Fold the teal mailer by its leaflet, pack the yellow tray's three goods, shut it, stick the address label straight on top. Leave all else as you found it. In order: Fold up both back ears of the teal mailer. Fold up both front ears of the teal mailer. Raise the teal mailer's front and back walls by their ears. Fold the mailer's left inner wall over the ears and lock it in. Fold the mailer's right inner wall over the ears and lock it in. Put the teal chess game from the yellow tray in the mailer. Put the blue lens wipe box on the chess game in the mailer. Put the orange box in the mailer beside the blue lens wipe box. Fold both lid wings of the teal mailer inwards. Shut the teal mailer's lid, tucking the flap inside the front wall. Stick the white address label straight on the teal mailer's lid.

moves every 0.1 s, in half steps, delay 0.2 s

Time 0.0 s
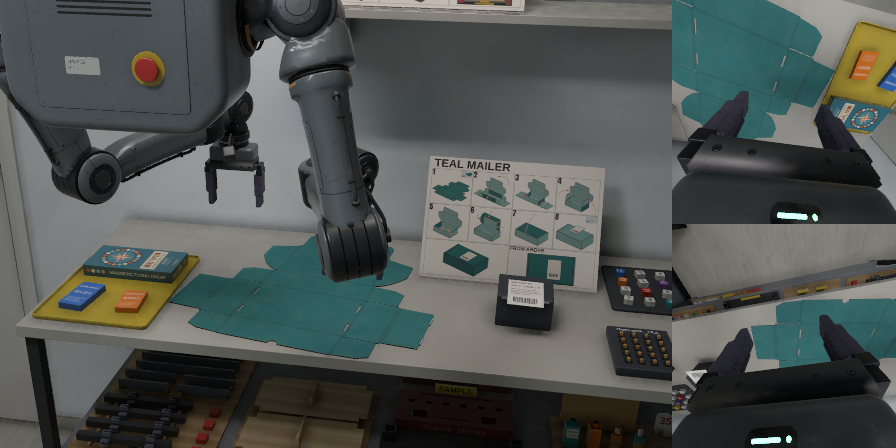C523 R510676606500600500402500517094e507623524 L448664667500600500402500517094e390623598

hold
R500506500e500506500 L500506500
R500520500e500520500 L500520500e500520500
R500536500e498534500 L500536500e500534500
R500544500e496542499 L500544500e500540500
R500542500e500542500 L500542500e500542500
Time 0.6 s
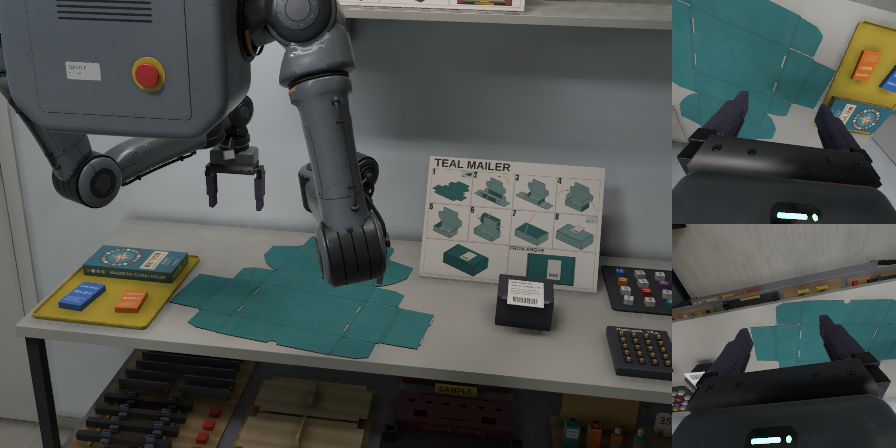C523 R510680606500600500402500517094e507624524 L448668667500600500402500517094e390625598

R500532500e508536499 L500532500e500538500
R500516500e508520499 L500516500e500522500
hold
hold
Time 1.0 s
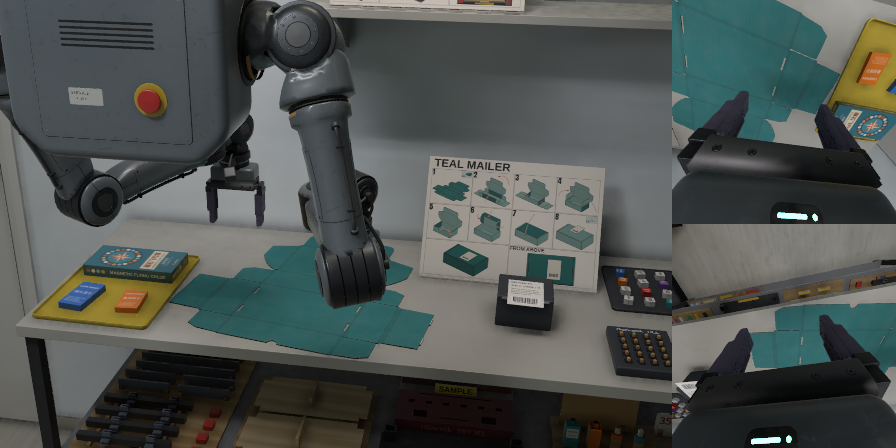C523 R510688606500600500402500517094e507633524 L448676667500600500402500517094e390633598

hold
hold
hold
hold
Le493500505
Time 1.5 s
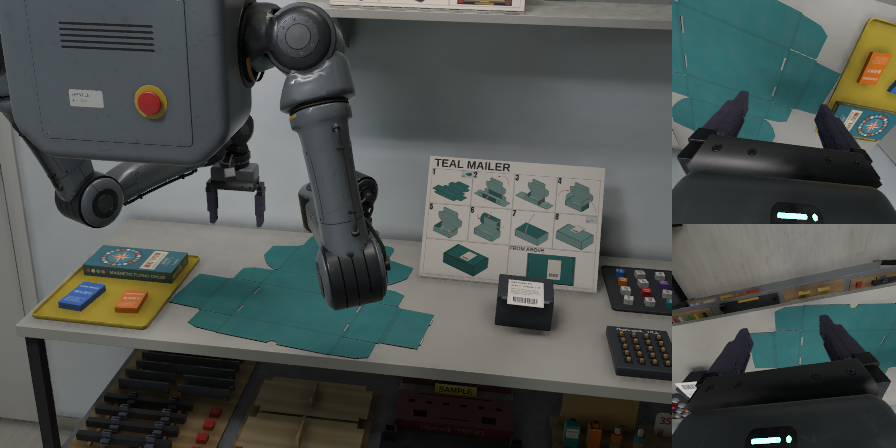C523 R510688606500600500402500517094e507634524 L448676667500600500402500517094e390634598

hold
Le492498511
hold
Le494498513
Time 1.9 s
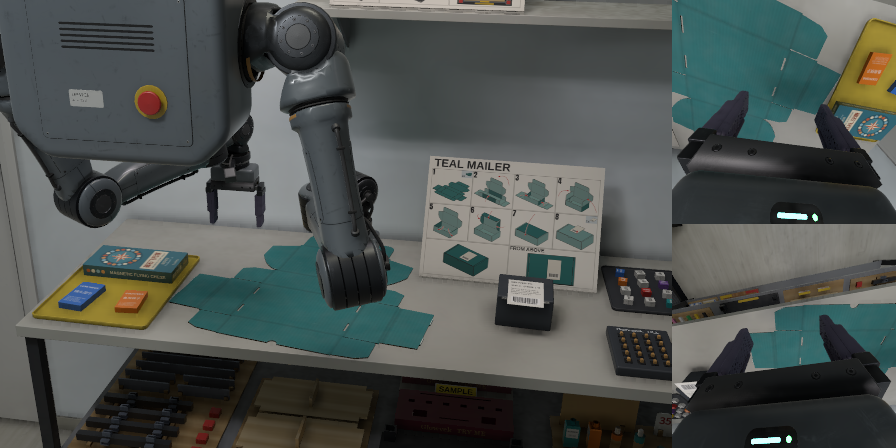C523 R510688606500600500402500517094e507634524 L448676667500600500402500517094e389634599

hold
hold
hold
B503499498
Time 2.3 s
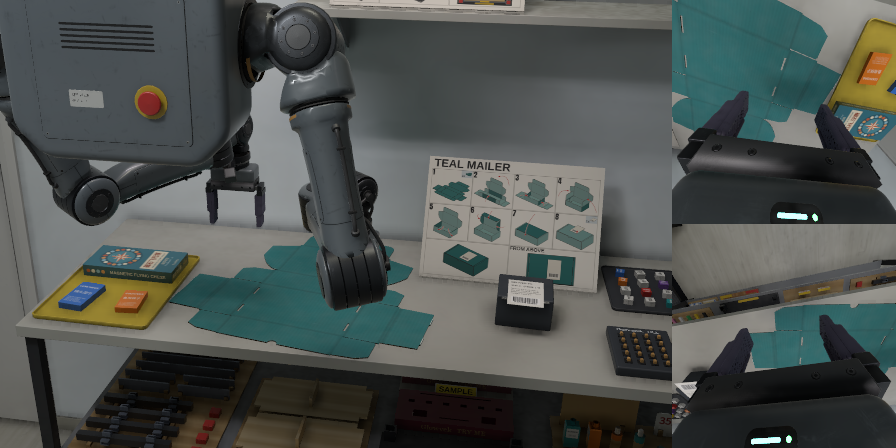C523 R510688606500600500402500517094e507634524 L448676667500600500402500517094e388634602

B513495493
B526489485
B538483478
B547478473
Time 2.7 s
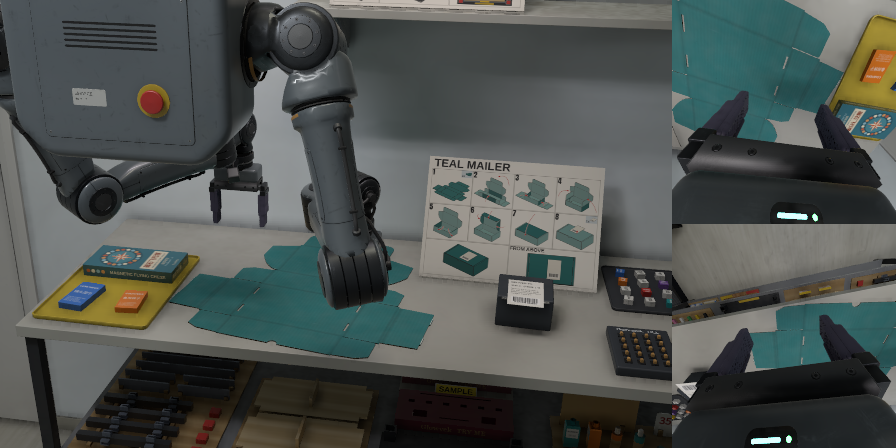C523 R512688607500600500402500519094e508634525 L451676670500600500402500519094e390634604

B552476470
B553477470
B549479472
B542481476
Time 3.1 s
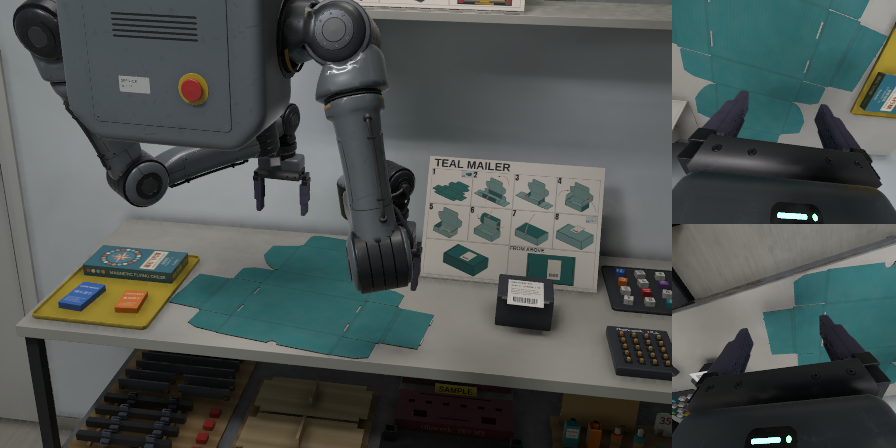C523 R531688620500600500404500527094e518634537 L475676687500600500404500527094e406634624

B531486482
B519492489
hold
hold
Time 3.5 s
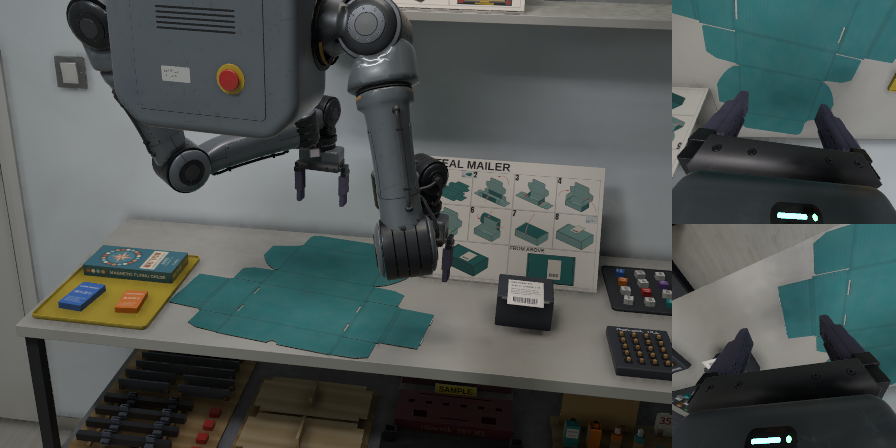C523 R546688628500600500406500534094e528634547 L495676699500600500406500534094e424634643

hold
hold
hold
hold
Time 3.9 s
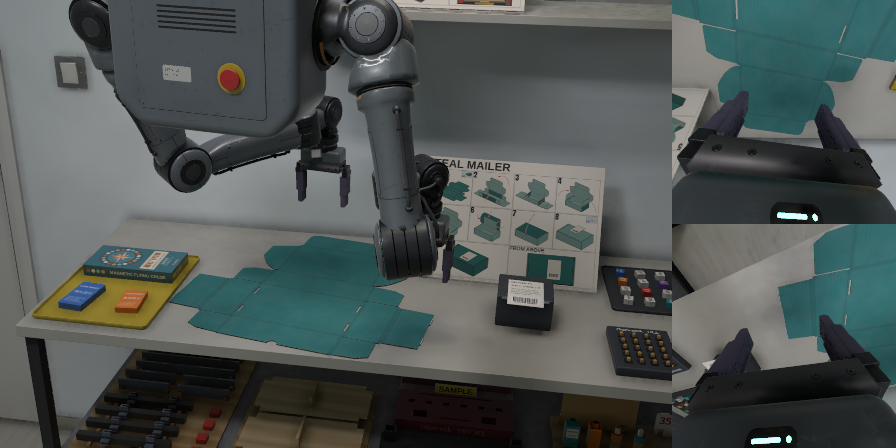C523 R546688628500600500406500534094e529634548 L495676699500600500406500534094e425634644

hold
R499514526500500500460 L465520505500500500460
R497530552500500500460 L432540511500500500460
R494536562500500500460 L414550513500500500460
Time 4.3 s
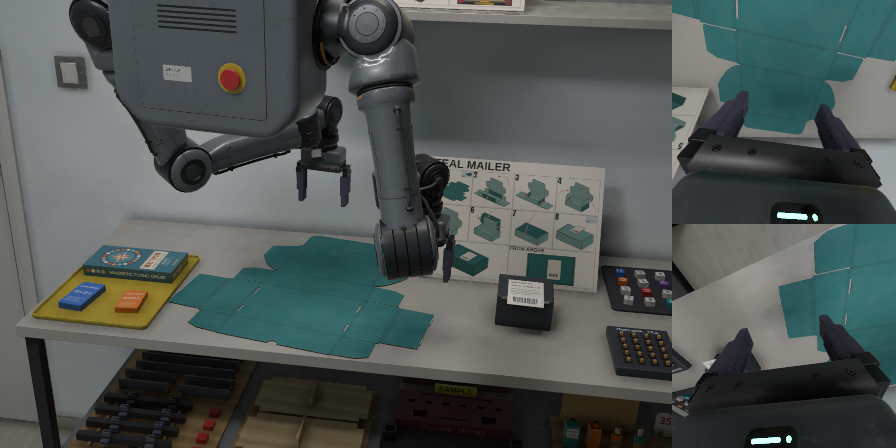C523 R546688628500600500406500534094e529634548 L494676699500600500406500534094e425634644

R496534560 L418548511
R500534559 L422548510
R498536558 L422548512500500502460
R496538558 L422552512500500502460
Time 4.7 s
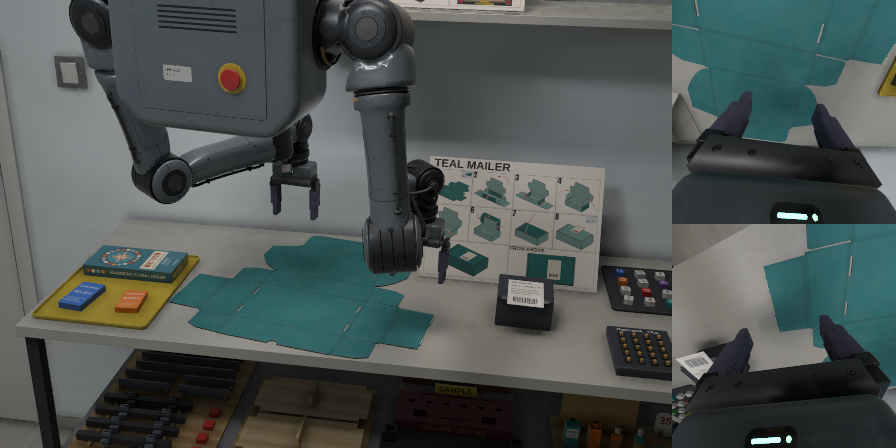C523 R545696642500600499406500534094e525639561 L476687702501600500406501534077e415638638

R499540554 L424556512500500500460
R499542552500500500460 L430560511500500500460
R497544550500500500460 L434564510
R498546548502500498460 L436564510
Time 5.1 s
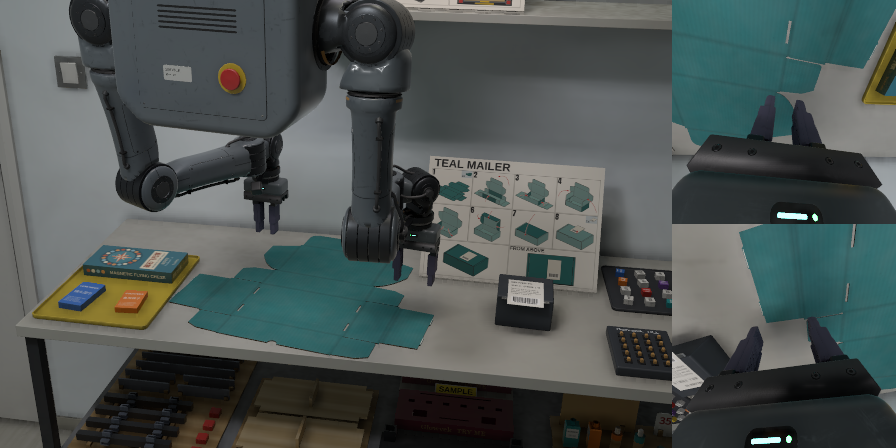C523 R545705654500600499406500534057e517641575 L459699705500600499406500534019e409640631

R498548546502500498465 L436568508
R498550546 L436568508
R498546544 L442562509
R498526528 L467538506
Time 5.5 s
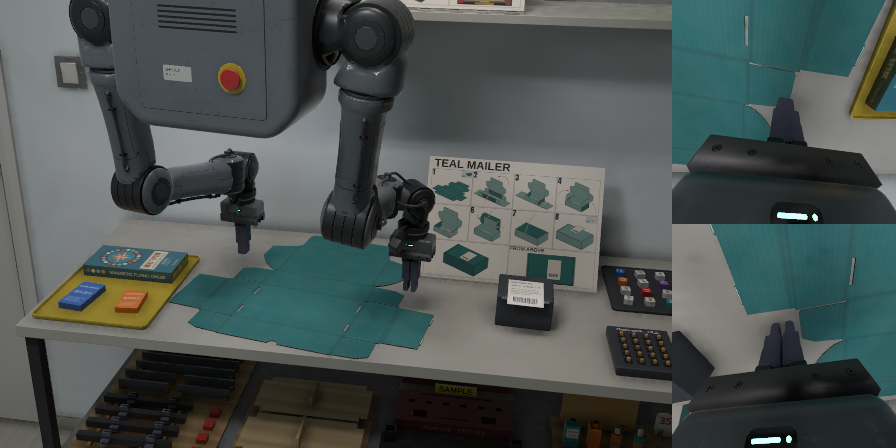C523 R544716665500600500406500534000e508640590 L445714707500600499406500534000e407640627

L490512501
R502500498
hold
R500500500
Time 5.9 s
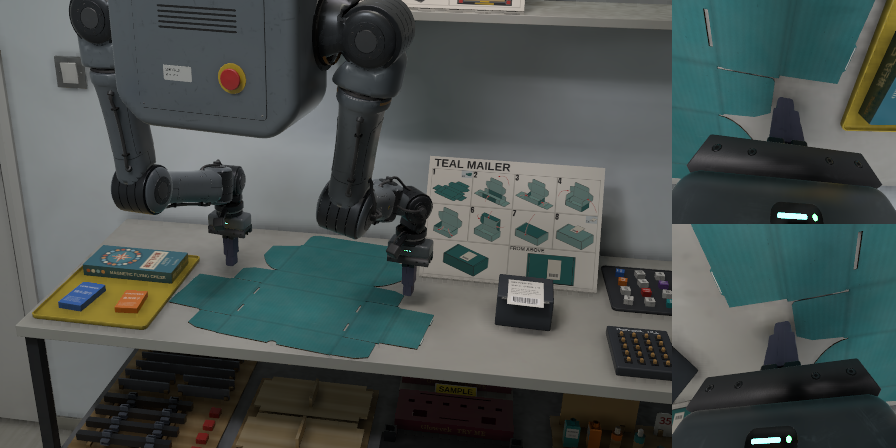C523 R544721670500600500406500534000e506638598 L439721708500600500406500534000e407640627

hold
R500508500 L502508500
R498524500e504500501 L502524500
R498530502e506500499 L502530500
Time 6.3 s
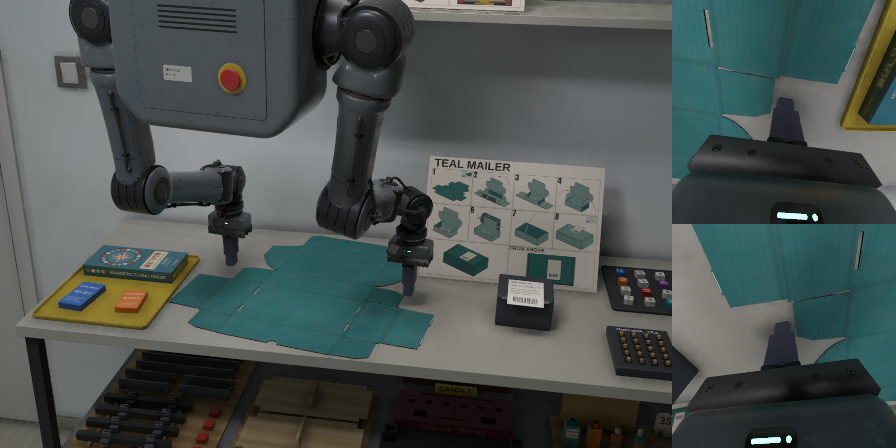C523 R544721670500600500406500534000e506638597 L438721708500600500406500534000e407640627

R498526500e504500501 L504526499
R492516503e502500502 L508516499
R487506504e500502498 L510506497
R487502504e501502496 L513502496
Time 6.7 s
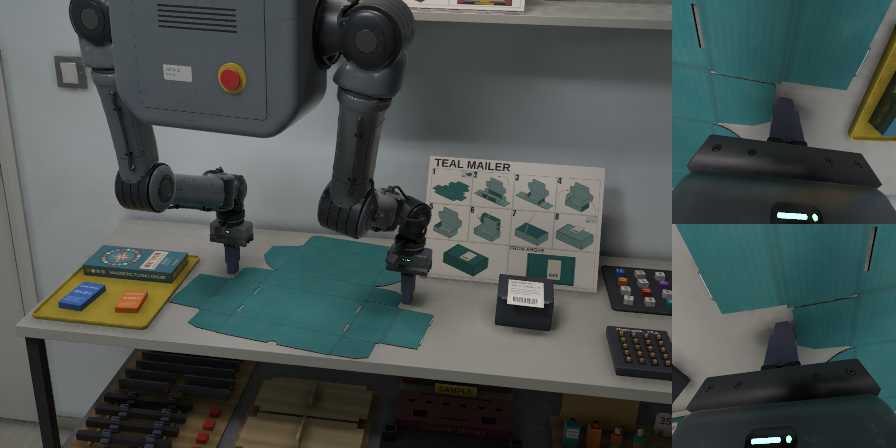C523 R543727670500600500406500534000e507638598 L439727707500600499406500534000e409640629

R492498503 L511500495
R496494501 L506496497
R496490501 L506490497
R494484501 L506484497
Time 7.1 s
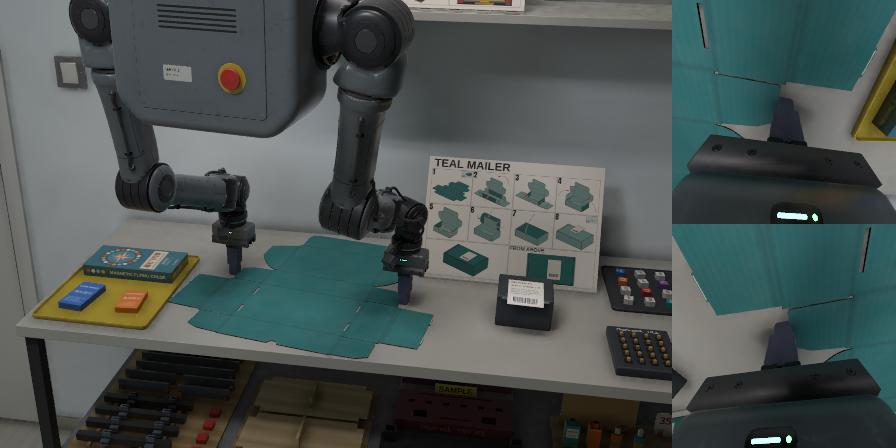C523 R542727671501600500406501534000e508638597 L440727707499600500406500534000e409640629

R494478503 L508478497
R490474503 L510474497
R487470504 L513470496
R481468506 L517468494500500498500
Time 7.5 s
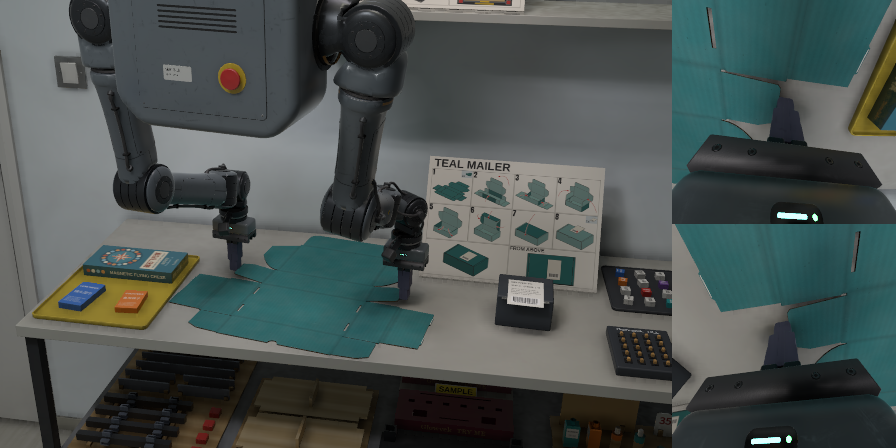C523 R542723671501600500406501534000e508639596 L441723707499600500406499534000e408640628

R479468507 L521468493
R490482503 L509480495
R515502494 L485500504
R526522489 L473522509
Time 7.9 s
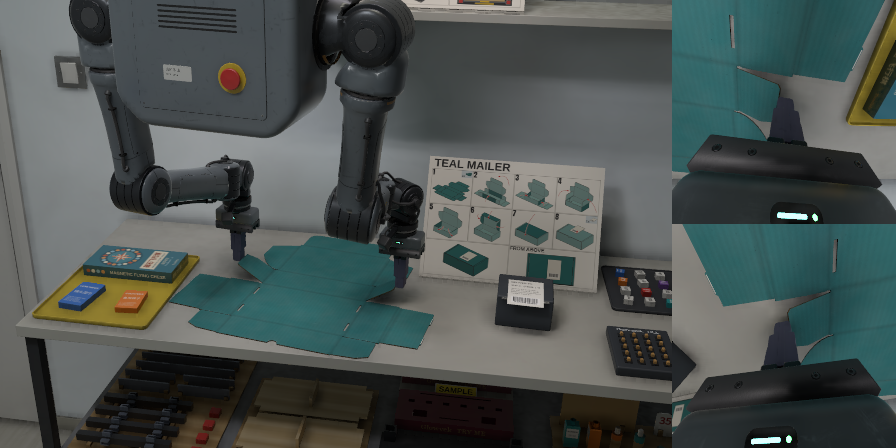C523 R539716672501600500406501534000e510639593 L443716706499600500406499534000e407640626

R521542493 L479542507
R510546497 L492548503
R504536501 L498536502
R500520500 L500520500
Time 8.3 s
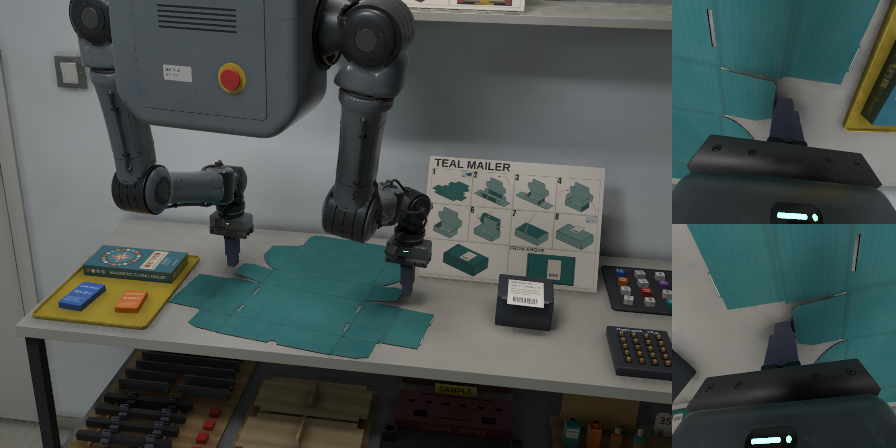C523 R543723670500600500406500534000e509639595 L439722707500600500406500534000e407640627

R500508500
R500502500
L500500500
hold
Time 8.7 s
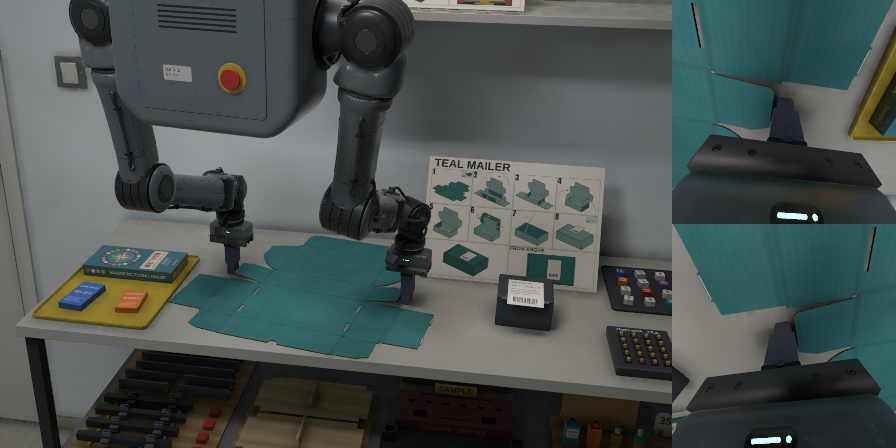C523 R543726670500600500406500534000e508638597 L439726707500600500406500534000e409640628

hold
Re516506486
Re527508475
Re527506475
Re525504479
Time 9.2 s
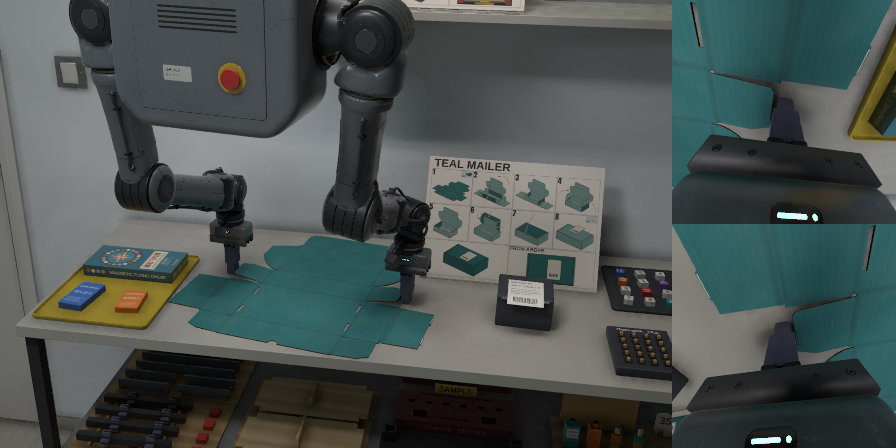C523 R543726671500600500406500534000e509639595 L439726708500600500406500534000e409640628

Re525504481
R498500502e522504487 L502500500
R492502503e513502494 L508502497
R487498504e504500499 L511498495
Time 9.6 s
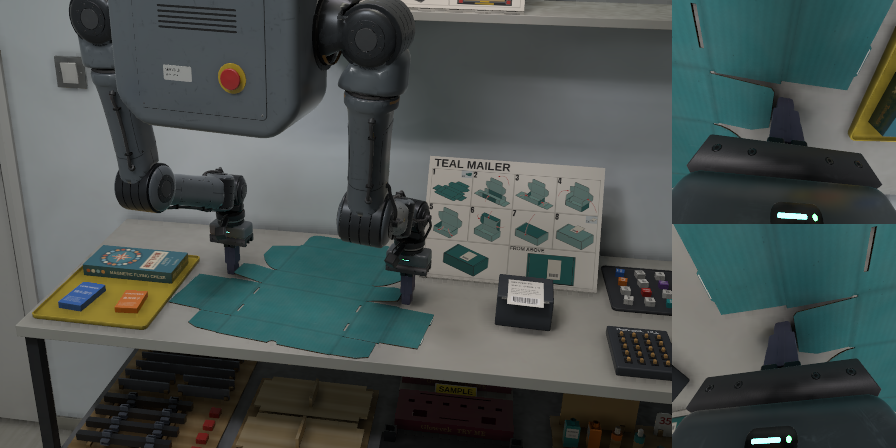C523 R544726670501600500406501534000e515640591 L439726707500600500406500534000e409640628

R489488505e501500496 L510488497
R489476505 L508476497
R485466506 L515466494
R479460507 L521460491
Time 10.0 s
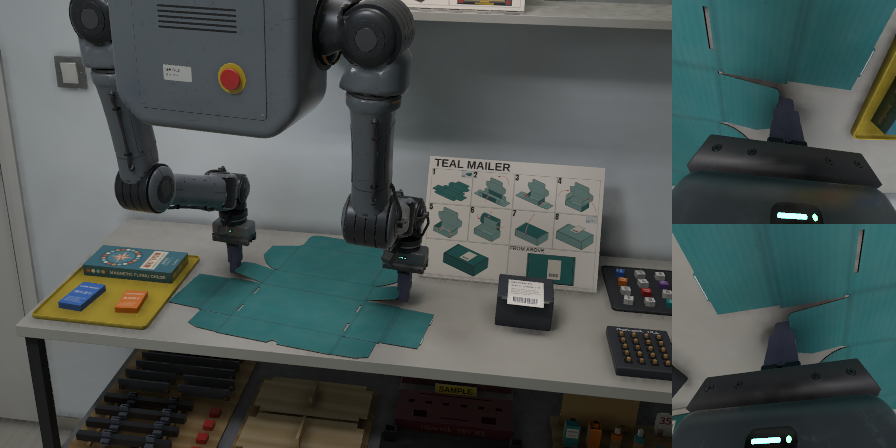C523 R542725671500600500406500534000e517640589 L441725707500600500406500534000e409640628

R468456512 L532458488
R455458516 L542458485
R445466519 L555464481
R439476522 L563476478
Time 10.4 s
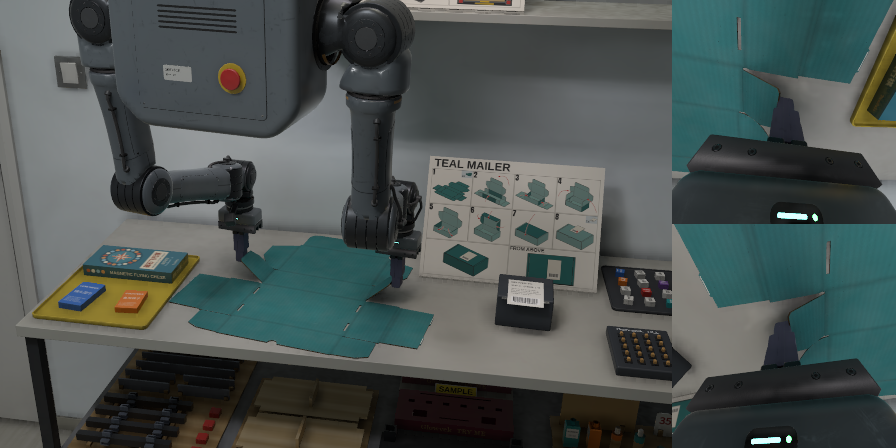C523 R536715673501600500406501534000e517640587 L446715705500600500406500533000e407640626

R439486522 L563488478
R441500522 L561500478
R443516521 L557518479
R449530518 L551532482
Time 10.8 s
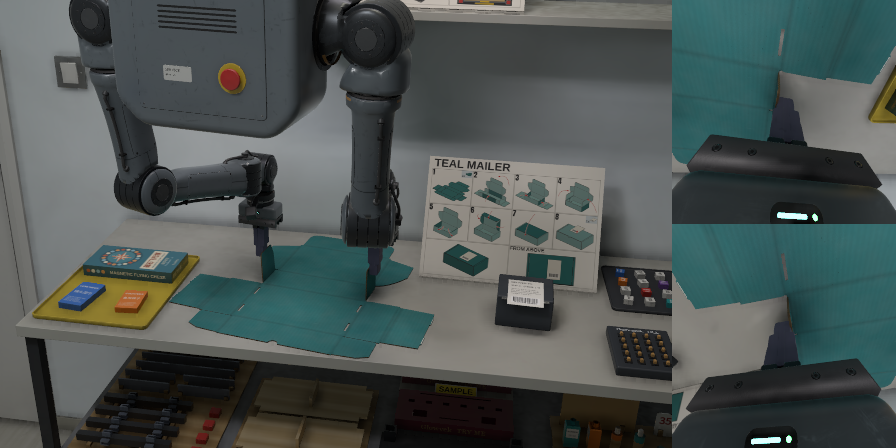C523 R523711678500600500406500534000e516640589 L459711700500600500406500534000e409640627

R460538513 L538538485
R473540509 L528540490
R483538506 L517538492
R490532503 L509530495
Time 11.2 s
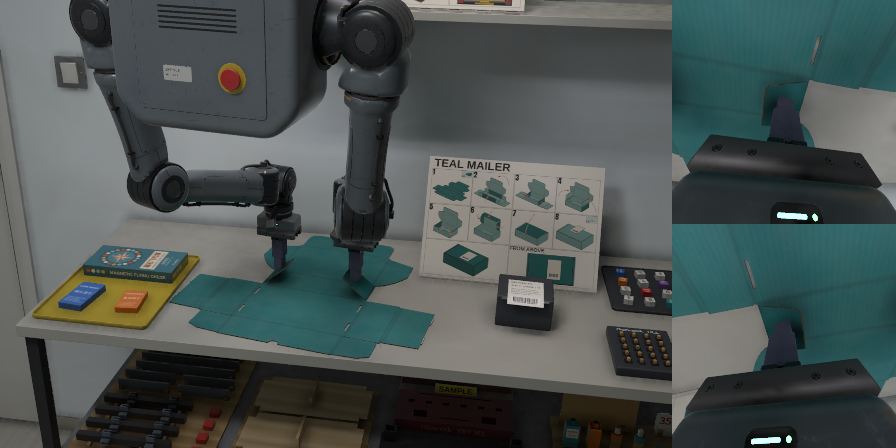C523 R513718681500600500406500534000e513639594 L470718697500600500406500534000e415639629

R494522501 L504522499
R496514499 L502516500
R498510500 L500510500
R500508500 L500508500
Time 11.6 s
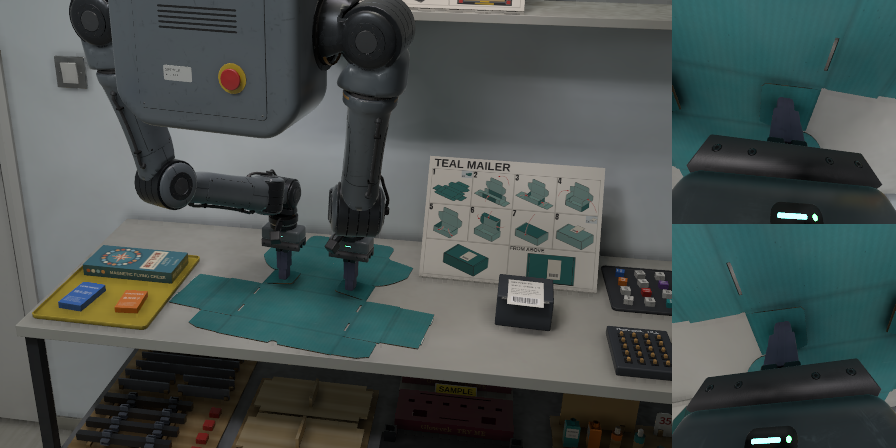C523 R511724682500600500406500534000e511639597 L472724696500600500406500534000e418638630

R500508500
L500508498
hold
R502500498 L498500500
R508480497 L492480503
R521458493 L479458507
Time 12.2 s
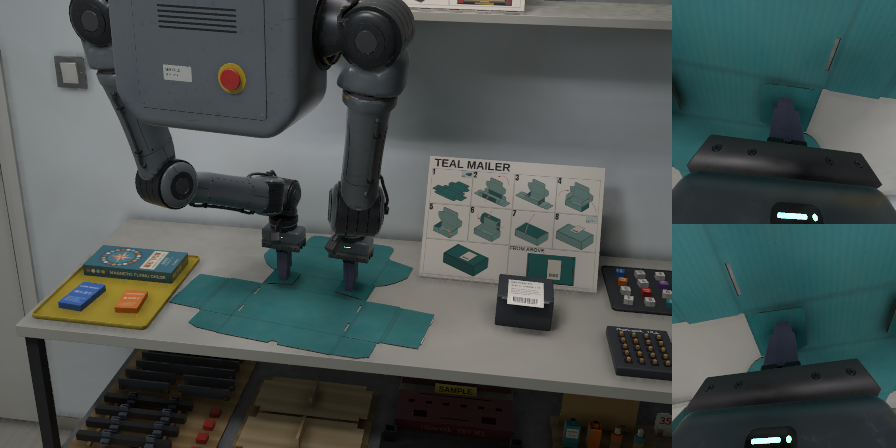C523 R511724682500600500406500534000e511638597 L472724696500600500406500534000e419638630

R540448485 L460448513
R558454475 L439454516
R572476459 L418476513
R570496441 L408496496
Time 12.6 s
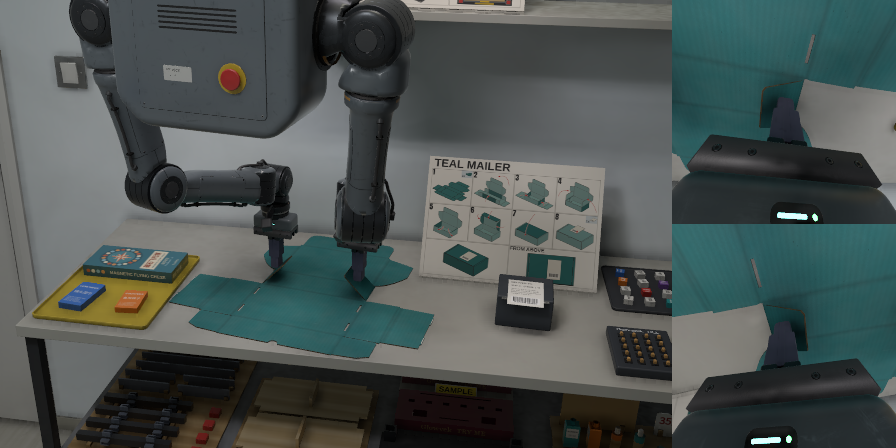C523 R518715680500600500406500534000e513640593 L465715698500600500406500534000e414640628

R543506417 L414506462
R515508401 L428510432
R497510397 L438510417
R491510400 L442508416
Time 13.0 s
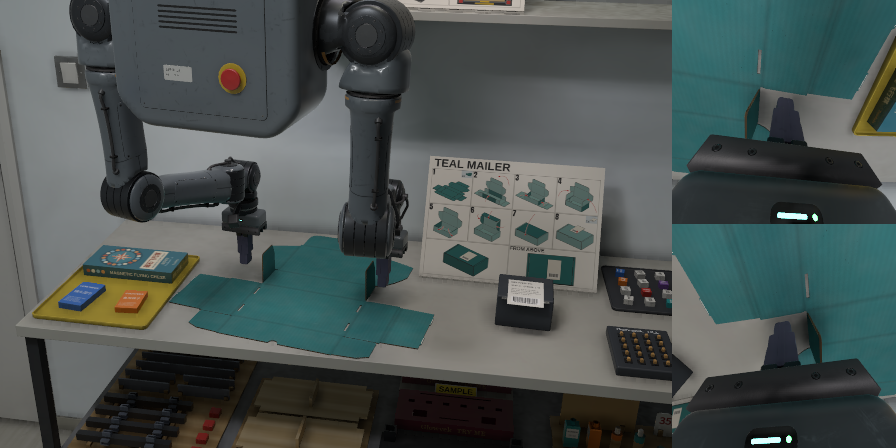C523 R529714665500600500406500534000e515641580 L447714694500600500406500534000e404641619

R491510400 L444508416
R491510398 L444512416
R489512398 L444514416
R491518402 L444518416
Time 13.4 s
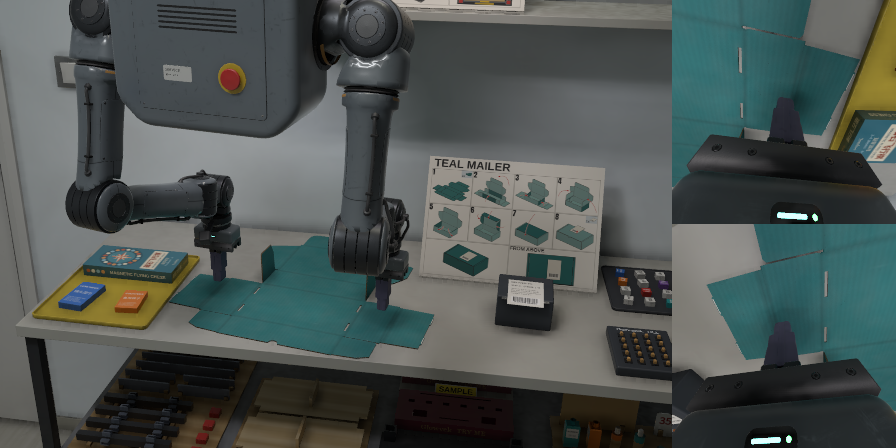C523 R527716642500600500406500534000e511638559 L434716675500600500406500534000e394638600

R490524404 L446524418
R493524416 L453524431e498468435
R496516453 L475514460e505482464
R501504490
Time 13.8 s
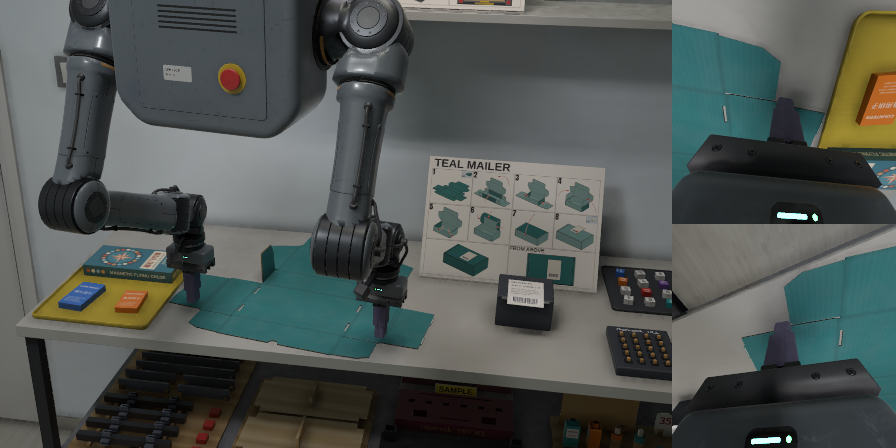C523 R525720620500600500406500534000e505631541 L421720657500600500406500534000e388631582

L501500506
hold
hold
R500514500 L502512500
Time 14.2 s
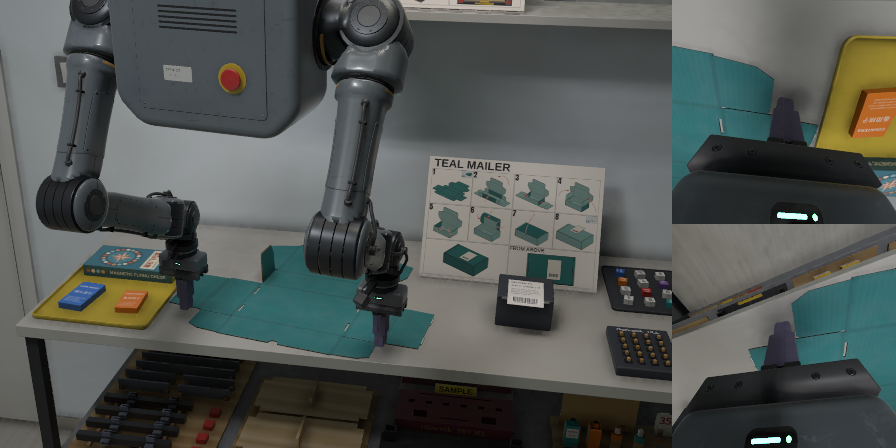C523 R525721617500600500406500534000e502629537 L419722654500600500406500534000e389629578

R500526502 L504524501
R498526502 L504524499
R496520501 L504520497
R490512503 L511512495
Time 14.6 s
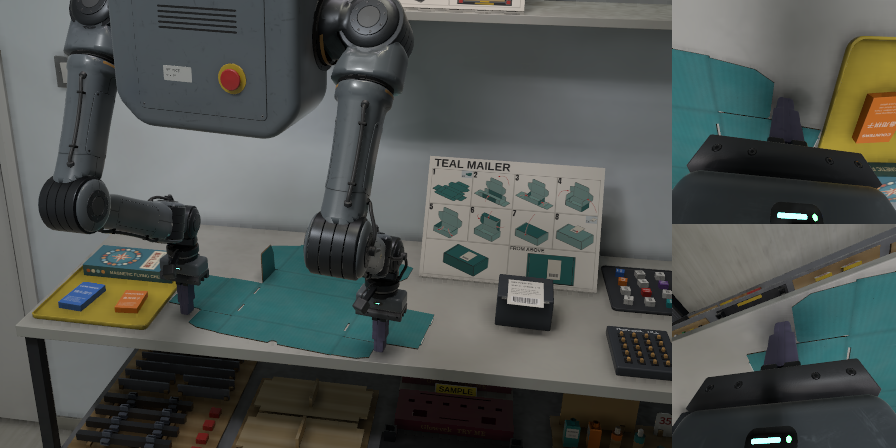C523 R525725617500600500406500534000e502630539 L420725654500600500406500534000e390629579

R485504504 L515504496
R485502504 L512500498500500500500
R492498503 L508498499
R496494503 L504492499
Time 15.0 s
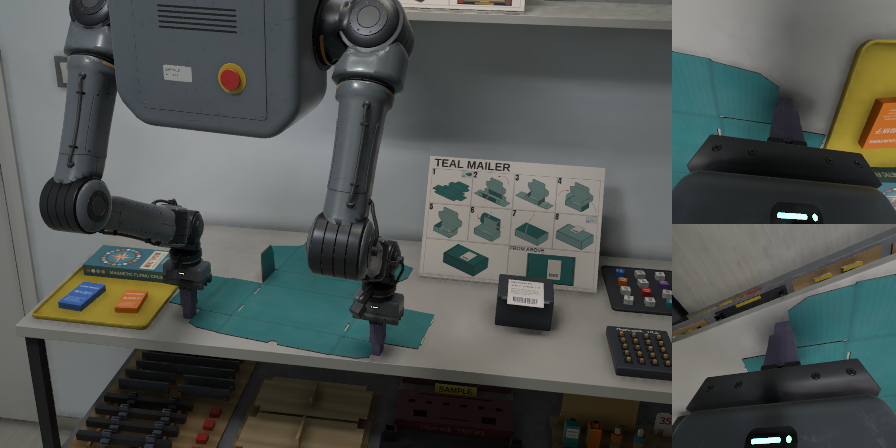C523 R523727617501600500406501534000e503630539 L422727653500600500406500533000e390630580

R494488503 L506486499
R492480501 L506482497
R492474503 L508476497
R489472505 L511472495
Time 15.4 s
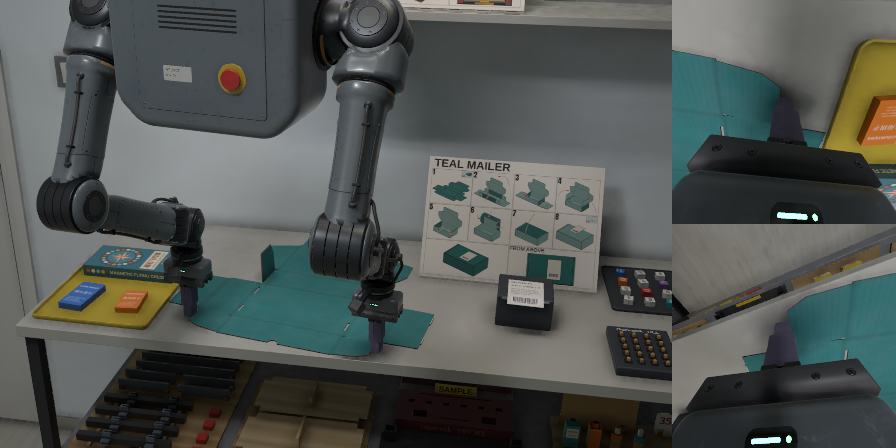C523 R523725617501600500406501534000e504630539 L422725653499600500406499533000e389630580

R485470506 L515468496
R479468505 L519468492
R481470506 L517472492
R500490498 L498490500
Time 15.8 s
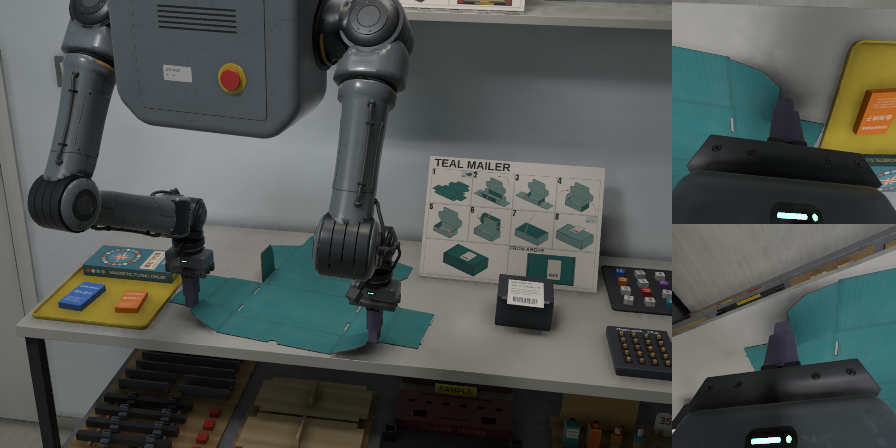C523 R522719618501600500406501534000e505629537 L423718653499600500406499533000e385629579

R523512491 L477512509
R526532489 L475534509
R515546496 L485548504
R506542499 L496542501
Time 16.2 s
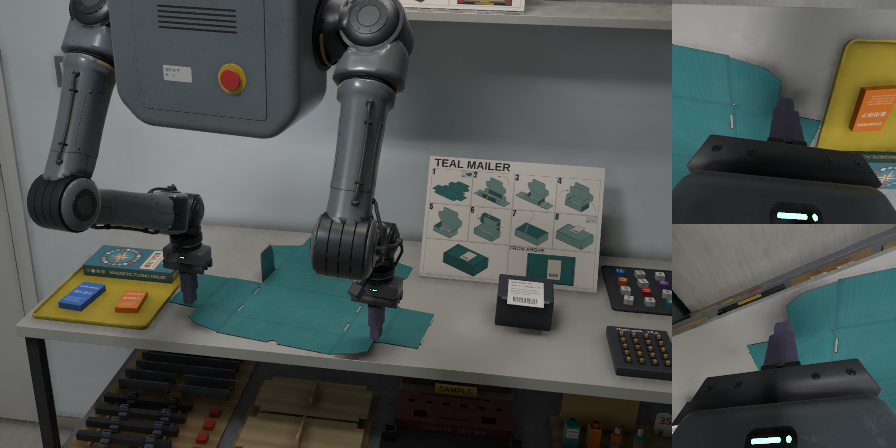C523 R524718617500600500406500534000e505628536 L421718653500600500406500533000e385628578

R500528500 L500528502
R500514500 L500514500
R500504500
hold
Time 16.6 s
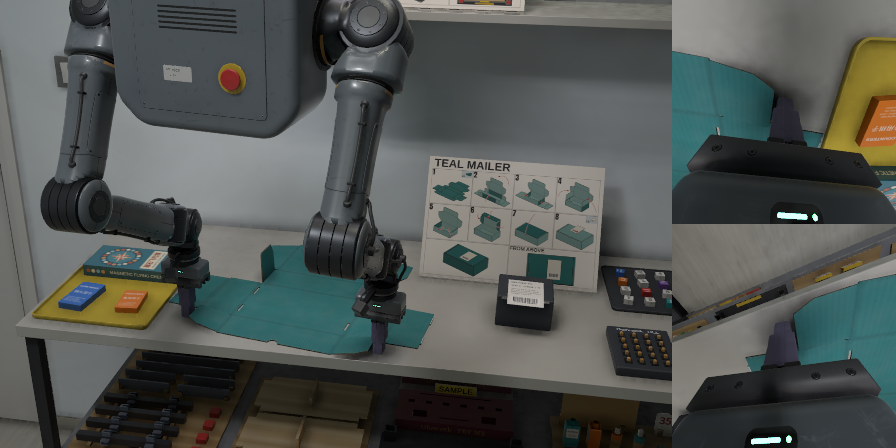C523 R525726617500600500406500534000e502630539 L420726654500600500406500533000e390630579

hold
R494502503 L506500499
R487502506 L512500498
R487490506 L512490498
R489478505 L508478497
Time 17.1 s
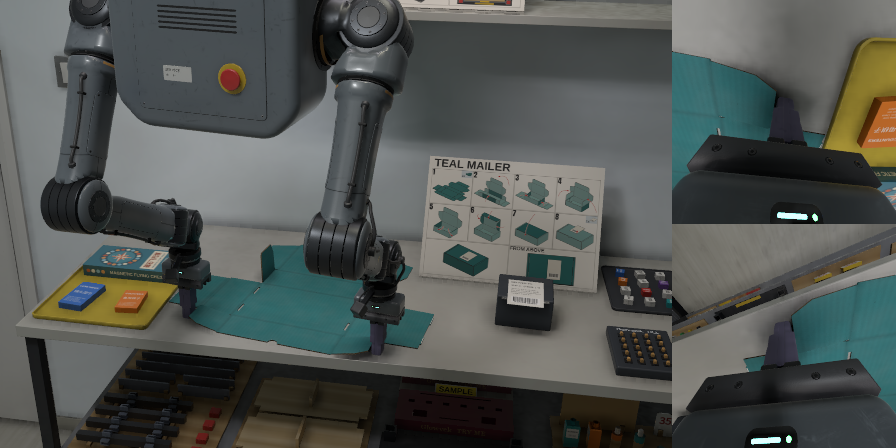C523 R524727617500600500406500534000e502630540 L421727653500600500406500533000e390630579

R487468504 L513468494
R481460508 L519462492
R470456512 L532458490
R460456515 L542456487
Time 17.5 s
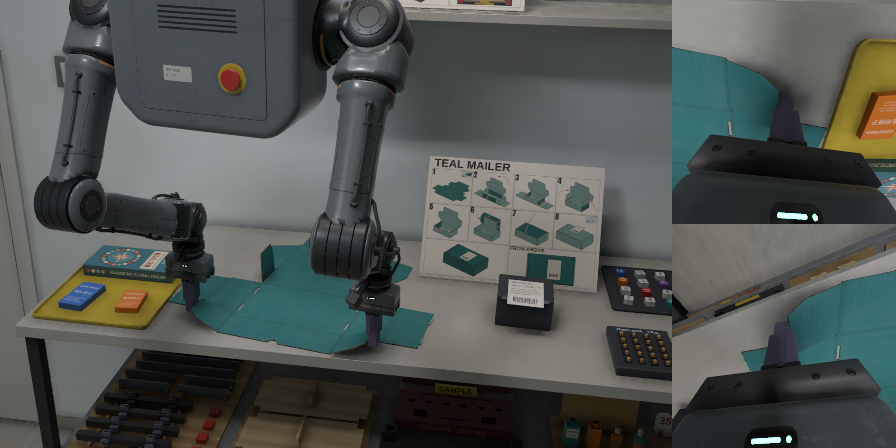C523 R521721618501600500406500534000e504629538 L423721653500600500406500533000e388629579

R447462519 L555462483
R441472522 L561472480
R439484522 L563484478
R437496522 L561498478
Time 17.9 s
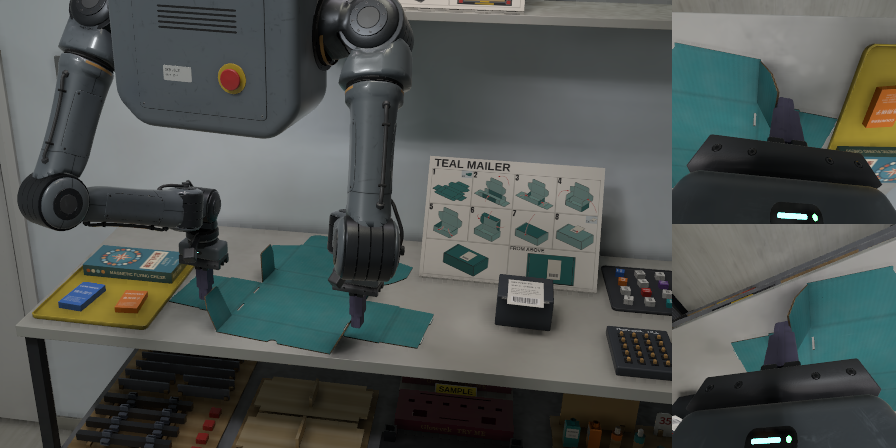C523 R512712622501600500406500534000e513630536 L433712650500600500406500533000e379630584

R441514518 L557514479
R449530518 L553526481
R458538513 L543536483
R468540510 L530540488
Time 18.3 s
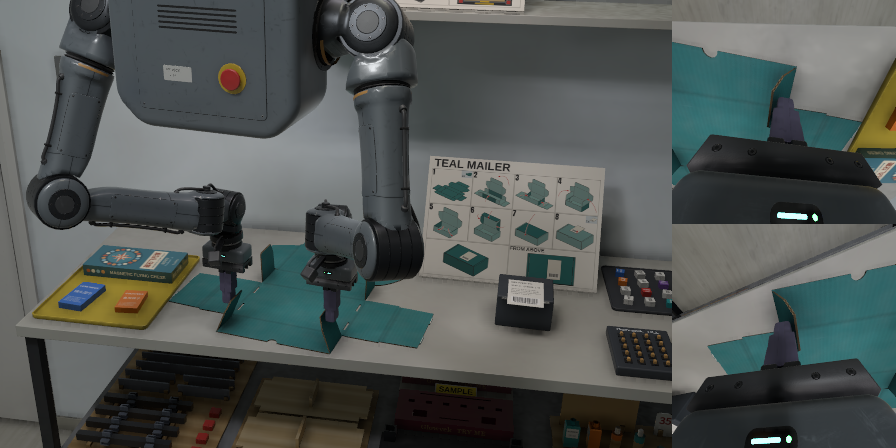C523 R499713626501600500406501534000e522633544 L446713645500600500406500533000e377634595

R479536505 L519538492
R490532503 L509532495
R496524501 L504524497
R496516501 L502516498
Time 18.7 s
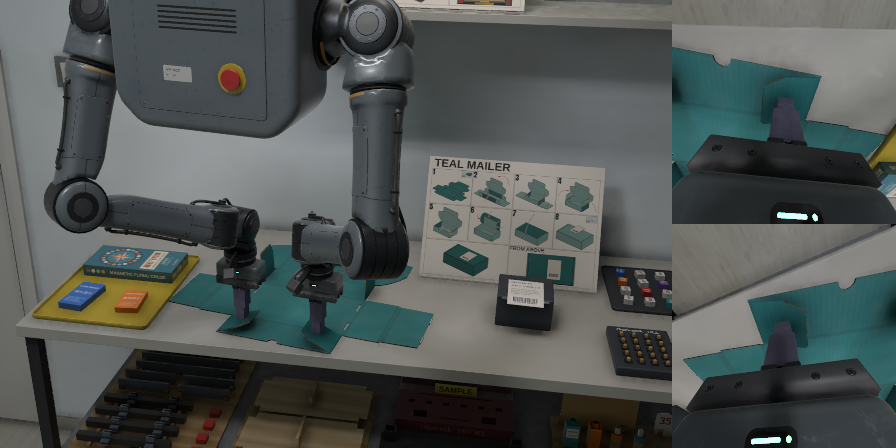C523 R493722629500600500406500534000e516635549 L452722643500600500406500534000e385635595

R498510500 L502510500
R500508500 L502508500
L502508500
hold
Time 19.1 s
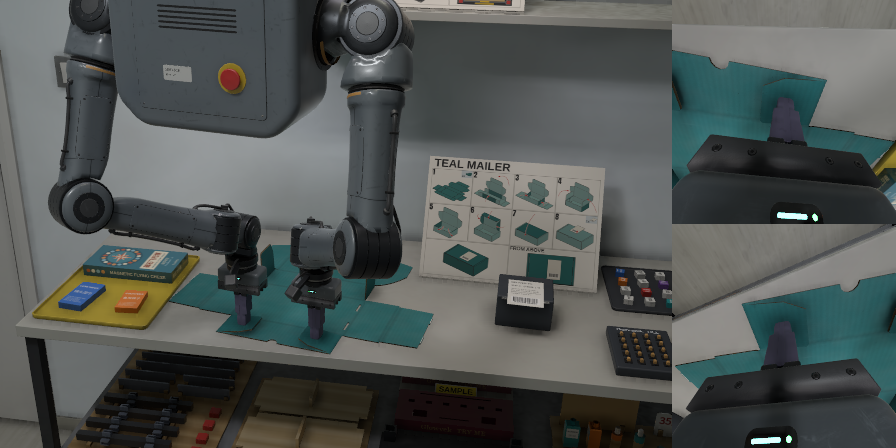C523 R492724629500600500406500534000e514636549 L453724643500600500406500533000e387635594

hold
R500502500 L500504500
R506484497 L494484503
R517462494 L483462506
R536448489 L464448511
R555450483 L447450519
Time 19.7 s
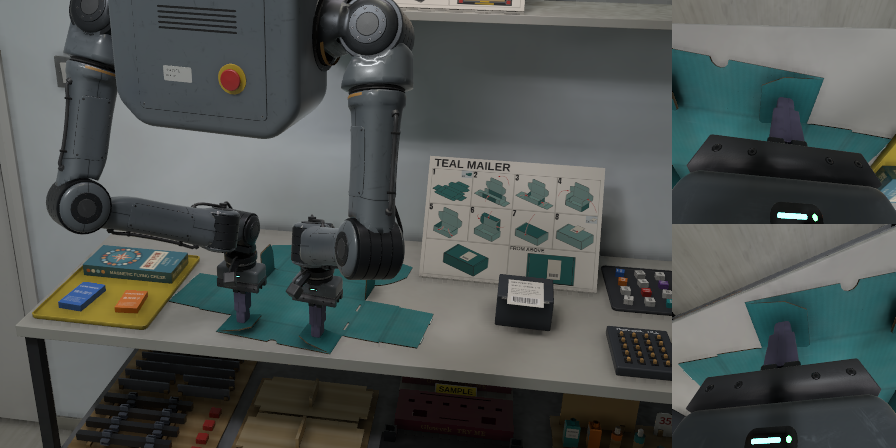C523 R493722628500600500406500534000e515636549 L452722643500600500406500533000e386636594

R569470483 L431470533502500498500
R578490492 L424492538506500499500
R571494515498500502500 L440498524517500496500e498470437
R561490540 L460496511527500491500e487462434
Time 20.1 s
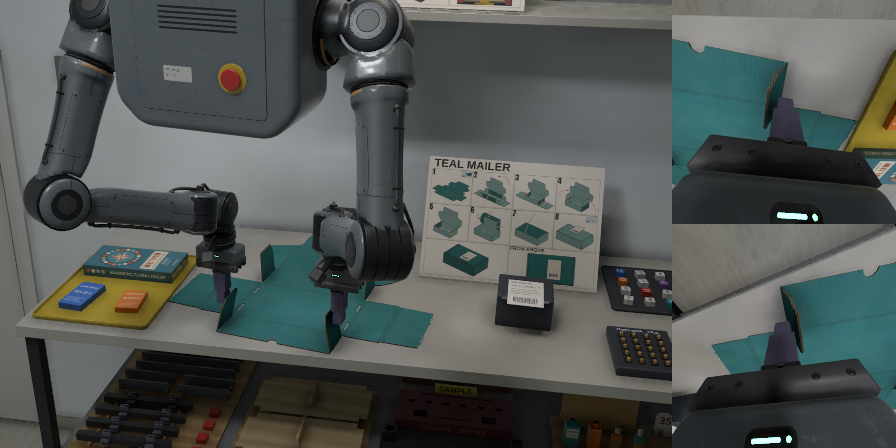C523 R506713625500600500406500534000e518632541 L439713649501600501406500533000e378632590

R551484559498500500500 L478492499532500488500e471458444
R536482563496500499500 L487492494532500490500e465460457
R521488543 L495494495521500495500
hold
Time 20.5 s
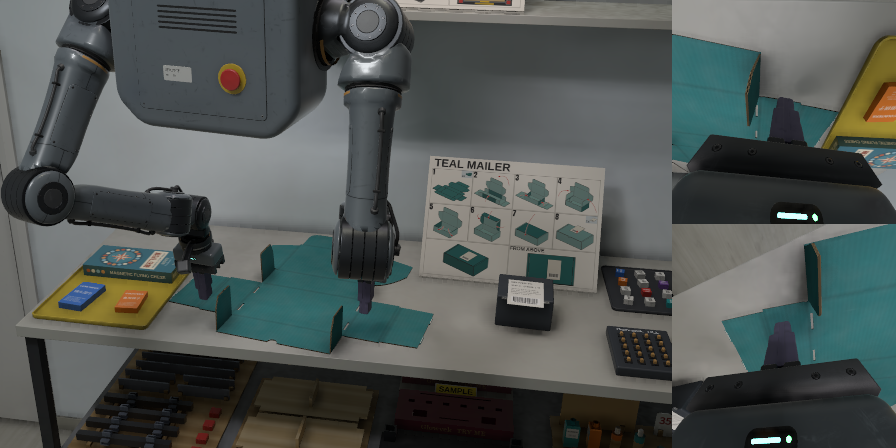C523 R519711634499600498406500534000e512634546 L431712650508598521406500533000e375625577

hold
Re505498495
R508496519500500500534 L496498499508500497534
R524488548498500502500 L493494495521500493500
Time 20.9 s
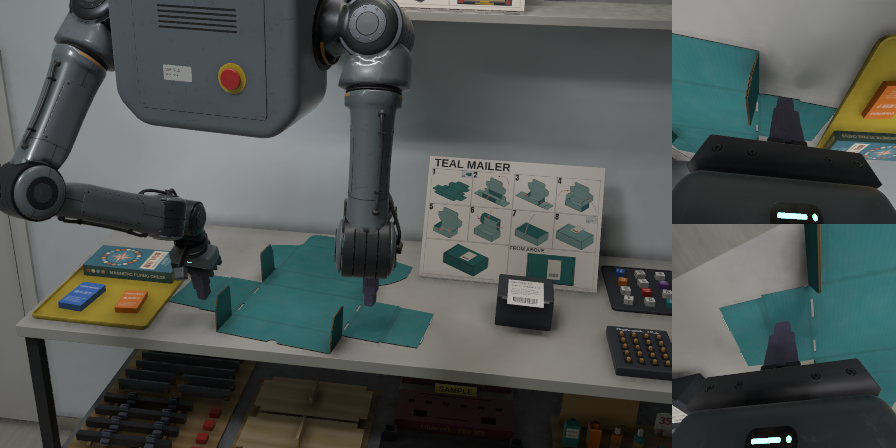C523 R520710638499600497406500534000e513636552 L431712650509596526406500533000e373621574

R529482568496500501500 L489492491530500490500
R529480574494498501500 L489490489532500488500
R529482574492500503500 L494490481532500488500
R522486576491500505500 L497490477534500488500
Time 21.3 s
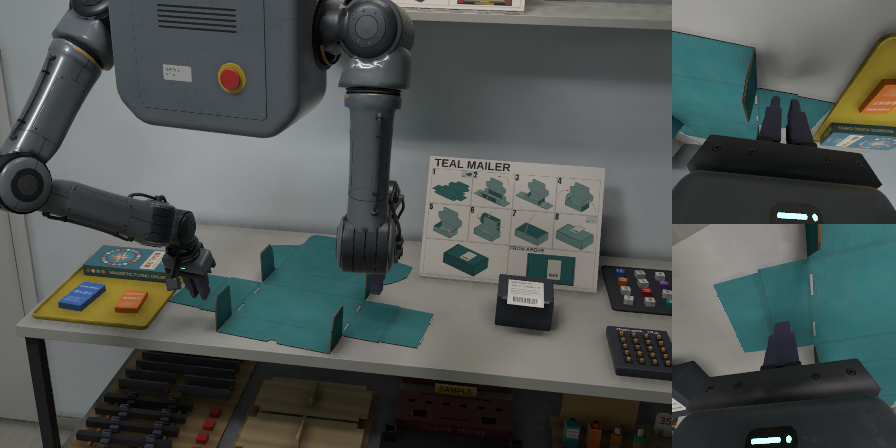C523 R525707649499600495406500533006e514639561 L429710649515590542406500533020e369617570

R518488577489500505500 L497490475534500488500
R518488577488500502500 L498490471534500488500
R514488578485500504500 L502492468534500488500
R506492575483500506500 L504492468532500488500
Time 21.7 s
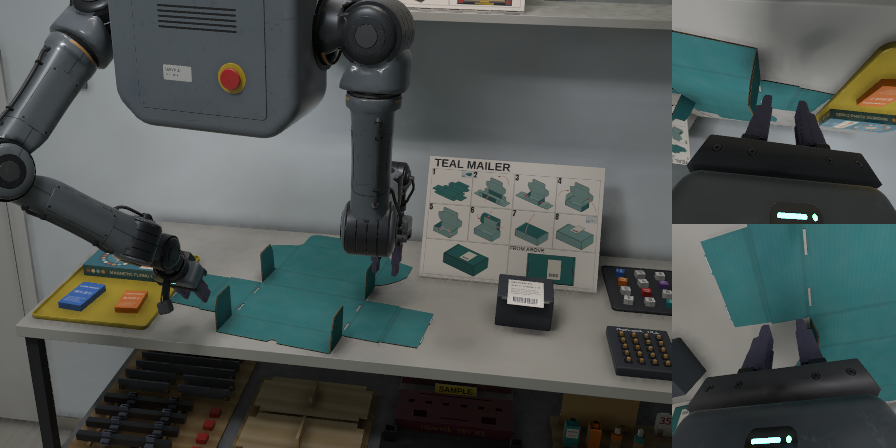C523 R530704666495599487406500533034e516641581 L428708643522575563406500533034e365610565

R497498568479500507500 L511492475532500488500
R485506554475500509500 L522496483534500488500
R478510546473500509500 L534502490534500488500
R477510539475500509500 L545506498530500490500
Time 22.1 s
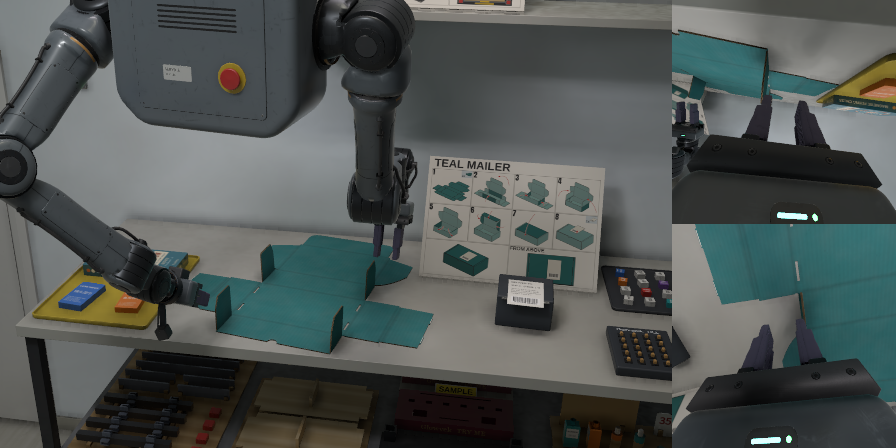C523 R531703682490596472406500533034e520636606 L429707637528555579406500533034e367608562

R478508531479500507500 L544506504525500491500
R488504515489500505500 L526504503
hold
L497502496500500500500
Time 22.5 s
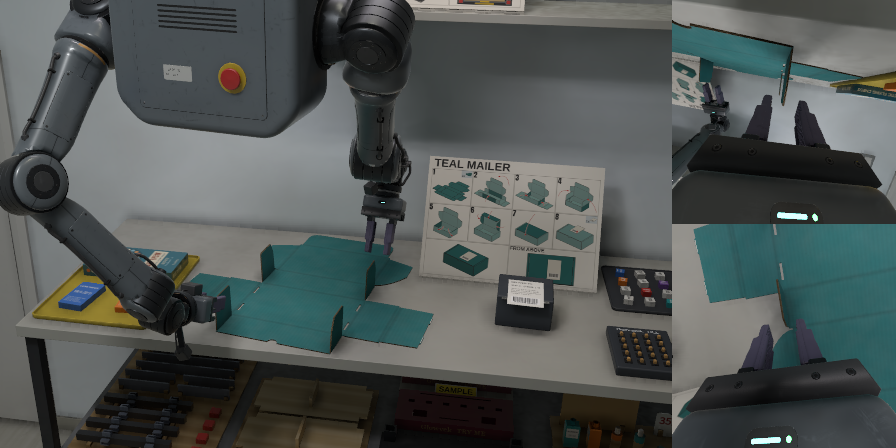C523 R526704690485588456406500533034e521624629 L438708637531535588406500533034e378615563

R498502498500500500500
hold
hold
hold
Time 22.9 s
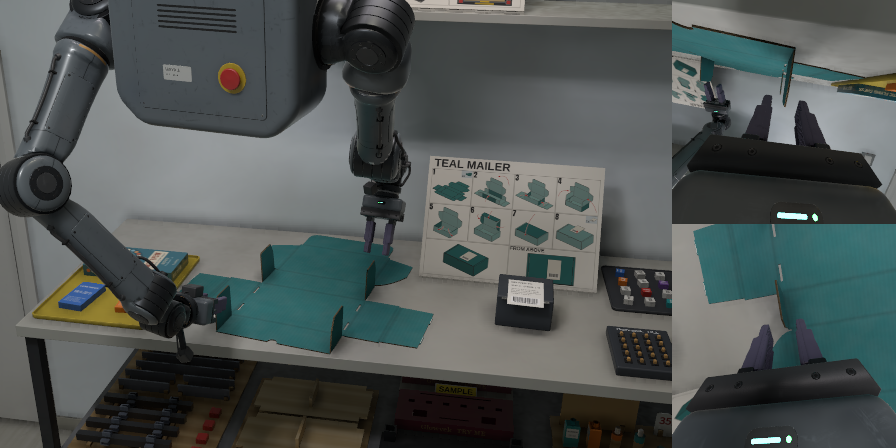C523 R526705689484588456406500533034e521623630 L438708636531534589406500533034e379615564

L498500500
L498500500
hold
hold
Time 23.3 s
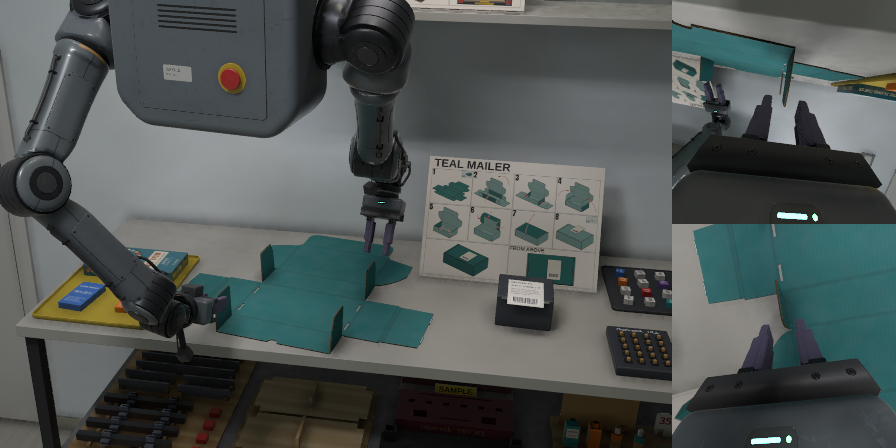C523 R526705689484588456406500533034e521623631 L438708636531534589406500533034e379615564

R495520491 L507508523
R492540483500500500492 L514516546500500500492
R492540481 L516516550
R494530485 L515514538
R495520489 L509510523
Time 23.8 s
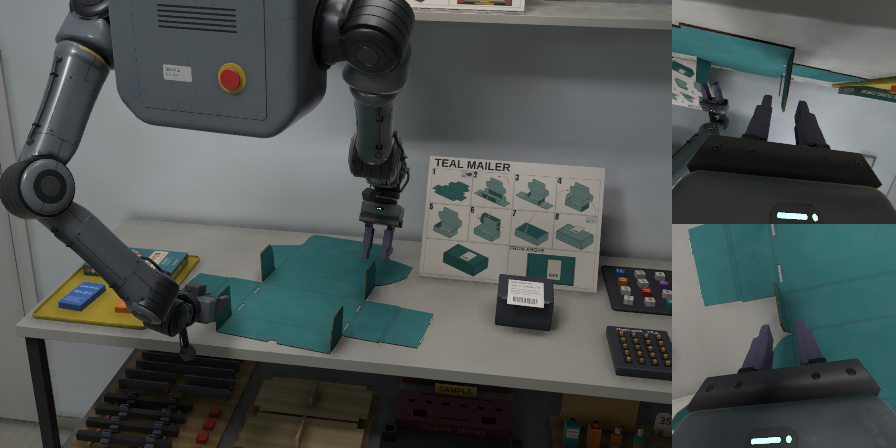C523 R525709687484588456406500533034e520623630 L439710641531534589406500533034e380618566

R499510496 L502506512
R498504498 L499502504
hold
hold
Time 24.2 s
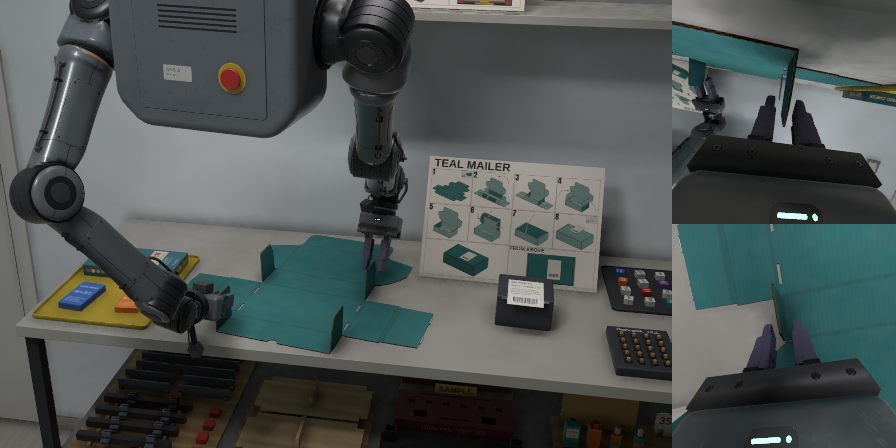C523 R524714685484588456406500533026e520623630 L442712647531534589406500533026e382621569

R500500500500500500474 L500500500500500500474
hold
hold
hold
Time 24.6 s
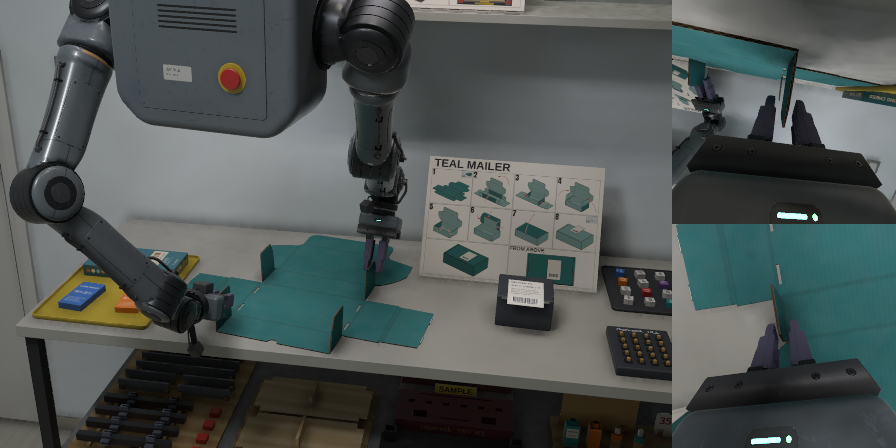C523 R524714685484588456406500533012e520623630 L442712647531534589406500533026e382621569

hold
hold
hold
hold
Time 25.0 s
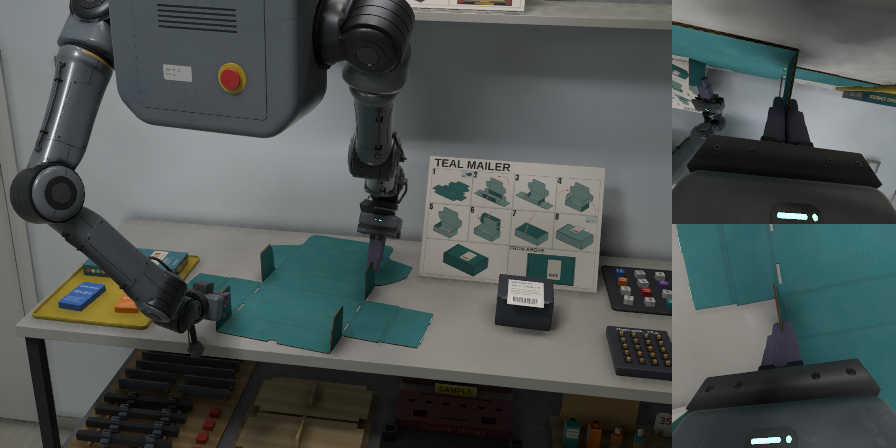C523 R524714685484588456406500533002e520623630 L442712647531534589406500533007e382621569

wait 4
R500500498502500498500 L499498504494500503500
R499498496506500497500 L501496508485500506500
R497494494515500496500 L504496513475500509500
R497492492521500493500 L506494517468500512500
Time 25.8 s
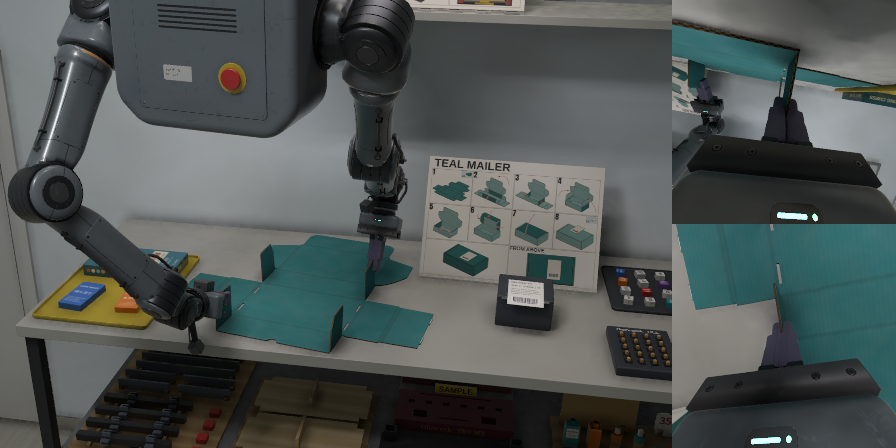C523 R524714685485589457406500534002e520624629 L442712648531538587406500533006e381621569

R496490485527500491500 L507494521464500513500
R494488483532500490500 L509496521464500513500
R495490479534500488500 L511498522464500511500
R497490479534498488500 L513500522464500509500
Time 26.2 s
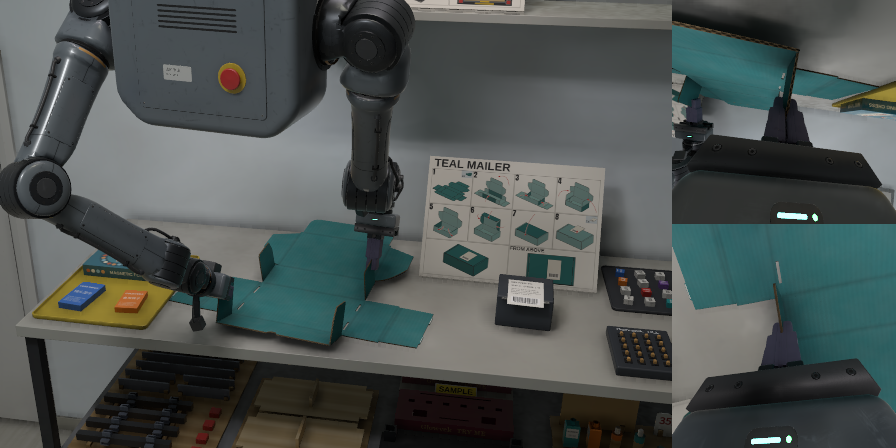C523 R523711683490596473406500534002e517633614 L443710652526562574406499533006e377619568

R499492478534498490500 L515502522464500509500
R501494476532498490500 L519504521466498512500
R503496474532498488500e520510408 L521506521466498512500
R508496473532498488500e528504409 L526508520464498509500
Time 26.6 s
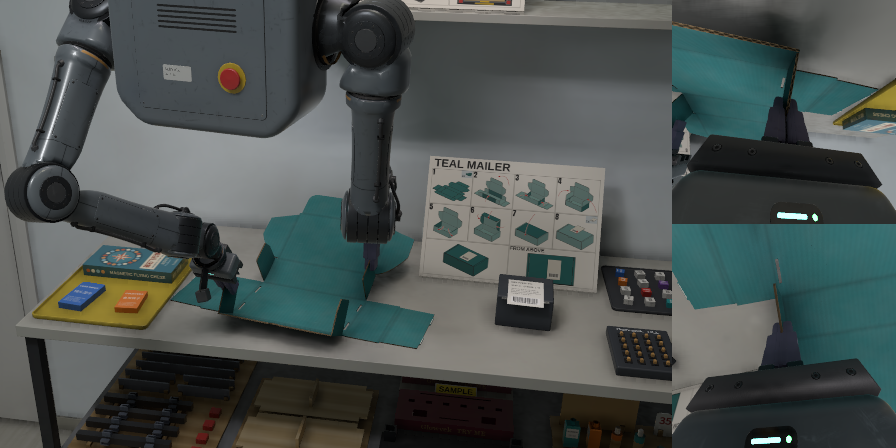C523 R522709678500600499406500534002e516640592 L445710656519582554406499534006e380621570

R508498471532498490500e530498413 L526510518464496511500
R506500471532498490500 L526514516466496512500
R506502471532498490500 L528516514466496512500
R506504471530498490500 L526520514464496511500
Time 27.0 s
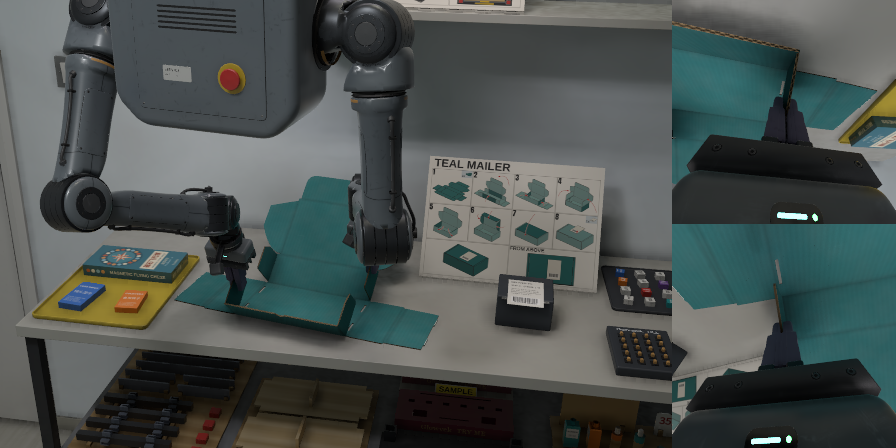C523 R523707672509597524406500534002e522640572 L449711660510595529406499535006e391629577

R506506471530498488500 L524522513464496511500
R504506470530498488500 L523524511466496512500
R502508470530500490500 L519526511466496512500
R499510474530500490500 L513526510466496512500
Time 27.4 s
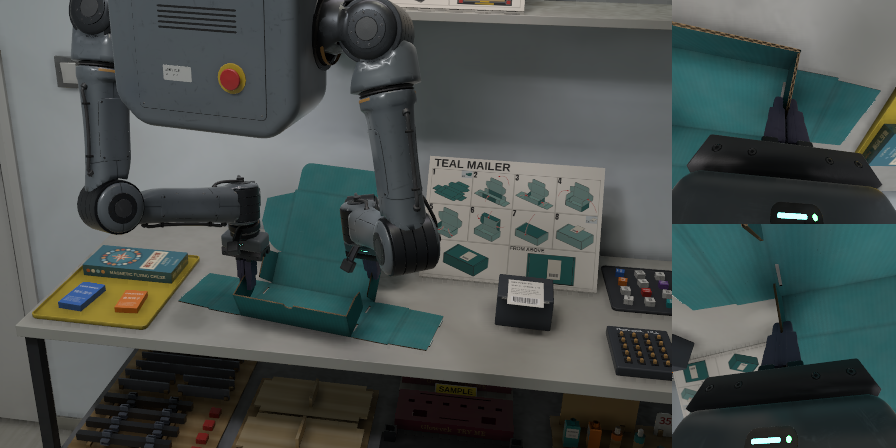C523 R524707667517586548406500534002e530637557 L454713663500600501406500535006e400638597

R497512475532500488500 L509526507466496512500
R495514475532500488500 L507526507468496512500
R495516477530500490500 L505520505479498509500
R497516479530500490500 L504514501491498505500
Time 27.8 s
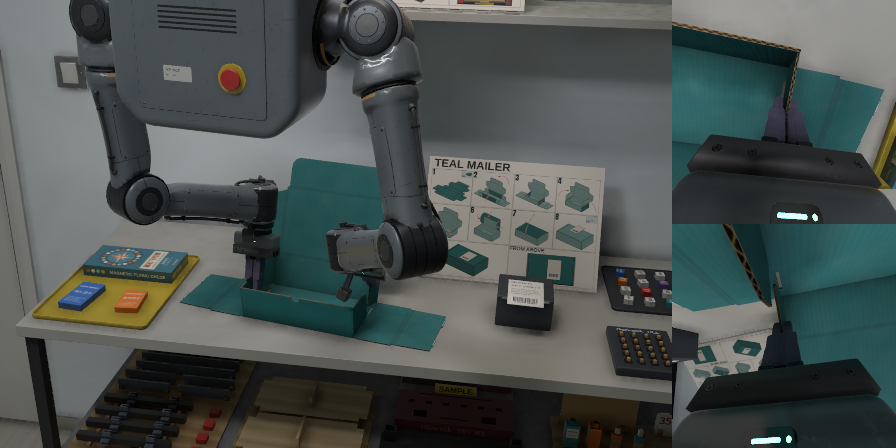C523 R523709662524570568406500534002e532634548 L456717666491596474406501534006e407641617

R497518479530500490500 L502510498498498502500
R496518481528500490500
R497512490515498494500
hold
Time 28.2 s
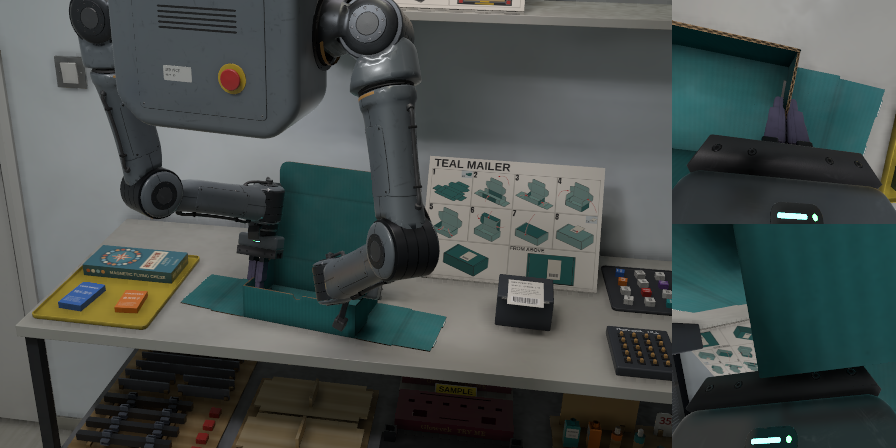C523 R522711657530548582406500534002e528633545 L456719666488593465406501534006e413640623

hold
R500506498500500500500 L500506498502498500520
hold
hold
hold
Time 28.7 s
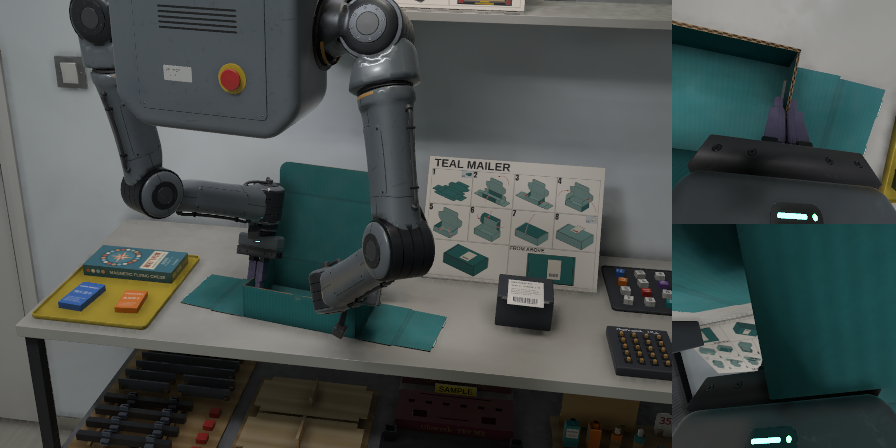C523 R522712656530545584406500534002e526634545 L456719666488593465406501534006e413640623

L498502500
hold
hold
hold
L500494502504500501500
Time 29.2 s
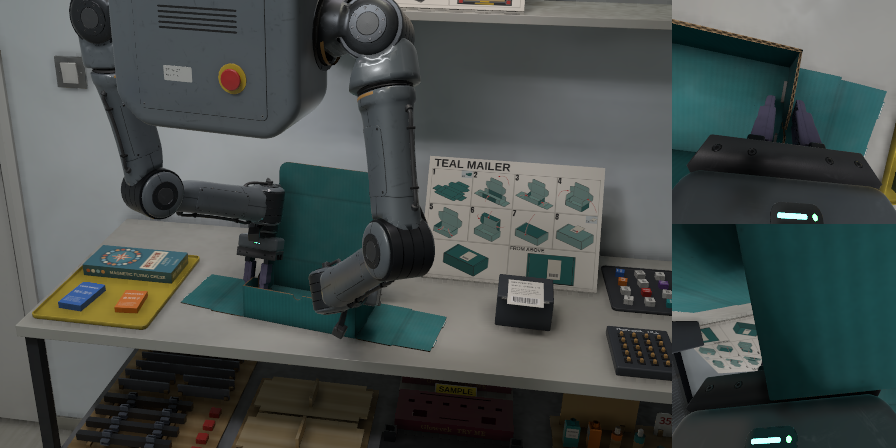C523 R522712656530545584406500534002e526634545 L456720666488593466406500533026e413640622

L497464504517500496500
L494434503530502490500
L475432509532502488500
L457446521532502488500
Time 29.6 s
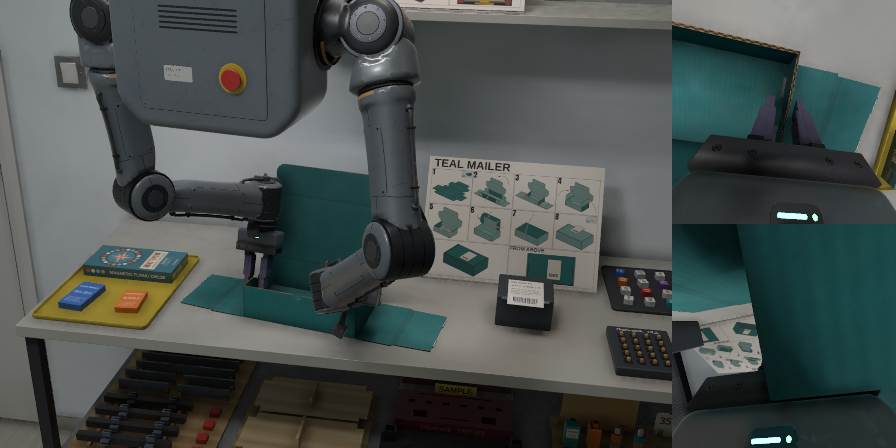C523 R522712656530545584406500534002e526634545 L456714667491596475406500533026e409641622

L435472534528502490500
L418496542519500492500
L411518547511500495500
L409532547504500499474
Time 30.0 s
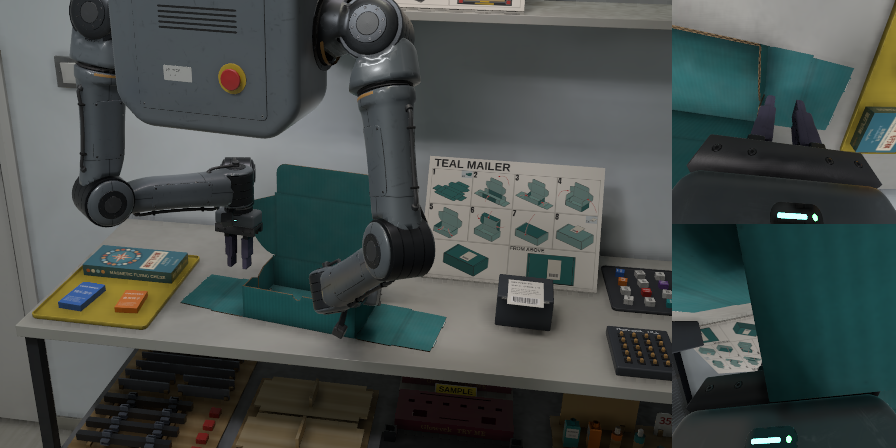C523 R522712656530545584406500534002e526634545 L445704673499600496406500535026e392640614

L409540545502500502500
L414542543
L427558535
L442570525
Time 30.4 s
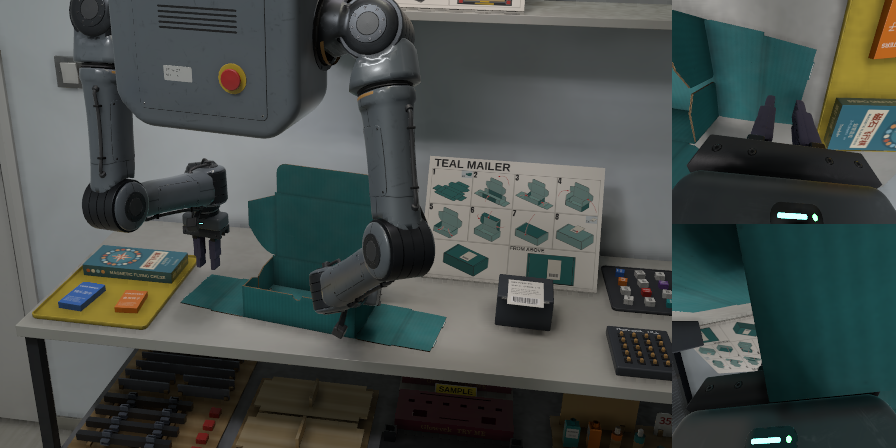C523 R522712656530545584406500534002e526634545 L426711683500600500406500535026e400639603

L470548510
L490516501
hold
hold
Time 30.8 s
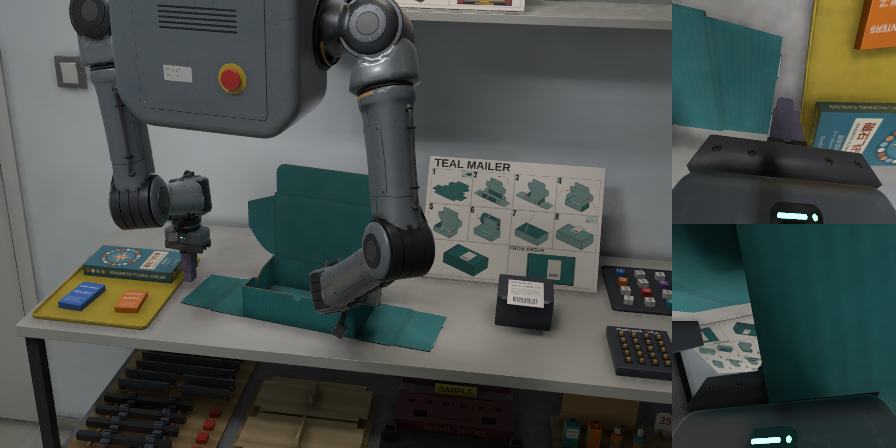C523 R522712656530545584406500534002e526634545 L416722688500600500406500535000e411639605

hold
hold
Le492500499
Le474500495
Le461502493
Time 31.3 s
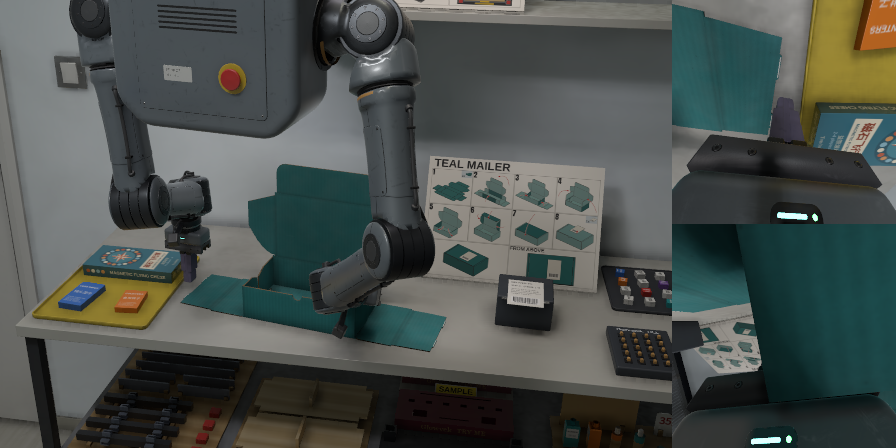C523 R522712656530545584406500534002e526634545 L416722688500600500406500535000e411639604

Le459502493
Le462500497
L500500500e466500500
Le467500504
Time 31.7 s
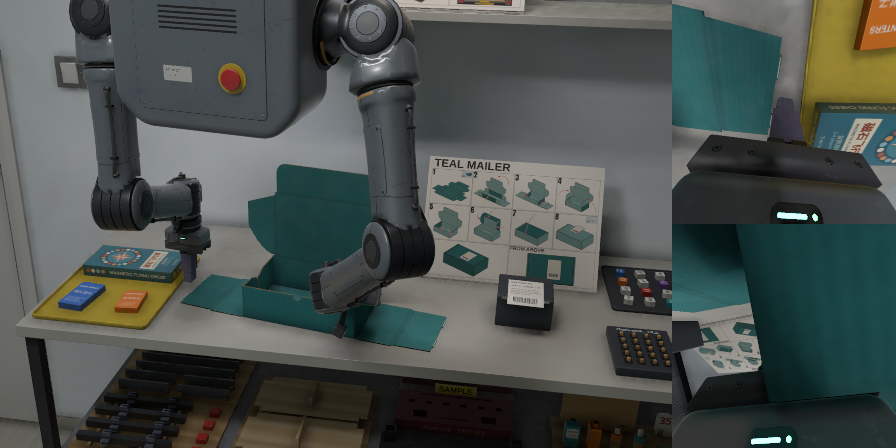C523 R522712656530545584406500534002e526634545 L416722688499600500406499535000e403639603

Le469500506
Le468500510
Le470500514
Le469500518
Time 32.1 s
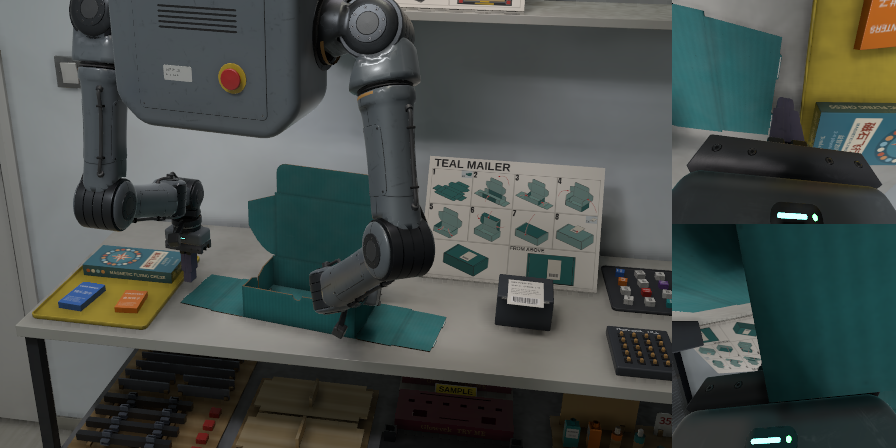C523 R522712656530545584406500534002e526633545 L416722688499600500406499535000e395639604

Le469500522
Le466498528
Le464496532
Le463496535
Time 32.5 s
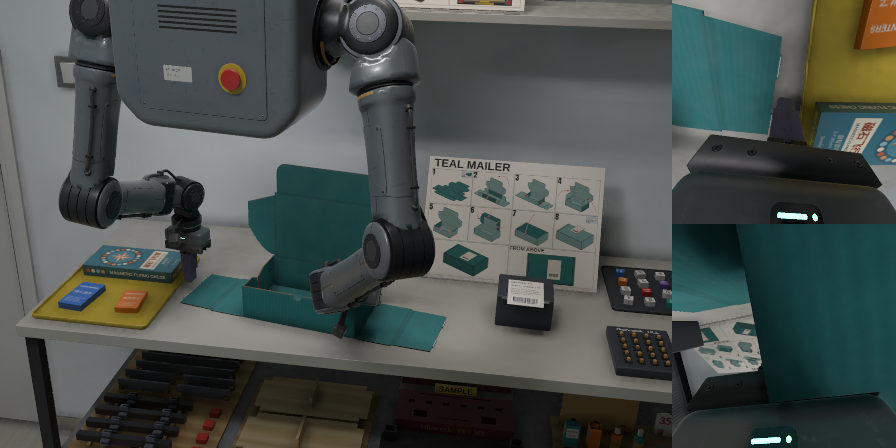C523 R522712656530545584406500534002e526634545 L416722688499600500406499535000e388639608

Le460494541
Le456490547
L500500500e453484552
Le452480558
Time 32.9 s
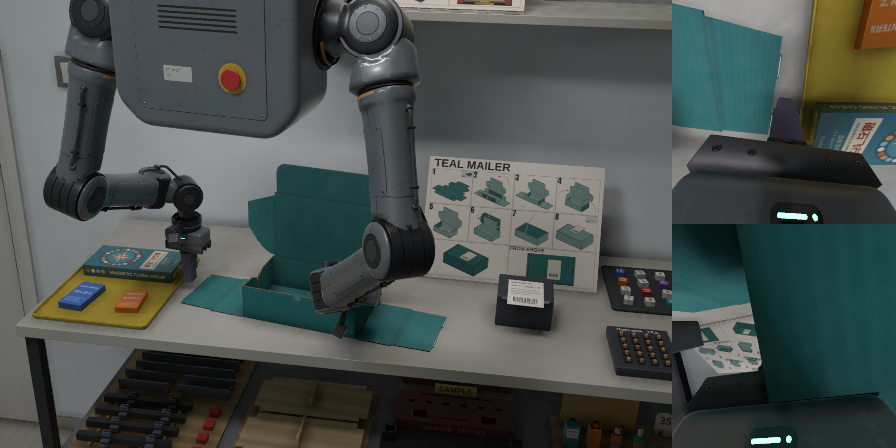C523 R522712656530545584406500534002e526634545 L416722688499600500406499535000e378638616

Le452478560
L498512498e468484544
L498524498
L501524496
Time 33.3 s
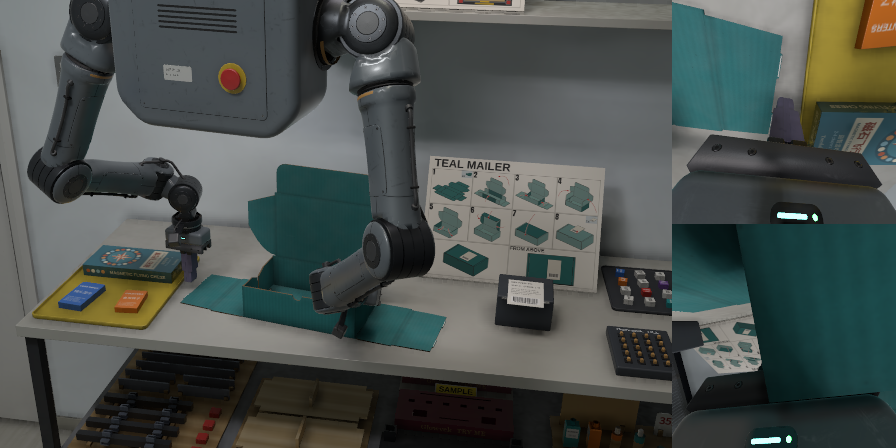C523 R522712656530545584406500534002e526633545 L416722688499600500406499535000e368633629

L503520496
L506512497
L513504496
L515502496
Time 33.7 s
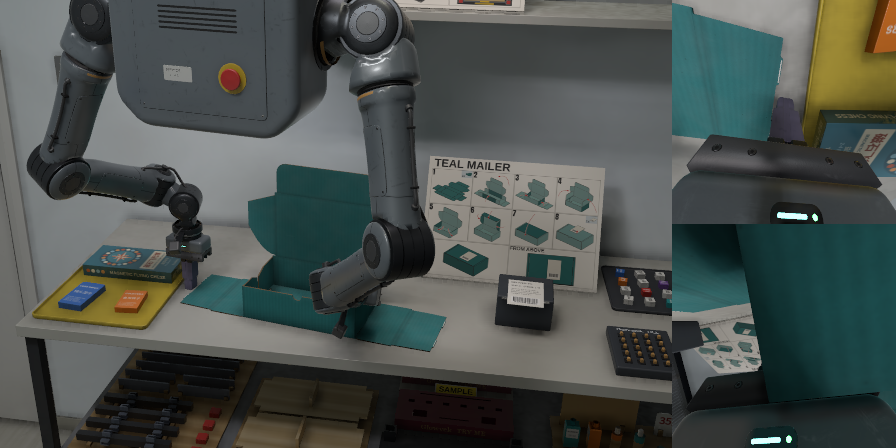C523 R522712656530545584406500534002e526634545 L416727687499600500406500535000e366633631

L513500496
L506496497499500494500
L504490497496500487500e493496505
L506486497492500481500e491494507
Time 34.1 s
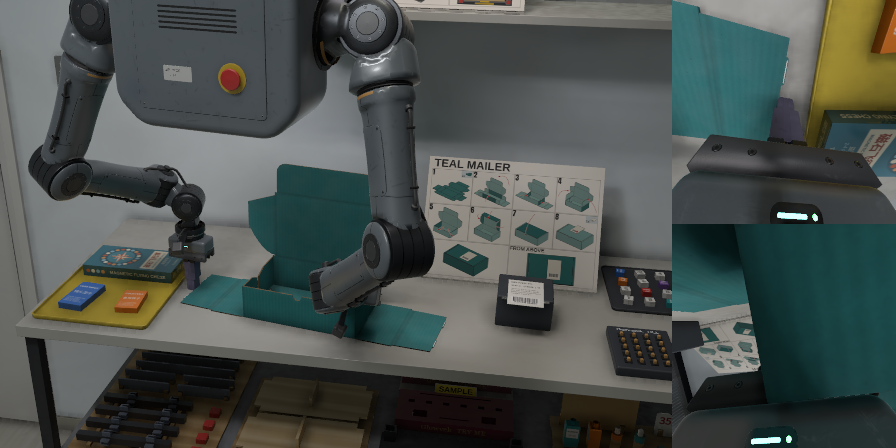C523 R522712656530545584406500534002e526634545 L418727687500600500406500534000e367633631

L508482497491500475500
L511476495490500468500
L515470492491500464500
L528464490493500461500
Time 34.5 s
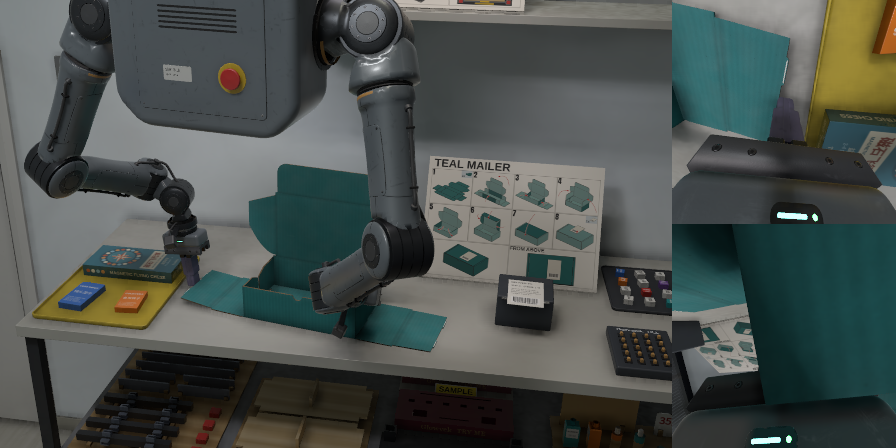C523 R522712656531545584406500534002e526633545 L418723687515599494407516534000e365632632

L541462483495498461500
L553466479495496461500
L562474476495496459500
L547502482501492462500
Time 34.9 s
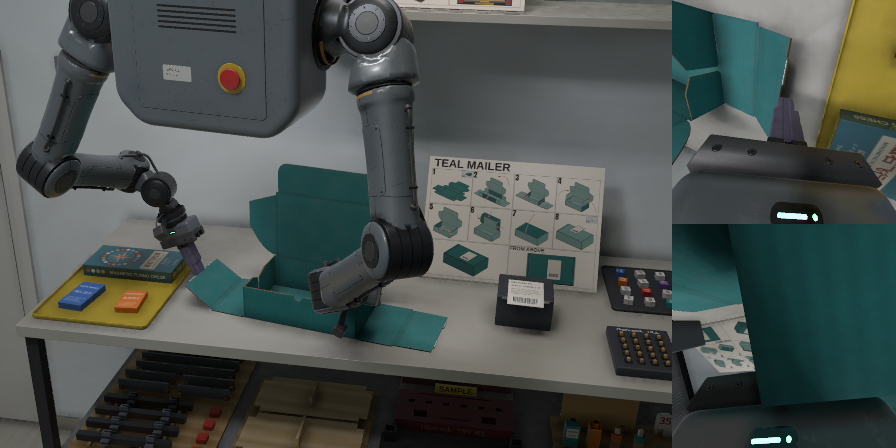C523 R522712656531545584406500535002e526633545 L424715685541590490415542531000e363631629

L528534488504488466500
L522548487506490472500
L526546489507490479514
L530516490508486483500
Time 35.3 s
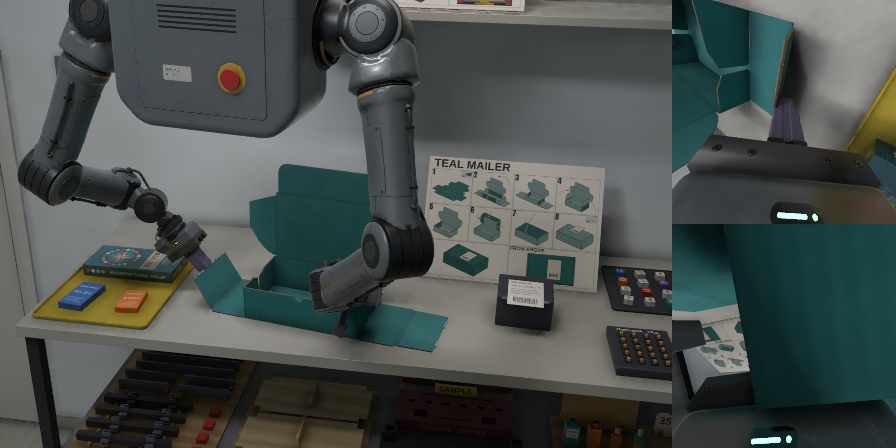C523 R523712656532545584407500536002e526633545 L431717682564577494427563526000e365633624

L522464501514482484530
L526446503516482486500
L538448501516482488540
L555460499515484492500
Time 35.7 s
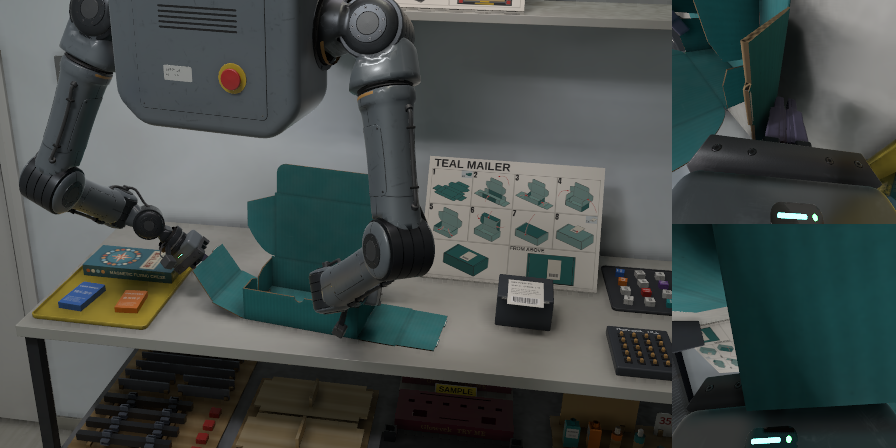C523 R522712656531544584406500534002e526633545 L437717681574567507433570524011e368634616

L563472494513488496513
L572482489508492499500
L576492486503496504497e550508470
L564496486506498515500
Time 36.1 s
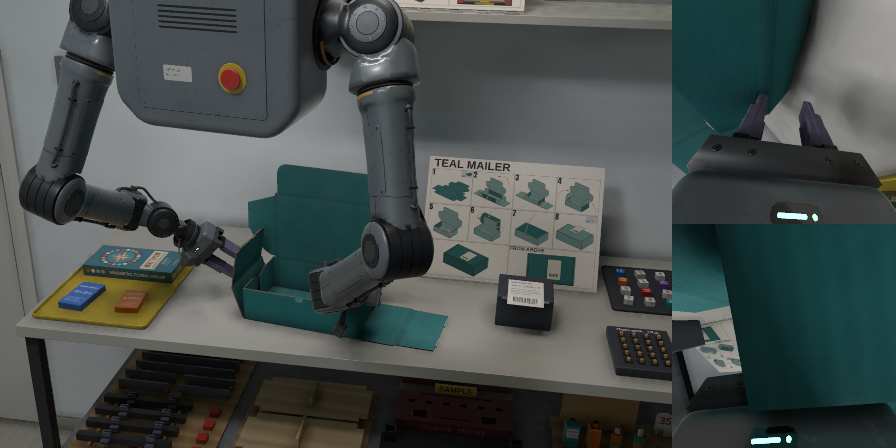C523 R522712656531544584406500535002e525634545 L449709680576562521435572524046e372634603

L548494490507500521500
L534498486504502515500
L519504490501502506500
hold
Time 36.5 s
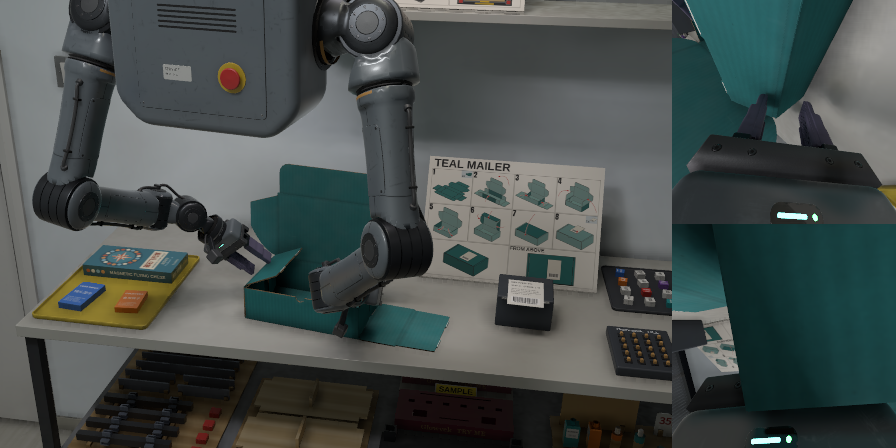C523 R523711656532545584407500536002e525633545 L461706678569568525427563527043e381635597

L498504498500500502500
hold
hold
L505514491506498515500
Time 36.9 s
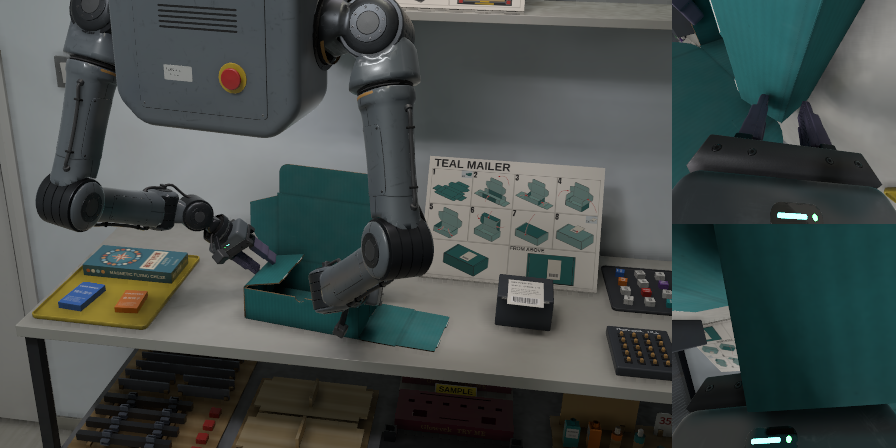C523 R523711656532544584407500536002e525633545 L463707678568569525426562527043e382635596

L512522485510498530500
L514524486511498536500
L505526493511498538500
L505532493511500536500
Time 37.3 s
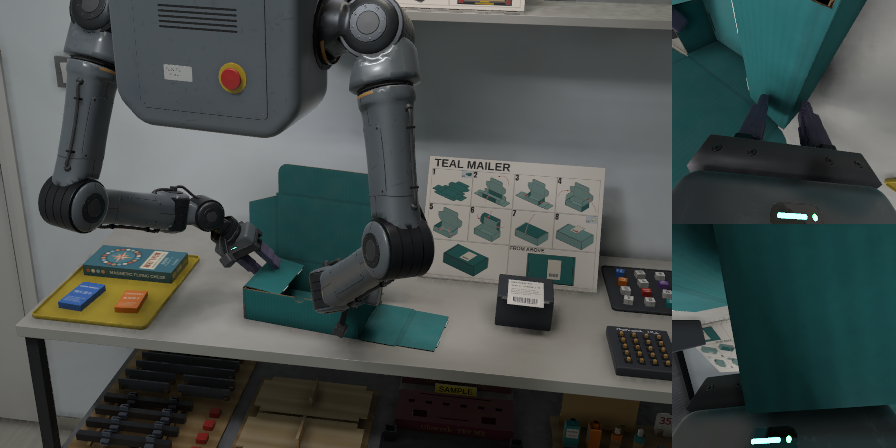C523 R523711656531544584406500535002e525633545 L464709676557576530418550529043e384634593

L505536495510502534500
L505538495510502534500
L503538494510502534500
L501534496508502531497
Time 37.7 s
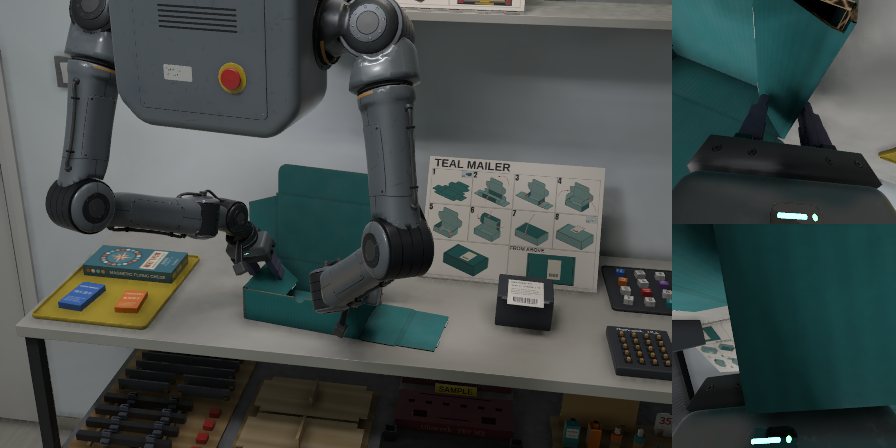C523 R523711656531544584406500535002e525633545 L465714676535586538408523532044e388635592

L498528498507500525494
L494516499504500515500
L492508499501502504490
L494502499500502500490
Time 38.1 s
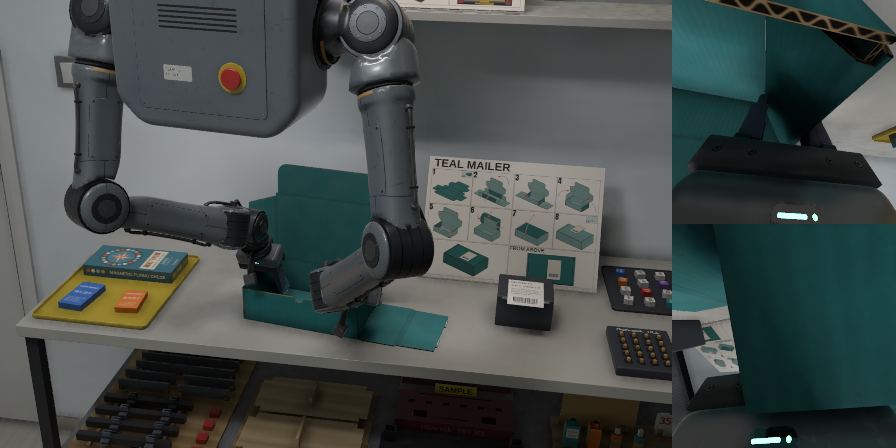C523 R523711656531544584406500535002e525633545 L465719676516588544406501533044e393637598

L494500499500500502490
L496496499501500506490
L494496501503502510490
L490498503504502513490
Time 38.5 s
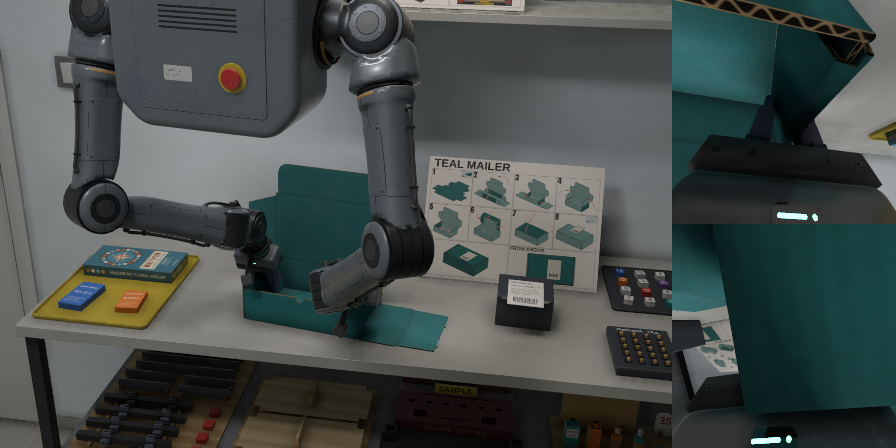C523 R523711656531544584406500535002e525633545 L463719676515588544406500533028e392638599

R492510499 L483500504504500515490
L485502504504500515490
L487504504503500510490
L492506503503500508490
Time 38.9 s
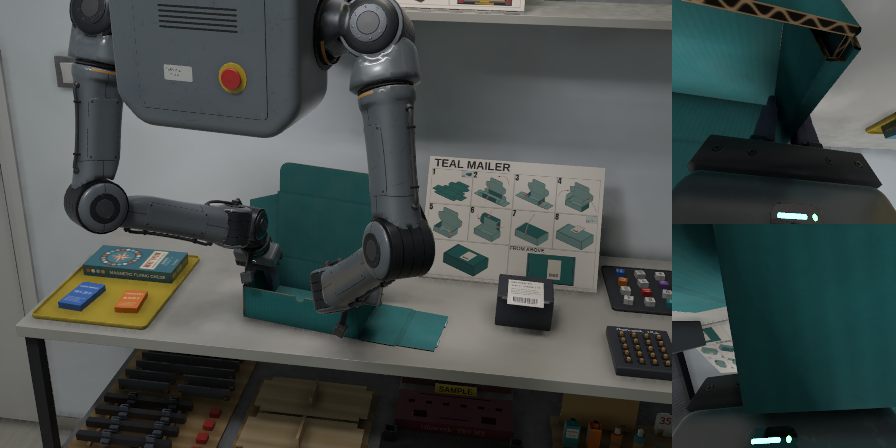C523 R523711656531544584406499535002e526633545 L462717676512588545406496533021e392638599

L494506501503500508491
L496504501503500508492
L498502502503500506493
L498502502501500506493
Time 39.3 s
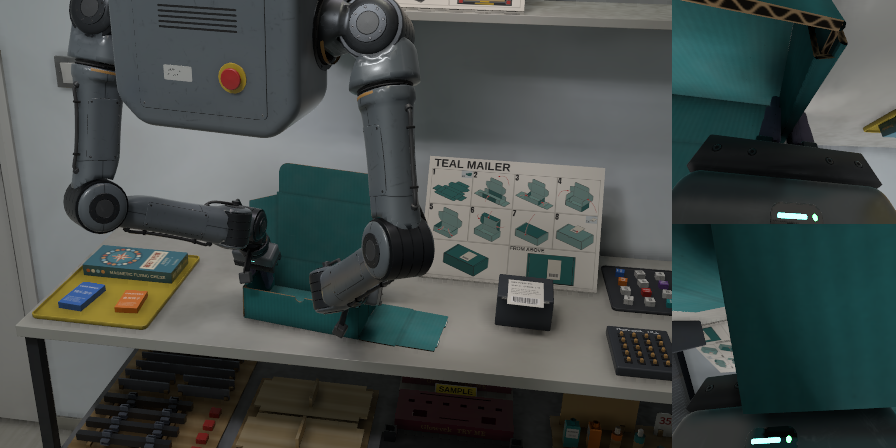C523 R523711656531544584406499535002e525633545 L461718677511588546406494533014e392638600

L498502502501500506493
hold
L498504500501502504508
L502514500498502498500
L504524499497500490500
L504526497497500494500
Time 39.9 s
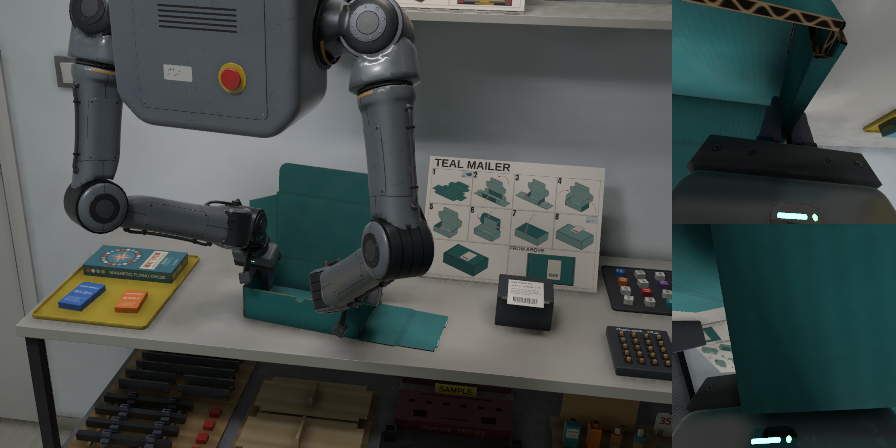C523 R523711656531544584406500535002e525633545 L461718677512588546406495533013e392638600

L503532496
L503528496
L503526496
L503526496
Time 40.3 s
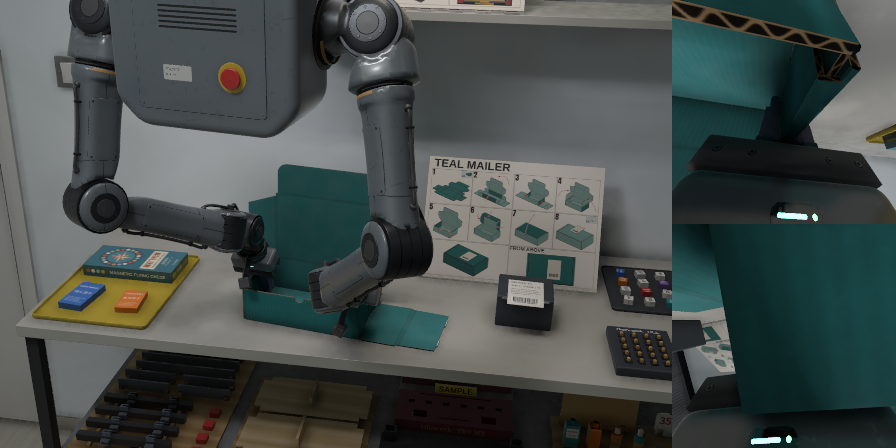C523 R522711657532544584406500535002e525633545 L462722677515588544405500532014e392638599

L503526496
L503528496
L502528498
L502528498
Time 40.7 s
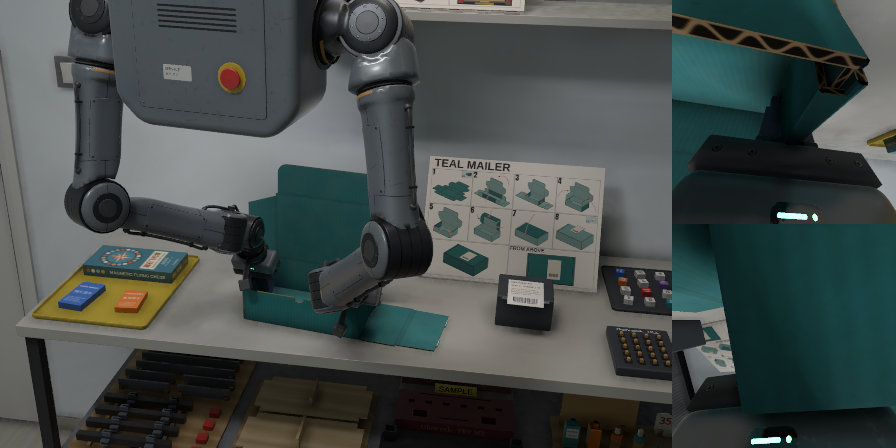C523 R522711657532544584406500535002e525633545 L462723677515589543405500532014e393638599

L502528498
hold
hold
L504520499
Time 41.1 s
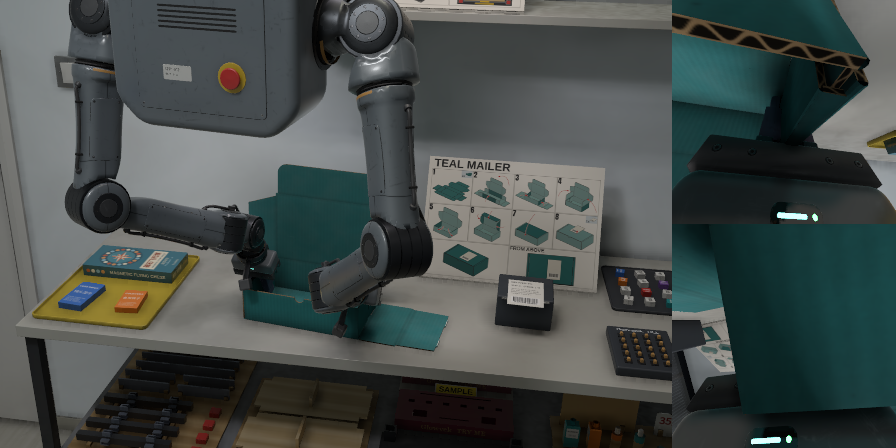C523 R522711657532544584406500535002e525633545 L461723676514590542405500532014e393638599

L504514499
hold
L504512499
hold
hold
R494510497500496500524 L504512501506502497490
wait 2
R497504496498496502500
R504474486487496504500
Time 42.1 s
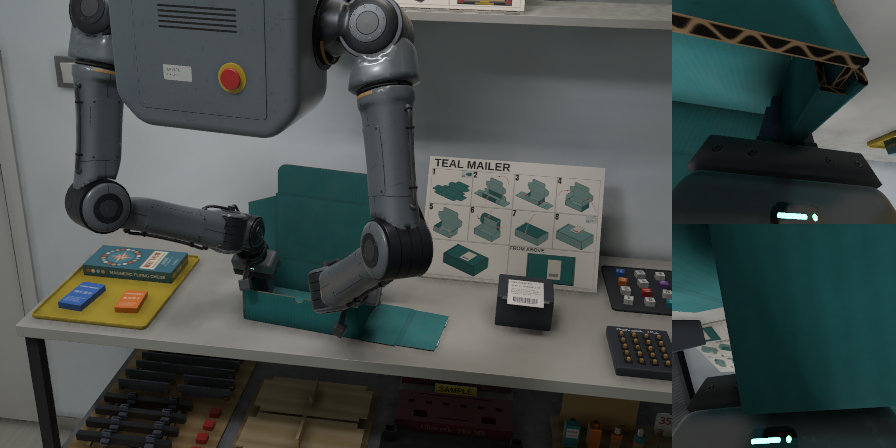C523 R522711656532544584406500535002e525633545 L461723676514590542405500532014e393638599

R519442478481498506500e552472458
R530448474475498509500
R536472472468500510500
R542486473468500510500
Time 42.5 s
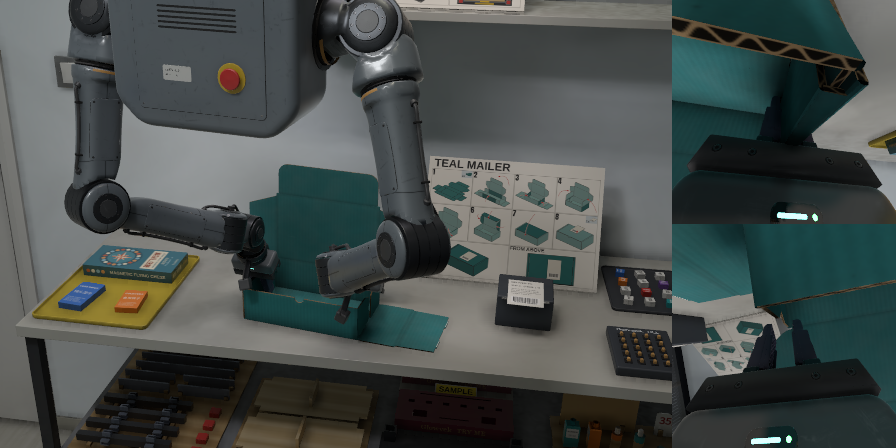C523 R524704653528555579406500534026e531630540 L462723676515590542406500533013e393638600

R542494473468500512500
R544500473466500512500
R546506476466500512474
R549514478468500512500
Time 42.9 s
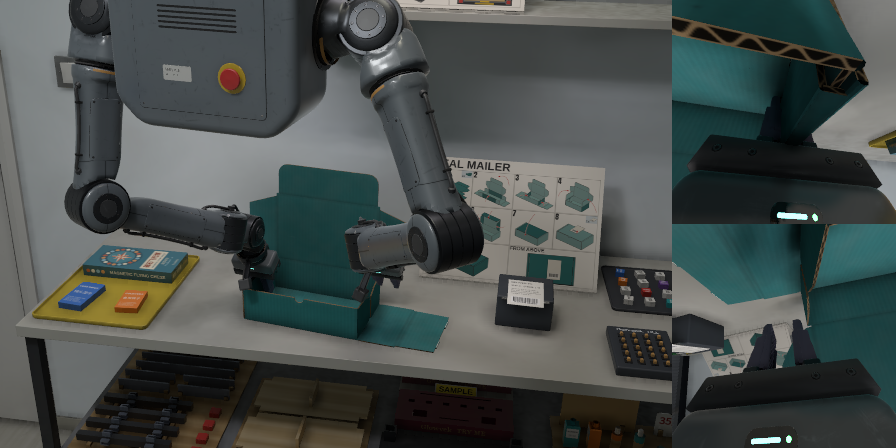C523 R532701647522575562406500534026e543624535 L462723676515590542406500533013e393638600

R551522480468500512500
R551528480466500512500
R549528480466498512500 L500510500
R549528478466498512500
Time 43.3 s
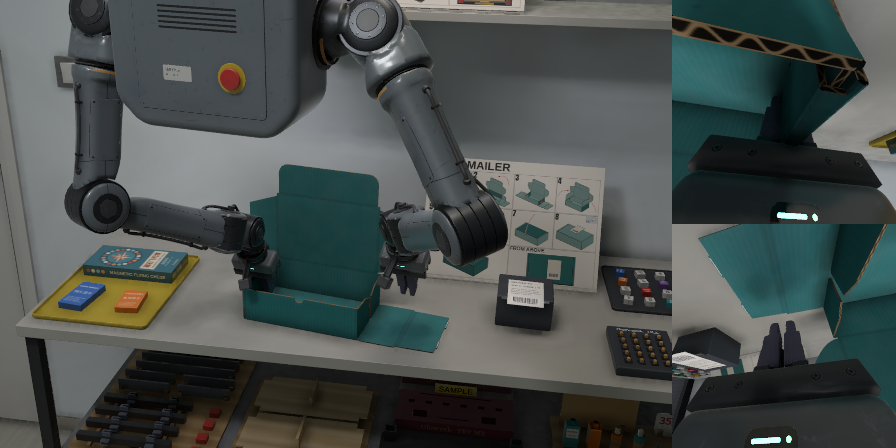C523 R543705642515590542406500534002e552621537 L462723676515590542406500533013e393638600

R549528478466500512500
R547528478466500512500 L500510500506500499500
R545530478466500512500
R543548481472500510500
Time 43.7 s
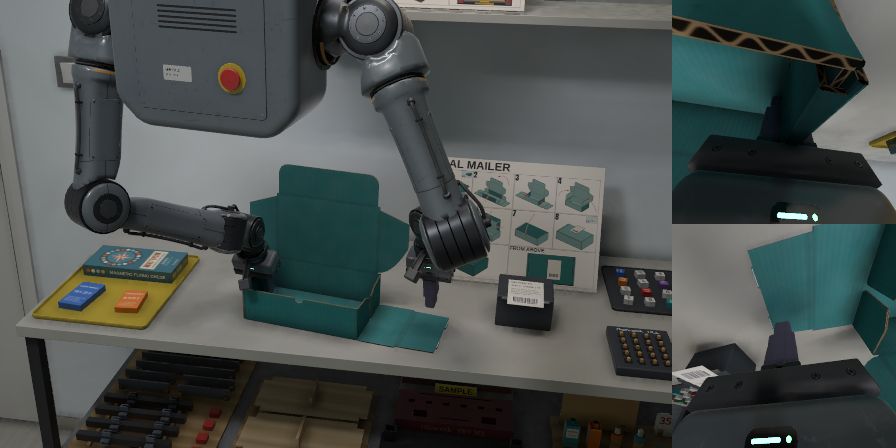C523 R554711638507598518406500534000e548627545 L462723676515590542406500533013e393638600

R536562485483498508500
R522544489491498505500
R509514495
hold
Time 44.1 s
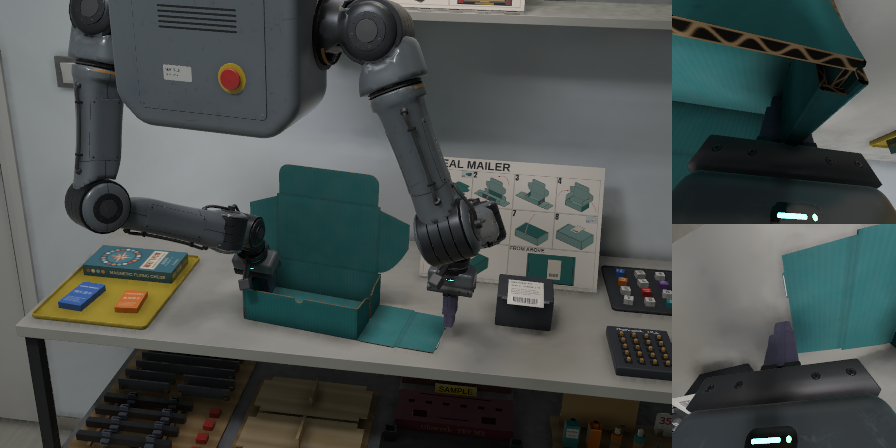C523 R563721634500600501406500533000e547633558 L462723676515590542406500534013e393638600

hold
R497514494
R493528489500502500500
R495528491
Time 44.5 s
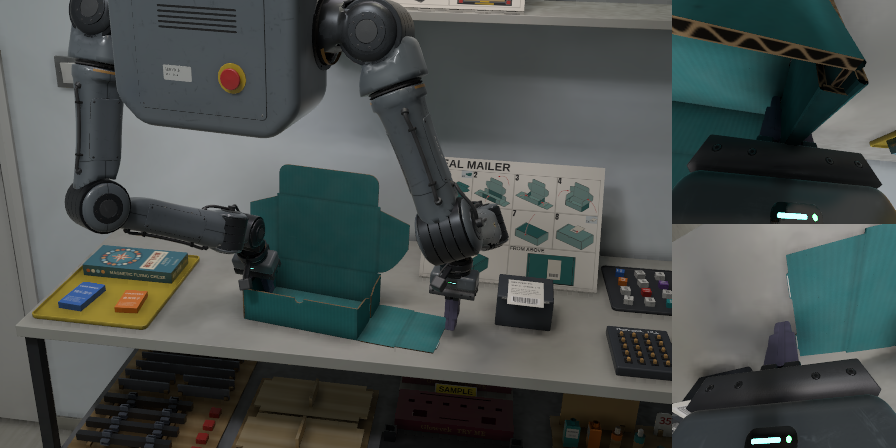C523 R564722634500600500406500533000e548633560 L462723676515590542406500534013e393638600

R496518497
R492508503
R487502504
R487500504500500500500
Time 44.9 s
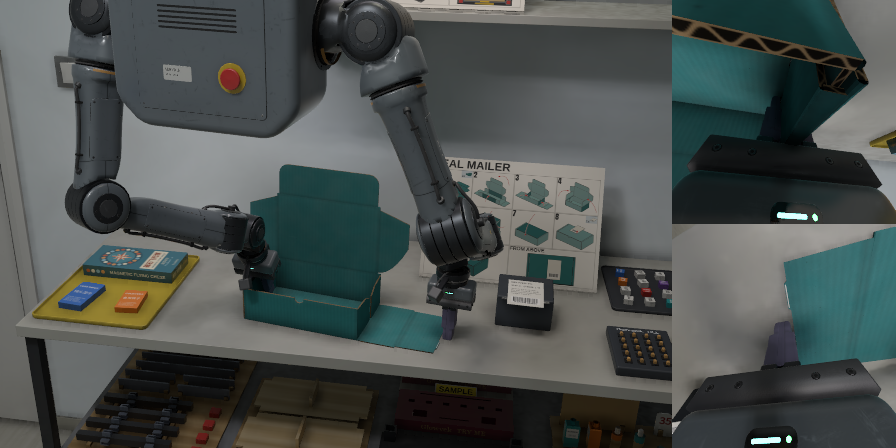C523 R562727633500600500406500534000e548632559 L462723676515590542406500534013e393638600

R494498501
R494494501501500506500
R494490501504500513500
R494486501507500521500
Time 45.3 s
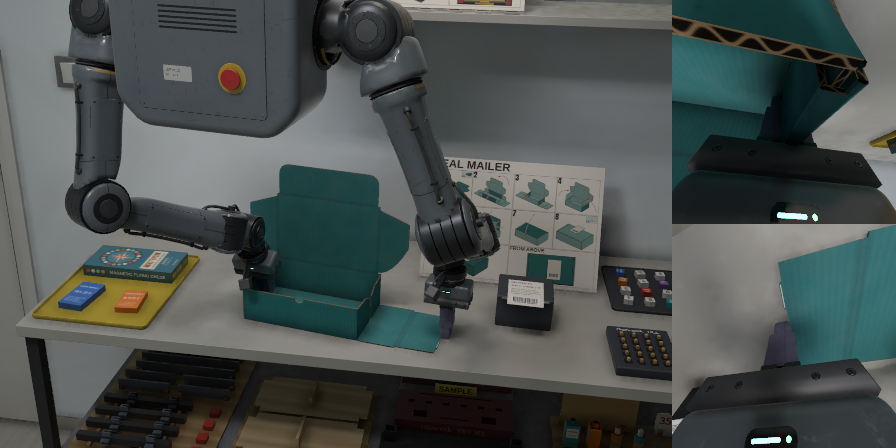C523 R561726633500600500406500534000e547633559 L462723676515590542406500534013e393638600

R490482501510500530500
R488474502514500532500
R481468506516500532500
R469466508518502533500e519492494
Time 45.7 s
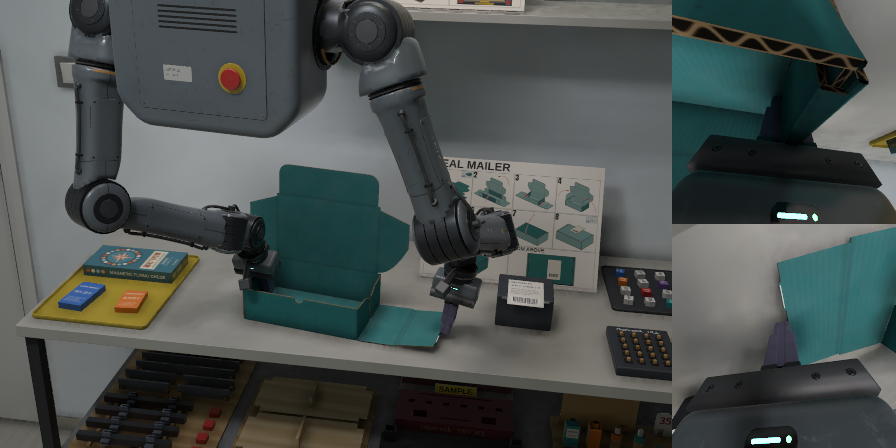C523 R561723634483598506408482534000e547633561 L462723676515590542406500534013e393638600

R456464514522502535500e528486484
R443468517522504535500e523486481
R439478518522506533500e513488479
R454508512525508527500e508490483
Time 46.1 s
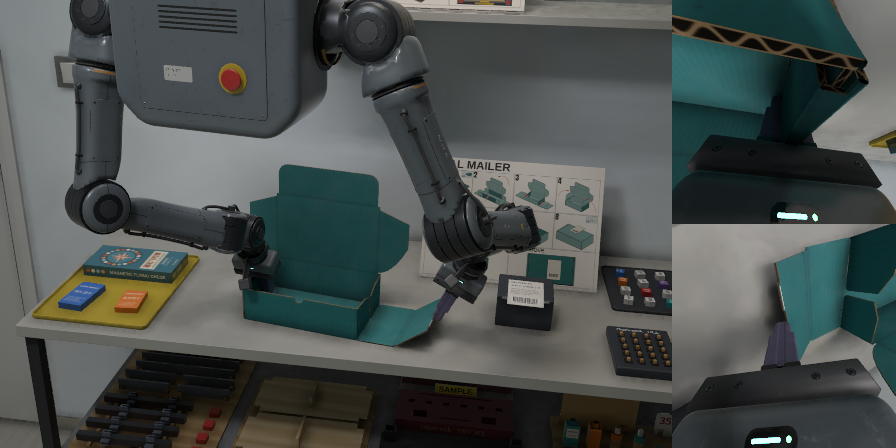C523 R555715636461590521416456531000e551632559 L462723676515590542406500534013e393638600

R473538507523510521500e499498494
R473550507522510517500
R469544508519510513514
R480502512519514507500
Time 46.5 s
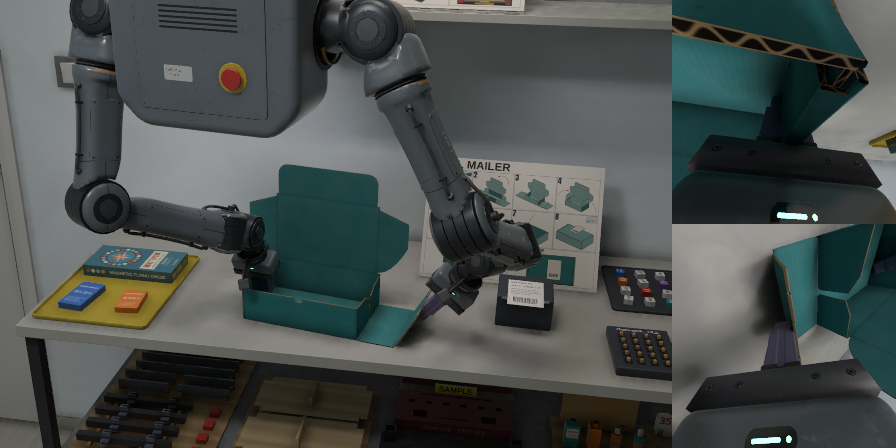C523 R548717638447576537427437527000e553629556 L462723677515590542406500534013e393638600

R488458515522518503530
R479446519520520501500
R468450528520520499540
R455462534516516498534
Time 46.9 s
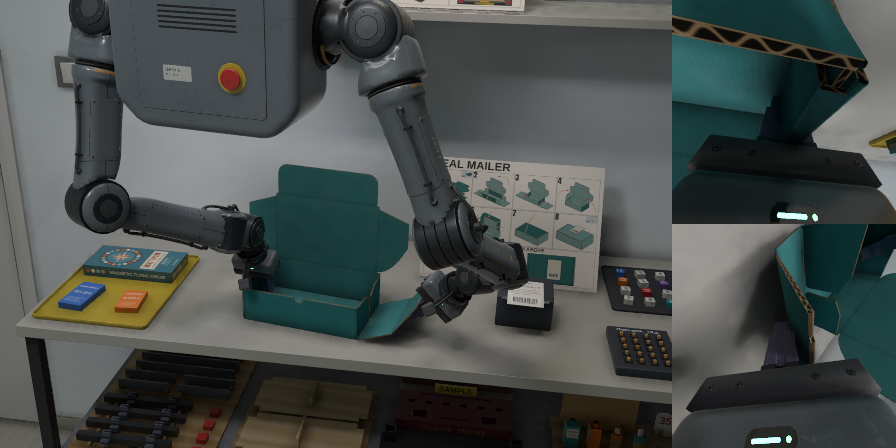C523 R542716641449567554433429524003e546631552 L462723677515590542406500533013e393638600

R447474535510512497521
R438484540505506495500
R435494538499502490497
R446496529494500483500
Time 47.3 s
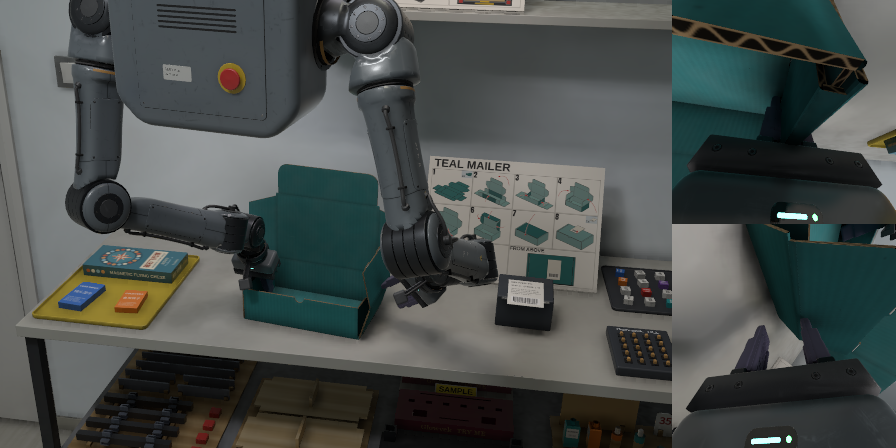C523 R532708648456562565435428524046e533632545 L462723677514590542405500532013e393638600

R457494519492500481500
R468502512494500487500
R488504502
hold
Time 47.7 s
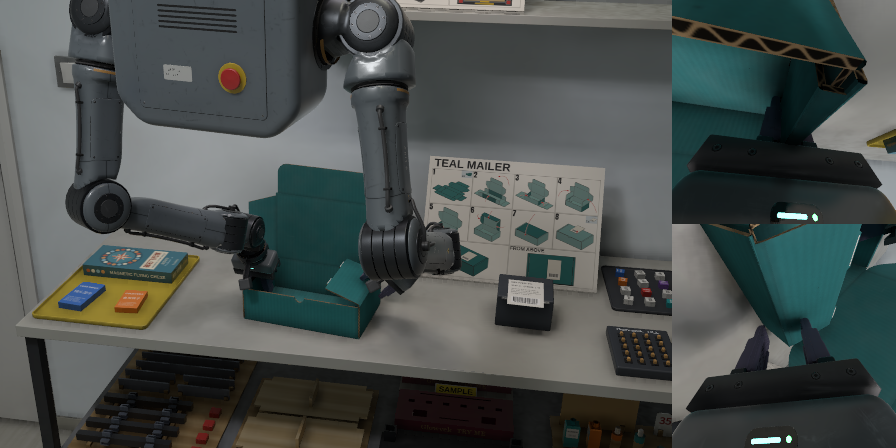C523 R522707654464569563427437527045e524633544 L461723677514590542405500532013e393638600

hold
hold
hold
hold
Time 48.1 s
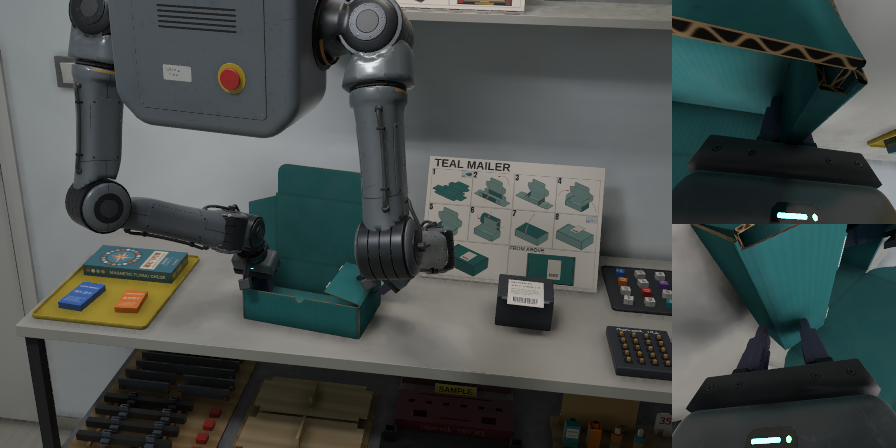C523 R521707655465569563426438527043e522633544 L461723677514590542405499532013e393638600

hold
R499512504494498485500
R497520510490496470500
R497524510489496464500
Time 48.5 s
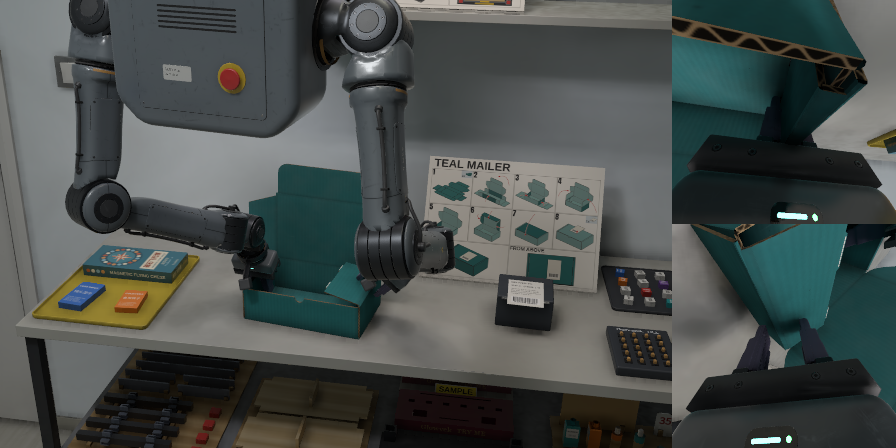C523 R521707655466570562425439527043e522633544 L461723677514590542405499532013e393638600

R497526504487498464503
R496530499487500464500
R496532499487500464500
R496534497486500466500
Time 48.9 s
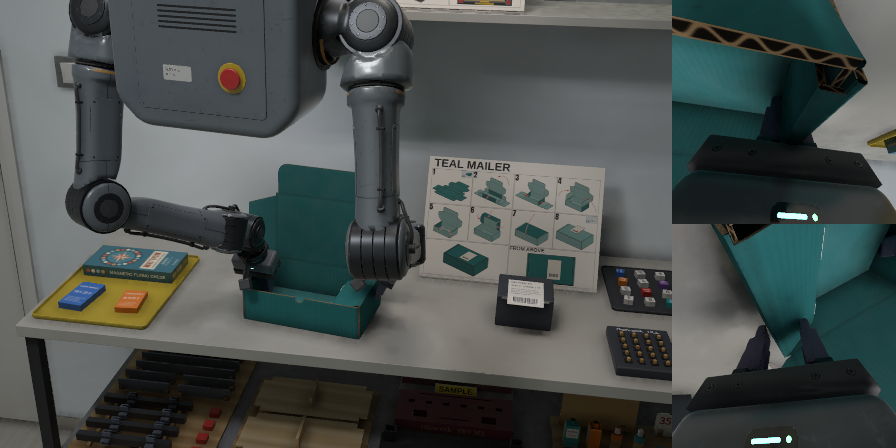C523 R520711657484582555412463530043e518633544 L461723677514590542405500532013e393638600

R498536498488500466500
R503532496490500468497
R505524495491500475492
R509512495494500485500
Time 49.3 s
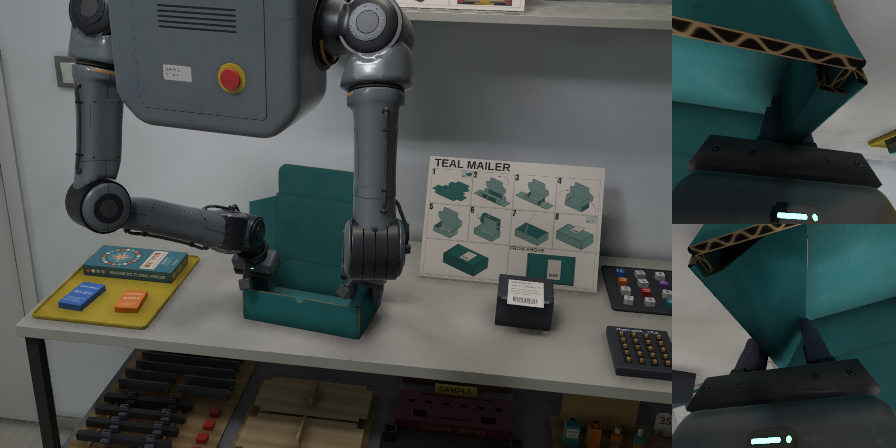C523 R519718657507588548406490532046e516634546 L462723677514590542406500533013e393638600

R513502494497500494482
R515498494
R509496495500500498490
R506494499499500494490
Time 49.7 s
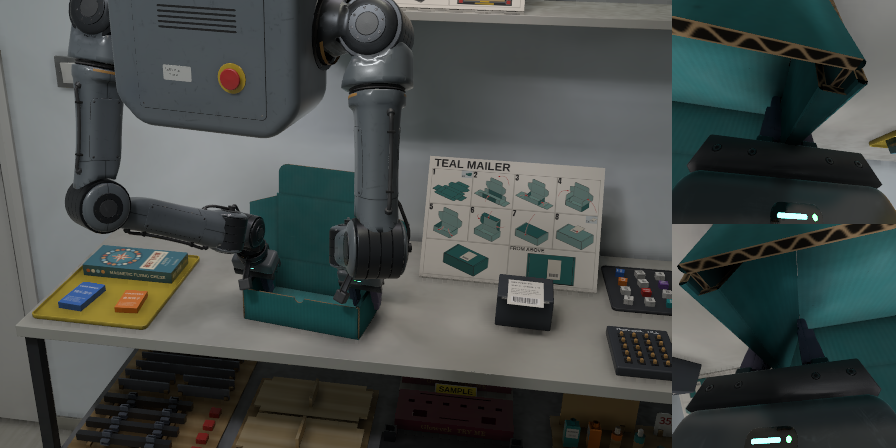C523 R521720656515588544405500532031e517636549 L462723677515590542406500533013e393638600

R508492497495500489490
R513494496496500485490
R515498494496500485490
R515500496495500489490
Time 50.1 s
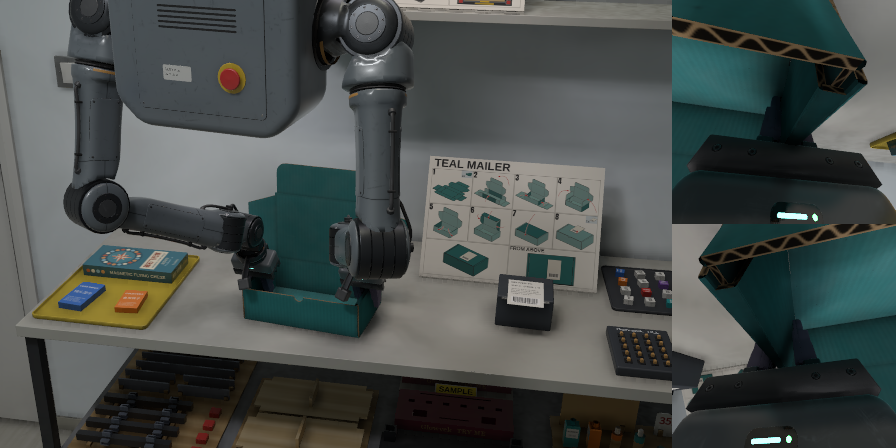C523 R522718656517588544405503532024e518635549 L462723677516590541406501534013e393638599

R510502497497500492490
R506502499499500494492
R504502499499500496493
R502500498499500496493
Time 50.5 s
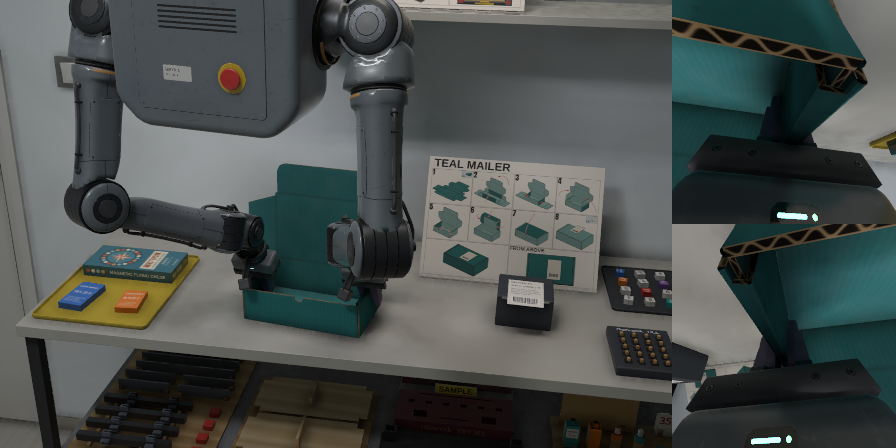C523 R523718655521588542406507532014e519636550 L462723677516590542406501533013e393638599

R502500498499500496493
R502502498499500494508 L500512498506500501508
R500508498500500500500
R498518500503500508500
R496524499503500508500 L500514498506500499500
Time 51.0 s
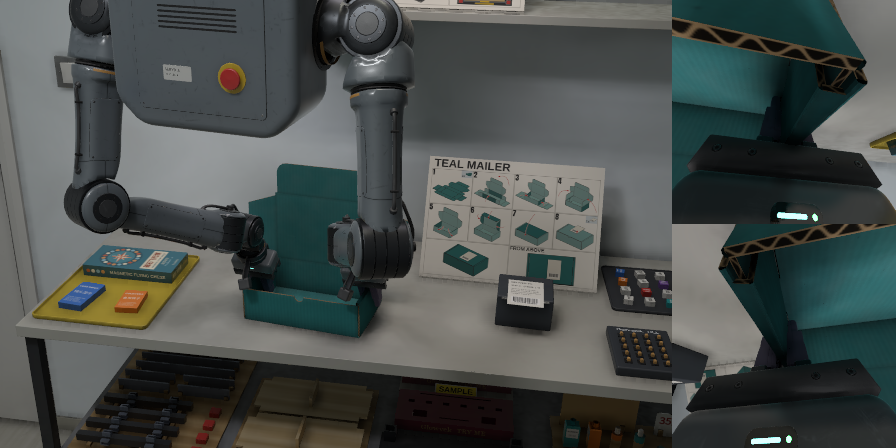C523 R523718655520588543406506532013e519636549 L462723677516590542406501533013e393638599

R496526499
R496528499
R496526497
R496522497500498502500
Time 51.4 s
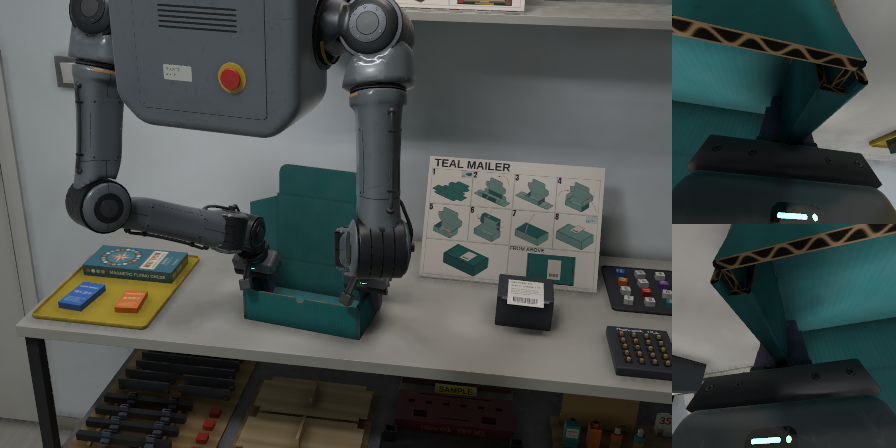C523 R523721656516588544406501533014e518635549 L462723677515590542406500533013e393638600

R496524497 L498518498
R496526497 L498522498
R496528499 L498524498
L498526498
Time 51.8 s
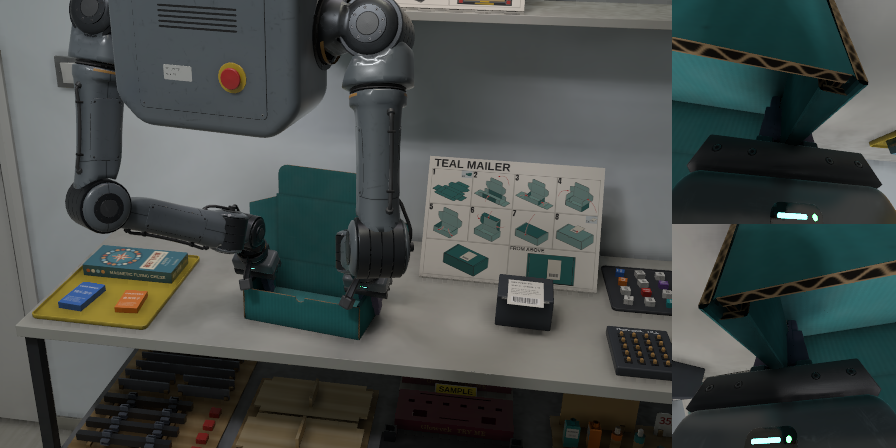C523 R523723655515589543406500533014e518636550 L462723677515589542406500533014e393638600

hold
R498526500
hold
R498522500 L498522498
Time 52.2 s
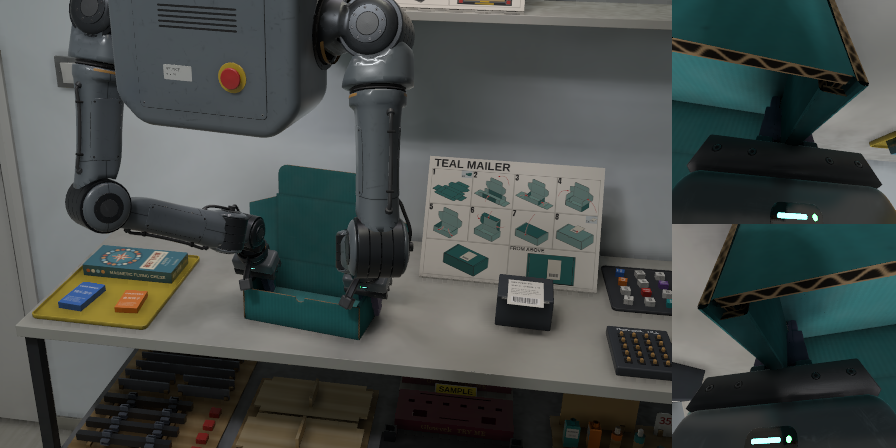C523 R523723655515589542406500533014e518636551 L462723677515589542406500533014e393638600

R498514500 L498516498
R498512500 L498514498
hold
hold
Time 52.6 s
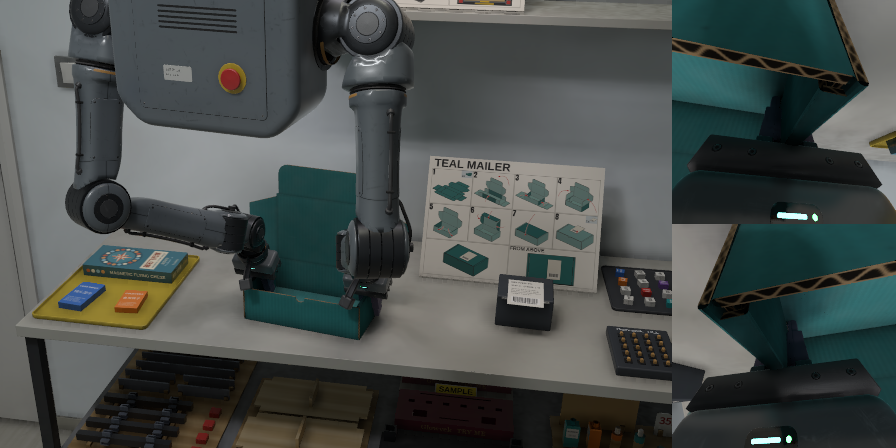C523 R523723655515589542406500533014e518636550 L462723677515589542406500533014e393638600

R498506498506500499512 L498508498504500499512
R501502496 L499504496
R501500496 L499500496
R499494494504500499516 L499494496504500499516
R497476490 L496464487504500499500
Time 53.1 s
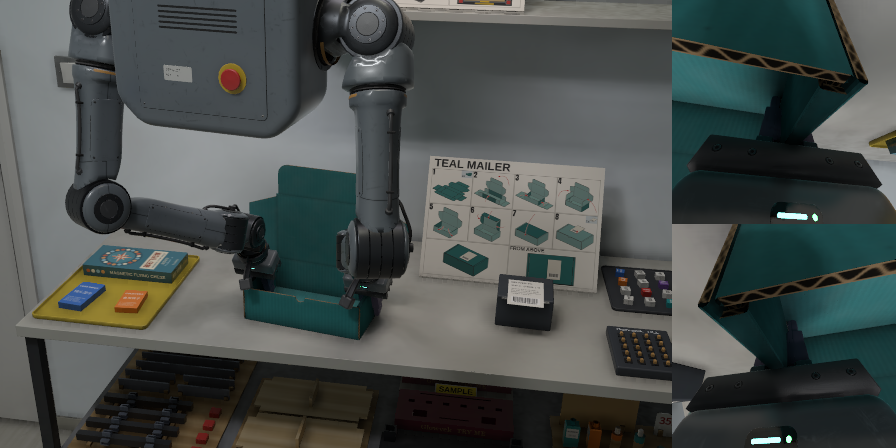C523 R523723655515589542406500533014e518636550 L462723677515589542406500533014e393638599

R496454485 L491430479
R494446483 L486420468498500500500
R496446485 L483426463494500503500
R496446485 L476448450485500506500e475492491
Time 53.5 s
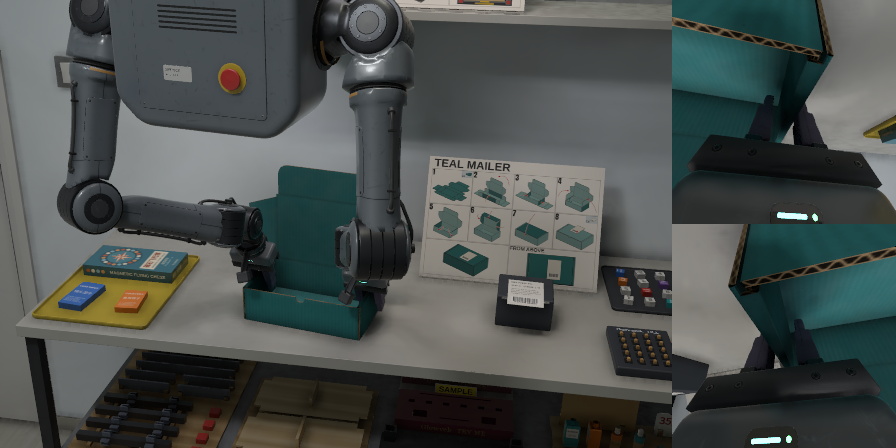C523 R523717653515589544406500533030e518634546 L461714673515589544406500533030e389637596

R500448488496500499500 L468470439475500509500
R505458493490500503500 L464484435470500510500
R514470500483500506500 L466488437468500512500
R522478503481500508500 L466490435468500512500e477512555
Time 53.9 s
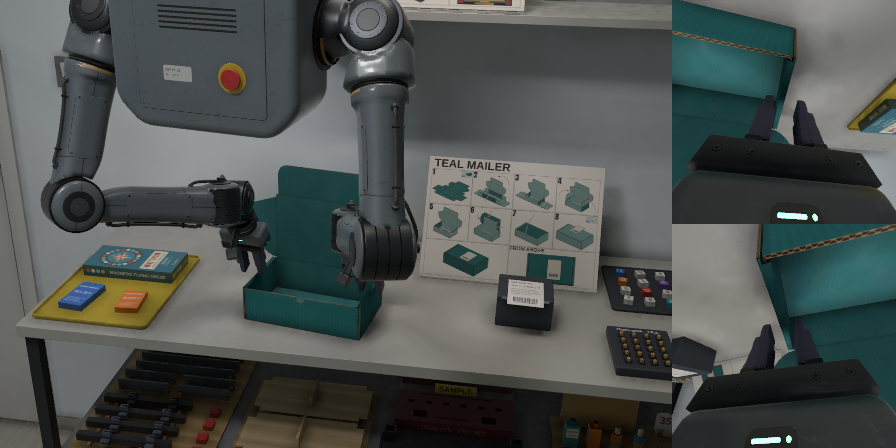C523 R522705649515589543406500533030e520632540 L456702662512594533406500533030e384634593

R519482507481500506500 L469490442470500510500e459514599
R508492503487500504500 L476496465481500508500
hold
hold
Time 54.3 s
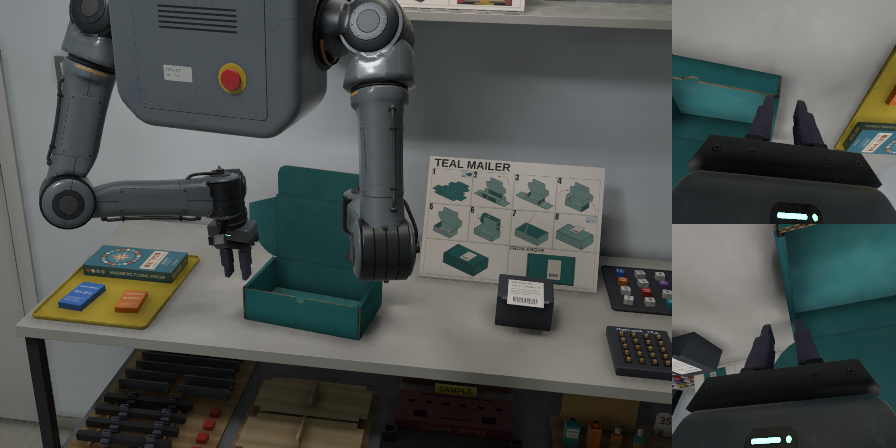C523 R525699649511595530406500533030e520634544 L449699648505599511406501533030e378636604

L500502498
hold
hold
B500501500
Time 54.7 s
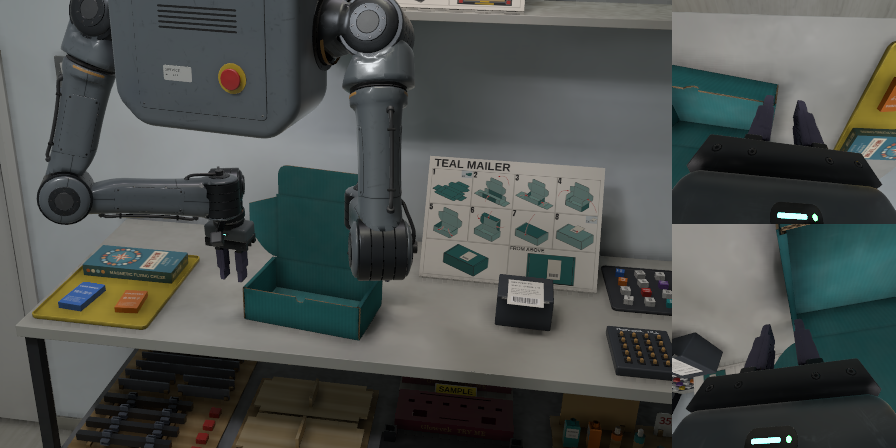C523 R526699650510595529406500533030e519634545 L448699647503600508406500533030e376636609

B500508500
B501520500
B502533501
B503545501
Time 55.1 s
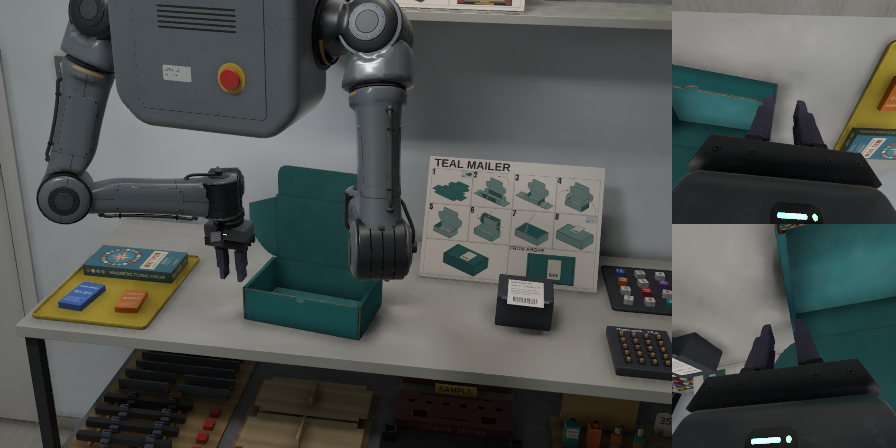C523 R525699650510595529406500533030e518634545 L447699647503600508406500533030e375636609

B503553501
B504558501
L498500500 B504560501
B503557501
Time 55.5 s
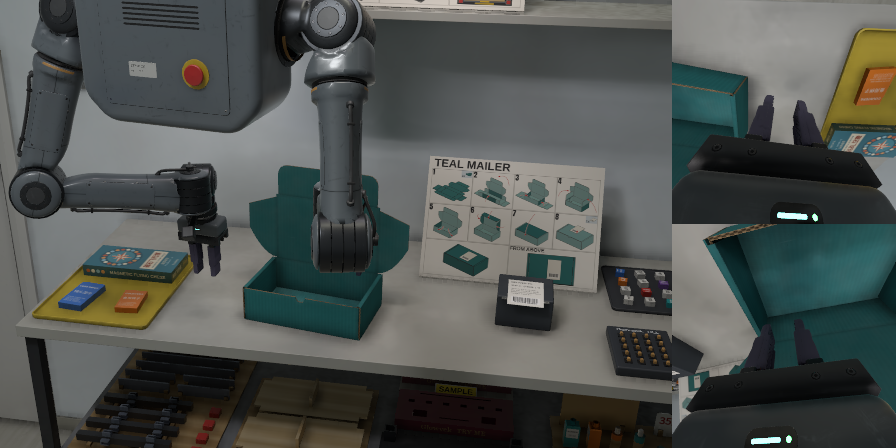C523 R508699658510595529406500533030e500634553 L429699655503600508406500533030e358636617

B503551501
B503542501
B502531501
B501518500
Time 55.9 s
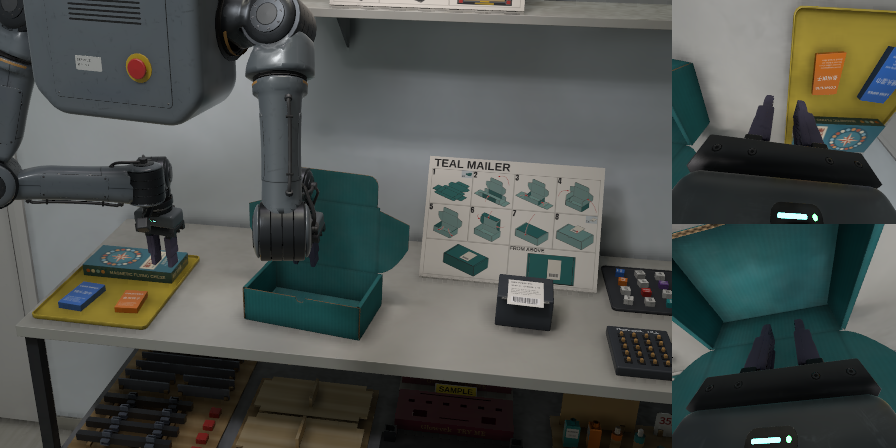C523 R483699668510595529405500533030e477634563 L405699665503600508405500532030e335636626

hold
hold
hold
hold
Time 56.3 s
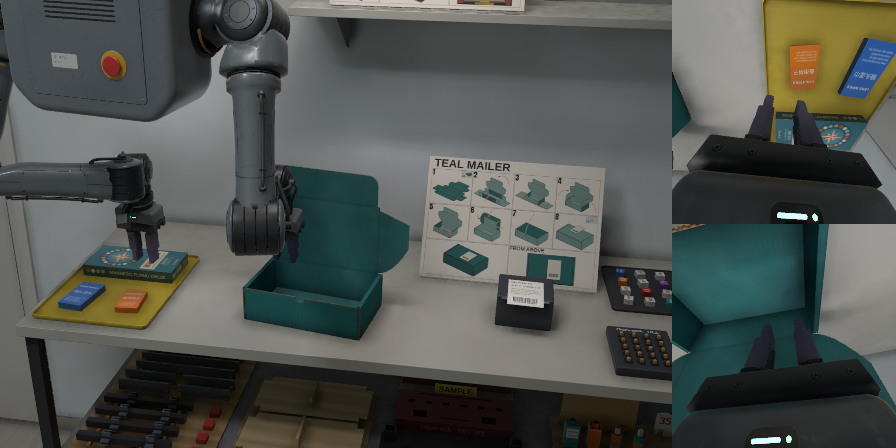C523 R474699672510595529405500533030e469634567 L396699668503600508405500532030e326636629

hold
hold
hold
hold
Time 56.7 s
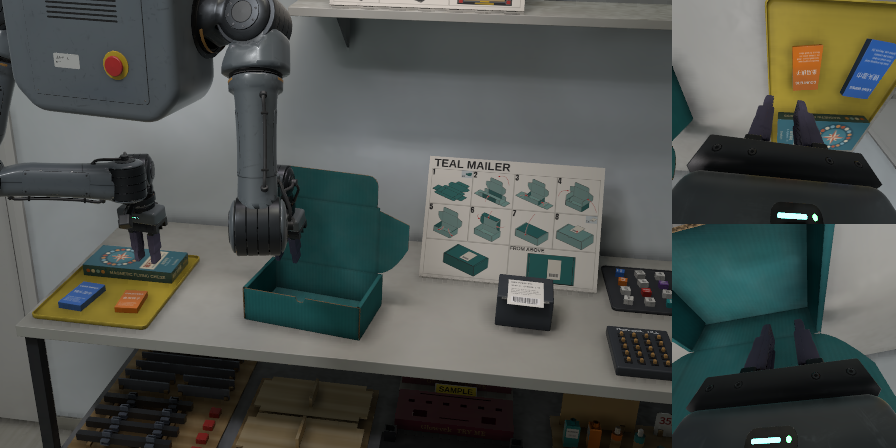C523 R475699671510595529405500533030e469634567 L397699668503600508405500532030e327636629

Le481496510
Le468492514
Le468490510
Le473490503
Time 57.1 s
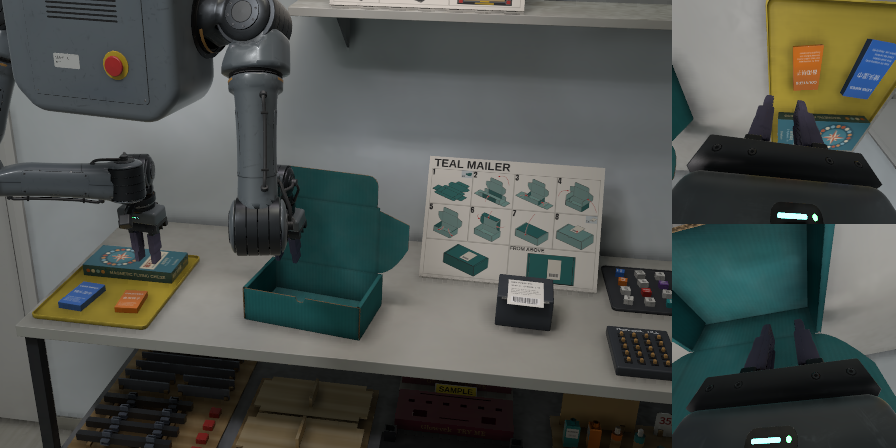C523 R476699671510595529405500533030e469634567 L397699668503600508405500532030e325636630

Le474490497
Le476490495
Le480490495
Le483492494
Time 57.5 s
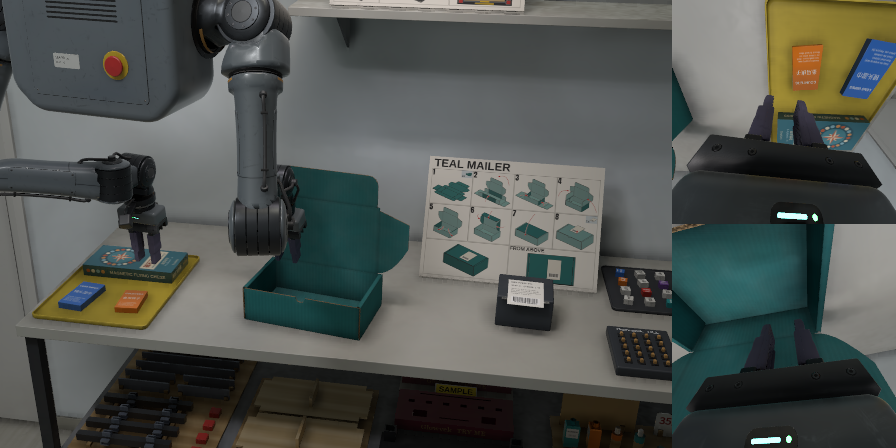C523 R475699671510595529405500533030e469634567 L397699668503600508405500532030e318634633

hold
Le487492492
hold
Le489494494
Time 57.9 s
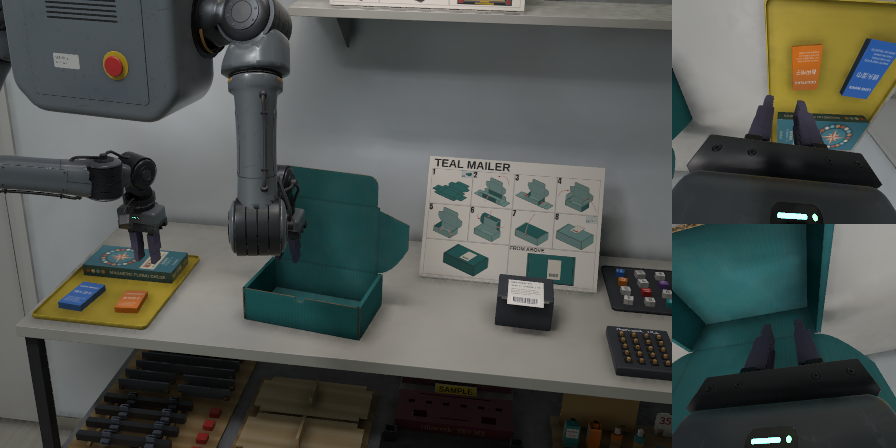C523 R475699671510595529405500533030e469634567 L397699668503600508405500532030e315632632

hold
hold
Re518498498
Re538496499
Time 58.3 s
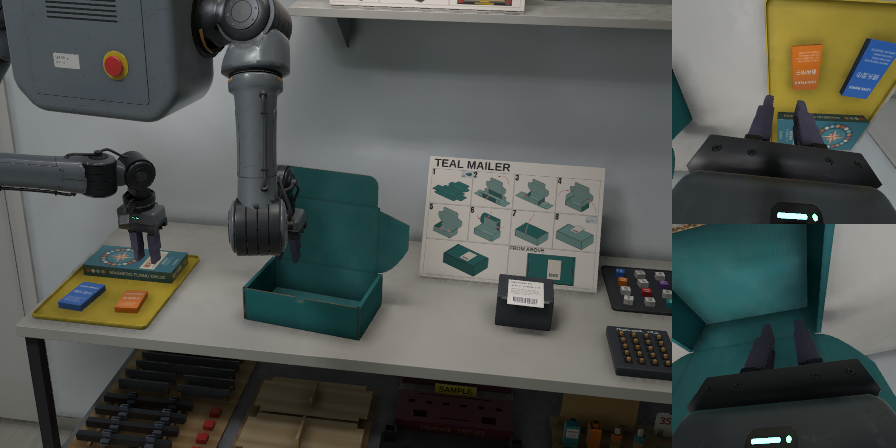C523 R475699671510595529405500533030e469634567 L397699668503600508405500532030e312631632

Re544496500
R500500502e542496502 L500500502
R470500514e555502523 L474500513
R434502530e557510554 L438502526e485478431
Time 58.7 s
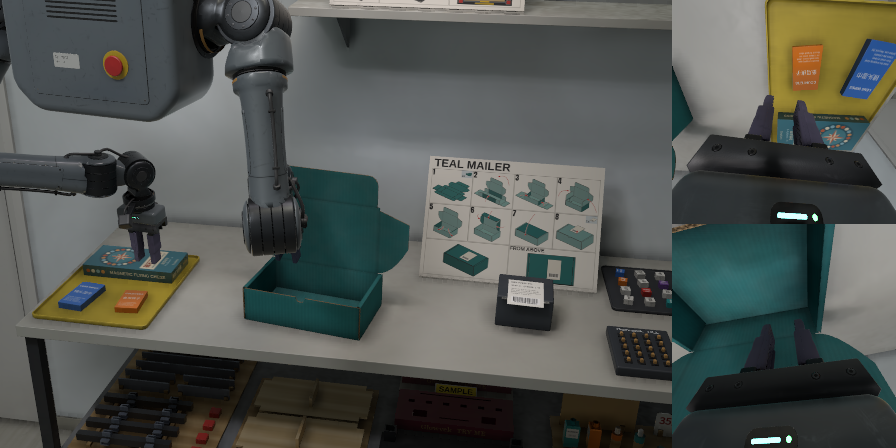C523 R475699671510595529405500533030e476633566 L397699668503600508405500532030e312631632

R414504539e545516574 L415504535e494474404
R410504539500498500500 L408504538500498500500e522476394
R414504539 L414504537e552484396
R412504539 L414504537e576490409
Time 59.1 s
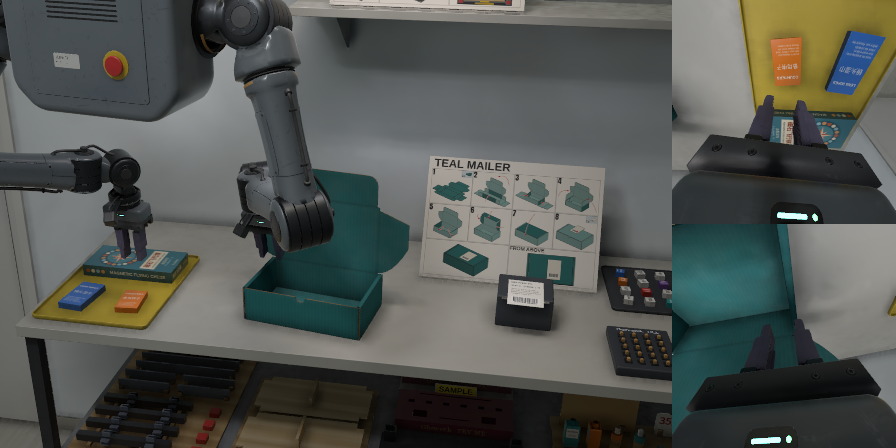C523 R463700677510595529405500533030e488635577 L386700673503600508405500532030e311627618

R408504540 L410502541e596500430
R410502541500498500500 L408502540502498502500e610508458
R415508545 L414508543e606520494
R423514552500498502500 L419514548e591530530
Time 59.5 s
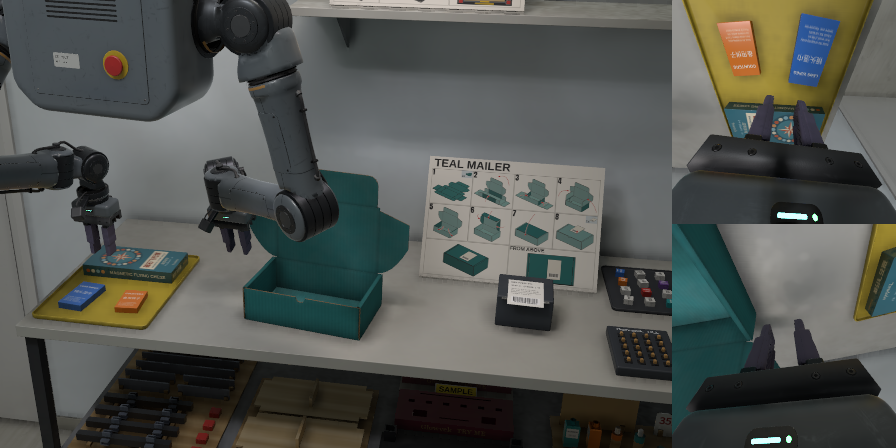C523 R444701686510595529405500532030e487638597 L366700681504600508405501532030e329625597

R431524562500496502500 L430522559500498502500
R444534571 L443534567500496502500
R456538577500498500500 L452540572
R460540575500496500500 L456540573500496500500
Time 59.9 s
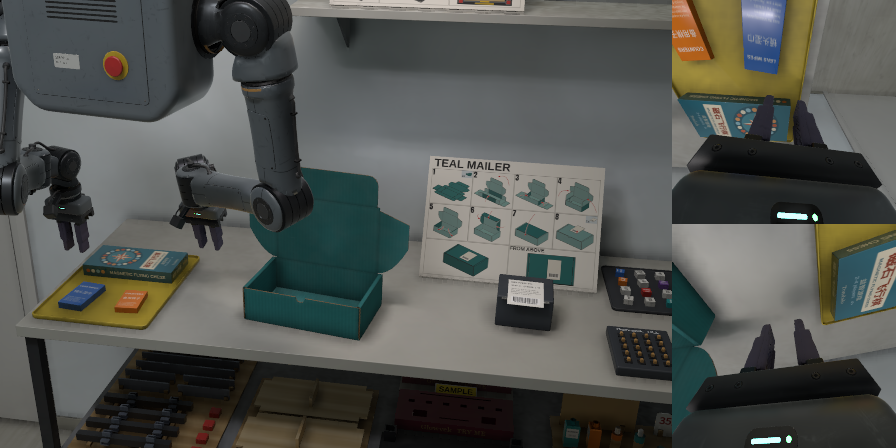C523 R427704698509595529405500530030e474640612 L349704692503600508405500531030e350631602

R473528551 L471528551
R489512521 L489512521
hold
hold
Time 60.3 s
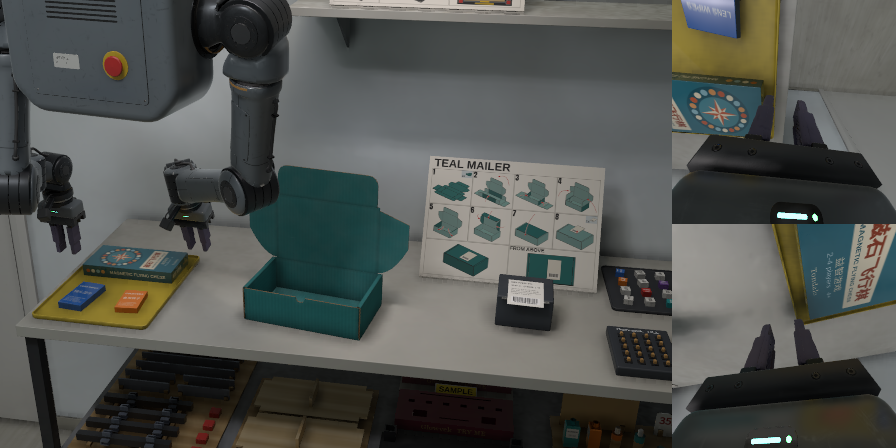C523 R418712713509595529404501528030e459637623 L340712706503600508404501528030e348637617

L500498502
hold
R502500498
R504500499 L504500501
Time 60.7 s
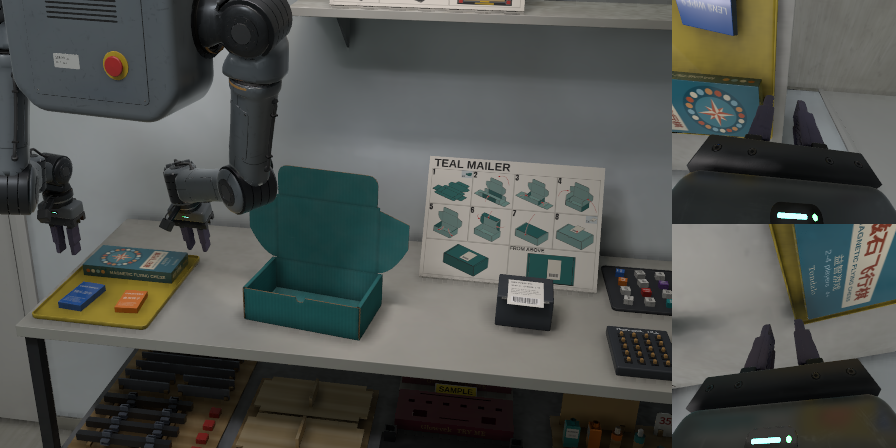C523 R418712713509595529404500528030e459637624 L340712706503600508404500528030e347637617

hold
L500498502
hold
L500500500
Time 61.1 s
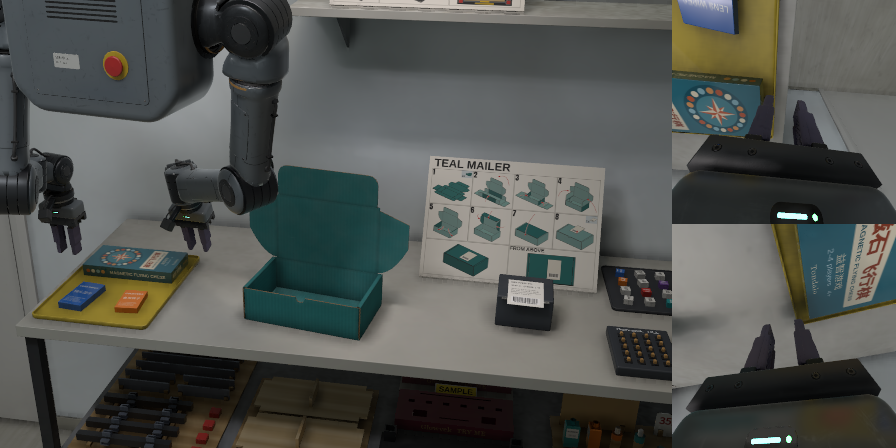C523 R419712713509595529404501528030e459637623 L340712706503600508404500528030e347637617

hold
Re512500504
R500498502e521498507
R502504502e517498508 L502506500
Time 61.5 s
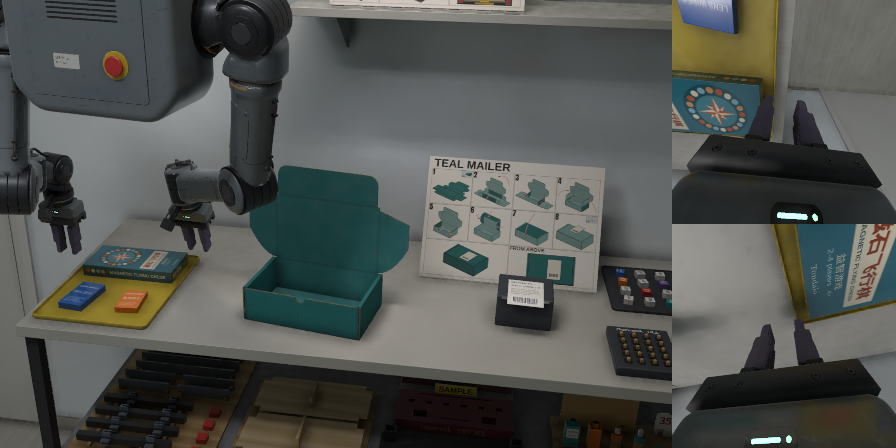C523 R418712713509595529404500528030e459637623 L340712706503600508404500528030e347637617

R498526500e499498506 L504526499
R494544499e485496506 L504542497
R490540499 L505540495
R492528503 L506528497
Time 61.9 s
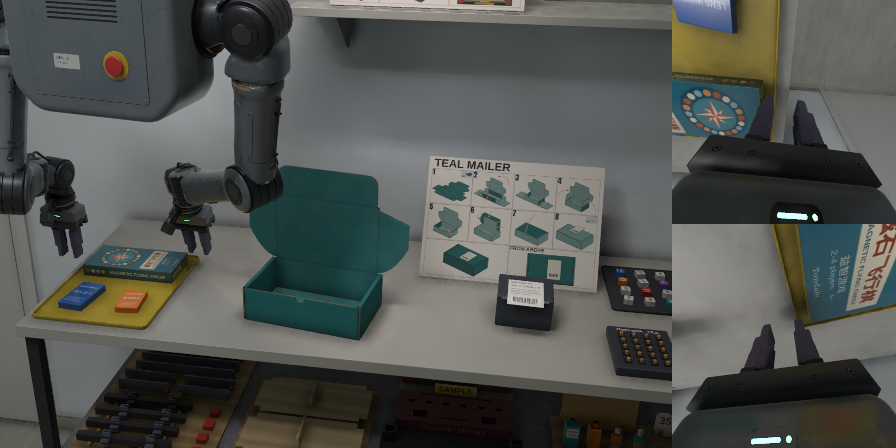C523 R418716713509595529404501528030e461637625 L341716706503600508404500528030e345637617

R494516503 L510516499
R492506503 L510506499
R490500501 L510502497
R492500499 L506500499
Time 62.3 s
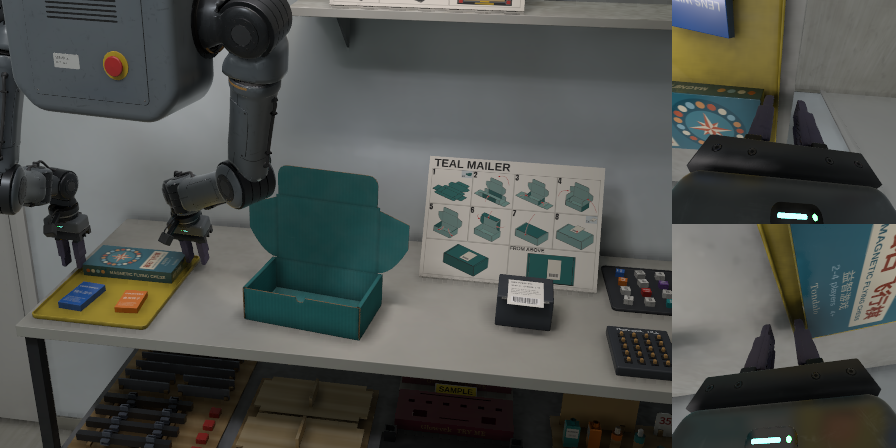C523 R416722714509595529404501528030e458636628 L343721706503600508404500528030e341637618

R494498499e506498503 L506498501
R494496499 L504496501
R496484499 L506484501
R496470501 L504470501
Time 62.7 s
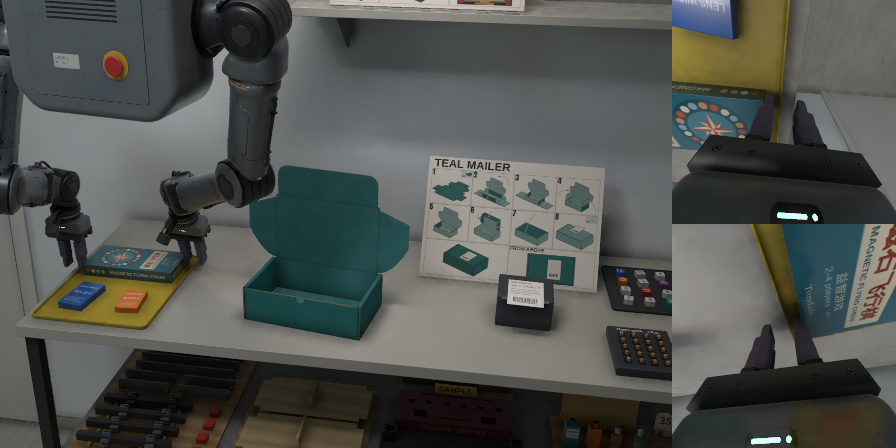C523 R416721714509595529404501528029e457635628 L343721705502600508404500528029e340637617

R496454501 L504454501
R496446499 L504448501
R496464499 L504466501
hold
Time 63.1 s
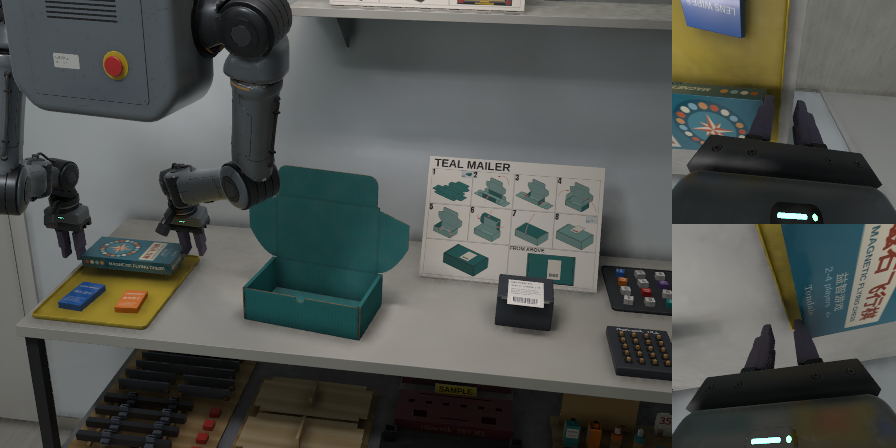C523 R416714714509595529404501528029e460636628 L343714705502600508404500528029e344637616

L504498503
hold
hold
Le492500501
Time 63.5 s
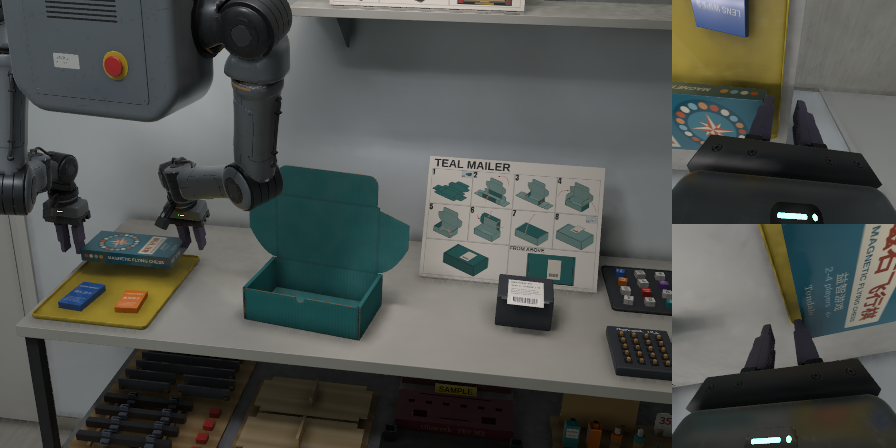C523 R416711714510595529404501528029e461636627 L343711705502600508404500528029e347637615

Le479500503
Le473500507
Le466500510
R498482484502500502500 L508484487e476498495
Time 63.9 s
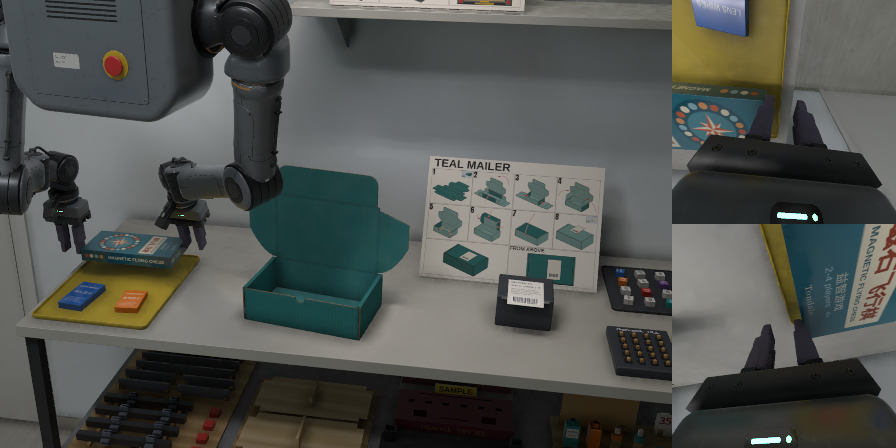C523 R416711714510595529404501528029e461636627 L343711705502600508404500528029e344637616

R500454454502502502500 L509454459500502498500
R509440429 L517442436500504498500
R531444417498502500500 L540448427500504498500
R548460426500504500500 L555462437500504500500
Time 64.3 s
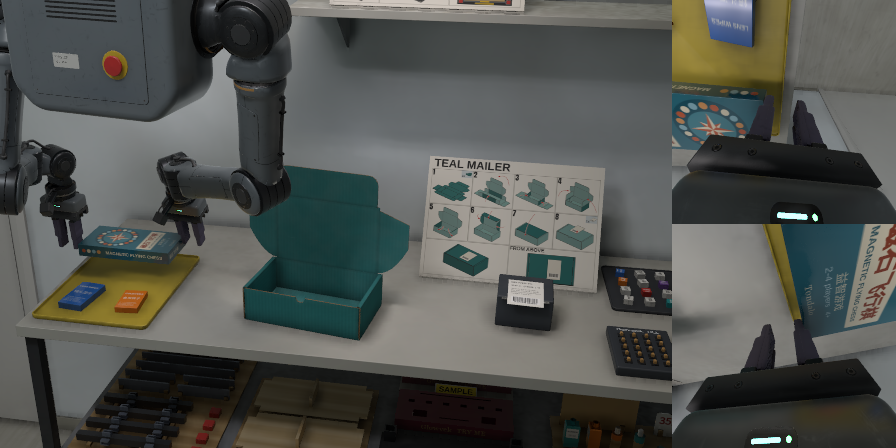C523 R416705707509595530404500529029e465638624 L343705700502600508404499529029e344636613

R561478435 L567478448
R576492443500502502500 L583490454500504498500
R587496453 L596496460
R592496462 L601500465
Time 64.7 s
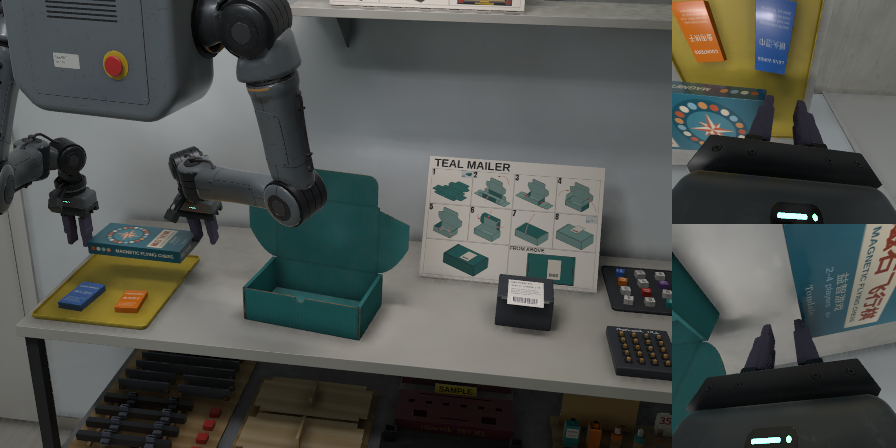C523 R429698692510595530405500531029e482638613 L356698686501600508405499531029e342629599

R591496466500502500500 L601500469500502498500
R591498466 L601498469
R593498468 L603498471501502496500
R593498468 L602498473
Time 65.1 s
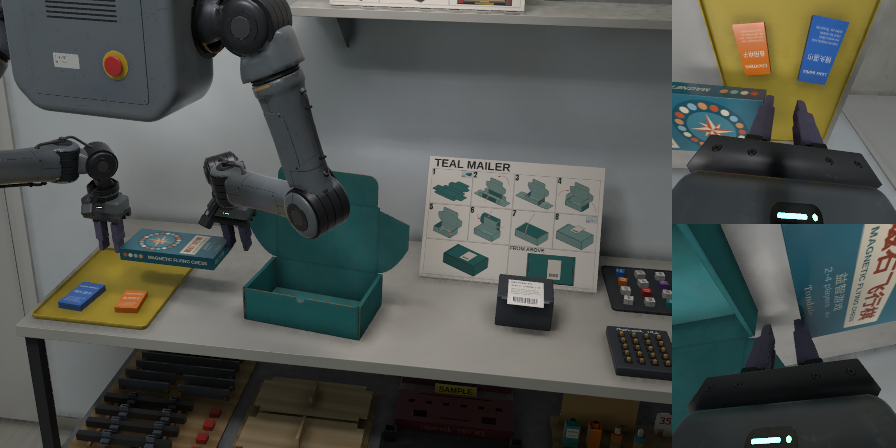C523 R449698683510595529406500533029e493637596 L377698678501600508405499532029e317627608

R593498468 L602498473
R593498470 L602496473
R595498470 L604496473
R595498468 L606498476
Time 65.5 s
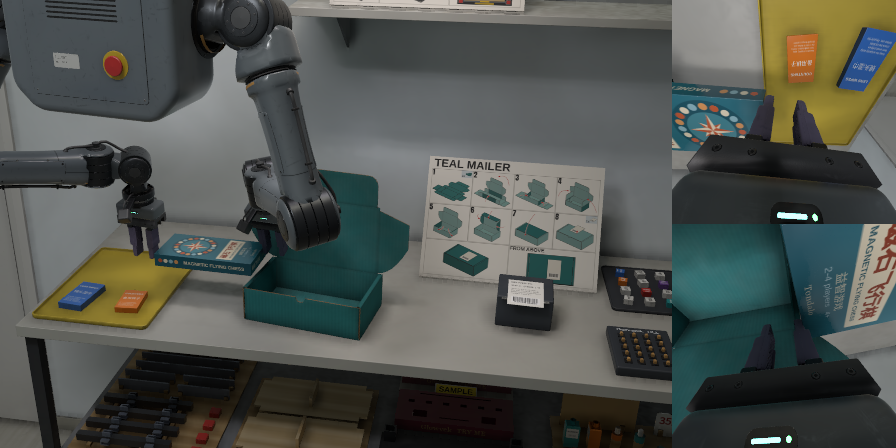C523 R471698676510595529405500533029e490634576 L398698671502600508405499533029e314631629

R597498468500502500500 L606498476
R597500468e424506498 L606496474
R597502468e433510519 L606496474
R597500468e445514537 L606496474
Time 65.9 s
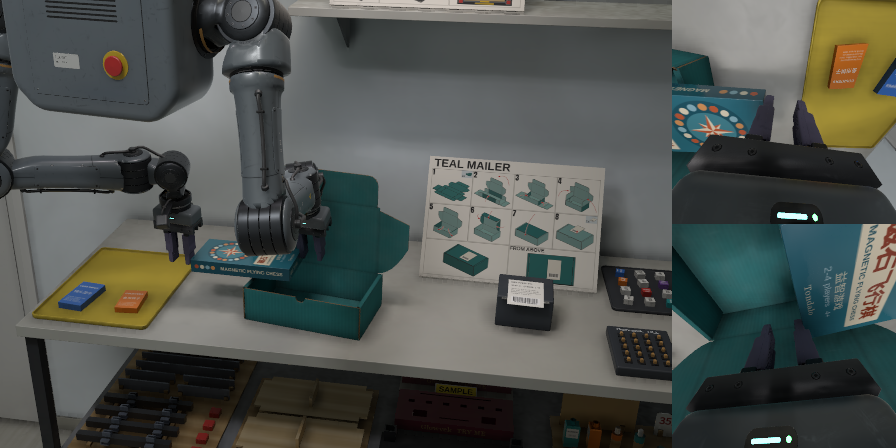C523 R492697670511595529406500534029e473633566 L419698665502600508405499533029e328638641

R597500470e465516552 L604498475500502498500
R597504470 L606498478
R596504472 L606498478
R574502477 L583498481
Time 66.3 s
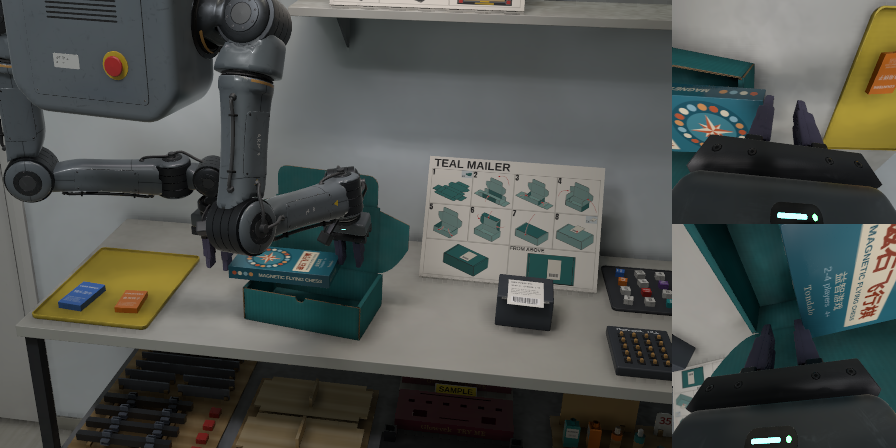C523 R513698663511595530406500534029e461636573 L441699658502600508406499533029e347641647

R534500490 L541496491
hold
R492500499
hold
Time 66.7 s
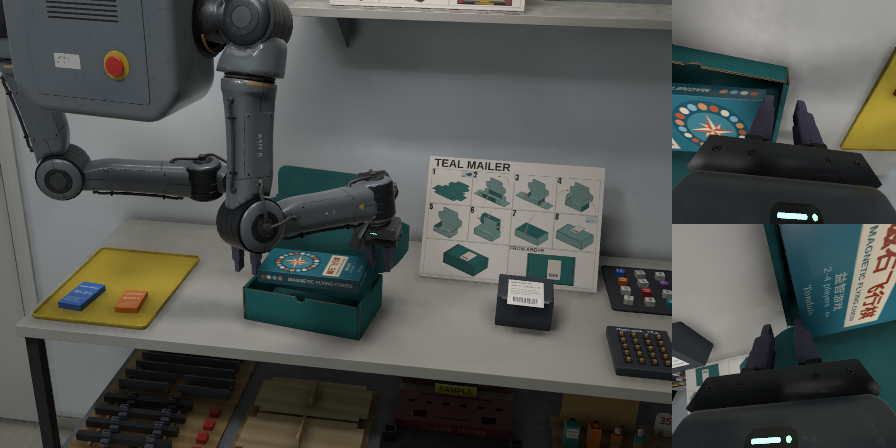C523 R527698660511595530406500534029e464639581 L454699655502600508406499533029e362640648

hold
hold
R497526506 L506524513500502498500
R499552510500502502500 L507550521500504498500
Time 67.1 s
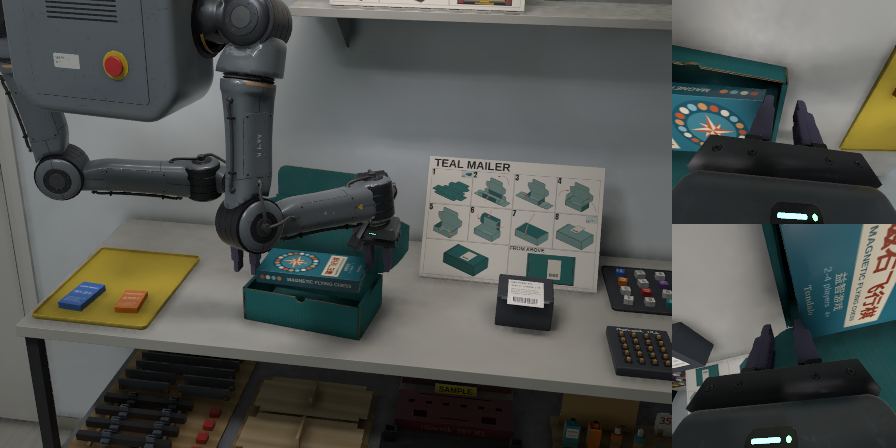C523 R526698659511595529406500534029e464639581 L454699655502600508406499533029e362640648

R499564508 L508558517
R499564508 L507560511
R499564504 L507560509
R499560504 L509558507e518496515
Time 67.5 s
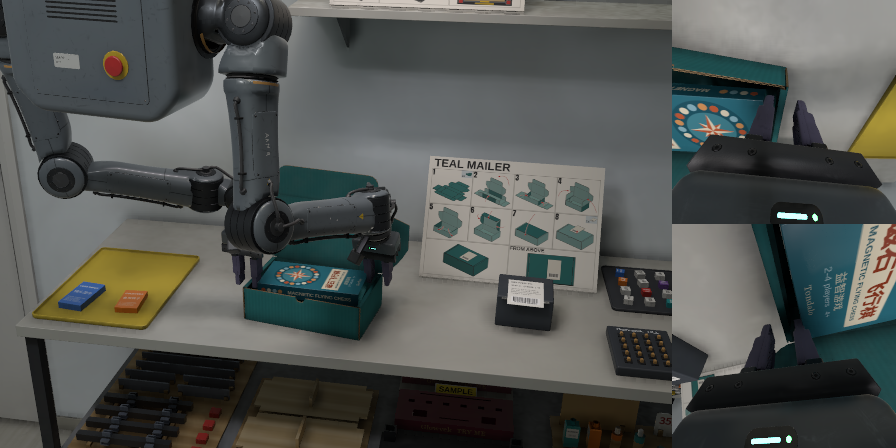C523 R527710661511595529406500535029e468638578 L454710658502600508406499535029e364639650

R497544504 L507540505e515496512
R498524502 L506522503
R496512499 L506510501
R498508500 L506504501
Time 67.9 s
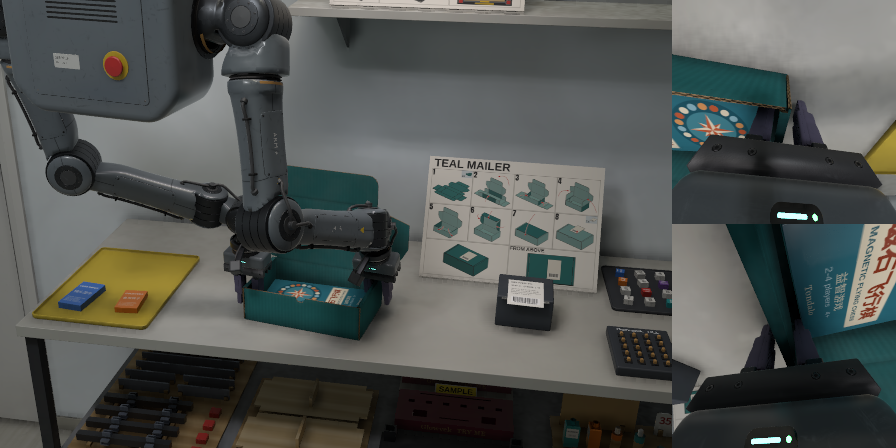C523 R527721662511595529406500535029e473638578 L454721659502600509406499535029e367639652

R500504500 L500502502
R502502500 L496502501
R502502500
hold
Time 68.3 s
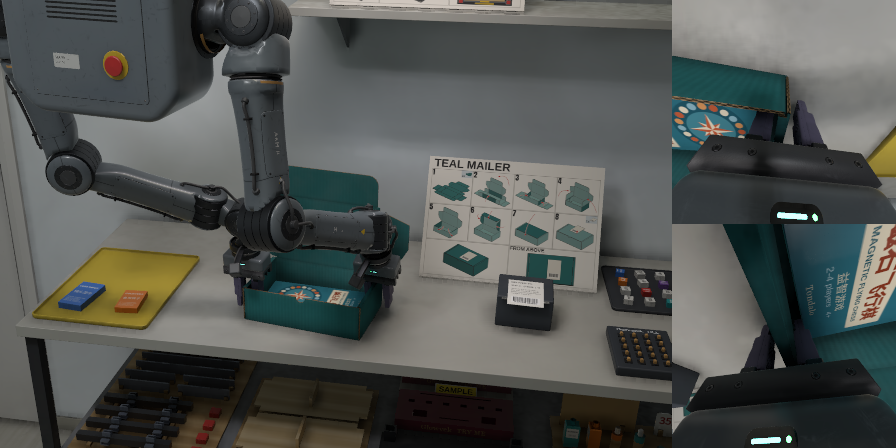C523 R527722662510595529406500535030e474638578 L454722659503600509406500535030e367639652

hold
R502460498 L498460500
R501420496 L496422497
R497410492 L497412494
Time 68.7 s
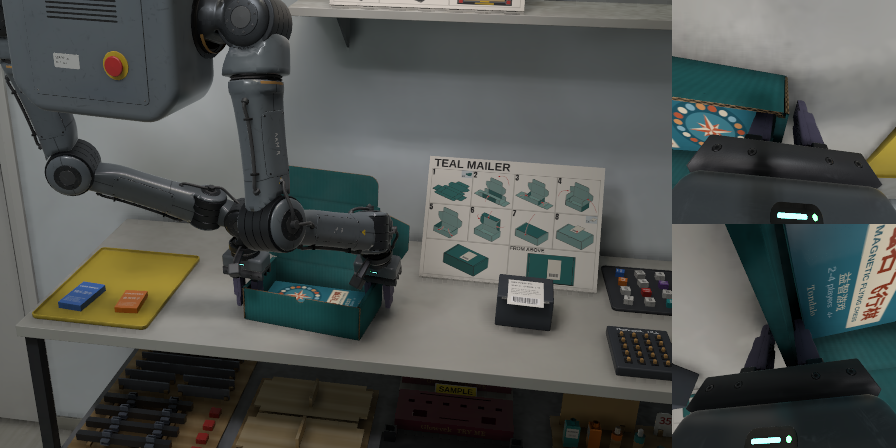C523 R528721662510595529406499535030e474638579 L454721659503600508406500535030e367639652

R494416485500500500506 L491418493502500500540
R485434464502500498500 L459438517511498495540
R473452444506498497500 L426464541519496492540
R464462433508498497500e439482460 L404486542519498494540
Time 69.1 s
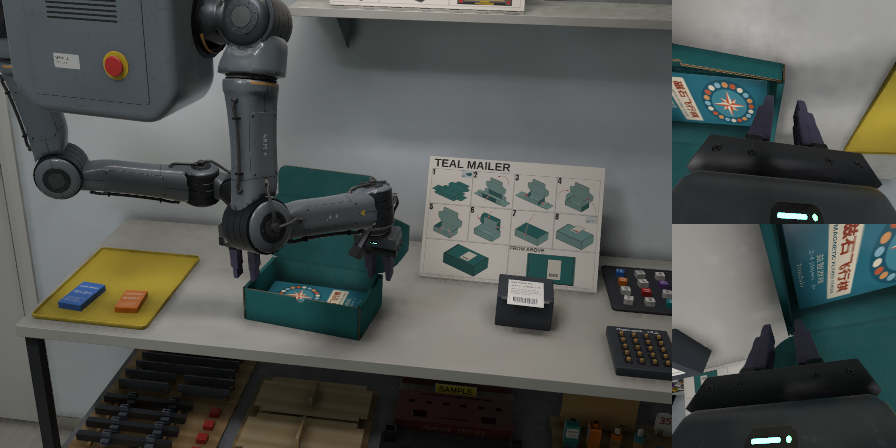C523 R527702659511595530406500535030e467638578 L452702658504599510406501535030e361640650

R470464438506498497500e444480462 L401498531515498496540
R485478462504498499500e471486476 L401506519508498497533
R496492487 L400514511
L398518507502498500500
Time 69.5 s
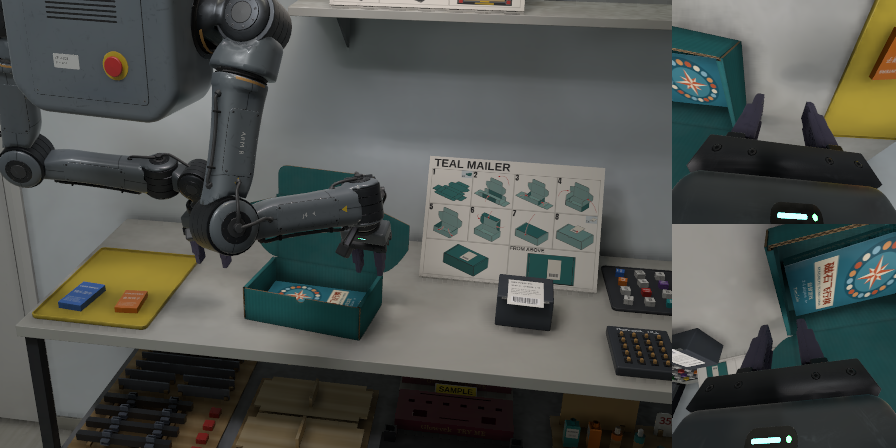C523 R520693646513593535406501533036e454635570 L431699666508597523406500533061e340638661

L398518507
L398516507500498502500
L399516505e424448528
L399518505500498500500e430440539
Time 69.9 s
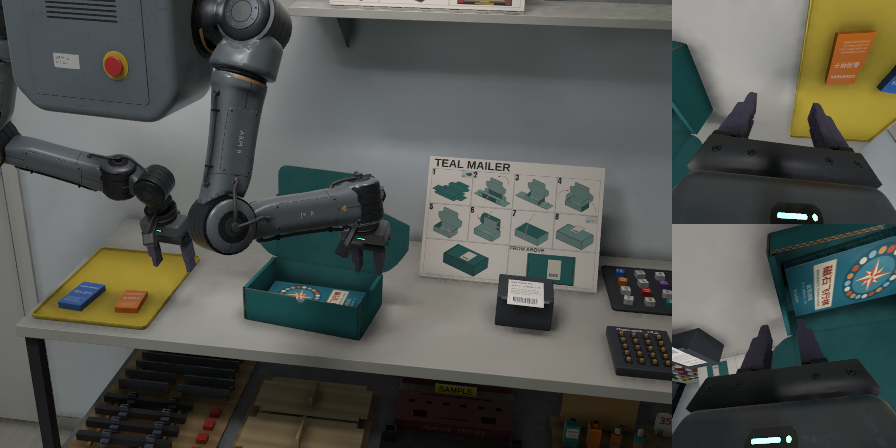C523 R520693645513593535406500533036e454634569 L409703668508597524405500532072e319630668

L398518511
L398518507500498500500
L399516503
L399516505
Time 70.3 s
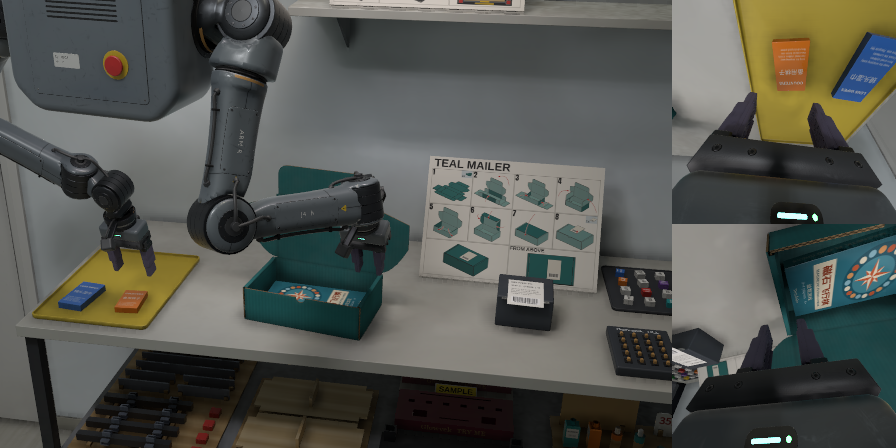C523 R520693645512593535406500533036e454634569 L386707670508597524405500531072e303618674

L400520507502498500500e453446504
L413532505e467462502
L431542505
L463528503
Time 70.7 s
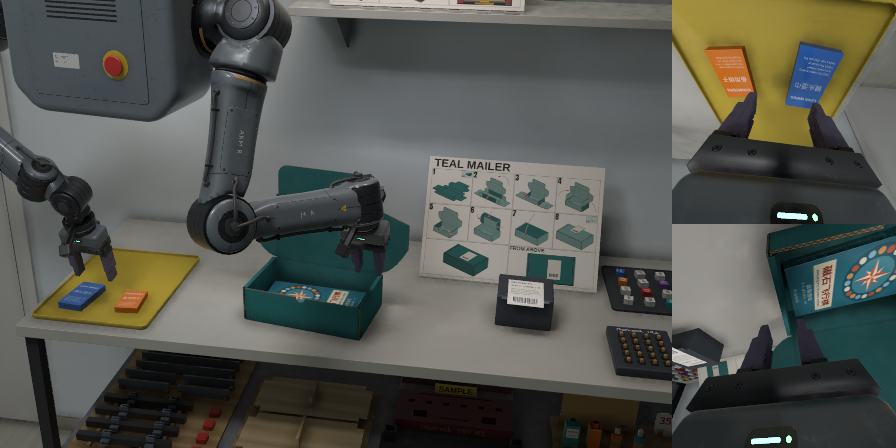C523 R520693645512593535406500533036e454634569 L364711671507597524404500529072e291605676

L488508500
hold
hold
hold
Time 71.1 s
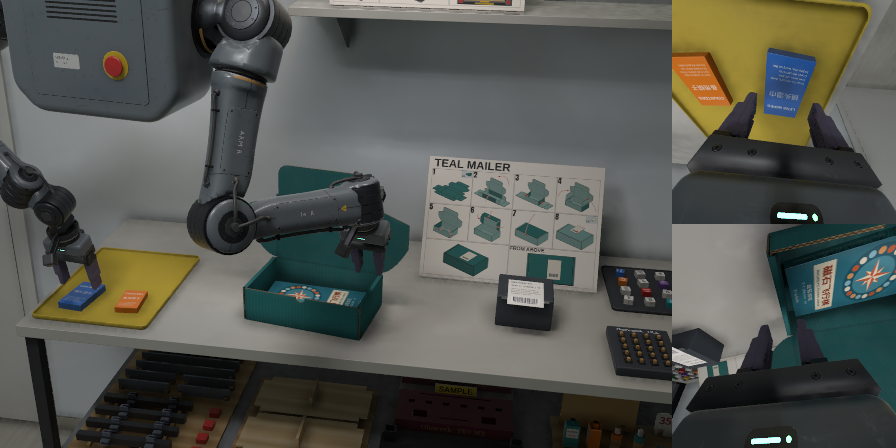C523 R520693645513593535406500533036e454634569 L357716671507597525404500529072e288602676

hold
L502500498
hold
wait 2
L500522498500500500497
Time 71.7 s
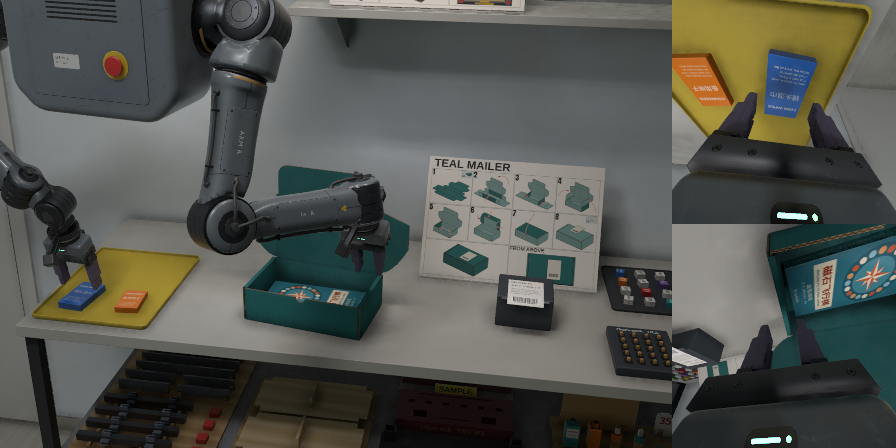C523 R520693645513593535406500533036e454634569 L357716671507597525404500529072e289602676

L501542496
L501538496
L500526500500498500497
L500516502
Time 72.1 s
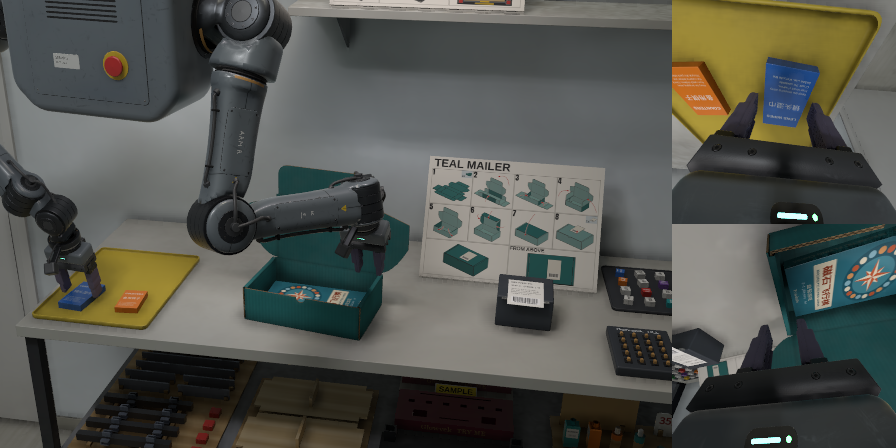C523 R520693645513593535406500533036e454634569 L357722670507597525404500529069e290605675

L500508500500500500497
hold
L500500500500500500497
L500500500
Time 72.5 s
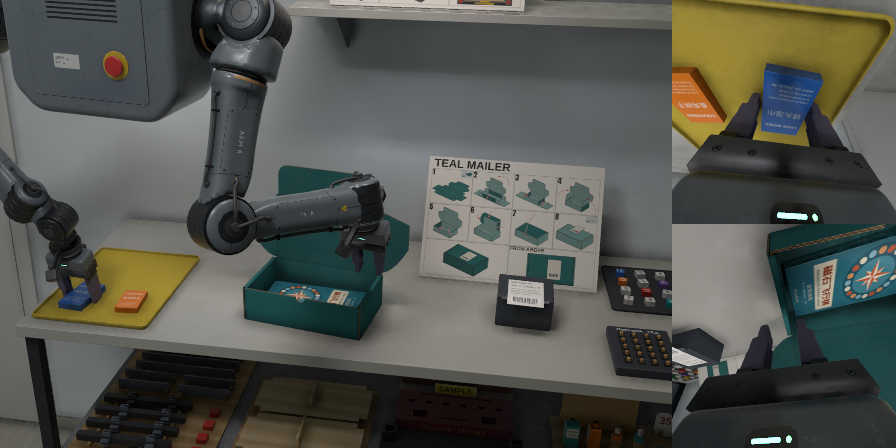C523 R520693645513593535406500533036e454634569 L357725671507597525404500529063e292608674

L500500500500500500497
hold
L500500500500500500497
hold
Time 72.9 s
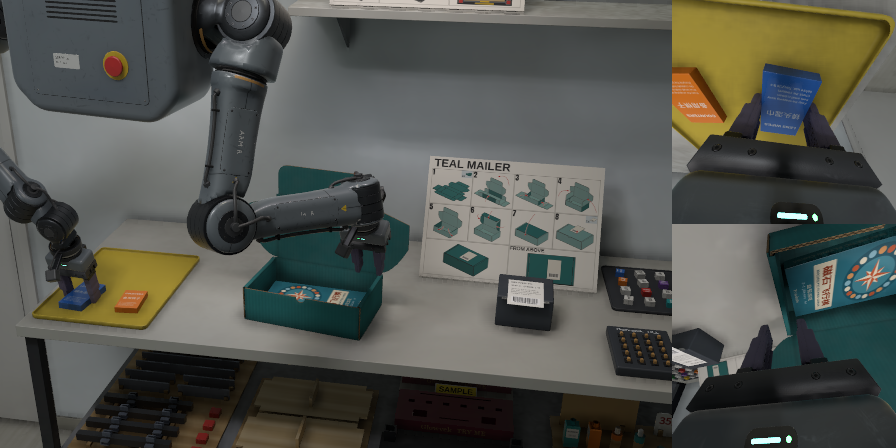C523 R520693645513593535406500533036e454634569 L357725670507597525404500529057e292608674

hold
L500464500
L500428500e472458510
L498414502
L500422502
L500452498
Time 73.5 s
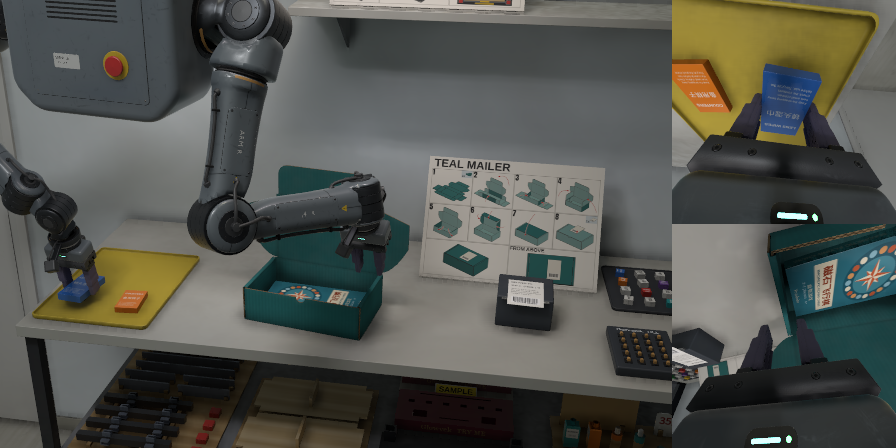C523 R520693645513593535406500533036e454634569 L357717670507597525404500529057e289603675

hold
L502500500
hold
hold
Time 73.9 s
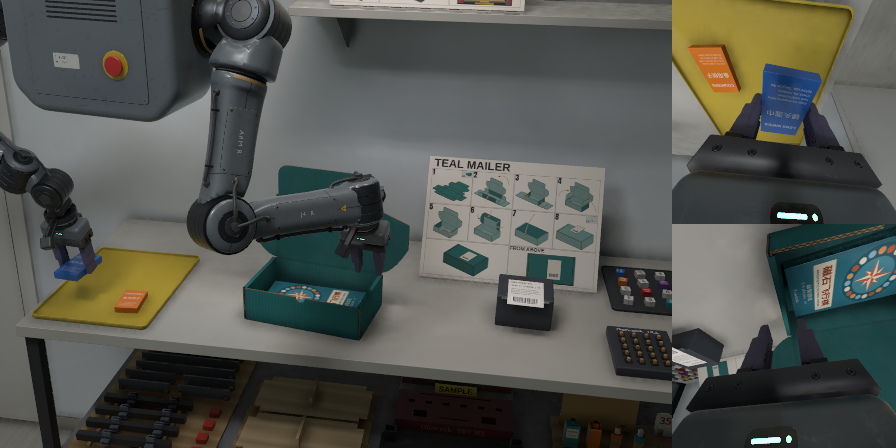C523 R520693645513593535406500533036e454634569 L357706670507597525404500529057e285597676

hold
hold
L498500502
hold
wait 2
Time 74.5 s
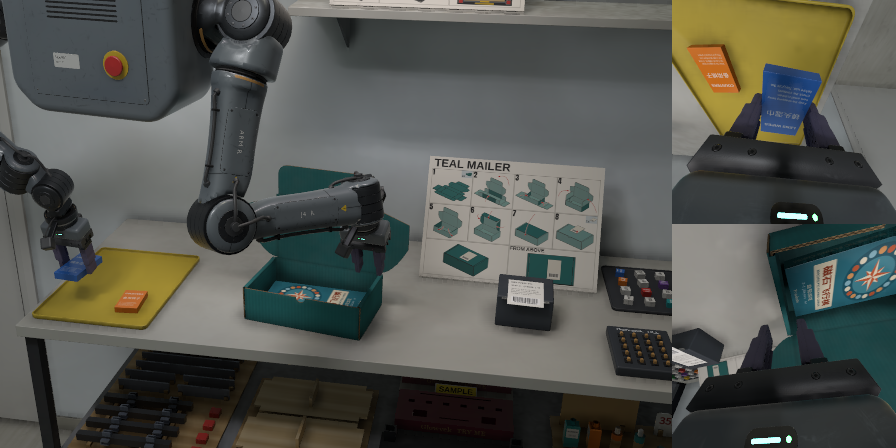C523 R520693645513593535406500533036e454634569 L357706671507597525404500529057e285597676

B500499500
B500493500
B499481500
B498468500
B497456500
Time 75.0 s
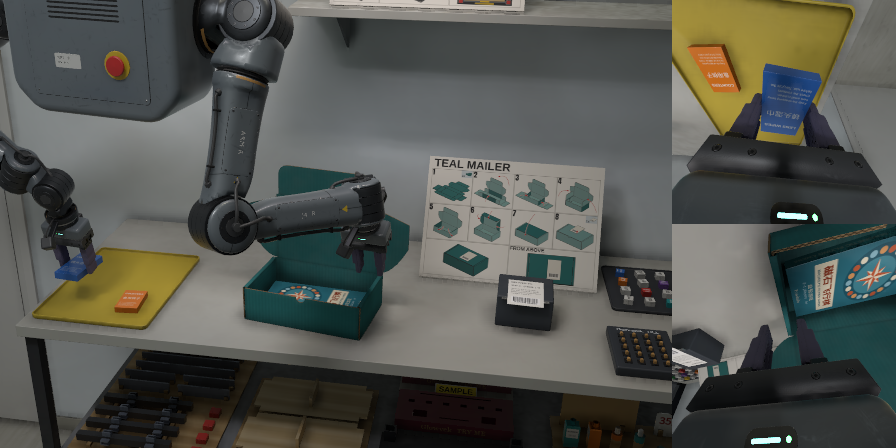C523 R521693645512593535406500533036e455634569 L358706670507597525404500529057e286597675

B496448501
B496442501
B496440501
B496441500
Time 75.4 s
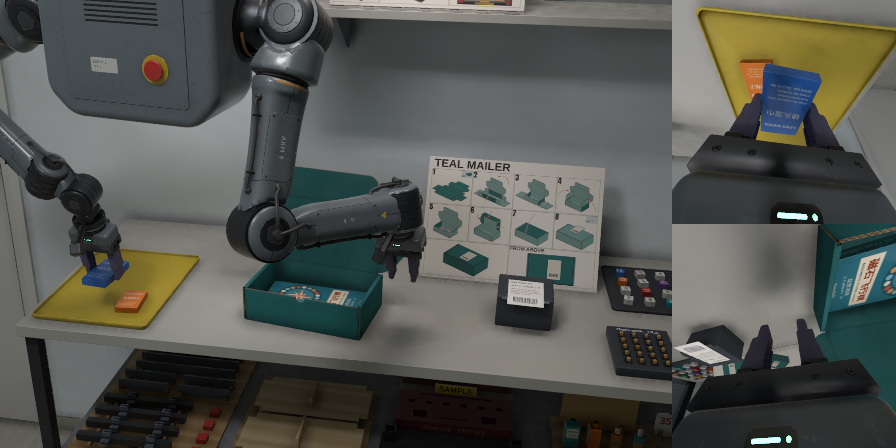C523 R541693637513593535406500533036e471634562 L377706662507597525404500528057e302597668

L500500500 B497445500
B497451500
B497460501
B498472501
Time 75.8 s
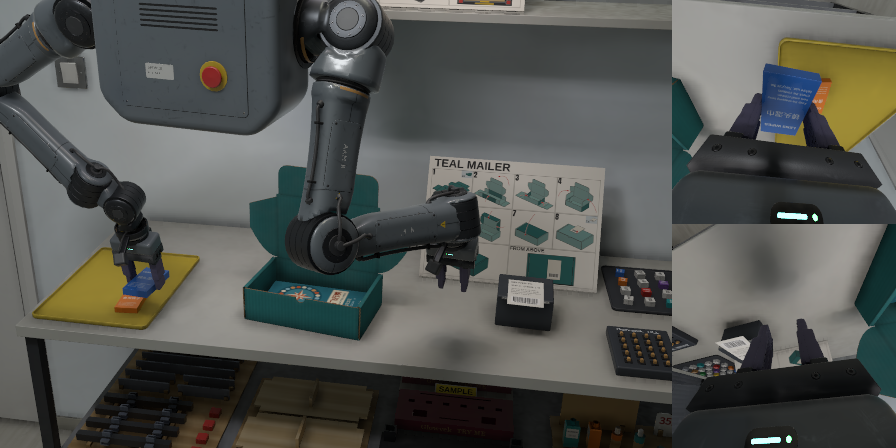C523 R565693627513593535406500533036e496634552 L401706651507597525404500528057e327597658

B499485500
hold
hold
hold
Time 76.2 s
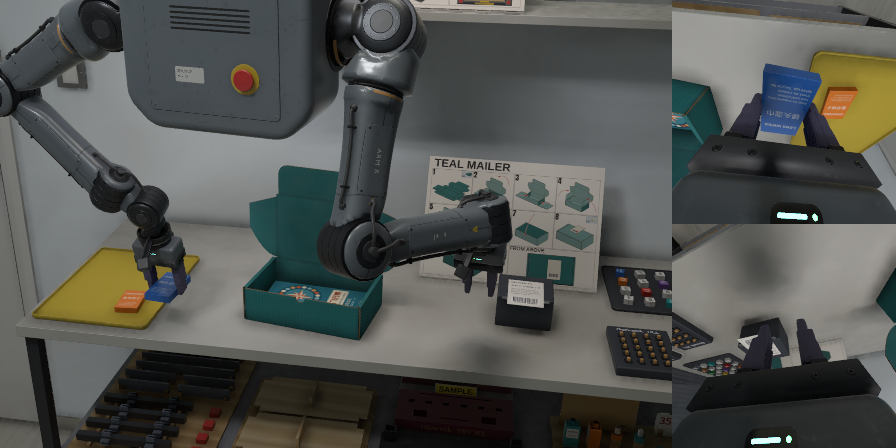C523 R575693622512593535406500533036e508634546 L412706647507597525404500528057e339597652

hold
hold
hold
hold
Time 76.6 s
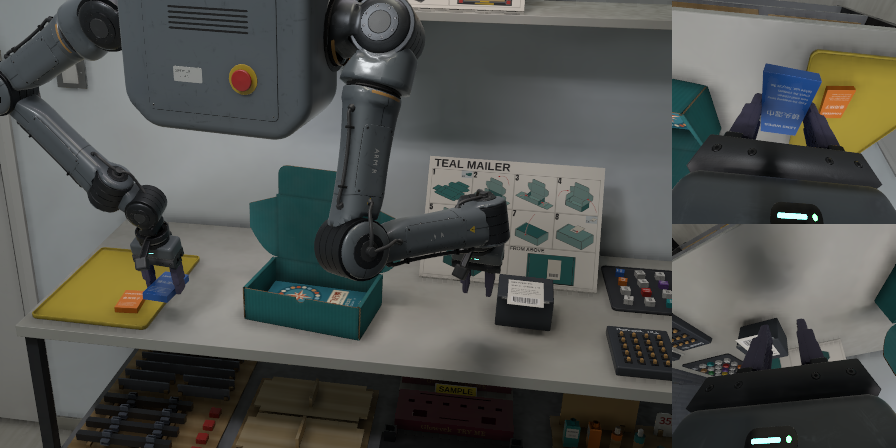C523 R574693623512593535406500533036e508634546 L411706647507597525404500528057e339597652

R487500510502486500500 L531492528500502500500
R471498520506472501500 L563484557500504500500
R468498528506468501500 L577480571
R467500524506468501500 L572480568500504500500
R465500522506466503500 L570480566500504500500e547536528
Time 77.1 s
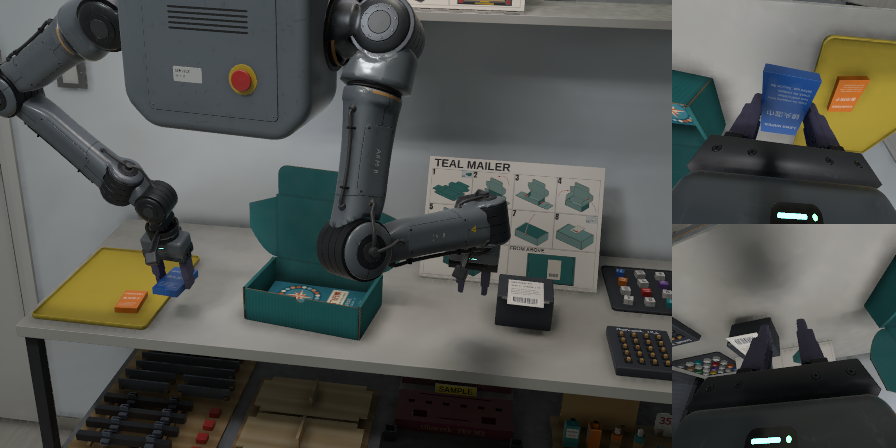C523 R571693625508592538403499523036e509634546 L417705653508597525405500530057e341599654

R467498522506466503500 L575482560500504500500e557544528
R470496526506468501500e535500495 L587486544e570556519
R467498524506468501500e546494484 L592492518498502500500e582564509
R465500520506468501500e555492481 L596498494e589566500
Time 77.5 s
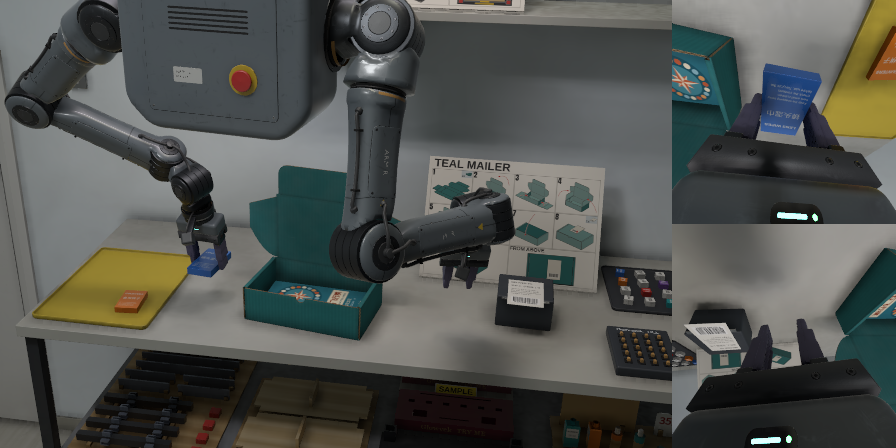C523 R564693630497590543400498497036e514635546 L434700668509596525405500532057e351607660

R467500520506468503500e559492484 L596500478e592566490
R467498522506468503500e562490490 L594500472e595562480
R467498522506468501500e561490494 L594502472e596554474
R467498522506468501500e561490500 L596502472e596546472
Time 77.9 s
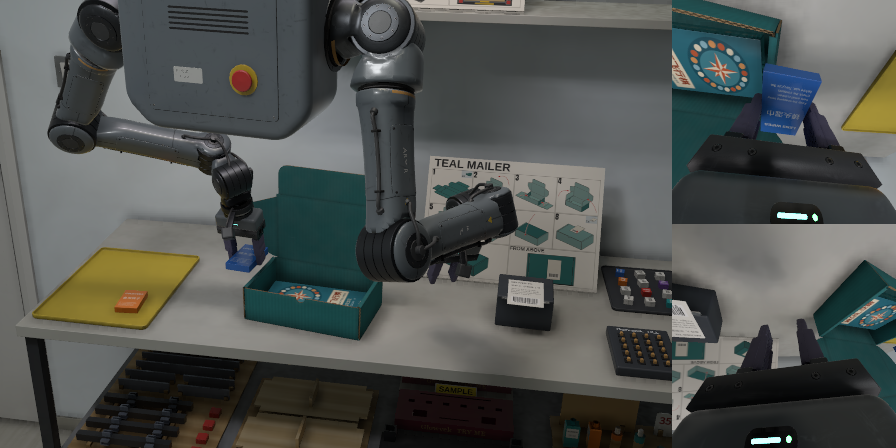C523 R556693636486588545404498473036e526633542 L455699668509597524406501533057e370621660

R467498522506468503500e560490506 L596502472e596536472
R467498522506468503500e561488510 L594500472e594526478
R469498518506470501500e557490514 L594502474
R481498510504480501500e533494508 L592514474
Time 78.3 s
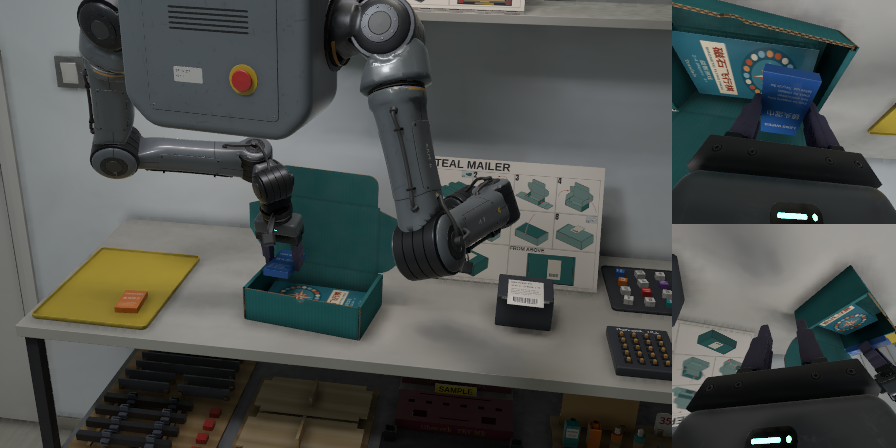C523 R549692641474586543414499450036e539631542 L477700662509597524406500533057e392631655

Re512498504 L582524472
L548516484
L515504496
hold
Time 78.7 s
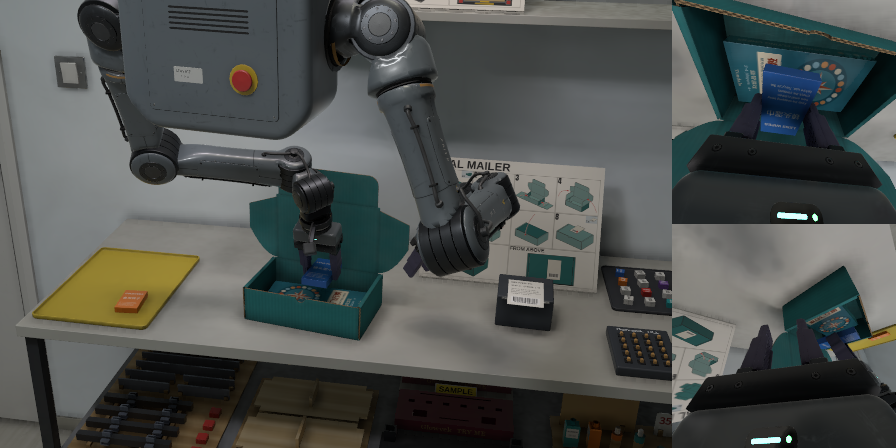C523 R545692643467585541422500437036e547630544 L497703656509597524406500533057e411633654

hold
hold
hold
R498502502 L498500500
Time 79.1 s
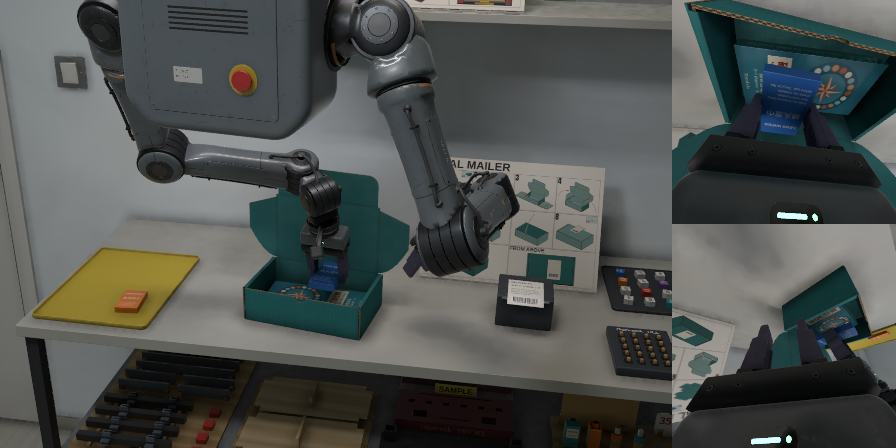C523 R544692643467585542422500437036e547630544 L499703656509597524406500533057e413632654

hold
hold
hold
L500532500
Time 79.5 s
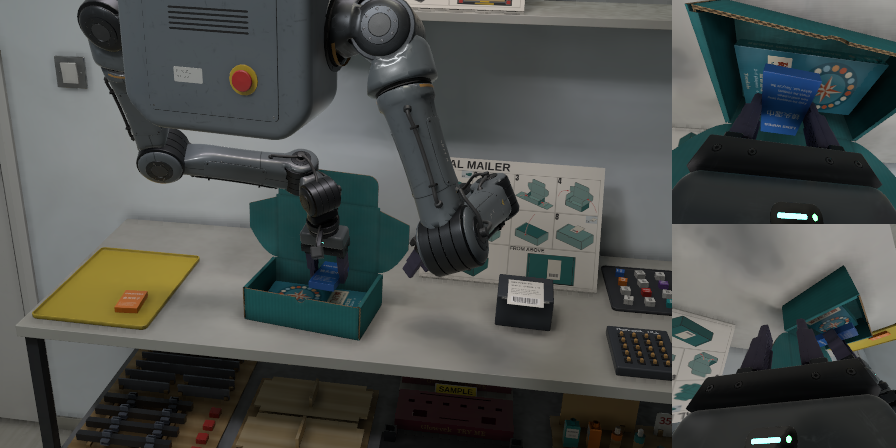C523 R544692643467585541422500437036e547630544 L499703655509597524406500533057e413632654

L498564500
L498562502
L500546500
L500528500
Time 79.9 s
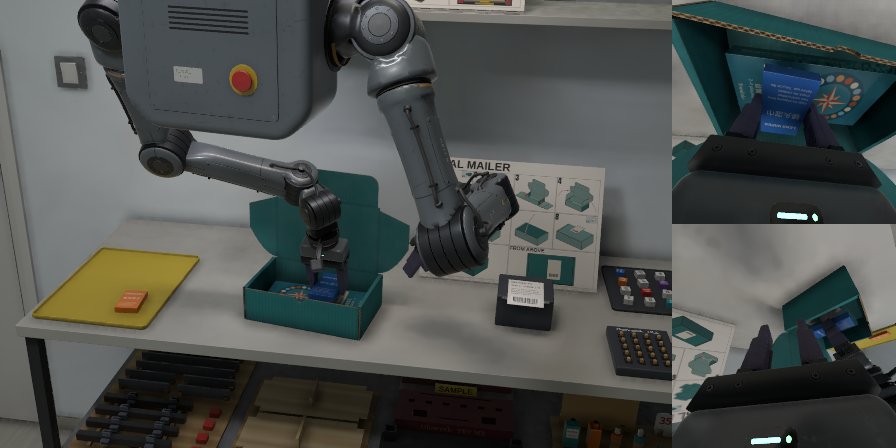C523 R544692643467585542422500437036e547630544 L498712656508597525406500533057e414630658

L500514500500500500515
hold
hold
hold
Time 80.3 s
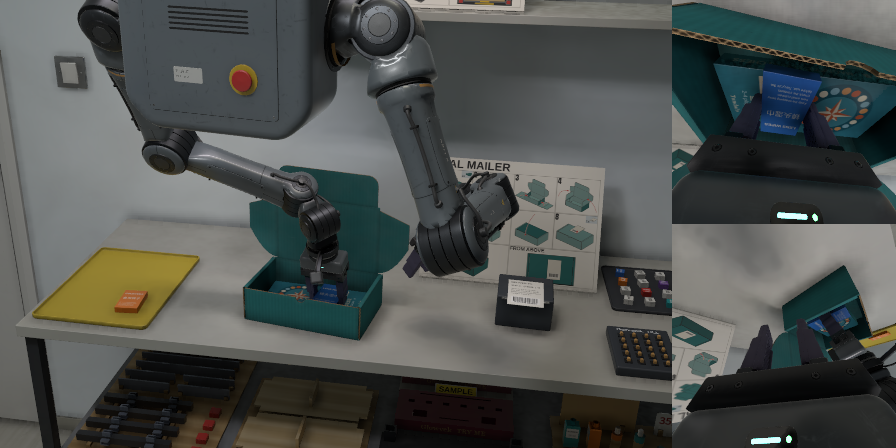C523 R544692643467585542422500437036e547630544 L498718656508597525406500533057e416629659

hold
hold
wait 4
L500488500
L500470500500500500497e494500499
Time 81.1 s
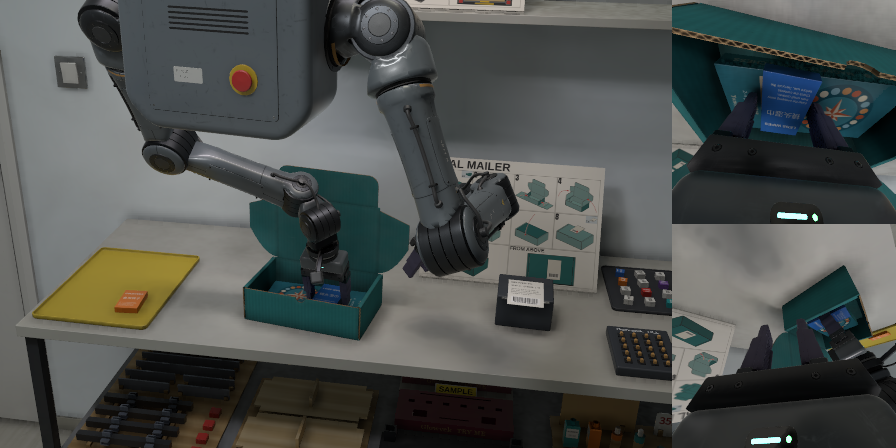C523 R544692643467585542422500437036e547630544 L498717655509597525406500533072e416629659

L496442499e485506490
L488422502e474518470
L456438512e450520469
L424466522e428510482
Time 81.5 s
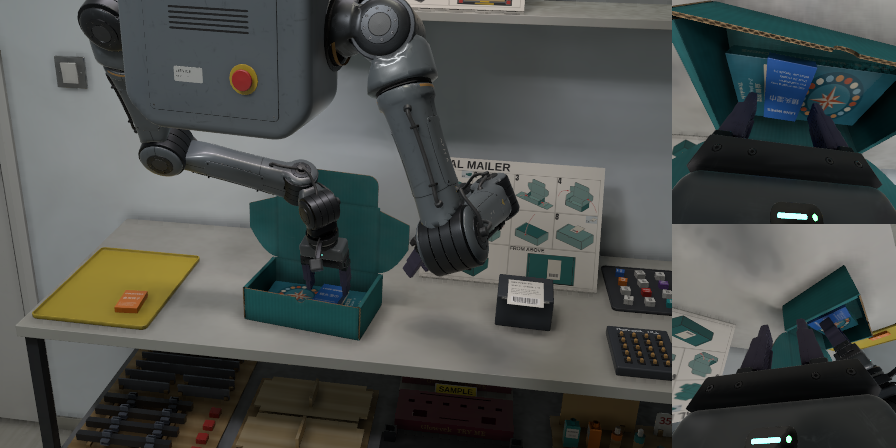C523 R544692643467585542422500437036e547630544 L498708655509597524406501533072e414630658

L408484528e415498499
R498500502 L403494530e410486512
L404498528e409476518
L406498528500500502497e410466522
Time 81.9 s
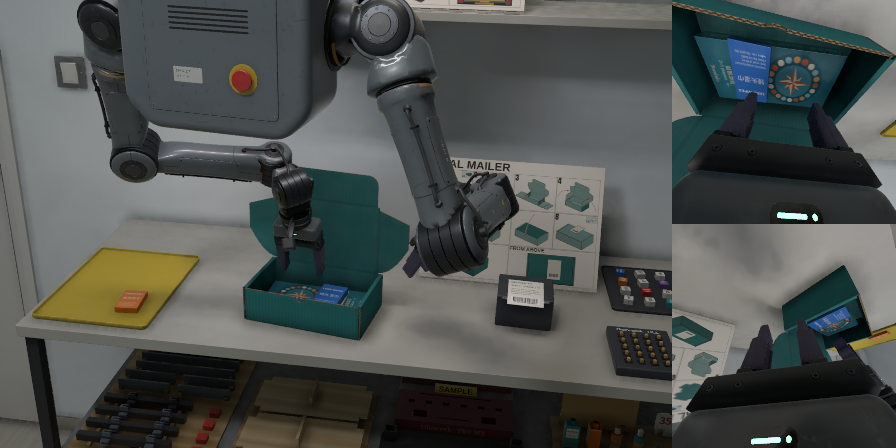C523 R544692643467585542422500437036e547630544 L482700660509597525406500533071e399632655

L406498528e410458524
L406496526500500500500e408450524
L406498526e409444520
L406498526e411438515
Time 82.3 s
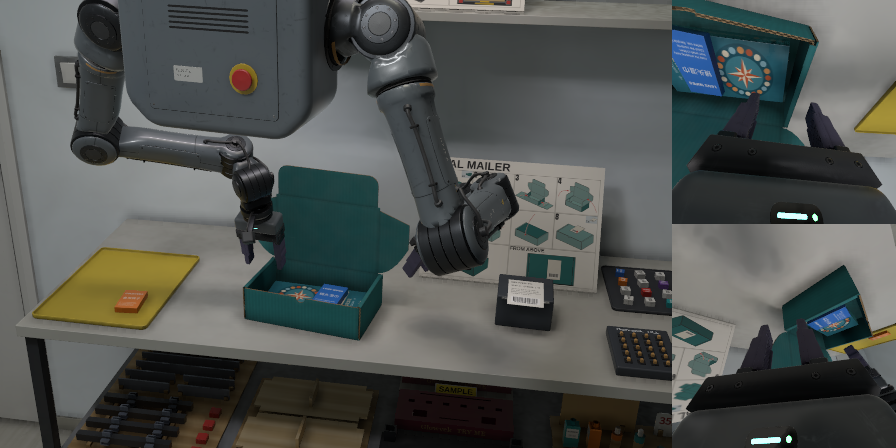C523 R544692643467585542422500437036e547629544 L460700667508597525406500533066e379625660

L407502520500498500500e415434505
L406506512500496500500e420436496
L405512502500492500500e425438486
L404518493500490500500e432444479
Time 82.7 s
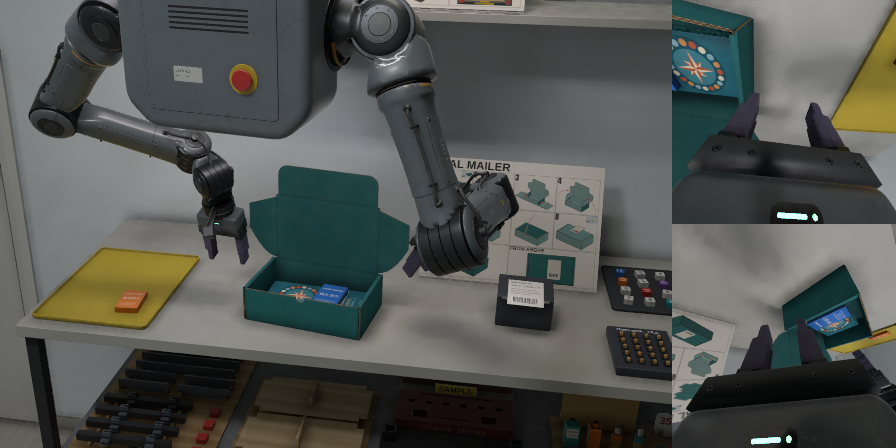C523 R544692643467585542422500437036e547630544 L439700671508597525405500532066e359611663

L405522487500488500500e441448476
L405524485500486500500
L405522485500486500500
L405524485500488500500
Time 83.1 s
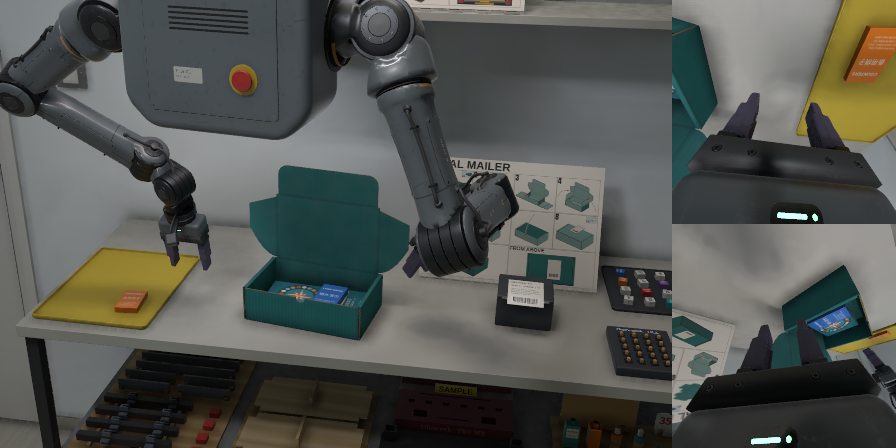C523 R544692643467585542422500437036e547630544 L418704670506597525403500524066e344599659

L405524485500488500500
L409524486500486500500
L419536487500488500500
L435544489500492500500
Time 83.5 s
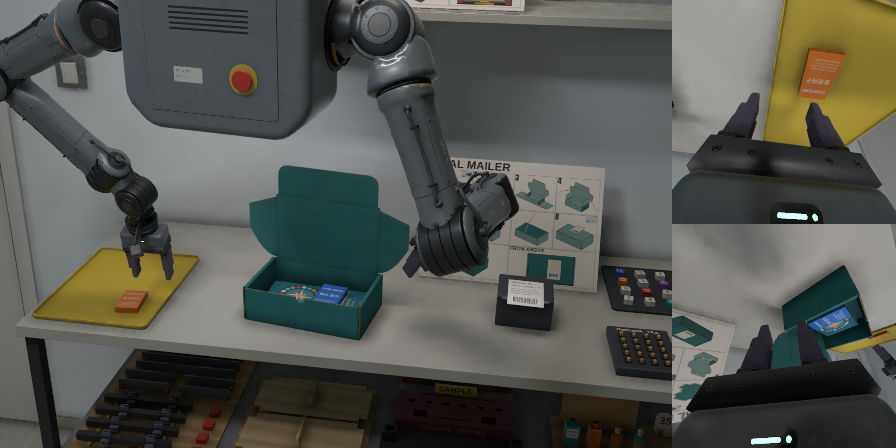C523 R544692643467585542422500437036e547630544 L397709667503597525401500514066e335589653

L465528493502494500500
hold
L500500500500500500500
L500500500
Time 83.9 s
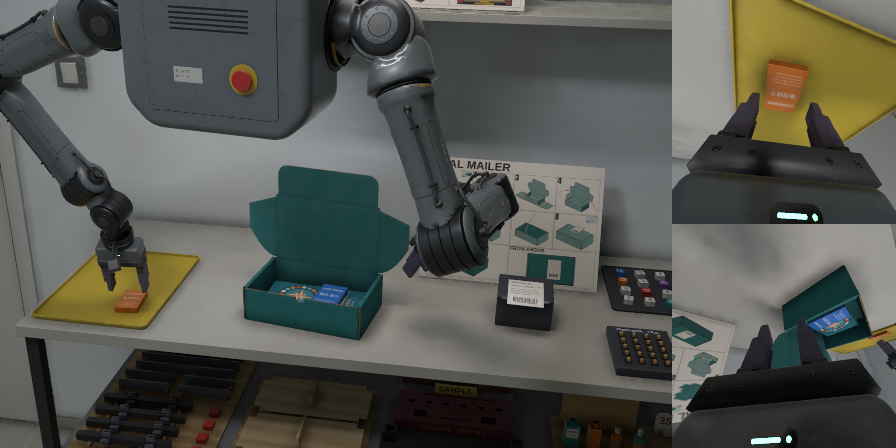C523 R544692643467585542422500437036e547630544 L385716665502596526400500508066e333588650

hold
L500504500500500500497
L502520500
L504536499
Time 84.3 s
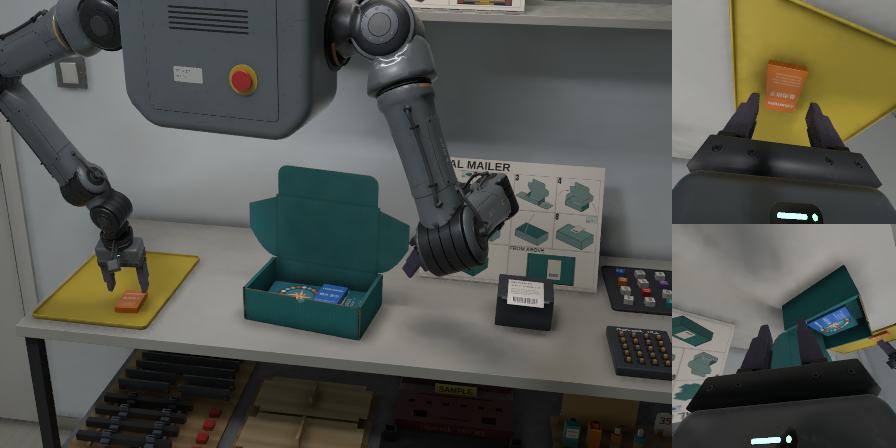C523 R544692643467585542422500437036e547630544 L385716665502597526400500508066e333588650

L504536499
L502528500e513518506
L498516500500500500497
L500506502
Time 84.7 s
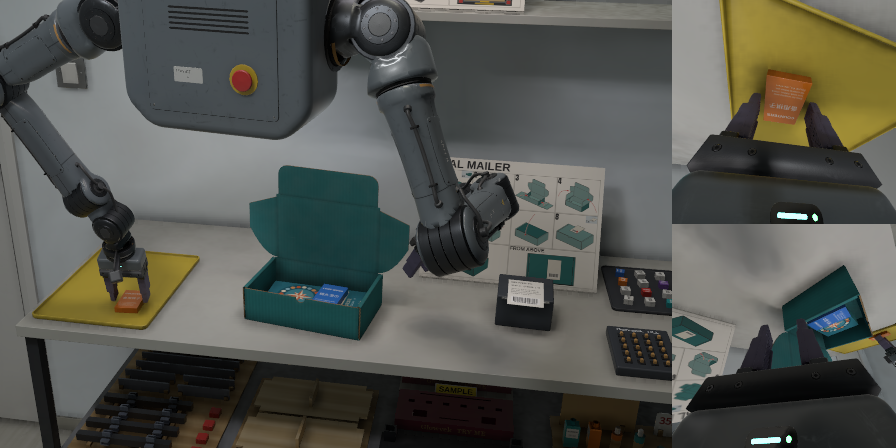C523 R544692643467585541422500437036e547630544 L386723665502597526400500508063e335593650

L498502498500500500497
hold
L500500500500500500497
hold
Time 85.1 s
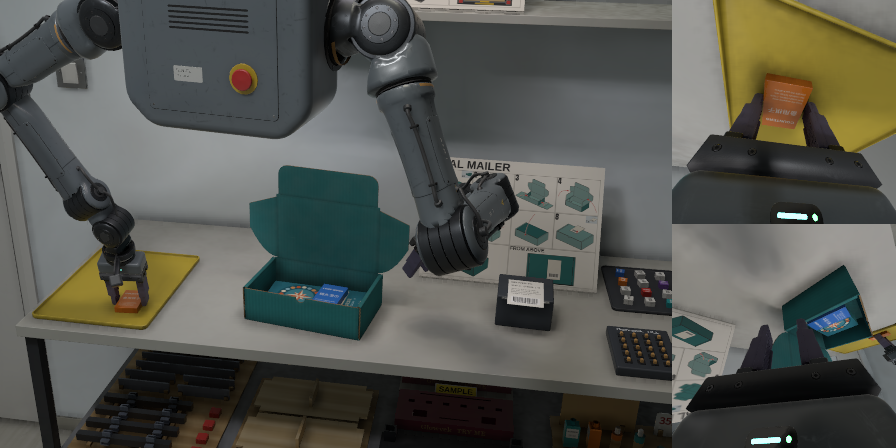C523 R544692643467585542422500437036e547629544 L386724665502596526400500508057e337594651

L500500502500500500497
hold
L500500500500500500497
hold
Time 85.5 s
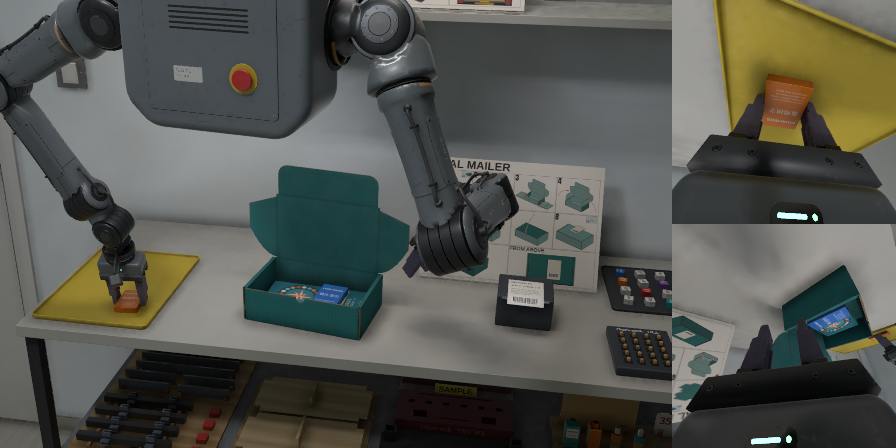C523 R544692643467585542422500437036e547629544 L386724665502596526400500508051e337594651

L500494500
L506460501
L516428502500502500500
L543434508500506500500
L575454514500510500500
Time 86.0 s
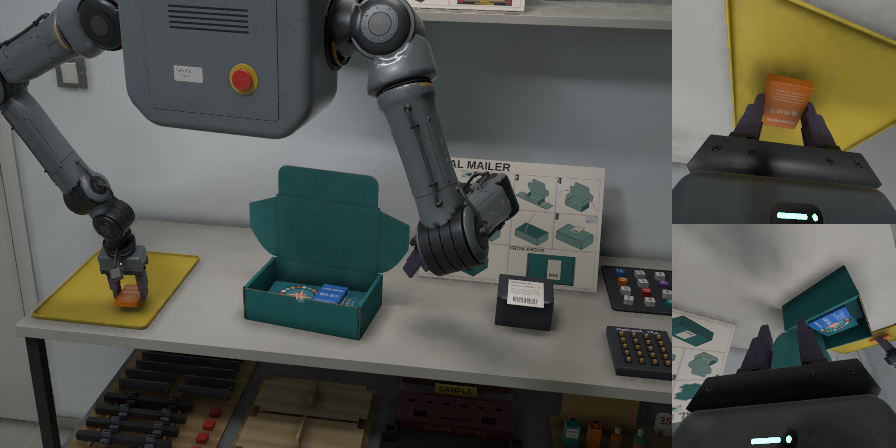C523 R544692643467585542422500437036e547629544 L387718665502596526400500508051e335592651

L593468514500514500500
L593474514500514500500
L591476514500512500500e535536527
L593476514500512500500
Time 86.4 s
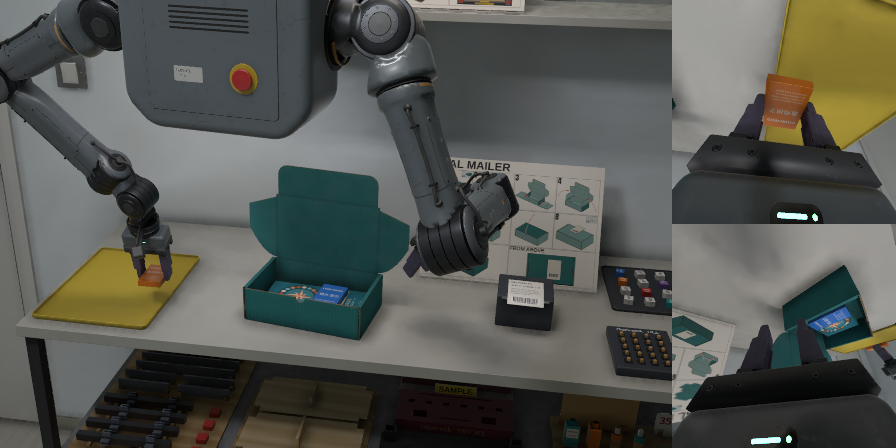C523 R544692643467585542422500437036e547629544 L403708668504596526401500517051e336590653

L593476516498514500500
L593476514498514500500
L593478510500512500500
L594482506500510500500e568556523
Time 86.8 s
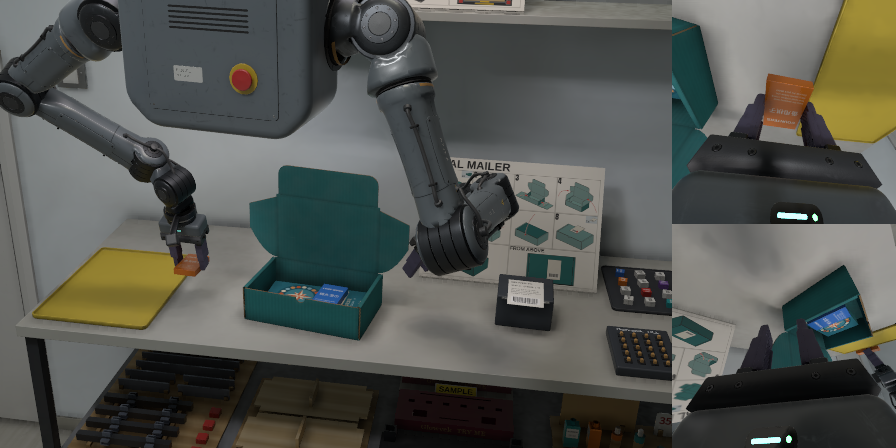C523 R544692643467585542422500437036e547629544 L423703671507597525404500527051e344599658

L593488498500506500500e576558518
L592494490500504500500e582562507
L593498482e587562497
L592502478e590560488
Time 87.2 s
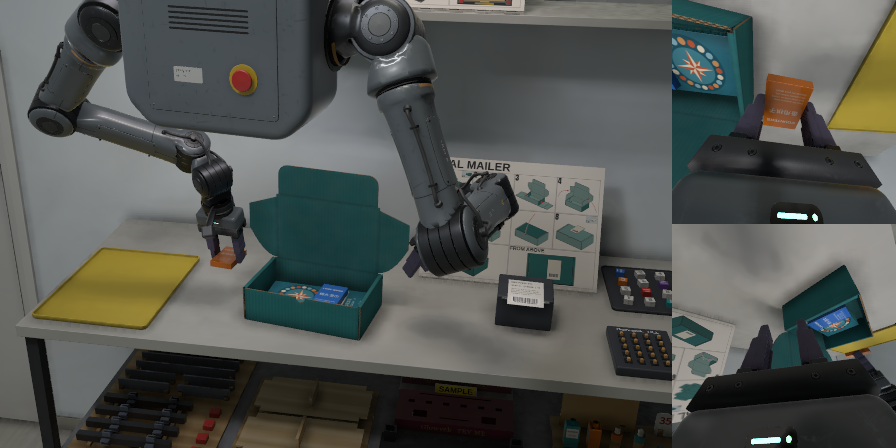C523 R544692643467585542422500437036e547630544 L444699671509596525406500533051e358611663

L592502478e593554482
L590504476e593548480
L590514474e589536485
L580524476e577520494
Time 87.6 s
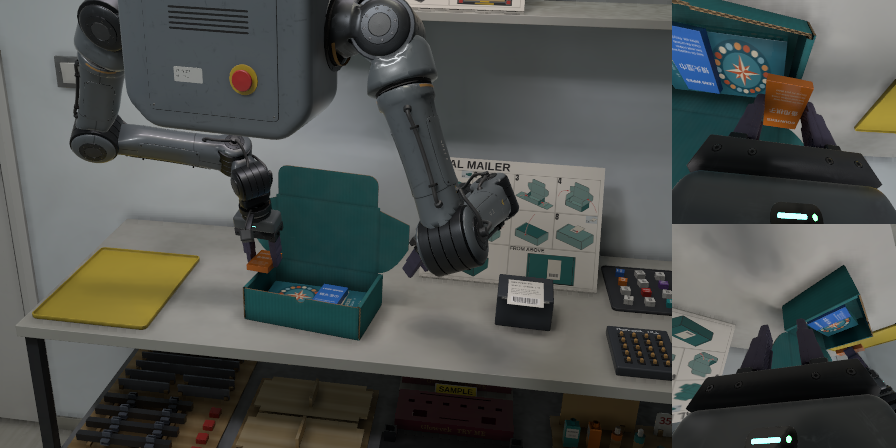C523 R544692643467585541422500437036e547630544 L465700667509597524406500533051e378624661

L546516486e546508500
L513504496500500500500e514500500
L498500500
hold
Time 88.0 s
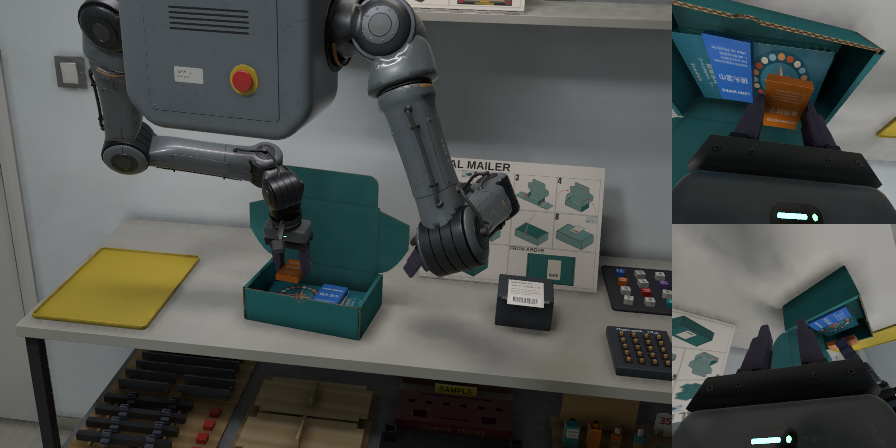C523 R544692643467585542422500437036e547630544 L479703662509597525406500533051e394629659

L500506500
L500534498
L500560498
L500560502
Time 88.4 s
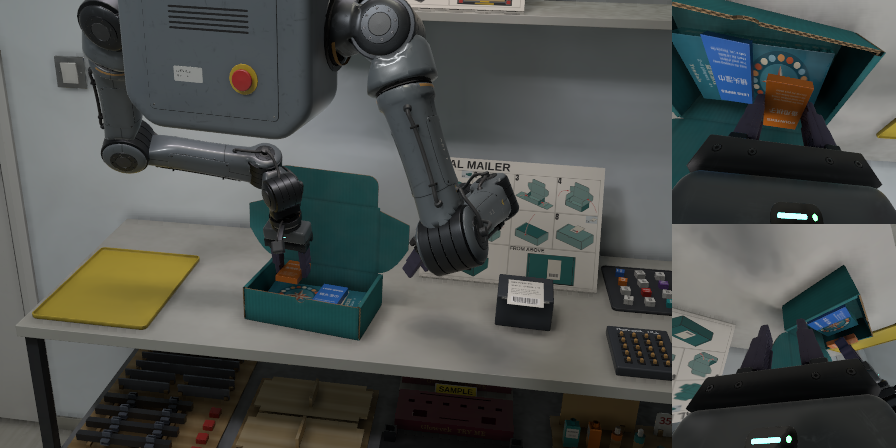C523 R544692643467585542422500437036e547630544 L479705662509597524406500533051e394629659

L500546500
L500528500
L498514500500500500515
hold
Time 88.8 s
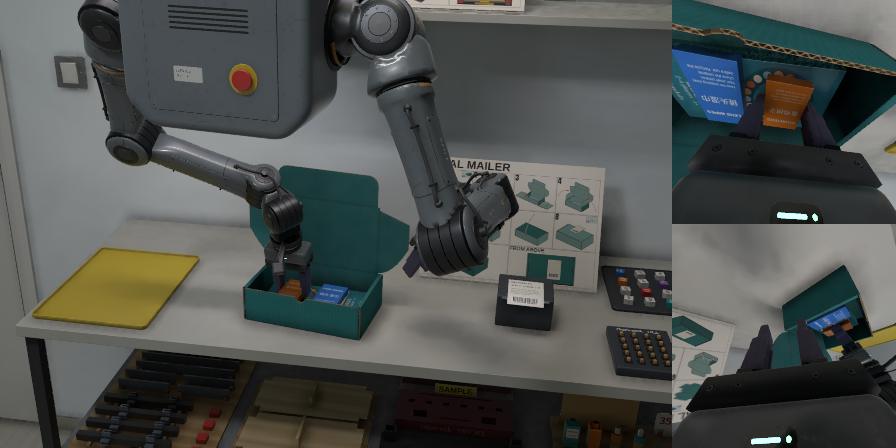C523 R544692643467585542422500437036e547630544 L479716662508597525406500533051e396627664

hold
hold
hold
hold
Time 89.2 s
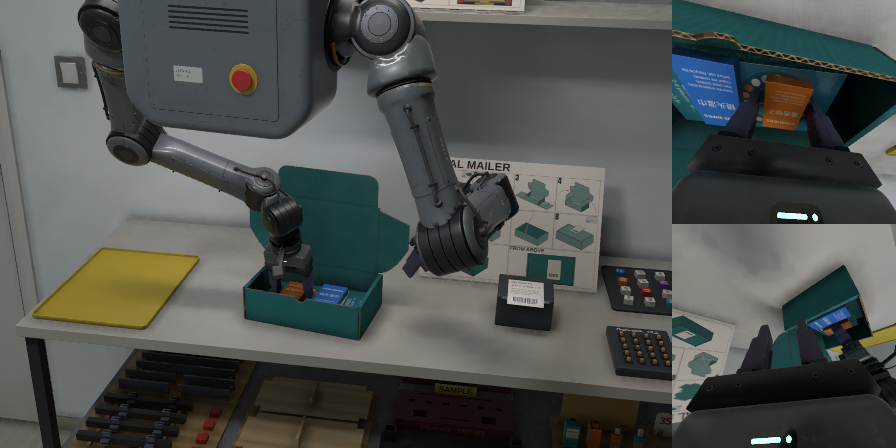C523 R544692643467585542422500437036e547630544 L478718662508597524406500533066e397626664

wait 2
R500494500 L500496500e503492506
R500482500e500482500 L500482500e503480506
R500466500e500466500 L502466500e502466502
R500454500e502458500 L500454500e498460500
R500452500e504458501 L500450500e496460497
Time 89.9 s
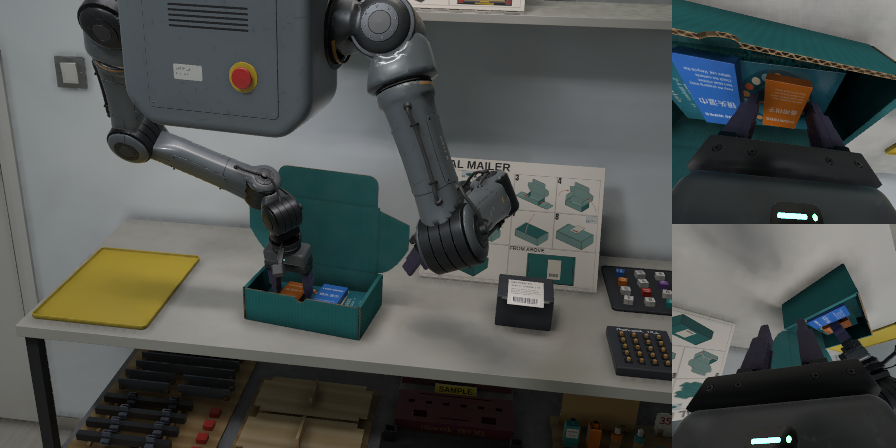C523 R544690643467585542422500437036e547628544 L478716662509597525406500533066e397624665

R500454500e502460500 L500454500e496460497
R500464500e498460500 L500466500e502460500
R500482500e496470501 L500482500e506466503
hold
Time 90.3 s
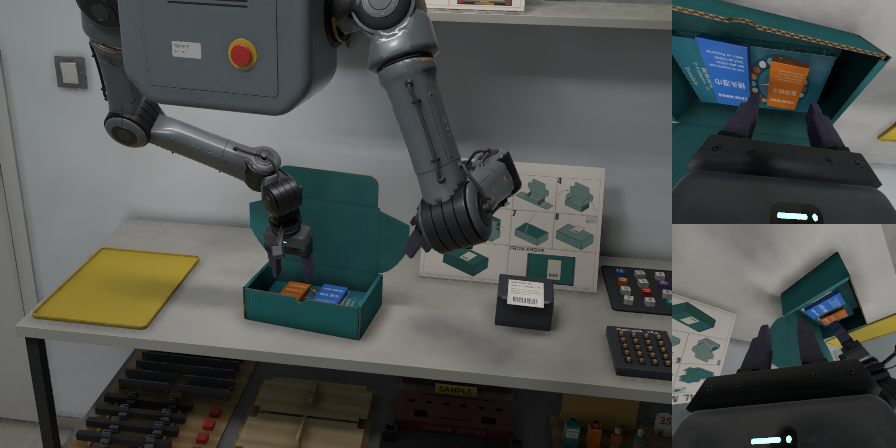C523 R544679643467585542422500437036e547619544 L478705662509597524406500533066e397615665

L500500500
hold
hold
R502498500500500500497 L496496501500502500497
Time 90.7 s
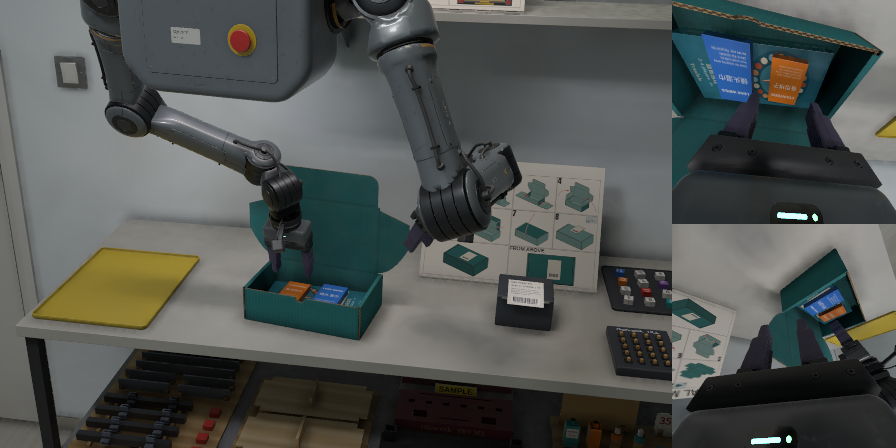C523 R544677643467585541422500437036e547615544 L479703662508597524406500533066e397611665

R501498506500494500497e519498509 L478486511503516496500
R500498512500490502500e534494519 L461474521507530493500
R500498518500488502500e540492521 L450468528507536491500
R502498514500486502500e537492523 L448468523507536491500
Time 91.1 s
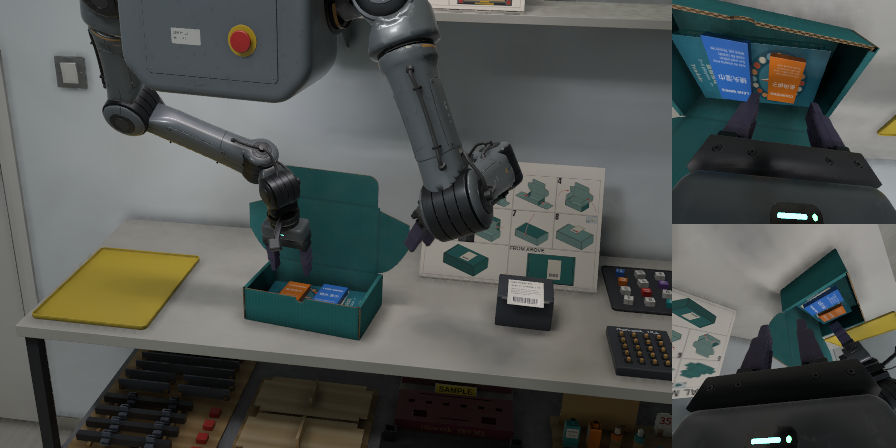C523 R544677644466585541423500436036e548615545 L477701663511596525408501538066e395609667

R502498512500486502500e535494523 L449468522507536491497
R502498514500488500500e535492523 L450468524507536493500
R500498516500488500500e535492523 L450468524507536493497
R502498514502486502500e533490525 L451468522507536491500
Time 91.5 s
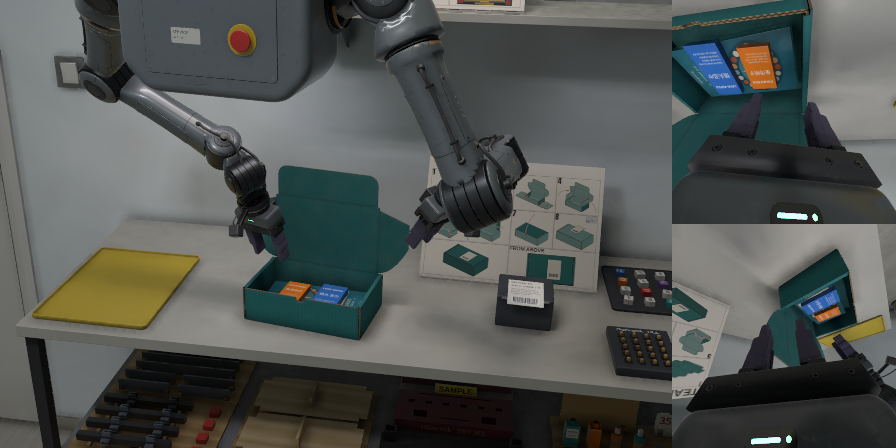C523 R545677647461584537430499429033e557613550 L465694669524593526422503562060e381595679

R502498512502486502500e531490526 L451468522507536491497
R502500512500488502500e529490528 L450468524507536491500
R502498514500488502500e527492528 L450468524507536491497
R502498514500486500500e527490528 L453470522507536493500
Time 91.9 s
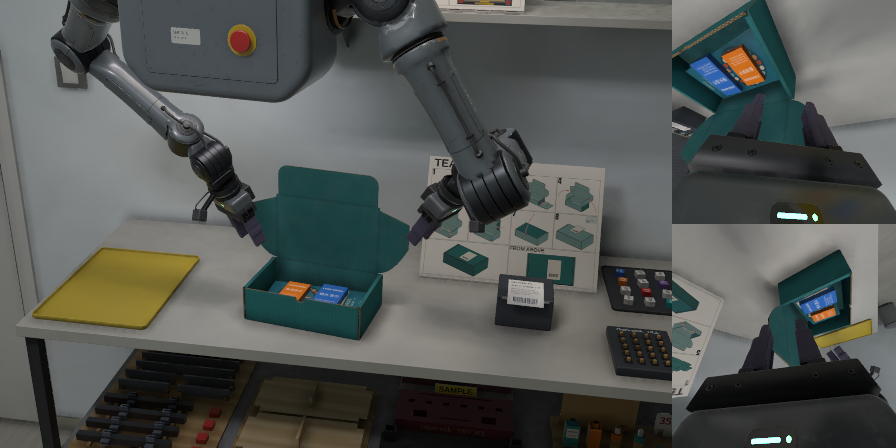C523 R545676650457584534437499422033e564611555 L454687674537590522442504581054e367581682

R502498514500486500500e524490529 L459474523507536493497e446458479
R502498514500488502500e524490529 L469476524505536493500e451470473
R502498512500488502500e522490529 L480480526503538494497e470476484
R502498512502486502500e520488529 L492484529501538494500e492478503
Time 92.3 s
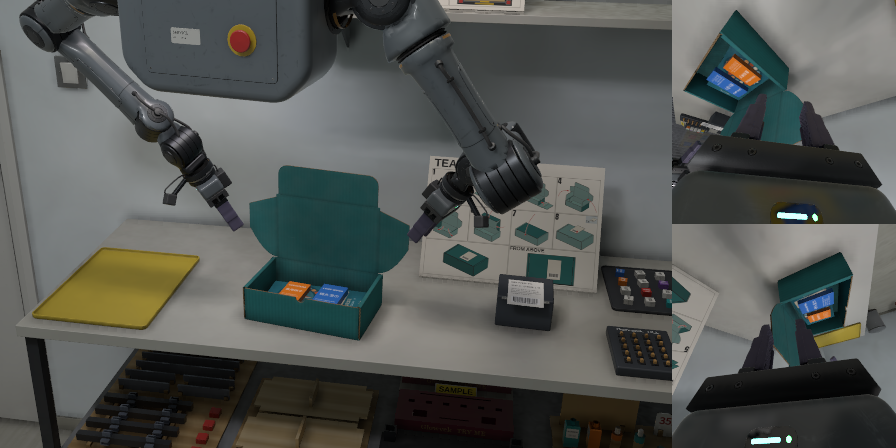C523 R545676653453583529446499416033e570609562 L444680679548586515467502594048e353569679

R504498515502486500500e520488531 L503488535501536494497
R502498514500488500500e518490531 L510494534501536496500
R502498512500488502500e516490532 L518496535498538498497
R504498513500486502500e516488532 L522496535498538498500
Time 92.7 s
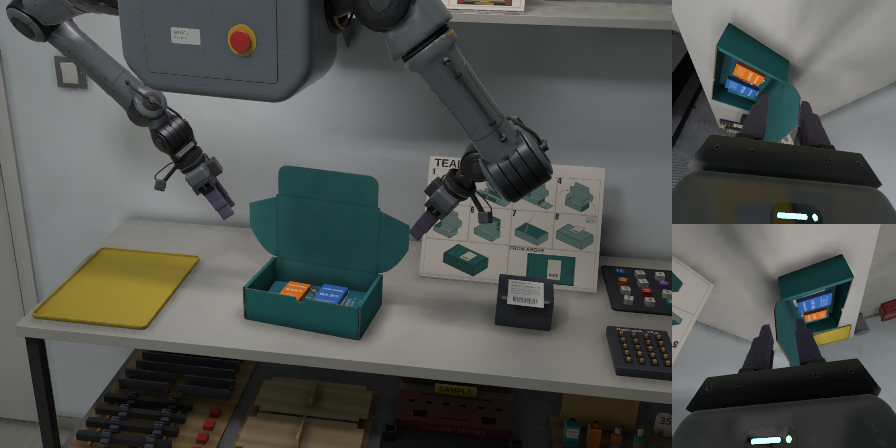C523 R546676657449583525454499411033e575606568 L442677685555584502495501600042e350565678

R504498515500486500500e516488532 L524494535499538496497
R502498512500488500500e512490530 L518496531499534496500
Re506494517 L512498520500520498500
R500500502
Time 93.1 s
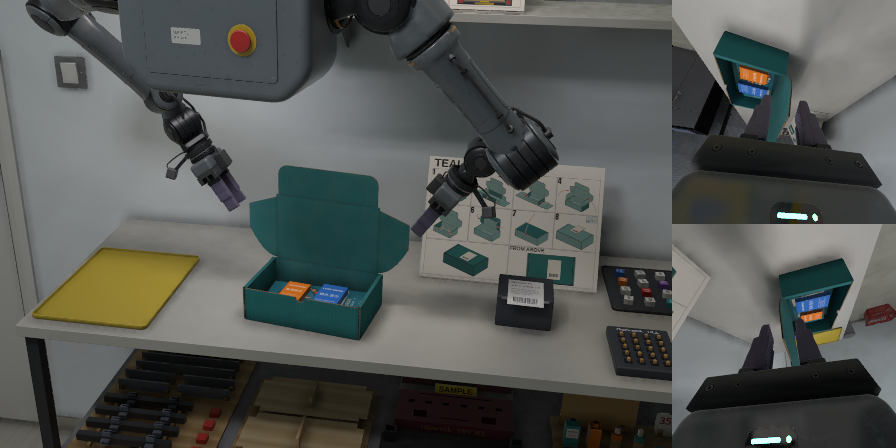C523 R547675660447582519464498407033e578604575 L446676693555582485525501597036e359563686

hold
hold
R485522506e503498508 L515522496500500500497
R472544510500500500493e496504518 L530544490500500502490
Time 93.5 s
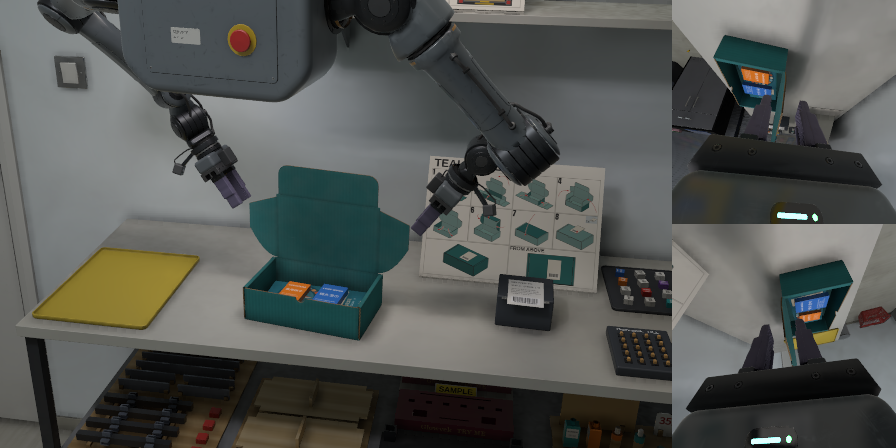C523 R547675660446582518466498406033e579603577 L448675695554582480533501594036e362563688

R470546510 L532548488
R473538509 L527538491500500500500
R481526506 L515526494
R492514503 L508512497
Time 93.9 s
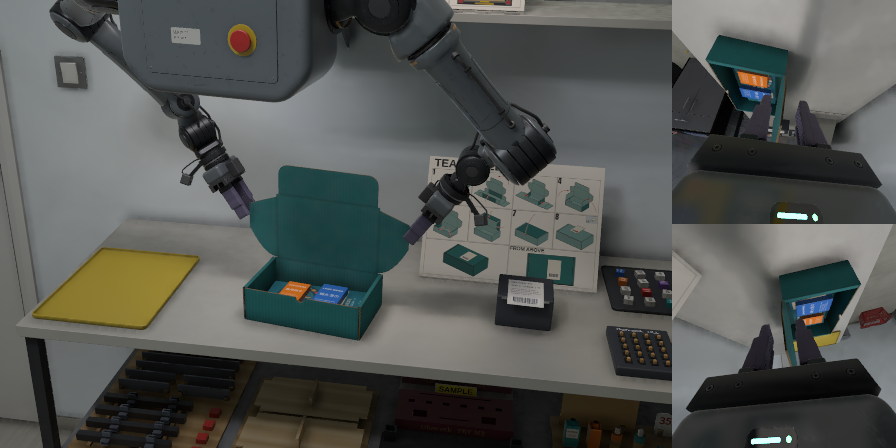C523 R542683662446582518466498406033e578605580 L453683694553582480533502594036e369568690

R498504502500500500500 L504504499
R500500500
hold
R500500500500500500474 L500500500500500500474
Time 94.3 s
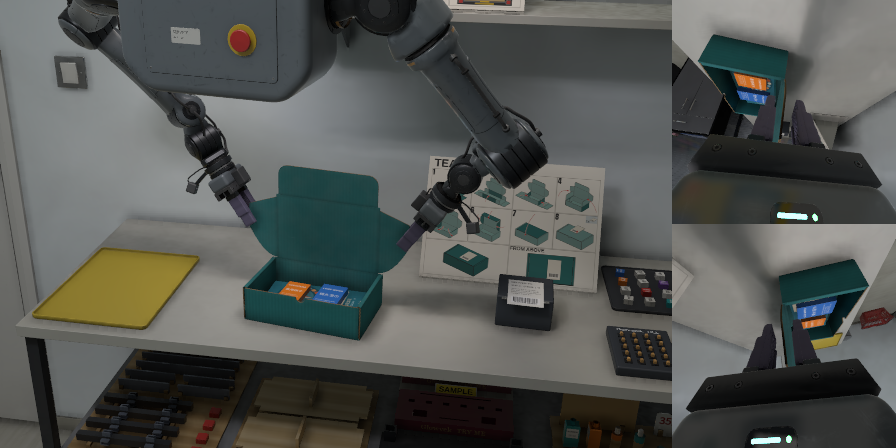C523 R539686663446582518466498406026e575606582 L455686693553582480533502594026e371571690

R500500500
hold
L500498500
hold
hold
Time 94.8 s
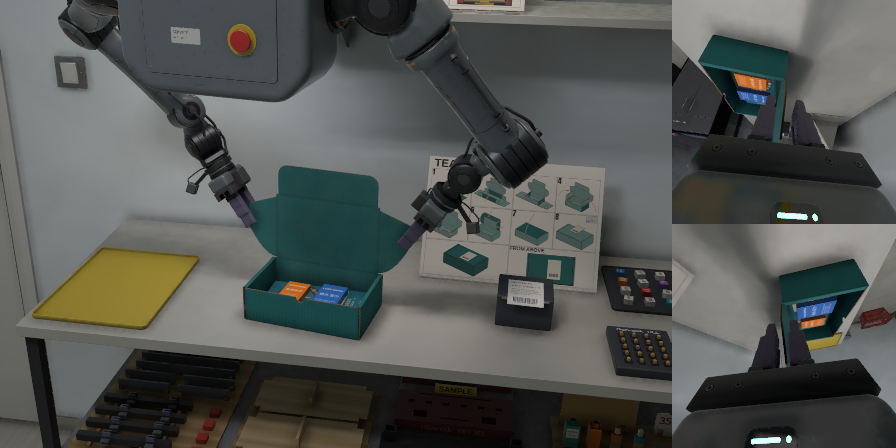C523 R539686663446582518466498406010e575606582 L455686693553582480533502594026e371571690

hold
hold
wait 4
R497500492500516500500 L497500494500484500500
R494500485500532500500 L496500485500468500500
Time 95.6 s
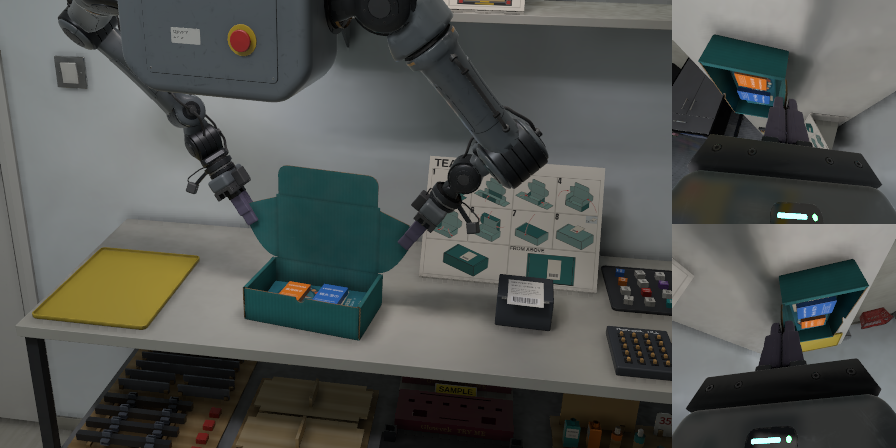C523 R539686663446582518466498406006e575606581 L455686693553582479533502594006e371571690

R489500478500538500500 L493502477500462500500
R490500483500538500500 L497500479500462500500
R488500486500538500500 L498500482500462500500e475512479
R486500486500538498500 L501500480502462500500e480512481
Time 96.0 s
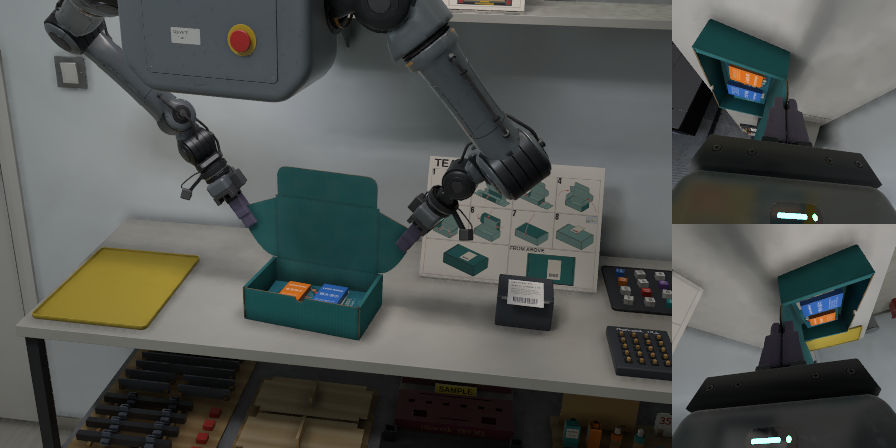C523 R538686660451582530446498416006e574607571 L454686690556582492511502599006e365573686

R483500488500538498500 L503500478502462500500
R483498488502538500500 L507500479500462500500
R481498489502538500500 L509500481500462498500
R481500491502538498500 L511500481502464498500
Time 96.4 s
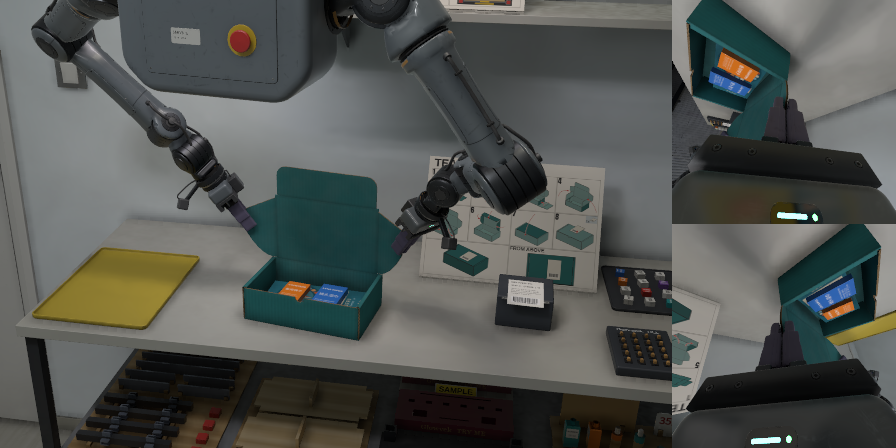C523 R536686657463583542424499435006e569608557 L454686685556582510481501598006e360576681

R479500493502536498500 L511500481502464498500
R479500493504536501500 L511500481502462498500
R478500495504538501500 L513502481504462499500e516534488
R478500495504538499500 L515502482504464499500
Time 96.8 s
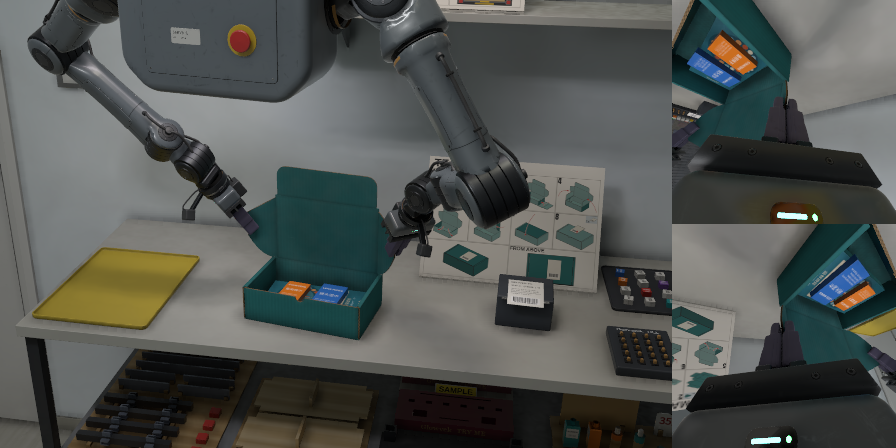C523 R532686654477582552409500460006e561609546 L455686681551582526454500589006e359581677

R478500495506538499500 L515502482504464499500
R476502495506538499500 L516502482504464497500
R476502497506536499500 L516504482504464497500
R476502499506536499500 L516504484506464497500
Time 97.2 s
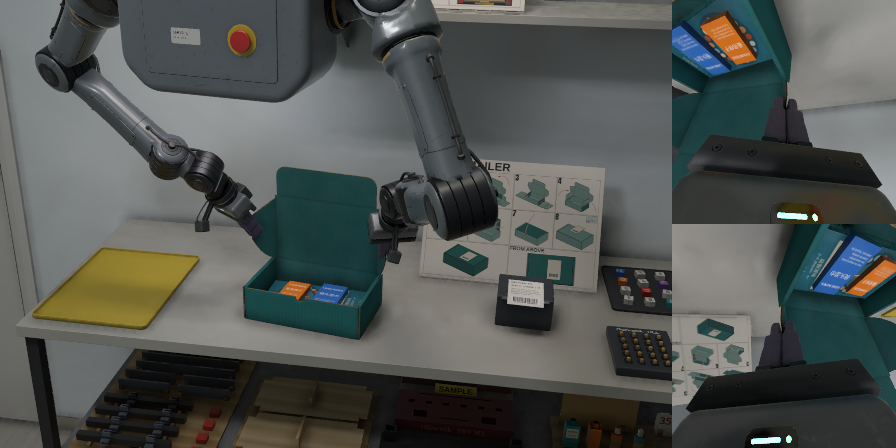C523 R528687653494580559401501488006e548611537 L457687678542580542430499572006e363590673

R478504497508538499500 L516506484507464495500e561554482
R478506497510536499500 L516508484509464493500e573554481
R476508497512534498500 L516510484511466493500
R478510497517532496500 L516512482513468492500e579562452
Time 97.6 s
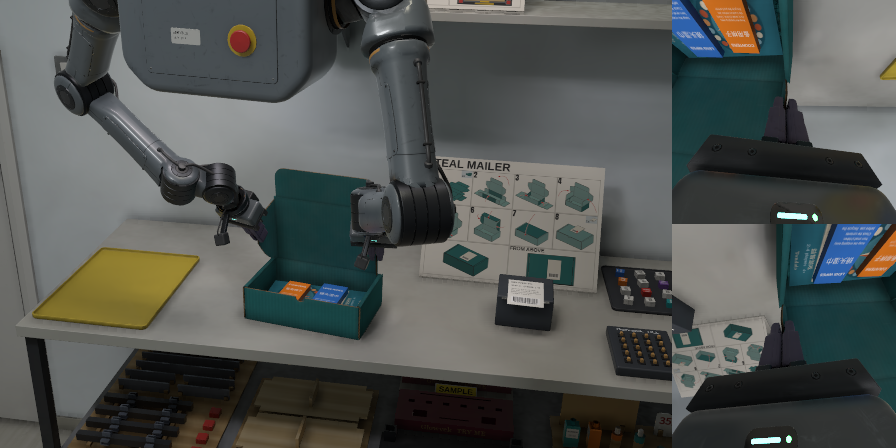C523 R523688652511577563401501517006e532613534 L460687674531577556413499549006e372601668

R481514493523524495500 L511516481519476490500e561562431
R485518488525514493500 L507520479526486489500e522560396
R490522485529506492500 L500524482530494490500e498552379
R490526485534502488500 L494528481534498490500e499540383
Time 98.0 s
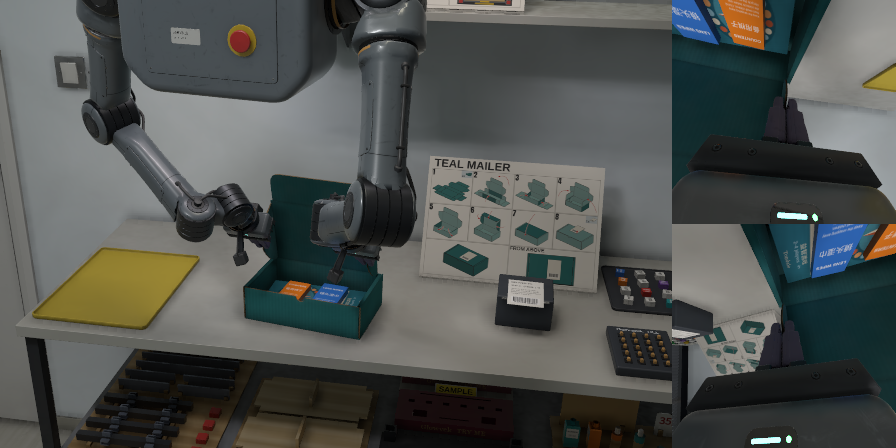C523 R519690650527566570407499537006e517614534 L463690670523567571405502530006e387614658

R492528485534500488500 L494530483538500489500e514530391
R494528487534500488500 L496530485538502489500e530524397
R495526489534500488500 L498528488534502488500e545518405
R497526494530500490500 L499528490530500490500e562512411
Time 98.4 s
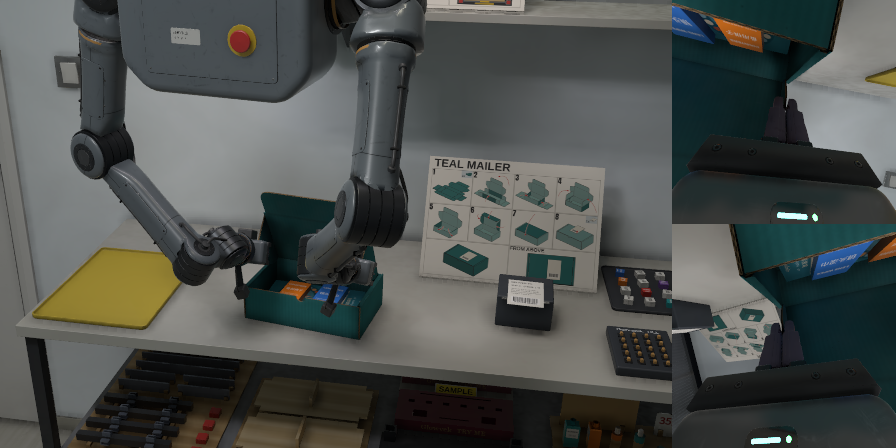C523 R518696646533544584408497538006e514614535 L461696667527543586404503528006e388623633

R497522496523500491500 L499524490525500493500e569506422
R498512498 L499514492512502498500e544502457
R498502500502500498500 Le512498487
L500502498
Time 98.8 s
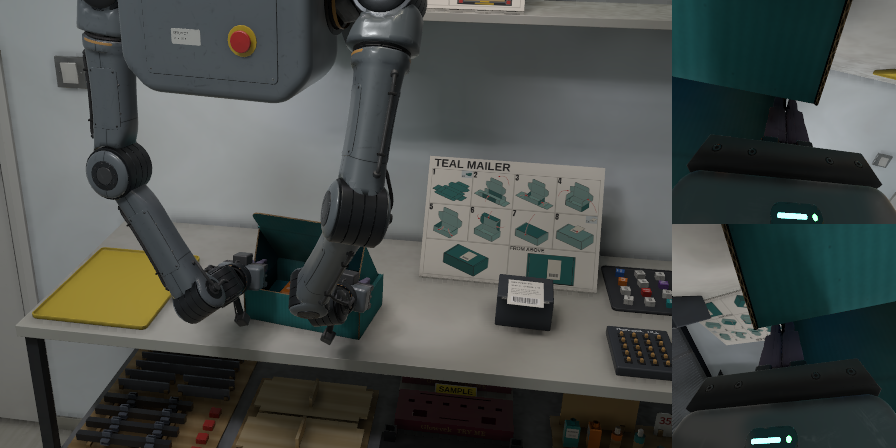C523 R517701645536523591407497537006e509618544 L461701665529522593404504529006e401626614

hold
R500500500500500500518 L502502498
hold
hold
hold
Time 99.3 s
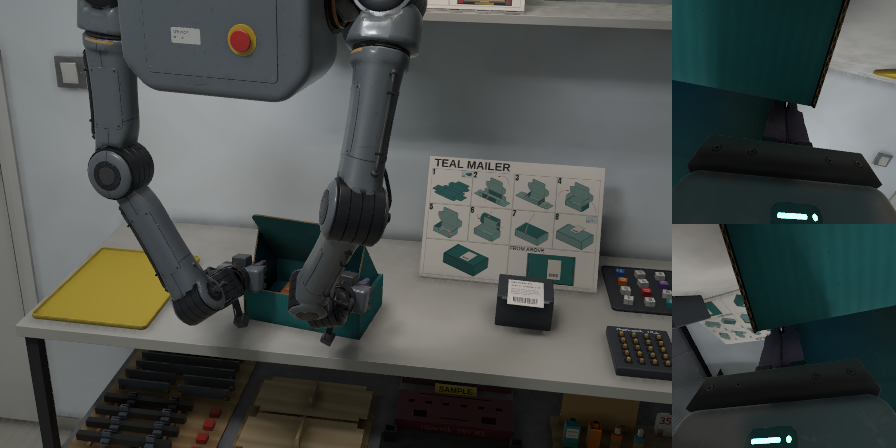C523 R517701645536522591407497537006e508618545 L460701665530522593405504530006e402626612

hold
hold
R499498494
R491486462494496497500
R487474434488492496500
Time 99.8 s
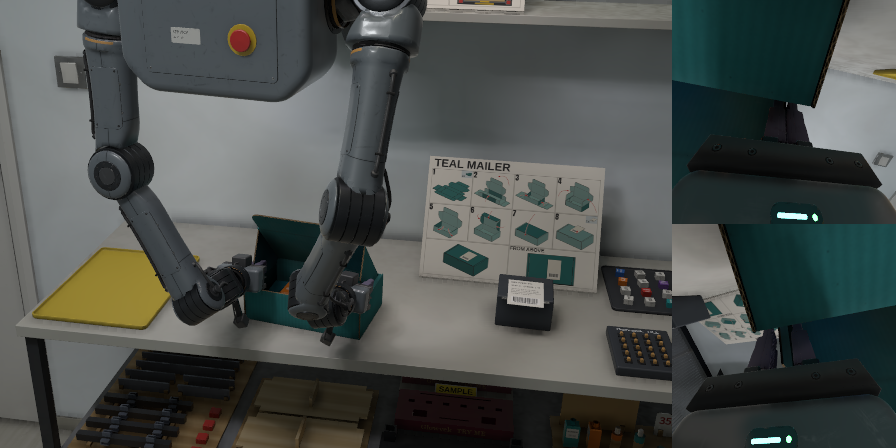C523 R517701645536522591407497537024e508618545 L460701665530522593405504530006e402626612

R500472441481488491500
R516470472475482489500
R524470487471480488500
R526472487469480488500
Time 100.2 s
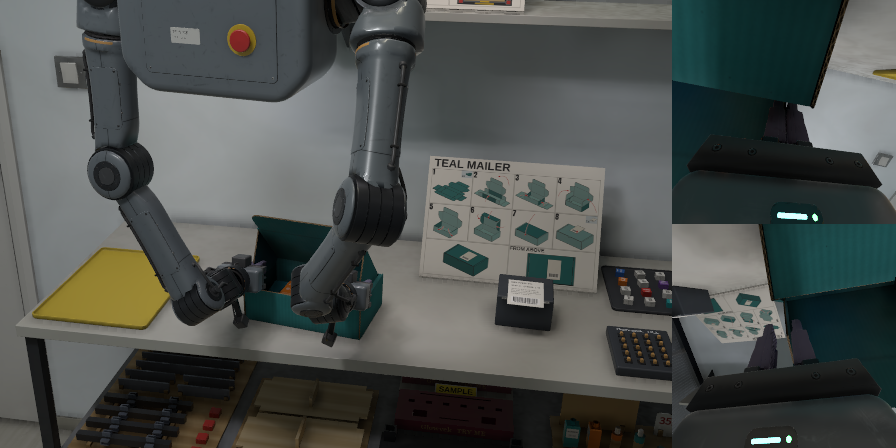C523 R516696634530531590405505530024e514613532 L460701664530522593405504530006e402626612

R524472489471480488500
R523470491472478486500
R521468495471478488500
R518466498473478488500
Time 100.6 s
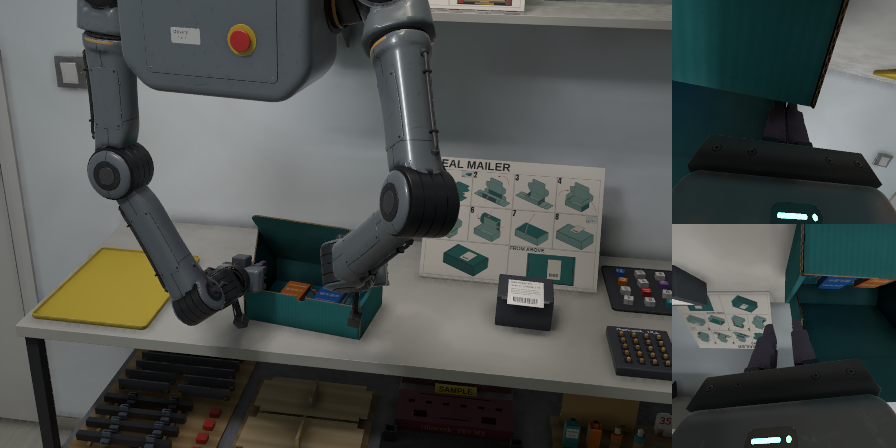C523 R521689631520549585403519512024e531605523 L460701664530523593405504530006e402626612

R516464504475474491500
R513460508475474491500
R508458513477472491500
R504458517477470493500
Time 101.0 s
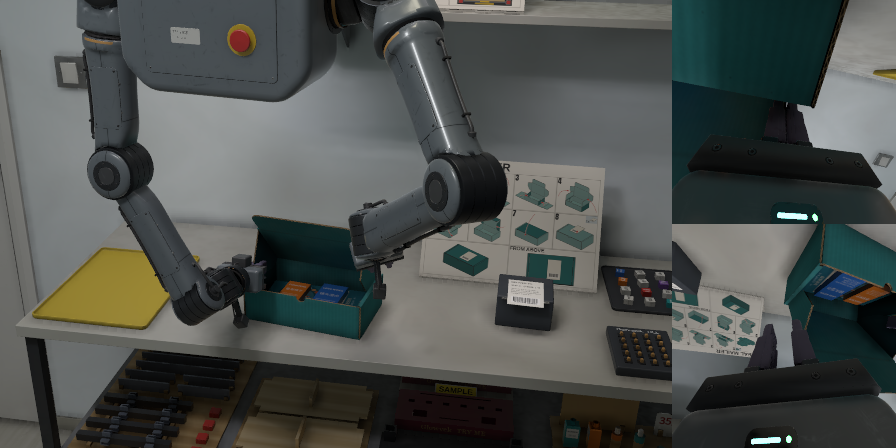C523 R525681631510565575404527489024e546599520 L460701664530523593405504530006e402626612

R504458519476470495500
R499458520478470495500
R493462521480470495500
R487466524480470497500
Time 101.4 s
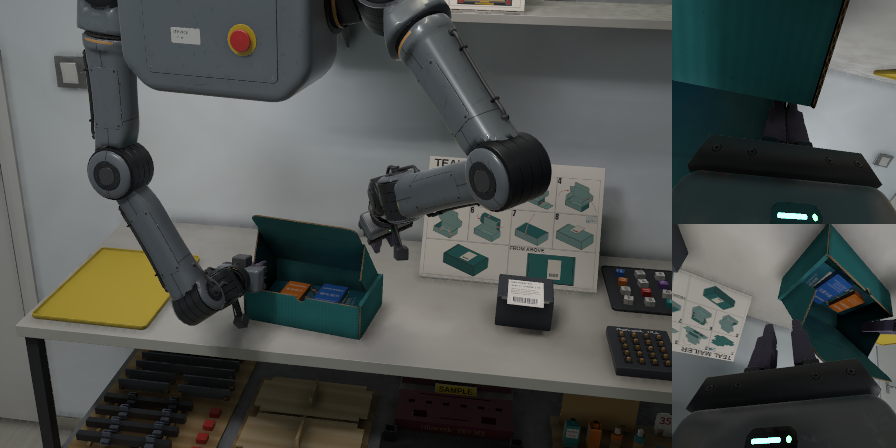C523 R526672635497577563411528463024e561594525 L461701664530523593405504530006e402626612

R478470527480468497500
R470476528482466500540
R460484529484466502540
R451490532485466504540
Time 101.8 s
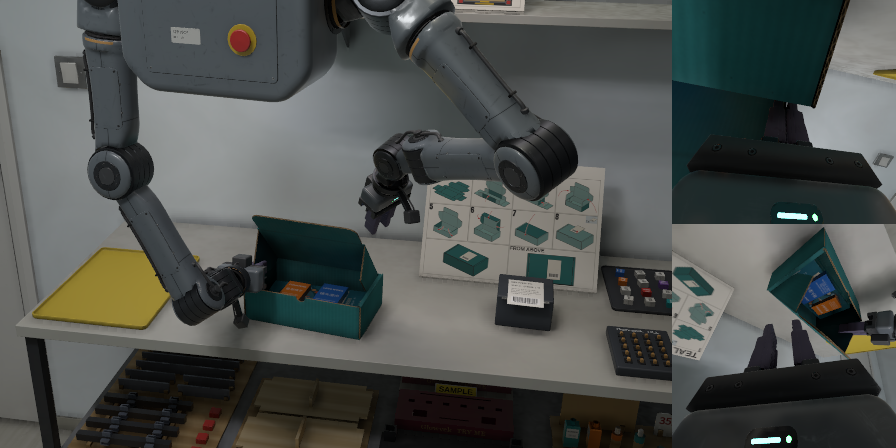C523 R522664640486586549424523439024e574594537 L461701664530523593405504530006e402626612

R445494535485464506540
R441496537483464508540
R430498539483466508535e479540641
R420502540485466508500e489518648
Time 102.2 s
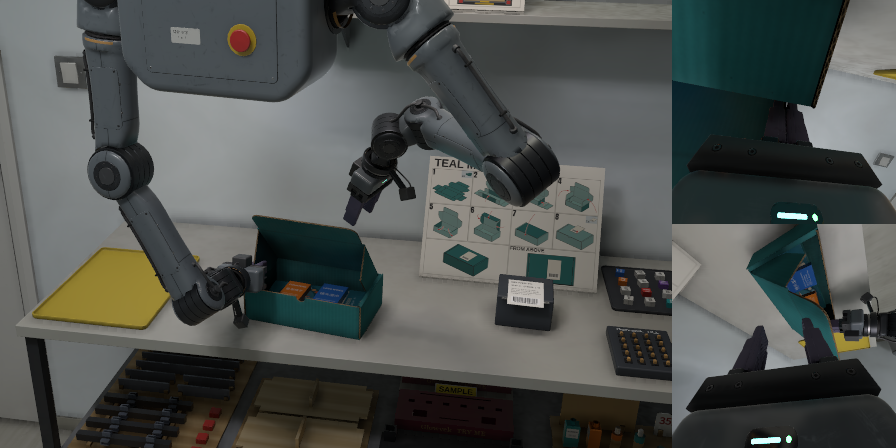C523 R512662648473590535443514419057e574605557 L461701664530523593405503530006e402626612

R412508541487472508500e487502642
R414512537489478509500e480494620
R445508523493488505500e485494571
R481502508
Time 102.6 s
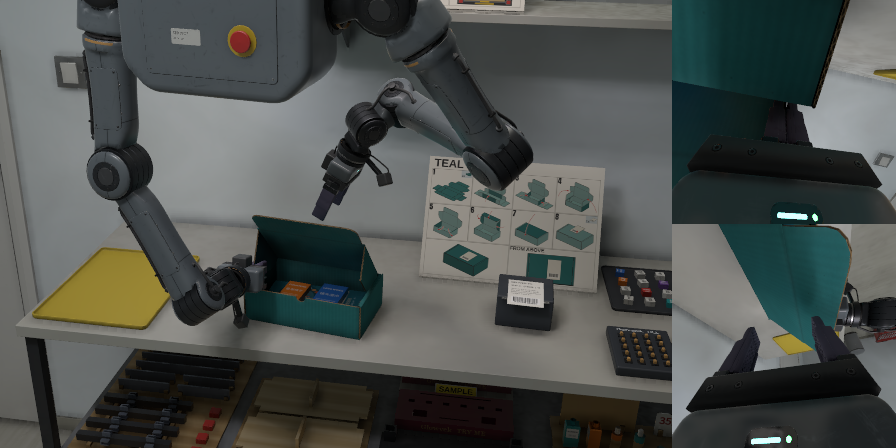C523 R494663657463591518463503407081e571610588 L461701664530523593405503530006e401626612

hold
hold
hold
hold
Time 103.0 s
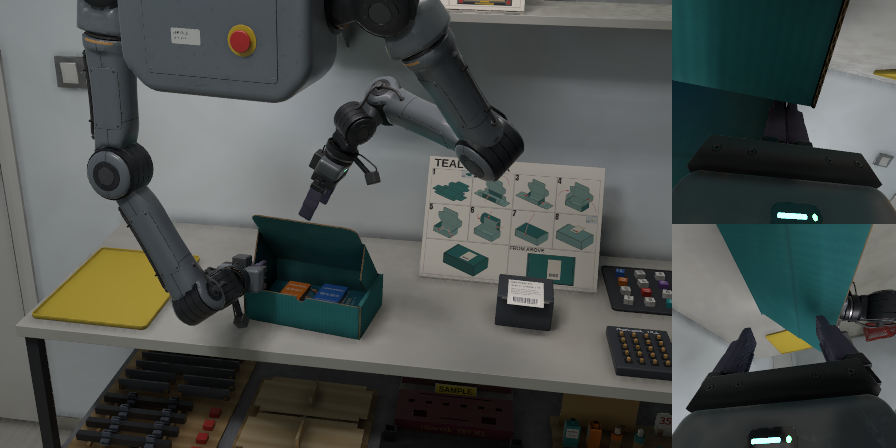C523 R489664659461591515466500406085e569609597 L461701665530523593405504530006e402626612

R498514486498498500500e511494495
R495530473e518490488
R495540473498500502500e511498481
R495546477496500501500
R495550477496500501500
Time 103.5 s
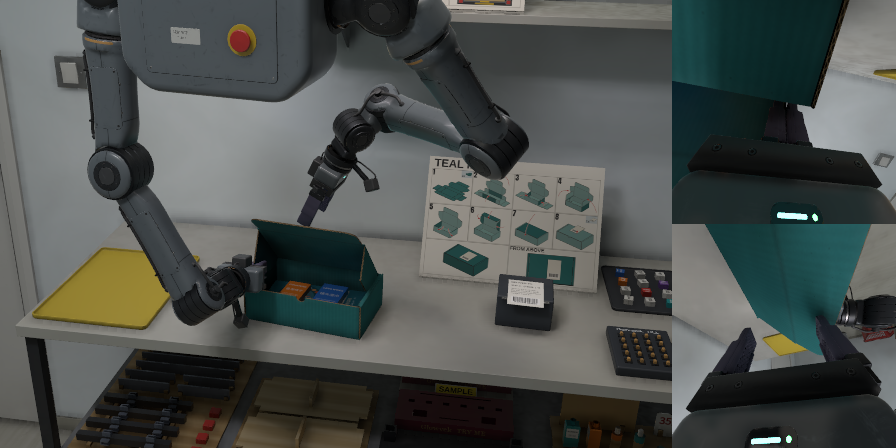C523 R488668655460591514466499406085e570608596 L461701664530522593405504530006e402626612

R494548481494500501497
R497550490490500503500
R499550504487500504492
R501540508496500501500
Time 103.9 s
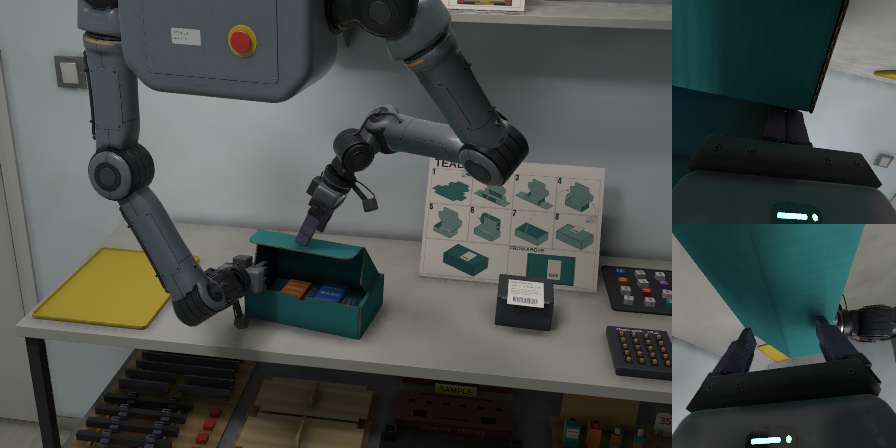C523 R488677651458591508466493406084e570609592 L461701664530522593405504530006e402626612

R503526508508500497486
R503516508515500494500
R503514506519500492490
R503512506521500493494
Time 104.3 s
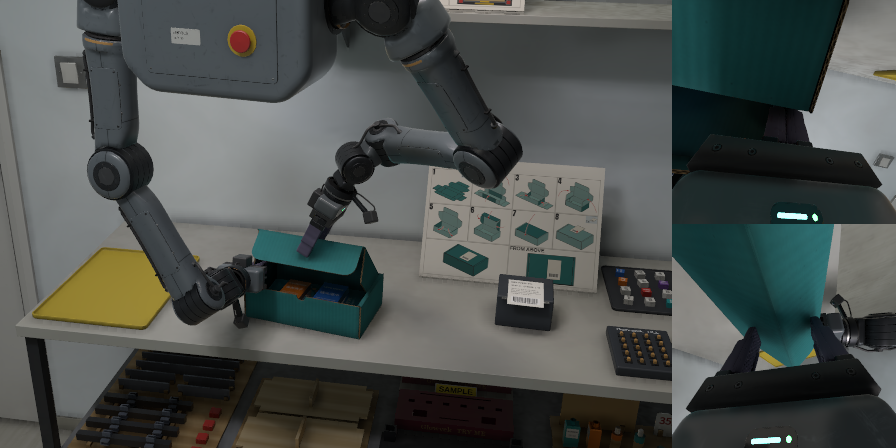C523 R488684652458590508467492406070e567611593 L461701665530523593405504530006e402626612

R502512502521500493495
R503512506521500493500
R503510506521500493490
R503508508521502493486
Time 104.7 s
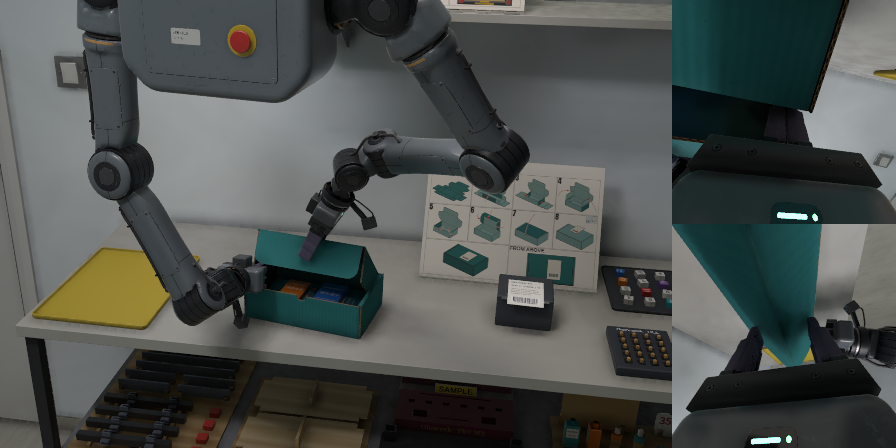C523 R488686653463590521467508406065e569611587 L461701665530523593405504530006e402626612

R502508502519500492500
R500506500511500495500
hold
hold
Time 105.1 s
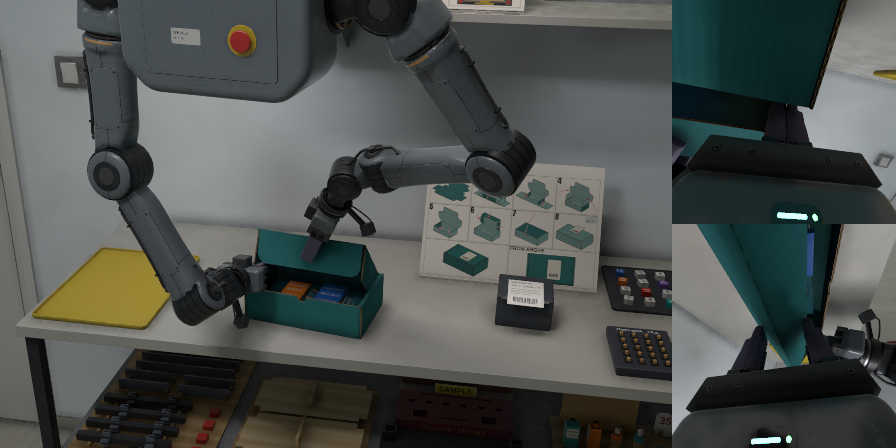C523 R489687655467588534468524408051e571610582 L461701664530523593405504530006e402626612

L500498500500500500510
hold
hold
hold
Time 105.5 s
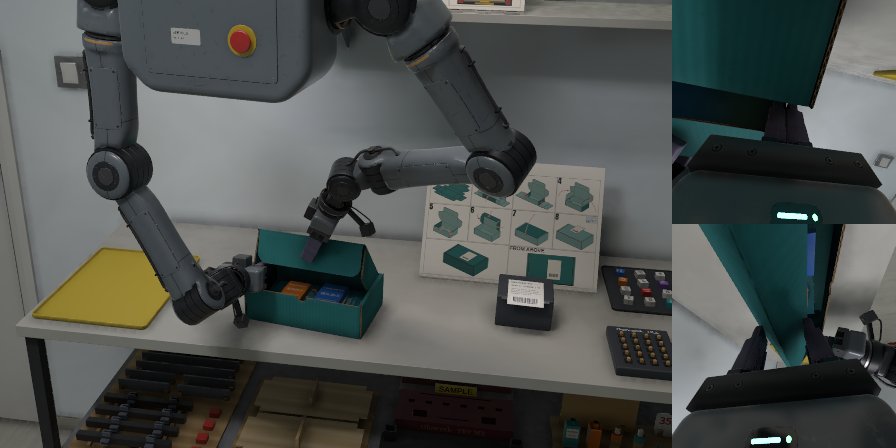C523 R489687655468588535468524409051e571610581 L461701665530523593405504530006e401626612

hold
hold
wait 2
L499500494e500498482
L491494464e485494460
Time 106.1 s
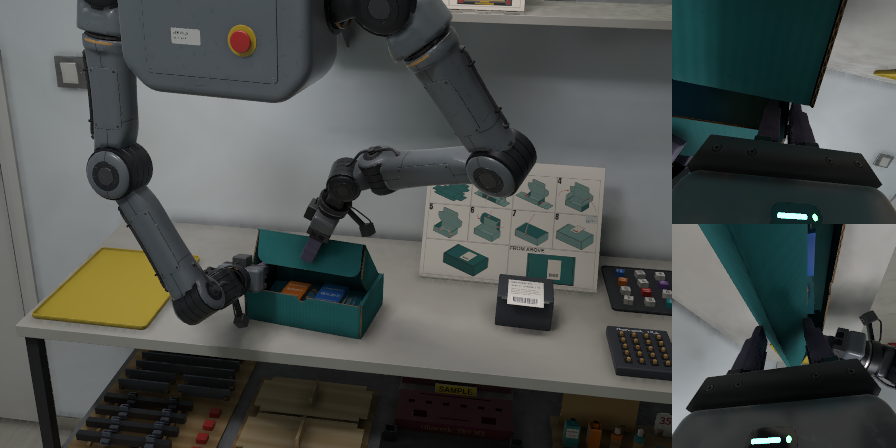C523 R489687655468588535468524409051e571610581 L461701665530523593405504530016e401626612

L479484433e469492443
L465478429e455488444
R500504500502500500500 L455474446e444484450
R497514494511500495500 L441470472e424480464
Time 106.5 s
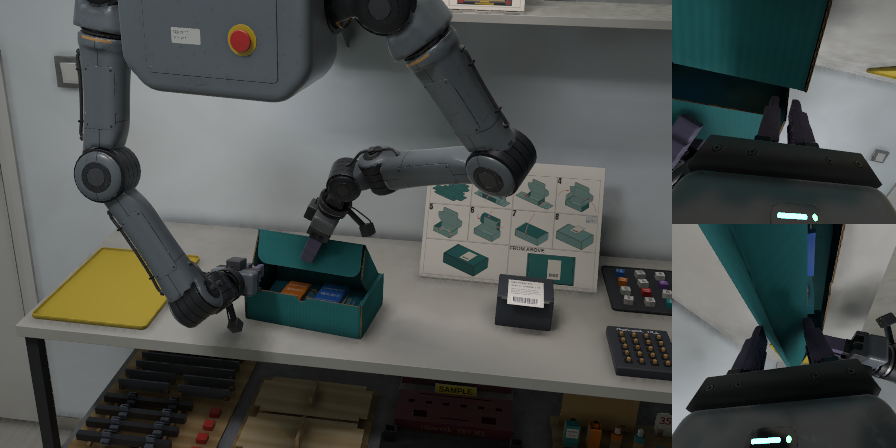C523 R489687655468588535468524409052e571610581 L457699655530523593405504530016e398625605

R494524487521500493500 L432468493e417476475
R492530483525500491500 L453478504e445482487
R494530483527500491500 Le485494494
R496532483528500490500
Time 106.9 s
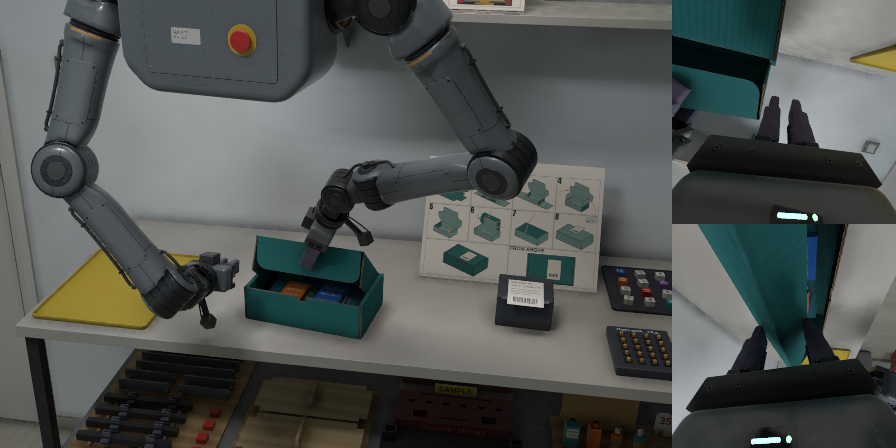C523 R488690653471585544469535412051e571610578 L444692650530523593405503530016e382620597

R496532485528502490500
R498534488528502490500
R498532488523500491500
R497520490502500498500
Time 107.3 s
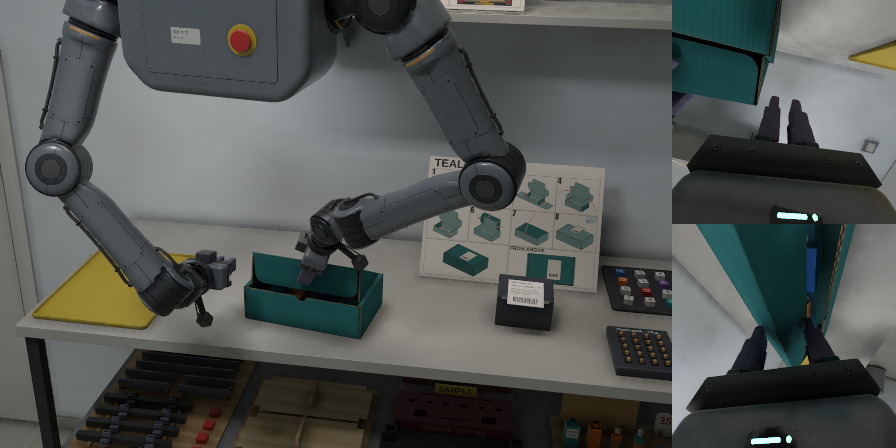C523 R487698650478574564473558423051e564614572 L444692650530523593405504530016e379619596

R497506490481500506504
R497500490470500510500
R496502485464500513516
R492504481462500513500
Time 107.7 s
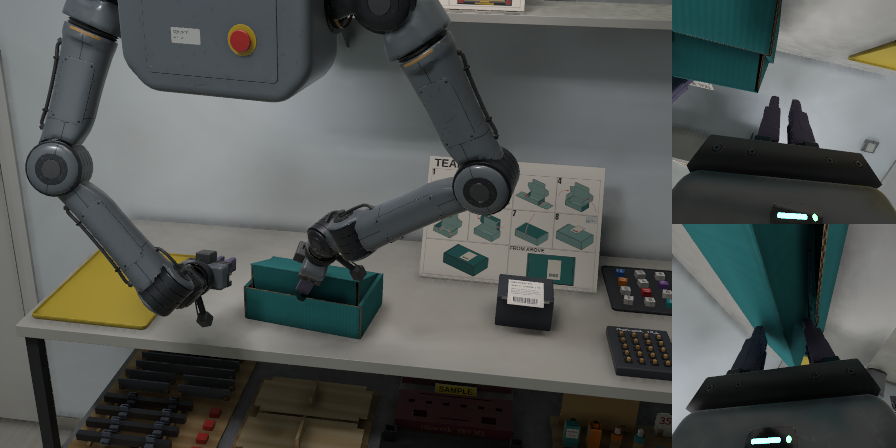C523 R486700648476577560472554420052e564614572 L444692650530523593405504530016e379619596

R494504481464500511524
R494508483466500512500
R496512487470500510508
R497518490473500509500
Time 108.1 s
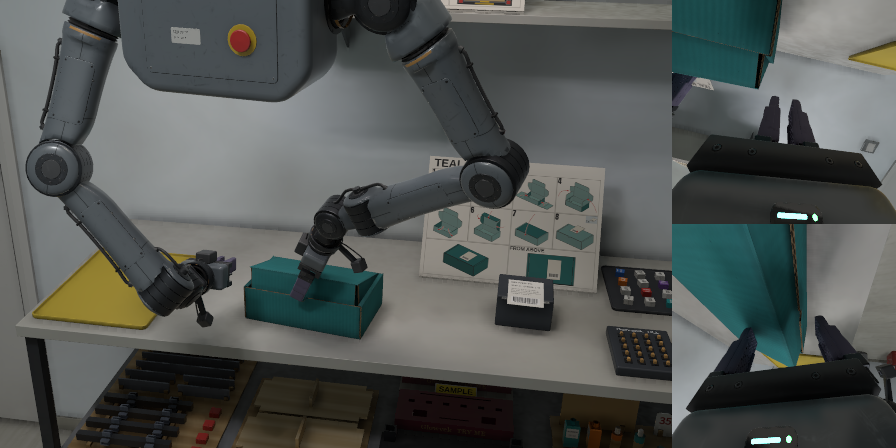C523 R485700644469587538468528409084e567612574 L444692650530523593405504530016e379619596

R497520494477500509500
R499522496483500506500
R498522498489500505500
R498518498
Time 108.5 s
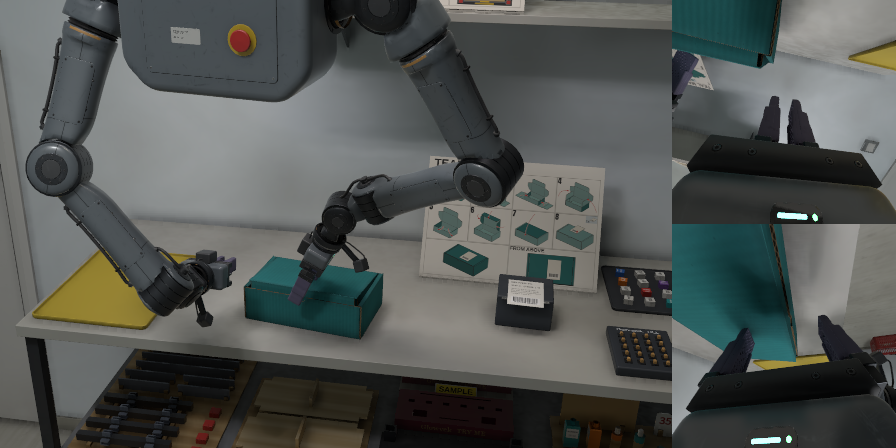C523 R484704642463590522467509406090e565613578 L444692650530523593405504530016e379619596

R498510500
R498506500
hold
R498504498498500500500
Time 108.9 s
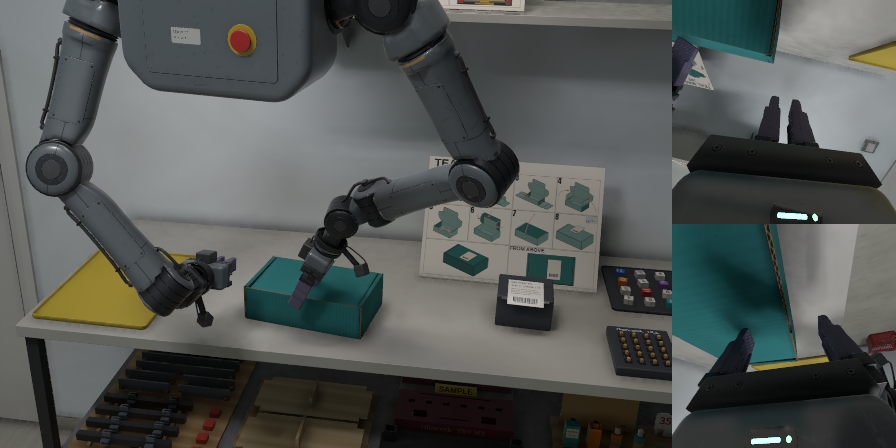C523 R484707642462590519466506406090e564614580 L444692650530523593405504530016e379619596

hold
R500498498 L498498500
R504470499500500500500e518490502 L495488505493508509500
R512442500504500499460 L492478513485518518484e413474529
R535448497511502493460 L489472519483522522500e406464536
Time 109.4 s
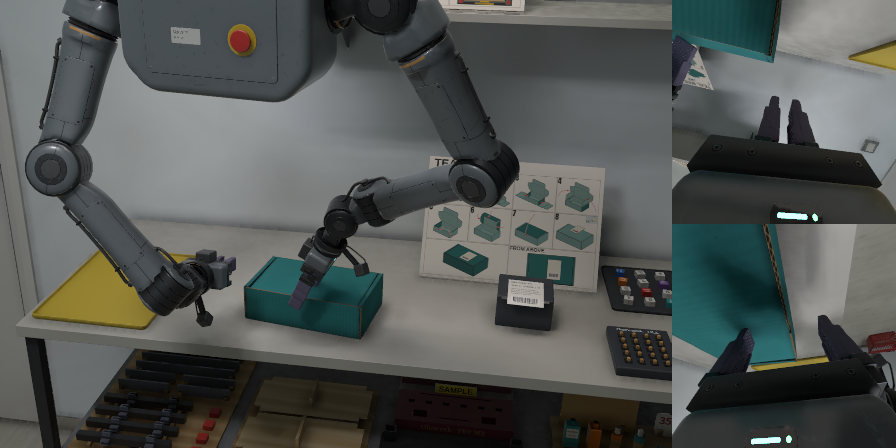C523 R485706642462591519466505406090e564614580 L444692650530524592405503531016e379619596

R562468490517504490460 L492472513483522522500
R578480486520504486460 L492474511483522522500
R580484488522504487460 L490472515483522522500
R578486490524504487468 L490472515483522522500
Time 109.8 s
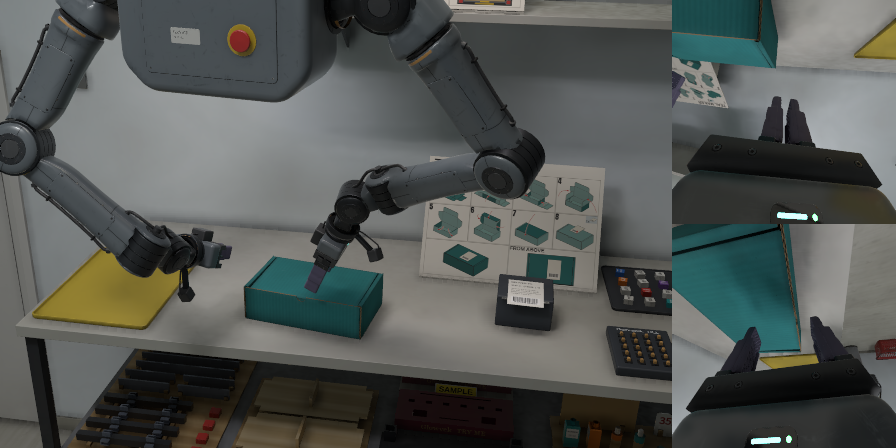C523 R495696640468590528465517408063e573608575 L442686653539541582411492546003e361612604

R580486488524504487500 L490474513483522520500
R580484486522504485500 L492474513483524520500
R578484488522504485500 L494474515483524520500
R578484488524504487500 L498476516485524520500
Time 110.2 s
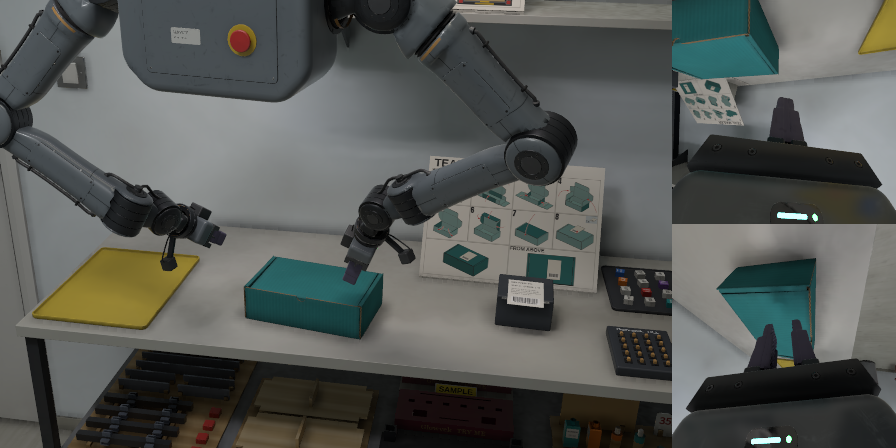C523 R513692638478587545466536413024e583598564 L440680656544558568423486562000e347603616

R580484488524504487500 L506478515485524520500
R580484486522506487500 L514480514485526520500
R578484488522506487500 L520484515487528519500
R578484486524504485500 L528488516490530517500
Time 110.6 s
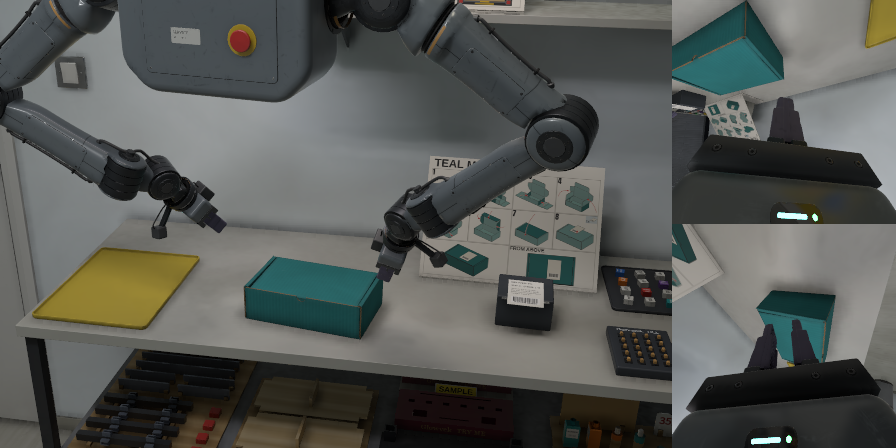C523 R530689635489580559468554422024e588589556 L441674660544573552439482577000e340595627

R578484486524504485500 L534488515490530515500
R580482486522504487500 L538490515490530515500
R578482488522504487500 L540492515490532515500
R580482486522506485500 L542492516490532513500
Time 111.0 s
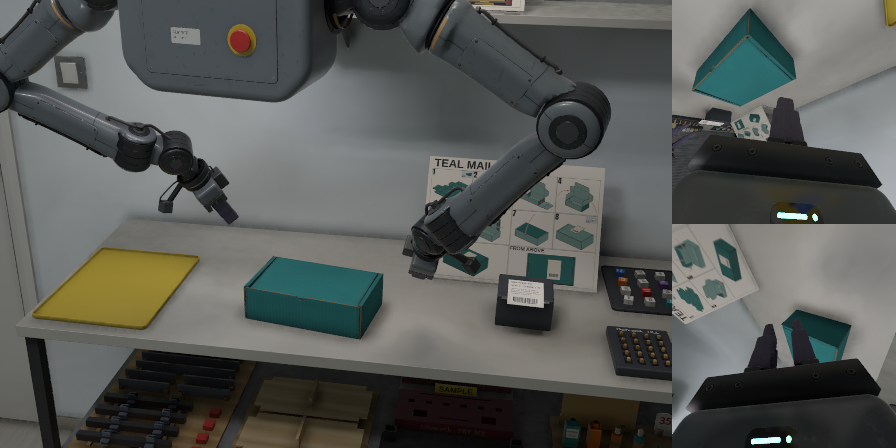C523 R548685631499569573472570434024e590583551 L447671663544582536460482590000e340591638

R578482486522506487500 L540492515490532515500
R578482486524504487500e503494496 L541494513490532515500
R578480486524504485500 L540494515490532515500
R576480486522504485500 L539492513490532515500e578528563
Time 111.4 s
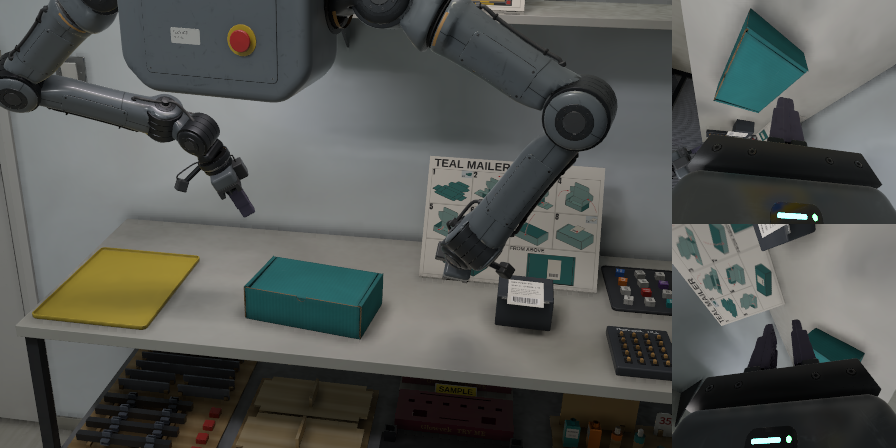C523 R566681628508555583478582448024e591579548 L456669667541589520485485598000e346594649

R577482484522504487500 L540492515490530515500
R579482484524506487500 L540492515490530515500
R579482484522506487500 L541492513490532517500e592504567
R577480484522504487500 L539492513490532517500e593486573
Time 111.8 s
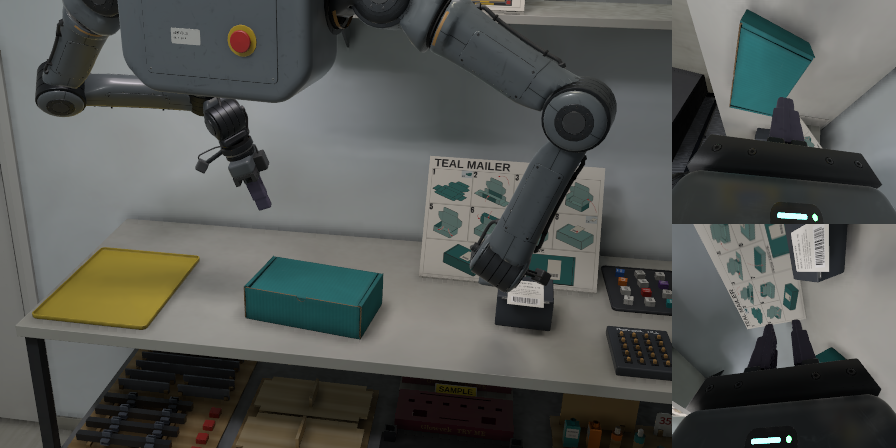C523 R583676625516538591487592464024e591579547 L465668670535594506510490599000e362600662

R572480487522504487500 L536490515490530515500e582476567
R543490492513504492500 L519494509493518509500e551482539
R513498496 L504498501497506504500
L498502498
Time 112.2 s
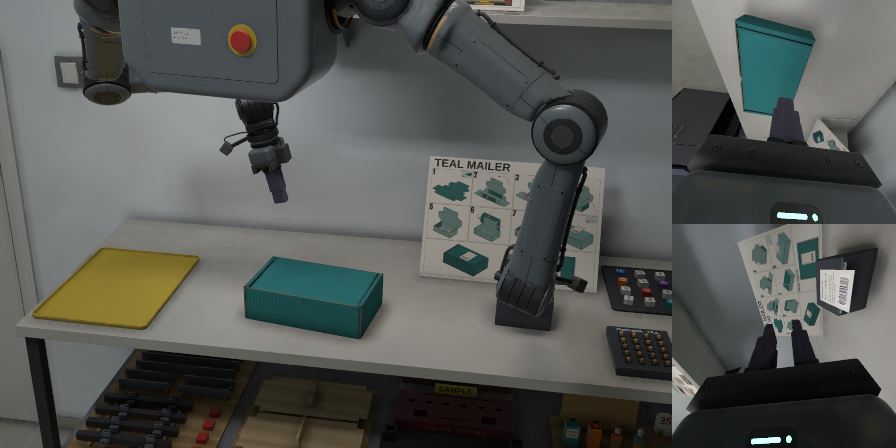C523 R599672621521521595495598479024e587584546 L473665674524597493532499595000e382598676

hold
hold
R500508502e499508496 L500508500e500508500
R500522500e499520496 L500520498e500520500
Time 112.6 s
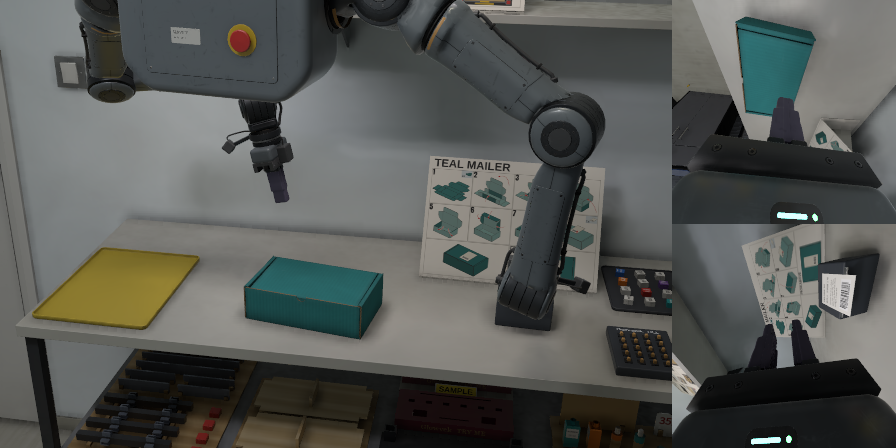C523 R600672621522521595495598480024e587585546 L473666674523597492533500594000e384597678

R498534498e500534498 L500534498e500534500
R500544500e498544500 L500544500e498542498
R500550502e494550501 L500550500e498544498
R500548500e496548501 L500548500e498542498
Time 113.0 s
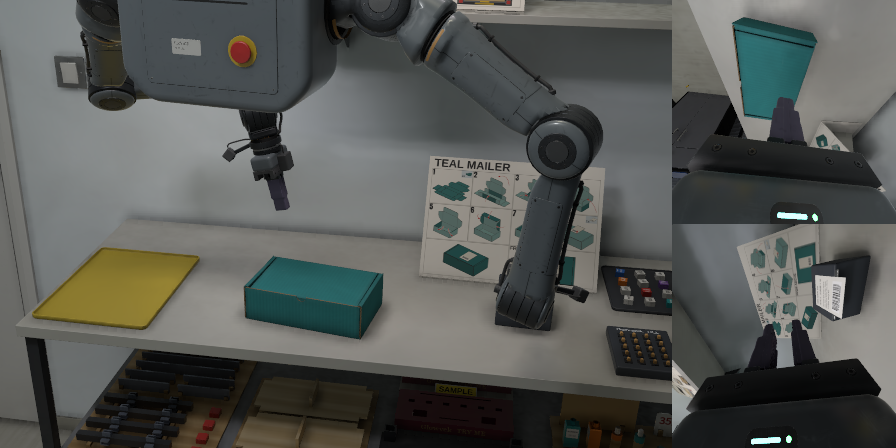C523 R600678621522521595495598480024e586589545 L473672673523597492533500594000e384601678

R500542500e500542500 L500542500e498540500
R500538500e502538500 L500538500e500540500
R500538500e502538500 L500538500e500540500
R500540500e500540500 L500540500e500540500
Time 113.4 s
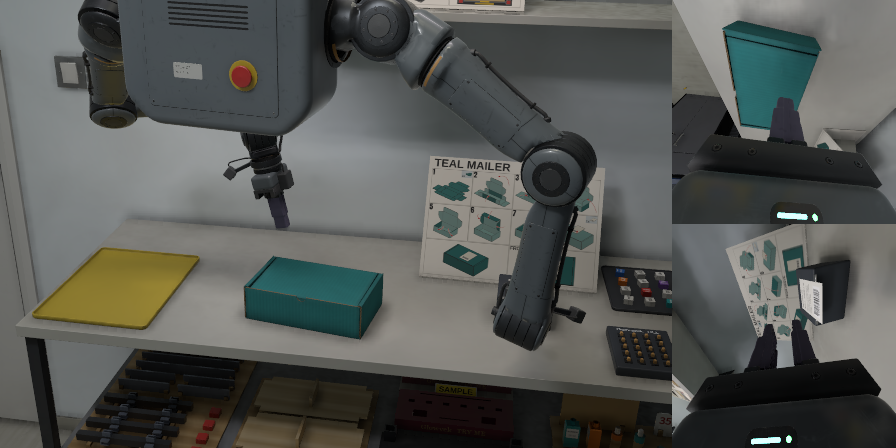C523 R600688621522521595495598480024e585600545 L473682673523597492533500594000e384611677

R500540500e500538500 L500538500e500540500
R500538500e502536500 L500536500e500538500
R500536500e502536500 L500538500e500538500
R500536500e502536498 L500538500e500538500
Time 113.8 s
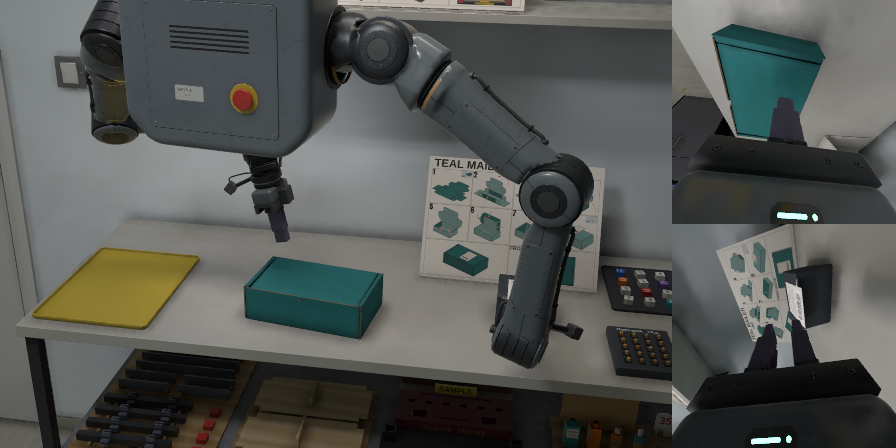C523 R600697621522521595495598480024e585609545 L473691674523597492533500594000e384620677

R500530500e506530499 L500530500e501536504
R500518500e508518499 L500518500e501526504
hold
hold
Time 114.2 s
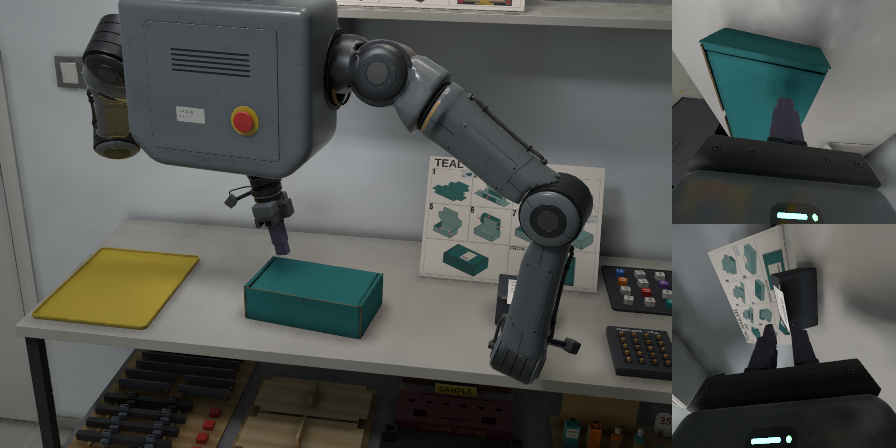C523 R599704621522521595495598480024e586617545 L473698673523597492533500594000e384629678

L500500500
hold
hold
R507512537512498498500
R515520573521498495495e451578522
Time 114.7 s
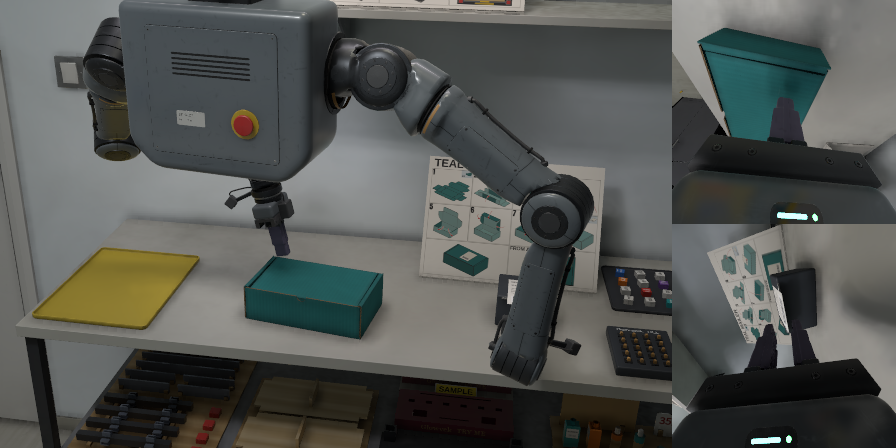C523 R600705621522521595495598480024e587617545 L473698673523597492533500594000e384630678

R512518576519500496500
R513510556512500498500
R512504534506500497500
R506502517504500499500
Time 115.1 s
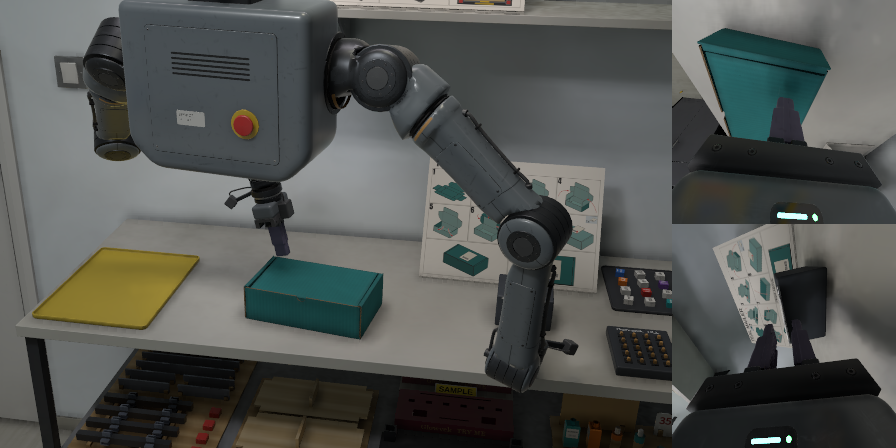C523 R602708633522509597498600491023e579629549 L472698674523597492533500594000e384630678

hold
hold
hold
R500500500500500500495
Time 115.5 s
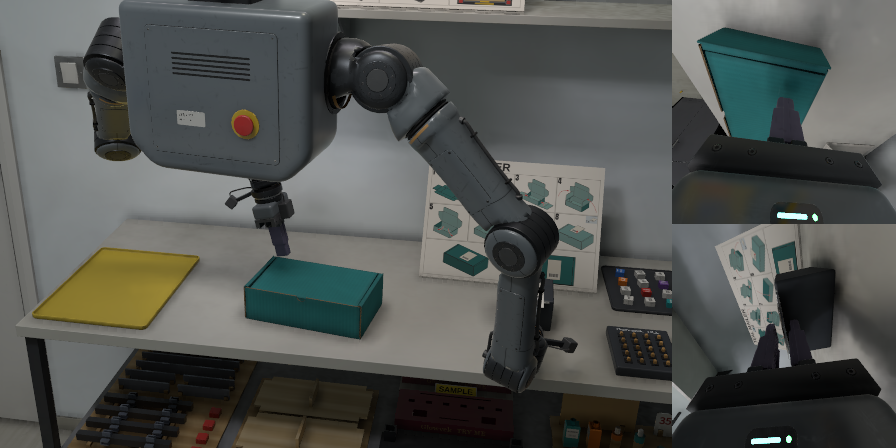C523 R603708638522505598499600495019e576634553 L473698673523597492533500594000e384630678

hold
R500500500
hold
R500500500500500500496
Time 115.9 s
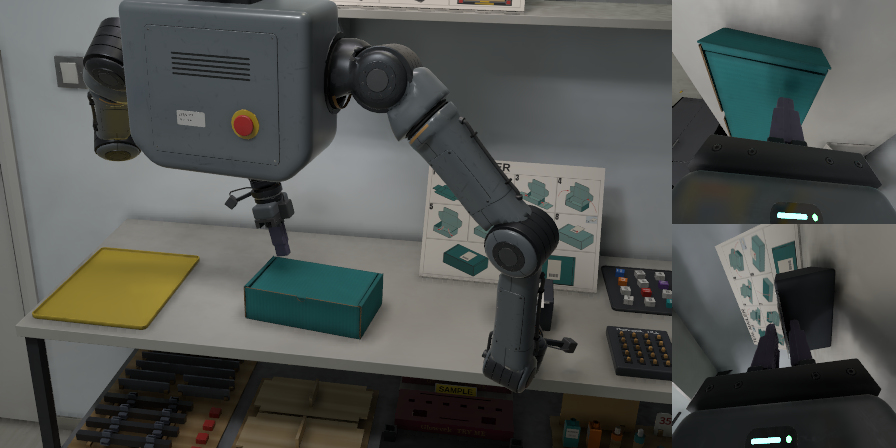C523 R603708638522505598499600495019e576634553 L473698673523597492533500594000e384630678

R500500500
R500500500500500500497
hold
R500500500500500500497
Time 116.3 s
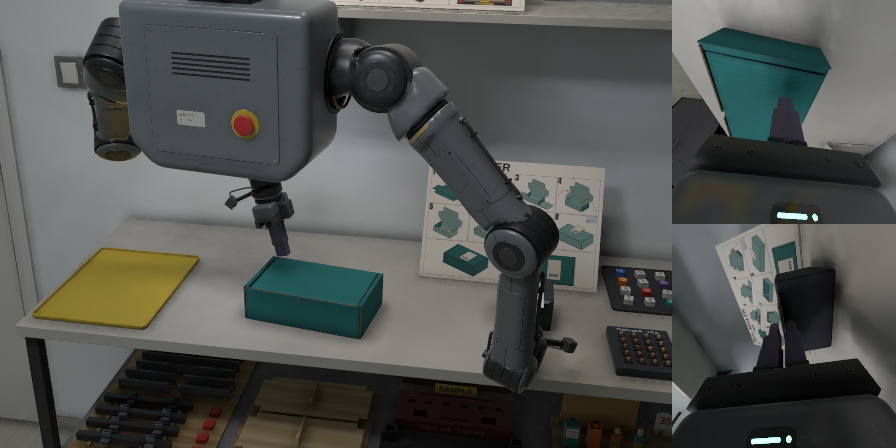C523 R603708638522505598499600495010e576634553 L473698673523597492533500594000e384630678

hold
hold
hold
R500498500500500500500
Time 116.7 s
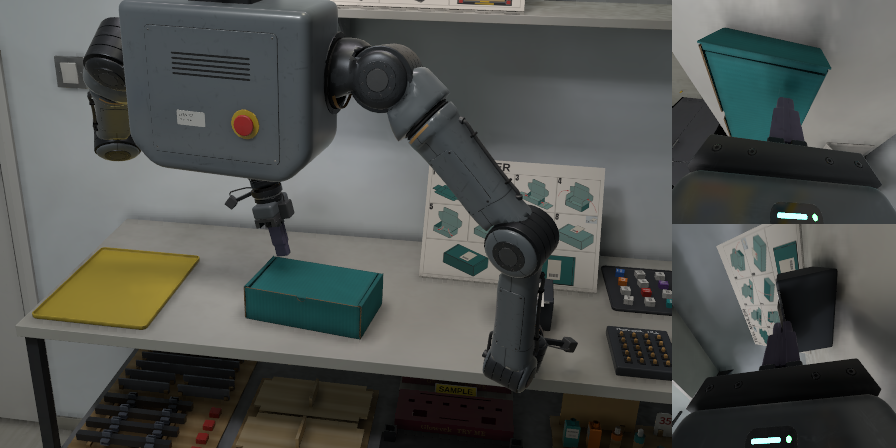C523 R603708638522504598499600496000e576634553 L473698673523597492533500594000e384630678

R498490498502502500500
R499476494504502499500
R496464487506500499500e507482475
R485444478e518462454
R467432473502500498500e529440449
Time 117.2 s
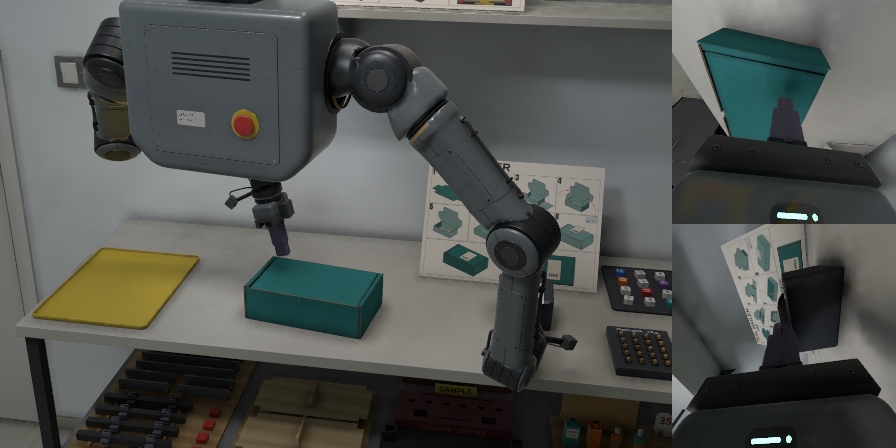C523 R603705638522502597500600498000e577632552 L473698674523597492533500594000e384630678

R439450486e511462459
R413480503502502500500
R395496512502504500500
R395498514502504500500
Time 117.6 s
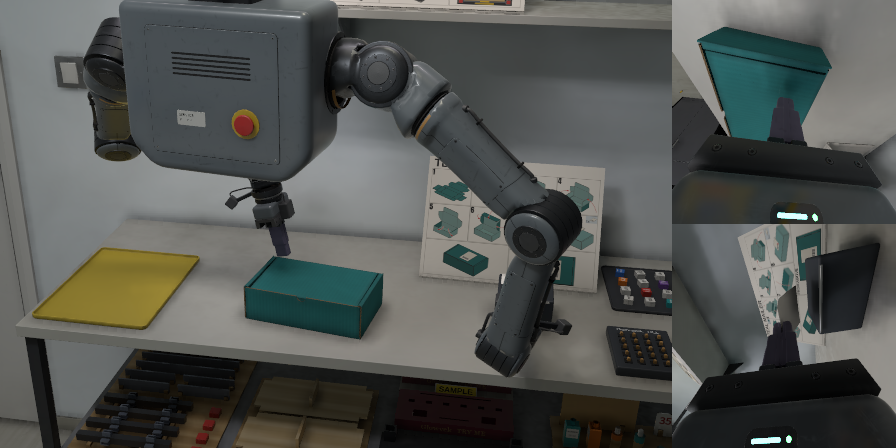C523 R596693633522500597501600500000e581623542 L473698673523597492533500594000e384630678

R399496513502502500500e460530483
R402496511502502500500e456530482
R400498511
R399498513502502500500
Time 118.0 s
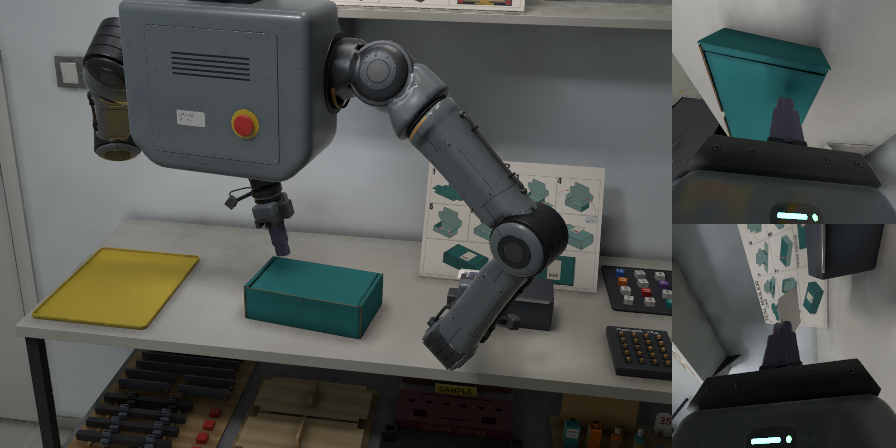C523 R573692636525499597500600501000e574628539 L473698674523597492533500594000e384630678

R399496513502502498500
R397496513500502498500e439536492
R399498513500502500500e429534489
R400498511500502500500e430534497
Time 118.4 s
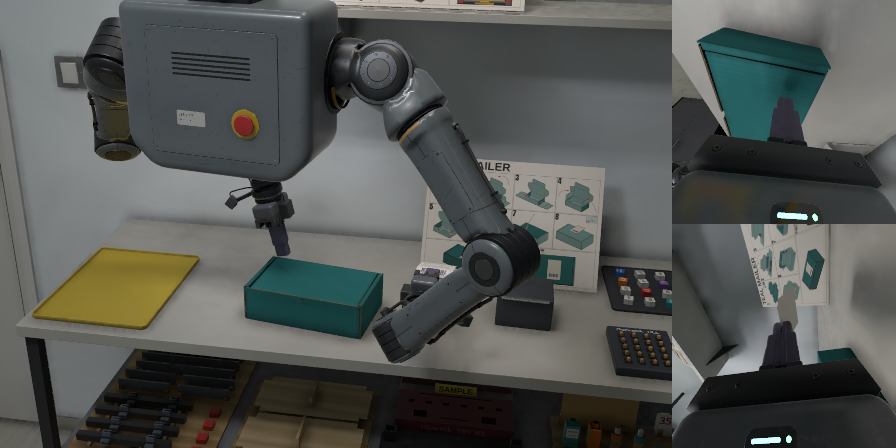C523 R550691639527498596501600502000e563636538 L473698673523597492533500594000e384630678

R401496513502502500500
R401496513502502500500
R399498513500502500500
R399498513500504500500e414524507
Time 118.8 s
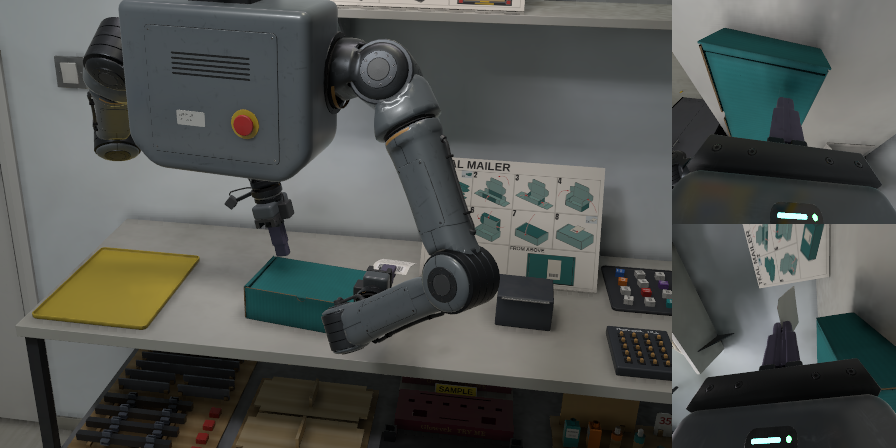C523 R528691642529498596501600502000e548643537 L473698673523597492533500594000e384630678

R399496513e407518504
R402502511500502500500
R419520516498502502500
R441534520496502501500
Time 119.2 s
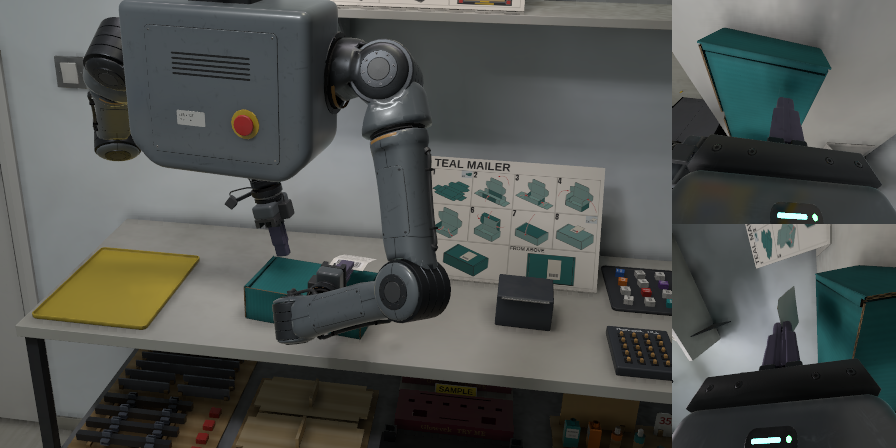C523 R506690645532497595501600503000e529649538 L473698673523597492533500594000e384630678

R470526514496500501500
hold
R502502498
hold
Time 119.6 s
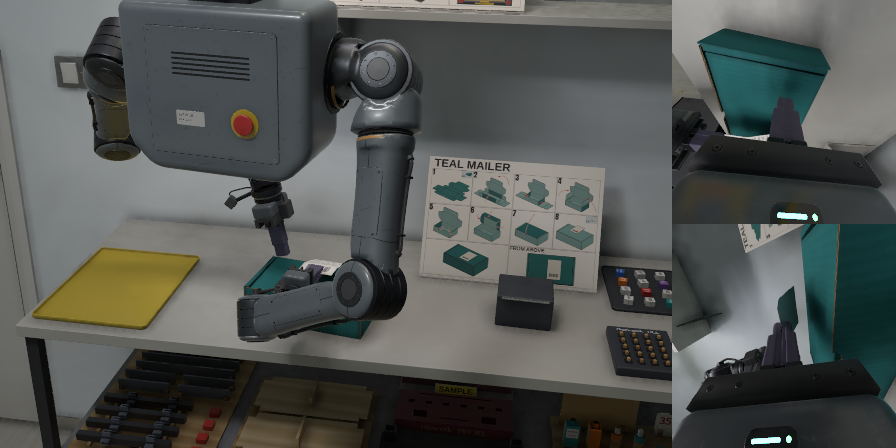C523 R492695649533499594500600501000e515651543 L472698674523597492533500594000e384630678

R498502500 L504500501
R498516500496500501500 L527502493503500508500e547492522
R500532500492500503500 L550504486506500517500e593478543
R504534503490500503500 L564504486508500519500e617468544
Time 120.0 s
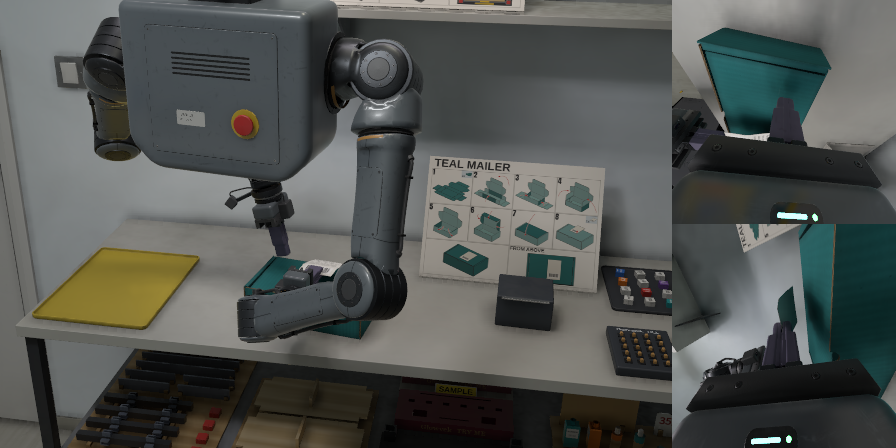C523 R492695648533500595500600500000e515651543 L473698673523597492533500594000e384630678

R500528502490500503500 L562506486508500519500e622462536
R498522500489500505500 L558508485506500519500e624458524
R500514500489500505500 L556510485506500519500e619458512
R502506500 L556522485504500513500e601464501
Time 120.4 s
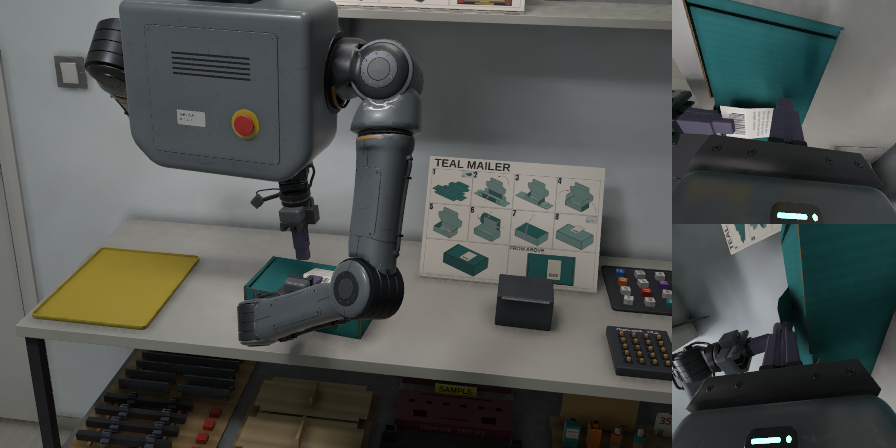C523 R492702649533507594498600493000e514651544 L485699670510599497533500594000e408623686

L548534486e573474494
L525530491e541484495
L506520497500500500500e516492500
L500512500e506494503
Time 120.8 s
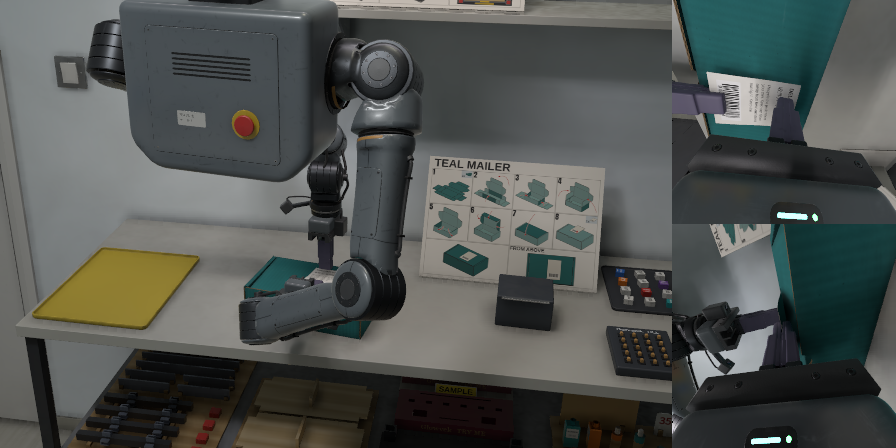C523 R492704649533512594496599489000e514651544 L497705667500600500533500594000e430616687

R500500500500500500510 L500508500e504492503
R500502500500500500508 L500510500
hold
hold
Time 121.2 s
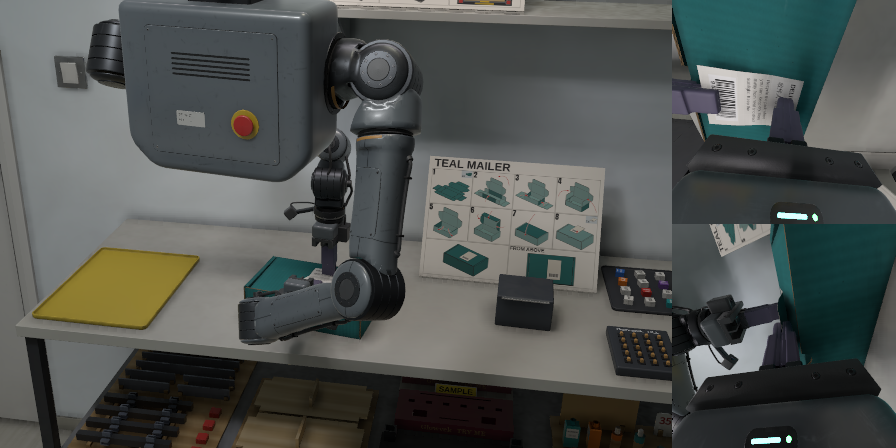C523 R492704649533512594496599489000e514651544 L498707667500600500533500594000e433613688

hold
hold
R499500496
R491498477
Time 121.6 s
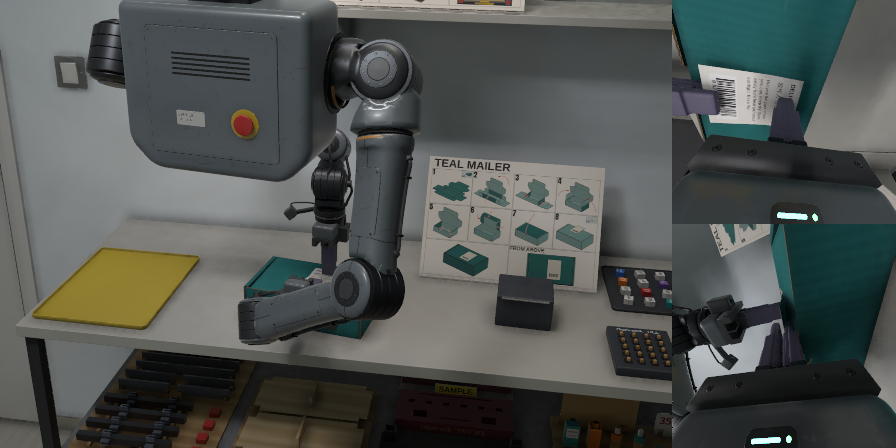C523 R492704649533512594496599489006e514651544 L498707667500600500533500594000e433613688

R484496452 L498508498
R477486426498500500500 L499498494e503488506
R473474416496500501500 L494486485500500500528e506472513
R472462422494500503500e498462439 L484482452e511468511
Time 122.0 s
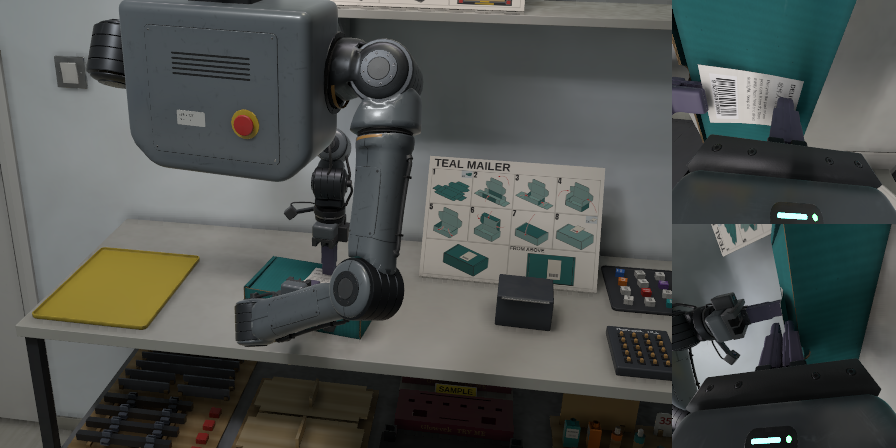C523 R490703644532512594496599489006e514650541 L498707667500600500533500594000e433613688

R478456437494500503500e496458439 L474490424e516476504
R489472462e497474463 L478506439e514488500
L490514470e510496497
L497516496e504502497
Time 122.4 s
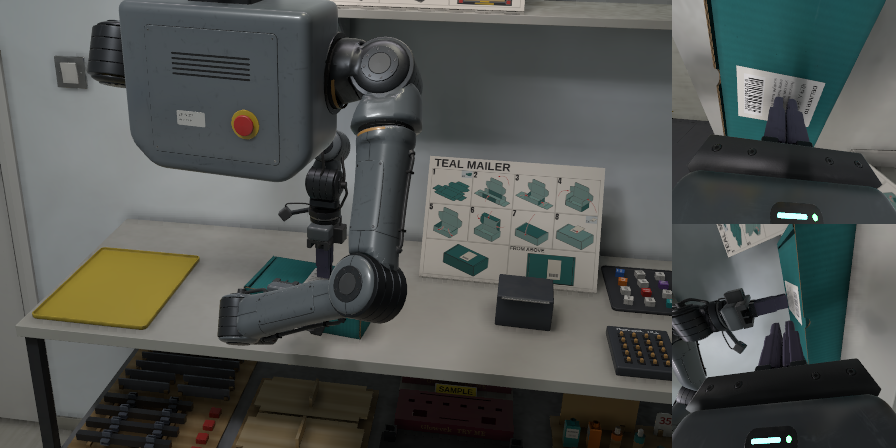C523 R484696627532517593494599484006e514642528 L495704657500600500533500594013e436607689

L500514500
L501510496
L501508496
hold
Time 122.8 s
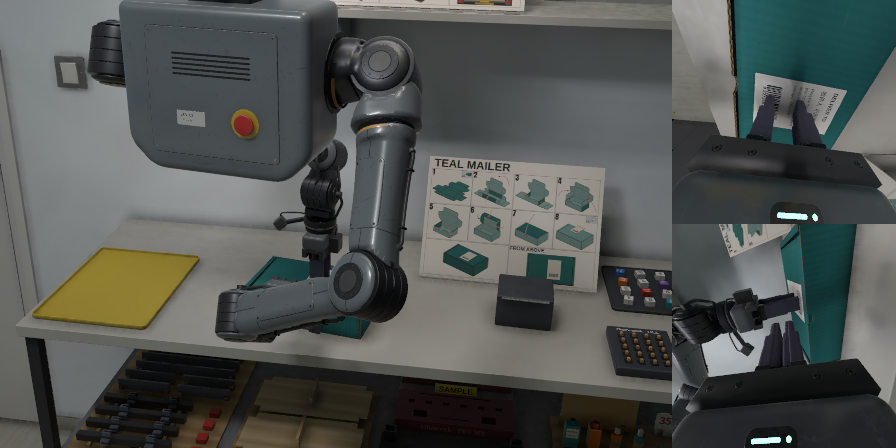C523 R484694626532517593494599484006e513641527 L493707654500600501533499594028e437607689

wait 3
R501500496
hold
L501508496
hold
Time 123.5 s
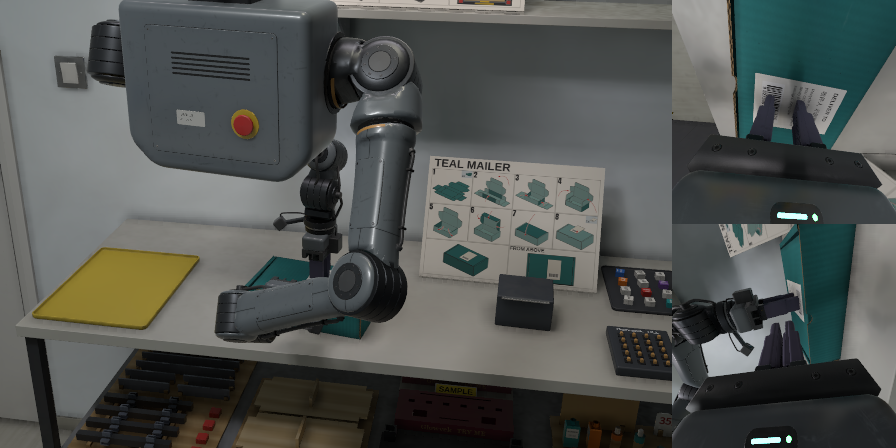C523 R484695626532517593494599484006e513641526 L493707654500600501533499594028e437607689

hold
R496480485492500503540 L494472497496500499522
R491464473485500504540 L484440496497500496500
R492474481490500503540 L462438501495500489500
R497492496498500502537 L437452504494500485500
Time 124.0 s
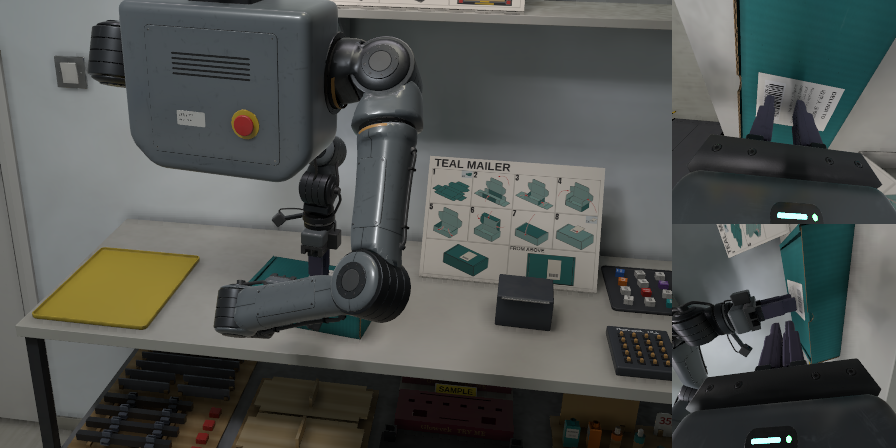C523 R483692624532522592493598480007e514640525 L493703653501600500533500594028e436606690

L423460506494500483500e384476535
L425462502492500481500
L427464501492500481500
L431466503494500483500
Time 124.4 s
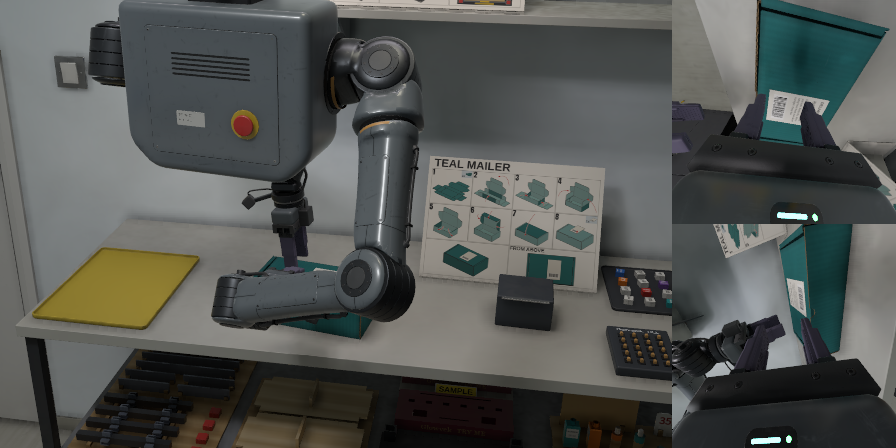C523 R482690622531524592492597477048e516638522 L479692654513599496533500594050e417601698

L457478502495500489500
hold
hold
hold
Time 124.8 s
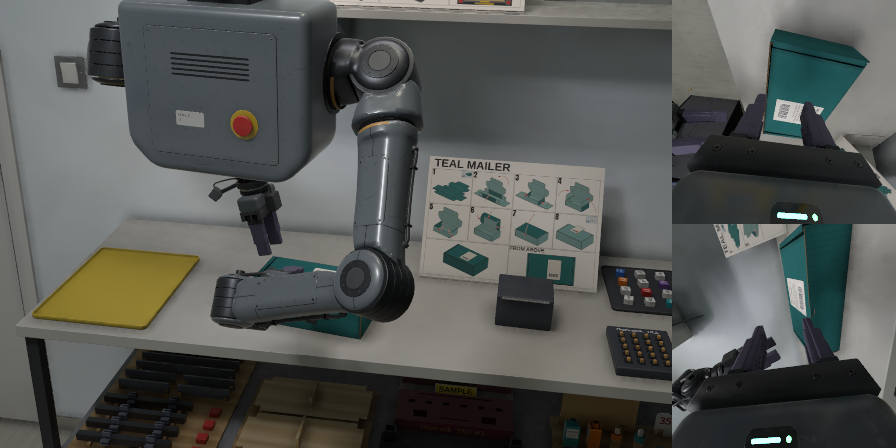C523 R482690622531524592492597477050e516638522 L467686654523597492533500595050e391597698

hold
hold
R500500500
R498500502
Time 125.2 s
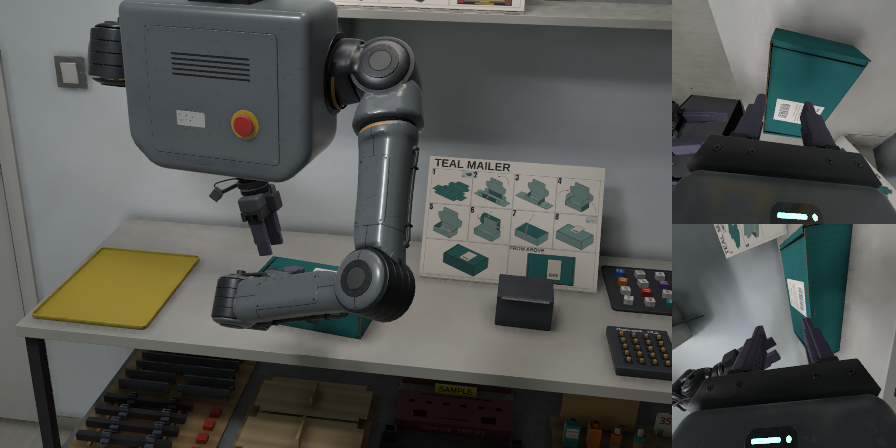C523 R482690622532524592492597477050e516638522 L467686654523597492533500594050e391597698

R498500502
hold
hold
hold
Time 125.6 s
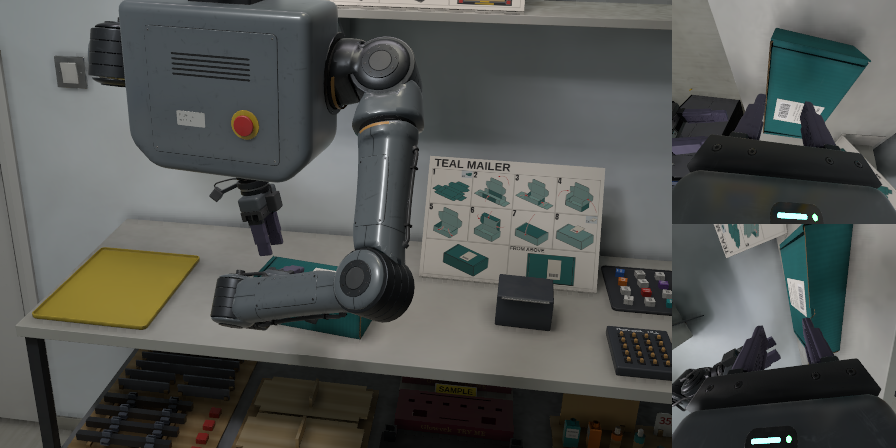C523 R482690622532524592492597477050e515638522 L467686654523597492533500594050e391597698

hold
hold
hold
hold
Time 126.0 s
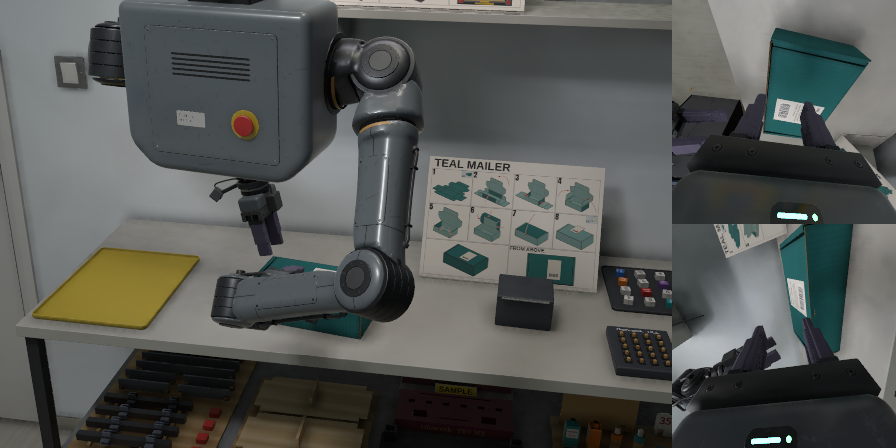C523 R482690622532524592492597477050e516638522 L467686654523597492533500594050e391597698

hold
hold
hold
hold
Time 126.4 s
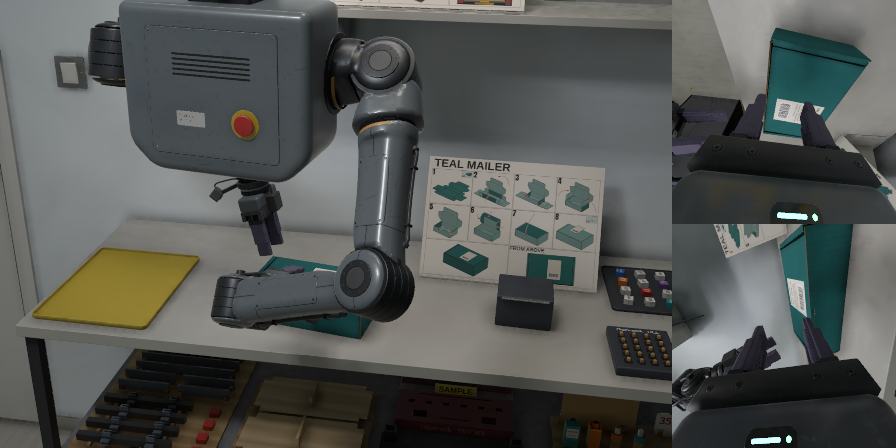C523 R482690622532524592492597477050e516638522 L467686654523597492533500594050e391597698

done
